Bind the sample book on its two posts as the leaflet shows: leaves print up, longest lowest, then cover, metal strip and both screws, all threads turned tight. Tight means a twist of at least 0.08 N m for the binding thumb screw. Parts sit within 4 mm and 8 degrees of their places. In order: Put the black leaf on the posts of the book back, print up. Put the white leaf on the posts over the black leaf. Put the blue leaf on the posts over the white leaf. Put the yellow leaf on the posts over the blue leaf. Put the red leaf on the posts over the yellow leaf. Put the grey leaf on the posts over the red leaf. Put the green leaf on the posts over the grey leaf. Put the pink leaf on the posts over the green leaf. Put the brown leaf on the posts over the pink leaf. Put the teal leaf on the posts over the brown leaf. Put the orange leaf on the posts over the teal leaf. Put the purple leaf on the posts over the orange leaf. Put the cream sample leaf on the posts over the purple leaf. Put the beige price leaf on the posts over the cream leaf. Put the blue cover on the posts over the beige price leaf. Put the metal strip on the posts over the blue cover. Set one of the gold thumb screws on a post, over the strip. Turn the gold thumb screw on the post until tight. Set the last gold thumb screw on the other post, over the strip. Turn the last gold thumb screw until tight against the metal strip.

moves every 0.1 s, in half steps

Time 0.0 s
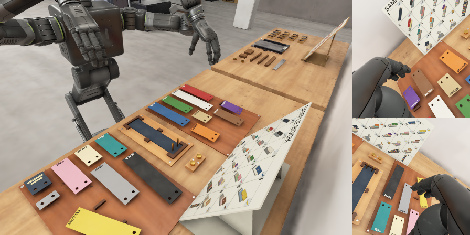C539 R441565404500600500567500426096t515488623i521606624m504606625r487607622l472604602e356550401 L531583453500600500433500574096t515512623i521394624m504394625r487393622l472396602e523574539

R499498502 L499498502
B503498501
B511493505
B523486510
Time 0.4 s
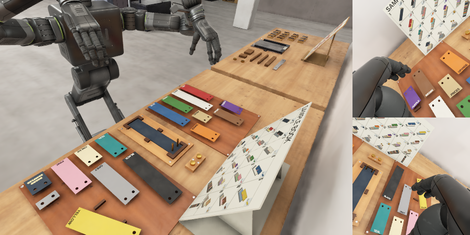C539 R443564403500600500568500427096t515488623i521606624m504606625r487607622l472604602e357550398 L532582452500600500432500573096t515512623i521394624m504394625r487393622l472396602e523574537

B534480514
B543474517
B551470520
B555467523
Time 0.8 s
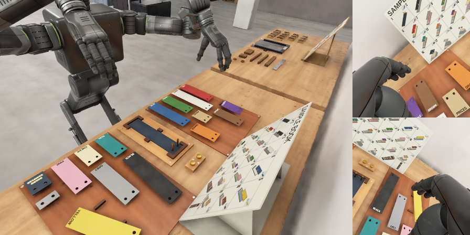C539 R452565386500600500571500430096t515488623i521606624m504606625r487607622l472604602e367550378 L539583439500600500429500570096t515512623i521394624m504394625r487393622l472396602e526574524

B557467524
B556467524
B552470521
B546473519
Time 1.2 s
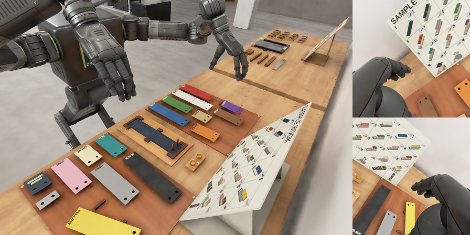C539 R469565360500600500576501435096t515488623i521606624m504606625r487607622l472604602e382550350 L552583420500600500424499565096t515512623i521394624m504394625r487393622l472396602e531574507

B538477516
L497496507 B528483512
B517490507
hold
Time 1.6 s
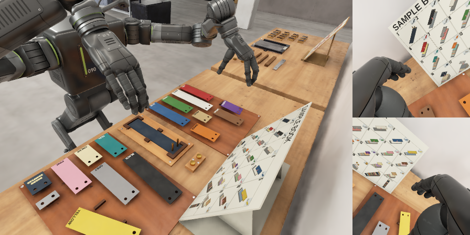C539 R475565351500600501578501437096t515488623i521606624m504606625r487607622l472604602e391549335 L557583413500600501422499563096t515512623i521394624m504394625r487393622l472396602e535574498

hold
hold
hold
hold
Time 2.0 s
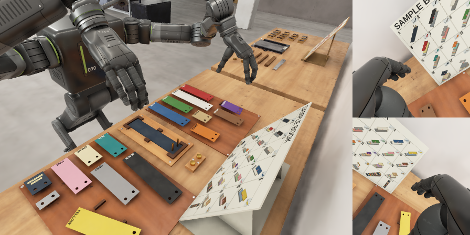C539 R475564353500600500578500437096t515488623i521606624m504606625r487607622l472604602e392550335 L556583415500600500422500562096t515512623i521394624m504394625r487393622l472396602e535574498

hold
hold
R496496505
hold
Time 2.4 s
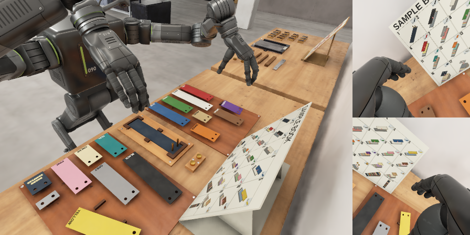C539 R475565352500600500578500437096t515488623i521606624m504606625r487607622l472604602e392550335 L557583414500600500422500562096t515512623i521394624m504394625r487393622l472396602e535574497

hold
hold
hold
Ri501500500r500495501
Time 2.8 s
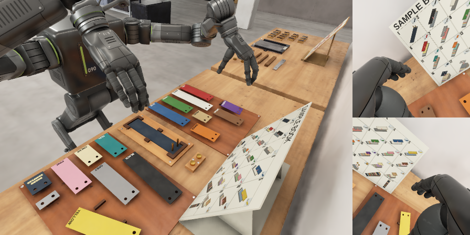C539 R475565352500600500578500437096t515488623i521606624m504606625r487607622l472604602e392550335 L557583414500600500422500562096t515512623i521394624m504394625r487393622l472396602e535574497

Rm501500500r500472499l501485506
Ri502500500m502500500r501440477l505454502
Rr502443452l507437477
Rr505469448l506454454
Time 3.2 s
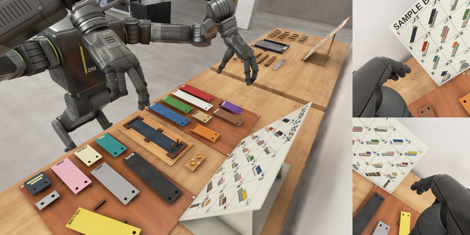C539 R475565352500600500578500437096t515488623i523605624m506606625r490542586l477544593e392550335 L557583414500600500422500562096t515512623i521394624m504394625r487393622l472396602e535574497

Rr502494470l504484459
Rr500499493l500500480
Rr500500498l500502495
Rr500500497l501500497
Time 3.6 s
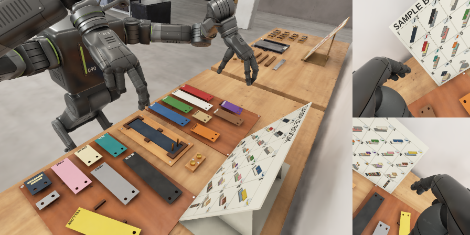C539 R475565352500600500578500437096t515488623i523606624m506606625r490540568l478539561e392550335 L557583414500600500422500562096t515512623i521394624m504394625r487393622l472396602e535574497

R498500504502500501500
R499504508506498501500r500500499
R501510513510496502500
R502516521514494502500
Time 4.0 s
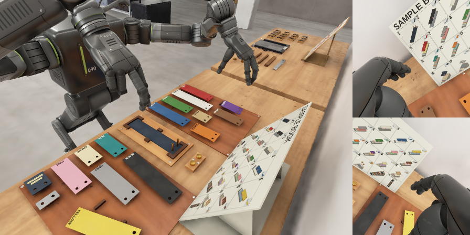C539 R476567353499600505579504439096t515488623i523606624m506606625r490540566l479539560e392550335 L557583414500600500422500562096t515512623i521394624m504394625r487393622l472396602e535574497

R503520528519492502500e503506499
R504524535524490504500e499508497
R505526539531490505500e497510497
R503528547537488505500e500516496
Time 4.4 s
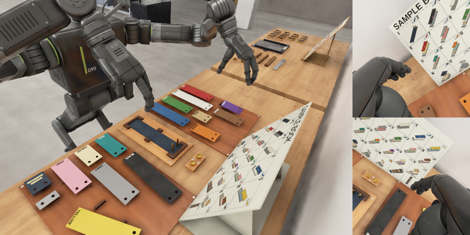C539 R477571360496598519582514445096t515488623i523606624m506606625r490540566l479539560e392552334 L557583414500600500422500562096t515512623i521394624m504394625r487393622l472396602e535574497

R503526552541488505500e498518495
R501524557546490505500e500518496
R501518562550492505500e498520495
R501512566557492504500e498522495
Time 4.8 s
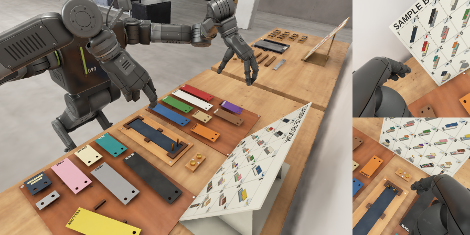C539 R477576374489585551585535460096t515488623i523606624m506606625r490540566l479539560e392556333 L557583414500600500422500562096t515512623i521394624m504394625r487393622l472396602e535574497

R503502567564494504500e502528495
R504492565567498506500e502532495
R506480562572502506500e501528494
R511468555576506505500e493526495
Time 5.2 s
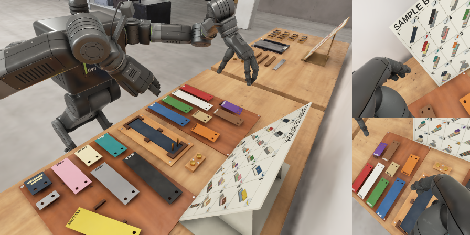C539 R478574386486558580584550479096t515488623i523606624m506606625r490540566l479539560e392561332 L557583414500600500422500562096t515512623i521394624m504394625r487393622l472396602e535574497

R516460542580510507500e493530495
R525444528586514509500e495530496
R533438510587520512500e495534496
R543430491589528515500e497534497
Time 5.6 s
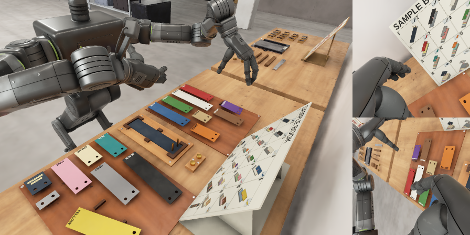C539 R484560392495498600579561505096t515488623i523606624m506606625r490540566l479539560e391566332 L557583414500600500422500562096t515512623i521394624m504394625r487393622l472396602e535574497

R552424471594532520500e499534497
R562422449599538524500e501534498
R568428425602540532500e503530499
R575438404607542539500e498528499
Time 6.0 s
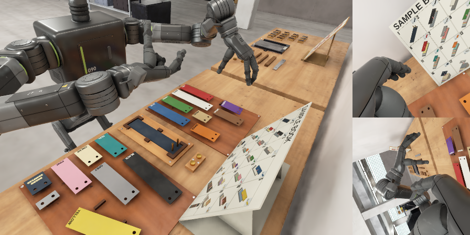C539 R498543380525438575572563528096t515488623i523606624m506606625r490540566l479539560e391572331 L557583414500600500422500562096t515512623i521394624m504394625r487393622l472396602e535574497

R575456389611540545500e500526500
R574482377616538554500e502528501
R568510375621534558500e508526501
R562542381623532563500
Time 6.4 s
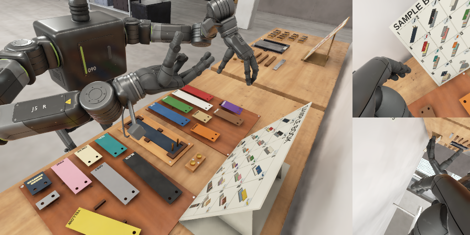C539 R515541353563422504561552559096t515488623i523606624m506606625r490540566l479539560e392577331 L557583414500600500422500562096t515512623i521394624m504394625r487393622l472396602e535574497

R551574396622528565500
R535600417616524564500
R519618436611522565500e507524503
R504628456605522564500
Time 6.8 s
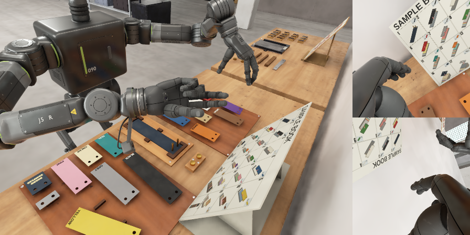C539 R522564334583477448556522580096t515488623i523606624m506606625r490540566l479539560e393581332 L557583414500600500422500562096t515512623i521394624m504394625r487393622l472396602e535574497

R492632474598520565500
R479630488587520565500e512514503
R466620498577518563500e507518503
R456612505569516561500e509518504
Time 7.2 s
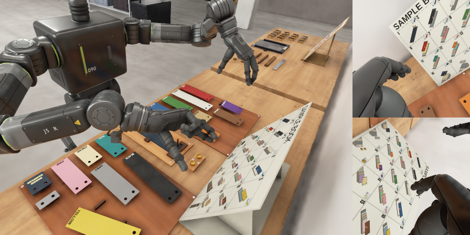C539 R517592332570545444562500578096t515488623i523606624m506606625r490540566l479539560e394585332 L557583414500600500422500562096t515512623i521394624m504394625r487393622l472396602e535574497

R450596509562514558500e507510503
R444584512554512557500e510508502
R441570515548508554500e510510502
R441558515542504549500e510510502
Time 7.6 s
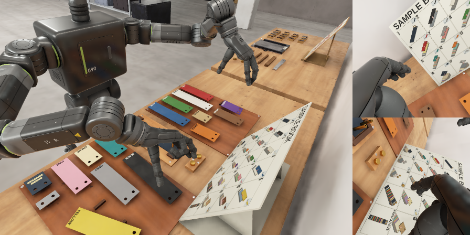C539 R505610335542583464568497573096t515488623i523606624m506606625r490540566l479539560e395587333 L557583414500600500422500562096t515512623i521394624m504394625r487393622l472396602e535574497

R443544516538502543500e507510503
R445534515533500539500
R450524515530500535500
R454518515526498531500
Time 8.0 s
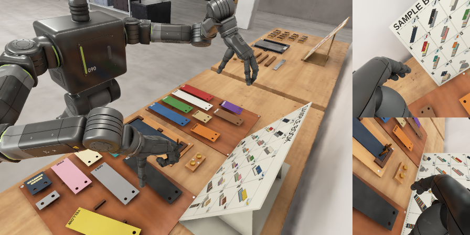C539 R494618338519597485569498572096t515488623i523606624m506606625r490540566l479539560e396589333 L557583414500600500422500562096t515512623i521394624m504394625r487393622l472396602e535574497

R459512513523498528500
R462508512518496523500
R469504510516496518500
R474502508513498515500e505508502
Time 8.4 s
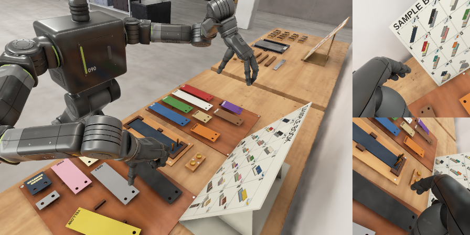C539 R487620341504600498568499574096t515488623i523606624m506606625r490540566l479539560e396589333 L557583414500600500422500562096t515512623i521394624m504394625r487393622l472396602e535574497

R482500505509498510500
R489498504
R497496503502500501500
R499496502502500501500
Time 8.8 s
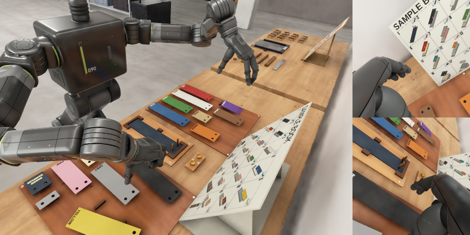C539 R485620342501600501567499574096t515488623i523606624m506606625r490540566l479539560e397589333 L557583414500600500422500562096t515512623i521394624m504394625r487393622l472396602e535574497

R499498502
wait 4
R497496501
R497496503
hold
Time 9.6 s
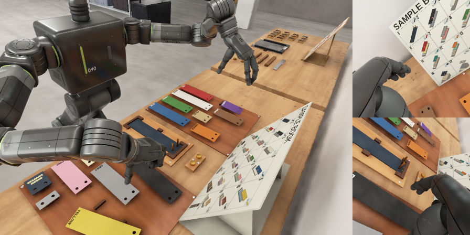C539 R485620342501600501567499574096t515488623i523606624m506606625r490540566l479539560e397589333 L557583414500600500422500562096t515512623i521394624m504394625r487393622l472396602e535574497

hold
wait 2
Li501500500r500507501l500501500
Li502500500m501500500r500533498l502518507
Lm502500500r502561474l505549500
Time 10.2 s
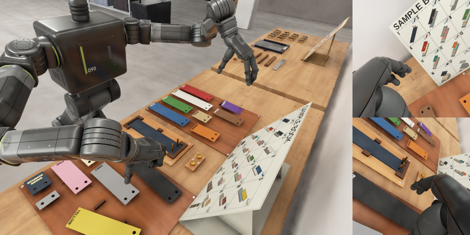C539 R485620342501600501567499574096t515488623i523606624m506606625r490540566l479539560e397589333 L557583414500600500422500562096t515512623i522395624m505394625r487417622l473408607e535574497

Li502500500r502554453l507562474
Lr504529453l505542454
hold
Ll501500481
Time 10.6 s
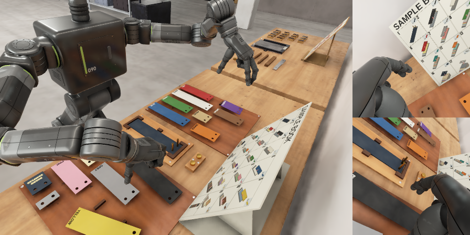C539 R485620342501600501567499574096t515488623i523606624m506606625r490540566l479539560e397589333 L557583414500600500422500562096t515512623i524395624m506394625r490461571l478461564e535574497

Lr500500495l501499493
R497500501t500505501i500492501m500495500 L496500500500502500500t500495501i500508501m500505500r500499496
R497508501t500510501i500486501m500489500 L491504496500508500500t500490501i500514501m500511500
R498520499t500511501i500486500m500488500 L483510488500516500500t500489501i500514500m500512500
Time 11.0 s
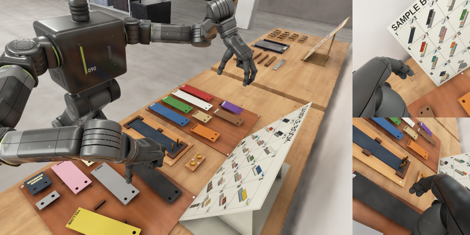C539 R485621342501600501567499574086t515495624i523594625m506598625r490540566l479539560e397590333 L556584413500600500424500565086t515505624i524406626m506402625r490460567l479461560e535575497

R500536500t500513500i501490500m500488500 L476518481500526500500t500487500i500509500m500512500
R499546502t500505500m500495500 L467524475498532499500t500495500m500505500
R499552502t500505500i500498500m500495500 L464528473498538499500t500495500i500502500m500505500
R497546501498500499500t500504500i500498500m500498500 L463528470500540500500t500494500i500504500r500500499
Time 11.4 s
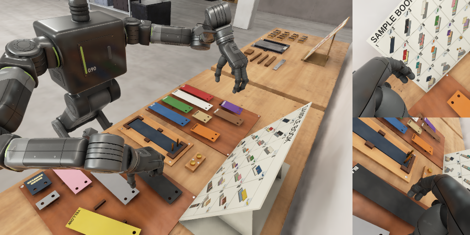C539 R485630342501600501567499574069t515504624i524587625m506590625r490540566l479539560e396594334 L550589408500600500441500580069t515496624i524413625m506411625r490460566l479461560e535578497

R499534502t500510500i499496500m500496500r500500498l500500499 L463528470500540500500t500498500i500501500m500501500
R499518502t500501500i500499500m500499500r499500500l500501500 L461530470500540500500t500499500i500499500m500501500
R499506502i500502500r500500501l500500501 L461530470497540501500
Rr500500501l500500501 L463530470497540501500i500499500
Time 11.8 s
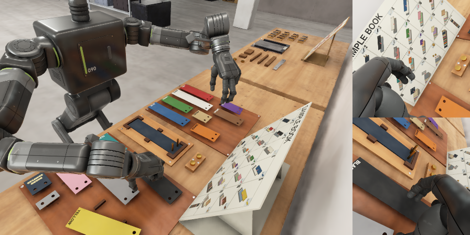C539 R485634341501600501567499574064t515508624i524586625m506588625r490540566l479539559e396596335 L543594403500600500462500592066t515494624i524413625m506412625r490460566l479461559e534583494

L463528470498538499500
L463530470500538500500
L463530470500540500500
L463530470500540500500
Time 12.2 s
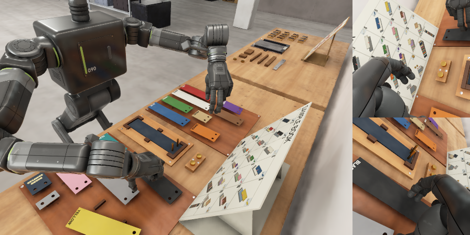C539 R485634341501600500567499574066t515506624i524587625m506588625r490540566l479539560e396596335 L535601396500600500491500600066t515494624i524413625m506412625r490460566l479461559e533587490

L461530470500540500500
L461530470498540499500
L463530470497540501500
L463530470497540501500
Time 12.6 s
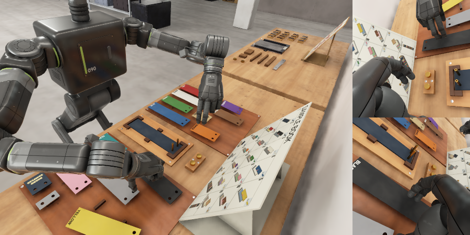C539 R485634341501600500567499574066t515506624i524587625m506588625r490540566l479539560e396596335 L528608389500600499519501598066t515494624i524413625m506412625r490460566l479461559e532591484

L463530470500538500500e489510465
L463534470500538500500
L463542470500540500500
L464554473500538500500
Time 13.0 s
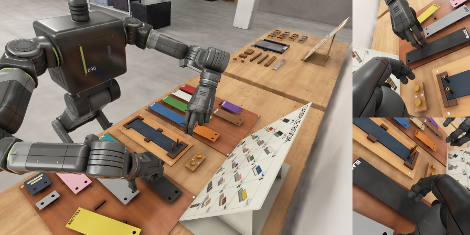C539 R485634341501600500567499574066t515506624i524587625m506588625r490540566l479539560e396596335 L521616383499600500544501590066t515494624i524413625m506412625r490460566l479461559e529593477

L464564473500538500500
L468560477498532499500
L477548483498524499500
L486528492498514499500
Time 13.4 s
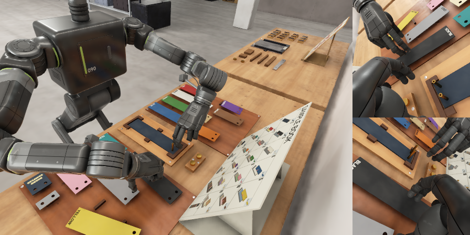C539 R485634341501600501567499574066t515506624i524587625m506588625r490540566l479539560e396596335 L515627378500600499561501579066t515494624i524413625m506412625r490460566l479461559e525598470

L495510498500506500500
hold
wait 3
L500496504
hold
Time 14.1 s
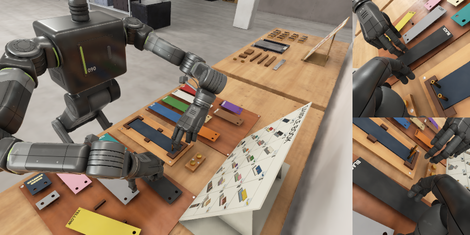C539 R485634341501600501567499574066t515506624i524587625m506588625r490540566l479539560e395596335 L515628378500600499562501578066t515494624i524413625m506412625r490460566l479461559e525599469

L500496504
hold
hold
R507502510500502500500 L502498516
R513506519 L503498532
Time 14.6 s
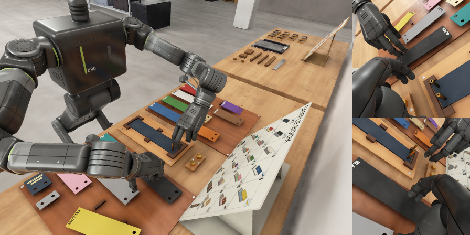C539 R485635342501600501568499574066t515506624i524587625m506588625r490540566l479539560e396596335 L515627380500600499562501578066t515494624i524413625m506412625r490460566l479461559e525599470

R524516530 L509500559
R528522534500502500500 L514500583
R524526530 L517502599e520510592
R515524520 L518502607e517506599
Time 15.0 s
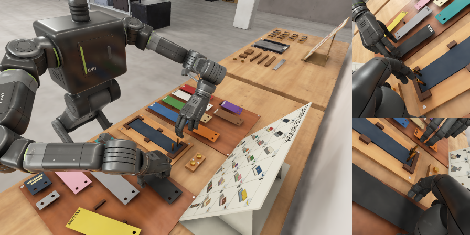C539 R490639348501600501568499573066t515506624i524587625m506588625r490540566l479539560e400598336 L518628396500600499562501578066t515494624i524413625m506412625r490460566l479461559e528602484

R507518510 L518502608
R500512504 L516500608
R499506502 L516500608
R497502501 L518502608
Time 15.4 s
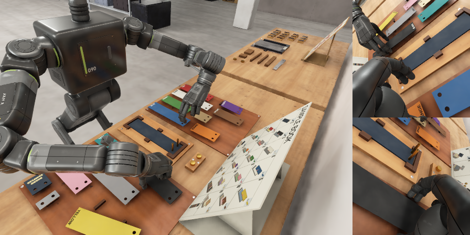C539 R491642348501600501569499573066t515506624i524587625m506588625r490540566l479539560e400600337 L522628417500600499562501578066t515494624i524413625m506412625r490460566l479461559e530602504

L518502607
L517502606
L517502606
L518502608
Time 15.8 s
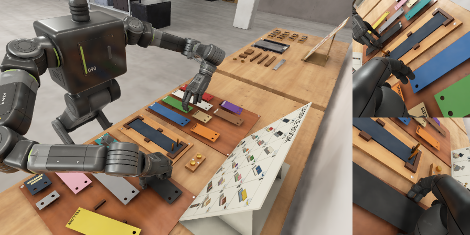C539 R491642348501600501568499573066t515506624i524587625m506588625r490540566l479539560e400600337 L525629438500600499562501578066t515494624i524413625m506412625r490460566l479461559e526600525

L517504606
L516508603e465456594
L514512592
L513516580
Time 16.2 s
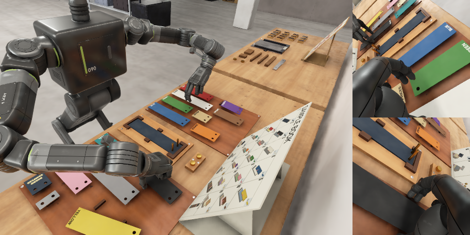C539 R491642348501600501568499573066t515506624i524587625m506588625r490540566l479539560e400600337 L529631455500600499562501578066t515494624i524413625m506412625r490460566l479461559e520592544

L508516556
L504510537
L501504518
hold
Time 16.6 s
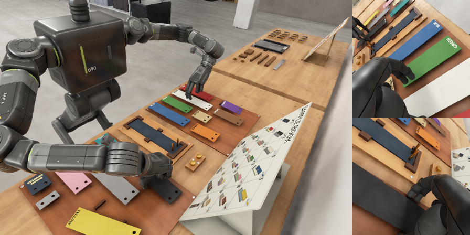C539 R491642348501600501568499573066t515506624i524587625m506588625r490540566l479539560e400600337 L530633464499600499562501578066t515494624i524413625m506412625r490460566l479461559e516588550

hold
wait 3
L496498498
hold
L496498498
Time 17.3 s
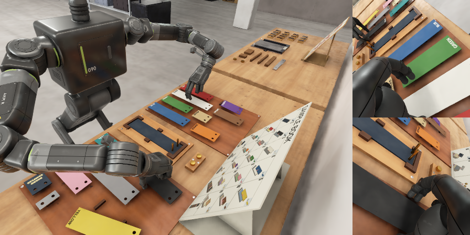C539 R491642348501600501568499573066t515506624i524587625m506588625r490540566l479539560e400600337 L530633464499600499562501578066t515494624i524413625m506412625r490460566l479461559e516588550

hold
hold
Rt500506500i500494500m501494500 L500506500
Rt500511500i500489500m501489500 L500514500
Rt500504500i500499500m500499500r500500499l500500499 L503522499
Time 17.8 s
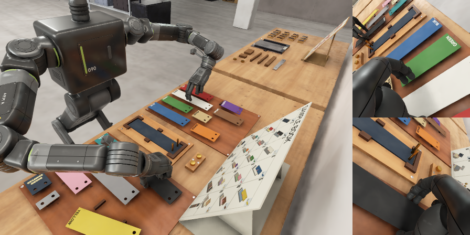C539 R491642348501600501568499573053t515512624i524581625m507581625r490540566l479539560e400600337 L530635464499600499562501578066t515494624i524413625m506412625r490460566l479461559e516588550

Rt500504500i500499500m500499500r500500497l500500498 L503526499
Rt500504500i500499500m500499500l501500497 L503528499
Rr500500497 L500526500
Rr500501498l500501498 L497516501
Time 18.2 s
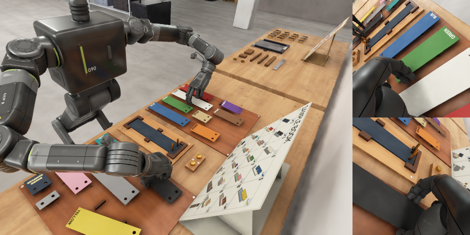C539 R491642348501600501568499573054t515513625i524582626m507582626r490540563l479539557e400600337 L531640463499600499562501578066t515493624i524413625m506412625r490460566l479461559e516590549

R498496499t500504500i500498500r500501498 L497510501
R497492501
R498484504
R497472512
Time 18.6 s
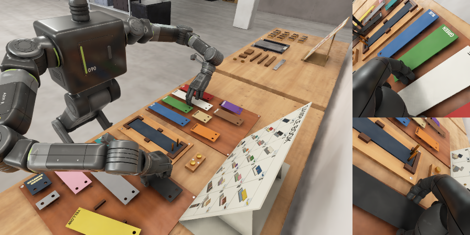C539 R491640349501600501568499573053t515513625i524582626m507582626r490541562l478540556e400600337 L531642463499600499562501578066t515493624i524413625m506412625r490460566l479461559e516591549

R498462523
R498456543500498500500e502480495
R499456565500496500500
R499464587500496500500
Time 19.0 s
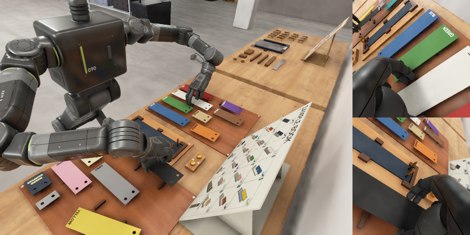C539 R491632358501600501567499574053t515513625i524582626m507582626r490541562l478540556e401596336 L531642463499600499562501578066t515493624i524413625m506412625r490460566l479461559e516591549

R498474600500496500500
R499484607500494500500
R498492608500494500500
R500500605500494500500
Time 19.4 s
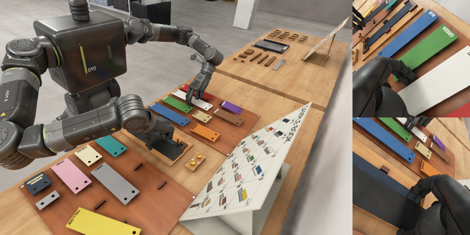C539 R491630379501600500565500576053t515513625i524582626m507582626r490541562l478540556e405597337 L531642464499600499562501578066t515493624i524413625m506412625r490460566l479461559e516591549

R497502595
R498502578503496499500e526504510
R499504556
R499504537
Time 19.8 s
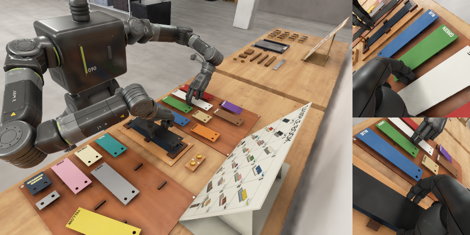C539 R492631394501600501563499578053t515513625i524582626m507582626r490541562l478540556e410598339 L531642464499600499562501578066t515493624i524413625m506412625r490460566l479461559e516591549

R497502521
R496500509
hold
hold
R498498499
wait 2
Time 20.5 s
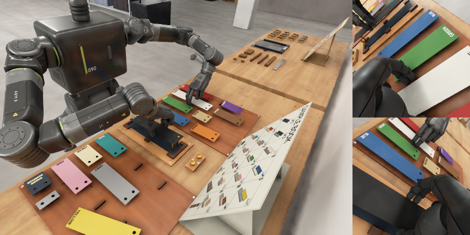C539 R492631396501600501563499578053t515513625i524582626m507582626r490541562l478540556e411599340 L531642464499600499562501578066t515493624i524413625m506412625r490460566l479461559e516591549

hold
R496498498t501504500
hold
hold
R498498499
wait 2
R498502499503500503500 Lt500494500i500506500m500506500
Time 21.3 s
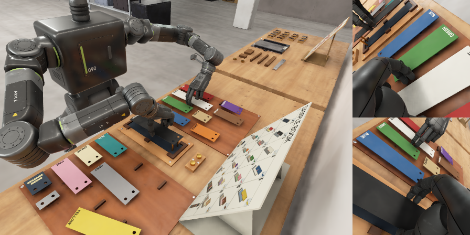C539 R492631396501600501563499578053t516514625i524582626m507582626r490541562l478540556e411599340 L531642464499600499562501578066t515493624i524413625m506412625r490460566l479461559e516591549

R499504497505500509500 Lt500489500i500511500m500511500
R499506497 Lt500496500i500501500m500501500
R498504499 Lt500496500i500501500m500501500r500499498l500500498
R496506498 Lt500496500i500501500m500501500r500500497
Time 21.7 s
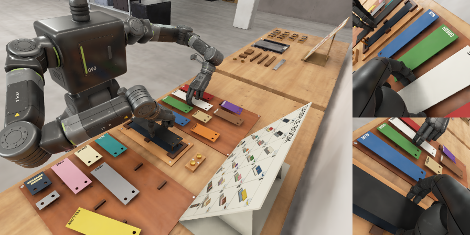C539 R492633395497600503563500578053t516514625i524582626m507582626r490541562l478540556e412599340 L531642464499600499562501578055t515487624i524417626m506417625r490460565l479461559e516591549

R495504498 Lr500500497l500500497
R499502497 Lr500499498
R503500499 Lt500496500r500499498
R499500502 L498494499
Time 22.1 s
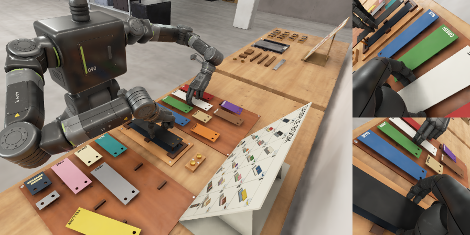C539 R492633395497600503563500578053t516514625i524582626m507582626r490541562l478540556e412600340 L531642464499600499562501578054t515487625i524418626m506418626r490459562l479460556e516591549

R494502504 L498488499i499502500
R492508503 L495476491
R496516498 L492468483
R499526497 L486460468
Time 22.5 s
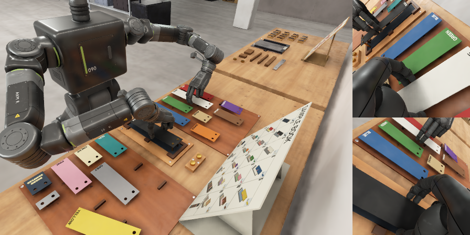C539 R491635396497600503563500578053t516514625i524582626m507582626r490541562l478540556e411601340 L531638462499600499562501578053t515486625i523418626m506418626r490459561l479461556e517591548

R499532497 L481456450
R498530499 L474460430
R498524499 L469468416
R498514499 L468478414
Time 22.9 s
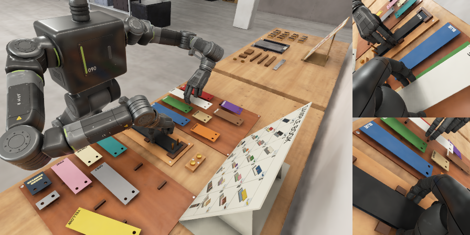C539 R491641395497600503563500578053t516514625i524582626m507582626r490541562l478540556e410604341 L526631450499600499562501578053t515486625i523418626m506418626r490459561l479461556e522596539

L469486416e528524427
L474494430e521516437
L480496445
L487498466
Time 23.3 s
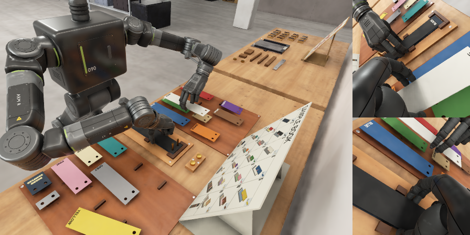C539 R492642395497600503563499578053t516514625i524582626m507582625r490541562l478540556e410604341 L522630436499600500562501578053t515486625i523418626m506418626r490459561l479461556e526600526

L491498481
hold
hold
Rt499503500
L498498499
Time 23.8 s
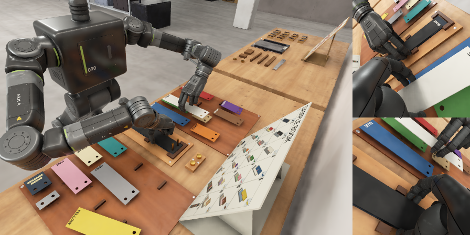C539 R492642395497600503563499578053t516513625i524582626m507582625r490541562l478540556e410604341 L521630433499600499562501578053t515486625i523418626m506418626r490459561l479461556e527600523

L498498499500502500500
hold
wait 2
Rt500502500i500499500m500499500
R496504498t500501500i500500501m500499500
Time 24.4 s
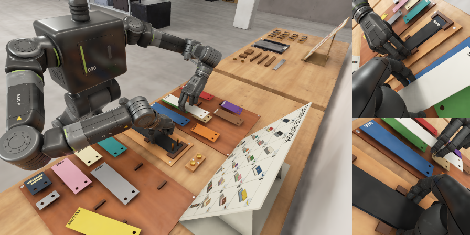C539 R492642395497600503563499578053t516513625i524582626m507581625r490541562l478540556e410604341 L521630433499600499563501578053t515486625i523418626m506418626r490459561l479461556e527601523

Rt500499500i500501500m500501500
Rt500498500i500502500m500502500
Rt500497500i500503499m500503500
R496500498t500496500i500503500m500504500
R497488497t500492500i500503500m500506500r500500502l500500501
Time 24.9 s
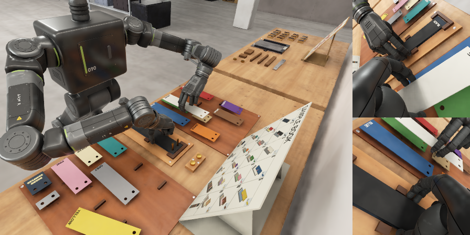C539 R492642395497600503563499578057t516512625i524585626m507583625r490541562l478540556e410604341 L521630433499600499563501578053t515486625i523418626m506418626r490459561l479461556e527601523

R494474493t499492500l500499502 L496498498
R491456481501498498500t499496500r500500502l501499503 L491496491
R483448464501494498500m499500500r500500502 L482496481
R475452439499492497500t500501499r500500502 L470496465
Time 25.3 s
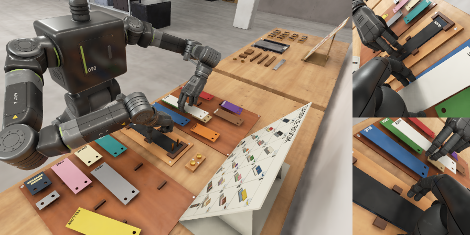C539 R490635392497600503562499579067t515505625i524587626m507588625r490541564l479539559e409601340 L520630431499600499563501578053t515486625i523418626m506418626r490459561l479461556e527601522

R467464416497490497500m500499500l500500501 L457498448
R462480402497488497500 L443496431502498501500
R460492397499488497500r500499501e449484482 L434496421
R460498397499488497500 L429496414
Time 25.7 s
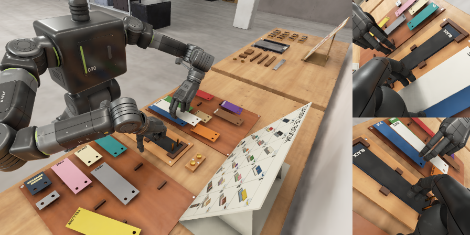C539 R484630374500600502556499583066t515506624i524587626m507588625r490541566l479539560e399597336 L510630419499600500562500578053t515486625i523418626m506418626r490459561l479461556e529604509

R459498394497488497500 L429498414
R459498399497486497500 L434500421
R459498399497488497500 L439502429499500502500
R462498398497488497500 L449504442
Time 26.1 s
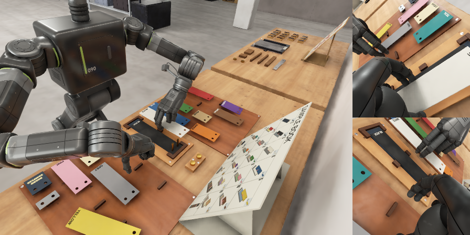C539 R477630356502600501549498587066t515506624i524587626m507588625r490540566l479539560e391595334 L498630405499600501562500578053t515486625i523418626m506418626r490459561l479461556e528607491

R462498398497488497500 L462504457
R462498398496486498500e493482495 L477502472500498500500
R462498398496488498500e498480495 L487502485
R463500401497488497500 L495500496e501494494
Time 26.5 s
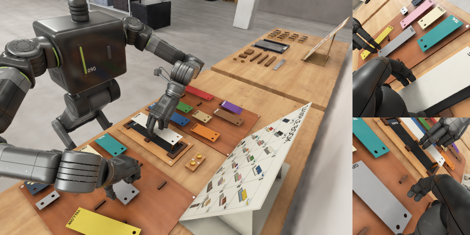C539 R468631332504600500540499591066t515506624i524587626m507588625r490540566l479539560e388593333 L491631396498600501561500579053t515486625i523418626m506418626r490459561l479461556e526607484

R465504406497488497500
R466510413497488497500
R470516423496490498500
R479516445496494498500
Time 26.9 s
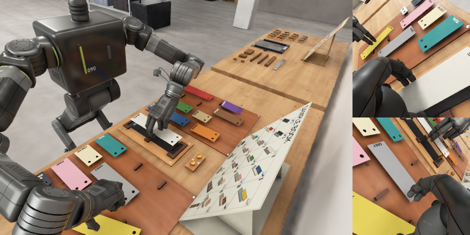C539 R462633314507600499533498594066t515506624i524587626m507588625r490540566l479539560e391591333 L491631396498600501562500579053t515486625i523418626m506418626r490459561l479461556e526607484

R487512466496496500500
R495506487
R499500497
hold
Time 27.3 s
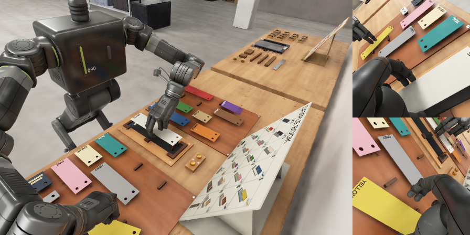C539 R460635309507600498532500595066t515506624i524587626m507588625r490540566l479539560e393591333 L491631396498600501562500579053t515486625i523418626m506418626r490459561l479461556e526607484

hold
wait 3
R502496505 L500498504t499497499i501502499m500502499
R501496507 L502498505
hold
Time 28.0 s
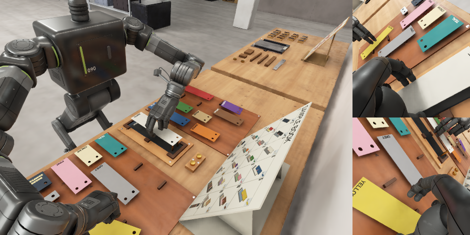C539 R460635310507600498532500595066t515506624i524587626m507588625r490540566l479539560e393591333 L491631396498600501562500579053t514487624i524419625m506418625r490459561l479461556e526607484

hold
R499496502
hold
R499498502t500495500i500505499m500504500 L499500502
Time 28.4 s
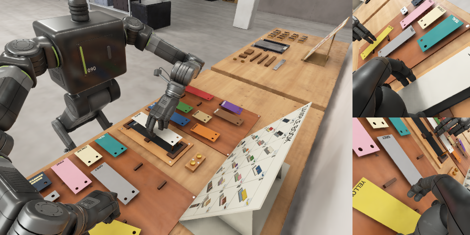C539 R460635310507600498532500595066t515506624i524587626m507588625r490540566l479539560e393591333 L491631396498600501562500579053t514487624i524419625m506418625r490459561l479461556e526607484

R500502504501500498500 L501506503498498499500
R499508506i500504500 L501510503497498497500t501496500i500501501
R500516509 L500508504
R500522511 L499506502
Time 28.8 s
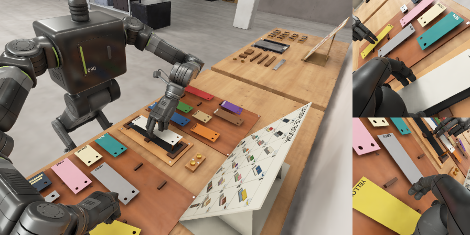C539 R461637310508600498532499595075t515502624i524592625m507591625r490540566l479539560e393592333 L491633396499600500561500579053t515487624i524418626m506418625r490459561l479461556e526608485

R499528508502500501500 L499506502
R500524504 L500504500
R501518503 L504502502
R501508503 L503500503
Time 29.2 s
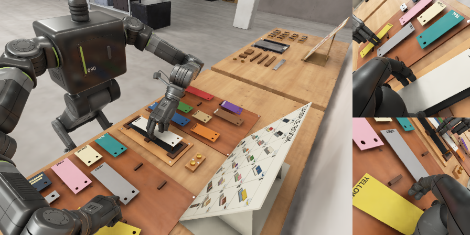C539 R461642311508600499532498595075t515502624i524592625m507591625r490540566l479539560e393594334 L492634396499600500561500579053t515487624i524418626m506418625r490459561l479461556e526608485

R500502504 L499500508
L494502508
L498510504
L500518500
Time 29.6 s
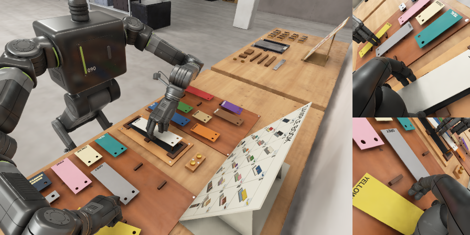C539 R461642311508600499532498595075t515502624i524592625m507591625r490540566l479539560e393594334 L491635396500600500561500579053t515487624i524418626m506418625r490459561l479461556e526609486

L502526501
L499528502
L501528503
L499518502t500497500i499503499m500502500
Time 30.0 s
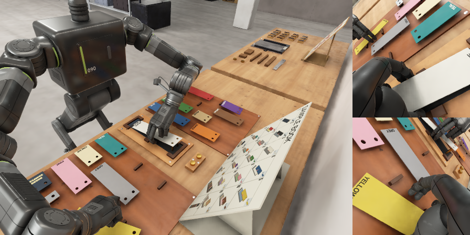C539 R461642311508600499532498595075t515502624i524592625m507591625r490540566l479539560e393594334 L492641396499600500561500579049t515483624i524420626m506420625r490459561l479461556e525611486

L499508502t500498500
Lm500502500
Li500502500
hold
Rt500505500i500498500m500498500
Rt500510500i500493500m500492500 Lt500500501i500499500m501499500r500500501
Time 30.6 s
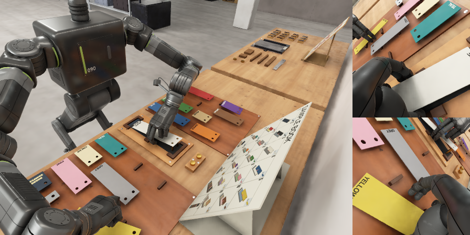C539 R461642311508600499532498595071t515504624i524591625m507590625r490540566l479539560e393594334 L491641396500600500561500579048t515484624i524421625m506421625r490459562l479461556e525612486

Rt500514500i500488500m500488500 L500504504t500505500i500495500m501495500r500500502l500500502
Rt500511500i500488500m500488500 Lt500509500i500492500m500492500l500501503
Rt500504500i500495500m500495500 Lt500510500r500500502
Rt500500501i499500500m499500500 L499498502t500508500r500500502l500500502
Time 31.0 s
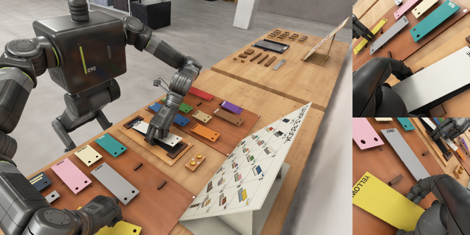C539 R461642311508600499532498595053t515513624i524581626m507581625r490540566l479539560e393594334 L492642396500600500561500579061t515490624i524414625m506414625r490459564l478461559e524612487

Rt500502500i499500500r500501498l500500499 L499494502t500506500r500500502
Rt500504500i500499500m500499500l500500498 L501478503m500499501
Rr500500497 L501460503t500499500r500501501
Rr500500498l501501498 L498446504496500498500
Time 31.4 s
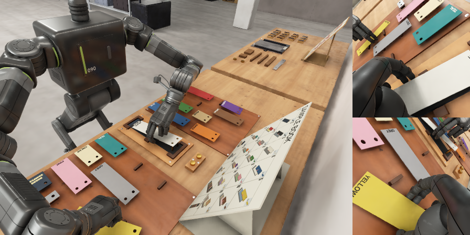C539 R461642311508600499532498595054t515513624i524581626m506581625r490540564l478539558e393594334 L492637396499600500561500579067t515495624i524413625m506412626r490460566l478461560e525610486

L497444503495500496500
L494454504491502490500
L492468503486502483500
R499496502 L494482504486502483500
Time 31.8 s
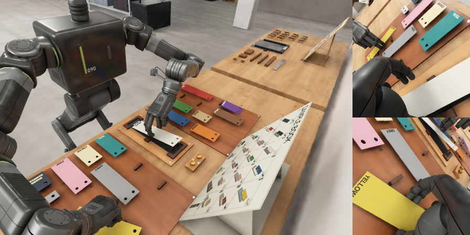C539 R461642311508600499532498595053t515513624i524581626m506581626r490541563l479540557e393594334 L491630396506600494562501579066t515494624i524413625m506412626r490460566l478461560e527607486

R501490503 L496490505489502486500
R500480509500502500500 L497496503494502493500
R501468518500504500500
R498458534500508500500
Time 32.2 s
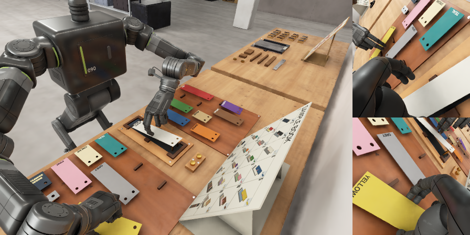C539 R461639312508600499533498594053t515513624i524581626m506581626r490541563l479540557e392594334 L491629396512599489562501578066t515494624i524413625m506412626r490460566l478461560e527607487

R499454552502510501500e457488494
R500456579501516503500
R503464597502520505500
R503478613502524505500
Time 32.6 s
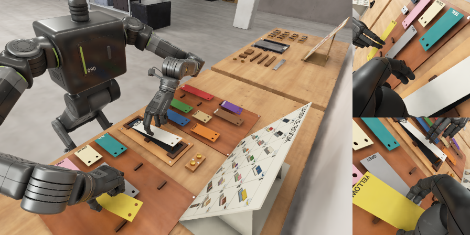C539 R461631326506600499542499591053t515513624i524581626m506581626r490541563l479540557e382592333 L490629396512599489563501578066t515494624i524413625m506412626r490460566l478461560e527607487

R502488615503524503500
R501494612503524503500
R501496606505522504500
R502498590505518504500
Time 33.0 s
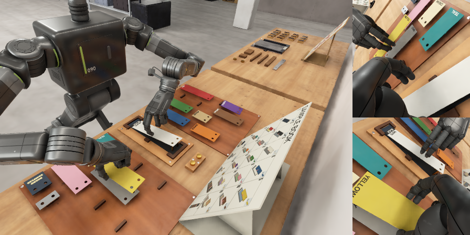C539 R461630350502600500557499582053t515513624i524581626m506581626r490541563l479540557e374593333 L490629396512599489562501578066t515494624i524413625m506412626r490460566l478461560e527607486

R502500571504514502500
R500498548502510501500
R500498529500506500500
hold
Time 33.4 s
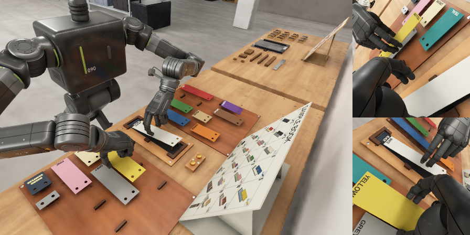C539 R461630358501600500562499578053t515513624i524581626m506581626r490541563l479540557e373594334 L491629396512599489562501578066t515494624i524413625m506412626r490460566l478461560e527607486

R499498506500502500500
hold
hold
hold
L500508504498500499500
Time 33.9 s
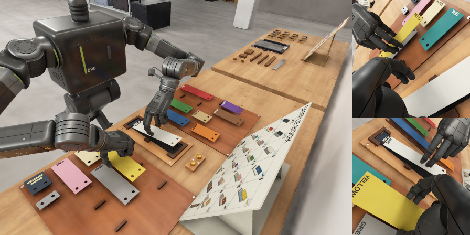C539 R461630358501600501563499578053t515513624i524581626m506581626r490541563l479540557e373594334 L490629396512599489563501578066t515494624i524413625m506412626r490460566l478461560e527607486

L500520504
L502532505
L503534503499500497500
L504528502
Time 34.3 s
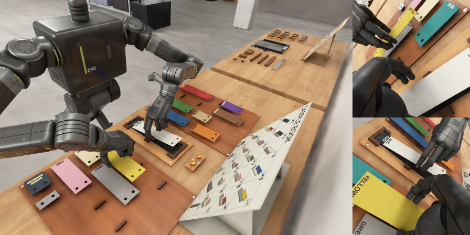C539 R461630358501600501563499578053t515513624i524581626m506581626r490541563l479540557e373594334 L491635396513598489563501578066t515494624i524413625m506412626r490460566l478461560e526609488

L502518501
hold
L499502502
hold
hold
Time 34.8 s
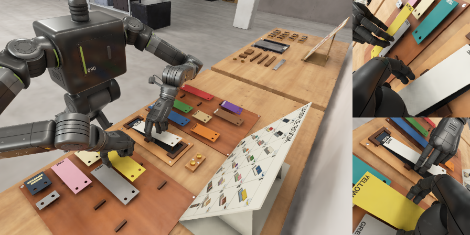C539 R461630358501600501563499578053t515513624i524581626m506581626r490541563l479540557e373594334 L491637396513598488562501578066t515494624i524413625m506412626r490460566l478461560e526611489

R497498497i499498500m500497500r500500499l500500499 Lt500494500i500506500m500506499
R491496491 Lt500489500m500511499
R485496485498500499500i500498500e483488499 Lt500490500i500506500m500506500
R480496480t500504500m500498499 Lt500496500i500505500m500505500
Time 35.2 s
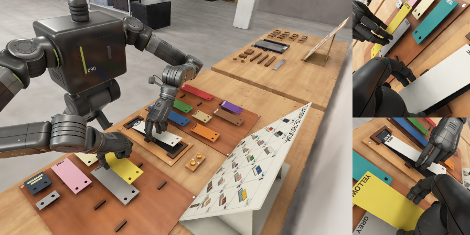C539 R460630356501600500563499578053t515513625i524581626m506581626r490541562l479540556e371593334 L491637396513598488563501578053t515487625i524419625m506419625r490460566l478461560e526611489

R479498478496502498500 Lt500501500i500501500m500501500
R479498478 Lt500498499i500501500m500502499r500499498l501500499
R485498485497502501500 Lt500496500m500501500l501500498
R491498491 L501494503t500495500r500500497l501500497
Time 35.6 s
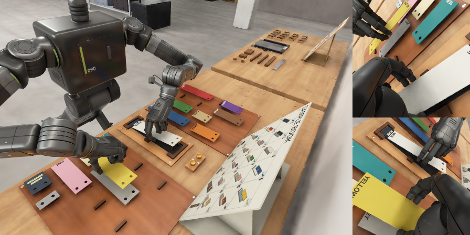C539 R456630351501600499564500577053t515513625i524581626m506581625r490541562l479540556e367591334 L491637396513598488563501578054t515488624i524419625m506419625r490459564l479461558e526611489

R495498496 L501482503i500501500m500502500r500500497
L502468501i500502500l500499498
L507454490501500503500
L518448473504500506500
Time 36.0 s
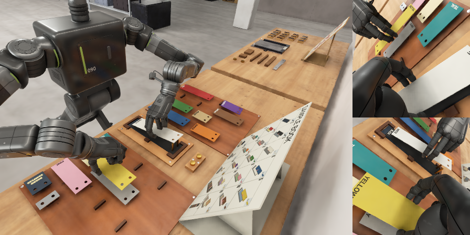C539 R456630351501600498564501577053t515513625i524581626m506581625r490541562l479540556e366591334 L492631394512599489562501578053t515488624i524419625m506419625r490459562l479460556e526608487

L534454447507500510500
L548466425510500511500
L557478411511500514500
L556484413510500513500
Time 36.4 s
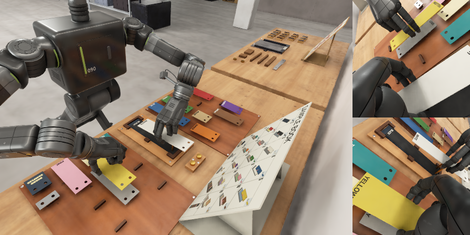C539 R456630351501600498564501577053t515513625i524581626m506581625r490541562l479540556e366591334 L501625379504600496563501578053t515488624i524419625m506419625r490459562l479460556e525602473

L543490432507500510500
L530492456504500506500
L514494482503500503500
R500496504 L506496496
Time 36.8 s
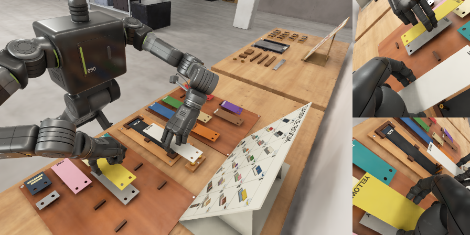C539 R456630351501600498564501577053t515513625i524581626m506581625r490541562l479540556e366591334 L506624371499600500563501578053t515488624i524419625m506419625r490459562l479460556e522598462

hold
hold
L499498502498500499500
hold
L498498505
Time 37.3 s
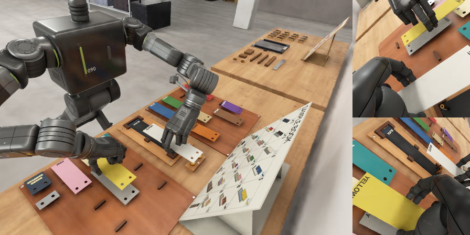C539 R456630351501600498564501577053t515513625i524581626m506581625r490541562l479540556e366591334 L507624371500600499563501578053t515488624i524419625m506419625r490459562l479460556e522598462

L495500511
L489502519
L481508533e511508529
L473512547
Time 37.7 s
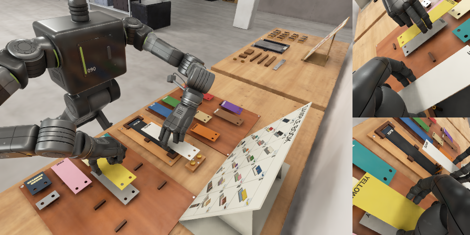C539 R456630351501600498564500577053t515513625i524581626m506581625r490541562l479540556e366591334 L504625375500600499563501578053t515488624i524419625m506419625r490459562l479460556e523599465

L464516561
L458518569501500503500
L457518573
L459518567
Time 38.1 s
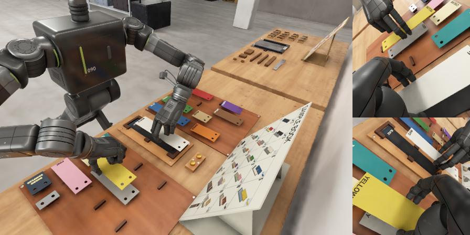C539 R456630351501600498564500577053t515513625i524581626m506581625r490541562l479540556e366591334 L496629388499600499563501578053t515488624i524419625m506419625r490459562l479460556e526604476

L468514553
L475510541
L483506528
L490502517
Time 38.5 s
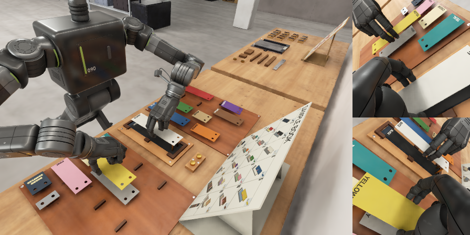C539 R456630351501600498564501577053t515513625i524581626m506581625r490541562l479540556e366591334 L491631395499600499563501578053t515488624i524419625m506419625r490459562l479460556e526607484

hold
hold
hold
L501502503500502500500
L504506502
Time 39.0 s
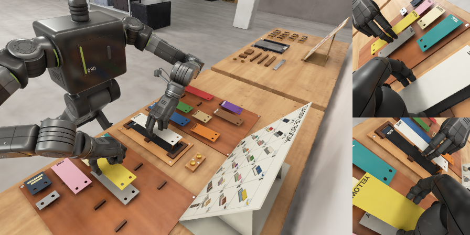C539 R456630351501600498564501577053t515513625i524581626m506581625r490541562l479540556e366591334 L491632396499600500563501578053t515488624i524419625m506419625r490459562l479460556e526607484

L504508502
L501506503
L499506502t501496500i499502500
L499504502
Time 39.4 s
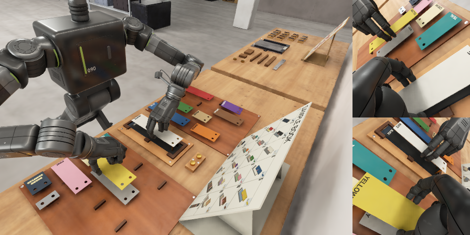C539 R456630351501600498564501577053t515513625i524581626m506581625r490541562l479540556e366591334 L492633396499600500563501577053t515488624i524419625m506419625r490459562l479460556e526608484

L502502501
L504500502
L500500504
L497502507
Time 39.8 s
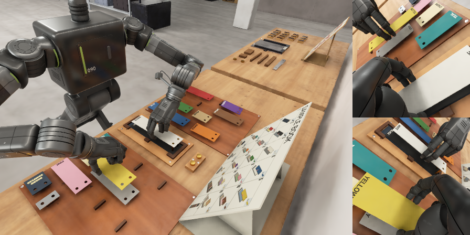C539 R456630351501600498564501577053t515513625i524581626m506581625r490541562l479540556e366591334 L492634395499600500563501577053t516488625i523419625m506420625r490459562l479460556e526608484

L497508507
L499514502
L502524501
L500528500
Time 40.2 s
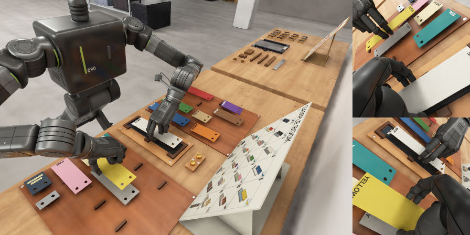C539 R456630351501600498564501577053t515513625i524581626m506581625r490541562l479540556e366591334 L492637396499600500563501577053t516488625i523419625m506420625r490459562l479460556e525610485

L501528503
L499522502
L500512504
hold
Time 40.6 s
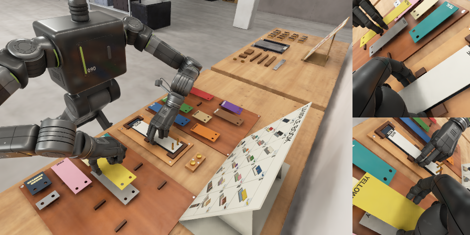C539 R456630351501600498564501577053t515513625i524581626m506581625r490541562l479540556e366591334 L492642396499600500563501577053t516488625i523419625m506420625r490459562l479460556e524612486

Lt499496500i500502500
L499500502
hold
Lt500498500i500501500m500501500
Lt500499500i500499500m500499500
L501502503t500501500
Lt500502500i500498500m500498500
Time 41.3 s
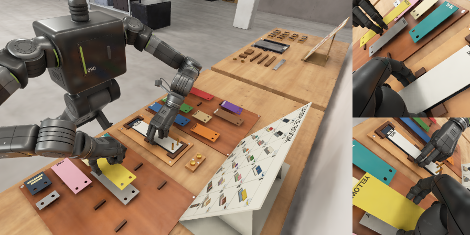C539 R456630351501600498564501577053t515513625i524581626m506581625r490541562l479540556e366591334 L492642396499600500563501577055t516488625i523418625m506419625r490459562l479460556e524612486

L501500503t500503500i500498500m500498500
Lt500504500i500497500m500497500
L500490504t500507500i500495500m500495500r500500502l500500501
L501476507t499507500i500496500l500500502
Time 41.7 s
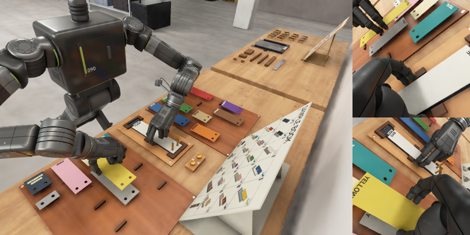C539 R456630351501600498564501577053t515513625i524581626m506581625r490541562l479540556e366591334 L492642396499600500563501577061t516491625i524415625m506415625r490459562l479460556e524612486

L503458519t499504500r500500502l500501503
L507448538t499500500r500500502
L514450563r500500502
L521462586l500500501
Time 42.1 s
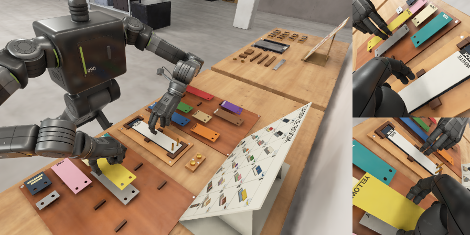C539 R456630351501600498564500577053t515513625i524581626m506581625r490541562l479540556e366591334 L494632404499600500563501577067t515495625i524413625m506413625r490460565l479461559e527608491

L525478601t500499500
L527492608500500500500
L524504605e496482614
L521514595500498500500
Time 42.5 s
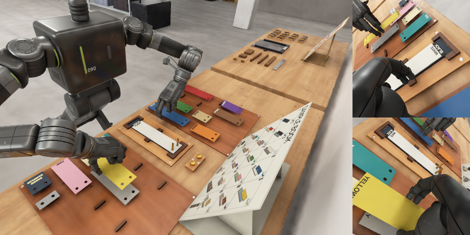C539 R456630351501600498564501577053t515513625i524581626m506581625r490541562l479540556e366591334 L499631424499600499563501578066t515494625i524413625m506413625r490459566l478461559e528606512

L516516577
L512516556
L508510532
L503504512
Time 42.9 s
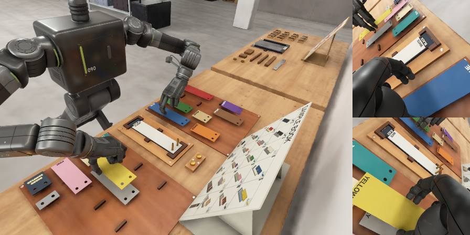C539 R456630351501600498564501577053t515513625i524581626m506581625r490541562l479540556e366591334 L501634434499600499562501578066t515494625i524413625m506413625r490459566l478461560e525603526

hold
hold
hold
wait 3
L500510500
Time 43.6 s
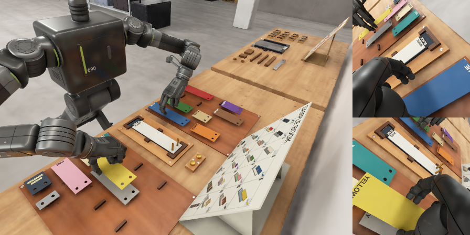C539 R456630351501600498564501577053t515513625i524581626m506581625r490541562l479540556e366591334 L501634434499600499562501578066t515494625i524413625m506413625r490459566l478461560e525603526

L500520500
L500532500
L500536500499500497500
L500530500
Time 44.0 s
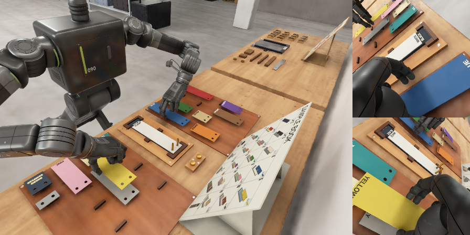C539 R456630351501600498564501577053t515513625i524581626m506581625r490541562l479540556e366591334 L502640434500600499562501578066t515494625i524413625m506413625r490459566l478461560e524605527

L500518500
hold
L499502502
hold
hold
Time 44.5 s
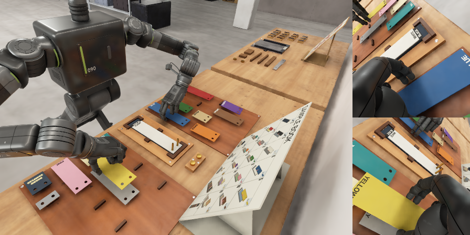C539 R456630351501600498564501577053t515513625i524581626m506581625r490541562l479540556e366591334 L502642434500600499562501578066t515494625i524413625m506413625r490459566l478461560e523606527

Lt500496500i500506500m500506500
Lt500490500i500511500m500511500
Lt500490500i500506500m500505500
Lt500497500i500505500m500505500
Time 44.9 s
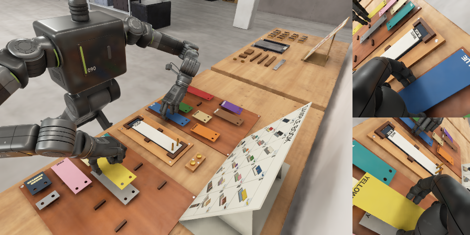C539 R456630351501600498564501577053t515513625i524581626m506581625r490541562l479540556e366591334 L502642434500600499562501578053t515488625i524420625m506420626r490459566l478461560e523606527

Li500501500m500502500
Li500502500r500500498l501500498
Lr500500497
Lt501496500l500500497
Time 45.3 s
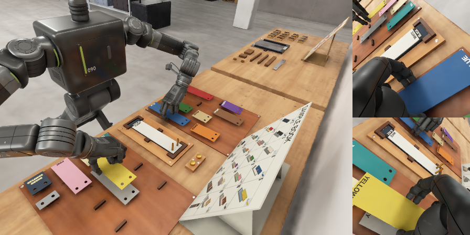C539 R456630351501600498564501577053t515513625i524581626m506581625r490541562l479540556e366591334 L502642434500600499562501578054t515489625i524420626m506421626r490459563l479461558e523606527

L500494500
L500486500
L497474492
L493464482
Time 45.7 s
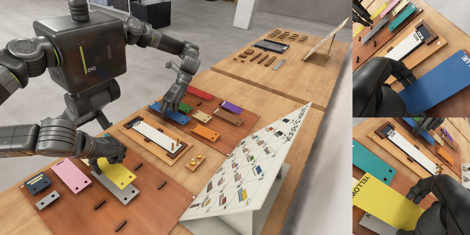C539 R456630351501600498564501577053t515513625i524581626m506581625r490541562l479540556e366591334 L501639433500600499562501578053t515489625i524420626m506421626r490460563l478461556e524605526

L487458461
L483456440
L477460420
L474470405
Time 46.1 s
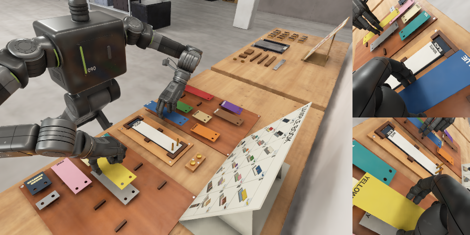C539 R456630351501600498564501577053t515513625i524581626m506581625r490541562l479540556e366591334 L498631420500600499562501578053t515489625i524420626m506421626r490460563l478461556e527606512

L472484400
L471494402499500502500
L474500416t499497499m500502499r499499499
L480502432
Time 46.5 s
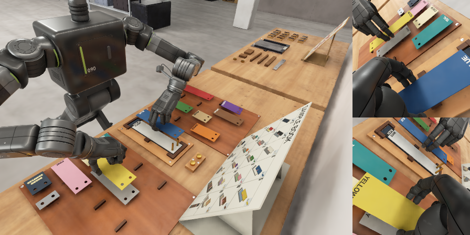C539 R456630351501600498564501577053t515513625i524581626m506581625r490541562l479540556e366591334 L493630403499600499563501578053t515489625i524420626m506421626r490459562l478461556e527608491

L485504454
L492504474
L497502488
hold
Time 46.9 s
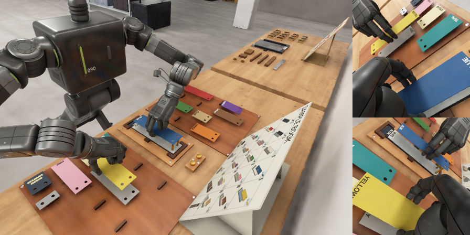C539 R456630351501600498564501577053t515513625i524581626m506581625r490541562l479540556e366591334 L491632395499600499563501578053t515489624i524420626m506421625r490459562l478461556e526608484

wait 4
L498498504
hold
hold
L500498504
hold
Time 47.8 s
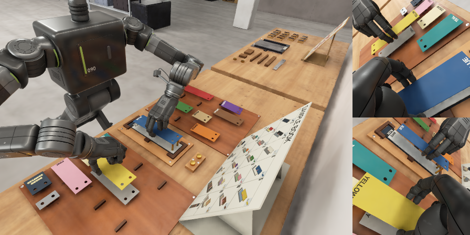C539 R456630351501600498564501577053t515513625i524581626m506581625r490541562l479540556e366591334 L491632396499600499562501578053t515489624i524420626m506421625r490459562l478461556e526608484

Lt501496501i500502500l501499500
L499498502502500501500
L502502501503502503500
L504504500506502507500
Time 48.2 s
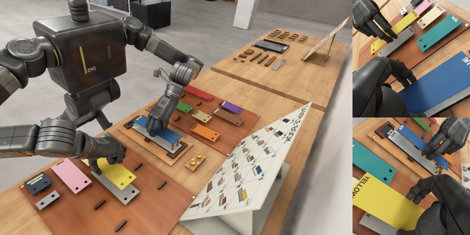C539 R456630351501600498564501577053t515513625i524581626m506581625r490541562l479540556e366591334 L491632396499600500563501578053t515489625i524421626m506421625r490459562l479460556e526608484

L504506502
L501506503
L498506504
L499506502
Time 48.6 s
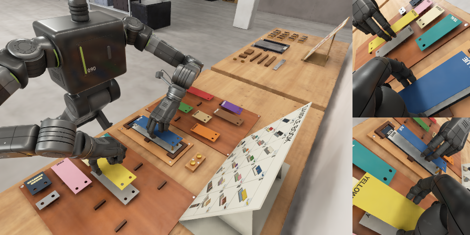C539 R456630351501600498564501577053t515513625i524581626m506581625r490541562l479540556e366591334 L491633395496600502563501578053t515489625i524421626m506421625r490459562l479460556e525609483

L502502501
L504500502
L500500504e505494504
L497502507
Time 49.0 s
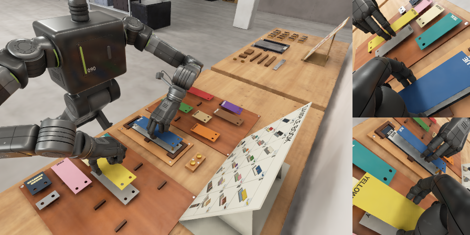C539 R456630351501600498564501577053t515513625i524581626m506581625r490541562l479540556e366591334 L492634395496600502563501578053t515489625i524421626m506421625r490459562l479460556e525609484

L496506505
L499512502
L500522500
L499528502
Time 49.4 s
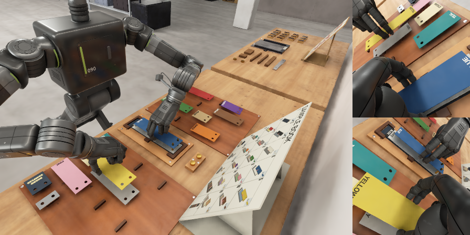C539 R456630351501600498564501577053t515513625i524581626m506581625r490541562l479540556e366591334 L491636396496600502563501578053t515489625i524421626m506421625r490459562l479460556e525610484

L499528502
L501520503
L501510503
hold
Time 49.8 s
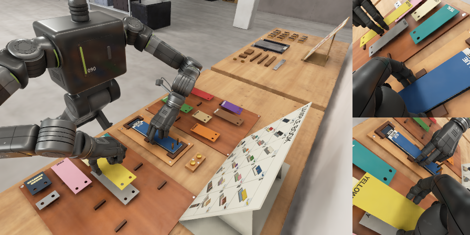C539 R456630351501600498564501577053t515513625i524581626m506581625r490541562l479540556e366591334 L491641395496600502563501578053t515489625i524421626m506421625r490459562l479460556e524612485

hold
Lt499497499
hold
L501500503t500498500i500501500m500501500
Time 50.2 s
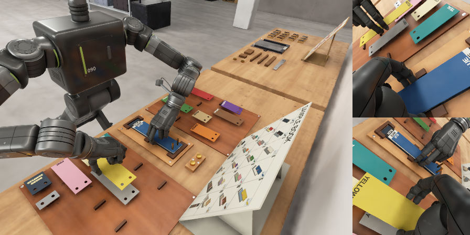C539 R456630351501600498564501577053t515513625i524581626m506581625r490541562l479540556e366591334 L492642395496600502563501578053t515489624i524421626m506421625r490459562l479460556e524612485

Lt501500501i500499500m500501500
L499500502t501501501m500499500
L498500504t500502500i500498500m500498500
L498498504t500502500i500497500m500497500
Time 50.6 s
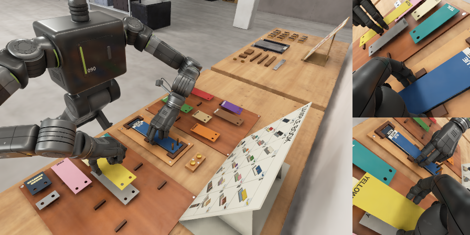C539 R456630351501600498564501577053t515513625i524581626m506581625r490541562l479540556e366591334 L491642395496600502563501578056t515491625i524419626m506419625r490459562l479460556e524612485

Lt500503500i500497500m500497500
R503496508 L500488504t500505500i500494500m500494500r500500502l500500501
R509496515 L503472508r500501503l500500502
R520496529 L509456519t500502499l500501502
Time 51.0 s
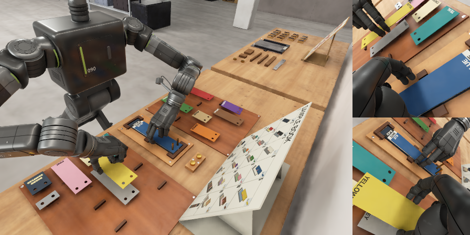C539 R457630352501600498564500577053t515513625i524581626m506581625r490541562l479540556e367591334 L492639396496600502563501578067t515495625i524413626m506414625r490459564l478460558e525611485

R533498545 L518448539t500499499l500501502
R547498562 L530452561r500500501
R560498577499498502500 L542464584r500500501
R567496586e581514499 L548480600500500500500
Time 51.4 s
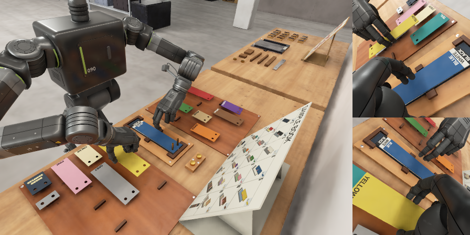C539 R465630362501600498564501577053t515513625i524581626m506581625r490541562l479540556e377594333 L497631406496600501563501578066t515494624i524413626m506413625r490460565l478461559e528607495

R570496590499500502500e589510502 L552492606
R568496589 L552496606498500499500
R566498588501500503500 L551498603
R564498583 L550498605
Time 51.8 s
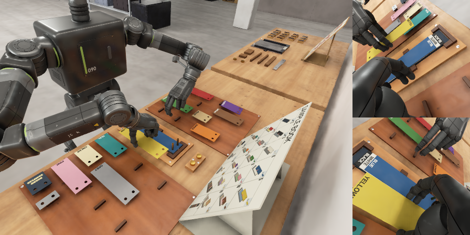C539 R480630382498600499563502577053t515513625i524581626m506581625r490541562l479540556e395596335 L509630429497600500563502578066t515494624i524413626m506413625r490460566l478461559e527604517

R561502580 L550498605501500498500
R551502567 L550498605
R538504552500500500500 L549498602
R526504535 L551498603501500498500e463444593
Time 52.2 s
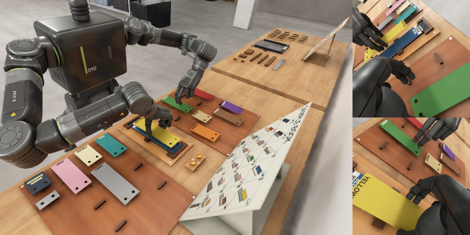C539 R490631393498600499563503577053t515513625i524581626m506581625r490541562l479540556e410598339 L518630447498600500563502578066t515494624i524413626m506413625r490460566l478461559e522597538

R514504522 L549498602
R506502511 L551498603
L548502600500500500500
L546506595
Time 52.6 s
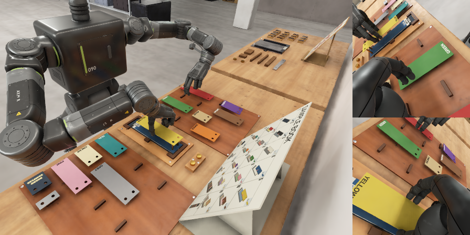C539 R492632396498600499563503577053t515513625i524581626m506581625r490541562l479540556e413599341 L529630470498600499563502578066t515494624i524413626m506413625r490460566l478461559e514584553

L542512588501500498500
L534516572501500498500
L524514550
L512510527
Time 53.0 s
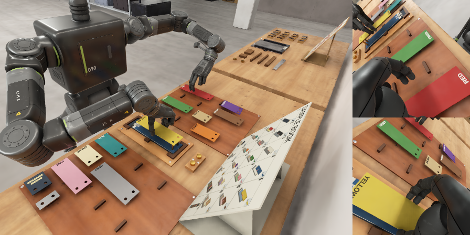C539 R492631396498600499563502577053t515513625i524581626m506581625r490541562l479540556e413599341 L536634483499600499563501578066t515494624i524413626m506413625r490460566l478461559e508576560

hold
hold
L498498499
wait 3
R497498497 L497498497
L495498496
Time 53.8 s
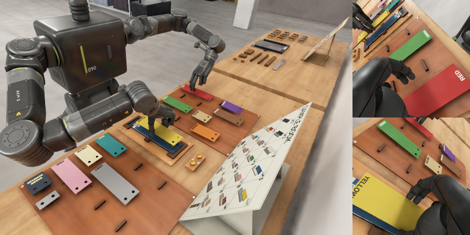C539 R492631396498600499563502577053t515513625i524581626m506581625r490541562l479540556e413599341 L536634484499600499563501578066t515494624i524413626m506413625r490460566l478461559e508575560

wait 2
L498496499
hold
R498500499 L498498499
L500508500500498500500
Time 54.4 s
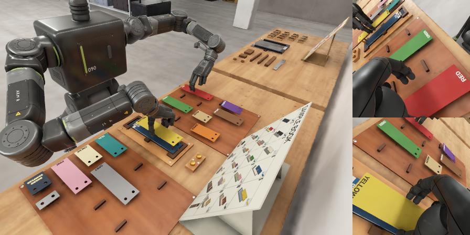C539 R492632396498600499563502577053t515513625i524581626m506581625r490541562l479540556e413599340 L536634483499600499563501578066t515494624i524413626m506413625r490460566l478461559e508575560

R498502499502498501500 L500518500498494499500
R498502499 L502528501498492499500
R498504499 L500534500501492498500
R496504498 L500528500
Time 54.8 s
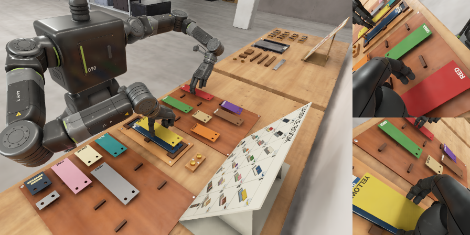C539 R492632396497600499563502578053t515513625i524581626m506581625r490541562l479540556e413599341 L536639484500600499559501581066t515494624i524413626m506413625r490460566l478461559e508575560

R497506497 L498518499
R499504497
R503502499 L498502499
R499500502
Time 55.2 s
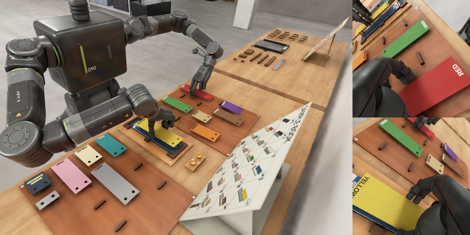C539 R492633396497600499563502578053t515513625i524581626m506581625r490541562l479540556e413600341 L536642484500600499559501581066t515494624i524413626m506413625r490460566l478461559e508576560

R494500504
R493506501
R497512497
R500520496
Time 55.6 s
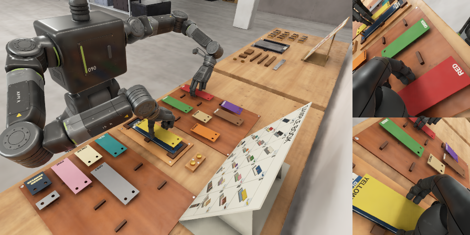C539 R492635396497600499563502578053t515513625i524581626m506581625r490541562l479540556e412601341 L537642484500600499559501581066t515494624i524413626m506413625r490460566l478461559e508576560

R499526497
R497526501
R498520499
R498512499
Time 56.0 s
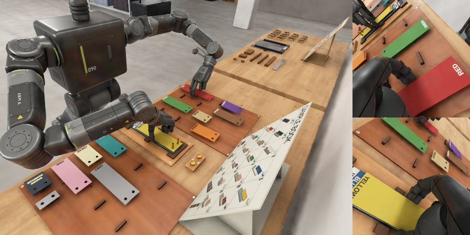C539 R492640396497600499563502578053t515513625i524581626m506581625r490541562l479540556e411603342 L536642484500600499559501581066t515494624i524413626m506413625r490460566l478461559e508576560

R498504499
hold
hold
R498500499t500502500i500499500m500499500 Lt500494500i500504500m500505500
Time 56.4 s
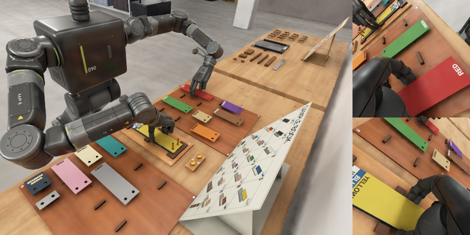C539 R492641396497600499563502578053t515513625i524581626m506581625r490541562l479540556e411603342 L537642484500600499559501581066t515494624i524413626m506413625r490460566l478461559e508576560

Rt500501500i500499500m500499500 Lt500489500i500509500m500511500
Rt500499500i500501500m500501500 Lt500494500i500510500m500505500
Rt500498500i500502500m500502500 Lt500496500i500504500m500505500
R498498499t500498500i500503500m500503500 Lt500498500i500500499m500501500
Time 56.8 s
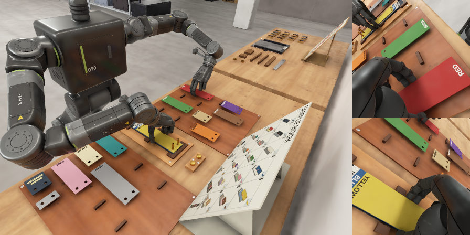C539 R492641396497600499563502578055t515512625i524581626m506581625r490541562l479540556e411603342 L536642484500600499559501581053t515488624i524420626m506419625r490460566l478461559e508576560

R498494499t500497500i500503500m500503500 Lt500497500r500500499l501500499
R497484497t500495500i500505500m500505500r500500501l500500501 Lr500500498l501500498
R492472492t500496500r500500502l500500502e500480491 L496496498r500500497
R483460475 L496488498t500496500i500501501m500502500l500499498
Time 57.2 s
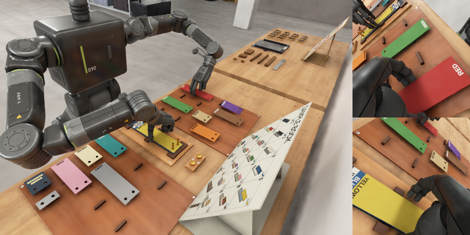C539 R491637395497600499563502578065t515507625i524587626m507587625r490541563l479540557e411602341 L536642484500600499559501581054t515488624i524419625m506419626r490460563l479461557e508576560

R471454457r500500502l500500502 L495478496
R457460435r500500502 L491466485
R448472420501500498500 L483458469
R440486408l500499501 L471454446
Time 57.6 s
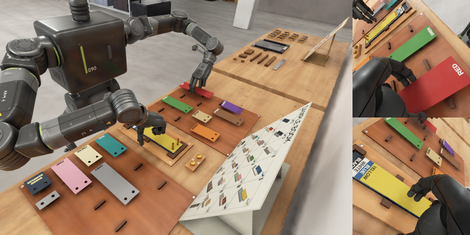C539 R483631382499600499563501578066t515506625i524587626m507588625r490541565l478540559e401598336 L534635480500600499559501581053t515488624i524419626m506419626r490460563l478460556e508576560

R439494405501500498500 L464458429500502500500
R439500405 L456468413
R440500403501500498500 L451478404e539560447
R441502406 L447488398499502502500e544558434
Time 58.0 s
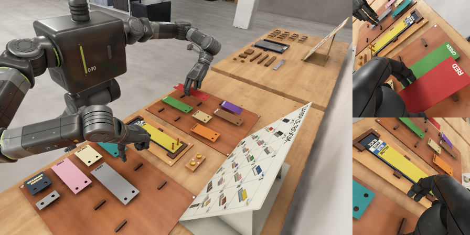C539 R471630363500600500563500578066t515506625i524587626m507588625r490541566l478539560e385596334 L526630463500600499559501580053t515488624i524419626m506419626r490460563l478460556e514586553

R441504406501500498500 L445494392
R447512417e444486499 L446498395
R452516426 L444498394498502499500
R466514448500500500500 L447498398
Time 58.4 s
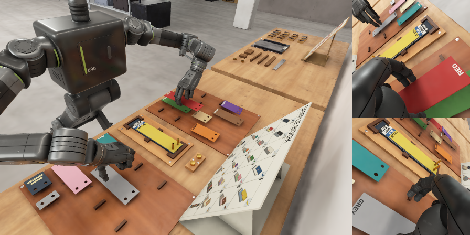C539 R461633347501600501563499578066t515506625i524587626m507588625r490541566l478539560e373593333 L515630442499600499561501580053t515488624i524419626m506419626r490460563l478460556e523597536

R478512466 L446498395
R489506486 L448498396500502500500
R495502496 L448498396
L447498398
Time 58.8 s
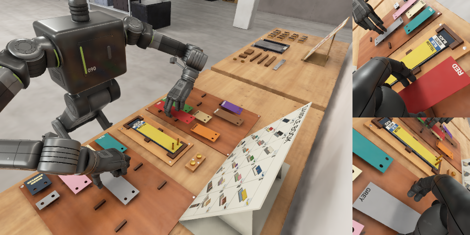C539 R459634344501600501563499578066t515506625i524587626m507588625r490541566l478539560e371593334 L505630421499600500562501579053t515488624i524419626m506419626r490460563l478460556e528604514

L446498400
L448500405498502499500
L454502412
L462502428
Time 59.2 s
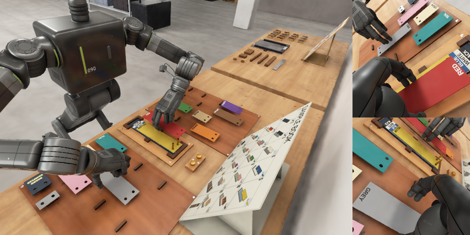C539 R459634344501600501563499578066t515506625i524587626m507588625r490541566l478539560e371593334 L495630402499600500562500578053t515488624i524419626m506419626r490460563l478460556e527607492

L471502446
L482504466
L490502483
L496500494
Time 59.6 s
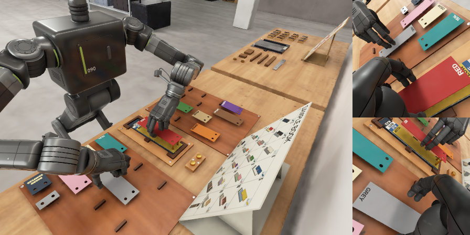C539 R459634344501600501563499578066t515506625i524587626m507588625r490541566l478539560e371593334 L492631395499600500562501578053t515487624i524419626m506419626r490460563l478460556e526608484

hold
hold
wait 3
R500496504 L501498507
hold
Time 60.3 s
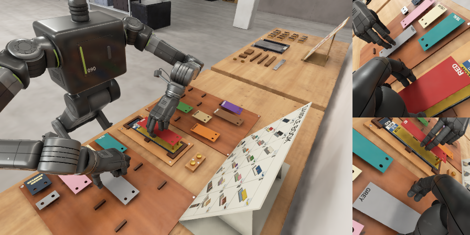C539 R459634344501600501563499578066t515506625i524587626m507588625r490541566l478539560e371593334 L492631395500600499562501578053t515488624i524419626m506419626r490460563l478460556e526608483

hold
R501498503
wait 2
R500508504 L501500503500502500500
R500518504 L502502501
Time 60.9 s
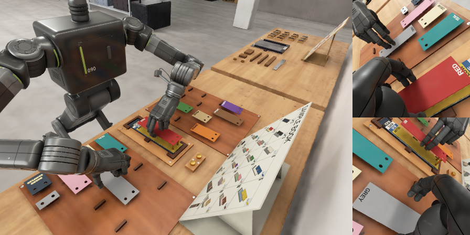C539 R459635344501600501563499578066t515506625i524587626m507588625r490541566l478539560e371594334 L492631395500600499563501578053t515488624i524419626m506419626r490460563l478460556e526608484

R500528504 L504504502
R501532503
R500528504 L501504503
R500516504 L499504502
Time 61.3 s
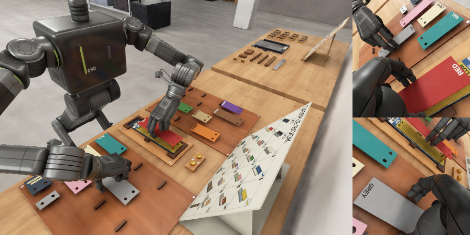C539 R459641344500600501563499578066t515506625i524587626m507588625r490541566l478539560e371596334 L492632395499600499563501578053t515488624i524419626m506419626r490460563l478460556e526609484

L499506502
R499500502 L499504502498502499500
L502504501
L504500502
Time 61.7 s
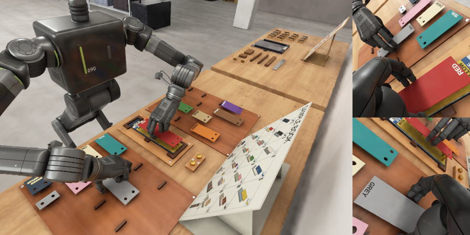C539 R459642345501600501563499578066t515506625i524587626m507588625r490541566l478539560e371596335 L492634395500600499564501577053t515488624i524419626m506419626r490460563l478460556e525609484

L500500504
L496500509
L497506507
L499512502
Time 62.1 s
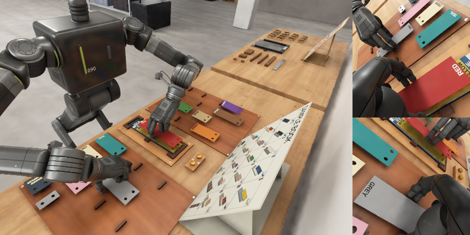C539 R459642344501600501563499578066t515506625i524587626m507588625r490541566l478539560e371596335 L492634395500600499564501577053t515488624i524419626m506419626r490460563l478460556e525610485

L500520500
L500524500t501497500i499502499m500503499
L501522503
L501518503
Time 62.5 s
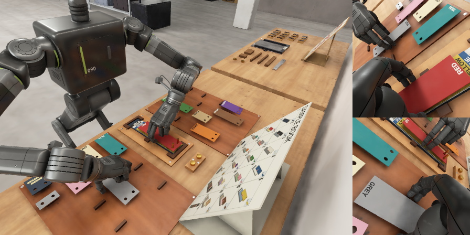C539 R459642344501600501563499578066t515506625i524587626m507588625r490541566l478539560e371596335 L492639395500600499564501577053t516488625i523419625m506420625r490460563l478460556e524612485

hold
hold
hold
Rt500501500i500498500m500497500 L499498502t500497500i500501500m500501500
Rt500507500i500493500m500492500 L499500502t500499500i500501500
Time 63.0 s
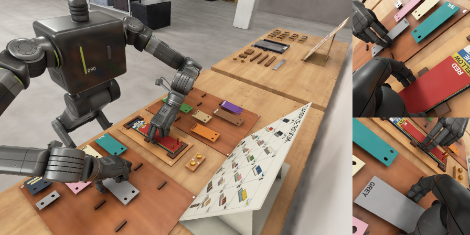C539 R459642345501600501563499578066t515506625i524587626m507587625r490541566l478539560e371596335 L493640395500600499564501577053t516488625i523420625m506420625r490460563l478460556e524612486

Rt500511500i500489500m500489500 Lt500501500i500499500m500499500
Ri500496500m500495500 Lt500501500i500498500
Rt500498500i500499500m499500500 Lt500502500i500497500m500498500
Rt500501500m500499500l501500499 L500494504t500503500i500497500m500497500
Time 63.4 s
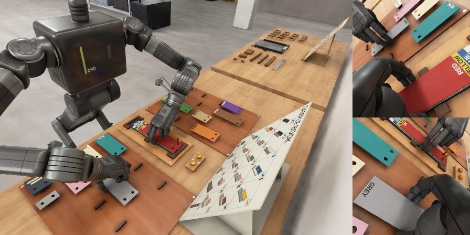C539 R459642345501600501563499578054t515512625i524581626m506581625r490541566l478539560e371596335 L493641395500600499564501577056t516489625i523418625m506419625r490460563l478460556e524612486

Ri499498500r500500498l501500498 L499482506t500505500i500495500m500494500r500500501l500500501
L501468512t500503500r500500502
R500490504t501503500r500500498l500501498 L508456527l500500502
R502482505 L515454550r500500502e520472539
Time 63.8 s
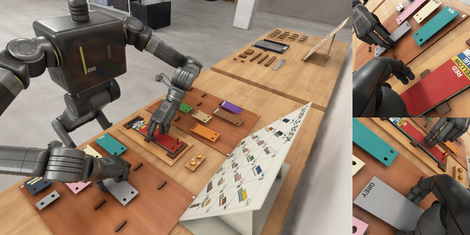C539 R459642345501600501563499578054t515511625i523580626m506580626r491540564l479539557e371596335 L493636397500600499564501577065t516493625i523413625m506413625r490460564l478460557e525610487

R507470514 L522462578t499501500e519474570
R515462526r499500499 L527474597r500500501l501500501
R527456543 L528488609502498501500r500500501
R538458558 L529496611
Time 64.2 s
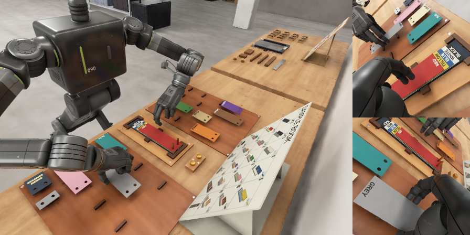C539 R462635349501600501563499578054t515511625i523580626m506580626r490540563l479540557e373595334 L498630414500600498563501577066t515494625i523413625m506413625r490460566l479460559e528606504

R550466575 L529500611l500501501
R558476587e560504498 L530498610
R564486594t499503499i501498499e572504501 L530500610
R563492596 L529504607
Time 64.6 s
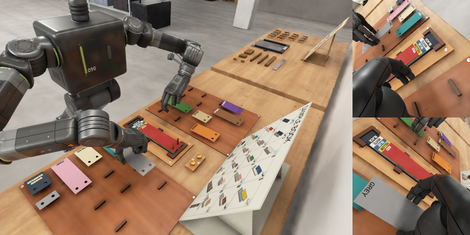C539 R473630364500600501563499578054t515511625i524580626m507580626r490540563l479540557e385595333 L504630436500600499563501578066t515494625i523413625m506413625r490460566l478461560e525601527

R563496596 L526510599
R561498595 L523514587
R559498589 L517516565
R552502580 L510512542
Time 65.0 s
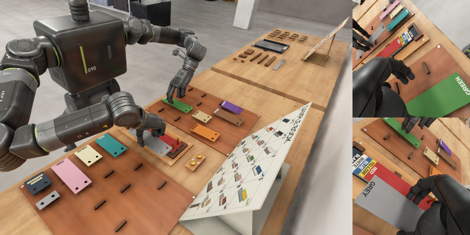C539 R486630383500600500563500578053t514511624i524580625m507580626r490540563l479540557e402598336 L509633453500600499563501578066t515494625i523413625m506413625r490460566l478461560e518593546

R542504562 L504506519
R532504547
R519504530
R510502517t501503500i500499500m499498499e515498505
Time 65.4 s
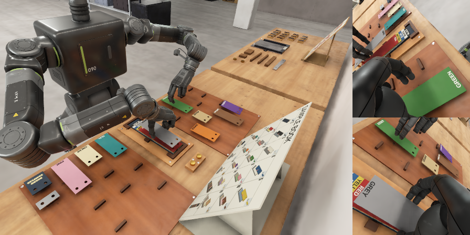C539 R493631394500600501563499578053t514511624i524580625m507580626r490540563l479540557e412599340 L510634455500600499563501578066t515494625i523413625m506413625r490460566l478461560e517591548

Re506496501
R499498502
hold
hold
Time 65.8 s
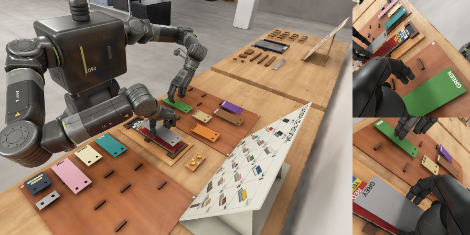C539 R494632394500600500563499578053t515511624i524580625m506579625r490540563l479540557e413599340 L510634455500600499563501578066t515494625i523413625m506413625r490460566l478461560e517591548

hold
hold
L496498498
R495500496 L495498496
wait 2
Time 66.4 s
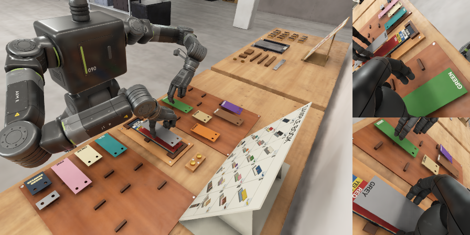C539 R494632394501600501563499578053t515511624i524580625m506579625r490540563l479540557e412599340 L510634455500600499563501578066t515494625i523413625m506413625r490460566l478461560e517592548

L496498498
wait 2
R497500501499498497500 L498508499
R499500502500496496500 L499518497
R499502502499496497500 L499530497
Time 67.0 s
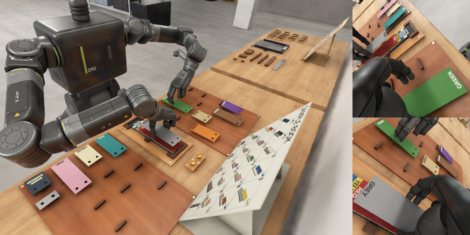C539 R494632394502600500562499579053t515511624i524580625m506579625r490540563l479540557e412599340 L509636455500600499563501578066t515494625i523413625m506413625r490460566l478461560e517592548

R499500502499496497500 L498534499499498502500
R499502502 L497530501
R497504501 L498518499
R496504498
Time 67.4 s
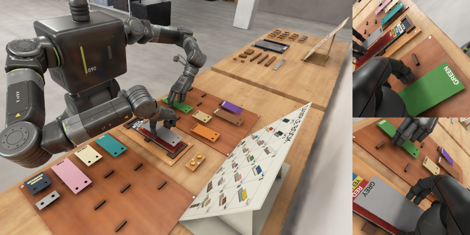C539 R494633395503600500560498580053t515511624i524580625m506579625r490540563l479540557e412600340 L510641455499600499562502578066t515494625i523413625m506413625r490460566l478461560e516594548

R495504496
R499502497 L498498499
R503502499
R498500504
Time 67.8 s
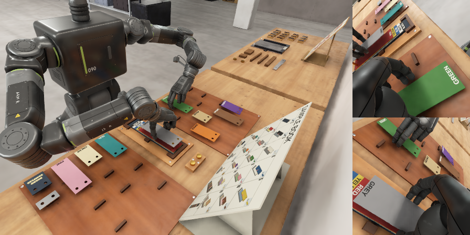C539 R494634394503600500560498580053t515511624i524580625m506579625r490540563l479540557e412600340 L510642454499600499562502578066t515494625i523413625m506413625r490460566l478461560e516594548

R494500504
R495504502
R499512497
R499518497
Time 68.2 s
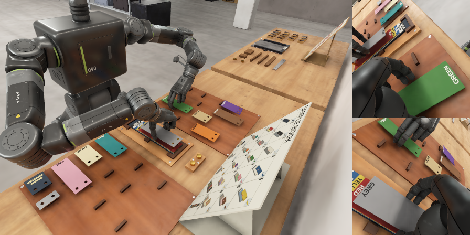C539 R494635395503600500560498580053t515511624i524580625m506579625r490540563l479540557e412601341 L510642455499600499562502578066t515494625i523413625m506413625r490460566l478461560e516594548

R498522499
R498522499
R498516499
R498508499
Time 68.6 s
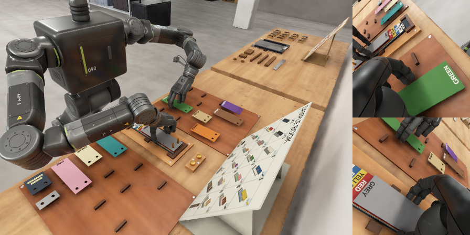C539 R494639394503600500560498580053t515511624i524580625m506579625r490540563l479540557e411603341 L510642455499600499562502578066t515494625i523413625m506413625r490460566l478461560e516594548

hold
hold
hold
Rt499503500i499499500m501499500
hold
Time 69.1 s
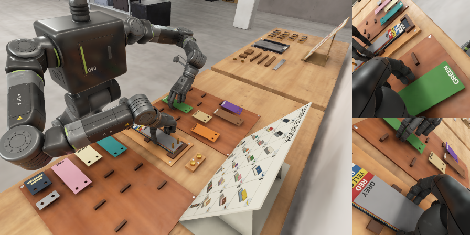C539 R494640395503600500560498580053t515511624i524580625m506579625r490540563l479540557e411603341 L510642455499600499562502578066t515494625i523413625m506413625r490460566l478461560e516594548

hold
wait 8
R496500500t500502500 Lt500498500i500504500m500503500
Rt500501500i500499500m500499500 Lt500493500i500509500m500508500
Rt500499500i500501500m500501500 Lt500489500i500506500m500510500
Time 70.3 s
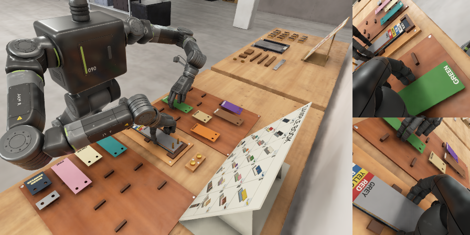C539 R494640395503600500560498580054t515511624i524580625m507580625r490540563l479540557e411603341 L510642455499600499562502578060t515492625i523417625m506416625r490460566l478461560e516594548

R498500499i500502500m500502500 Li500505500m500505500
R498498499t500498500i500503500m500502500 Lt500501500i500501500m500501500
R498494499t500497500i500503500m500503500 Lt500500499i500502500r500500499l501500499
R496482498t500495500i500505500m500506500r500500501l500500501 Lr500500498l501500498
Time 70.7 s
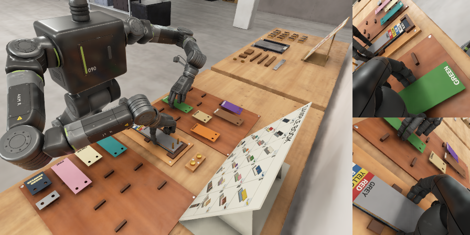C539 R494640395503600500560498580057t514510624i524582625m507582625r490540563l479540557e411603341 L510642455499600499562502578054t515489625i523420625m506420626r490460566l478461560e516594548

R492470494t500497500r500500502 L498496499t500497500r500500497
R476460485l500500502 L496490498m500502499l500499498
R458456472r500500502 L495480496i500502500
R435462458500502500500 L492468483m500502500
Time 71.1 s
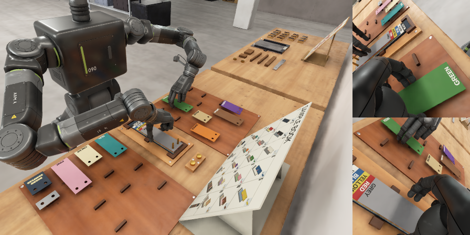C539 R490633392503600500560498580066t514506624i524587625m507587625r490540565l478540558e408600339 L510641454499600499562502578054t515489624i523421625m506420625r490460563l479460557e517594547

R416474448l501499501e413476470 L490458469
R406488441r500500501 L484456447
R405496438 L480458428
R404500440501500503500 L475468408e541536398
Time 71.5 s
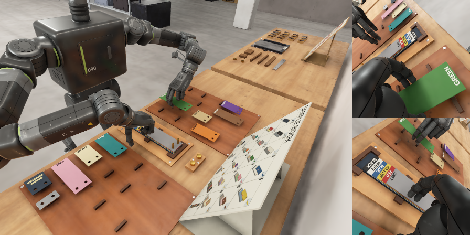C539 R473630381503600500561498579066t514506624i524587625m507587625r490540566l479539560e388597334 L507633445499600499562502578054t515489625i524421625m506421625r490460563l479460557e521598538

R404500440t501500500 L473476394
R405498438501502503500 L472486389
R403500437 L469492388
R404500440 L471498389
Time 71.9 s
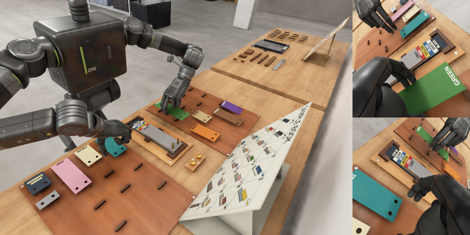C539 R457630371502600500562499579066t515506624i524587625m507587625r490540566l479539560e365592334 L503630426499600500562501578054t515489625i524421625m506421625r490460563l479460557e528605514

R405500443 L472498391
R407500443501500503500 L474500396499500497500
R411504445 L476502406
R416510448 L479504423
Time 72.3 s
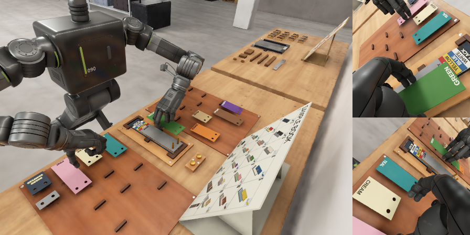C539 R436631357502600501562498579066t515506624i524587625m507587625r490540566l479539560e346583340 L496630403500600500563500578054t515489625i524421625m506421625r490460563l479460557e528607491

R426516454 L485504441
R447514468 L490504463
R467512481 L496504479
R484506491
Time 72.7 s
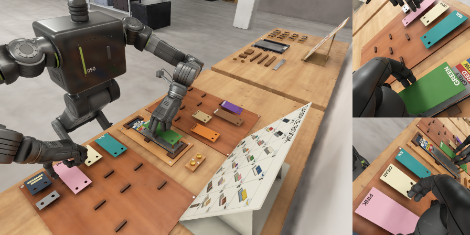C539 R425634350502600501562498579066t515506624i524587625m507587625r490540566l479539560e337577345 L494631394500600500562500578054t515489625i524421625m506421625r490460563l479460557e526608482

hold
hold
hold
R501498503500502500500
hold
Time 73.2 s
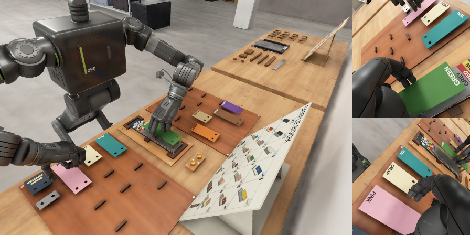C539 R423634349501600501562499578066t515506624i524587625m507587625r490540566l479539560e337576345 L494631393500600499562501578054t515489625i524421625m506421625r490460563l479460557e526608482

hold
L502498505
hold
hold
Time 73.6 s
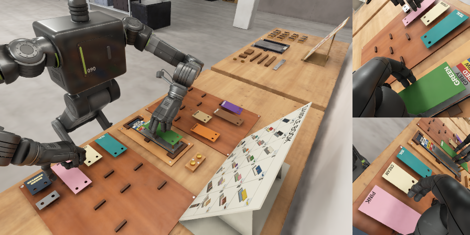C539 R423635350501600501563498578066t515506624i524587625m507587625r490540566l479539560e336576345 L494631393500600499562501578054t515489625i524421625m506421625r490460563l479460557e526608483

hold
R500506504 L502500501499500502500
R500516504 L503504499501498503500
R500528504
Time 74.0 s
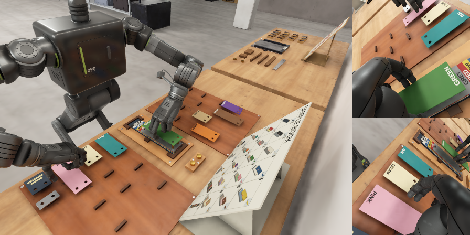C539 R423637350501600501563499578066t515506624i524587625m507587625r490540566l479539560e337577345 L494632393499600500562501579054t515489625i524421625m506421625r490460563l479460557e526608483

R500532504 L502502501
R502526505 L501502503
R501516503 L501504503
R501506503 L499506502
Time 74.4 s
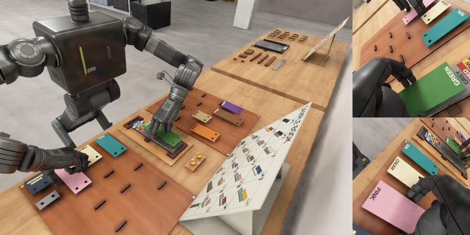C539 R424642350501600501563498578066t515506624i524587625m507587625r490540566l479539560e337578345 L495633393499600500562501579054t515489625i524421625m506421625r490460563l479460557e526608483

L500506500
L502504501
L504500502
L500498504
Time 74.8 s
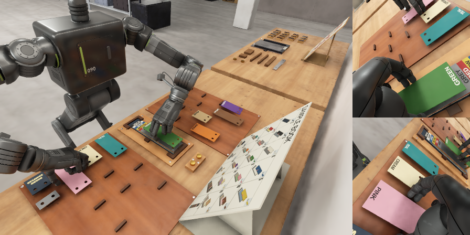C539 R424642350501600501563498578066t515506624i524587625m507587625r490540566l479539560e337578345 L495634393499600500562501579054t515489625i524421625m506421625r490460563l479460557e525609483

L497500507
L498504505
L500510500
L503518499
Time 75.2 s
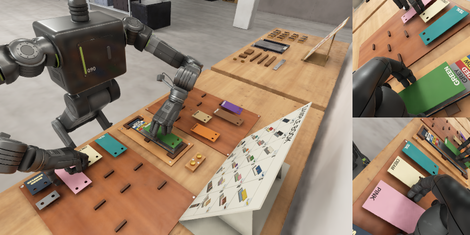C539 R424642350501600501563498578066t515506624i524587625m507587625r490540566l479539560e337578345 L494635393499600500562501579054t515489625i524421625m506421625r490460563l479460557e525609483

L502522501
L501520503
L501514503
hold
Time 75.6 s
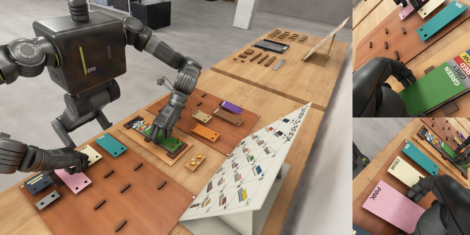C539 R424642350501600501563498578066t515506624i524587625m507587625r490540566l479539560e337578345 L495639393499600500562501579054t515489625i524421625m506421625r490460563l479460557e524611484

L499502502
Lt501497500
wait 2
L501498503
hold
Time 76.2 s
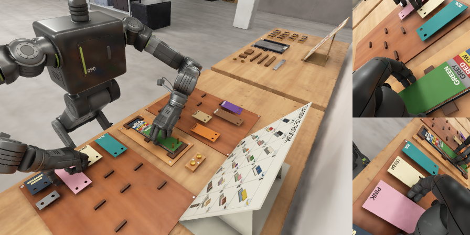C539 R424642350501600501563498578066t515506624i524587625m507587625r490540566l479539560e337578345 L495639393499600500562501579054t515489625i524421625m506421625r490460563l479460557e524612484

R503498503
hold
R503498503
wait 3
Rt500506500i500494500m500495500 Lt500498500i500501500m500501500
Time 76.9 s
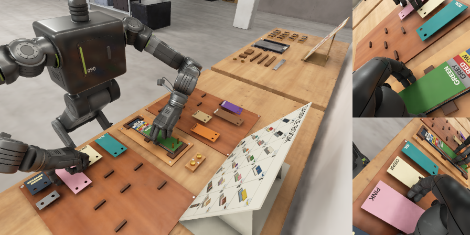C539 R424642350501600501563498578066t515506624i524587625m507587625r490540566l479539560e338578344 L495639393499600500562501579054t515489625i524421625m506421625r490460563l479460557e524612484

Rt500511500m500489500 L499500502t500499500i500501500m500501500
Rt500506500i500494500m500494500 Lt500501500i500499500m500499500
Rt500504500i500495500m500495500 Lt500502500i500498500m500498500
Rt500501500i500499500m500499500 Lt500503500i500497500m500497500
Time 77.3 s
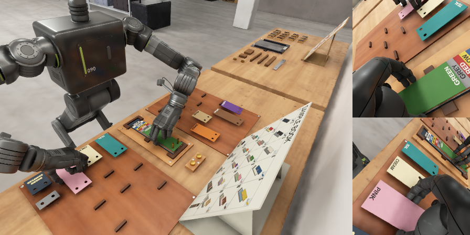C539 R424642350501600501563498578053t515512624i524580625m507580625r490540566l479539560e338578344 L495640393499600500562501579056t515491625i524420625m506420626r490460563l479460557e524612484

Rt500502500r500500499l500500499 L501494503t500503500i500497500m500497500
Rr500500498l500500498 L503484503t500504500i500494500m500494500r500500501l500500501
R501496503t500503500 L508472506t500502500r500500502
R501490503r500501498 L524460515l500500502
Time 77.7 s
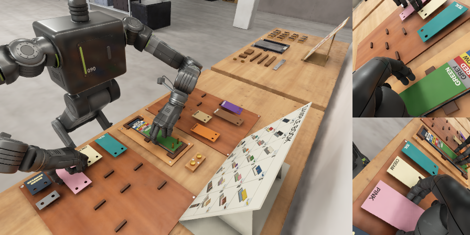C539 R424642350501600501563498578054t515512624i524581625m507580625r490540564l478539558e338578344 L495637393499600500562501579065t515494625i524414625m506414626r490460564l478460558e525611484

R502482505 L543456526r500500502
R511470509 L565464540
R525462518 L583478550t500499500l501501501
R544456528 L594488555
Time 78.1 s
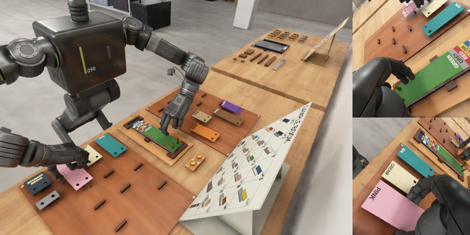C539 R426637352501600501563498578054t515512624i524581625m507581625r490541563l478539558e338579344 L506631400499600499562501579066t515494625i524413625m506413626r490460566l478460559e528607490

R562458538e549528474 L598496556e511480553
R577466547e571536468 L600498555
R588476554e587542466 L600498555
R594486559502500501500e600548468 L598498556
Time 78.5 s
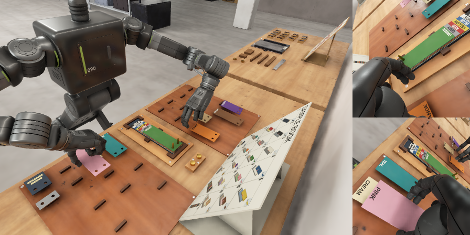C539 R440631360501600501562499578054t515512624i524581625m507581625r490541563l478539558e351585338 L526630411498600500562501579066t515494625i524413625m506413626r490460566l479461560e530603500

R597494558e608544473 L597500558
R599498559500500500500 L597500558
R600498562 L598498556
R599498563 L596500555
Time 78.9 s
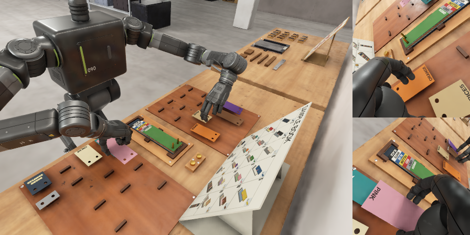C539 R460630372500600501562499578054t515512624i524581625m507581625r490541563l478539558e373594334 L546630422498600499562501579065t515494625i524413625m506413626r490460566l479461560e530600505

R596496560 L592502554499500497500
R594496559 L585508551
R594498559e609508515 L571514542
R589500555 L552514532
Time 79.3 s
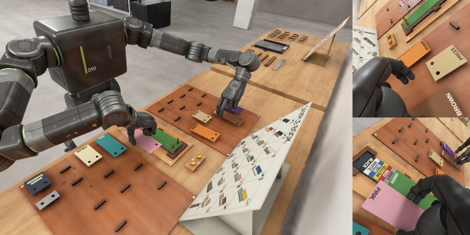C539 R477630382500600501562499578054t515512624i524581625m507581625r490541563l478539558e396598335 L561632430499600499562502579065t515494625i524413625m506413626r490460566l479461560e531597505

R583502550 L532510521
R565504542 L515506511
R547504532
R530502520
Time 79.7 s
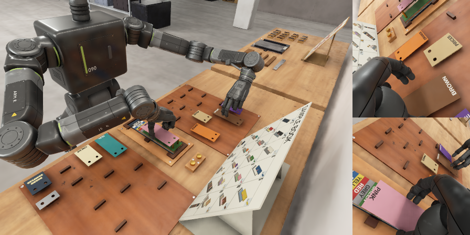C539 R494631392500600501562499578054t515512624i524581625m507581625r490541563l478539558e411599340 L568634434499600499562502579065t515494625i524413625m506413626r490460566l479461560e531597504

R517502512
R507500505
hold
hold
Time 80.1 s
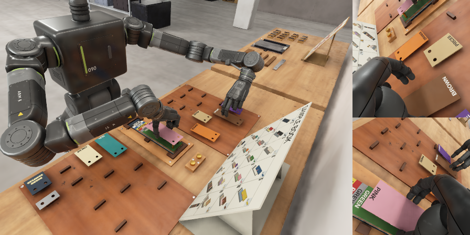C539 R496631394500600501562499578054t515512624i524581625m507581625r490541563l478539558e414599341 L568634434499600499562501579065t515494625i524413625m506413626r490460566l479461560e531597504

R496498498
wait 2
R496498498500498500500
R495498498 L496496498
L495496498
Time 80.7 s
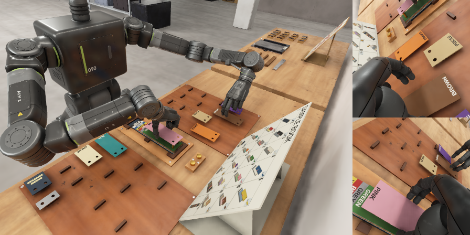C539 R496631393500600501562499579054t515512624i524581625m507581625r490541563l478539558e414599341 L568634434499600499562501579065t515494625i524413625m506413626r490460566l479461560e531597504

hold
hold
hold
R496500498 L500504500500502500500
R497502497499500497500 L503512499
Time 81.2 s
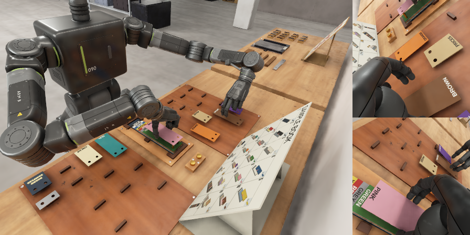C539 R496632393500600501562499579054t515512624i524581625m507581625r490541563l478539558e414599341 L567634434499600499562501579065t515494625i524413625m506413626r490460566l479461560e531597503

L503522499
R499502497499500497500 L501526498501502498500
R498502499 L500528500
R498504499 L500522500
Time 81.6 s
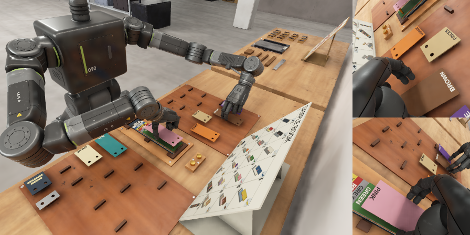C539 R496632393502600501562499579054t515512624i524581625m507581625r490541563l478539558e413599341 L568639434500600499563501578065t515494625i524413625m506413626r490460566l479461560e531598502

R496504498 L500516500
R496504498 L498508499
R499502497
R502500501
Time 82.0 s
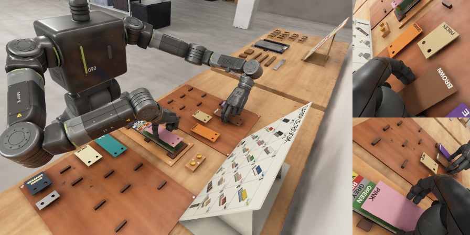C539 R496634392502600500562499579054t515512624i524581625m507581625r490541563l478539558e413600341 L569642434500600499563501578065t515494625i524413625m506413626r490460566l479461560e531599501

R498500504
R493500506
R493504501
R496508498
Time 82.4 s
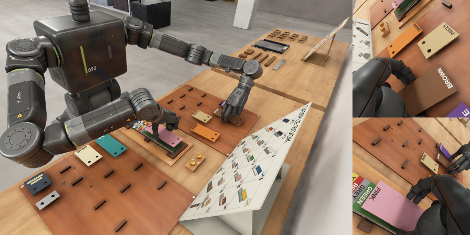C539 R496634393502600500562499579054t515512624i524581625m507581625r490541563l478539558e413600341 L569642434500600499563501578065t515494625i524413625m506413626r490460566l479461560e531599502

R499516497
R498518499
R498518499
R498512499
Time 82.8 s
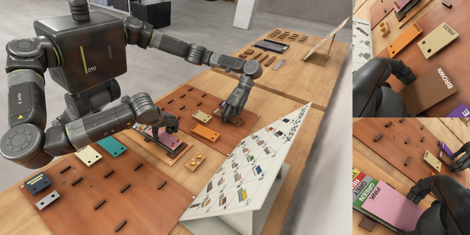C539 R496638393502600501562499579054t515512624i524581625m507581625r490541563l478539558e412602342 L569642434500600499563501578065t515494625i524413625m506413626r490460566l479461560e531599502

R498508499
hold
hold
hold
Rt500501500 Lt500495500i500506500m500506500
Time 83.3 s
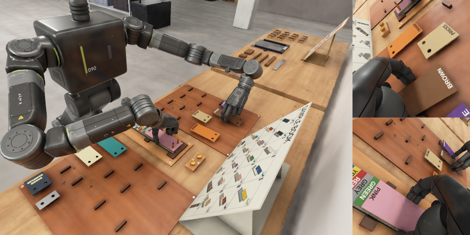C539 R496639393502600500562499579054t515512624i524581625m507581625r490541563l478539558e412603342 L569642434500600499563501578065t515494625i524413625m506413626r490460566l479461560e531599502

Rt500501500m500499500 Lt500489500i500511500m500511500
R497500501t500499500i500501500m500501500 Lt500498500i500501500m500501500r500500499l500500499
Rt500498500i500502500m500502500 Lt500498500i500501500m500500499r500500498
R498498499t500497500i500503500m500503500 Ll500500498
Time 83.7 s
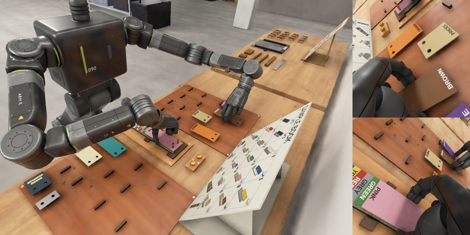C539 R496639393502600500562499579056t515511624i524582625m507582625r490541563l478539558e412603342 L569642434500600499563501578056t515489625i524418625m506418625r490460565l479461559e531599502

R498494499t500497500i500504500m500504500 Lm500502500
R496484498t500496500i500505500m500505500r500500501l500500501 Lr500499499
R490474498r500500502 Lt500498500
R475464493l500500501 L497490501l500499499
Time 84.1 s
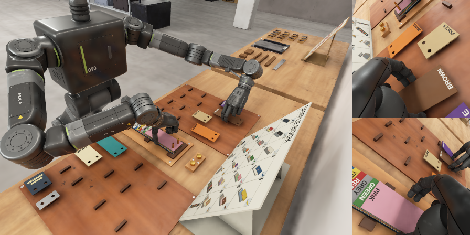C539 R496637392502600500562498579065t515507624i524587625m507587625r490541564l478539558e412602341 L569642434500600499563501578054t515488625i524419625m506419625r490459564l479461558e531599502

R456460487l501500501 L494482499i500502500r500500499
R430466480r500499501e442480472 L485468494
R411476474e419482471 L473460486
R397488470 L455454473i500501500
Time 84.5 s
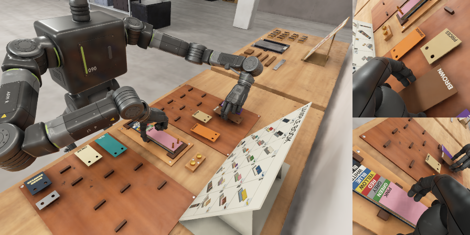C539 R484631389502600500562498579066t515506624i524588625m507587625r490540566l479539559e401598336 L567637432500600499563501578054t515488625i524419625m506419625r490459563l478460557e531599503

R394496468 L437454464t500497500e500494509
R394500468501502503500 L421464456e499502506
R394500468 L409472449e499506502
R396502469 L402484444499500502500e496514494
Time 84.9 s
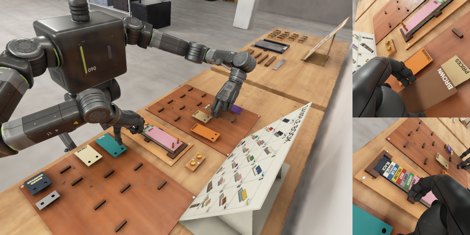C539 R463630383502600500563499578066t515506624i524588625m507587625r490540566l479539559e379596334 L552630424500600500563500578054t515488625i524419625m506419626r490459563l478460557e531599504

R399506471 L401494443e495516487
R408510475 L401498443
R420514478 L401500443
R442516483501500503500 L401498443
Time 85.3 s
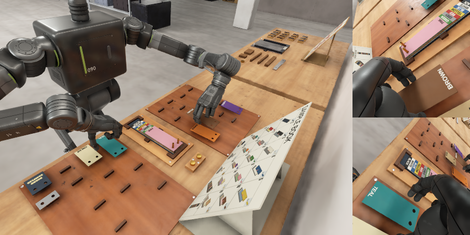C539 R445632377502600501563498578066t515506624i524588625m507587625r490540566l479539559e357590336 L533630413500600500563500578054t515488625i524419625m506419626r490459563l478460557e530602500

R461512489 L401498443
L402498446
R494500499 L403500446
L407500448
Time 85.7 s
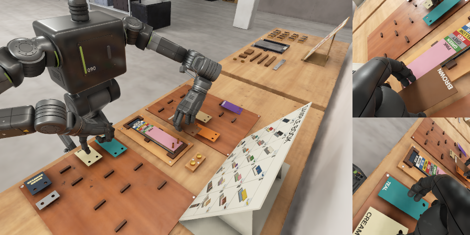C539 R440634376501600501563499578066t515506624i524588625m507587625r490540566l479539559e352587338 L513630401500600500563501578054t515488625i524419625m506419626r490459563l478460557e528605491

L416502452500498500500e491506452
L432502461
L447504472
L466502483497500501500
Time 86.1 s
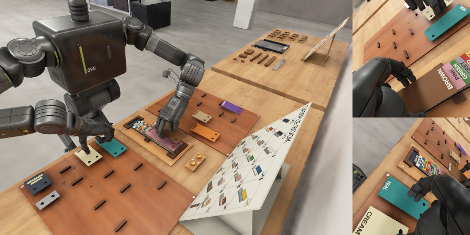C539 R440634375501600501563499578066t515506624i524588625m507587625r490540566l479539559e352587338 L499631393500600500562500578054t515488625i524419625m506419626r490459563l478460557e526606482

L480502491
hold
hold
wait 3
R500498504 L500498504
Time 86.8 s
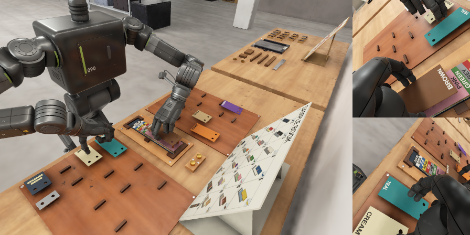C539 R440634376501600501563499578066t515506624i524588625m507587625r490540566l479539559e352587338 L496631391499600499562501578054t515488625i524419625m506419626r490459563l478460557e526607481

R502500505 L502500505
hold
hold
hold
L503500503
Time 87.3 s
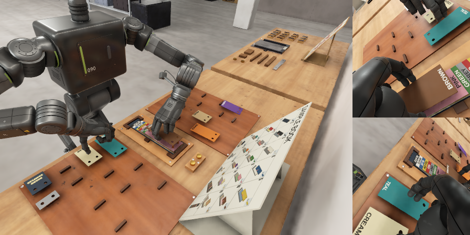C539 R440634376501600501563499578066t515506624i524588625m507587625r490540566l479539559e352588338 L497631392499600499562501578054t515488625i524419625m506419626r490459563l478460557e526607482

L505502504498498499500
L505502504
L503502503
L501502503498500499500
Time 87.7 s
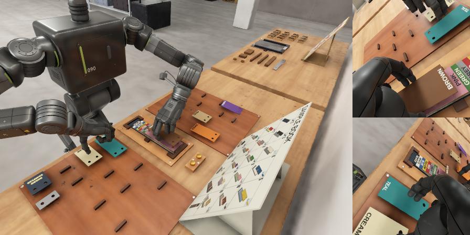C539 R440634376501600501563499578066t515506624i524588625m507587625r490540566l479539559e352588338 L497632392500600498562502579054t515488625i524419625m506419626r490459563l478460557e526607482

L501504503
L499504502
L500504500
L502504501
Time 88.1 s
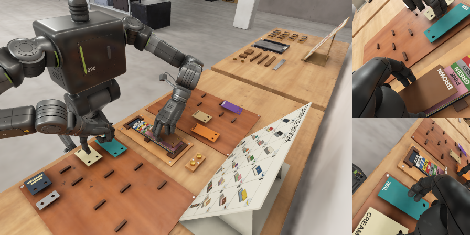C539 R440634376501600501563499578066t515506624i524588625m507587625r490540566l479539559e352588338 L497633391500600498562502579054t515488625i524419625m506419626r490459563l478460557e525608483

L504502502
R501498503 L502500505
L497498507
L498502505
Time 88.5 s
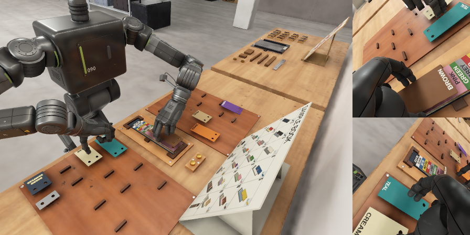C539 R440634376501600501563499578066t515506624i524588625m507587625r490540566l479539559e352588338 L497634392500600498562502579054t515488625i524419625m506419626r490459563l478460557e525608483

L499508502
L502514501t501498500
L500516500
L499516502
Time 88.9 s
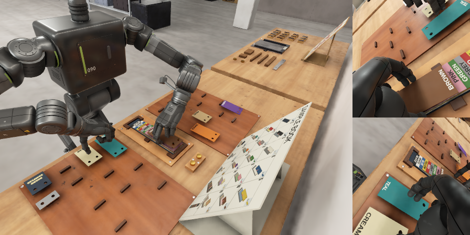C539 R440634376501600501563499578066t515506624i524588625m507587625r490540566l479539559e352588338 L497637392500600498562502579054t515488625i524419625m506419626r490459563l478460557e525609483

L499514502
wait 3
L501498503
L501500503t500499500i500501500
Lt500501500i500499500m500499500
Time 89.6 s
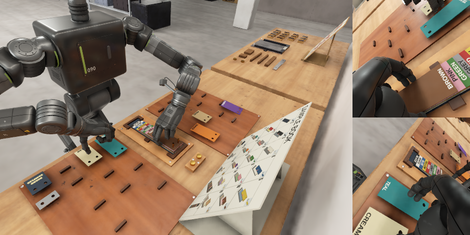C539 R440634376501600501563499578066t515506624i524588625m507587625r490540566l479539559e352588338 L497639392500600498562502579054t515488625i524419625m506419626r490459563l478460557e525610484

Lt500502500i500498500m500498500
L501496503t500502500i500497500m500497500
R501498503 L501492503t500503500i500497500m500497500
R508500512 L505480504t500504500i500495500m500495500r500500501l500500501
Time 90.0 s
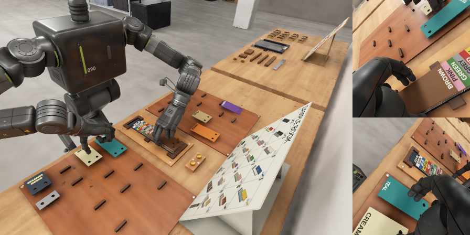C539 R440634376501600501563499578066t515506624i524588625m507587625r490540566l479539559e352588338 L498638392500600498562502579059t515490625i524416625m506416626r490459563l478460557e525610484

R515506520 L512468507r500500502l500500502
R527514534 L533460515i500498500m500498500
R531520540 L558464523500498500500r500500502
R528524536 L585474531l501501501
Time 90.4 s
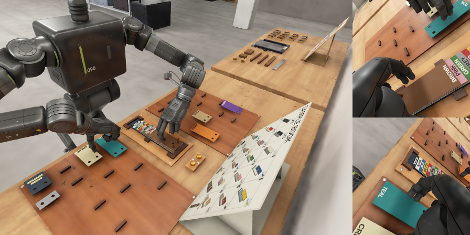C539 R445637381500600501563499578066t515506624i524588625m507587625r490540566l479539559e359592336 L503632394500600498561502579065t515493625i524413625m506412625r490459565l478460559e527607485

R518524523 L601484538502496501500
R508520512 L607494541502496501500
R502514505 L607500541502496501500
R499506502 L598510537
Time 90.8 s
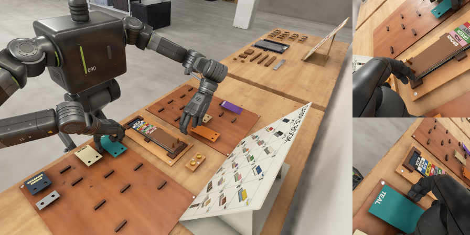C539 R447641384500600501563499578066t515506624i524588625m507587625r490540566l479539559e362595336 L524630401499600499559502581066t515493625i524413625m506412626r490459566l479461559e529604492

L584516533502498501500
L561516525
L541512516501498498500
L518504508
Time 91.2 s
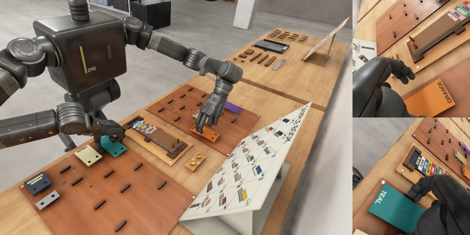C539 R447642384501600501563499578066t515506624i524588625m507587625r490540566l479539559e362595336 L538634406499600499558501581066t515493625i524413625m506413626r490459566l479461559e529603494

L505500504
L499498502
hold
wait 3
L497496501
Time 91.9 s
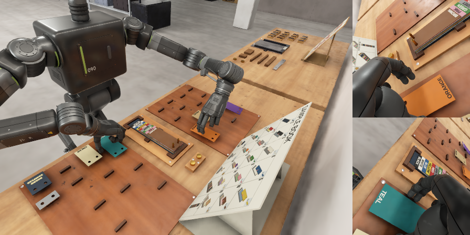C539 R447642384501600501563499578066t515506624i524588625m507587625r490540566l479539559e362595336 L539634406500600499558501581066t515493625i524413625m506413626r490459566l479461559e529603494

hold
hold
hold
Rt500506500i500493500m500494500 L505498509
Rt500511500i500489500m500489500 L512498518e504492515
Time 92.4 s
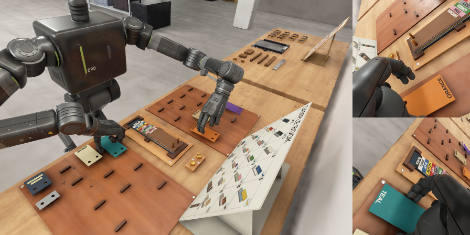C539 R447642384501600501563499578064t515507624i524586625m507586625r490540566l479539559e362595336 L539634406500600499558501581066t515493625i524413625m506413626r490459566l479461559e529603494

Rt500503500i500498500m500499500r500500499 L521498531
Ri500499500m500499500r500501500 L527498538
Rt500501500i500499500m499499499 L526498535
Rr500500499l500500499 L519498526
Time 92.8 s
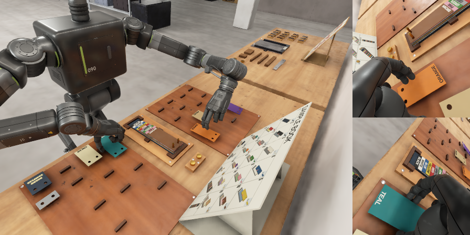C539 R447642384501600501563499578055t515511624i524581625m507581625r490541566l479539559e362596336 L544634413500600499558501581066t515493625i524413625m506413626r490459566l479461559e530602499

Rm500498500r500500498 L509498515
R499496502t500502500l500500498
R499490502 L499498502
R504482502i500499500r500500499
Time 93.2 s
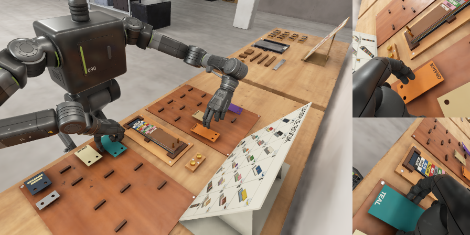C539 R447641384501600501563499578054t515511625i524580625m507580625r490540564l479539557e362595336 L545634414500600499558501581066t515493625i524413625m506413626r490459566l479461559e530602500

R514470504
R530460507t500503500
R552456510e565502487
R574460511e586504488
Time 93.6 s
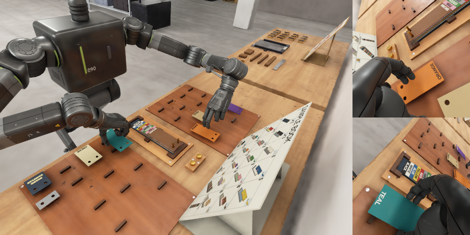C539 R453635385501600501563499578054t515511625i524580625m507580625r490540563l479539557e369596335 L545634414500600499558501581066t515493625i524413625m506413626r490459566l479461559e530602500

R595468513
R605478516t500502500
R612488519
R612494519
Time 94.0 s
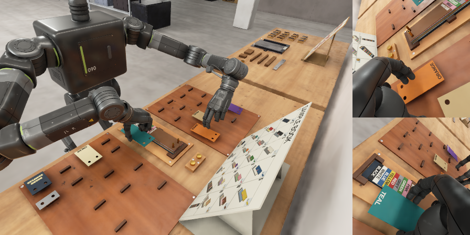C539 R476630388500600501563499578054t515511625i524580625m507580625r490540563l479539557e391598335 L545634414500600499558501581066t515493625i524413625m506413626r490459566l479461559e530601500

R606498516
R596500514
R578502511
R560504509
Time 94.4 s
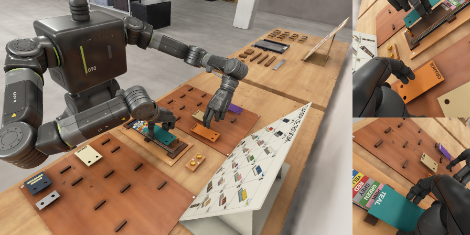C539 R494631390500600501563499578054t515511625i524580625m507580625r490540563l479539557e410599340 L545634414500600499558501581066t515493625i524413625m506413626r490459566l479461559e530601500

R537504505
R521502503
R508500501
hold
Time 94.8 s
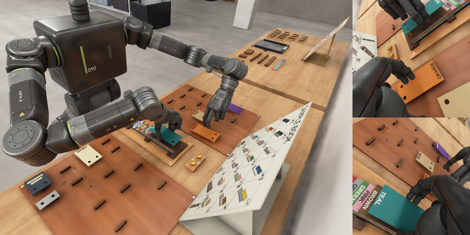C539 R498632391500600501563499578054t515511625i524580625m507580625r490540563l479539557e415599342 L545634414500600499558501581066t515493625i524413625m506413626r490459566l479461559e530601500

hold
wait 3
R495498498
hold
hold
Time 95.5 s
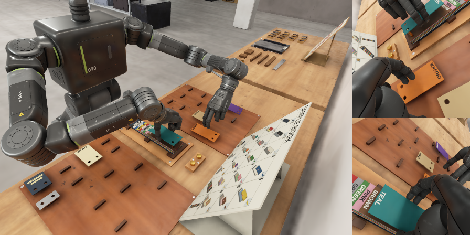C539 R498632391501600501563499578054t515511625i524580625m507580625r490540563l479539557e415599342 L545634414500600499558501581066t515493625i524413625m506413626r490459566l479461559e530601500

hold
R500500500
R502500501
R501500503498500499500
R499500502
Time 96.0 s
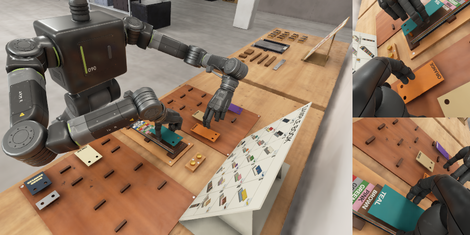C539 R499632391501600500563499578054t515511625i524580625m507580625r490540563l479539557e415599342 L545634414500600499558501581066t515493625i524413625m506413626r490459566l479461559e530601500

R497502501
R498504499
R496504498
R496504498
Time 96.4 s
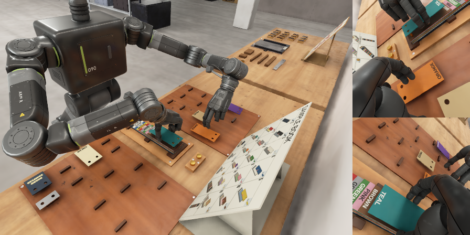C539 R499633391501600500563499578054t515511625i524580625m507580625r490540563l479539557e415600342 L545634414500600499558501581066t515493625i524413625m506413626r490459566l479461559e530601500

R500502500
R502500501
R498498504
R494500504
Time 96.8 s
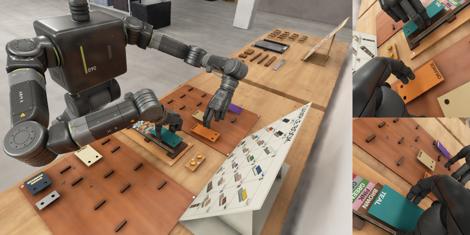C539 R499633391501600500563499578054t515511625i524580625m507580625r490540563l479539557e415600342 L545634414500600499558501581066t515493625i524413625m506413626r490459566l479461559e530601500

R495504502
R498508499
R499512497
R498514499
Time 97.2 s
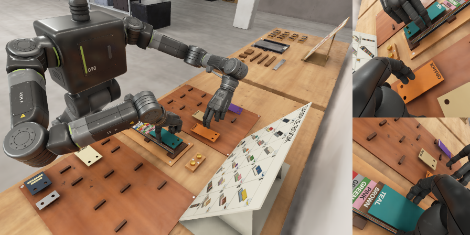C539 R499636391501600500563499578054t515511625i524580625m507580625r490540563l479539557e415601342 L545634414500600499558501581066t515493625i524413625m506413626r490459566l479461559e530601500

R497514501
R497510501
R498506499
hold
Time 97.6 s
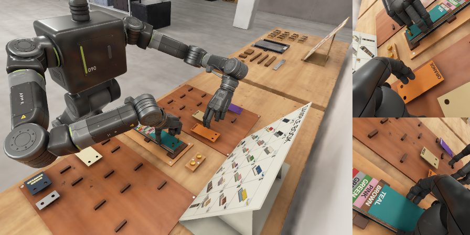C539 R499638391501600500563499578054t515511625i524580625m507580625r490540563l479539557e414602342 L545634414500600499558501581066t515493625i524413625m506413626r490459566l479461559e530601500

hold
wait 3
Rt501501500
R497500501t500499500i500499500m500499500
Ri500501500m500501500
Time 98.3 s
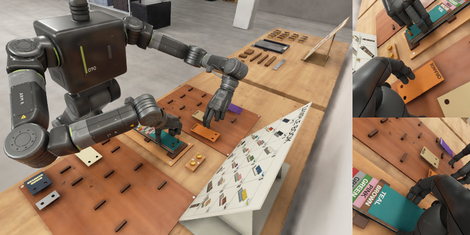C539 R499638391501600500563499578055t515510625i524580625m507580625r490540563l479539557e414602342 L545634414500600499558501581066t515493625i524413625m506413626r490459566l479461559e530601500

Rt500498500i500502500m500502500
Rt500498500i500503500m500503500
R498494499t500497500i500504500m500504500
R496484500t500497500i500505500m500505500r500500501l500500501e502486495
R490474498r500500502l500500502 L496498498
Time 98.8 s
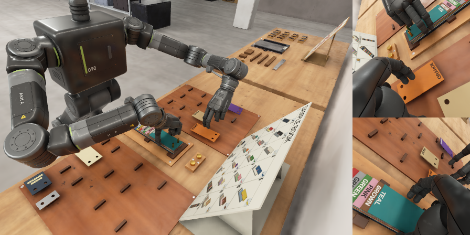C539 R499637391501600500563499578062t515508625i524585625m507585625r490540563l479539557e414602342 L545634414500600499558501581066t515493625i524413625m506413626r490459566l479461559e530601500

R473466492 L491500491
R451464487 L482506481
R425472478r500500501 L473516468
R405482473 L467524461
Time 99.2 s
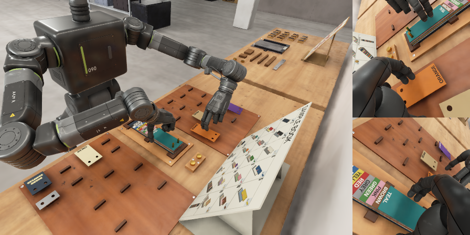C539 R490631388501600500563499578065t515507625i524587625m507587625r490540565l478539559e407599338 L543636411499600499558501581066t515493625i524413625m506413626r490459566l479461559e530603498

R394492468 L472528466
R393498470 L481526479
R393500470 L491520491
R395498471 L496512498
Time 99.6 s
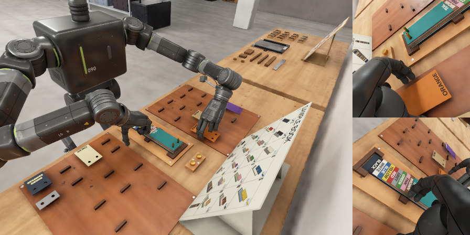C539 R470630382501600500563499578065t515506625i524587625m507587625r490540566l478539559e386597334 L538641406500600500558501581066t515493625i524413625m506413626r490459566l479461559e528606494

R393498470 L499506502
R395498471502500501500
R393502470
R399504471
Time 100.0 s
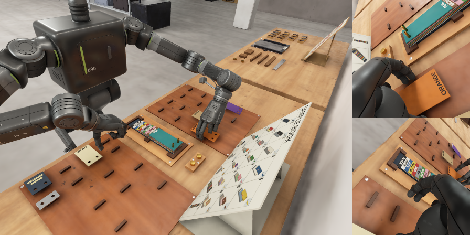C539 R451630377502600500563499578065t515506625i524587625m507587625r490540566l478539559e361591335 L539642406500600499558501581066t515493625i524413625m506413626r490459566l479461559e528606494

R408512475
R420516478
R441516485
R461510489
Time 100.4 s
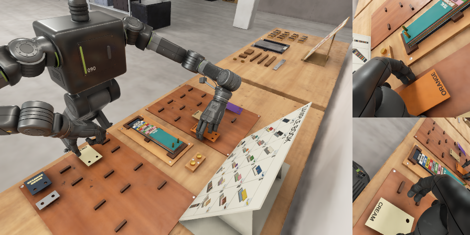C539 R433633371501600501563499578065t515506625i524587625m507587625r490540566l478539559e343582341 L538642406500600499558501581066t515493625i524413625m506413626r490459566l479461559e528606494

R482506496
hold
hold
hold
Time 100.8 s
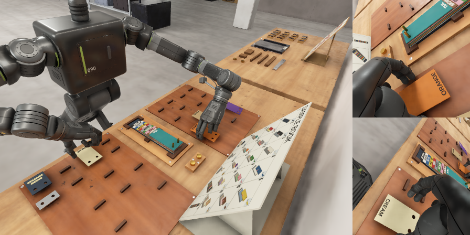C539 R430634371501600501563499578065t515506625i524587625m507587625r490540566l478539559e341580343 L538642406500600499558501581066t515493625i524413625m506413626r490459566l479461559e528606494

hold
hold
R500498504 L501498503
hold
hold
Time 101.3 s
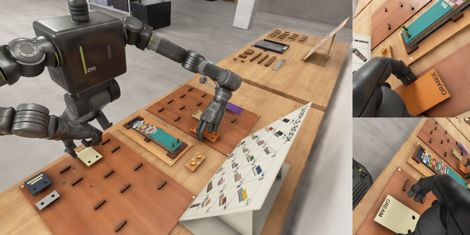C539 R430634371501600501563499578065t515506625i524587625m507587625r490540566l478539559e341581342 L539642406500600499558501581066t515493625i524413625m506413626r490459566l479461559e528606494

R501498503
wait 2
R500508500 Lt500499500i500503500m500503500
R500518500 Lt500493500i500508500m500508500
R500528500 Lt500490500i500510500m500510500
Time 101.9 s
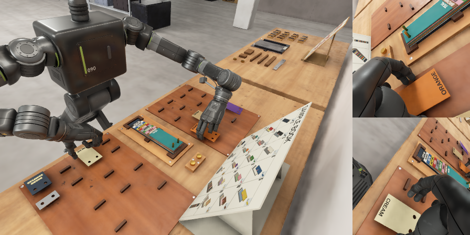C539 R431635371501600501563499578065t515506625i524587625m507587625r490540566l478539559e341581342 L539642406500600499558501581063t515493625i524415625m506414626r490459566l479461559e528606494

R502532501 Li500505500m500505500
R500528500500500500500 Lt500501500i500501500m500501500
R499518502 Lt500500499r500500499l500500499
Lr500500498
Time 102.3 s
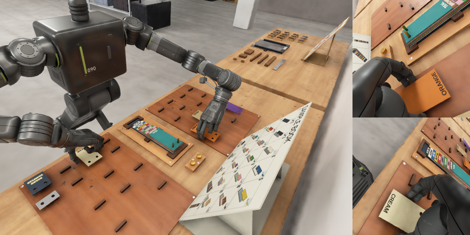C539 R431642371501600501563499578065t515506625i524587625m507587625r490540566l478539559e342583342 L539642406500600499558501581054t515489625i524420626m506420626r490460566l479461559e528606494

L499496502t500497500i500501500m500502500l500499498
L499488502i500502500m500502499
L496478500r500500499
L483464495
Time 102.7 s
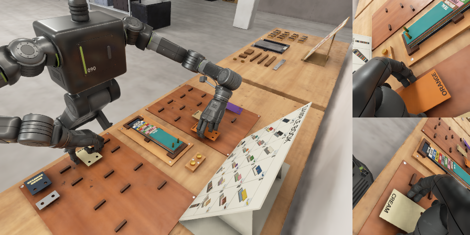C539 R431642371501600501563499578065t515506625i524587625m507587625r490540566l478539559e342583342 L538640406500600499558501581054t515489625i524421626m506420625r490459564l479460557e528605494

L465456489500502500500
L442454479
L422460470500504500500
L405470462499504502500e499496473
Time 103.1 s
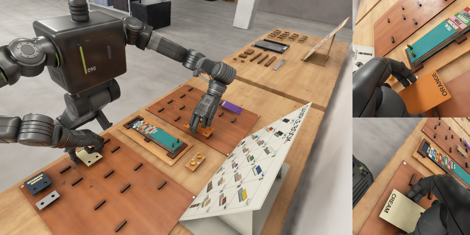C539 R431642371501600501563499578065t515506625i524587625m507587625r490540566l478539559e342583342 L528632402500600499559501581054t515489625i524421626m506421625r490460563l479460557e529604492

L398480459499504502500
L397490461500504500500
L404498464500504500500
L420504469
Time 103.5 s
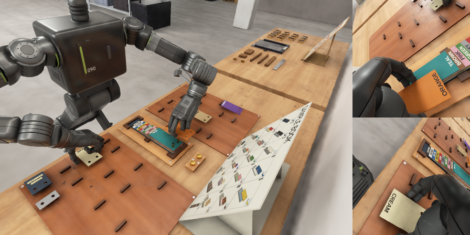C539 R431642371501600501563499578065t515506625i524587625m507587625r490540566l478539559e342583342 L509630394500600500561500579054t515489625i524421626m506421625r490460563l479460557e528604485

R501498503 L438506477
L460504487
L478502495
L490500498
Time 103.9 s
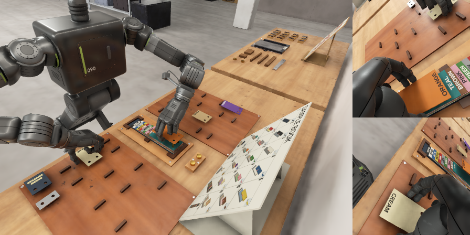C539 R431642371501600501563499578065t515506625i524587625m507587625r490540566l478539559e342583342 L499631390499600500562501579054t515489625i524421626m506421625r490460563l479460557e526606480

L497500501500502500500
hold
hold
hold
Rt500505500i500494500m500494500 L502502501501500503500
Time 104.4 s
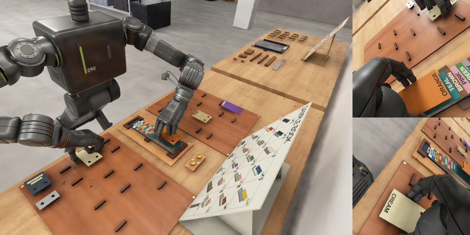C539 R431642371501600501563499578065t515506625i524587625m507587625r490540566l478539559e342583342 L499631390499600500562500578054t515489625i524421626m506421625r490460563l479460557e526606480

Rt500511500i500489500m500489500 L503504499504498506500
Rt500502500i500499500m500499500 L503506499
Rt500502500i499500500m500500499r500500499l501500499 L502506501503500503500
Rr500500498 L500506500
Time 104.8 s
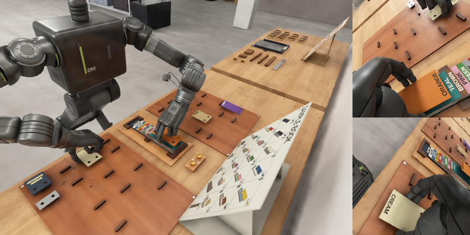C539 R431642371501600501563499578056t515511625i524582625m507582626r490540566l478539559e342583342 L499632389497600502562501579054t515489625i524421626m506421625r490460563l479460557e525607479

Ri500498500m500498500l500500498 L498504499500500500500
Rr500500498 L502502501
L504500502
R501492503t500502500 L502500505
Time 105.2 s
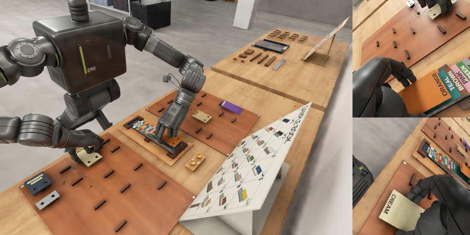C539 R431642371501600501563499578054t515512625i524581625m507581625r490540563l478539557e342583342 L500634389496600502562501579054t515489625i524421626m506421625r490460563l479460557e525607479

R502486501 L497500507
R510474498 L498506505
R518464493 L499510502
R535454485 L500516500
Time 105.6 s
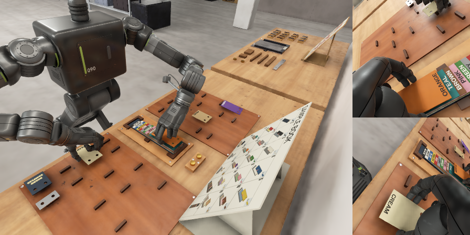C539 R432638370501600501563499578054t515512625i524581625m507581625r490540563l478539557e343583341 L499635390497600502562501579054t515489625i524421626m506420625r490460563l479460557e525608480

R552452477i500498500e549518478 L500516500
R574458467e572524471 L501512503
R586466459e590530470
R594480456
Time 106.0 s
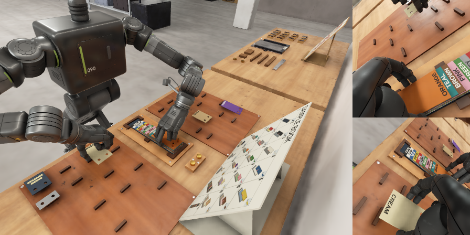C539 R445630363501600501563498578054t515512625i524581625m507581625r490540563l478539557e356588336 L499637390496600502562500579054t515489625i524421626m506421625r490460563l479460557e524609480

R594488456
R593494458t500503500
R585496461 L499498502
R568498469
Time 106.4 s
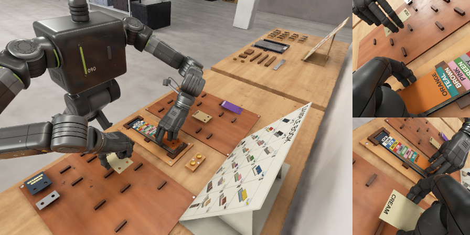C539 R463629355501600502563498578054t515512625i524581625m507581625r490540563l478539557e375593333 L499637389496600502562501579054t515489625i524421626m506421625r490460563l479460557e524609480

R552498477
R532498486498498499500
R518496493
R508498497
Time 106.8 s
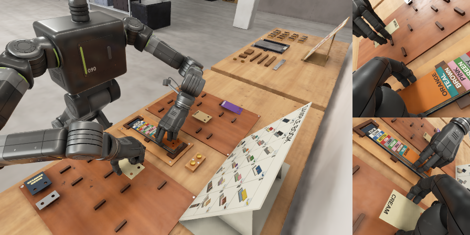C539 R471629351501600501562499578054t515512625i524581625m507581625r490540563l478539557e383594333 L499638389496600502562501579054t515489625i524421626m506421625r490460563l479460557e524609480

hold
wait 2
Lt501499500m500501500
L499500502t500501500i500501500m500501500
Li500499500m500499500
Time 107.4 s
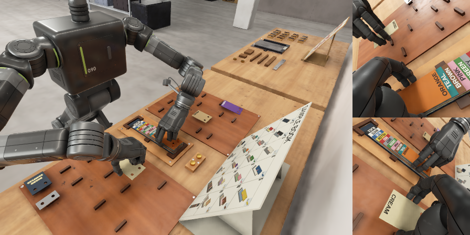C539 R471629350501600501562499578054t515512625i524581625m507581625r490540563l478539557e383595333 L499638389496600502562501579054t516490625i524421626m507421625r490460563l479460557e524609480

Lt500502500i500498500m500498500
L501496503t500502500i500497500m500497500
L501492503t500503500i500496500m500496500
L504480506t500503500i500494500m500494500r500500501l500500501
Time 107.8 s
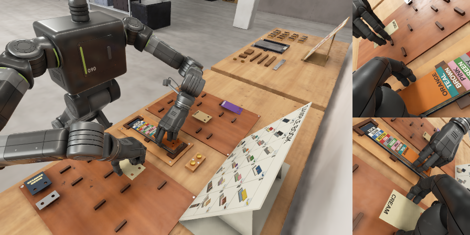C539 R471629350501600501562499578054t515512625i524581625m507581625r490540563l478539557e383595333 L499637389496600502562501579059t515492625i524418626m507418625r490460563l479460557e524609480

L509470510t500502500r500500502
L526464525500498500500l500500501
L545466542502498501500l500500501
L570476559501496503500r500500501
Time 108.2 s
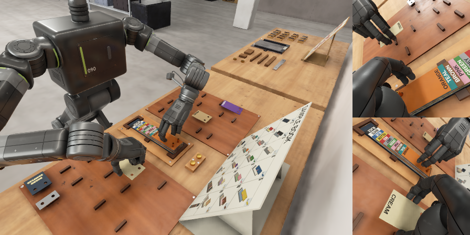C539 R471629350501600501562499578054t515512625i524581625m507581625r490540563l478539557e383595333 L504632393496600502561500579066t515494625i524413626m507413625r490460565l478460558e527606483

R500496504 L583486570503496503500l500501501e517482565
L589496575503496503500
L589496575503496503500
L589500575503496503500
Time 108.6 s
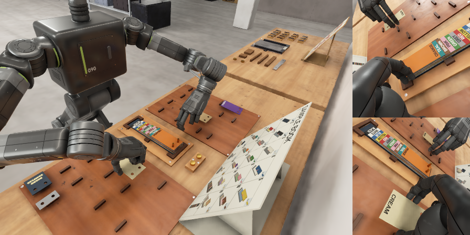C539 R472629351501600501562499578054t515512625i524581625m507581625r490540563l478539557e383594333 L521630407494600503559501581066t515494625i524413626m507413625r490460566l478461559e529603496

L589498575503494503500
L589498575
L589498576504496502500
L588498574504496502500
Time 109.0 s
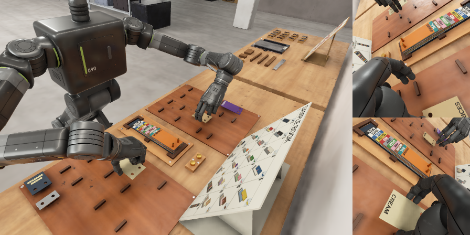C539 R472629351501600501562499578054t515512625i524581625m507581625r490540563l478539557e383594333 L539630421492600505556501583066t515494625i524413626m507413625r490460566l478461559e530601505

L589498575503494503500
L589498575503494503500e504476521
L588498574e506474511
L588498572504496502500e505474502
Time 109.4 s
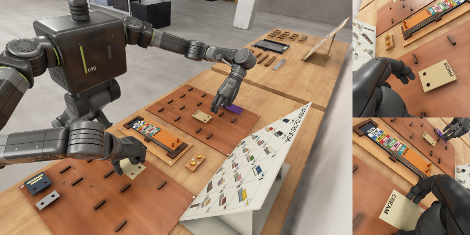C539 R472628351501600501562499578054t515512625i524581625m507581625r490540563l478539557e383594333 L554630434489599506553501585066t515494625i524413626m507413625r490460566l478461559e531597510

L585504570504496502500
L576510564504496502500
L567516556
L549516542502498501500
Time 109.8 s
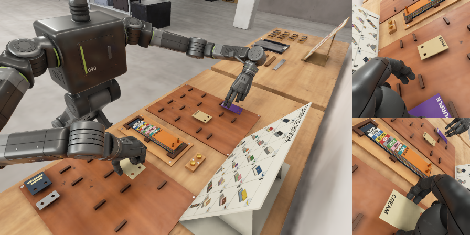C539 R472629351501600501562499578054t515512625i524581625m507581625r490540563l478539557e383594333 L573632449487599507551501586066t515494625i524413626m507413625r490460566l478461559e532593507

L532514527
L514506513
L504500506
hold
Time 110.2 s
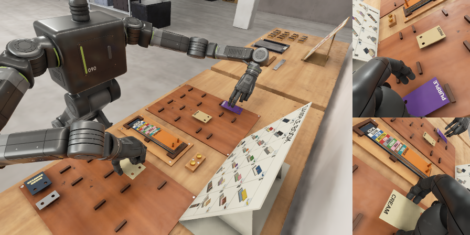C539 R472629351501600501562499578054t515512625i524581625m507581625r490540563l478539557e383594333 L577634453487599507551500586066t515494625i524413626m507413625r490460566l478461559e533592505

hold
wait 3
L496496498
hold
hold
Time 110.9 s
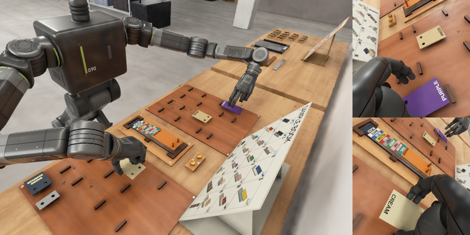C539 R472629351501600501562499578054t515512625i524581625m507581625r490540563l478539557e383594333 L577634452487599507551500586066t515494625i524413626m507413625r490460566l478461559e533592505

hold
L499506502
L500514500
L500522500498500499500
L498526499
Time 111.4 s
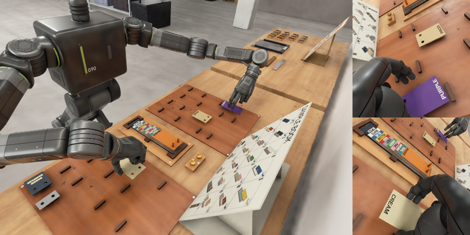C539 R472629351501600501562499578054t515512625i524581625m507581625r490540563l478539557e383594333 L577637452487599507551500586066t515494625i524413626m507413625r490460566l478461559e532593504

L497528501
L496524500
L497516501
L497510501
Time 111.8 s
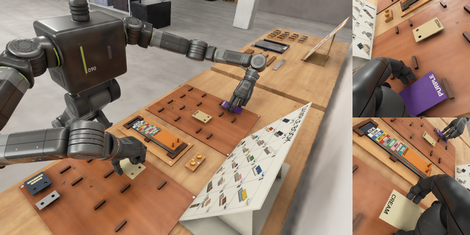C539 R472629351501600501562499578054t515512625i524581625m507581625r490540563l478539557e383594333 L577642452487599507551501586066t515494625i524413626m507413625r490460566l478461559e532595504

hold
hold
hold
Lt500496500i500505500m500506501
Lt500490500i500510500m500511501
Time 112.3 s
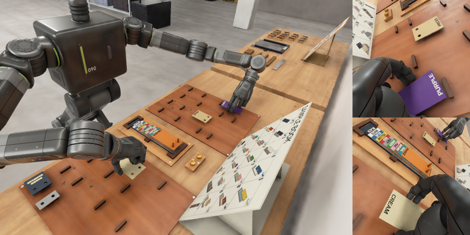C539 R472629351501600501562499578054t515512625i524581625m507581625r490540563l478539557e383594333 L577642452487599506551501586062t515492625i524416626m507415625r490460566l478461559e532596504

Lt500489500i500510500m500510500
Lt500498500i499500500m500501500r500500499
Li499499500r500500498l501500499
Lm500499500l501500498
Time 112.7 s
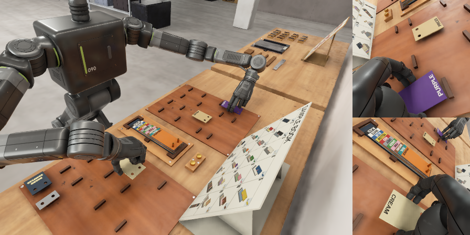C539 R472629351501600501562499578054t515512625i524581625m507581625r490540563l478539557e383594333 L577642452487599506551501586055t515489625i523419626m507419625r490460565l479461559e532596504

Lt500498500m500501500
Lr500500499
L497494501i500501500l500499499
L496486500
L490472493
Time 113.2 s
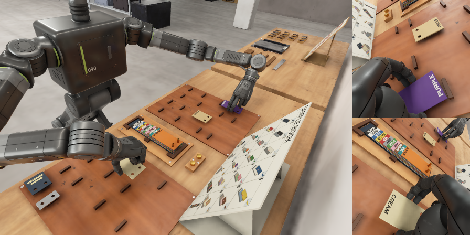C539 R472629351501600501562499578054t515512625i524581625m507581625r490540563l478539557e383594333 L577641452487599507551501586054t515489625i523419626m507419625r490460563l479460557e532595504

L479458484499500497500
L463454470497502497500
L444454458e497500527
L429462442496504498500e498502519
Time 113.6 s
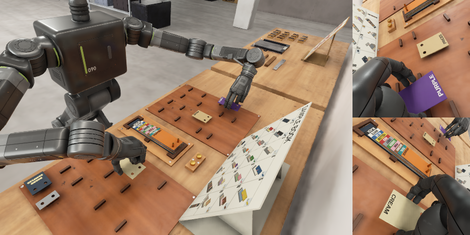C539 R472628351501600501562499578054t515512625i524581625m507581625r490540563l478539557e383594333 L569633446489599506551501586054t515489625i523419626m507419625r490460563l479460557e531595509

L415472434497504497500
L410486427497504497500
L408492426497504497500
L409496425496506498500
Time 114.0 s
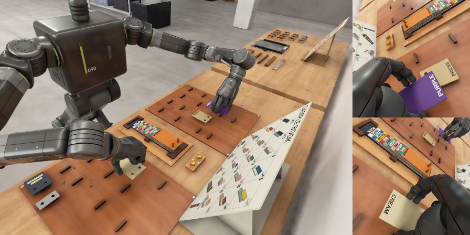C539 R472629351501600501562499578054t515512625i524581625m507581625r490540563l478539557e383594333 L552630431492600505554500584054t515489625i523419626m507419625r490460563l479460557e531598510

L407498424496506498500
L407498424497504497500
L406498426497504497500
L406498426495504496500e499510458
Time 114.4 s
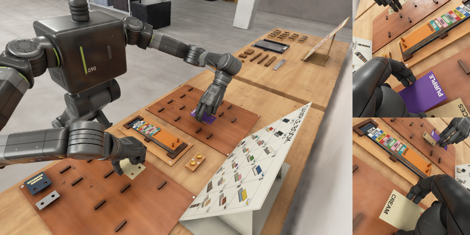C539 R472629351501600501562499578054t515512625i524581625m507581625r490540563l478539557e383594333 L534630416495600503557500582054t515489625i523419626m507419625r490460563l479460557e530602504

L408498426495504496500
L410498427497504497500
L410498427497504497500
L412498428497504497500
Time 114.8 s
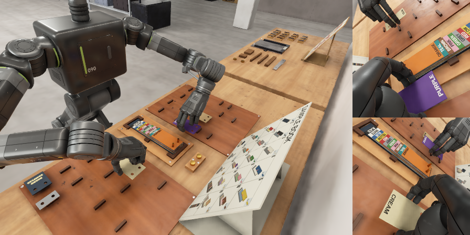C539 R472629351501600501562499578054t515512625i524581625m507581625r490540563l478539557e383594333 L518630403497600502559500581054t515489625i523419626m507419625r490460563l479460557e529604493

L416500432497504497500
L427502442496504498500
L441504454496504498500
L458504471
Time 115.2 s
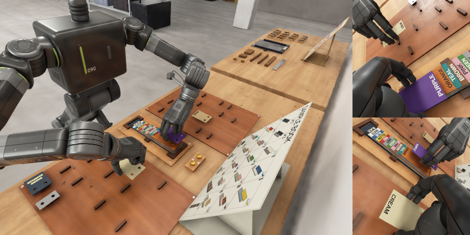C539 R471629350501600501562499578054t515512625i524581625m507581625r490540563l478539557e383594333 L503631390499600500561500579054t515489625i523419626m507419625r490460563l479460557e526606481

L475502482
L488500493498500499500
L496500500
hold
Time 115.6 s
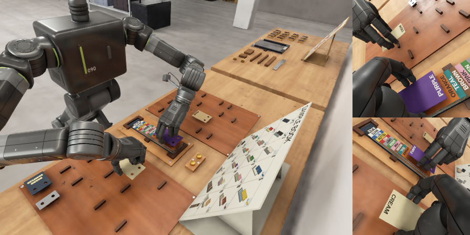C539 R471629350501600501562499578054t515512625i524581625m507581625r490540563l478539557e383594333 L500632388500600500562501579054t515489625i523419626m507419625r490460563l479460557e525606479

hold
L499498502
hold
hold
L501498503
hold
Rt501502500 L500498504
L500498504
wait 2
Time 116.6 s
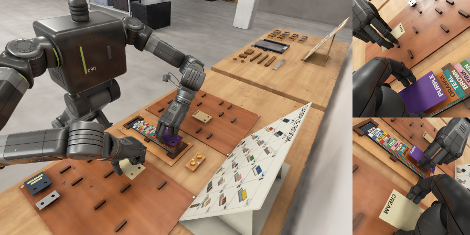C539 R471629350501600501562499578054t516512625i524581625m507581625r490540563l478539557e383594333 L500632388499600500562501579054t515489625i523419626m507419625r490460563l479460557e525606479

L500498504499500502500
L502498505498500504500
L502498505498500504500
L502498505498500504500
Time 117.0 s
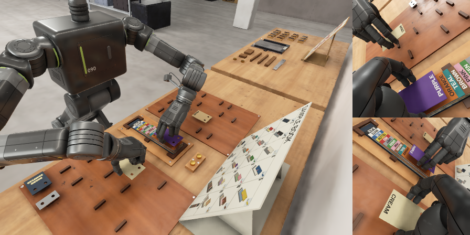C539 R471629350501600501562499578054t516512625i524581625m507581625r490540563l478539557e383594333 L501632389498600499562502579054t515489625i523419626m507419625r490460563l479460557e525607480

L500502504
L499504502
L497504501
L498504499
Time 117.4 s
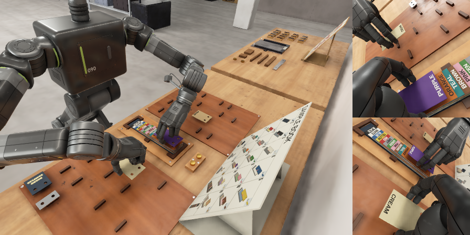C539 R471629350501600501562499578054t516512625i524581625m507581625r490540563l478539557e383594333 L501633389497600499562503579054t515489625i523419626m507419625r490460563l479460557e525608480

L502502501
L504500502
L499498506
L496500509
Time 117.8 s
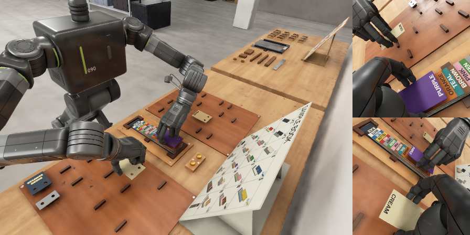C539 R471629350501600501562499578054t516512625i524581625m507581625r490540563l478539557e383594333 L501633389497600499562503579054t515488625i524419626m507419625r490460563l479460557e525608480

L498504505
L500510500
L500514500
L499514502
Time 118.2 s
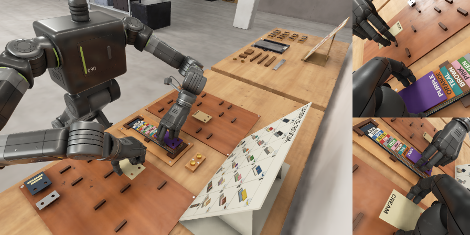C539 R471629350501600501562499578054t516512625i524581625m507581625r490540563l478539557e383594333 L501636389497600499562503579054t515488625i524419626m507419625r490460563l479460557e525609480

L501508503
hold
hold
hold
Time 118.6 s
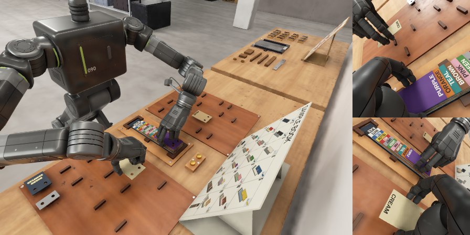C539 R471629350501600501562499578054t516512625i524581625m507581625r490540563l478539557e383594333 L501637389497600499562503579054t515488625i524419626m507419625r490460563l479460557e524609481

hold
Lt500499500
L499500502t500499500i500499500m500501500
Lt500501500m500499500
Lt500502500i500498500m500498500
L498496504t500503500i500497500m500497500
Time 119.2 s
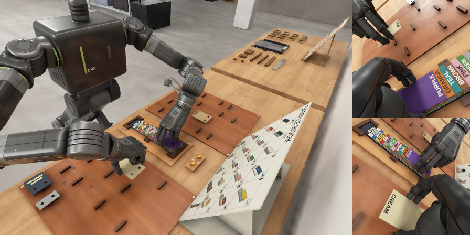C539 R471629350501600501562499578054t516512625i524581625m507581625r490540563l478539557e383594333 L501637389497600499562503579056t515489625i524418626m507418625r490460563l479460557e524610481

R500498504 L500492504t500504500i500495500m500495500
R506498511 L503480508m500495500r500500501l500500501
R514498522 L511470516i500497500r500500502l500500502
R531498540 L527466534e516478529
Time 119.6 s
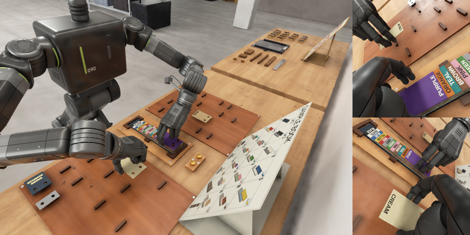C539 R473629352501600501562499578054t516512625i524581625m507581625r490540563l478539557e385595333 L502634390497600499562503579065t515493625i524413626m507413625r490460564l479460558e525608481

R543496556 L544470554498502499500
R558496576498500499500e558504506 L563480576r500500501l500501501
R566496584e570502509 L571492586501502498500
R570496590e579502515 L576498590
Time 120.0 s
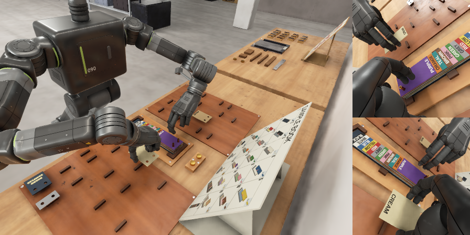C539 R483629365501600500562499578054t516512625i524581625m507581625r490540563l478539557e395596334 L513630403498600498562503578065t515493625i524413626m507413625r490460566l478461559e528605494

R570498590498500499500 L578498591
R566502584 L576500590501500498500
R558506576 L573502587
R546508560499502497500 L567508580
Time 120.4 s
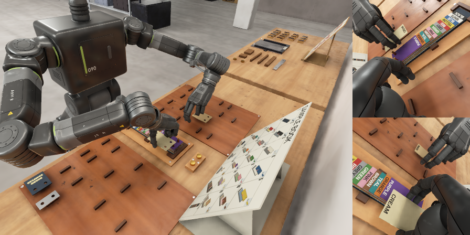C539 R497629381501600499562500578054t516512625i524581625m507581625r490540563l478539557e411597339 L528631420499600498562502578066t515493625i524413626m507413625r490460566l478461560e529603510

R533508545 L559516570503500499500
R518508528 L542516554
R511506516 L525512533
L511504516
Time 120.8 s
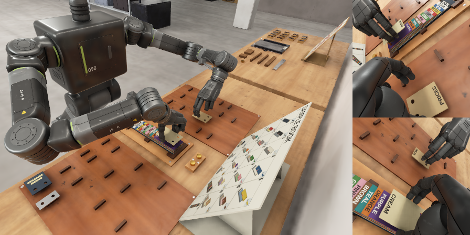C539 R502631388501600499563500578054t516512625i524581625m507581625r490540563l478539557e417598342 L537633431499600499562502578066t515493625i524413626m507413625r490460566l478461560e528602518

L503500503
hold
Rt499502500
R497498501
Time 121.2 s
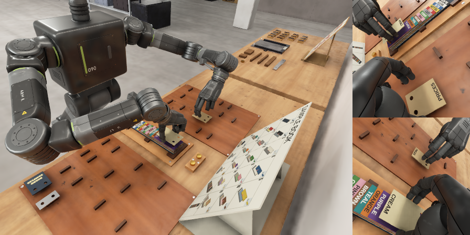C539 R502632388502600499563500578054t516512625i524581625m507581625r490540563l478539557e417598342 L538634432499600499562501578066t515493625i524413626m507413625r490460566l478461560e528602518

hold
hold
R496498498 L495496498
hold
hold
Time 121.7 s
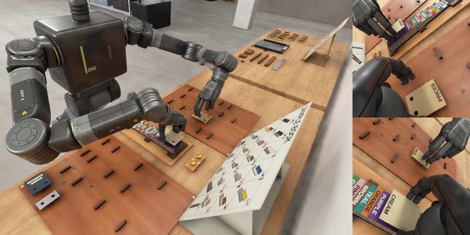C539 R502632388502600499563500578054t515512625i524581625m507581625r490540563l478539557e417598342 L538634432499600499562501578066t515493625i524413626m507413625r490460566l478461560e528602518

hold
R496500500 L498508499
R496502498 L499518502
R496504498 L499530502
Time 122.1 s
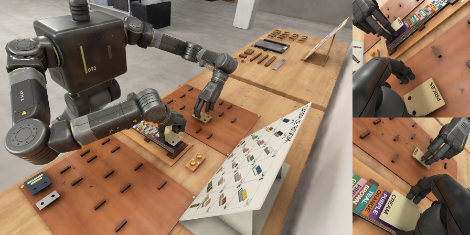C539 R502632388502600499563500578054t515512625i524581625m507581625r490540563l478539557e417598342 L538636432499600499562501578066t515493625i524413626m507413625r490460566l478461560e527603518

R498504499 L500534500499502497500
R496504500t501503500 L498528499
R496504498 L496518498
R499502497
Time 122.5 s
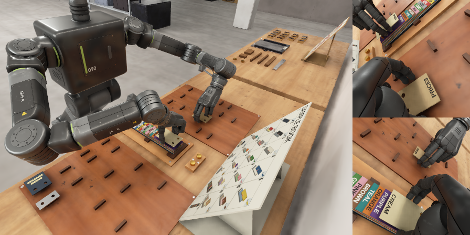C539 R502633388502600499563500578054t515512625i524581625m507581625r490540563l478539557e416599342 L538642432500600499563501577066t515493625i524413626m507413625r490460566l478461560e526605518

R503500499501502498500
R498500504 L497498501
R493500506
R493504501
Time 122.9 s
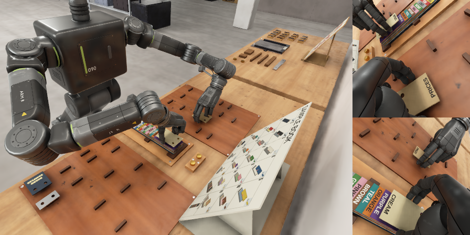C539 R502634388502600499563499577054t515512625i524581625m507581625r490540563l478539557e416599342 L538642432500600499563501578066t515493625i524413626m507413625r490460566l478461560e526605518

R496508498
R499512497
R498512499
R498506499
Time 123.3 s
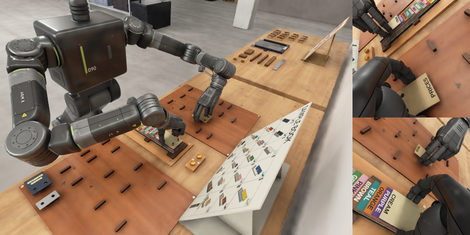C539 R502636388502600499563499577054t515512625i524581625m507581625r490540563l478539557e416601342 L538642432500600499563501578066t515493625i524413626m507413625r490460566l478461560e526605518

hold
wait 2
R497500501t500501500i500499500 Lt500496500i500504500m499506500
Rt500499500i500500501m500499500 Lt500491500i500509500m499511500
Ri500501500m500501500 Lt500490500i500510500m500506500
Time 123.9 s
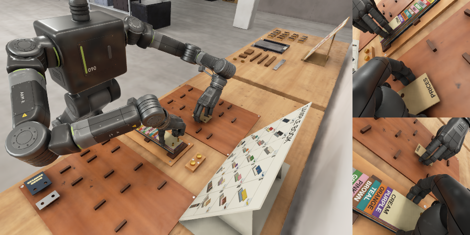C539 R502637388502600499563499577054t515512625i524581626m507581625r490540563l478539557e416601343 L538642432500600499563501578057t515489625i524417626m506418626r490460566l478461560e526605518

Rt500498500i500502500m500502500 Lt500497500i500504500m500505500
Rt500498500i500503499m500503500 Lt500500499i500500499m500502499
R496494498t500497500i500503500m500504500 Lr500500499l501500499
R493484497t500496500i500505500m500505500r500500501l500500501 Lr500500498l501499498
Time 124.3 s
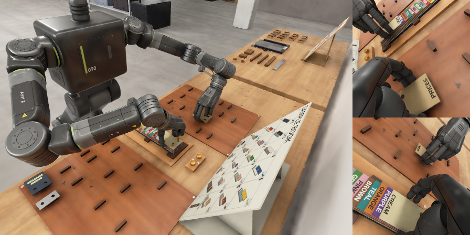C539 R502636388502600499563499577059t515509625i524584625m507584625r490540563l478539557e416601343 L538642432500600499563501578054t515489624i524420625m506421625r490460566l479461559e526605518

R487472494r500500502l500500502 L498496499t500497500i500501500
R467468485i500502500e476480481 L498490499r500500498
R443470475500500500500r500500502 L496482498l500500499e505490498
R417480461l501500501 L491470491e507486494
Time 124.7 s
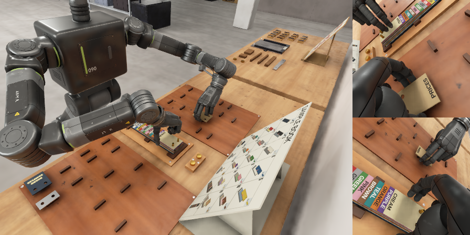C539 R498632386502600499563499577066t515506625i524587626m507588625r490540565l478539559e411598339 L538641432500600499563501578054t515489624i524420625m506421625r490460564l479460558e527605518

R402490454 L482460481
R392498452 L468452464
R392500452 L456450450
R394498453501500503500 L446456434
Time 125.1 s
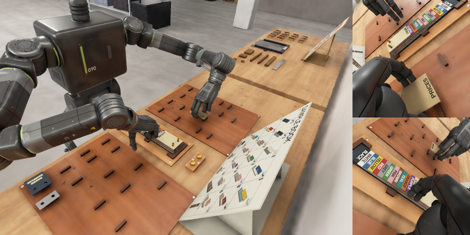C539 R477630376503600499563499577066t515506625i524587626m507588625r490540566l479539560e390597334 L533632426500600499563501578054t515489624i524420625m506421625r491460563l479460557e528602513

R395498451 L438468422
R395500451 L432482415499498502500
R395500451502498501500 L429490414
R394498453 L429496414
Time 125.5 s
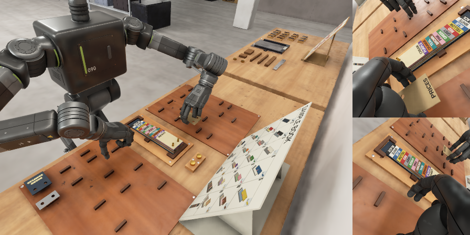C539 R459630368502600500563499577066t515506625i524587626m507588625r490540566l479539560e367592334 L522629412499600499563501578054t515489624i524420625m506420625r491460563l479460557e529604499

R396498454 L431496415e494500419
R396498454 L436502422
R396498454501500503500 L443506431
R396498454 L454510445
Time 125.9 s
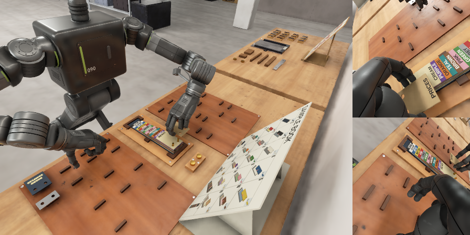C539 R435630357502600500563498578066t515506625i524587626m507588625r490540566l479539560e345583340 L508629393499600499562501578054t515489624i524420625m506420625r491460563l479460557e527604484

R397498457 L466510459
R399500457 L480508476
R401502456 L488506488
R407510459e452452544 L495502496
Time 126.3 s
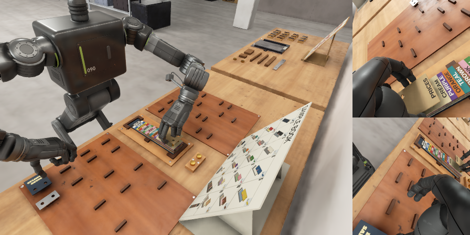C539 R415631348502600501563498578066t515506625i524587626m507588625r490540566l479539560e330569350 L503631387499600499562501578054t515489624i524420625m506420625r491460563l479460557e525605478

R420514464
R441516474
R462512483 L501498503
R483506495
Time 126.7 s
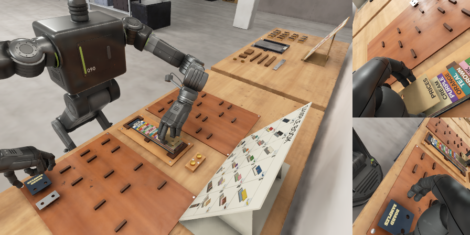C539 R402634342502600501563498578066t515506625i524587626m507588625r490540566l479539560e325564356 L502631386499600499562501578054t515489624i524420625m506420625r491460563l479460557e525605478

hold
hold
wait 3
R504498502 L503500503
L505500504
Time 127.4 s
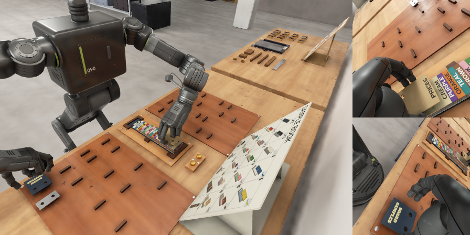C539 R401634342501600501563499578066t515506625i524587626m507588625r490540566l479539560e325564356 L502631387499600499562501578054t515489624i524420625m506420625r491460563l479460557e525606478

hold
L501498503
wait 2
R501508503500502500500 L501502503501502498500
R503518503 L502508501501504498500
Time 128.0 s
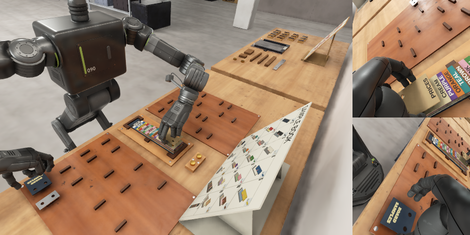C539 R402635342501600501563499577066t515506625i524587626m507588625r490540566l479539560e325564356 L503632387500600499563501578054t515489624i524420625m506420625r491460563l479460557e525606478

R504528502502504501500 L500508500501504498500
R504532502 L500508500
R502528501 L500506500
R501516503
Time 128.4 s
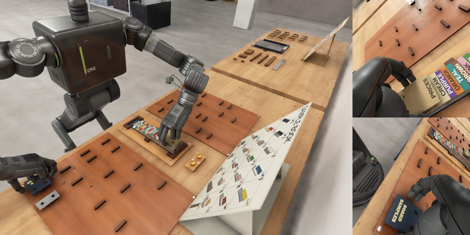C539 R402641342501600502565498576066t515506625i524587626m507588625r490540566l479539560e326565354 L503633386501600499564500577054t515489624i524420625m506420625r491460563l479460557e525606477

R500506500 L502502501
L503500503
L502500505
R501498503 L499500508
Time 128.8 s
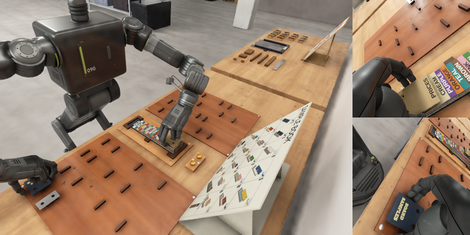C539 R402642342501600502565498576066t515506625i524587626m507588625r490540566l479539560e326566354 L503634387501600499564500577054t515489624i524420625m506420625r491460563l479460557e525606478

L498502504
L500506500
L501510498
L500510500
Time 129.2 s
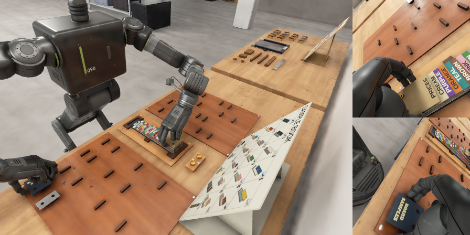C539 R402642342501600502565498576066t515506625i524587626m507588625r490540566l479539560e326566354 L503635387500600499564500577054t515489624i524420625m506420625r491460563l479460557e525607478

L501506503
hold
hold
hold
Rt500501500i500498500m500497500 L499500502m500501500
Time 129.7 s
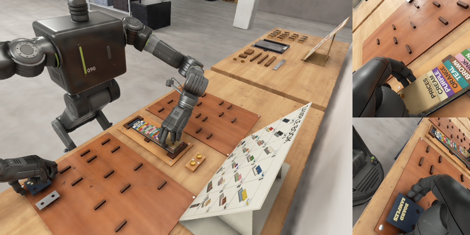C539 R402642342501600502565498576066t515506625i524587626m507588625r490540566l479539560e326566354 L503636387501600499564500577054t515489624i524420625m506420625r491460563l479460557e525607478

Rt500506500i500492500m500492500 Lt500499500
Rt500510500i500489500m500489500 Lt500501500i500499500m500499500
Rt500509500i500496500m500495500 Lt500502500i500498500m500498500
Rt500498500i500499500 Lt500502500i500497500m500498500
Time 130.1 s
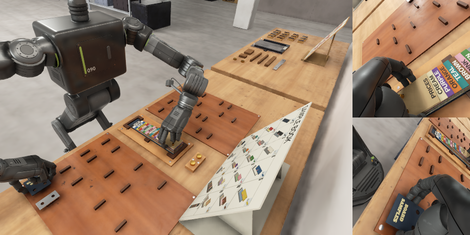C539 R402642342501600502565498576053t515512625i524580626m507580626r490540566l479539560e326566354 L503637387501600499564500577056t515490624i524418625m506419625r491460563l479460557e525608478

Rt500500499r500500499l500500499 L502494501t500503500i500497500m500497500
Rr500500498 L502482501t500504500i500495500m500494500r500500501l500500501
R501494503t500502500i500498500m500498500l500501498 L503470503t500503500r500500502l500500502
R501488503t500502500i500497499r500500498 L509460515
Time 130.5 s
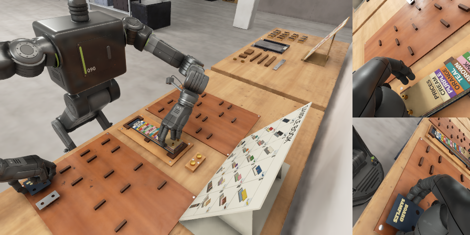C539 R402642342501600502565498576054t515510624i524579626m507580626r490540564l479539558e326566354 L503633387501600499564500577065t515494624i524413625m506413625r491460565l479460558e525606478

R505478504t500503500 L520456529r500500502
R517464510 L540460548
R534452517 L555470568l500501501
R556450527m499498499 L567480582e519484576
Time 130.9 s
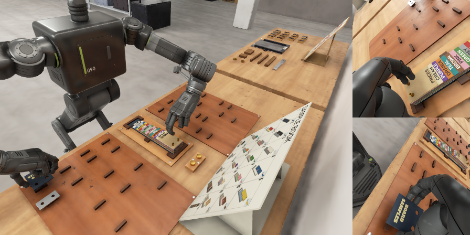C539 R406635344501600501565498576053t515510624i524579625m507579626r490540563l479540557e326565354 L511626397501600499564500577066t515494624i524413625m506413625r491460566l479461560e528603485

R574454535 L570484588
R591466540 L573484587
R599476544 L571486586
R606488547 L570486588
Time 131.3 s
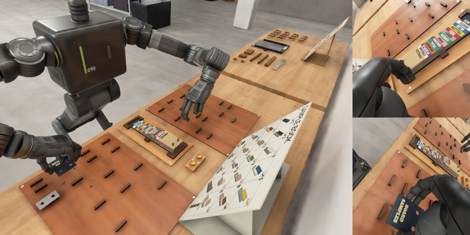C539 R422629350500600502565498576053t515510624i524578625m506579625r490540563l479540557e334574347 L524624412501600499564501577066t515494624i524413625m506413625r491460566l479461560e530601500

R610494549498498499500 L572486589501498503500
R609496550 L572484589
R609496550e607556460 L572484589
R609498550e613546467 L570484590
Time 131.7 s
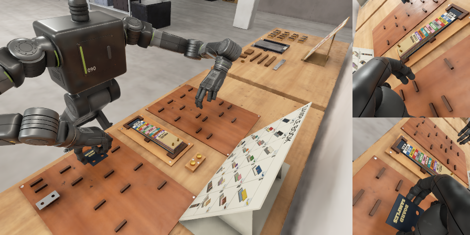C539 R443629360500600501564499577053t515510624i524578625m506579625r490540563l479540557e354587337 L538621429500600499563501577066t515494624i524413625m506413625r491460566l479461560e530598513

R610498549 L569486587
R610498549 L568484585
R607498550501498498500 L560486577e495476537
R605498549 L546488560500498500500
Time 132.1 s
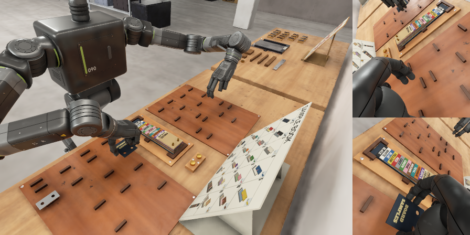C539 R468629370500600501563499578053t515510624i524578625m506579625r490540563l479540557e378595333 L552618447499600499563502577066t515494624i524413625m506413625r491460566l479461560e529594522

R605498549 L531492540
R605498549 L513494519
R604498546
R597500543
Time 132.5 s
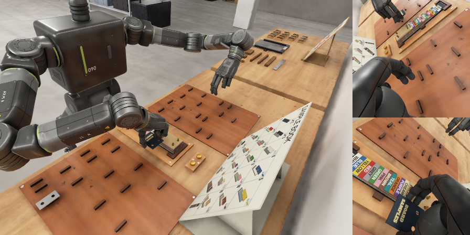C539 R489629380500600501563499578053t515510624i524578625m506579625r490540563l479540557e401598336 L556617450499600499563502578066t515494624i524413625m506413625r491460566l479461560e529592524

R588506539499498497500e590498529
R571508532
R553510523
R531510514
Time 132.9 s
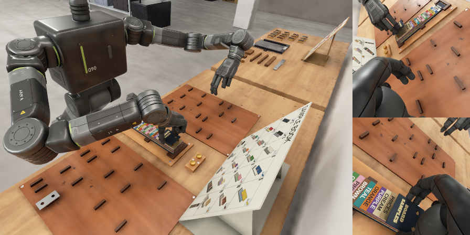C539 R503631386501600501562499578053t515510624i524578625m506579625r490540563l479540557e416598342 L556617451499600499563502578066t515494624i524413625m506413625r491460566l479461560e529592524

R516508507
hold
hold
R498498499
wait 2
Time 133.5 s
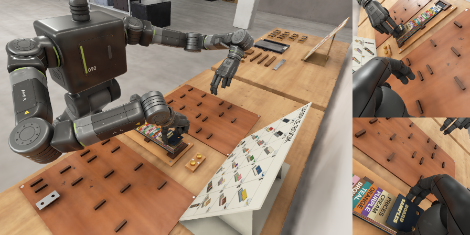C539 R505632386501600501562498578053t515510624i524578625m506579625r490540563l479540557e419598343 L556617450499600499563502578066t515494624i524413625m506413625r491460566l479461560e529592524

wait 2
R495496498 L495496498
R493496497
hold
R496498500
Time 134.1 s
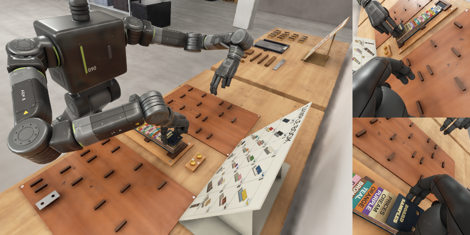C539 R504631386501600501562498578053t515510624i524578625m506579625r490540563l479540557e418598343 L555617450499600499563501578066t515494624i524413625m506413625r491460566l479461560e529592524

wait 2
R499502502
R500504504498500499500
R500504504496500498500
R498502504
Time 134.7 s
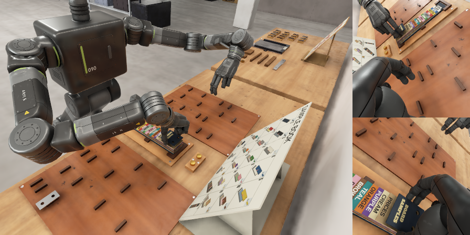C539 R504632386501600500562499578053t515510624i524578625m506579625r490540563l479540557e418598343 L555617450499600499563502578066t515494624i524413625m506413625r491460566l479461560e529592524

R497502501
R498504499
R496504498
R496504498
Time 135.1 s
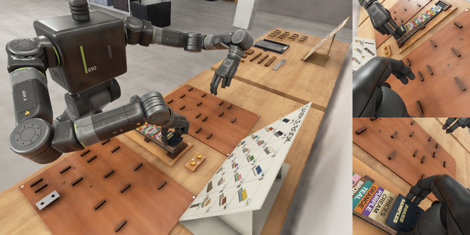C539 R505633387502600499562499578053t515510624i524578625m506579625r490540563l479540557e418599343 L555617450499600499563502578066t515494624i524413625m506413625r491460566l479461560e529592524

R498502499
R502500501
R499498502
R494498504
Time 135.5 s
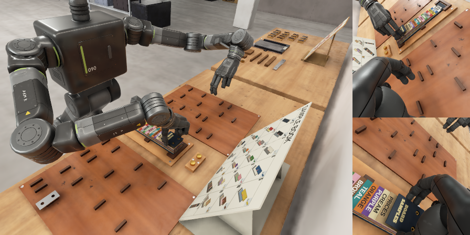C539 R505634387502600499562499578053t515510624i524578625m506578625r490540563l479540557e419599343 L555617450499600499563501578066t515494624i524413625m506413625r491460566l479461560e529592524

R493500501
R496504498
R499506497
R498506499
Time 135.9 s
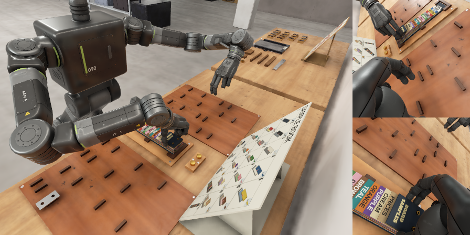C539 R505635387502600499562499578053t515510624i524578625m506578625r490540563l479540557e418600343 L555617450499600499563502578066t515494624i524413625m506413625r491460566l479461560e529592524

hold
hold
R498498499
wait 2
R498500499t499501500i500499500m500499500
Rt500501500i500500501m500499500
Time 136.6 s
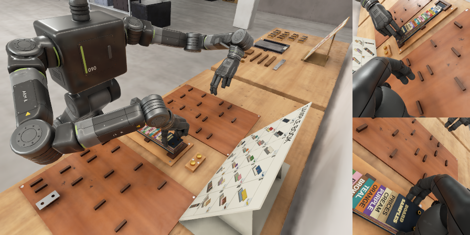C539 R505635387502600499562499578053t515510624i524578625m506579625r490540563l479540557e418600343 L555617450499600499563501578066t515494624i524413625m506413625r491460566l479461560e529592524

Rt500499500i500501500m500501500
Rt500498500i500502500m500502500
R496498500t500497500i500503499m500503500
R496494500t500497500i500503500m500503500
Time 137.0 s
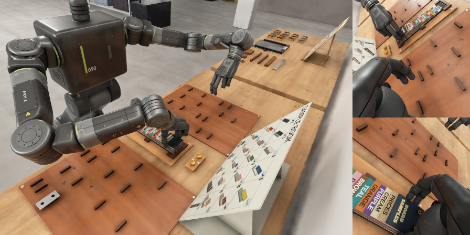C539 R505636387502600499562499578057t515508624i524581625m506580625r490540563l479540557e418600344 L555617450499600499563502578066t515494624i524413625m506413625r491460566l479461560e529592524

R496482500t500497500i500507500m500507500r500500501l500500501
R495468498t500499500r500500502
R481462489
R462464477l500499501
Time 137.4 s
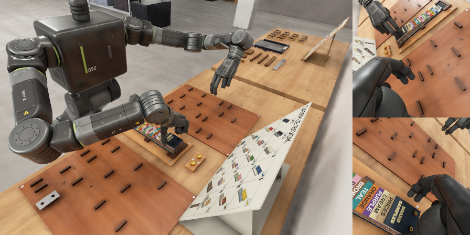C539 R503631386502600499562499578066t515506624i524587625m506587625r490540565l479540558e418598342 L555617450499600499563502578066t515494624i524413625m506413625r491460566l479461560e529592524

R437476459r500500501
R419488447
R405498438e403494466
R403502437502500501500
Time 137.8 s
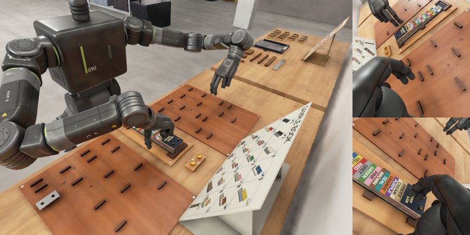C539 R489628377502600499562499578066t515506624i524587625m506587625r490540566l478539559e403597337 L555617450499600499563502578066t515494624i524413625m506413625r491460566l479461560e529593524

R404502436
R405502438
R405502438
R403502437501500503500
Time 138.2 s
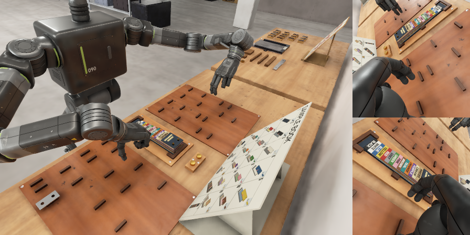C539 R471629364502600500562499578066t515506624i524587625m506587625r490540566l478539559e382596333 L555617450499600499563502578066t515494624i524413625m506413625r491460566l479461560e529593524

R401502437
R401502437e400470508
R403502437e405464513
R405502438
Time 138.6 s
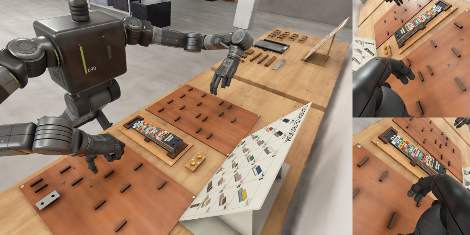C539 R454629353502600500563499578066t515506624i524587625m506587625r490540566l478539559e362590335 L555617450499600499563501578066t515494624i524413625m506413625r491460566l479461560e529593524

R405502438
R403502437
R405504438
R409506440501502503500
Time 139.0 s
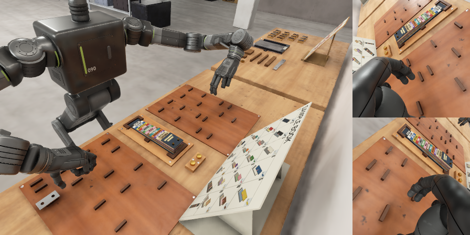C539 R433630339502600500563499578066t515506624i524587625m506587625r490540566l478539559e346583340 L555617450499600499563501578066t515494624i524413625m506413625r491460566l479461560e529593524

R415510445
R425516452
R444516464
R464514478
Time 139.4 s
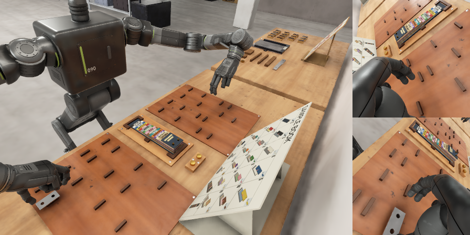C539 R418633330501600501563499577066t515506624i524587625m506587625r490540566l478539559e338578344 L555617450499600499563501578066t515494624i524413625m506413625r491460566l479461560e529593524

R483506490
hold
R500498500
hold
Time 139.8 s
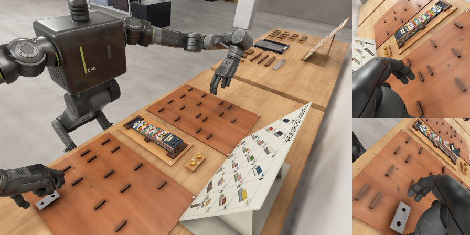C539 R415634328501600501563499577066t515506624i524587625m506587625r490540566l478539559e337577345 L555617450499600499563501578066t515494624i524413625m506413625r491460566l479461560e529593524

hold
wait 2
R503498503
hold
hold
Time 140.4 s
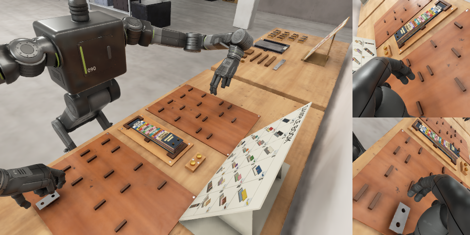C539 R416634328501600501563499577066t515506624i524587625m506587625r490540566l478539559e337577344 L555617450499600499563501578066t515494624i524413625m506413625r491460566l479461560e529593524

hold
R502508501
R502518501501498498500
R502530501
R500532500
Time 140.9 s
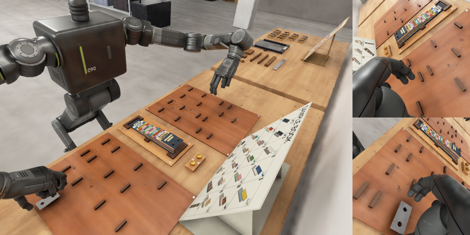C539 R416637328501600501563498578066t515506624i524587625m506587625r490540566l478539559e338578344 L555617450499600499563501578066t515494624i524413625m506413625r491460566l479461560e529593524

R500528500
R500516500
R502506501
hold
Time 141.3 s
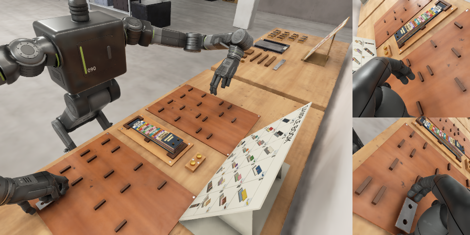C539 R416642328501600501563498578066t515506624i524587625m506587625r490540566l478539559e339579344 L555617450499600499563501578066t515494624i524413625m506413625r491460566l479461560e529593524

hold
R499498502
hold
Rt500506500i499494500m500494500
Rt500511500m500489500
Rt500510500i500494500m500494500
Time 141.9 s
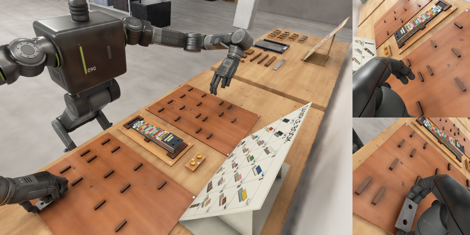C539 R416642328501600501563498578054t515512624i523582625m506581625r490540566l478539559e339579344 L555617450499600499563501578066t515494624i524413625m506413625r491460566l479461560e529593524

Rt500504500i500494500m500495500
Rt500498500m500501500
Rt500503500i500499501m500498500r500500499
Rt501505499i500501500r500500498l501501498
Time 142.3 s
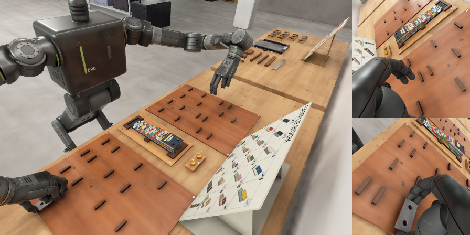C539 R416642328501600501563498578054t515511624i524580626m506580625r490540565l478539559e339579344 L555617450499600499563501578066t515494624i524413625m506413625r491460566l479461560e529593524

Rt501507500m500498500r500500497
R499494502i500498500m500497500r500500497l501500497
R499486502t500504500m500497499l500500498
R507474505r500501498
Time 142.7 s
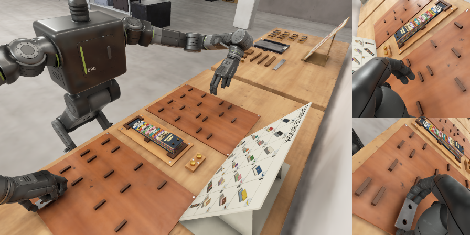C539 R416640328501600501563498578053t515513625i524581626m506580625r490540562l479540556e339579344 L555617450499600499563501578066t515494624i524413625m506413625r491460566l479461560e529593524

R517462512l500501499
R536454522
R553450532
R570456544
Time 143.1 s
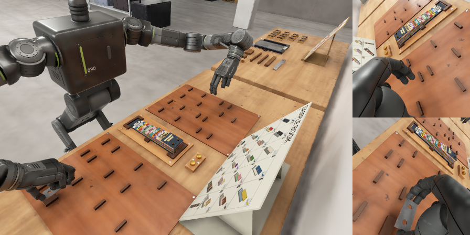C539 R424632333501600501562498578053t515512625i524581626m506580625r491541561l479540555e341580342 L555617450499600499563501578066t515494624i524413625m506413625r491460566l479461560e529593524

R584468552
R594478559e565532472
R598488561e576532472
R598494561e581532475
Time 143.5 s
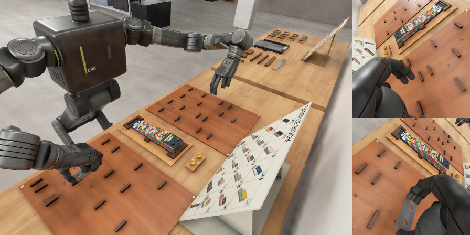C539 R440628343501600501562498578053t515512625i524581626m506580625r491541561l479540555e353586337 L555617450499600499563501578066t515494624i524413625m506413625r491460566l479461560e529593524

R598498561e586534479
R596498560
R598498561
R600498562
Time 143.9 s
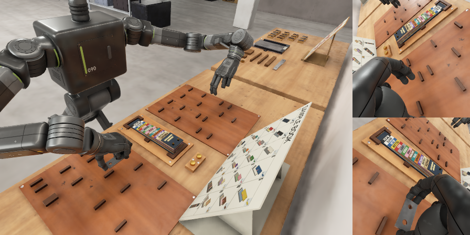C539 R462628356501600501562498578053t515512624i524581626m506580625r491541561l479540555e371593334 L555617450499600499563501578066t515494624i524413625m506413625r491460566l479461560e529593524

R599498563
R597498563
R596498560e603508510
R596498560e603502515
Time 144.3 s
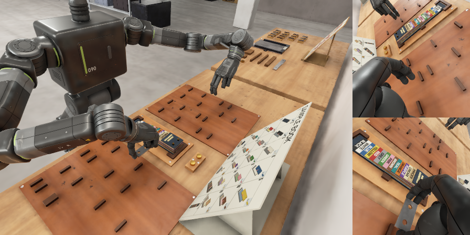C539 R482628368501600501562499578053t515512624i524581626m506580625r491541561l479540555e392597334 L555617450499600499563501578066t515494624i524413625m506413625r491460566l479461560e529593524

R594496559
R591500560
R584502552
R570508544
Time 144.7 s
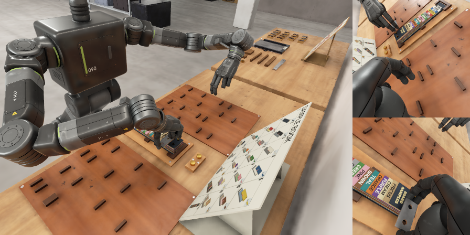C539 R501629379501600501562499578053t515512624i524581626m506580625r491541561l479540555e412597339 L555617450499600499563501578066t515494624i524413625m506413625r491460566l479461560e529593524

R554508535
R535508524
R520506513
R508504506500500500500
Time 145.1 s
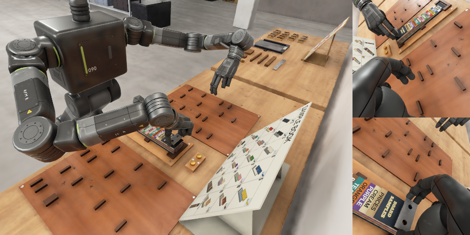C539 R507631383501600501562498578053t515512624i524581626m506580625r491541561l479540555e420598344 L555617450499600499563501578066t515494624i524413625m506413625r491460566l479461560e529593524

hold
hold
R498498499
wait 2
R496502498502498501500
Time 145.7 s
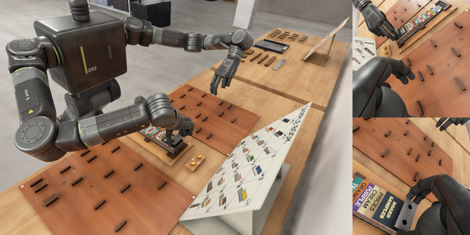C539 R508631383501600501562499578053t515512624i524581626m506580625r491541561l479540555e421598344 L555617450499600499563502578066t515494624i524413625m506413625r491460566l479461560e529593524

R497504497503496503500
R497506497
R498504499
R496504500
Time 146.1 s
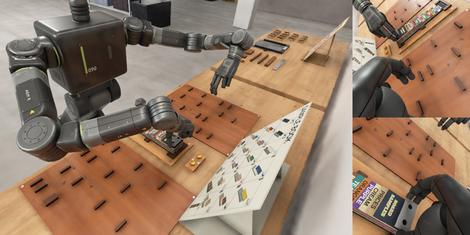C539 R508633383499600503561499579053t515512624i524581626m506580625r491541561l479540555e422598345 L555617450499600499563502578066t515494624i524413625m506413625r491460566l479461560e529593524

R496502498
R499500497
R502500501
R498500504
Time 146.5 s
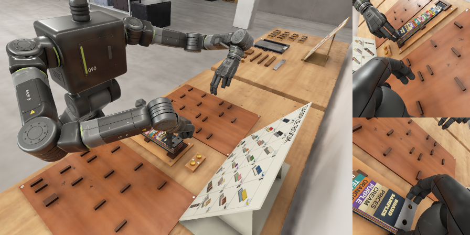C539 R508633383499600503561499579053t515512624i524581626m506580625r491541561l479540555e422599345 L555617450499600499563501578066t515494624i524413625m506413625r491460566l479461560e529593524

hold
R496502500
R496504498
hold
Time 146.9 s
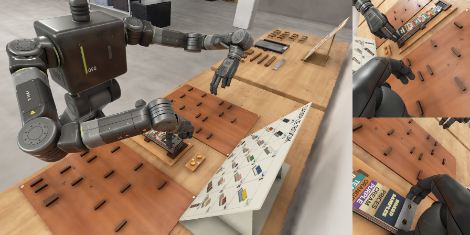C539 R508634383499600502561499579053t515512624i524580626m506580625r491541561l479540555e422599345 L555617450499600499563502578066t515494624i524413625m506413625r491460566l479461560e529593524

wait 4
R496498498
R495498498
hold
hold
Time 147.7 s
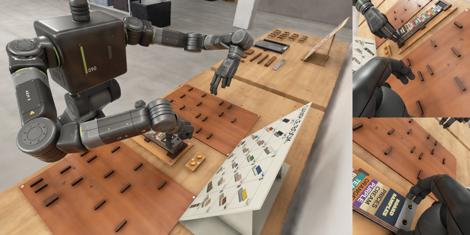C539 R508634383499600502561499579053t515512624i524581626m506580625r491541561l479540555e421599345 L555617450499600499563502578066t515494624i524413625m506413625r491460566l479461560e529593524

hold
hold
Rt499502500i500499500m500499500
R497500501t501500500i500499500m500499500
Rt500499500i500501500m500501500
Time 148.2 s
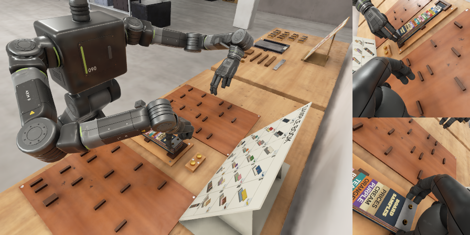C539 R508635383499600502561499579054t515511625i524581626m506580625r491541561l479540555e421599345 L555617450499600499563502578066t515494624i524413625m506413625r491460566l479461560e529593524

Rt500498500i500502500m500502500
R498496499t500498500i500503500m500503500
R498494499t500497500i500504500m500503500
R499482497t500496500i500505500m500505500r500500502l500500501
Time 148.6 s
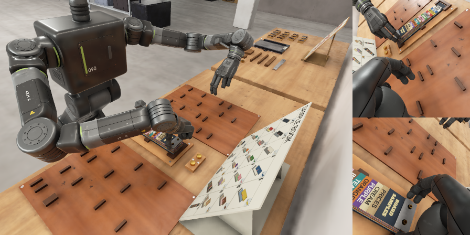C539 R508634383499600502561499579060t515509625i524584626m506584625r491541561l479540555e422599345 L555617450499600499563502578066t515494624i524413625m506413625r491460566l479461560e529593524

R501472494l500499503
R513466480r500499503
R526472461498502499500r499500502l500499503
R542486440r499500502e532474512
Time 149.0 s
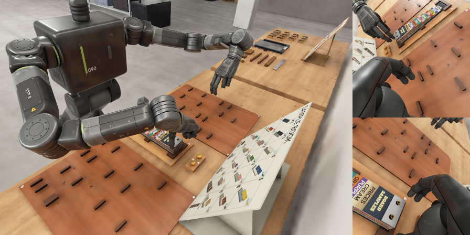C539 R512629378499600502562499579066t515506625i524587626m506587625r490540564l479539559e424596345 L555617450499600499563501578066t515494624i524413625m506413625r491460566l479461560e529593524

R549500428496504498500r500500502e540474518
R548512431
R538516445
R522516464
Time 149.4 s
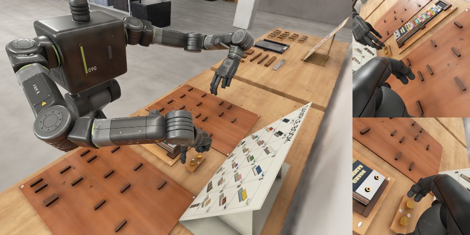C539 R521632365499600501563499578066t515506625i524587626m506587625r490540566l478539559e431593349 L555617450499600499563501578066t515494624i524413625m506413625r491460566l479461560e529593524

R512512479
R504504491496500498500
R500500496
hold
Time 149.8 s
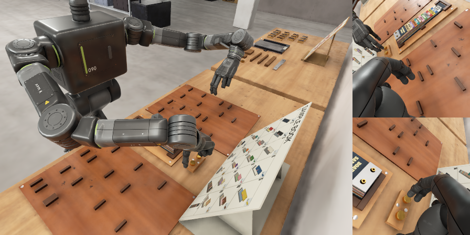C539 R522633363500600500563500578066t515506625i524587626m506587625r490540566l478539559e434592351 L555617450499600499563501578066t515494624i524413625m506413625r491460566l479461560e529592524

hold
R497500501t500502500i500499500m500497500
Rt500508500i500493500m500492500
R497502501t500512500i500490500m500488500
R497504501t500511500i500489500m500488500
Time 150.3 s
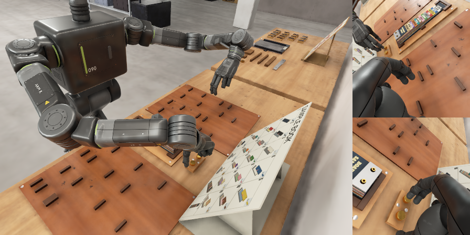C539 R522633363500600500563500578056t515511625i524583626m506582625r490540566l478539559e433592351 L555617450499600499563502578066t515494624i524413625m506413625r491460566l479461560e529593524

R497506501t500510500i500488500m500489500
R498504499t500509500i500494500m500495500
R498504499t500503500i500494500m500496500
R497506501t500503500
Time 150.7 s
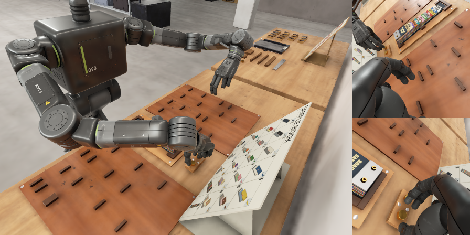C539 R522635363500600500563500578031t515524625i524571626m506570625r490540566l478539559e434593351 L555617450499600499563502578066t515494624i524413625m506413625r491460566l479461560e529593524

R497506501t500505499i499495499m500496499r500500499
R497506501t500502500i500499500m500499500r499500500
R498506499
R497510501i500501500
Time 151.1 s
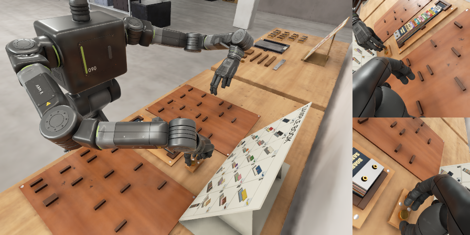C539 R522636364500600500563500578026t515526624i524567626m506567625r490540566l478539559e434594351 L555617450499600499563502578066t515494624i524413625m506413625r491460566l479461560e529593524

R497514501
R497516501r501500500
R498512499
R498508499
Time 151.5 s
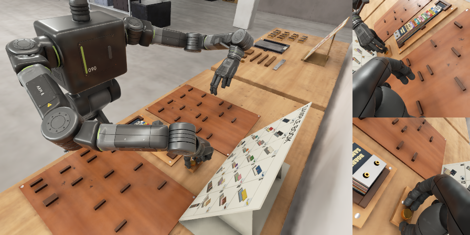C539 R523639364500600500563500578027t515526625i523568625m506567625r490540566l478539559e434596352 L555617450499600499563502578066t515494624i524413625m506413625r491460566l479461560e529593524

hold
hold
hold
Rm500501500
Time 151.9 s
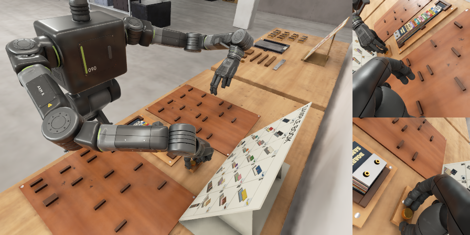C539 R523640364500600500563500578027t515526625i523568625m506567625r490540566l478539559e434596352 L555617450499600499563501578066t515494624i524413625m506413625r491460566l479461560e529592524

Rt500507500i500495500m500495500
Rt500511500i500489500m500490500
Rt500505499i500498500m500498500
Rt500509497i499496498m500496498r500500498l501500498
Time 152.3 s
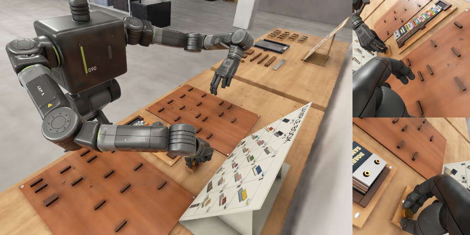C539 R523640364500600500563500578014t515532625i524561626m506561625r490540566l478539559e434596352 L555617450499600499563502578066t515494624i524413625m506413625r491460566l479461560e529593524

Rt501510497i499496498m500497498r500500497
Rt500504499i500496499m500497499l501500497
Rt501505499i500496499r500500497
Rt501506498i499495499m500497499r500500497l500500498
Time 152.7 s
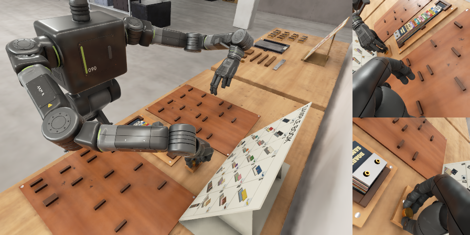C539 R523640364500600500563500578012t515534624i524562625m506561624r491540563l479539557e434596352 L555617450499600499563502578066t515494624i524413625m506413625r491460566l479461560e529593524

Rt501507498l500500498
Rr499500497l500500498
Rt501508498m500497499l500501498
Rr500501497l500501498
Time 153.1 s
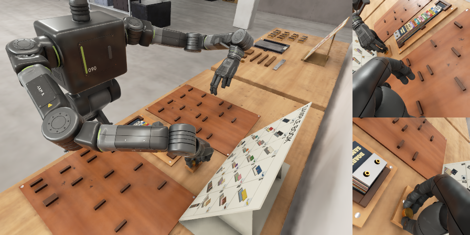C539 R523640364500600500563500578012t515534624i523561625m506561624r490540559l479540554e434596352 L555617450499600499563502578066t515494624i524413625m506413625r491460566l479461560e529593524

Rm500496499l500501498
R496496500t501508498i499494499r500501498l500501498
R495490502t501509497i499494498r500501499
R491480505l500501499
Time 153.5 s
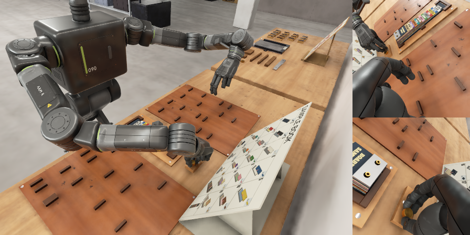C539 R522639364500600500563500578011t515534624i523561625m506560625r490541557l478541551e433596352 L555617450499600499563502578066t515494624i524413625m506413625r491460566l479461560e529593524

R484468512m500496498r499501499
R473456521t501510497r499501499
R461452533r500501499e466490472
R449454545e457492468
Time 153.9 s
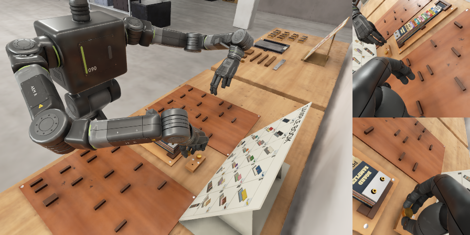C539 R517631369500600499563501578011t515534624i523561625m506560624r490542556l478542551e429594348 L555617450499600499563502578066t515494624i524413625m506413625r491460566l479461560e529593524

R443466549e454500471
R444478547t502511497i499494498m500495498e458506477
R454490539502500501500e470506484
R469496526
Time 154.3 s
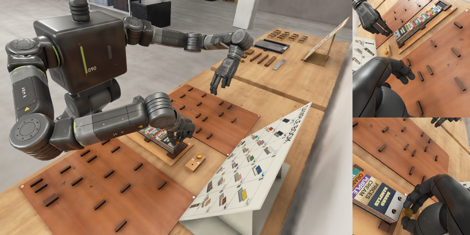C539 R508628377500600499563500578011t515534624i523561625m506560624r490543556l478542551e421595343 L555617450499600499563502578066t515494624i524413625m506413625r491460566l479461560e529593524

R483500514
R490500507
hold
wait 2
R495500502
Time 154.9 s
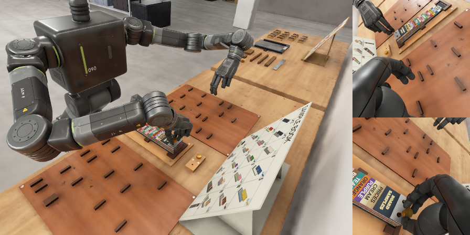C539 R506628379500600500563500578011t516534624i523561625m506560624r490543556l478542551e419595342 L555617450499600499563502578066t515494624i524413625m506413625r491460566l479461560e529593524

R491502505
R491504505
hold
R497502501
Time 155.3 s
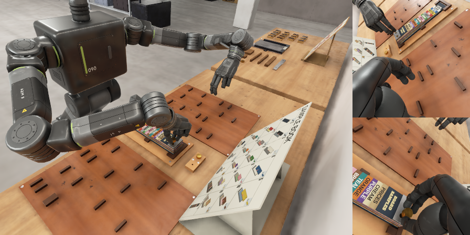C539 R505629380500600500563500578011t516534624i523561625m506560624r490543556l478542551e419596342 L555617450499600499563502578066t515494624i524413625m506413625r491460566l479461560e529593524

R497502501
R497502501
R496502500
R496504498
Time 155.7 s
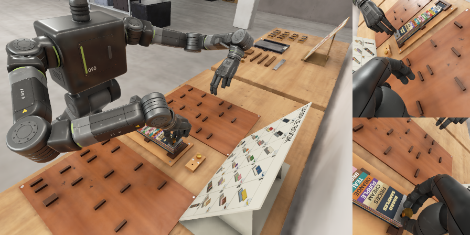C539 R505630380500600500563500578011t516534624i523561625m506560624r490543556l478542551e418596342 L555617450499600499563502578066t515494624i524413625m506413625r491460566l479461560e529593524

R498504499
R498502499
hold
hold
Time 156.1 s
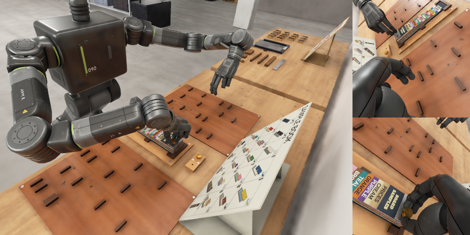C539 R505631380500600500563500578011t516534624i523561625m506560624r490543556l478542551e418597342 L555617450499600499563502578066t515494624i524413625m506413625r491460566l479461560e529593524

R496498500500540500500
R496498500500580500500
R496498500500602500500e465518489
R497498501501604498500
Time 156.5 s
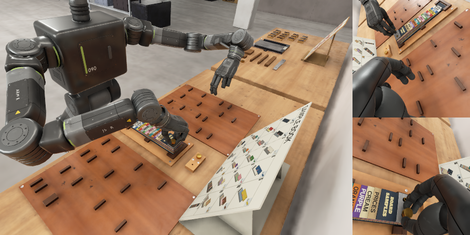C539 R505631380499600500589501545011t515534624i523561625m506560624r490543556l478542551e413597340 L555617450499600499563502578066t515494624i524413625m506413625r491460566l479461560e529593524

R499498502501608498500
R499498502498610499500
R499498502500610500500
R499498502500612500500e564506537
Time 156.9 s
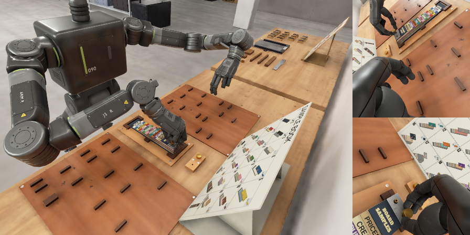C539 R505631380500600500599500484011t515534624i523561625m506560624r490543556l478542551e417601343 L555617450499600499563502578066t515494624i524413625m506413625r491460566l479461560e529593524

R499498502500612500500
R499496502497612501500e584502557
R499498502499608502500e584480552
R499498502499604502500e580436542
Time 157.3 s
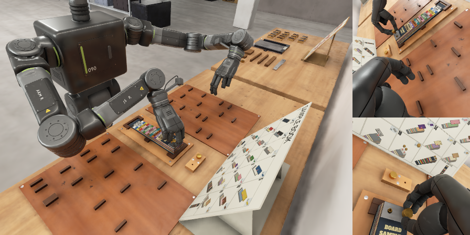C539 R505631380501600501554500416011t515534624i523561625m506560624r490543556l478542551e431601352 L555617450499600499563501578066t515494624i524413625m506413625r491460566l479461560e529593524

R499498502499604502500e579384535
R498496499499606502500e574366541
R497496497499610502500e568380554
R497496497501612503500e558410563
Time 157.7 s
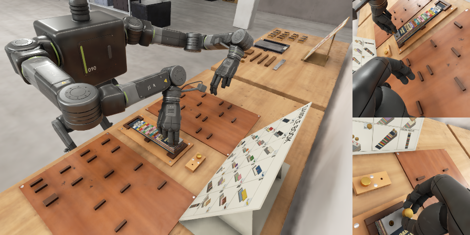C539 R505631380501600500495500400011t515534624i523561625m506560624r490543556l478542551e445579360 L555617450499600499563501578066t515494624i524413625m506413625r491460566l479461560e529592524

R497496497501612503500e550434566
R497496497501612503500e543452567
R499496497500586500500
R498496499500546500500e516490529
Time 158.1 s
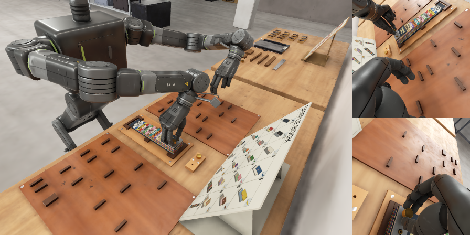C539 R506631380500600499425500434011t514534624i523560625m506560625r490543556l478542551e453569371 L555617450499600499563502578066t515494624i524413625m506413625r491460566l479461560e529592524

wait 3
Rt502508498i500497499m499496498
Rt501502500i500499500m500499500
Rt500499500i500501500m500501500
Rt500499500i500501500m501502500
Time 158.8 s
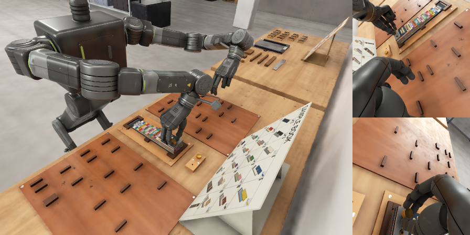C539 R506631380500600500421500439014t514532624i524562625m506561625r490543556l478542551e454568372 L555617450499600499563502578066t515494624i524413625m506413625r491460566l479461560e529592524

Rt500498500i500502500m500502500
Rt500498500i500502500m500502500
Rm500502500
Rt500498500r500499502l500499502
R496494500t501498500r500499504l500499503
R496482500i500501500r500497505l501497504
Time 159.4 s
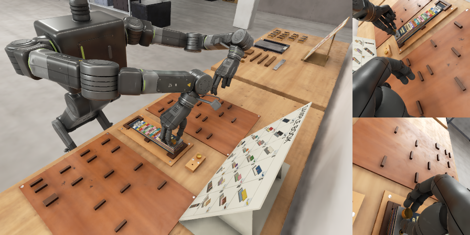C539 R506630380500600500421500439019t515529624i524564625m507564625r490541559l478541553e454568372 L555617450499600499563502578066t515494624i524413625m506413625r491460566l479461560e529592524

R496474498m500501501r500499506l501499505e500476504
R498478499
Rr500501503l500500503
Rr500500502
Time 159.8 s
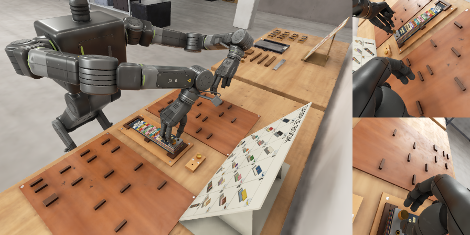C539 R506627380500600500421500439021t515529624i524565625m507565626r490541565l478539558e454565372 L555617450499600499563502578066t515494624i524413625m506413625r491460566l479461560e529593524

Rr500500502l500500502
Rt500501500m500499500
R496498500500474500500t500505500i500496501m500494500e492506488
R496498500500432500500
R496498500500400500500t500505500i500495500m500494500e471472461
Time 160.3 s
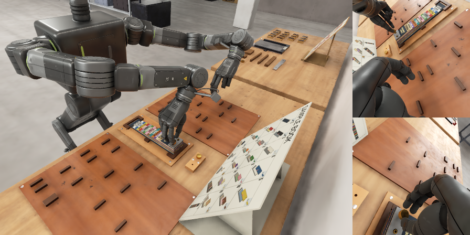C539 R506627380500600500441500419012t515533624i524561626m507560626r490541566l478539560e452565370 L555617450499600499563502578066t515494624i524413625m506413625r491460566l479461560e529592524

R496496500500390500500t500505500i500494500m500496500e463450460
R496498500500390500500t500505499i499495499m500497499
R496498500500390500500t501514495i499491497m499492496r500500498l501500498
R496498500500390500500t500501500i500499500m500499500r500499500l501500500
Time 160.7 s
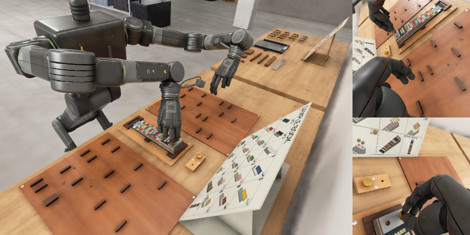C539 R505627380500600500513500401000t515543622i523553624m506553624r490541565l479539559e444557360 L555617450499600499563502578066t515494624i524413625m506413625r491460566l479461560e529593524

R494498499500390500500t500497501m500502501
R495498498500390500500r500500501l500500501
R496498498502390501500i500501500
R496498498502388501500e417504441
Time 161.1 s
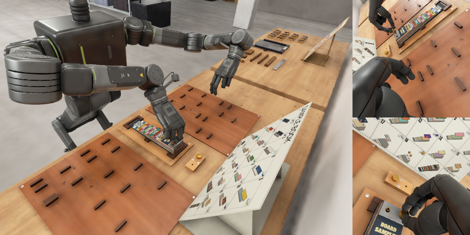C539 R505627380499600500578501437004t515538624i524556626m506557625r490540566l479539560e429556348 L555617450499600499563502578066t515494624i524413625m506413625r491460566l479461560e529593524

R496498498503390499500
R497496497501396498500e434504462 Le500500500
R497498497501410498500
R499498497503418499500
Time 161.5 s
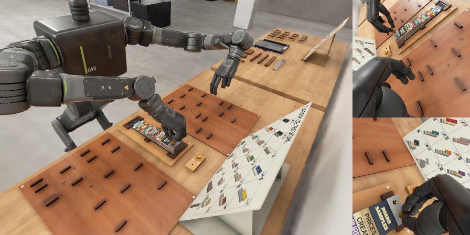C539 R505627380499600499600501493004t515538624i524556625m506557625r490540566l479539560e417557340 L555617450499600499563501578066t515494624i524413625m506413625r491460566l479461560e529593524

R499498497503422499500
R500498496503426499500
R502496496501430498500e496556489
R501498498500424500500e508594492
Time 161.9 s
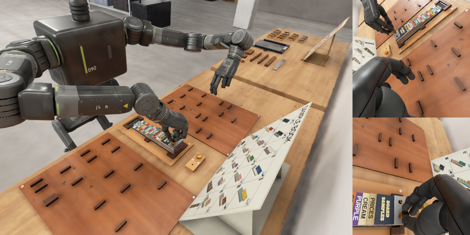C539 R505627380500600500588500548004t515538624i524556625m506557625r490540566l479539560e414563338 L555617450499600499563502578066t515494624i524413625m506413625r491460566l479461560e529592524

R499498497500414500500e523608503
R496502498502404501500
R499498497500396500500
R500500500500390500500
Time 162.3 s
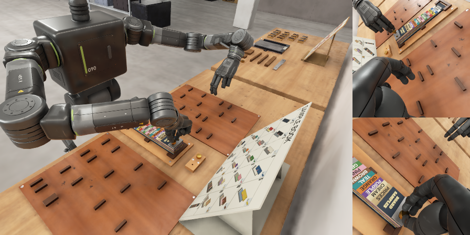C539 R505627379500600500540500592004t515537624i524556625m506557625r490540566l479539560e421579340 L555617450499600499563501578066t515494624i524413625m506413625r491460566l479461560e529592524

R499498502500388500500
R499498502500388500500e597490572
R500498500498386499500
R499498497498388499500
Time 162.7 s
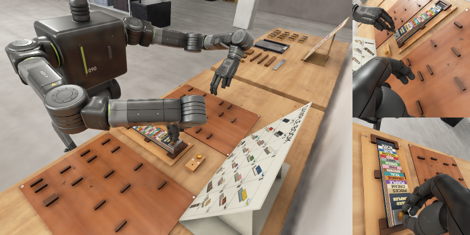C539 R506627380500600501475499597004t515537624i524556625m506557625r490540566l479539560e439579353 L555617450499600499563501578066t515494624i524413625m506413625r491460566l479461560e529593524

R498498499497388501500e586478602
R497500501497402501500
R498506499496442500500
R497512497496496500500
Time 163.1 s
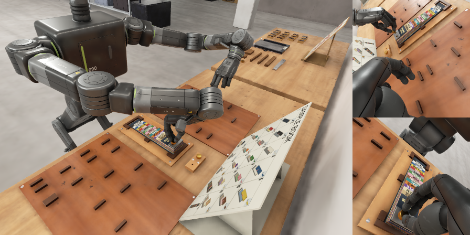C539 R506628380500600501423499564004t515538624i524556625m506557625r490540566l479539560e452577368 L555617451499600499563502578066t515494624i524413625m506413625r491460566l479461560e529592524

R496510494496556500500e470506458
R493506495498598499500e436508417
R493506495498618499500
R495506496500622500500t501499501m500499500
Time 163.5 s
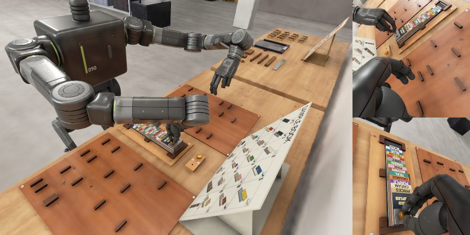C539 R506629380500600500475500597003t514538624i523555625m506557626r490540566l479539560e442578356 L555617450499600499563502578066t515494624i524413625m506413625r491460566l479461560e529592524

R495506498500622500500t502499501
R495506498500620500500
R493506497500616500500i500501500m500498499e409490440
R492506499500612500500t503498501e420474454
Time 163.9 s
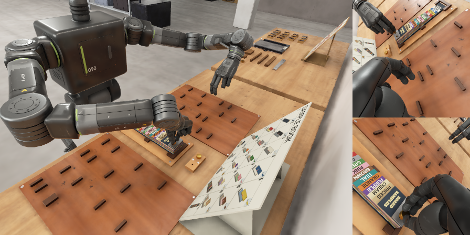C539 R506629379500600499552501586003t514538624i524556625m506558626r490540566l479539560e423579341 L555617450499600499563502578066t515494624i524413625m506413625r491460566l479461560e529592524

R494506499501598498500e439464469
R493506501503588499500i501501501m500497499
R493506501503582499500t503498501
R493506501502580501500
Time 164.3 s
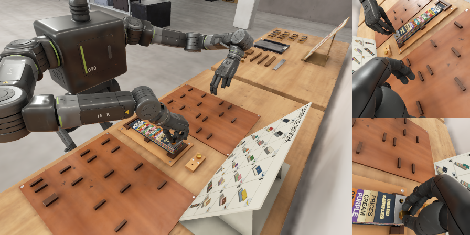C539 R505629379500600500588500548004t515538624i524556626m506558626r490540566l479539560e413571337 L555617450499600499563502578066t515494624i524413625m506413625r491460566l479461560e529592524

R492508503500578500500i500501500m500497498e501474503
R494508504500580500500t503497500m500496498e511488505
R493508506500586500500
R495506507500594500500
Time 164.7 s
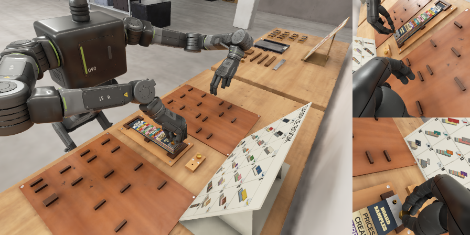C539 R505629379500600500599500487004t515538624i524556625m507557625r490540566l479539560e415568338 L555617450499600499563501578066t515494624i524413625m506413625r491460566l479461560e529593524

R495506507500602500500t502497501
R496506505500612500500e577498543
R498506505500618500500
R498506505500620500500
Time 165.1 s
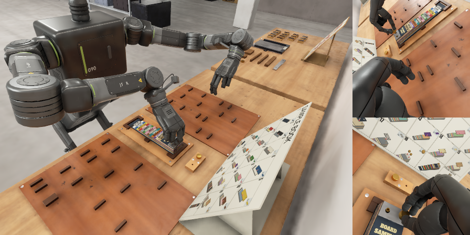C539 R505629380500600500564500423004t515537624i524556625m507556625r490540566l479539560e428567345 L555617450499600499563501578066t515494624i524413625m506413625r491460566l479461560e529592524

R499506506500620500500i499501501e589518570
R499506506500620500500e582494576
R500506504499620502500e576466584
R501506503497620501500i500502500e569462587
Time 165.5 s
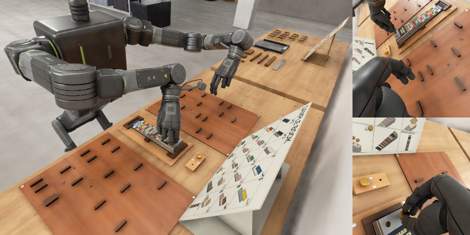C539 R505629380500600501498501400004t515537624i523556626m506556625r490540566l479539560e444566359 L555617450499600499563501578066t515494624i524413625m506413625r491460566l479461560e529593524

R501506503498620499500m499497499
R502506501499620497500t502499501i501502500
R500506500500592500500e530532542
R500504500500548500500
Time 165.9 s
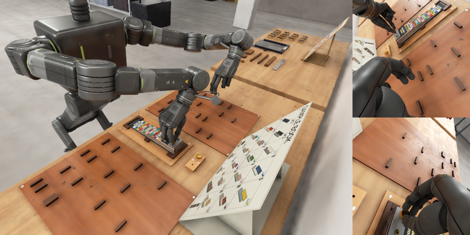C539 R505629380499600501427500431004t515538625i524557625m506556625r490540566l479539560e453568370 L555617450499600499563501578066t515494624i524413625m506413625r491460566l479461560e529592524

hold
hold
R499506497m501497498
R499504497i500499500
R499494497t501497500
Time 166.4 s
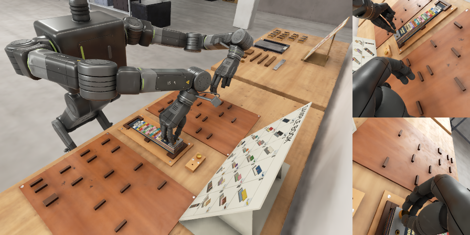C539 R505629381499600501426500433004t516538625i524557625m506556625r490540566l479539560e453568371 L555617450499600499563501578066t515494624i524413625m506413625r491460566l479461560e529593524

R499488497498492499500e497482501
R499488497499452497500e488484482
R498492499499410497500t499500500m500497499
R496496500499386497500t499502500m500501501
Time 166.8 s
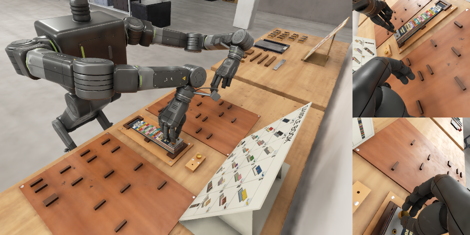C539 R506628380500600501448500414005t516535625i524556625m507554624r490540566l479539560e450565367 L555617450499600499563502578066t515494624i524413625m506413625r491460566l479461560e529592524

R494496499499382497500m500503502
R496498500500380500500e446466443
R496498498500380500500
R496498498500380500500e427474437
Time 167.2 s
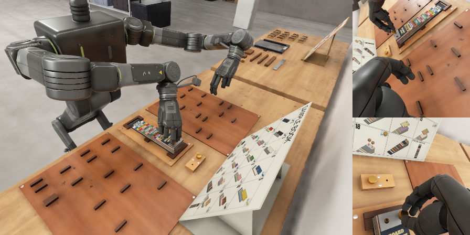C539 R505627380500600500526500404004t516537625i524556625m507556626r490540566l479539560e440559356 L555617450499600499563502578066t515494624i524413625m506413625r491460566l479461560e529593524

R495498498500382500500
R495496498500380500500
R495498498503384499500e414504442
R497498497503392499500
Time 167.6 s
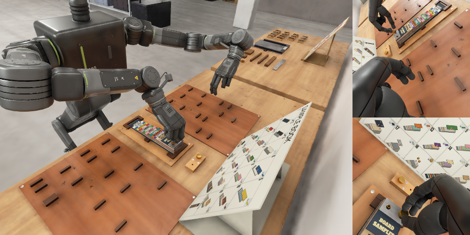C539 R505627380499600499583500444004t515537625i524556625m507556626r490540566l479539560e423558343 L555617450499600499563502578066t515494624i524413625m506413625r491460566l479461560e529593524

R497500497503402499500
R499498497501412498500
R499498497501418498500
R500498496503426499500
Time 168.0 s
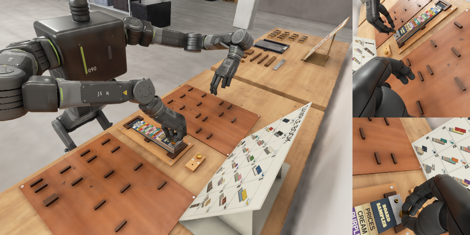C539 R505627380499600499599501513004t515537625i524556625m507556626r490540566l479539560e414560338 L555617450499600499563502578066t515494624i524413625m506413625r491460566l479461560e529593524

R502498496503426499500
R499498497501424498500
R498498499500422500500
R498498499500416500500
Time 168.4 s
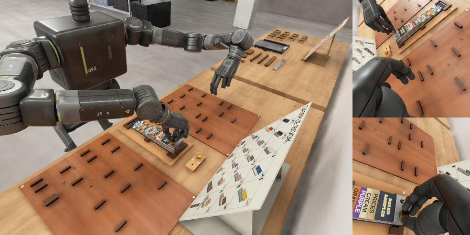C539 R505627379500600500580501560004t515537625i524556625m507556626r490540566l479539560e415568337 L555617450499600499563501578066t515494624i524413625m506413625r491460566l479461560e529593524

R498498499500404500500
R498500499500394500500
R500500500500386500500e589526555
R500498500500384500500
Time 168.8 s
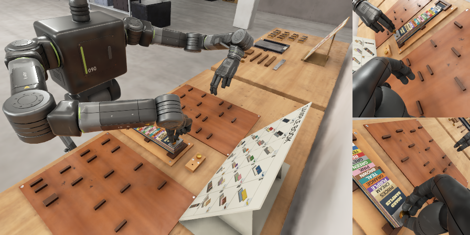C539 R505628379500600500524500597004t515537625i524556625m507556626r490540566l479539560e427577344 L555617450499600499563501578066t515494624i524413625m506413625r491460566l479461560e529593524

R500498500500380500500
R499500502500378500500e603494598
R499500502498380499500
R498498499497390501500
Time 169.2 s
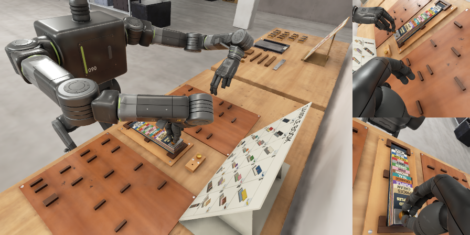C539 R506628380501600502446499584004t515537625i524556625m507556626r490540566l479539560e446577361 L555617450499600499563501578066t515494624i524413625m506413625r491460566l479461560e529593524

R496504498497430501500
R496512498496482500500
R495512496496544500500e477506468
R496510494496590500500e445508427
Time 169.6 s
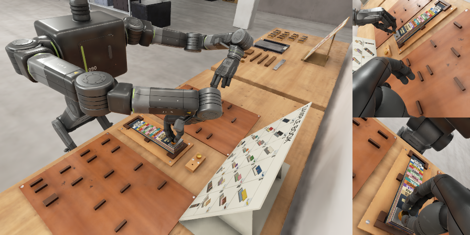C539 R506628380500600501430499572004t515537625i524556625m506555624r490540566l479539560e450577366 L555617450499600499563502578066t515494624i524413625m506413625r491460566l479461560e529592524

R495510491497616501500
R495510491497622501500
R494510493499624502500m500502502
R493510495499622502500
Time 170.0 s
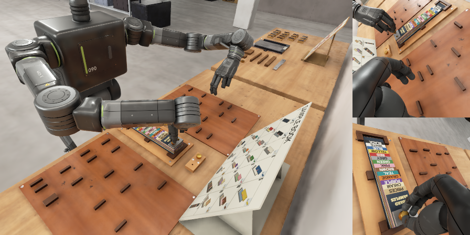C539 R506628380500600500501500600004t515537625i524556625m506556624r490540566l479539560e433579348 L555617450499600499563502578066t515494624i524413625m506413625r491460566l479461560e529593524

R493510495500618500500t500501499e401490437
R492510494498614499500
R491510496500600500500
R492510499500588500500m500501502
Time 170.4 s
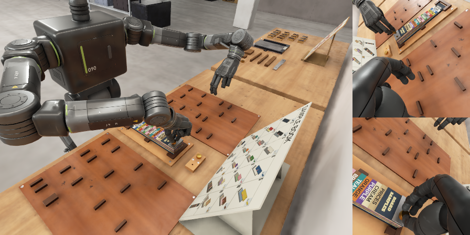C539 R506628380501600500569500573004t515538624i524556625m506557625r490540566l479539560e417575338 L555617450499600499563502578066t515494624i524413625m506413625r491460566l479461560e529592524

R494510499499580502500t500499501e475448491
R492510499499578502500e488450497
R492510499499576502500e497468501
R491512500502576501500m500501502
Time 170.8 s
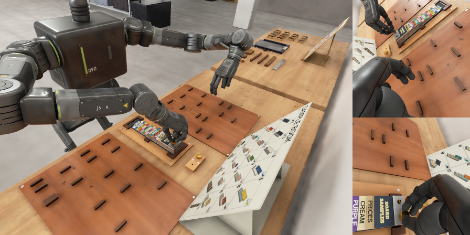C539 R505628380500600500596500528004t515537625i524556625m506556625r490540566l479539560e413566337 L555618450499600499563502578066t515494624i524413625m506413625r491460566l479461560e529593524

R491512500501582503500
R493512501500592500500
R495512502499600502500
R494510504500610500500e573502539
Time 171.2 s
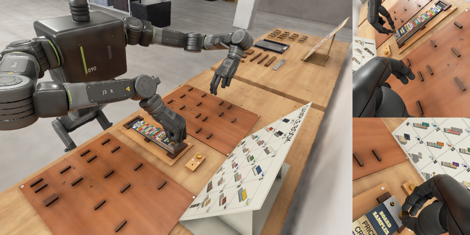C539 R505628380501600500598499478004t515537625i524556625m506556625r490540566l479539560e419565340 L555617450499600499563501578066t515494624i524413625m506413625r491460566l479461560e529593524

R494510504501618503500e587502551
R496510505500622500500m500502503e594506564
R497510503499622502500e592514569
R496510505500620500500e586520573
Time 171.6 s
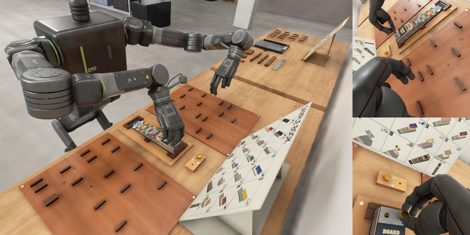C539 R505628380500600500545500411004t515537625i524556625m506555625r490540566l479539560e435566350 L555617450499600499563501578066t515494624i524413625m506413625r491460566l479461560e529593524

R496512505500620500500m501504503e576506575
R496512505500620500500m501504502e572478584
R500512504500620500500e558492576
R501510503500620500500m500505503e549530563
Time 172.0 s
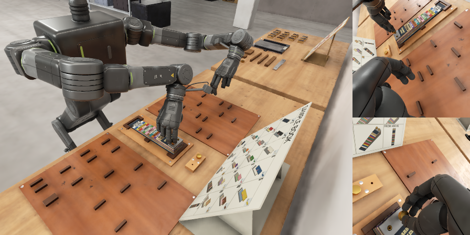C539 R505628380500600500466500406004t515537625i524556625m507556625r490540566l479539560e448563365 L555617450499600499563501578066t515494624i524413625m506413625r491460566l479461560e529593524

R499510502500608500500e536534551
R500510500500566500500
hold
hold
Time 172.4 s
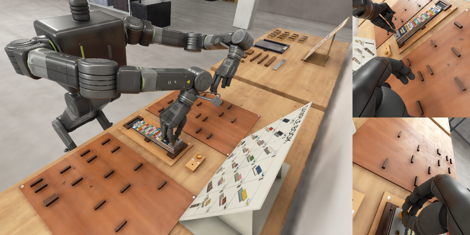C539 R505628380499600500425499434004t515537625i524556625m506556625r490540566l479539560e453567371 L555617450499600499563501578066t515494624i524413625m506413625r491460566l479461560e529592524

hold
R500500500
R499492502499492497500m500505503
R497492501499454497500
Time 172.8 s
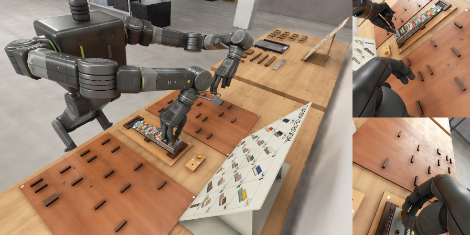C539 R506628380499600501426500432005t515537625i524556625m506557626r490540566l479539560e453567371 L555617450499600499563502578066t515494624i524413625m506413625r491460566l479461560e529592524

R496494498499414497500
R495496498499388497500m500499499
R495496498499382497500m500497498
R494498499501380498500m500497498
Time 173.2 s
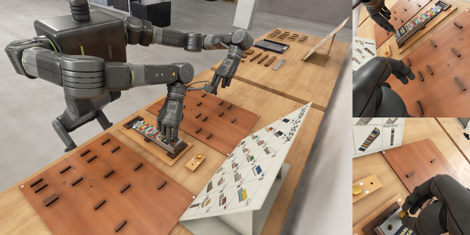C539 R505627380500600500474500403006t515537625i524556625m506559627r490540566l479539560e446561362 L555617450499600499563502578066t515494624i524413625m506413625r491460566l479461560e529592524

R496498498500382500500m500498499
R496498498500382500500e428480435
R496498498500382500500
R496498500500382500500e415496436
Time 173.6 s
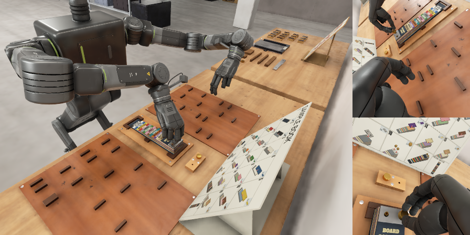C539 R505627380499600500561500421005t515537625i524556625m506557626r490540566l479539560e432558349 L555617450499600499563502578066t515494624i524413625m506413625r491460566l479461560e529592524

R496498498501384498500
R496498498501392498500e423506453
R497498497503402499500
R497498497502410501500
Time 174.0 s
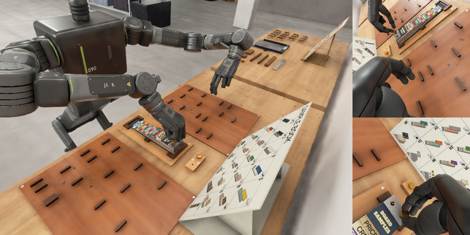C539 R505627380500600499599500483005t515537625i524556625m506557626r490540566l479539560e418558340 L555617450499600499563502578066t515494624i524413625m506413625r491460566l479461560e529592524

R500500496502418501500
R500498496503424499500
R502498496503424499500
R500498496501424498500
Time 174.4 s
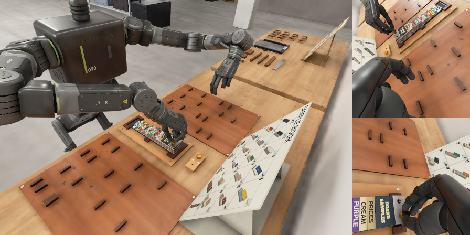C539 R505627380499600500593501536005t515537625i524556625m506557626r490540566l479539560e414562338 L555617450499600499563502578066t515494624i524413625m506413625r491460566l479461560e529592524

R499498497501420498500
R498498499501418498500
R498498499500408500500
R498500499500396500500
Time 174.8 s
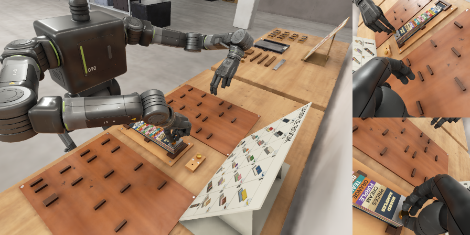C539 R505627379500600500560500580005t515537625i524556625m506557626r490540566l479539560e419573339 L555617450499600499563501578066t515494624i524413625m506413625r491460566l479461560e529592524

R500500500500386500500e588528552
R499500502500382500500
R499498502498380499500
R499496502498382499500e605492594
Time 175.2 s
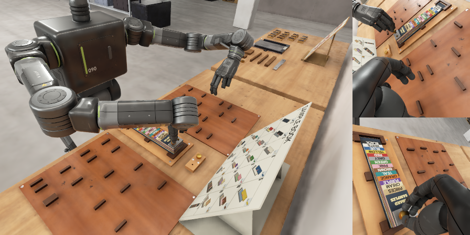C539 R506628379500600501486499599005t515537625i524556625m506557626r490540566l479539560e436578351 L555617450499600499563501578066t515494624i524413625m506413625r491460566l479461560e529593524

R498498499498380499500
R498498499497386501500
R498506499497424501500
R496512498496474500500
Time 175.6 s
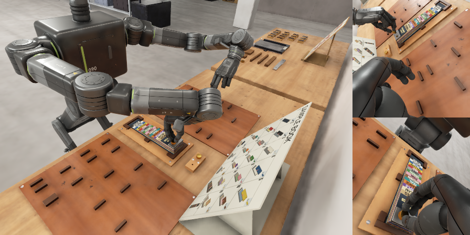C539 R506628380500600502427499569005t515537625i524556625m506557626r490540566l479539560e451577368 L555617450499600499563501578066t515494624i524413625m506413625r491460566l479461560e529593524

R493512495496538500500e482504472
R493508495497588501500m500499499e446506430
R494506493499616502500e423514407
R493506495499620502500e407522404
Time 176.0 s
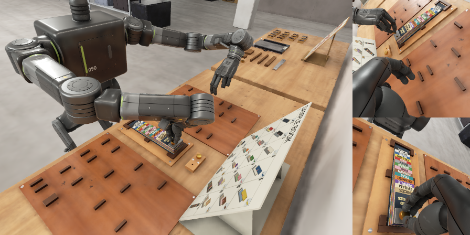C539 R506629380500600500460500592004t513537625i524555625m506557626r490540566l479539560e443578357 L555617450499600499563501578066t515494624i524413625m506413625r491460566l479461560e529592524

R495506496497622501500t503501500i500502501e395518410
R495506498498622499500m500498499
R493506497500618500500i500502501m500497499e404490436
R492506499501614498500t503501499e413474449
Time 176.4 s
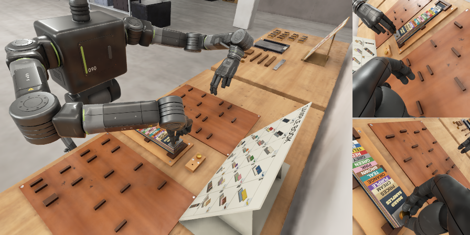C539 R506629380500600499529501596004t514537625i524555625m506558626r490540566l479539560e424579342 L555617450499600499563502578066t515494624i524413625m506413625r491460566l479461560e529593524

R494506499501602498500e430464465
R494506499501588498500t503500500i500502501m500496499
R494506499500580500500t502500500
R493506501500578500500m500495498
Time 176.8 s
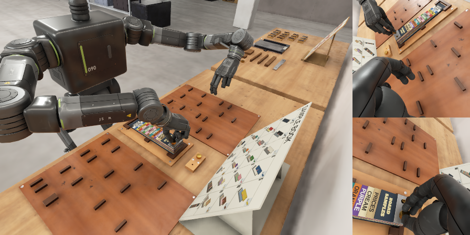C539 R505629380500600500585500553004t516537624i523556626m506558626r490540566l479539560e414571337 L555617450499600499563502578066t515494624i524413625m506413625r491460566l479461560e529592524

R493508501500576500500
R493508501500576500500i501503500
R492508503500582500500m500495498
R494506504500590500500t500500501
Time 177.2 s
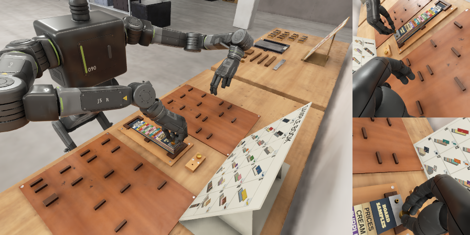C539 R505629380500600500600500503004t517537624i524556625m507558626r490540566l479539560e414565338 L555617450499600499563502578066t515494624i524413625m506413625r491460566l479461560e529592524

R494506504500598500500
R496506505500606500500t499502499i499500500m499496498e573500539
R496506505500616500500t499507497i499497499m499495497r500500498l500500498
R498506504500620500500t499505498m500495498r500500497e591504560
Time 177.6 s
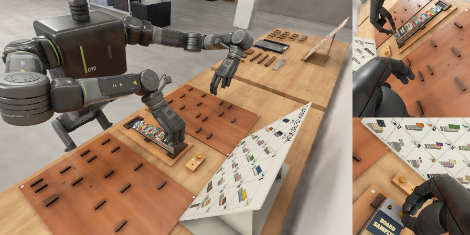C539 R505629380500600500578500437004t516538624i523556625m506558626r490540565l479539559e426565344 L555617450499600499563501578066t515494624i524413625m506413625r491460566l479461560e529593524

R498506504500622500500t500506498m500495498l501500497
R499506502499622502500t501509497i499496499m500493497r500500497
R497506503499620502500t502509497i499496499m499492497r500500497l501500498e580510577
R497506503499620502500l500500498e569476581
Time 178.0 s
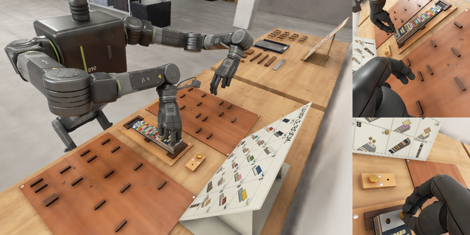C539 R505629380500600501517501402001t514540623i523554624m507558626r491540562l479539556e442568357 L555617450499600499563501578066t515494624i524413625m506413625r491460566l479461560e529592524

R499506502498618499500t502508497r499500497l500500498e561476580
R499506502498622499500t502507498i500497499m500493497l500500498
R499506502498610499500t502506498i500498499m500494497r500501497l500501498
R500506500500570500500t502505498l500501498e524524535
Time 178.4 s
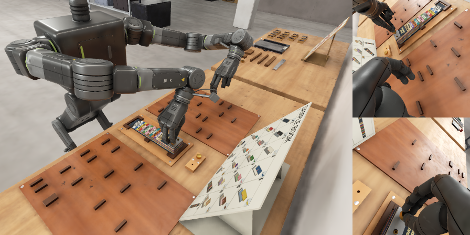C539 R505629380500600500434500425001t514541623i524554624m506558626r490540558l479540553e452567369 L555617450499600499563501578066t515494624i524413625m506413625r491460566l479461560e529593524

Rt502504499i499499500m500495498l500501498
R498504499499506497500t502503499r499501499
Rt502505498i499498499m500494497l500501499
Rr499501499
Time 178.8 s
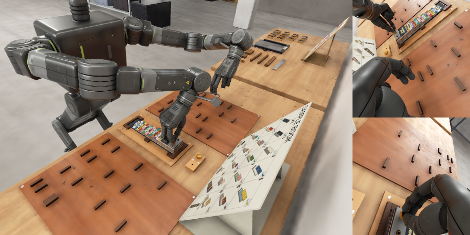C539 R505629380500600500425500433001t514540623i523555625m506558626r490541557l478541551e453568371 L555617450499600499563501578066t515494624i524413625m506413625r491460566l479461560e529592524

Rt502505499r500501499
R500498500t502507498m499493497r500502499
R500490500t502510497i499496499m499492496
R498486499500472500500
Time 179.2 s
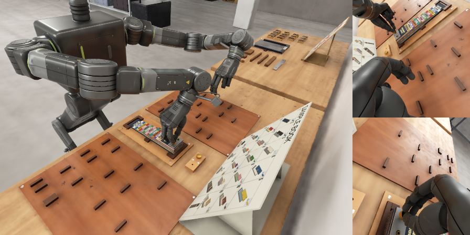C539 R506629380500600500426500433000t515540623i523555624m506557625r490543556l478542551e453568371 L555617450499600499563502578066t515494624i524413625m506413625r491460566l479461560e529592524

R498488499500428500500t502509497m500493497
R496492498499394497500t501507498i500497499m500494498
R496494498499384497500t500506498i500498499m500496498
R496496498501382498500t500500499m500499499
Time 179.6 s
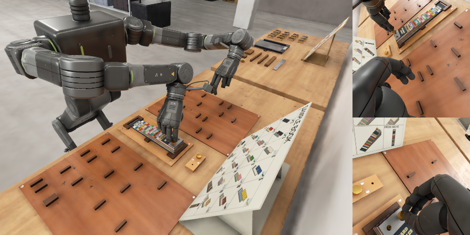C539 R506627380500600500486500401000t516544622i523554624m506553624r490543556l478542551e447562363 L555617450499600499563502578066t515494624i524413625m506413625r491460566l479461560e529592524

R496498500500380500500t499493502i500502501m500504501r500497510l501497509
R496498500500382500500e431480434
R494498499500380500500
R494498499500382500500e415494434
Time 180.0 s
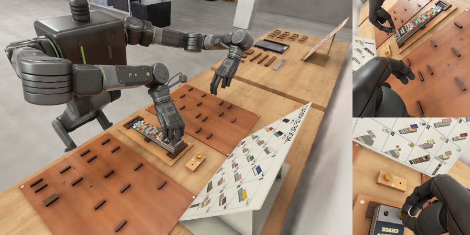C539 R505628380499600500563500422004t515537624i523556625m506556625r490540566l479539560e434558350 L555617450499600499563502578066t515494624i524413625m506413625r491460566l479461560e529593524

R495498498501382498500e413500440
R496498498501388498500
R497500497502398501500
R499498497502408501500e450506474
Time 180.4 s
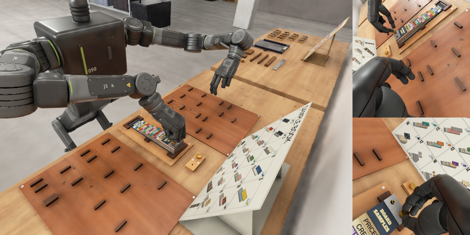C539 R505628380499600499597500477004t515537624i523556625m506556625r490540566l479539560e419559341 L555617450499600499563501578066t515494624i524413625m506413625r491460566l479461560e529593524

R499498497503416499500
R499498497503422499500
R499500497503426499500
R500498496501426498500
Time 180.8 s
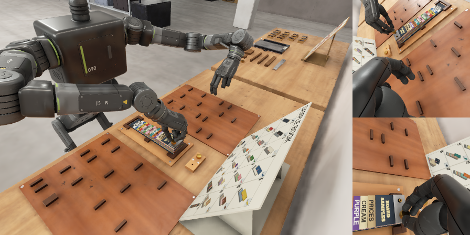C539 R505628380499600500595501532004t515537624i523556625m506556625r490540566l479539560e414561338 L555617450499600499563502578066t515494624i524413625m506413625r491460566l479461560e529592524

R500498496501422498500
R499500497500418500500
R498500499500410500500
R498498499500400500500
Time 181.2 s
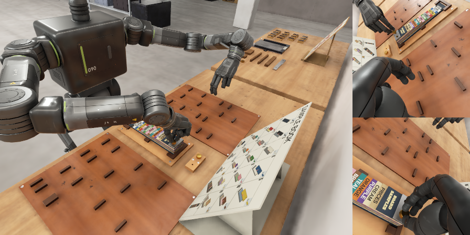C539 R505628379500600500558500581004t515537624i523556625m506556625r490540566l479539560e418572338 L555617450499600499563501578066t515494624i524413625m506413625r491460566l479461560e529592524

R498498499500390500500
R499498502500384500500e595518562
R499500502500382500500
R499498502500380500500
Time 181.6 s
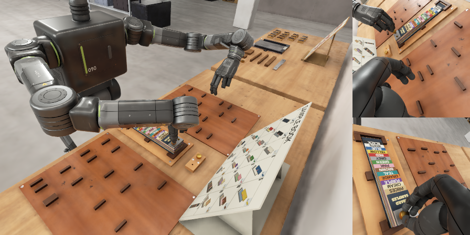C539 R505628379500600501484499599004t515537624i523556625m506556625r490540566l479539560e434578349 L555617450499600499563501578066t515494624i524413625m506413625r491460566l479461560e529592524

R498498499498380499500e600490599
R498498499497382501500
R498502499496408500500
R497510501497452501500
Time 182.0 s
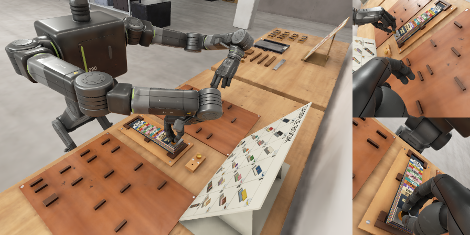C539 R506628380500600501424499565004t515537624i523556625m506556625r490540566l479539560e451576367 L555617450499600499563502578066t515494624i524413625m506413625r491460566l479461560e529592524

R495512496496514500500
R495510496497570501500e462508448
R496508494497606501500m501501502e429510414
R496508494497618501500t501501500e411518404
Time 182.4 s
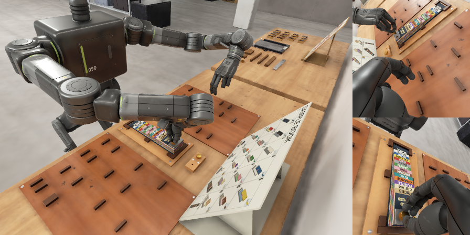C539 R506629380500600501461500592004t514537624i523556625m506556624r490540566l479539560e445577359 L555617450499600499563502578066t515494624i524413625m506413625r491460566l479461560e529592524

R494508493497622501500e400520405
R494510493500624500500m500501502e394512414
R494510493500620500500e400496429
R493510495500614500500t501500500m500501502e411482445
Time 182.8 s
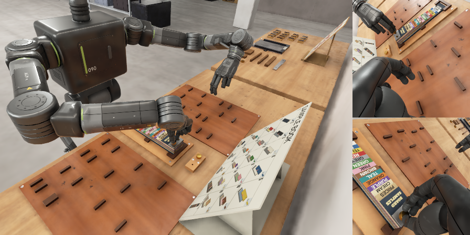C539 R506629380500600500540500592003t515538624i523556625m506556625r490540566l479539560e425579343 L555617450499600499563502578066t515494624i524413625m506413625r491460566l479461560e529593524

R493510497500606500500
R493510497500594500500m500501502
R492510499500584500500m500501502
R492510499501580503500
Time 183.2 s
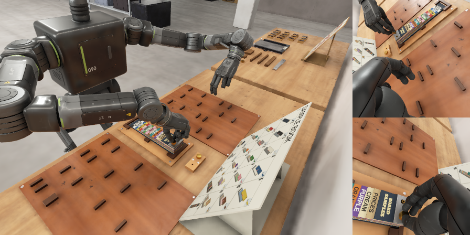C539 R506628380501600500586499551003t515538624i523556625m506556625r490540566l479539560e414572337 L555617450499600499563502578066t515494624i524413625m506413625r491460566l479461560e529593524

R492510499501578503500
R491512500501576503500m500501502
R491512500499578502500
R493512501499586502500
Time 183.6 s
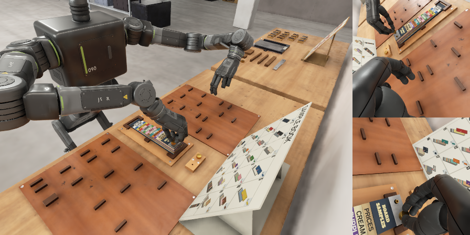C539 R505628380500600500600500509004t515538624i523556625m506556625r490540566l479539560e414565338 L555617450499600499563502578066t515494624i524413625m506413625r491460566l479461560e529593524

R493512501500594500500m500501502
R492512503500606500500
R494512504502614501500
R496510505502620501500e592508558
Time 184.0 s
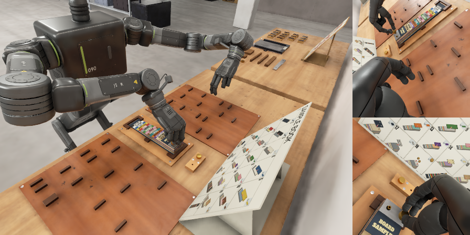C539 R505628380501600500583499444003t515538624i523556625m506555625r490540566l479539560e425565343 L555617450499600499563501578066t515494624i524413625m506413625r491460566l479461560e529593524

R496512505501620503500e595508568
R496510505499620502500m500503502e588512572
R496510505499620502500m500504503e580520572
R496512505500620500500e573496578
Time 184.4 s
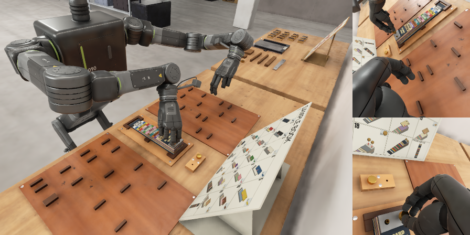C539 R505628380500600500516500401003t516538624i523556625m506555625r490540566l479539560e441567355 L555617450499600499563501578066t515494624i524413625m506413625r491460566l479461560e529592524

R497512503502620501500m501504503e565476581
R499510502501620498500t499500500e556508571
R501510503501618498500m501505503e546534560
R499510502500588500500e530532542
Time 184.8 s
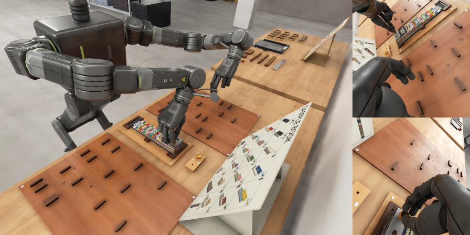C539 R505628380500600500433500426003t515538624i523556625m507556625r490540566l479539560e451567368 L555617450499600499563501578066t515494624i524413625m506413625r491460566l479461560e529592524

R499510502500544500500
R499510502499512497500
Rm500504503
hold
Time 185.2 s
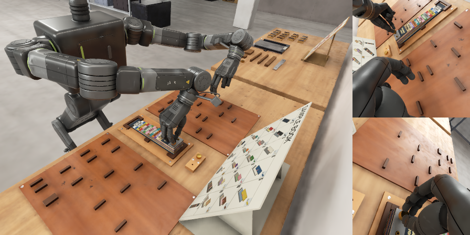C539 R505628380499600500425499433003t515538624i523556625m507556625r490540566l479539560e453568371 L555617450499600499563501578066t515494624i524413625m506413625r491460566l479461560e529593524

hold
R500500500
R500492500501494498500m500505503
R498492499501458498500
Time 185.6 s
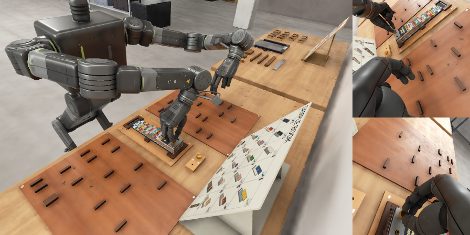C539 R506628380499600501428500431005t515538624i523556625m506559627r490540566l479539560e453567371 L555617450499600499563502578066t515494624i524413625m506413625r491460566l479461560e529593524

R496494498499420497500
R494496499499394497500m500498499
R494496499498390499500m500496497
R496498500500390500500
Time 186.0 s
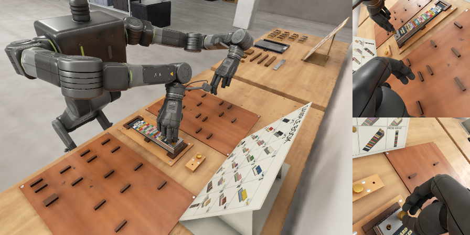C539 R505628380500600500489500401004t515538624i523556625m506557626r490540566l479539560e447562363 L555617450499600499563501578066t515494624i524413625m506413625r491460566l479461560e529592524

R496498500500390500500
R496498498500388500500e433480438
R496498498500388500500
R496498500500390500500e422490439
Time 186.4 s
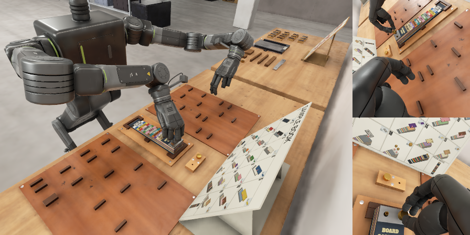C539 R505628380499600500561500421004t515538624i523556625m506557625r490540566l479539560e434558351 L555617450499600499563502578066t515494624i524413625m506413625r491460566l479461560e529592524

R496500500503388499500
R496498498503390499500e422502450
R495498496503392499500
R497498497501402498500
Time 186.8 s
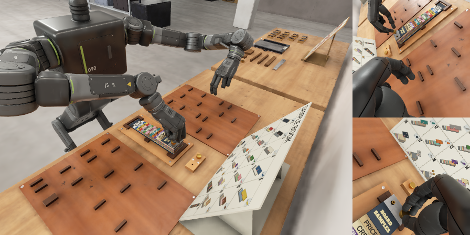C539 R505628380499600500599501483004t515538624i523556625m506557625r490540566l479539560e419558341 L555617450499600499563502578066t515494624i524413625m506413625r491460566l479461560e529592524

R498498495501414498500
R499498497503424499500
R500498496503428499500
R502498496501428498500
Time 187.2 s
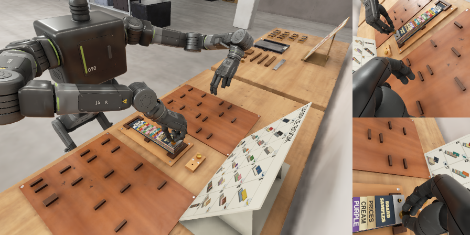C539 R505628380500600500594500535004t515538624i523556625m506557625r490540566l479539560e414561338 L555617450499600499563502578066t515494624i524413625m506413625r491460566l479461560e529592524

R499498497500426500500
R498498499500418500500
R498500499500410500500
R499500497500402500500
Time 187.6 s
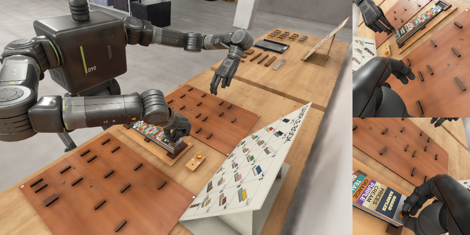C539 R505628379500600500561500579004t515538624i523556625m506557625r490540566l479539560e417572338 L555617450499600499563501578066t515494624i524413625m506413625r491460566l479461560e529592524

R500498500500396500500
R500498500500390500500e588522554
R499500502500388500500
R498498499500386500500
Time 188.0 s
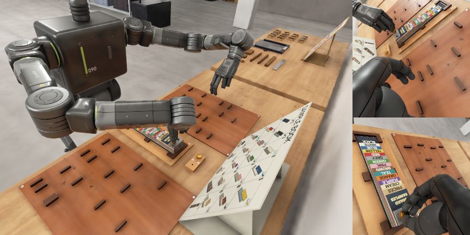C539 R505628379500600500492500600004t515538624i523556625m506557625r490540566l479539560e433578348 L555617450499600499563501578066t515494624i524413625m506413625r491460566l479461560e529593524

R497498501500386500500e597492593
R498498499498388499500
R499498502496388498500
R498502499496416500500e556484577
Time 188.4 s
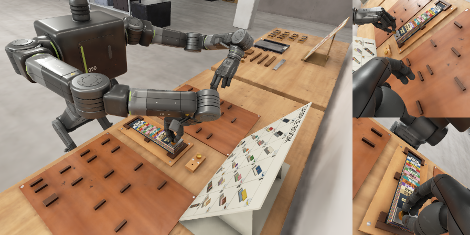C539 R506628380501600502426499567004t515538624i523556625m506557625r490540566l479539560e449576365 L555617450499600499563501578066t515494624i524413625m506413625r491460566l479461560e529592524

R496510498495456502500
R496512494496516500500
R495510496497570501500m500500501
R496508494498606499500e438510413
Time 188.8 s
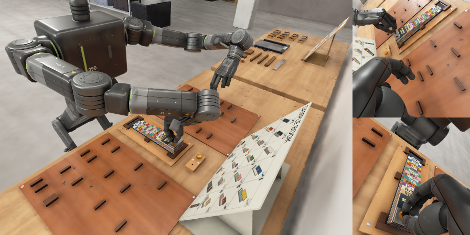C539 R506629380500600501431500573003t514537624i523556625m506555624r490540566l479539560e450576366 L555617450499600499563502578066t515494624i524413625m506413625r491460566l479461560e529592524

R496508494497620501500t501500500m500501502e413506400
R496508494497622501500m500502502e399502403
R494508493500624500500e395498410
R493508495500622500500t501500500m500502503e398488424
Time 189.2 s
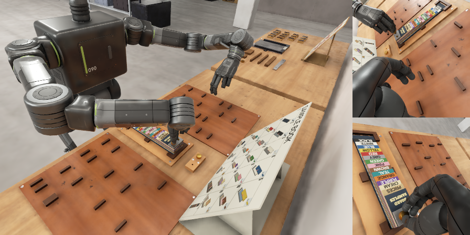C539 R506629380500600500505500600003t515537624i523556625m506556624r490540566l479539560e432576347 L555617450499600499563502578066t515494624i524413625m506413625r491460566l479461560e529593524

R493510495500620500500e404476440
R493510497500610500500m500502503e420462458
R493510497500596500500e443450475
R492510499500584500500
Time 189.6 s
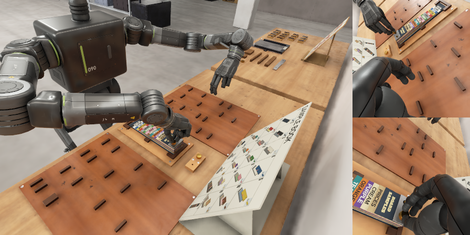C539 R506629380500600500571500571003t515537624i523556625m506556625r490540566l479539560e417568339 L555617450499600499563502578066t515494624i524413625m506413625r491460566l479461560e529592524

R492512499500578500500
R492510499502572501500m501503502
R491512500501568503500e505448513
R490512502501568503500e508486506
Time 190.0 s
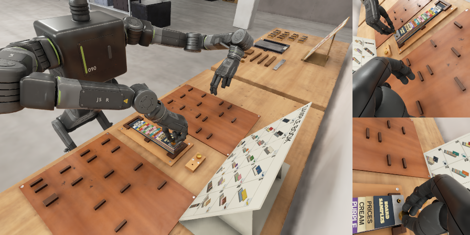C539 R505629380500600500597500523004t515537624i523556625m507556625r490540566l479539560e415556339 L555617450499600499563502578066t515494624i524413625m506413625r491460566l479461560e529593524

R492512503499576502500m500503502e510534498
R492512503500586500500e519568496
R493510501500582500500m500503503e528562501
R493510501502552501500
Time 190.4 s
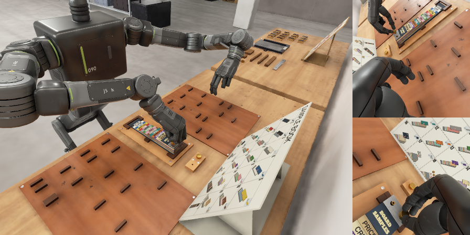C539 R505629380501600500597499476004t515537624i523556625m506556625r490540566l479539560e418564339 L555617450499600499563501578066t515494624i524413625m506413625r491460566l479461560e529593524

R495510502502520501500
hold
hold
R493504501t500498500i500502500m500506502
R495500502t500493500i500508500m500512502
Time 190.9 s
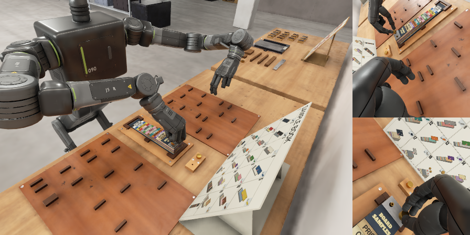C539 R505628380501600500595499468004t515537624i523556625m506557625r490540566l479539560e419565340 L555617450499600499563501578066t515494624i524413625m506413625r491460566l479461560e529593524

Rt500491500i500509500m500515502
Rm500515502
R498502499m500505500
R497504501t500499500m500497498
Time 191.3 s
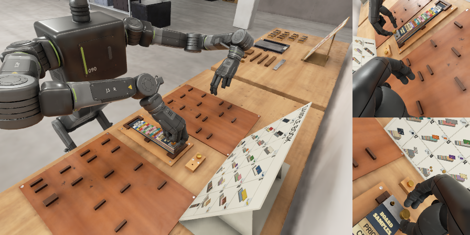C539 R505629380500600500595500468025t515528624i523565625m506571627r490540566l479539560e419565340 L555617450499600499563501578066t515494624i524413625m506413625r491460566l479461560e529593524

R497508501m500494498
R497508501
R498506499m500498500
R498504499
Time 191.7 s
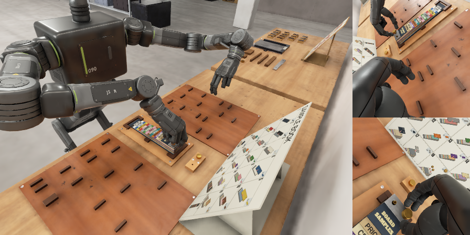C539 R505631380500600500595500468022t515528624i523565625m506566625r490540566l479539560e420566340 L555617450499600499563502578066t515494624i524413625m506413625r491460566l479461560e529593524

hold
R496500500
hold
hold
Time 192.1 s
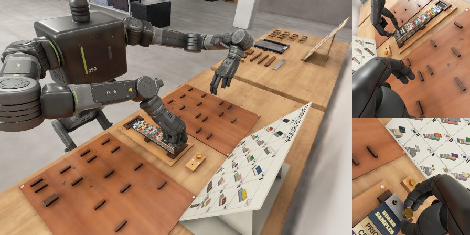C539 R505631380500600500595500468022t515528624i523565625m506566625r490540566l479539560e420567340 L555617450499600499563502578066t515494624i524413625m506413625r491460566l479461560e529593524

R498498499
Rt500505500i500496500m500495500
hold
Ri500496500m500495500
Rt500504500i500495500m500494500
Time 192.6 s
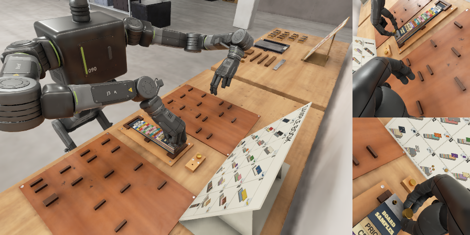C539 R505631380500600500595500468015t515532624i523562625m506562626r490540566l479539560e420567340 L555617450499600499563502578066t515494624i524413625m506413625r491460566l479461560e529593524

Rt499500500i501500500m500499500
Rt500507498i500497499m500496498r500500499l500501499
Rt501515495i499494498m499493496r500500497l500500497
Rt502520493i498491497m499490495l501500497
Rt502518493r500500497l501500497
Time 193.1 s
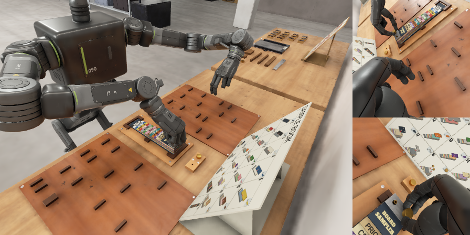C539 R505631380500600500595500468010t515535624i524560625m506560625r490540563l479539557e420567340 L555617450499600499563502578066t515494624i524413625m506413625r491460566l479461560e529593524

Rt502519494i498491497m500490496r500500497l501501497
hold
Rt502512496i499493498m500493497r500500497l500500498
R498498499500516500500l500500498
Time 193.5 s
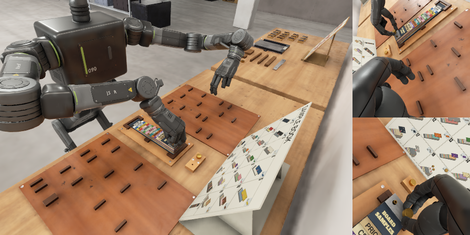C539 R505631380500600500594500467010t515534624i524560625m506560625r490540560l479540554e420567340 L555617450499600499563501578066t515494624i524413625m506413625r491460566l479461560e529593524

R498498499500544500500r500501497l500500498
R497498501500568500500t501513496i499494498l500501498e552496532
R499498502500578500500t502514496i499494498r500501498
R497498501498578499500t503516494i498493497m500491496r500501499l500501499
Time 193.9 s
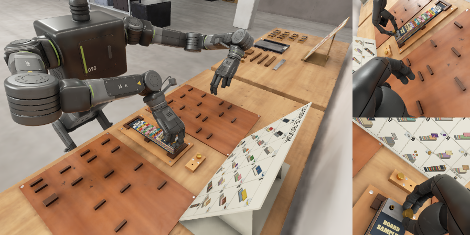C539 R505631380500600501571500430010t512534624i524559625m506560626r490541557l478541552e427566344 L555617450499600499563502578066t515494624i524413625m506413625r491460566l479461560e529592524

R497498501500578500500t505518493i498493497m500490495r500501499l500501499
R497498501499562502500t507519493m499489495r500501499e547504536
R497498501499534502500i499493498m499488495r499501499
Rt509519494
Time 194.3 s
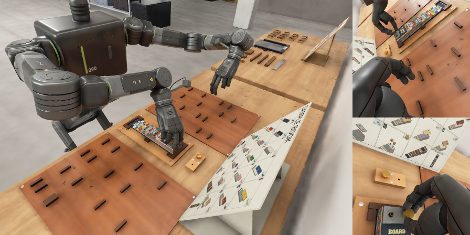C539 R505631380500600500543500410009t510535623i523558624m506561626r490542556l478541551e436567351 L555617450499600499563502578066t515494624i524413625m506413625r491460566l479461560e529593524

R497496501500502500500
Rt510519494r500501500
Rt508514496i498495498m499490496
Rt503505499i499498500m500497499r500500499
Rt500499500i500501500m500501500r500499500
Rt500499500m500501500
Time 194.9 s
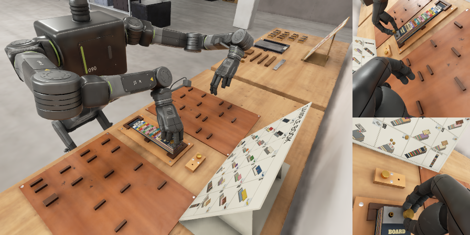C539 R505631380500600500543500410011t510534624i524558625m506562626r490543556l478541551e436567351 L555617450499600499563502578066t515494624i524413625m506413625r491460566l479461560e529593524

Rt500498500i500502500m500501500
Rt500498500i500502500m500502500
Rt501494500i500506500m500505499r500500501l500499501
Rt503494500i500507500m500506499r500498503l501498503
Rt503495500m500503499r500499506l501498505
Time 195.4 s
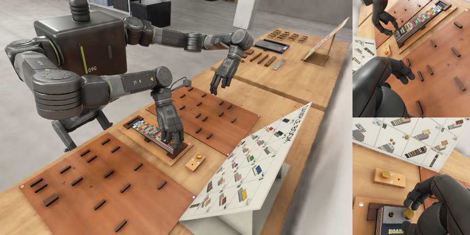C539 R505631380500600500543500410025t512527624i524566625m506569625r490541558l478540553e436567351 L555617450499600499563501578066t515494624i524413625m506413625r491460566l479461560e529593524

Rt503498500l501499503
R496498498m500499500r500500503l500500502
Rr500500502l500500502
R496494498r500500502
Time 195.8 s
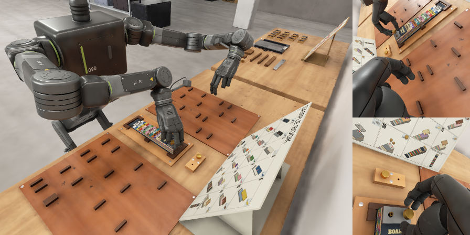C539 R505631380500600500543500410026t514526624i524567625m506568625r490541562l478539556e436567351 L555617450499600499563502578066t515494624i524413625m506413625r491460566l479461560e529593524

R498486499r500500502
R503478499500498500500r500500502l501500502
R513472495500490500500r500500502
R524472491500482500500
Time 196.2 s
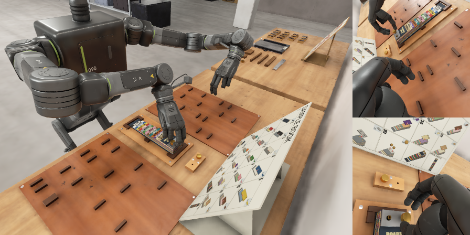C539 R507627380500600500546500411026t514526624i524567625m506568625r490541565l479539559e436566351 L555617450499600499563502578066t515494624i524413625m506413625r491460566l479461560e529593524

R536476483500474500500l500500501
R546486481501466498500
R550496481501464498500
R549504482499464497500
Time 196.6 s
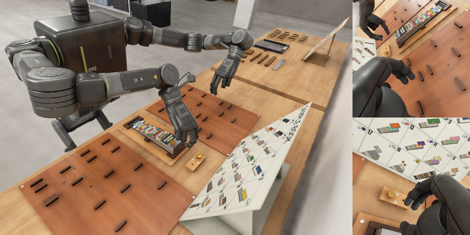C539 R516625376499600500565501424026t514526624i524567625m506568625r490541566l479539560e435565350 L555617450499600499563501578066t515494624i524413625m506413625r491460566l479461560e529593524

R547512483498466499500e502510501
R542522484501468498500e505512502
R537528486501472498500
R532530486501476498500
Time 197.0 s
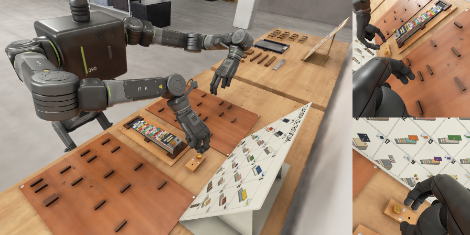C539 R525630373500600500579500439026t514526624i524567625m506568625r490541566l479539560e436568350 L555617450499600499563501578066t515494624i524413625m506413625r491460566l479461560e529593524

R524522491500482500500
R516514494500488500500
hold
hold
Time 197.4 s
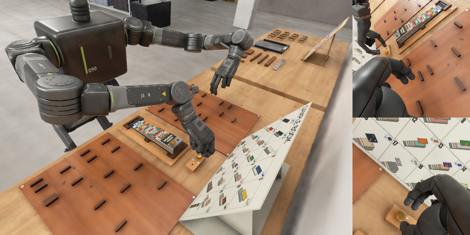C539 R528633372499600500583501445026t514526624i524567625m506568625r490541566l479539560e437571351 L555617450499600499563502578066t515494624i524413625m506413625r491460566l479461560e529593524

hold
R498502499
R498510499
R498518499
R498522499
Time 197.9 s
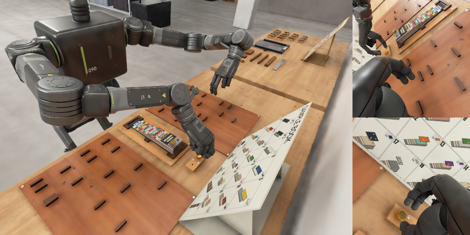C539 R528635372499600500583500445026t514526624i524567625m506568625r490541566l479539560e437572351 L555617450499600499563501578066t515494624i524413625m506413625r491460566l479461560e529593524

R497524501
R497522501
R497514501
R498506499
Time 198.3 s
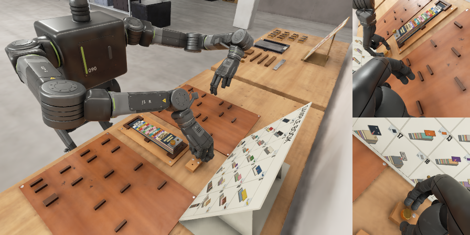C539 R529639372500600500583500445026t514526624i524567625m506568625r490541566l479539560e437574351 L555617450499600499563502578066t515494624i524413625m506413625r491460566l479461560e529593524

R497502501
hold
hold
hold
Rt501505500i500495500m500495500
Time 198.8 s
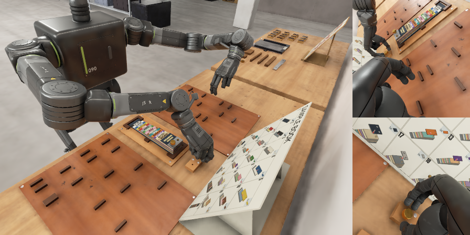C539 R529640372500600500583500445026t514526624i524567625m506568625r490541566l479539560e437575351 L555617450499600499563502578066t515494624i524413625m506413625r491460566l479461560e529593524

Rt501510500i500489500m500489500
Rt501503500i500499500m500499500
Rt501507499i499497499m500497499r500500498l500500498
Rt501511496i499495498m500495497r500500497l501500497
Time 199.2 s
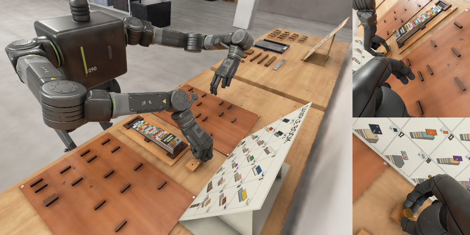C539 R529640372500600500583500445013t516534624i524562625m506562625r490541565l479539558e437575351 L555617450499600499563502578066t515494624i524413625m506413625r491460566l479461560e529593524

Rt501512496i499493498
Rr500500497l501501497
Rt500509497r500500497
Rl500500498
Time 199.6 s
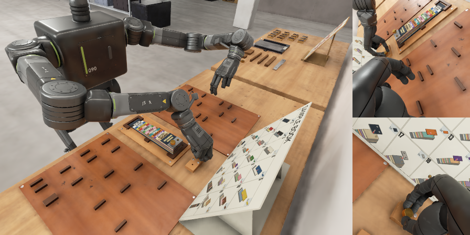C539 R529640372500600500583500445011t516535623i524561625m507561625r490541561l479540555e437575351 L555617450499600499563502578066t515494624i524413625m506413625r491460566l479461560e529593524

Rr500500497l500500498
hold
Rr500501497l500501498
hold
R496494498
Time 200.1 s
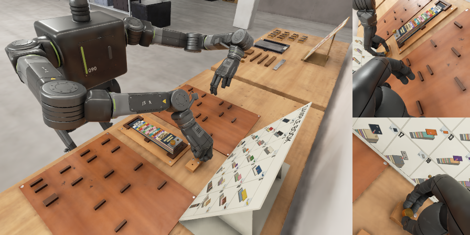C539 R529640372500600500583500445011t515535623i524561625m507561625r490541558l479540552e437575351 L555617450499600499563502578066t515494624i524413625m506413625r491460566l479461560e529593524

R494488499r500501498l500501499
R489480504
R480468511
R468456519e485470489
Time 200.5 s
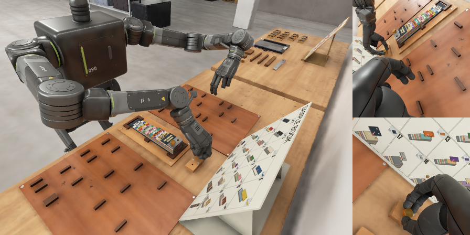C539 R527637373500600500583500445011t515535623i524561625m507561625r490542556l478541551e436573350 L555617450499600499563502578066t515494624i524413625m506413625r491460566l479461560e529593524

R452450529e477466483
R437456538e473466482
R431468542e473476482
R435480539e478480486
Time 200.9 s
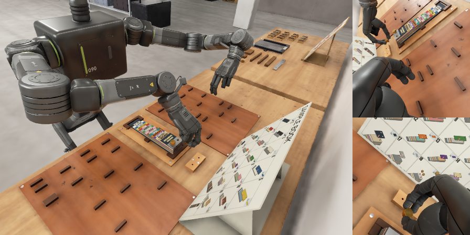C539 R516629380500600500583500445011t515535623i524561625m507561625r490542556l478541551e431567347 L555617450499600499563502578066t515494624i524413625m506413625r491460566l479461560e529593524

R447492531
R462498521
R479498513500498500500
R489498506
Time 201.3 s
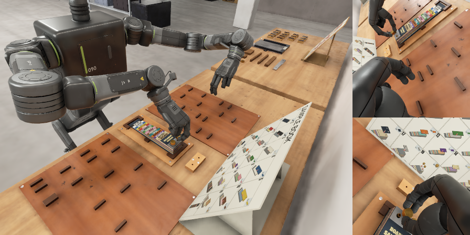C539 R509628385500600500583500445011t515535623i524561625m507561625r490542556l478541551e429566346 L555617450499600499563502578066t515494624i524413625m506413625r491460566l479461560e529592524

hold
hold
hold
R502500501
R505504504
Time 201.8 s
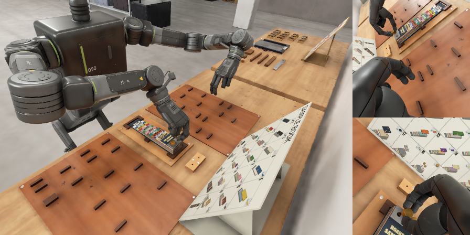C539 R509628385500600500584500445011t515535623i524561625m507561625r490542556l478541551e429566345 L555617450499600499563502578066t515494624i524413625m506413625r491460566l479461560e529592524

R505504504
R501504503
hold
R497502501
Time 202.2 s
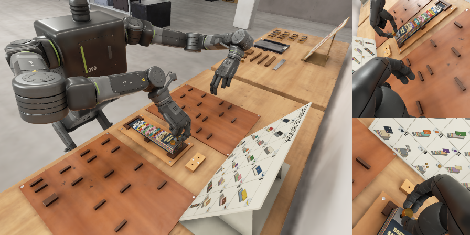C539 R510629385500600500584500445011t515535623i524561625m507561625r490542556l478541551e430566346 L555617450499600499563502578066t515494624i524413625m506413625r491460566l479461560e529592524

R498502499
R498504499
R496504498
R496504500
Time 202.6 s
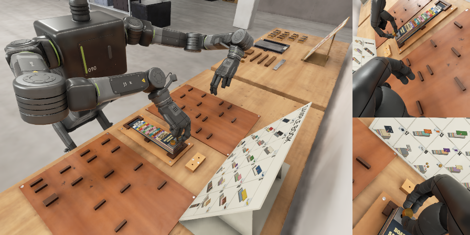C539 R510630385500600500584500445011t515535623i524561625m507561624r490542556l478541551e430567346 L555617450499600499563501578066t515494624i524413625m506413625r491460566l479461560e529592524

hold
hold
R497502501
R499500502
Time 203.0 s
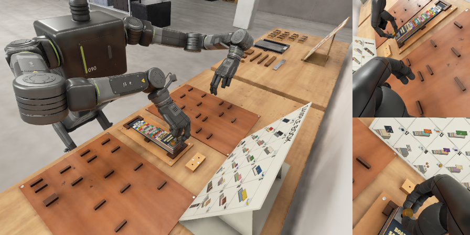C539 R510630385500600500584500445011t515535623i524560625m507561624r490542556l478541551e430567346 L555617450499600499563502578066t515494624i524413625m506413625r491460566l479461560e529592524

Rt502509498r499501500
R498500499
R497500497
hold
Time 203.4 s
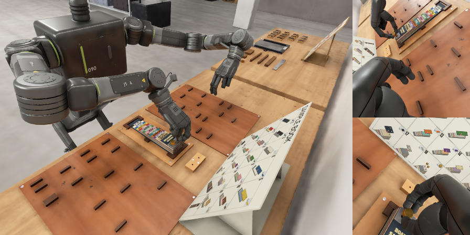C539 R510630386500600500584500445011t516534624i524560625m506561624r490543556l478541551e430567346 L555617450499600499563502578066t515494624i524413625m506413625r491460566l479461560e529592524

R497500497
R495500496
R495500498
hold
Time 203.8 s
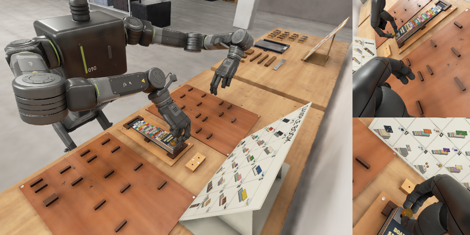C539 R510630385500600500584500445011t516534624i524560625m507560624r490543556l478541551e430567346 L555617450499600499563502578066t515494624i524413625m506413625r491460566l479461560e529592524

R494500499
R493502501
R495500502
R497500503t500510497m499496499
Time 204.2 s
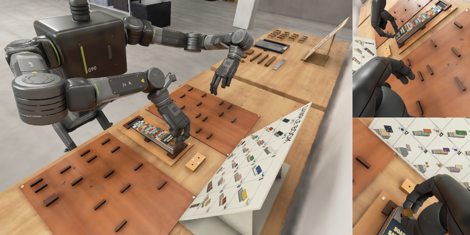C539 R509630385500600500584500445011t516535624i524561625m507560624r490543556l478541551e430567346 L555617450499600499563502578066t515494624i524413625m506413625r491460566l479461560e529592524

R498500504
hold
R499500502
R500502500
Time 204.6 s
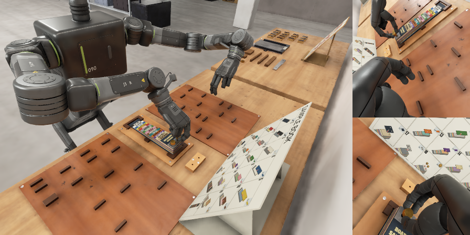C539 R509630386500600500584500445011t516535624i524561625m506560624r490543556l478541551e430567346 L555617450499600499563501578066t515494624i524413625m506413625r491460566l479461560e529592524

R498502499
R496504498
hold
R496504498
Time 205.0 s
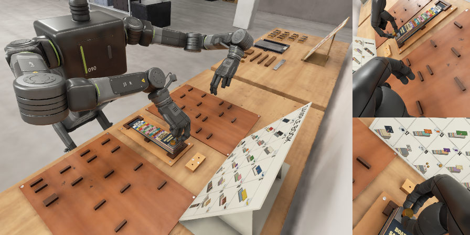C539 R510630386500600500584500445011t516535624i524560625m506560624r490543556l478541551e430567346 L555617450499600499563502578066t515494624i524413625m506413625r491460566l479461560e529592524

hold
hold
R497502501
R499500502
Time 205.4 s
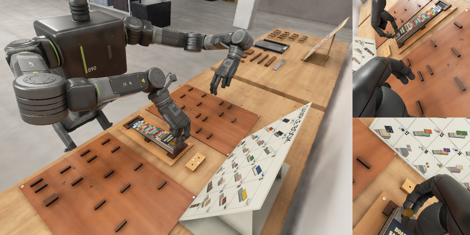C539 R510630386500600500584500445011t516535624i524560625m506560624r490543556l478541551e430567346 L555617450499600499563502578066t515494624i524413625m506413625r491460566l479461560e529592524

hold
R501500498
hold
R500500496
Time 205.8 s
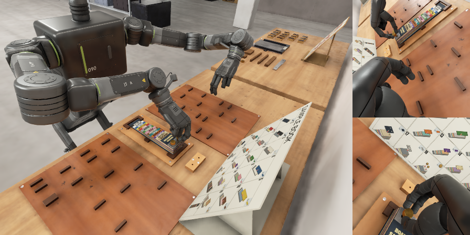C539 R510630386500600500584500445011t516535624i524560625m506560624r490543556l478541551e431567346 L555617450499600499563502578066t515494624i524413625m506413625r491460566l479461560e529592524

R498500495
hold
R495500496
Rt499510497i499494498
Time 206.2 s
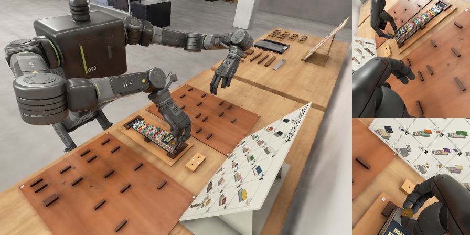C539 R510630385500600500584500445011t516535624i524560625m506560625r490543556l478541551e430567346 L555617450499600499563502578066t515494624i524413625m506413625r491460566l479461560e529592524

R492500499
hold
R491502500
hold
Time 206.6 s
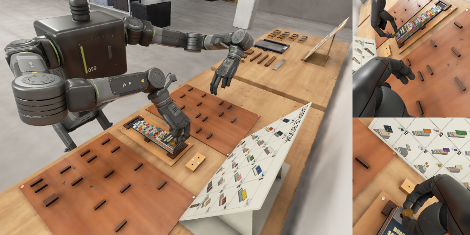C539 R509630385500600500584500445010t515535624i524560625m506561625r490543556l478541551e430567346 L555617450499600499563502578066t515494624i524413625m506413625r491460566l479461560e529592524

R495500502
R497500503
R498500505
hold
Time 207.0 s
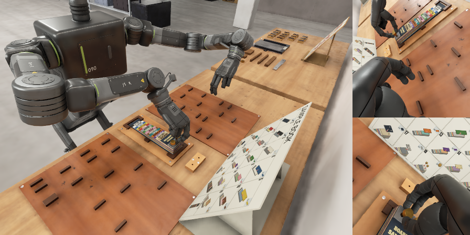C539 R509630385500600500584500445010t514535624i524560625m506561625r490543556l478541551e430567346 L555617450499600499563501578066t515494624i524413625m506413625r491460566l479461560e529592524

R498500504
R501500503
hold
R502500501t502510497
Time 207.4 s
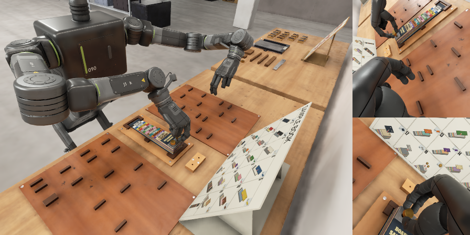C539 R509630386500600500584500445010t514535624i524560625m506561625r490543556l478541551e430567346 L555617450499600499563501578066t515494624i524413625m506413625r491460566l479461560e529592524

R499502497
R497504497
R495500496
hold
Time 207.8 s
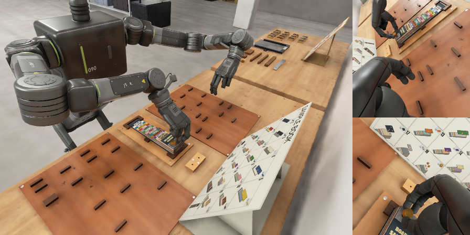C539 R510630386500600500584500446011t515535624i524560625m506561625r490543556l478541551e430568346 L555617450499600499563502578066t515494624i524413625m506413625r491460566l479461560e529592524

hold
hold
R498498499500532500500e526494520
R498498499500562500500
R499498502500580500500
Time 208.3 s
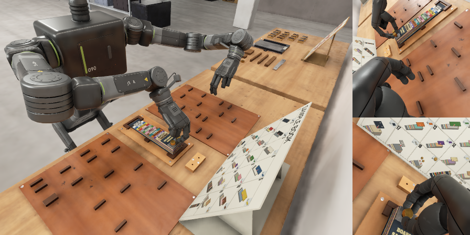C539 R509630386500600500572500430011t515535624i524560625m506560625r490543556l478541551e434567349 L555617450499600499563501578066t515494624i524413625m506413625r491460566l479461560e529592524

R499498502500576500500e553508548
R497498501500550500500
R497498501500522500500
hold
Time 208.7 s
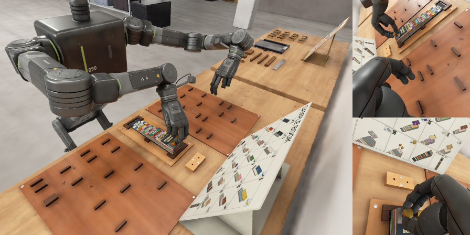C539 R510630386500600500543500410010t514535624i524560625m506561625r490543556l478541551e441569355 L555617450499600499563502578066t515494624i524413625m506413625r491460566l479461560e529592524

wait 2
Rt501505498i499497499m500498499
Rt500499500i500499500m500499500
Ri500501500m500501500
Rt500499500i500502500m500502500
Rt500498500i500502500m500502500
Ri500502500m500502500
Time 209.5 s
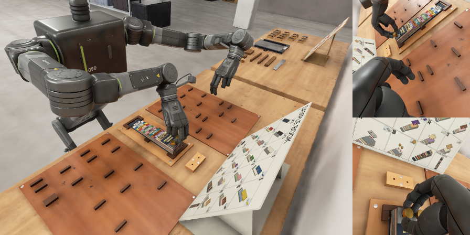C539 R510630386500600500543500409016t514532624i524562625m506563625r490543556l478541551e441569355 L555617450499600499563502578066t515494624i524413625m506413625r491460566l479461560e529592524

hold
hold
R496490498t501498500r500499502l500499502
R496478498i500501500r500498506l501498505
R498474499m501501500r500499504l500499504
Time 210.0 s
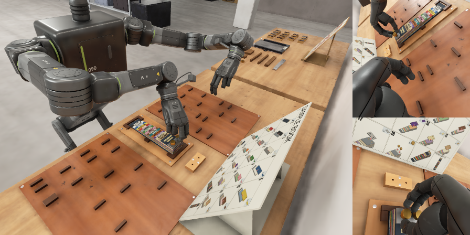C539 R510629386500600500542500409019t515530624i524563625m506564625r490541559l478540554e441568355 L555617450499600499563502578066t515494624i524413625m506413625r491460566l479461560e529592524

R498482499
Rt500499501i500501501r500500502l500500502
hold
hold
R496498498500458500500t500503500i500497500m500498500r500499504l501499503
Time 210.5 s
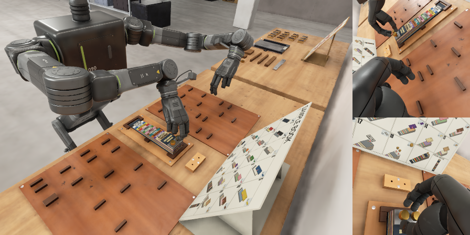C539 R510627386500600500543500410021t515529625i524565626m507565625r490541563l478540557e441567355 L555617450499600499563502578066t515494624i524413625m506413625r491460566l479461560e529592524

R496498500500416500500t500506500i500494500m500496501e445488452
R495498498500392500500t500506500i500494500m500496501
R495498498501390498500t500505500i500494500m500495500
R496498498501392498500t500504499i499497499m500497499e428506451
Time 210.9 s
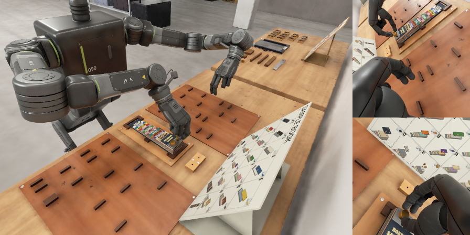C539 R509627386499600500588501452010t515535625i524558626m507560626r490540566l479539560e429566345 L555617450499600499563501578066t515494624i524413625m506413625r491460566l479461560e529592524

R496498498501394498500t500502500i500498500m500497500
R498496499501402498500t501505498i499497499m500497499l500500499e456492476
R499496497501412498500t501513495i499493497m499494497r500500497l501501498
R499496497501418498500t500502499i500499499m500498499r501500500l500501500
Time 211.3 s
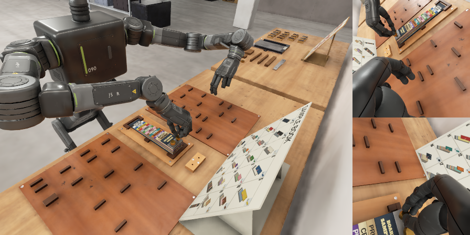C539 R509627385499600499599501517000t516542622i523554624m506556624r490540565l479539559e420565340 L555617450499600499563502578066t515494624i524413625m506413625r491460566l479461560e529592524

R498498499503420499500t499496502i501503501m500501501r500500501l500500501
R499496497503420499500e506558501
R498498499501418498500m500501501
R498500499500410500500
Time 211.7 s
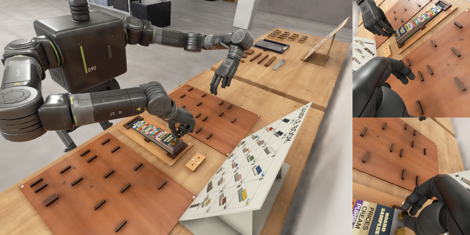C539 R509627385500600500576500565003t514538624i524556625m506556625r490540566l478539560e420575340 L555617450499600499563501578066t515494624i524413625m506413625r491460566l479461560e529592524

R498500499500402500500
R500498500500394500500
R500498500501390498500
R499498502500388500500
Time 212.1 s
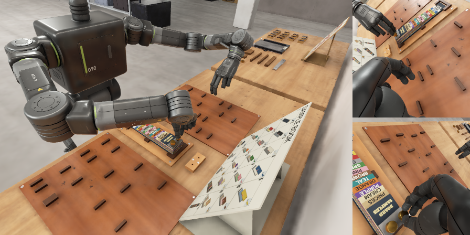C539 R510627385500600500517500599004t514538624i524556625m506556625r490540566l478539560e433581349 L555617450499600499563501578066t515494624i524413625m506413625r491460566l479461560e529592524

R498498499500390500500e596486590
R498498499498390499500
R498498499498398499500
R497506501497432501500
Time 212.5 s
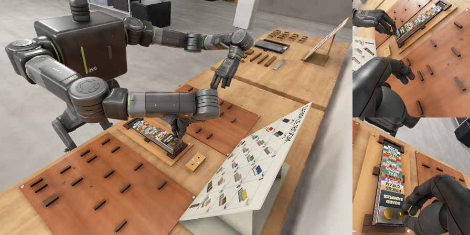C539 R510627385500600502447499585004t514538624i524556625m506556625r490540566l478539560e450579366 L555617450499600499563501578066t515494624i524413625m506413625r491460566l479461560e529593524

R496512498496482500500
R493512495496544500500
R494506493498590499500
R494506493498616499500t502499500e409526394
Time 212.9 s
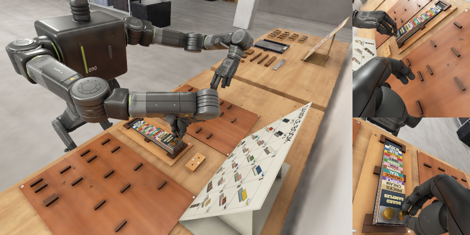C539 R510629385500600500461500592003t513538624i524556625m506557625r490540566l478539560e447581362 L555617450499600499563502578066t515494624i524413625m506413625r491460566l479461560e529593524

R495506496499622502500e400518401
R495506498499624502500
R494506499500622500500t503498501
R494506499501612498500e418486444
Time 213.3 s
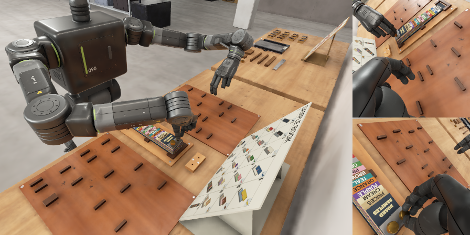C539 R510629385499600499531501595003t513538624i524556625m506557626r490540566l478539560e428583345 L555617450499600499563502578066t515494624i524413625m506413625r491460566l479461560e529593524

R493506501501600498500t504498501m500499500
R493506501501594498500
R492506503501588498500
R492506503500584500500t504498501m500498499e484478491
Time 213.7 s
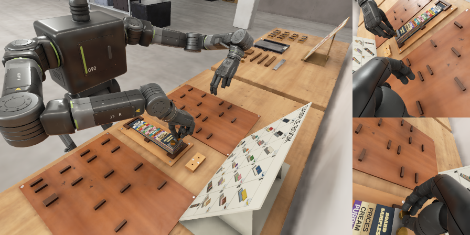C539 R510629385500600499587500549004t514538624i524556625m506557626r490540566l478539560e419576339 L555617450499600499563502578066t515494624i524413625m506413625r491460566l479461560e529593524

R494506504502586501500i499501501
R494506504502588501500
R493506506500592500500
R495506507498602499500
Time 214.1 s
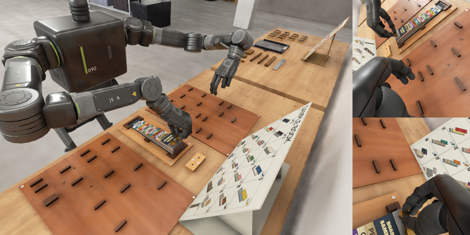C539 R510628385499600500600501492004t515537625i523556626m506557626r490540566l478539560e421574340 L555617450499600499563501578066t515494624i524413625m506413625r491460566l479461560e529593524

R495506507500614500500i501500500e572500545
R498506505500618500500m500497499e582502556
R498506505500620500500t503499500
R498506505498622499500e587510576
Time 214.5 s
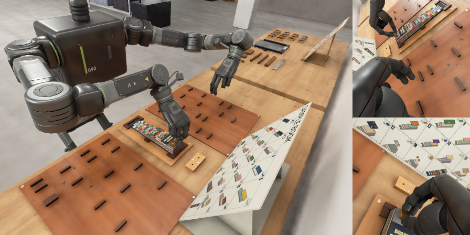C539 R509629385500600501565501424005t516536625i524556626m506557626r490540566l478539560e435575349 L555617450499600499563501578066t515494624i524413625m506413625r491460566l479461560e529593524

R499506506498620499500e582480582
R499506506497620501500t502500500e575454588
R500506504498622499500i500501500e565472586
R501506503500622500500m500497498e555504579
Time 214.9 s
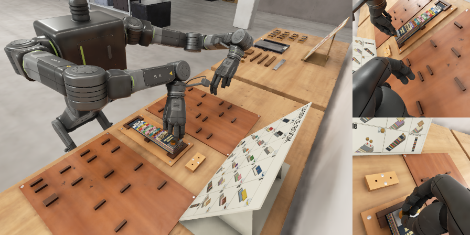C539 R510629386500600500489500401005t516537624i524556625m506557626r490540566l478539560e449569365 L555617450499600499563501578066t515494624i524413625m506413625r491460566l479461560e529592524

R502506501500612500500t501500500m500496498e545504572
R502504501500574500500
R502504501499532497500
hold
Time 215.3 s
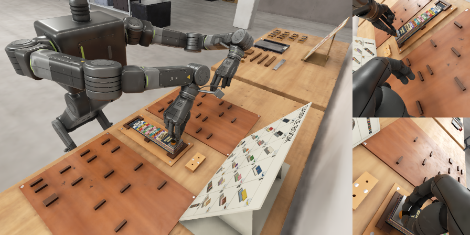C539 R510629386499600501440500420005t516537624i524556625m507558626r490540566l478539560e455570374 L555617450499600499563501578066t515494624i524413625m506413625r491460566l479461560e529593524

Rt501500500
Rm499495498
R500500500
R500490500e502484505
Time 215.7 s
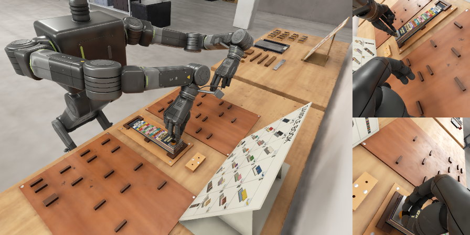C539 R510629386500600501440500420005t516537624i524556625m506557625r490540566l478539560e455570374 L555617450499600499563501578066t515494624i524413625m506413625r491460566l479461560e529593524

R498486499498476499500m500495498
R498488499499432497500t500501500e479482464
R496494498499396497500t499501500m501500500e465474445
R494496499501384498500m500503501
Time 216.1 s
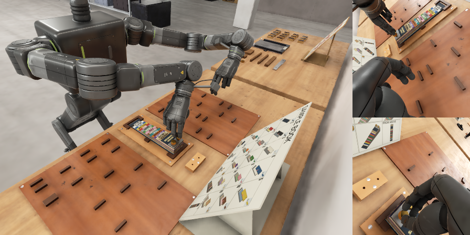C539 R510627386500600500474500403002t516537624i524557625m506552624r490540566l478539560e451566368 L555617450499600499563502578066t515494624i524413625m506413625r491460566l479461560e529593524

R494496499500382500500t499500500m500504502
R494498499500382500500
R496498498500380500500
R496498498501382498500
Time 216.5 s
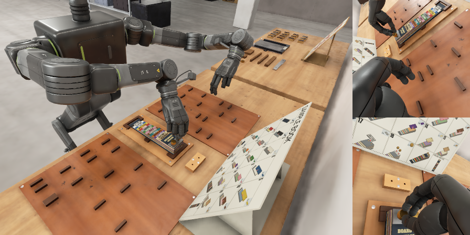C539 R509627386499600500552500415004t515537624i524557625m506556626r490540566l478539560e439561355 L555617450499600499563502578066t515494624i524413625m506413625r491460566l479461560e529592524

R496498498501380498500e420500434
R496498498501382498500
R497498497501388498500
R497498497503402499500e448506468
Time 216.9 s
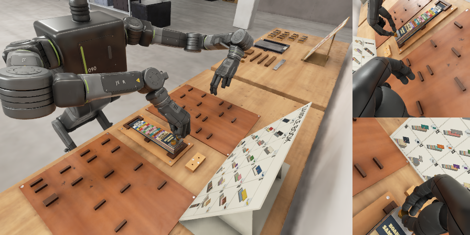C539 R509627386500600499598500478004t515537624i524557625m506556626r490540566l478539560e424562343 L555617450499600499563502578066t515494624i524413625m506413625r491460566l479461560e529593524

R499498497502412501500
R501496498503420499500
R502498496503424499500
R500498496501422498500e499556493
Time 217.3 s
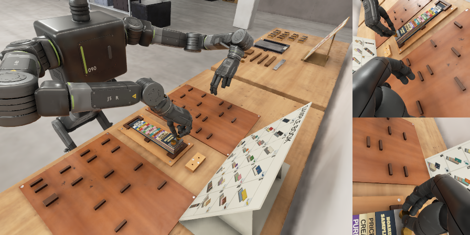C539 R509627386500600500596501528004t515537624i524557625m506556626r490540566l478539560e419564340 L555617450499600499563502578066t515494624i524413625m506413625r491460566l479461560e529593524

R499498497501418498500e511586500
R499498497500412500500e527602514
R499500497500404500500
R498502499500394500500
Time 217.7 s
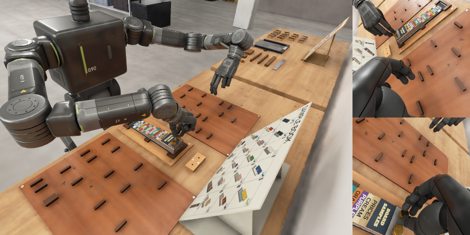C539 R510627385500600500566500575004t515537624i524557625m506556626r490540566l478539560e424581342 L555617450499600499563501578066t515494624i524413625m506413625r491460566l479461560e529592524

R500498500500386500500
R499498502500380500500e599496579
R499498502500380500500
R500498500498380499500
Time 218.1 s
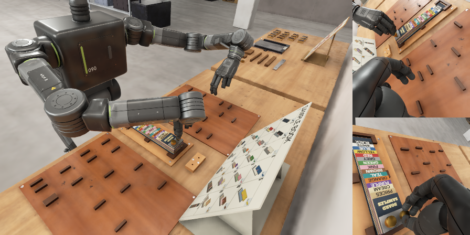C539 R510627385500600501486499599004t515537624i524557625m506556626r490540566l478539560e441582355 L555617450499600499563501578066t515494624i524413625m506413625r491460566l479461560e529593524

R498498499498386499500
R497504501498424499500
R496512498497476501500
R495512496496538500500
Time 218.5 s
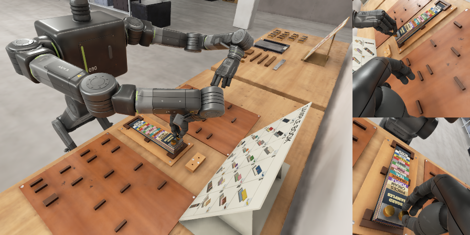C539 R510628386500600502438499578004t515537624i524557625m506556625r490540566l478539560e453580370 L555617451499600499563502578066t515494624i524413625m506413625r491460566l479461560e529592524

R494510493496586500500e437520415
R495510491497616501500e410524392
R495510491497622501500e400522399
R494510493497624501500e395518410
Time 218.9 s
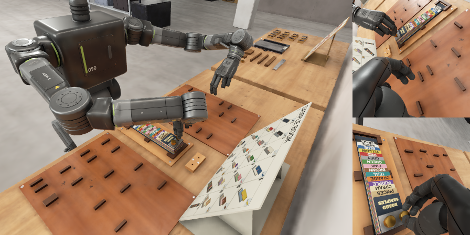C539 R510628386500600500498500600004t515537624i524557625m506557624r490540566l478539560e438583353 L555617450499600499563501578066t515494624i524413625m506413625r491460566l479461560e529592524

R493510495499622502500e402504426
R493510495500616500500e415490440
R493510495500604500500m501500502e435478458
R493510497500598500500
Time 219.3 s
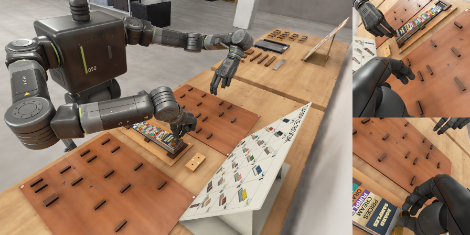C539 R510628385500600500568500573004t515537624i524557625m506557625r490540566l478539560e422582341 L555617450499600499563502578066t515494624i524413625m506413625r491460566l479461560e529593524

R492510499500592500500
R492512499500588500500e484484491
R492512499499588502500
R491512500501590503500m499500501
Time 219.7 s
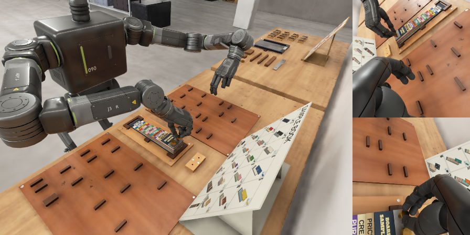C539 R510628385501600500598499522004t515537624i524557625m507556625r490540566l478539560e418577339 L555617450499600499563502578066t515494624i524413625m506413625r491460566l479461560e529593524

R493512501501596503500
R495512502499604502500
R495510502499614502500
R495510502500620500500e581504555
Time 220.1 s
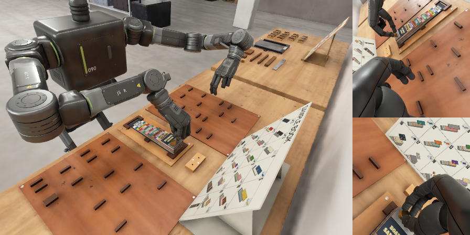C539 R510628385500600500589500454003t515537624i524557625m506554624r490540566l478539560e427578344 L555617450499600499563501578066t515494624i524413625m506413625r491460566l479461560e529593524

R497508503500622500500m500503503e587506569
R497510503499620502500e585494575
R496510505499620502500m500505503e584466583
R497510503498620499500m501505504e574448585
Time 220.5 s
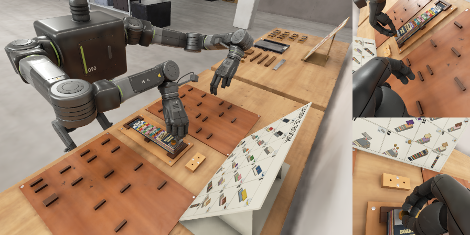C539 R510628385500600501528501404003t515537624i524557625m506553624r490540566l478539560e443575357 L555617450499600499563501578066t515494624i524413625m506413625r491460566l479461560e529593524

R499508502498622499500m501506504e567474586
R499508502500622500500m501506504e556496582
R499510502500612500500m501507504e543500571
R500508500498570499500e528492550
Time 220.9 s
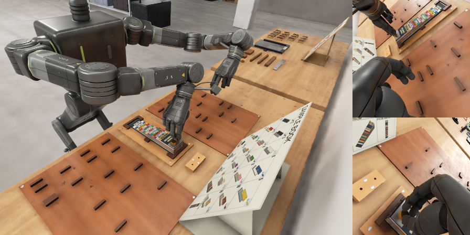C539 R510628386499600501451500413003t515537624i524557625m506554624r490540566l478539560e454570372 L555617450499600499563501578066t515494624i524413625m506413625r491460566l479461560e529593524

R500508500499530497500m500508504
R498508499499506497500
hold
Rm500508504
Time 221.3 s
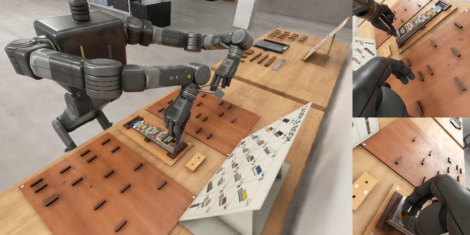C539 R510628386499600500440500420004t515537624i524557625m506555625r490540566l478539560e455569375 L555617450499600499563501578066t515494624i524413625m506413625r491460566l479461560e529592524

R498502499
R498494499
R496492498499472497500m501508504
R495494498499428497500
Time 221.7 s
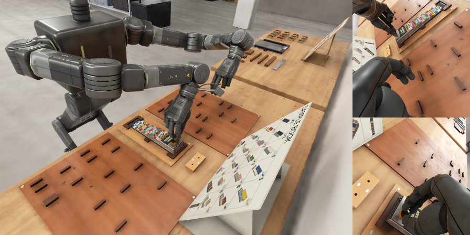C539 R510628386499600500450500414007t515537624i524557625m507562629r490540566l478539560e455569374 L555617450499600499563502578066t515494624i524413625m506413625r491460566l479461560e529592524

R495494498499394497500m500498499
R496494498501384498500m500494497e451458437
R496498500500382500500
R496498500500382500500m500497498
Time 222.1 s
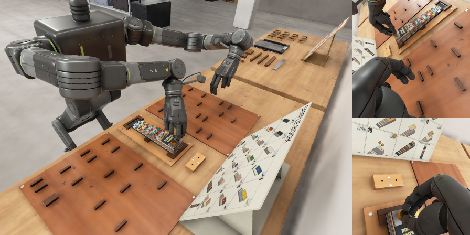C539 R510627386500600500526500403005t515537624i524557625m507557626r490540566l478539560e446561362 L555617450499600499563502578066t515494624i524413625m506413625r491460566l479461560e529592524

R496498500500380500500
R497498497501382498500
R497498497501382498500
R495498498501382498500e419508440
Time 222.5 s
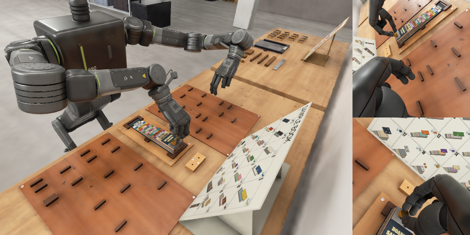C539 R509627386499600500588500452004t515537624i524557625m507556625r490540566l478539560e431561348 L555617450499600499563502578066t515494624i524413625m506413625r491460566l479461560e529592524

R496498498501390498500
R497498497501402498500
R499498497502414501500
R502496496503420499500
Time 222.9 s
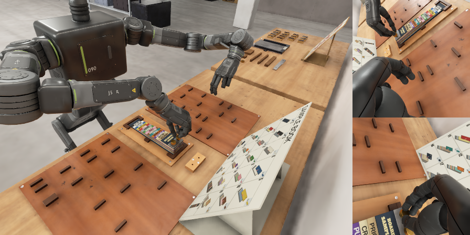C539 R509627386499600499599501516004t515537624i524557625m507556625r490540566l478539560e420563341 L555617450499600499563502578066t515494624i524413625m506413625r491460566l479461560e529593524

R502498496503422499500
R500498496501422498500e501556494
R499498497501418498500e514584502
R499498497500412500500e530602516
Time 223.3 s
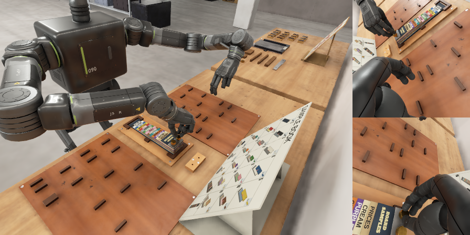C539 R509627385500600500576500565004t515537624i524557625m507557625r490540566l478539560e420573339 L555617450499600499563501578066t515494624i524413625m506413625r491460566l479461560e529593524

R499498497500404500500
R498500499500392500500
R500500500500386500500
R499500502500380500500e600490579
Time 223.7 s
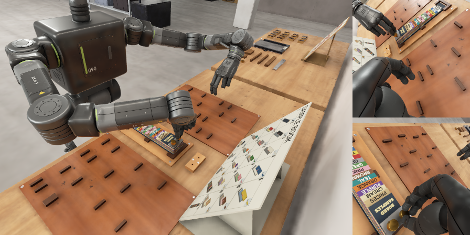C539 R510627385500600500524500597004t515537624i524557625m507557625r490540566l478539560e432584348 L555617450499600499563501578066t515494624i524413625m506413625r491460566l479461560e529593524

R499500502500380500500
R500496500498378499500
R498498499498390499500
R498504499497428501500
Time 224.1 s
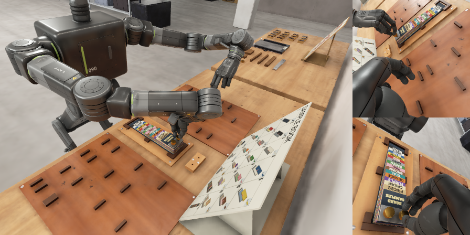C539 R510628385500600502441499581004t515537624i524557625m507557625r490540566l478539560e450580367 L555617450499600499563501578066t515494624i524413625m506413625r491460566l479461560e529593524

R496512498496482500500
R495512496496544500500
R494510493496592500500e432524411
R495508491497616501500e411524395
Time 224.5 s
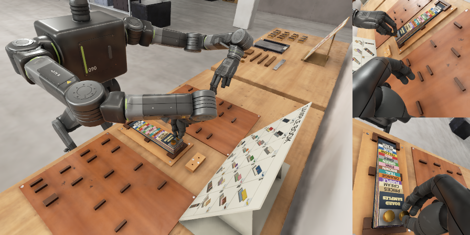C539 R510628386500600500471500596004t514537624i524557625m506556624r490540566l478539560e447582362 L555617450499600499563502578066t515494624i524413625m506413625r491460566l479461560e529593524

R494508493497622501500m500501502e399520398
R493508495500622500500e397514411
R493508495500622500500t501500500
R493510495500614500500m500501502
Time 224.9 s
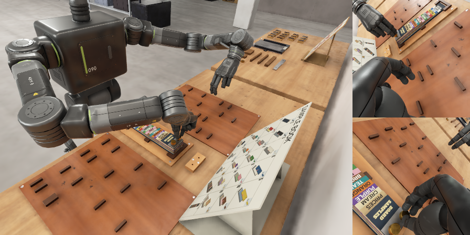C539 R510628385500600500540500592004t515537624i524557625m506557625r490540566l478539560e428584345 L555617450499600499563502578066t515494624i524413625m506413625r491460566l479461560e529593524

R493510497500604500500
R493510497500598500500
R494510499499590502500m500500502
R494510499499588502500
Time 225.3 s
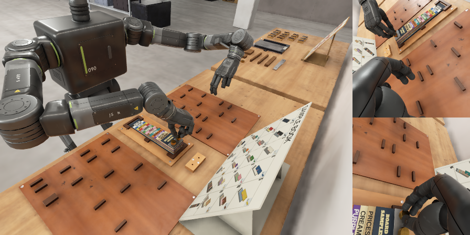C539 R510628385500600500591500541004t515537624i524557625m506556625r490540566l478539560e419579339 L555617450499600499563502578066t515494624i524413625m506413625r491460566l479461560e529593524

R494510499499588502500
R491510500500592500500
R493510501500596500500m500502502
R495510502500606500500
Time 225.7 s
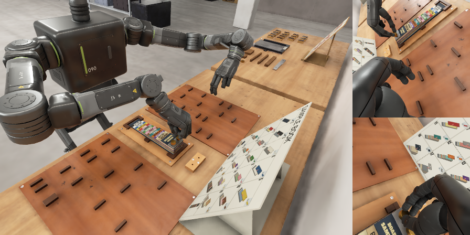C539 R510628385500600500599500489003t515537624i524557625m506555625r490540566l478539560e421576340 L555617450499600499563502578066t515494624i524413625m506413625r491460566l479461560e529593524

R495510502500616500500m500503502
R495510502500618500500m500503503
R497510503500622500500m500504503e587512569
R497510503501622503500e586490577
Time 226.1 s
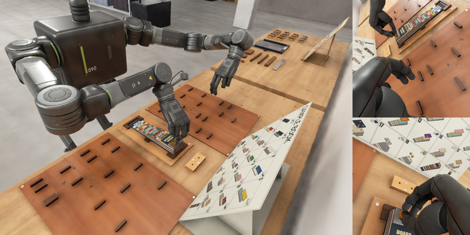C539 R510628385501600500562500422003t515537624i524557625m506554625r490540566l478539560e436578350 L555617450499600499563501578066t515494624i524413625m506413625r491460566l479461560e529593524

R497510503501622503500m500505503e580458581
R497510503499620502500m500506503e572450584
R497510501498620499500e564478583
R497508501498622499500m500507504e553498578
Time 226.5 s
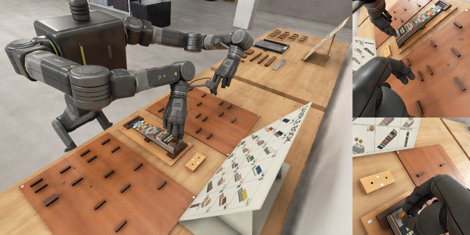C539 R510628386500600500475500403003t515537624i524557625m506554624r490540566l478539560e450571366 L555617450499600499563501578066t515494624i524413625m506413625r491460566l479461560e529593524

R497508501498608499500e545496572
R497508501498566499500m501507504e527490547
Rm501508504e511496520
Rm501508504
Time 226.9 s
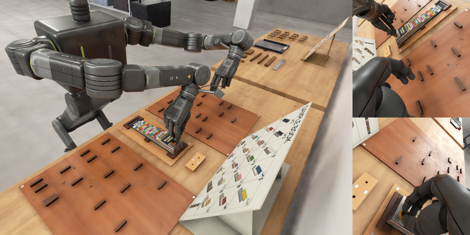C539 R510628386499600500440500420003t515537624i524557625m506555625r490540566l478539560e455569375 L555617450499600499563501578066t515494624i524413625m506413625r491460566l479461560e529593524

R498508499
hold
R498502499m500508505
R498492499m500509505
R496492498501468498500
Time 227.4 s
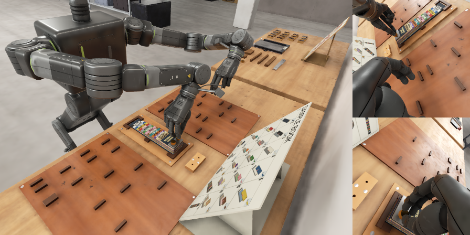C539 R510628386499600500441500419006t515537624i524557625m506560628r490540566l478539560e455569375 L555617450499600499563502578066t515494624i524413625m506413625r491460566l479461560e529593524

R495494496499424497500
R495496496499392497500m500497498
R496496500499382497500m500493496e451462437
R496498500500382500500
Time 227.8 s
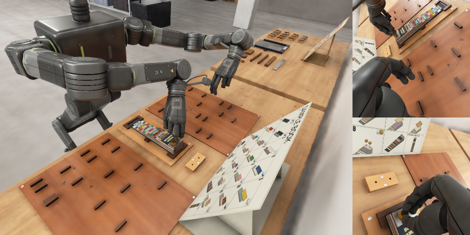C539 R510627386500600500508500400005t515537624i524557625m506558626r490540566l478539560e448564365 L555617450499600499563501578066t515494624i524413625m506413625r491460566l479461560e529592524

R496498500500380500500
R496498498500382500500
R496498498501382498500
R495498498501380498500
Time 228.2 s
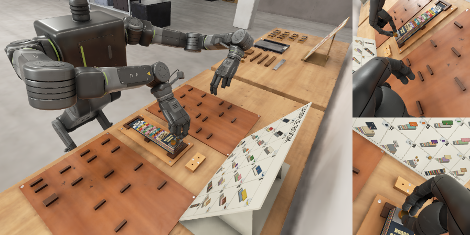C539 R509628386500600500578500438004t515537624i524557625m506557626r490540566l478539560e435561351 L555617450499600499563502578066t515494624i524413625m506413625r491460566l479461560e529592524

R495498498501380498500e417508439
R497498497501392498500
R499498497502406501500
R499498497502414501500
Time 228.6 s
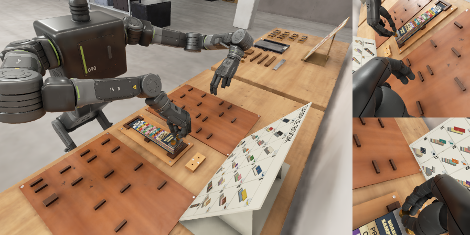C539 R509628386499600499600501505004t515537624i524557625m506557626r490540566l478539560e421562341 L555617450499600499563502578066t515494624i524413625m506413625r491460566l479461560e529592524

R502496496503420499500
R500498496503424499500
R500498496501424498500e502552496
R499498497501418498500e512586503
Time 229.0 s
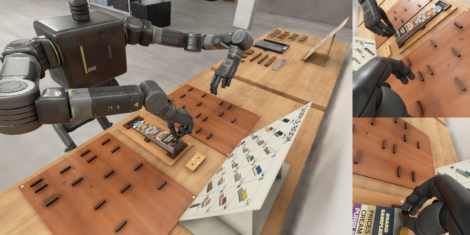C539 R509627385500600499584501554004t515537624i524557625m506557626r490540566l478539560e419568339 L555617450499600499563502578066t515494624i524413625m506413625r491460566l479461560e529592524

R499498497501410498500e532602516
R498502499500402500500
R500500500500394500500
R500496500500384500500
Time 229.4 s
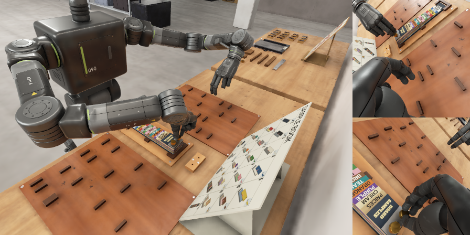C539 R510627385500600500532500595004t515537624i524557625m506557626r490540566l478539560e428583345 L555617450499600499563501578066t515494624i524413625m506413625r491460566l479461560e529593524

R499498502500380500500e601490582
R499498502498380499500
R500498500498380499500
R498500499497392501500
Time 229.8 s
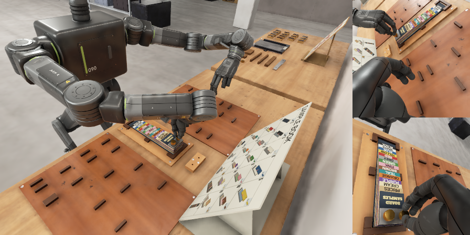C539 R510628385500600502453499588004t515537624i524557625m506557626r490540566l478539560e447581362 L555617450499600499563501578066t515494624i524413625m506413625r491460566l479461560e529592524

R498506499497434501500
R496512498496486500500
R493512495496550500500
R494506493497594501500m500499500e429524409
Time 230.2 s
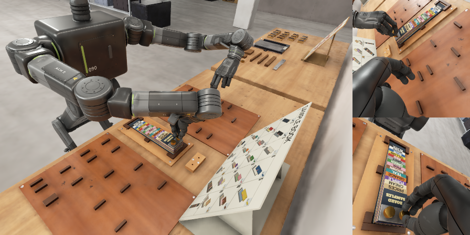C539 R510629386500600500455500589004t514537624i524556625m506557626r490540566l478539560e450581367 L555617450499600499563502578066t515494624i524413625m506413625r491460566l479461560e529592524

R494506493500616500500e407524393
R493506495500622500500e399518398
R493506497500622500500m500497499
R493506497500620500500
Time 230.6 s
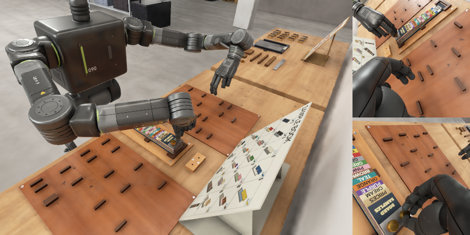C539 R510629385500600500533500594004t514538624i524556625m506558626r490540566l478539560e432584348 L555617450499600499563502578066t515494624i524413625m506413625r491460566l479461560e529593524

R495506498500612500500
R494506499500602500500t502499501m500496498e440472463
R494506499500596500500
R493506501500590500500m499496498e472472483
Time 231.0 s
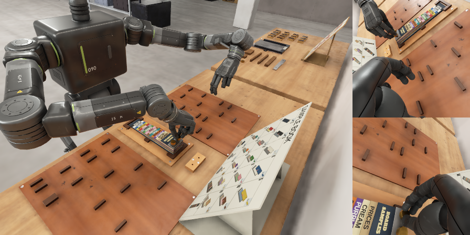C539 R510629385500600500585500552004t515538624i524557625m507558626r490540566l478539560e420580340 L555617450499600499563502578066t515494624i524413625m506413625r491460566l479461560e529592524

R493506501500588500500i500499500m499495498
R493506501500588500500
R495506502500592500500t502498500m500495498
R495506502500596500500m500494498
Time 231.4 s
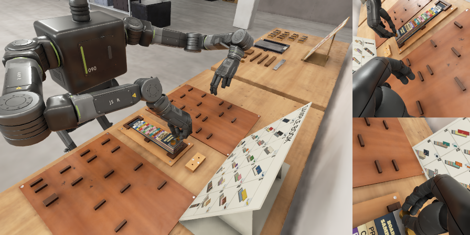C539 R510629385500600500600500495004t515538624i524556625m506557626r490540566l478539560e420577339 L555617450499600499563502578066t515494624i524413625m506413625r491460566l479461560e529593524

R494506504500606500500
R496506505500616500500
R496506505498620499500i499500500e588506563
R498506505497622501500m500495497
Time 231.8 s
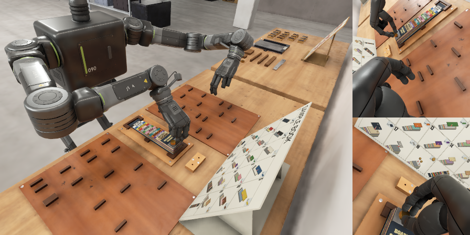C539 R510629385500600501575500434004t515537624i524556625m506556626r490540566l478539560e432578347 L555617450499600499563501578066t515494624i524413625m506413625r491460566l479461560e529593524

R498506505499622502500e586488577
R498506504500620500500e580458581
R498506504498618499500t501500501e572448584
R501504503497620501500
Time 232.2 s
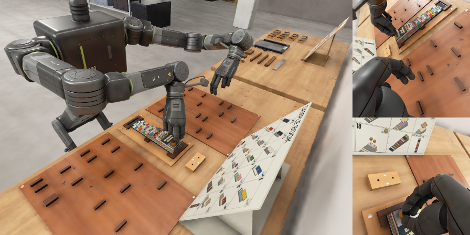C539 R510629386500600500494500400004t515537625i523556625m506556625r490540566l478539560e447572362 L555617450499600499563501578066t515494624i524413625m506413625r491460566l479461560e529593524

R501504503499620502500i500501501e552496580
R500506500500604500500e542490569
R500504500498562499500t501500500i500501500
R500504500499524497500
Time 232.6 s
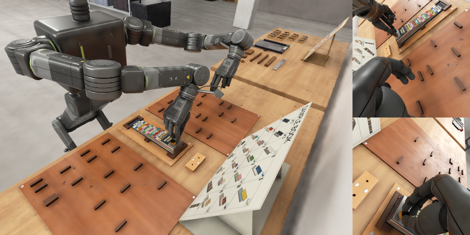C539 R510629386499600501440500420004t515537625i523556625m506557625r490540566l478539560e455570374 L555617450499600499563501578066t515494624i524413625m506413625r491460566l479461560e529592524

Ri501502500m500495498
hold
R500504500498500499500
R500498500m500495498
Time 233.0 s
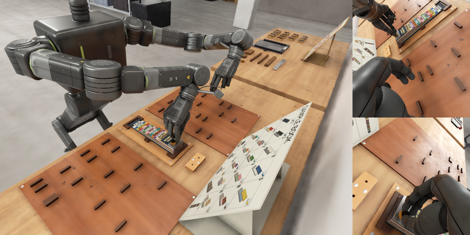C539 R510629386499600501440500420005t515537625i524557625m506557625r490540566l478539560e455570374 L555617450499600499563501578066t515494624i524413625m506413625r491460566l479461560e529592524

R500488500498498499500e502484505
R500488500499464497500t501501499e489478484
R498490499499420497500i500499500e475480458
R496494498501388498500t499500500m500502501e461468441
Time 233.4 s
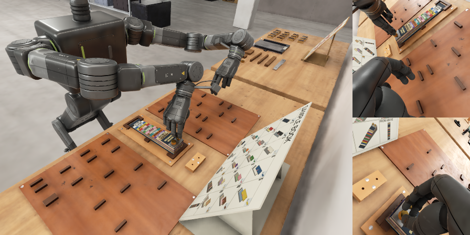C539 R510628386500600500470500405001t516538624i524557626m506552623r490540566l478539560e453567371 L555617450499600499563502578066t515494624i524413625m506413625r491460566l479461560e529592524

R495496498500382500500m500504502
R495496498500380500500
R494498499500382500500
R496498500501384498500m500501500
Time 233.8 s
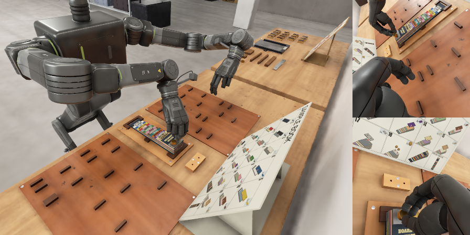C539 R510627386499600500549500413004t515537625i524556625m506556625r490540566l478539560e442561357 L555617450499600499563502578066t515494624i524413625m506413625r491460566l479461560e529593524

R496500498501382498500
R496498498501382498500e419500436
R496498498500382500500
R497496497501392498500
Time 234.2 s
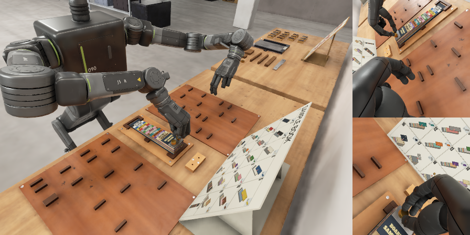C539 R509628386499600499597501475004t515537625i524556625m506556625r490540566l478539560e426561345 L555617450499600499563502578066t515494624i524413625m506413625r491460566l479461560e529592524

R497498497503406499500
R500498496503416499500
R501498498503420499500
R502498496503422499500
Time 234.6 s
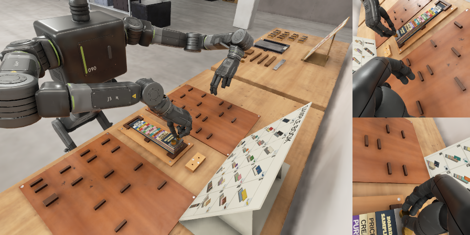C539 R509628386500600500597501525004t515537625i524556625m506556625r490540566l478539560e419564340 L555617450499600499563502578066t515494624i524413625m506413625r491460566l479461560e529593524

R499498497501422498500e502556496
R499498497500418500500e515588505
R497500497500410500500e533600519
R499500497500400500500
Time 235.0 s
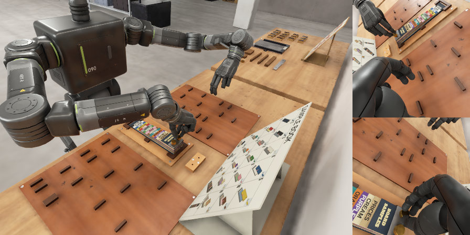C539 R509628385500600500563500578004t515537625i524556625m506556625r490540566l478539560e422579341 L555617450499600499563501578066t515494624i524413625m506413625r491460566l479461560e529593524

R498500499500392500500
R499498502500384500500
R499500502500382500500e600486581
R500498500498380499500
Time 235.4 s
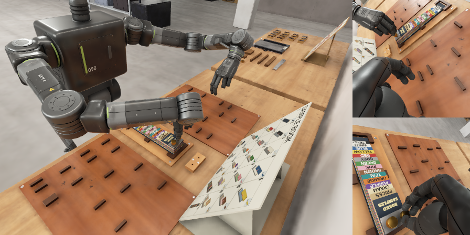C539 R510628385500600501490499600004t515537625i524556625m506556625r490540566l478539560e437583352 L555617450499600499563501578066t515494624i524413625m506413625r491460566l479461560e529592524

R500496500498378499500
R497500501498394499500
R497506501497438501500
R495512496496494500500
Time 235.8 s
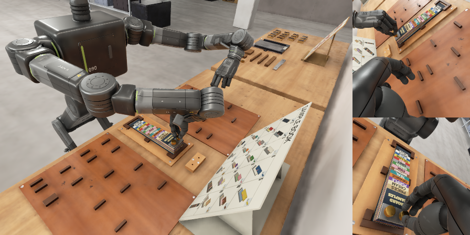C539 R510629386500600502437499578004t515537625i524556625m506556625r490540566l478539560e453580370 L555617451499600499563502578066t515494624i524413625m506413625r491460566l479461560e529592524

R496510494496556500500
R495510491496598500500e428526405
R495508491497618501500e405528394
R494510493499622502500m500501502e399520403
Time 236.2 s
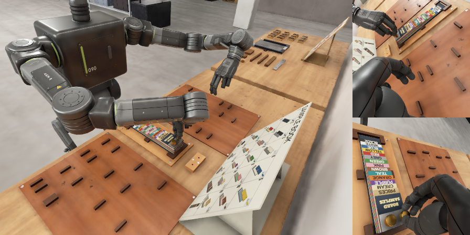C539 R510629386500600500495500600004t514537625i524556625m506557624r490540566l478539560e442583356 L555617450499600499563501578066t515494624i524413625m506413625r491460566l479461560e529593524

R494510493499624502500e398512415
R493510495497618501500e410496432
R493510495498610499500m500500502
R493510495500602500500
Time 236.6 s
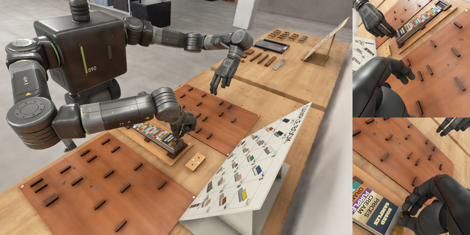C539 R510628386500600500565500576004t515537625i524556625m506557625r490540566l478539560e424583342 L555617450499600499563502578066t515494624i524413625m506413625r491460566l479461560e529593524

R493510497500596500500
R492510499500590500500
R494510499500588500500e488484493
R494510499502590501500
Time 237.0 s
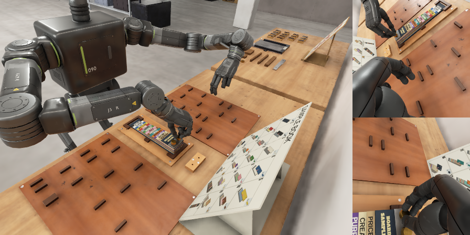C539 R510629385501600500595500532003t515537625i524556625m506555625r490540566l478539560e418578339 L555617450499600499563502578066t515494624i524413625m506413625r491460566l479461560e529593524

R494510499499592502500
R493510501499598502500m500503503
R495510502499608502500
R496510500500616500500e575504548
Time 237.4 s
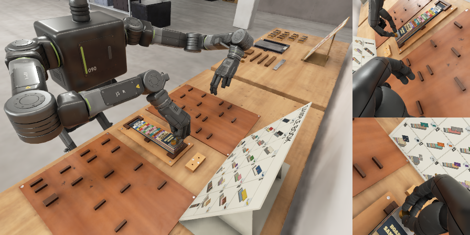C539 R510629386500600500591500458003t515537625i524556625m506554625r490540566l478539560e425578342 L555617450499600499563501578066t515494624i524413625m506413625r491460566l479461560e529593524

R497510501500620500500m501504503e584504561
R496510500500622500500m501505503e587508571
R495510502499622502500m501506503e582488576
R497510503499620502500m500507504e579458583
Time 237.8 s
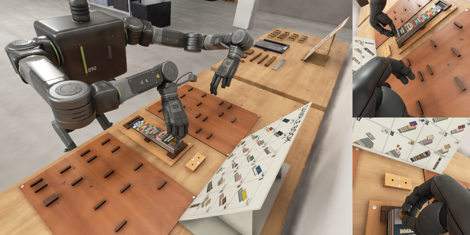C539 R510629386500600501541501409003t515537625i524556625m507553624r490540566l478539560e441577355 L555617450499600499563501578066t515494624i524413625m506413625r491460566l479461560e529593524

R497508501497622501500e573452587
R498508499498620499500m500508504e562486582
R498510499498620499500e551500577
R498508499498598499500m501509504e537492565
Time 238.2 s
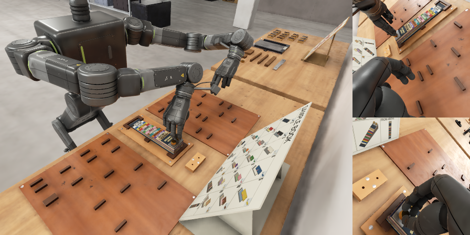C539 R510629386500600501462500408003t515537625i524556625m506554624r490540566l478539560e453571370 L555617450499600499563501578066t515494624i524413625m506413625r491460566l479461560e529593524

R498508499498558499500e520492539
Rm501510505e508498517
R496508498
Rm500510505
R496506498
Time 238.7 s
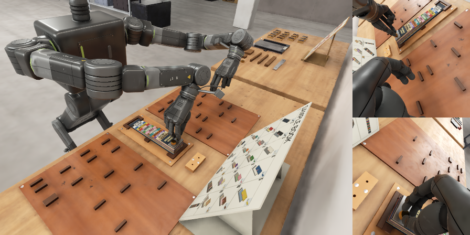C539 R510629386499600500440500420003t515537625i524556625m507555624r490540566l478539560e455570375 L555617450499600499563501578066t515494624i524413625m506413625r491460566l479461560e529592524

R496500498t501500499
R496492498499496497500m500511505
R495490498499460497500
R495494496499418497500t500500501m500506503
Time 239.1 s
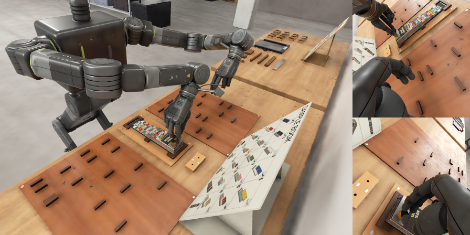C539 R510628386500600501447500415008t516537624i524556625m506564629r490540566l478539560e454568373 L555617450499600499563502578066t515494624i524413625m506413625r491460566l479461560e529592524

R496496498499392497500m500494498
R496496498498386499500m500492496e454464440
R496496500500386500500m500493497
R496498498500384500500m500497498
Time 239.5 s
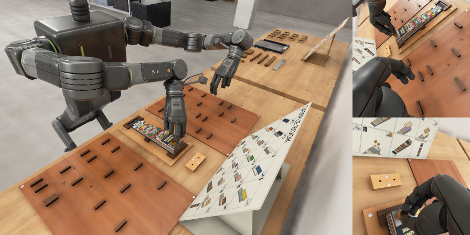C539 R510628386500600500510500400005t515537625i524556625m506558626r490540566l478539560e445562361 L555617450499600499563502578066t515494624i524413625m506413625r491460566l479461560e529593524

R496498498500384500500
R495498498500384500500
R495498498501384498500
R496498498503386499500e424504444
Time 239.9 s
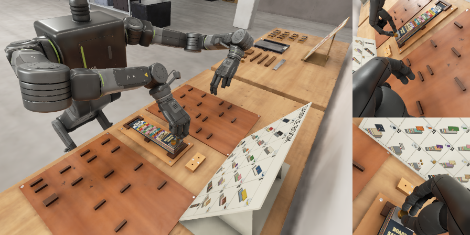C539 R509628386499600499578500437004t515537625i524556625m506556625r490540566l478539560e431562347 L555617450499600499563502578066t515494624i524413625m506413625r491460566l479461560e529593524

R497498497503394499500
R499498497501404498500
R499498497501412498500
R499498497503418499500
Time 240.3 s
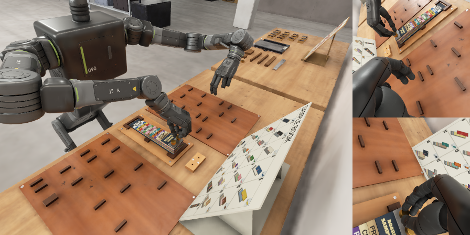C539 R509628386500600499600500510004t515537625i524556625m506556625r490540566l478539560e420563341 L555617450499600499563502578066t515494624i524413625m506413625r491460566l479461560e529593524

R500498496503422499500
R500498496503424499500
R499498497500420500500
R498498499500414500500
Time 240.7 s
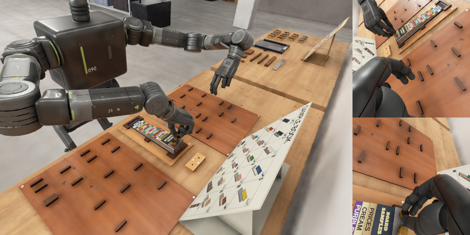C539 R509628385500600500581500559004t515537625i524556625m506556625r490540566l478539560e420570340 L555617450499600499563501578066t515494624i524413625m506413625r491460566l479461560e529593524

R500500500500404500500
R501500498500394500500
R500498500500386500500
R500498500500384500500e597508578
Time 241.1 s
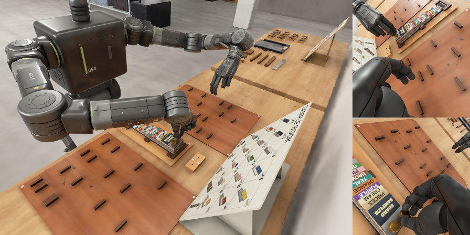C539 R510628385500600500524500597004t515537625i524556625m506556625r490540566l478539560e432579347 L555617450499600499563501578066t515494624i524413625m506413625r491460566l479461560e529593524

R499498502500382500500
R498498499498384499500
R497496501498400499500
R496496498497424501500
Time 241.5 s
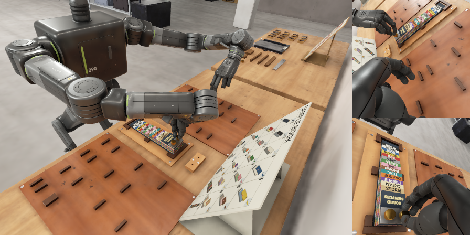C539 R510628385501600501451499587004t515537625i524556625m506556625r490540566l478539560e449579365 L555617450499600499563501578066t515494624i524413625m506413625r491460566l479461560e529593524

R496498498497444501500
R496500498497450501500e534480566
R497500501498452499500e532472560
R498502499496466498500
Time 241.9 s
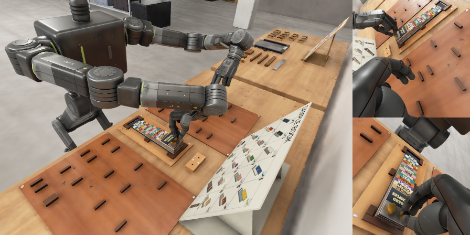C539 R510628385500600501426499567004t515537625i524556625m506556625r490540566l478539560e456575377 L555617450499600499563501578066t515494624i524413625m506413625r491460566l479461560e529592524

R496512498498488499500
R495512498500534500500e489500471
R495510496500580500500e457506420
R496508494498610499500t499500499m500501502e427508384
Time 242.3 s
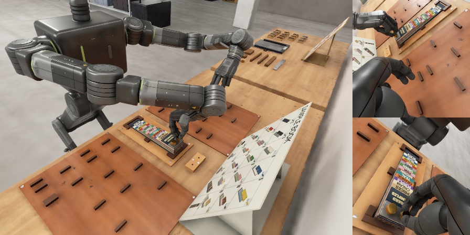C539 R510629386500600500428500569004t515537625i524556625m506555624r490540566l478539560e454574372 L555617450499600499563502578066t515494624i524413625m506413625r491460566l479461560e529593524

R496508494500622500500m500502502e408510376
R495508496500622500500m500502503e401500388
R495508496500624500500e400494401
R495508496500620500500m500503503e404478420
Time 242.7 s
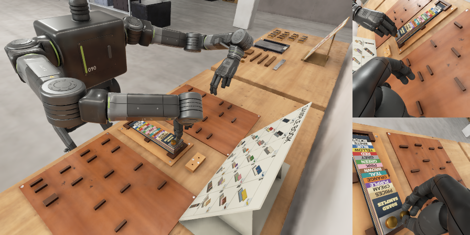C539 R510629385500600499509501600004t515537624i524556625m506555624r490540566l478539560e436573350 L555617450499600499563502578066t515494624i524413625m506413625r491460566l479461560e529593524

R493508497502618501500m500501502e411460439
R493508497502606501500m500502502e434446462
R495508498502592501500e457434483
R495510498500580500500m501502502e479424502 Le499500502
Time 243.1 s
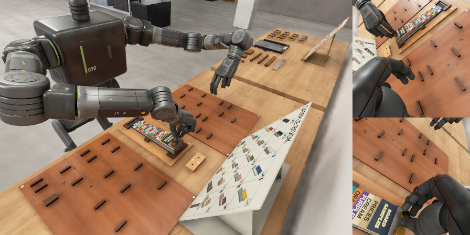C539 R510629385500600500567500574004t515537624i524556625m506555624r490540566l478539560e423563342 L555617450499600499563502578066t515494624i524413625m506413625r491460566l479461560e529592524

R495508498500574500500e495414517
R493510497500564500500m500503503e507416529
R493508497502558501500e513428534
R491510496502556501500e513458525
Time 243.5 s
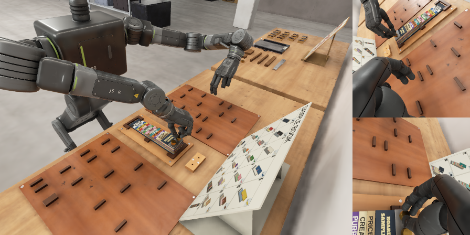C539 R510629386501600499593500536004t515537624i524556625m507556625r490540566l478539560e423547347 L555617450499600499563502578066t515494624i524413625m506413625r491460566l479461560e529592524

R492512499501558503500e508498506
R492512499501570503500e510536491
R493512497501586503500e523556493
R493512495500576500500
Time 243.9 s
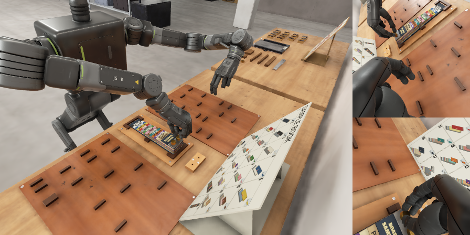C539 R510628386500600500600500494005t515537624i524556625m506557625r490540566l478539560e425550347 L555617450499600499563502578066t515494624i524413625m506413625r491460566l479461560e529593524

R495510498500542500500
hold
R492510499
hold
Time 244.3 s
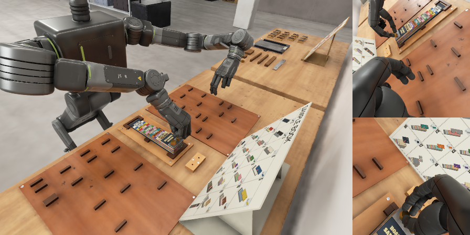C539 R510629386501600499595499468004t515537624i524556625m506556625r490540566l478539560e427551348 L555617450499600499563502578066t515494624i524413625m506413625r491460566l479461560e529592524

Rt500497500i500503500m500506502
R492504499501502503500t500491501i500509500m500513502
R494500499m500515502
R496498498m499515502
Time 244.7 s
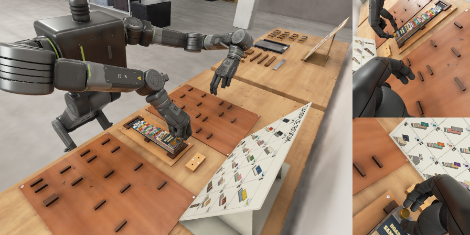C539 R509629385500600499595500468022t515529625i524564625m506568627r490540566l478539560e427551348 L555617450499600499563501578066t515494624i524413625m506413625r491460566l479461560e529593524

Rt500498500m500505500
R497500501m500496499
R497504503
R497508501m500496499
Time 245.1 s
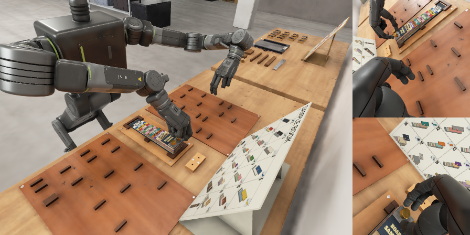C539 R509630386500600500595500468022t515528625i524565625m506567626r490540566l478539560e427552348 L555617450499600499563502578066t515494624i524413625m506413625r491460566l479461560e529592524

R497508501
R498506499
R498504499
hold
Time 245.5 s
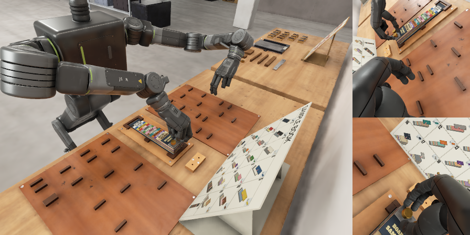C539 R510631385500600500595500468022t515528625i524565625m506566625r490540566l478539560e428553348 L555617450499600499563501578066t515494624i524413625m506413625r491460566l479461560e529592524

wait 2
Rt500506500i500495500m500495500
hold
Rt500506500i499494500m500495500
Rt500505500i499499500m500495500
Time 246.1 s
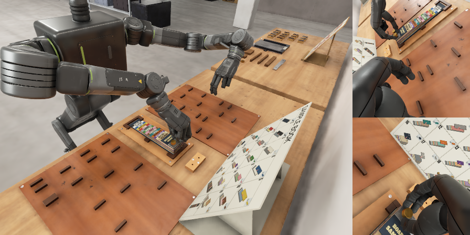C539 R510631385500600500595500468014t515533625i524562626m506562625r490540566l478539560e428553348 L555617450499600499563502578066t515494624i524413625m506413625r491460566l479461560e529592524

R496498500t501504498i499497499m500499499
Rt501512496i499493498m500496498r500500498l501500498
Rt502515495i499491497m500494497r500500497
Rl501500497
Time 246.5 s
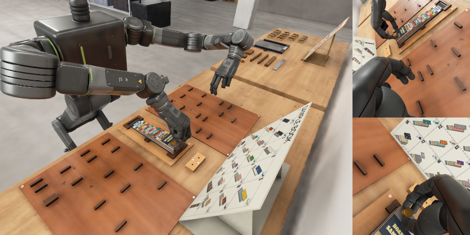C539 R509631386500600500595500468010t515535624i524561626m506560625r490540564l479539558e428553348 L555617450499600499563502578066t515494624i524413625m506413625r491460566l479461560e529592524

Rr500500497
Rr500500497l501500497
Rr500500497
hold
R498498499500516500500r500501497l500500498
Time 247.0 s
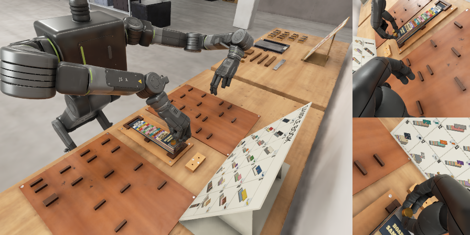C539 R509631386500600500595500468010t515535624i524561626m506560625r490540561l479539555e428553348 L555617450499600499563502578066t515494624i524413625m506413625r491460566l479461560e529592524

R497498501500544500500
R497498501500568500500e547496538
R499498502500576500500m499493497r500501498l500501498
R498498499500578500500t505516494i498492497m499492496
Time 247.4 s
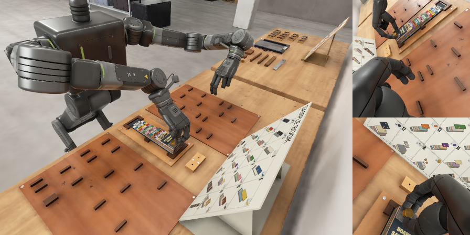C539 R510631386500600500576500435010t512535624i524559625m506561625r490541558l479539553e435552353 L555617450499600499563501578066t515494624i524413625m506413625r491460566l479461560e529593524

R498498499500580500500t506518494i498492497m499491496e552506549
R498498499498564499500t508519493i498491497m500490496r500501499l500501499
R497498501498534499500t509519493
R496498500500510500500t511519493r499501499l500501499
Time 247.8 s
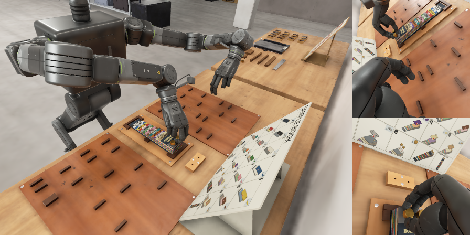C539 R510631386500600500543500410008t509536624i524558625m506561625r490542557l478541551e442554360 L555617450499600499563502578066t515494624i524413625m506413625r491460566l479461560e529592524

Rm499489495r499501499
hold
Rt509514496i498493498m499492497
Rt503505499i499498499m500497499
R498496499t500499500i500501500m501501500
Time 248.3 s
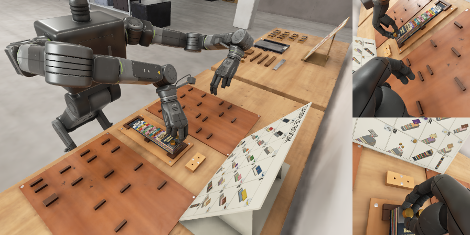C539 R510631386500600500543500410010t509536624i525559625m506561625r490543556l478541551e442554360 L555617450499600499563502578066t515494624i524413625m506413625r491460566l479461560e529592524

Rt500499500i500501500m501502500
Rt500498500i500502500m500502500
R497498501t501498500i500502500m500502500
Rt502494500i500506500m500505500r500499502l500499501
Rt503493500i499506500m500505500r501497503l500499503
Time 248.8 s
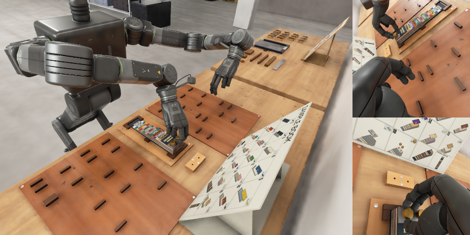C539 R510631386500600500543500410017t510532624i525563625m506565625r490542556l478541551e442554360 L555617450499600499563502578066t515494624i524413625m506413625r491460566l479461560e529592524

Rt504494500m500503500r500498506l501498506
Rr500499504
Rt502499501r500500503
R498496499r500500502l500500502
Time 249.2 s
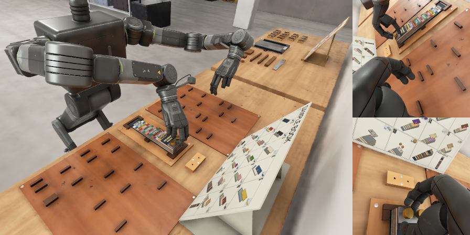C539 R510631386500600500543500410027t514526624i524567625m506568625r490540562l479539557e442554360 L555617450499600499563502578066t515494624i524413625m506413625r491460566l479461560e529592524

R496494498t501500500r500500502
R495484498r500500502l500500502
R488474493500496500500r500500502
R469464482500490500500r500500502l501500502
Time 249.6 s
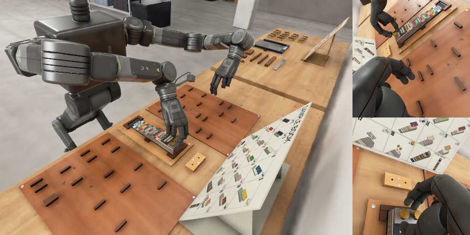C539 R509628385500600500544500410027t515526624i524567625m506568625r490540565l478539559e441552360 L555617450499600499563502578066t515494624i524413625m506413625r491460566l479461560e529592524

R447462468500484500500
R425464456500476500500e417466441
R411468445500470500500e396470434
R403470442500468500500e379476433
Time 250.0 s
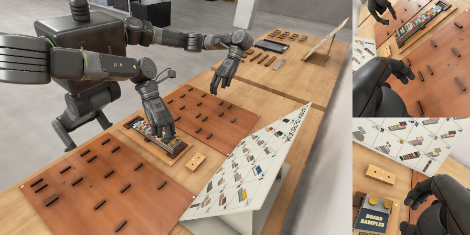C539 R496622377500600500556500417027t515526624i524567625m506568625r490540566l479539560e426546349 L555617450499600499563502578066t515494624i524413625m506413625r491460566l479461560e529593524

R401470441500468500500e366488436
R403470442500468500500e356496445
R404470440500468500500e346506454
R407470443502468501500e345514469
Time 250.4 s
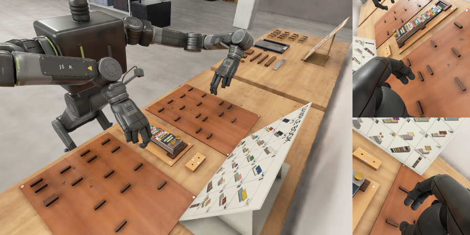C539 R475616364501600500575499434027t515526624i524567625m506568625r490540566l479539560e397545338 L555617450499600499563502578066t515494624i524413625m506413625r491460566l479461560e529592524

R413474449502472501500
R435480460499478502500
R455486473499486502500
R479492488499492502500
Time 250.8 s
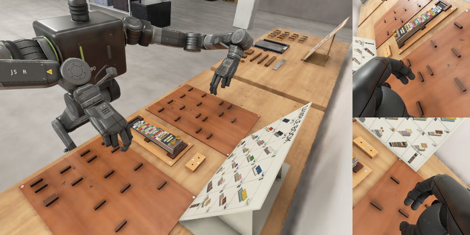C539 R463612357500600500583500445027t515526624i524567625m506568625r490540566l479539560e374549335 L555617450499600499563501578066t515494624i524413625m506413625r491460566l479461560e529592524

R493496497500498500500
hold
hold
hold
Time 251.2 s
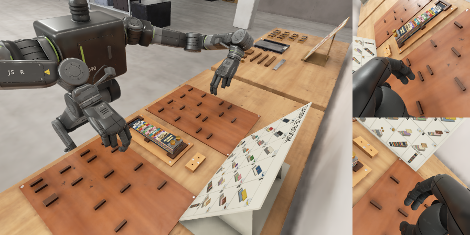C539 R463612357500600500584500445027t515526624i524567625m506568625r490540566l479539560e372550335 L555617450499600499563501578066t515494624i524413625m506413625r491460566l479461560e529592524

hold
hold
hold
hold
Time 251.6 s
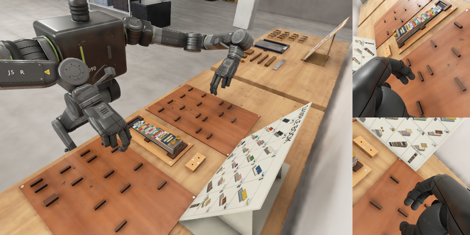C539 R463612357500600500584500445027t515526624i524567625m506568625r490540566l479539560e372550335 L555617450499600499563501578066t515494624i524413625m506413625r491460566l479461560e529592524

hold
hold
hold
hold
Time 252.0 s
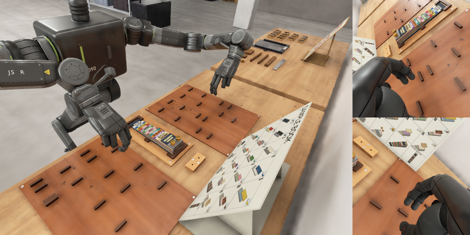C539 R463612357500600500584500445027t515526624i524567625m506568625r490540566l479539560e372550335 L555617450499600499563501578066t515494624i524413625m506413625r491460566l479461560e529592524

done
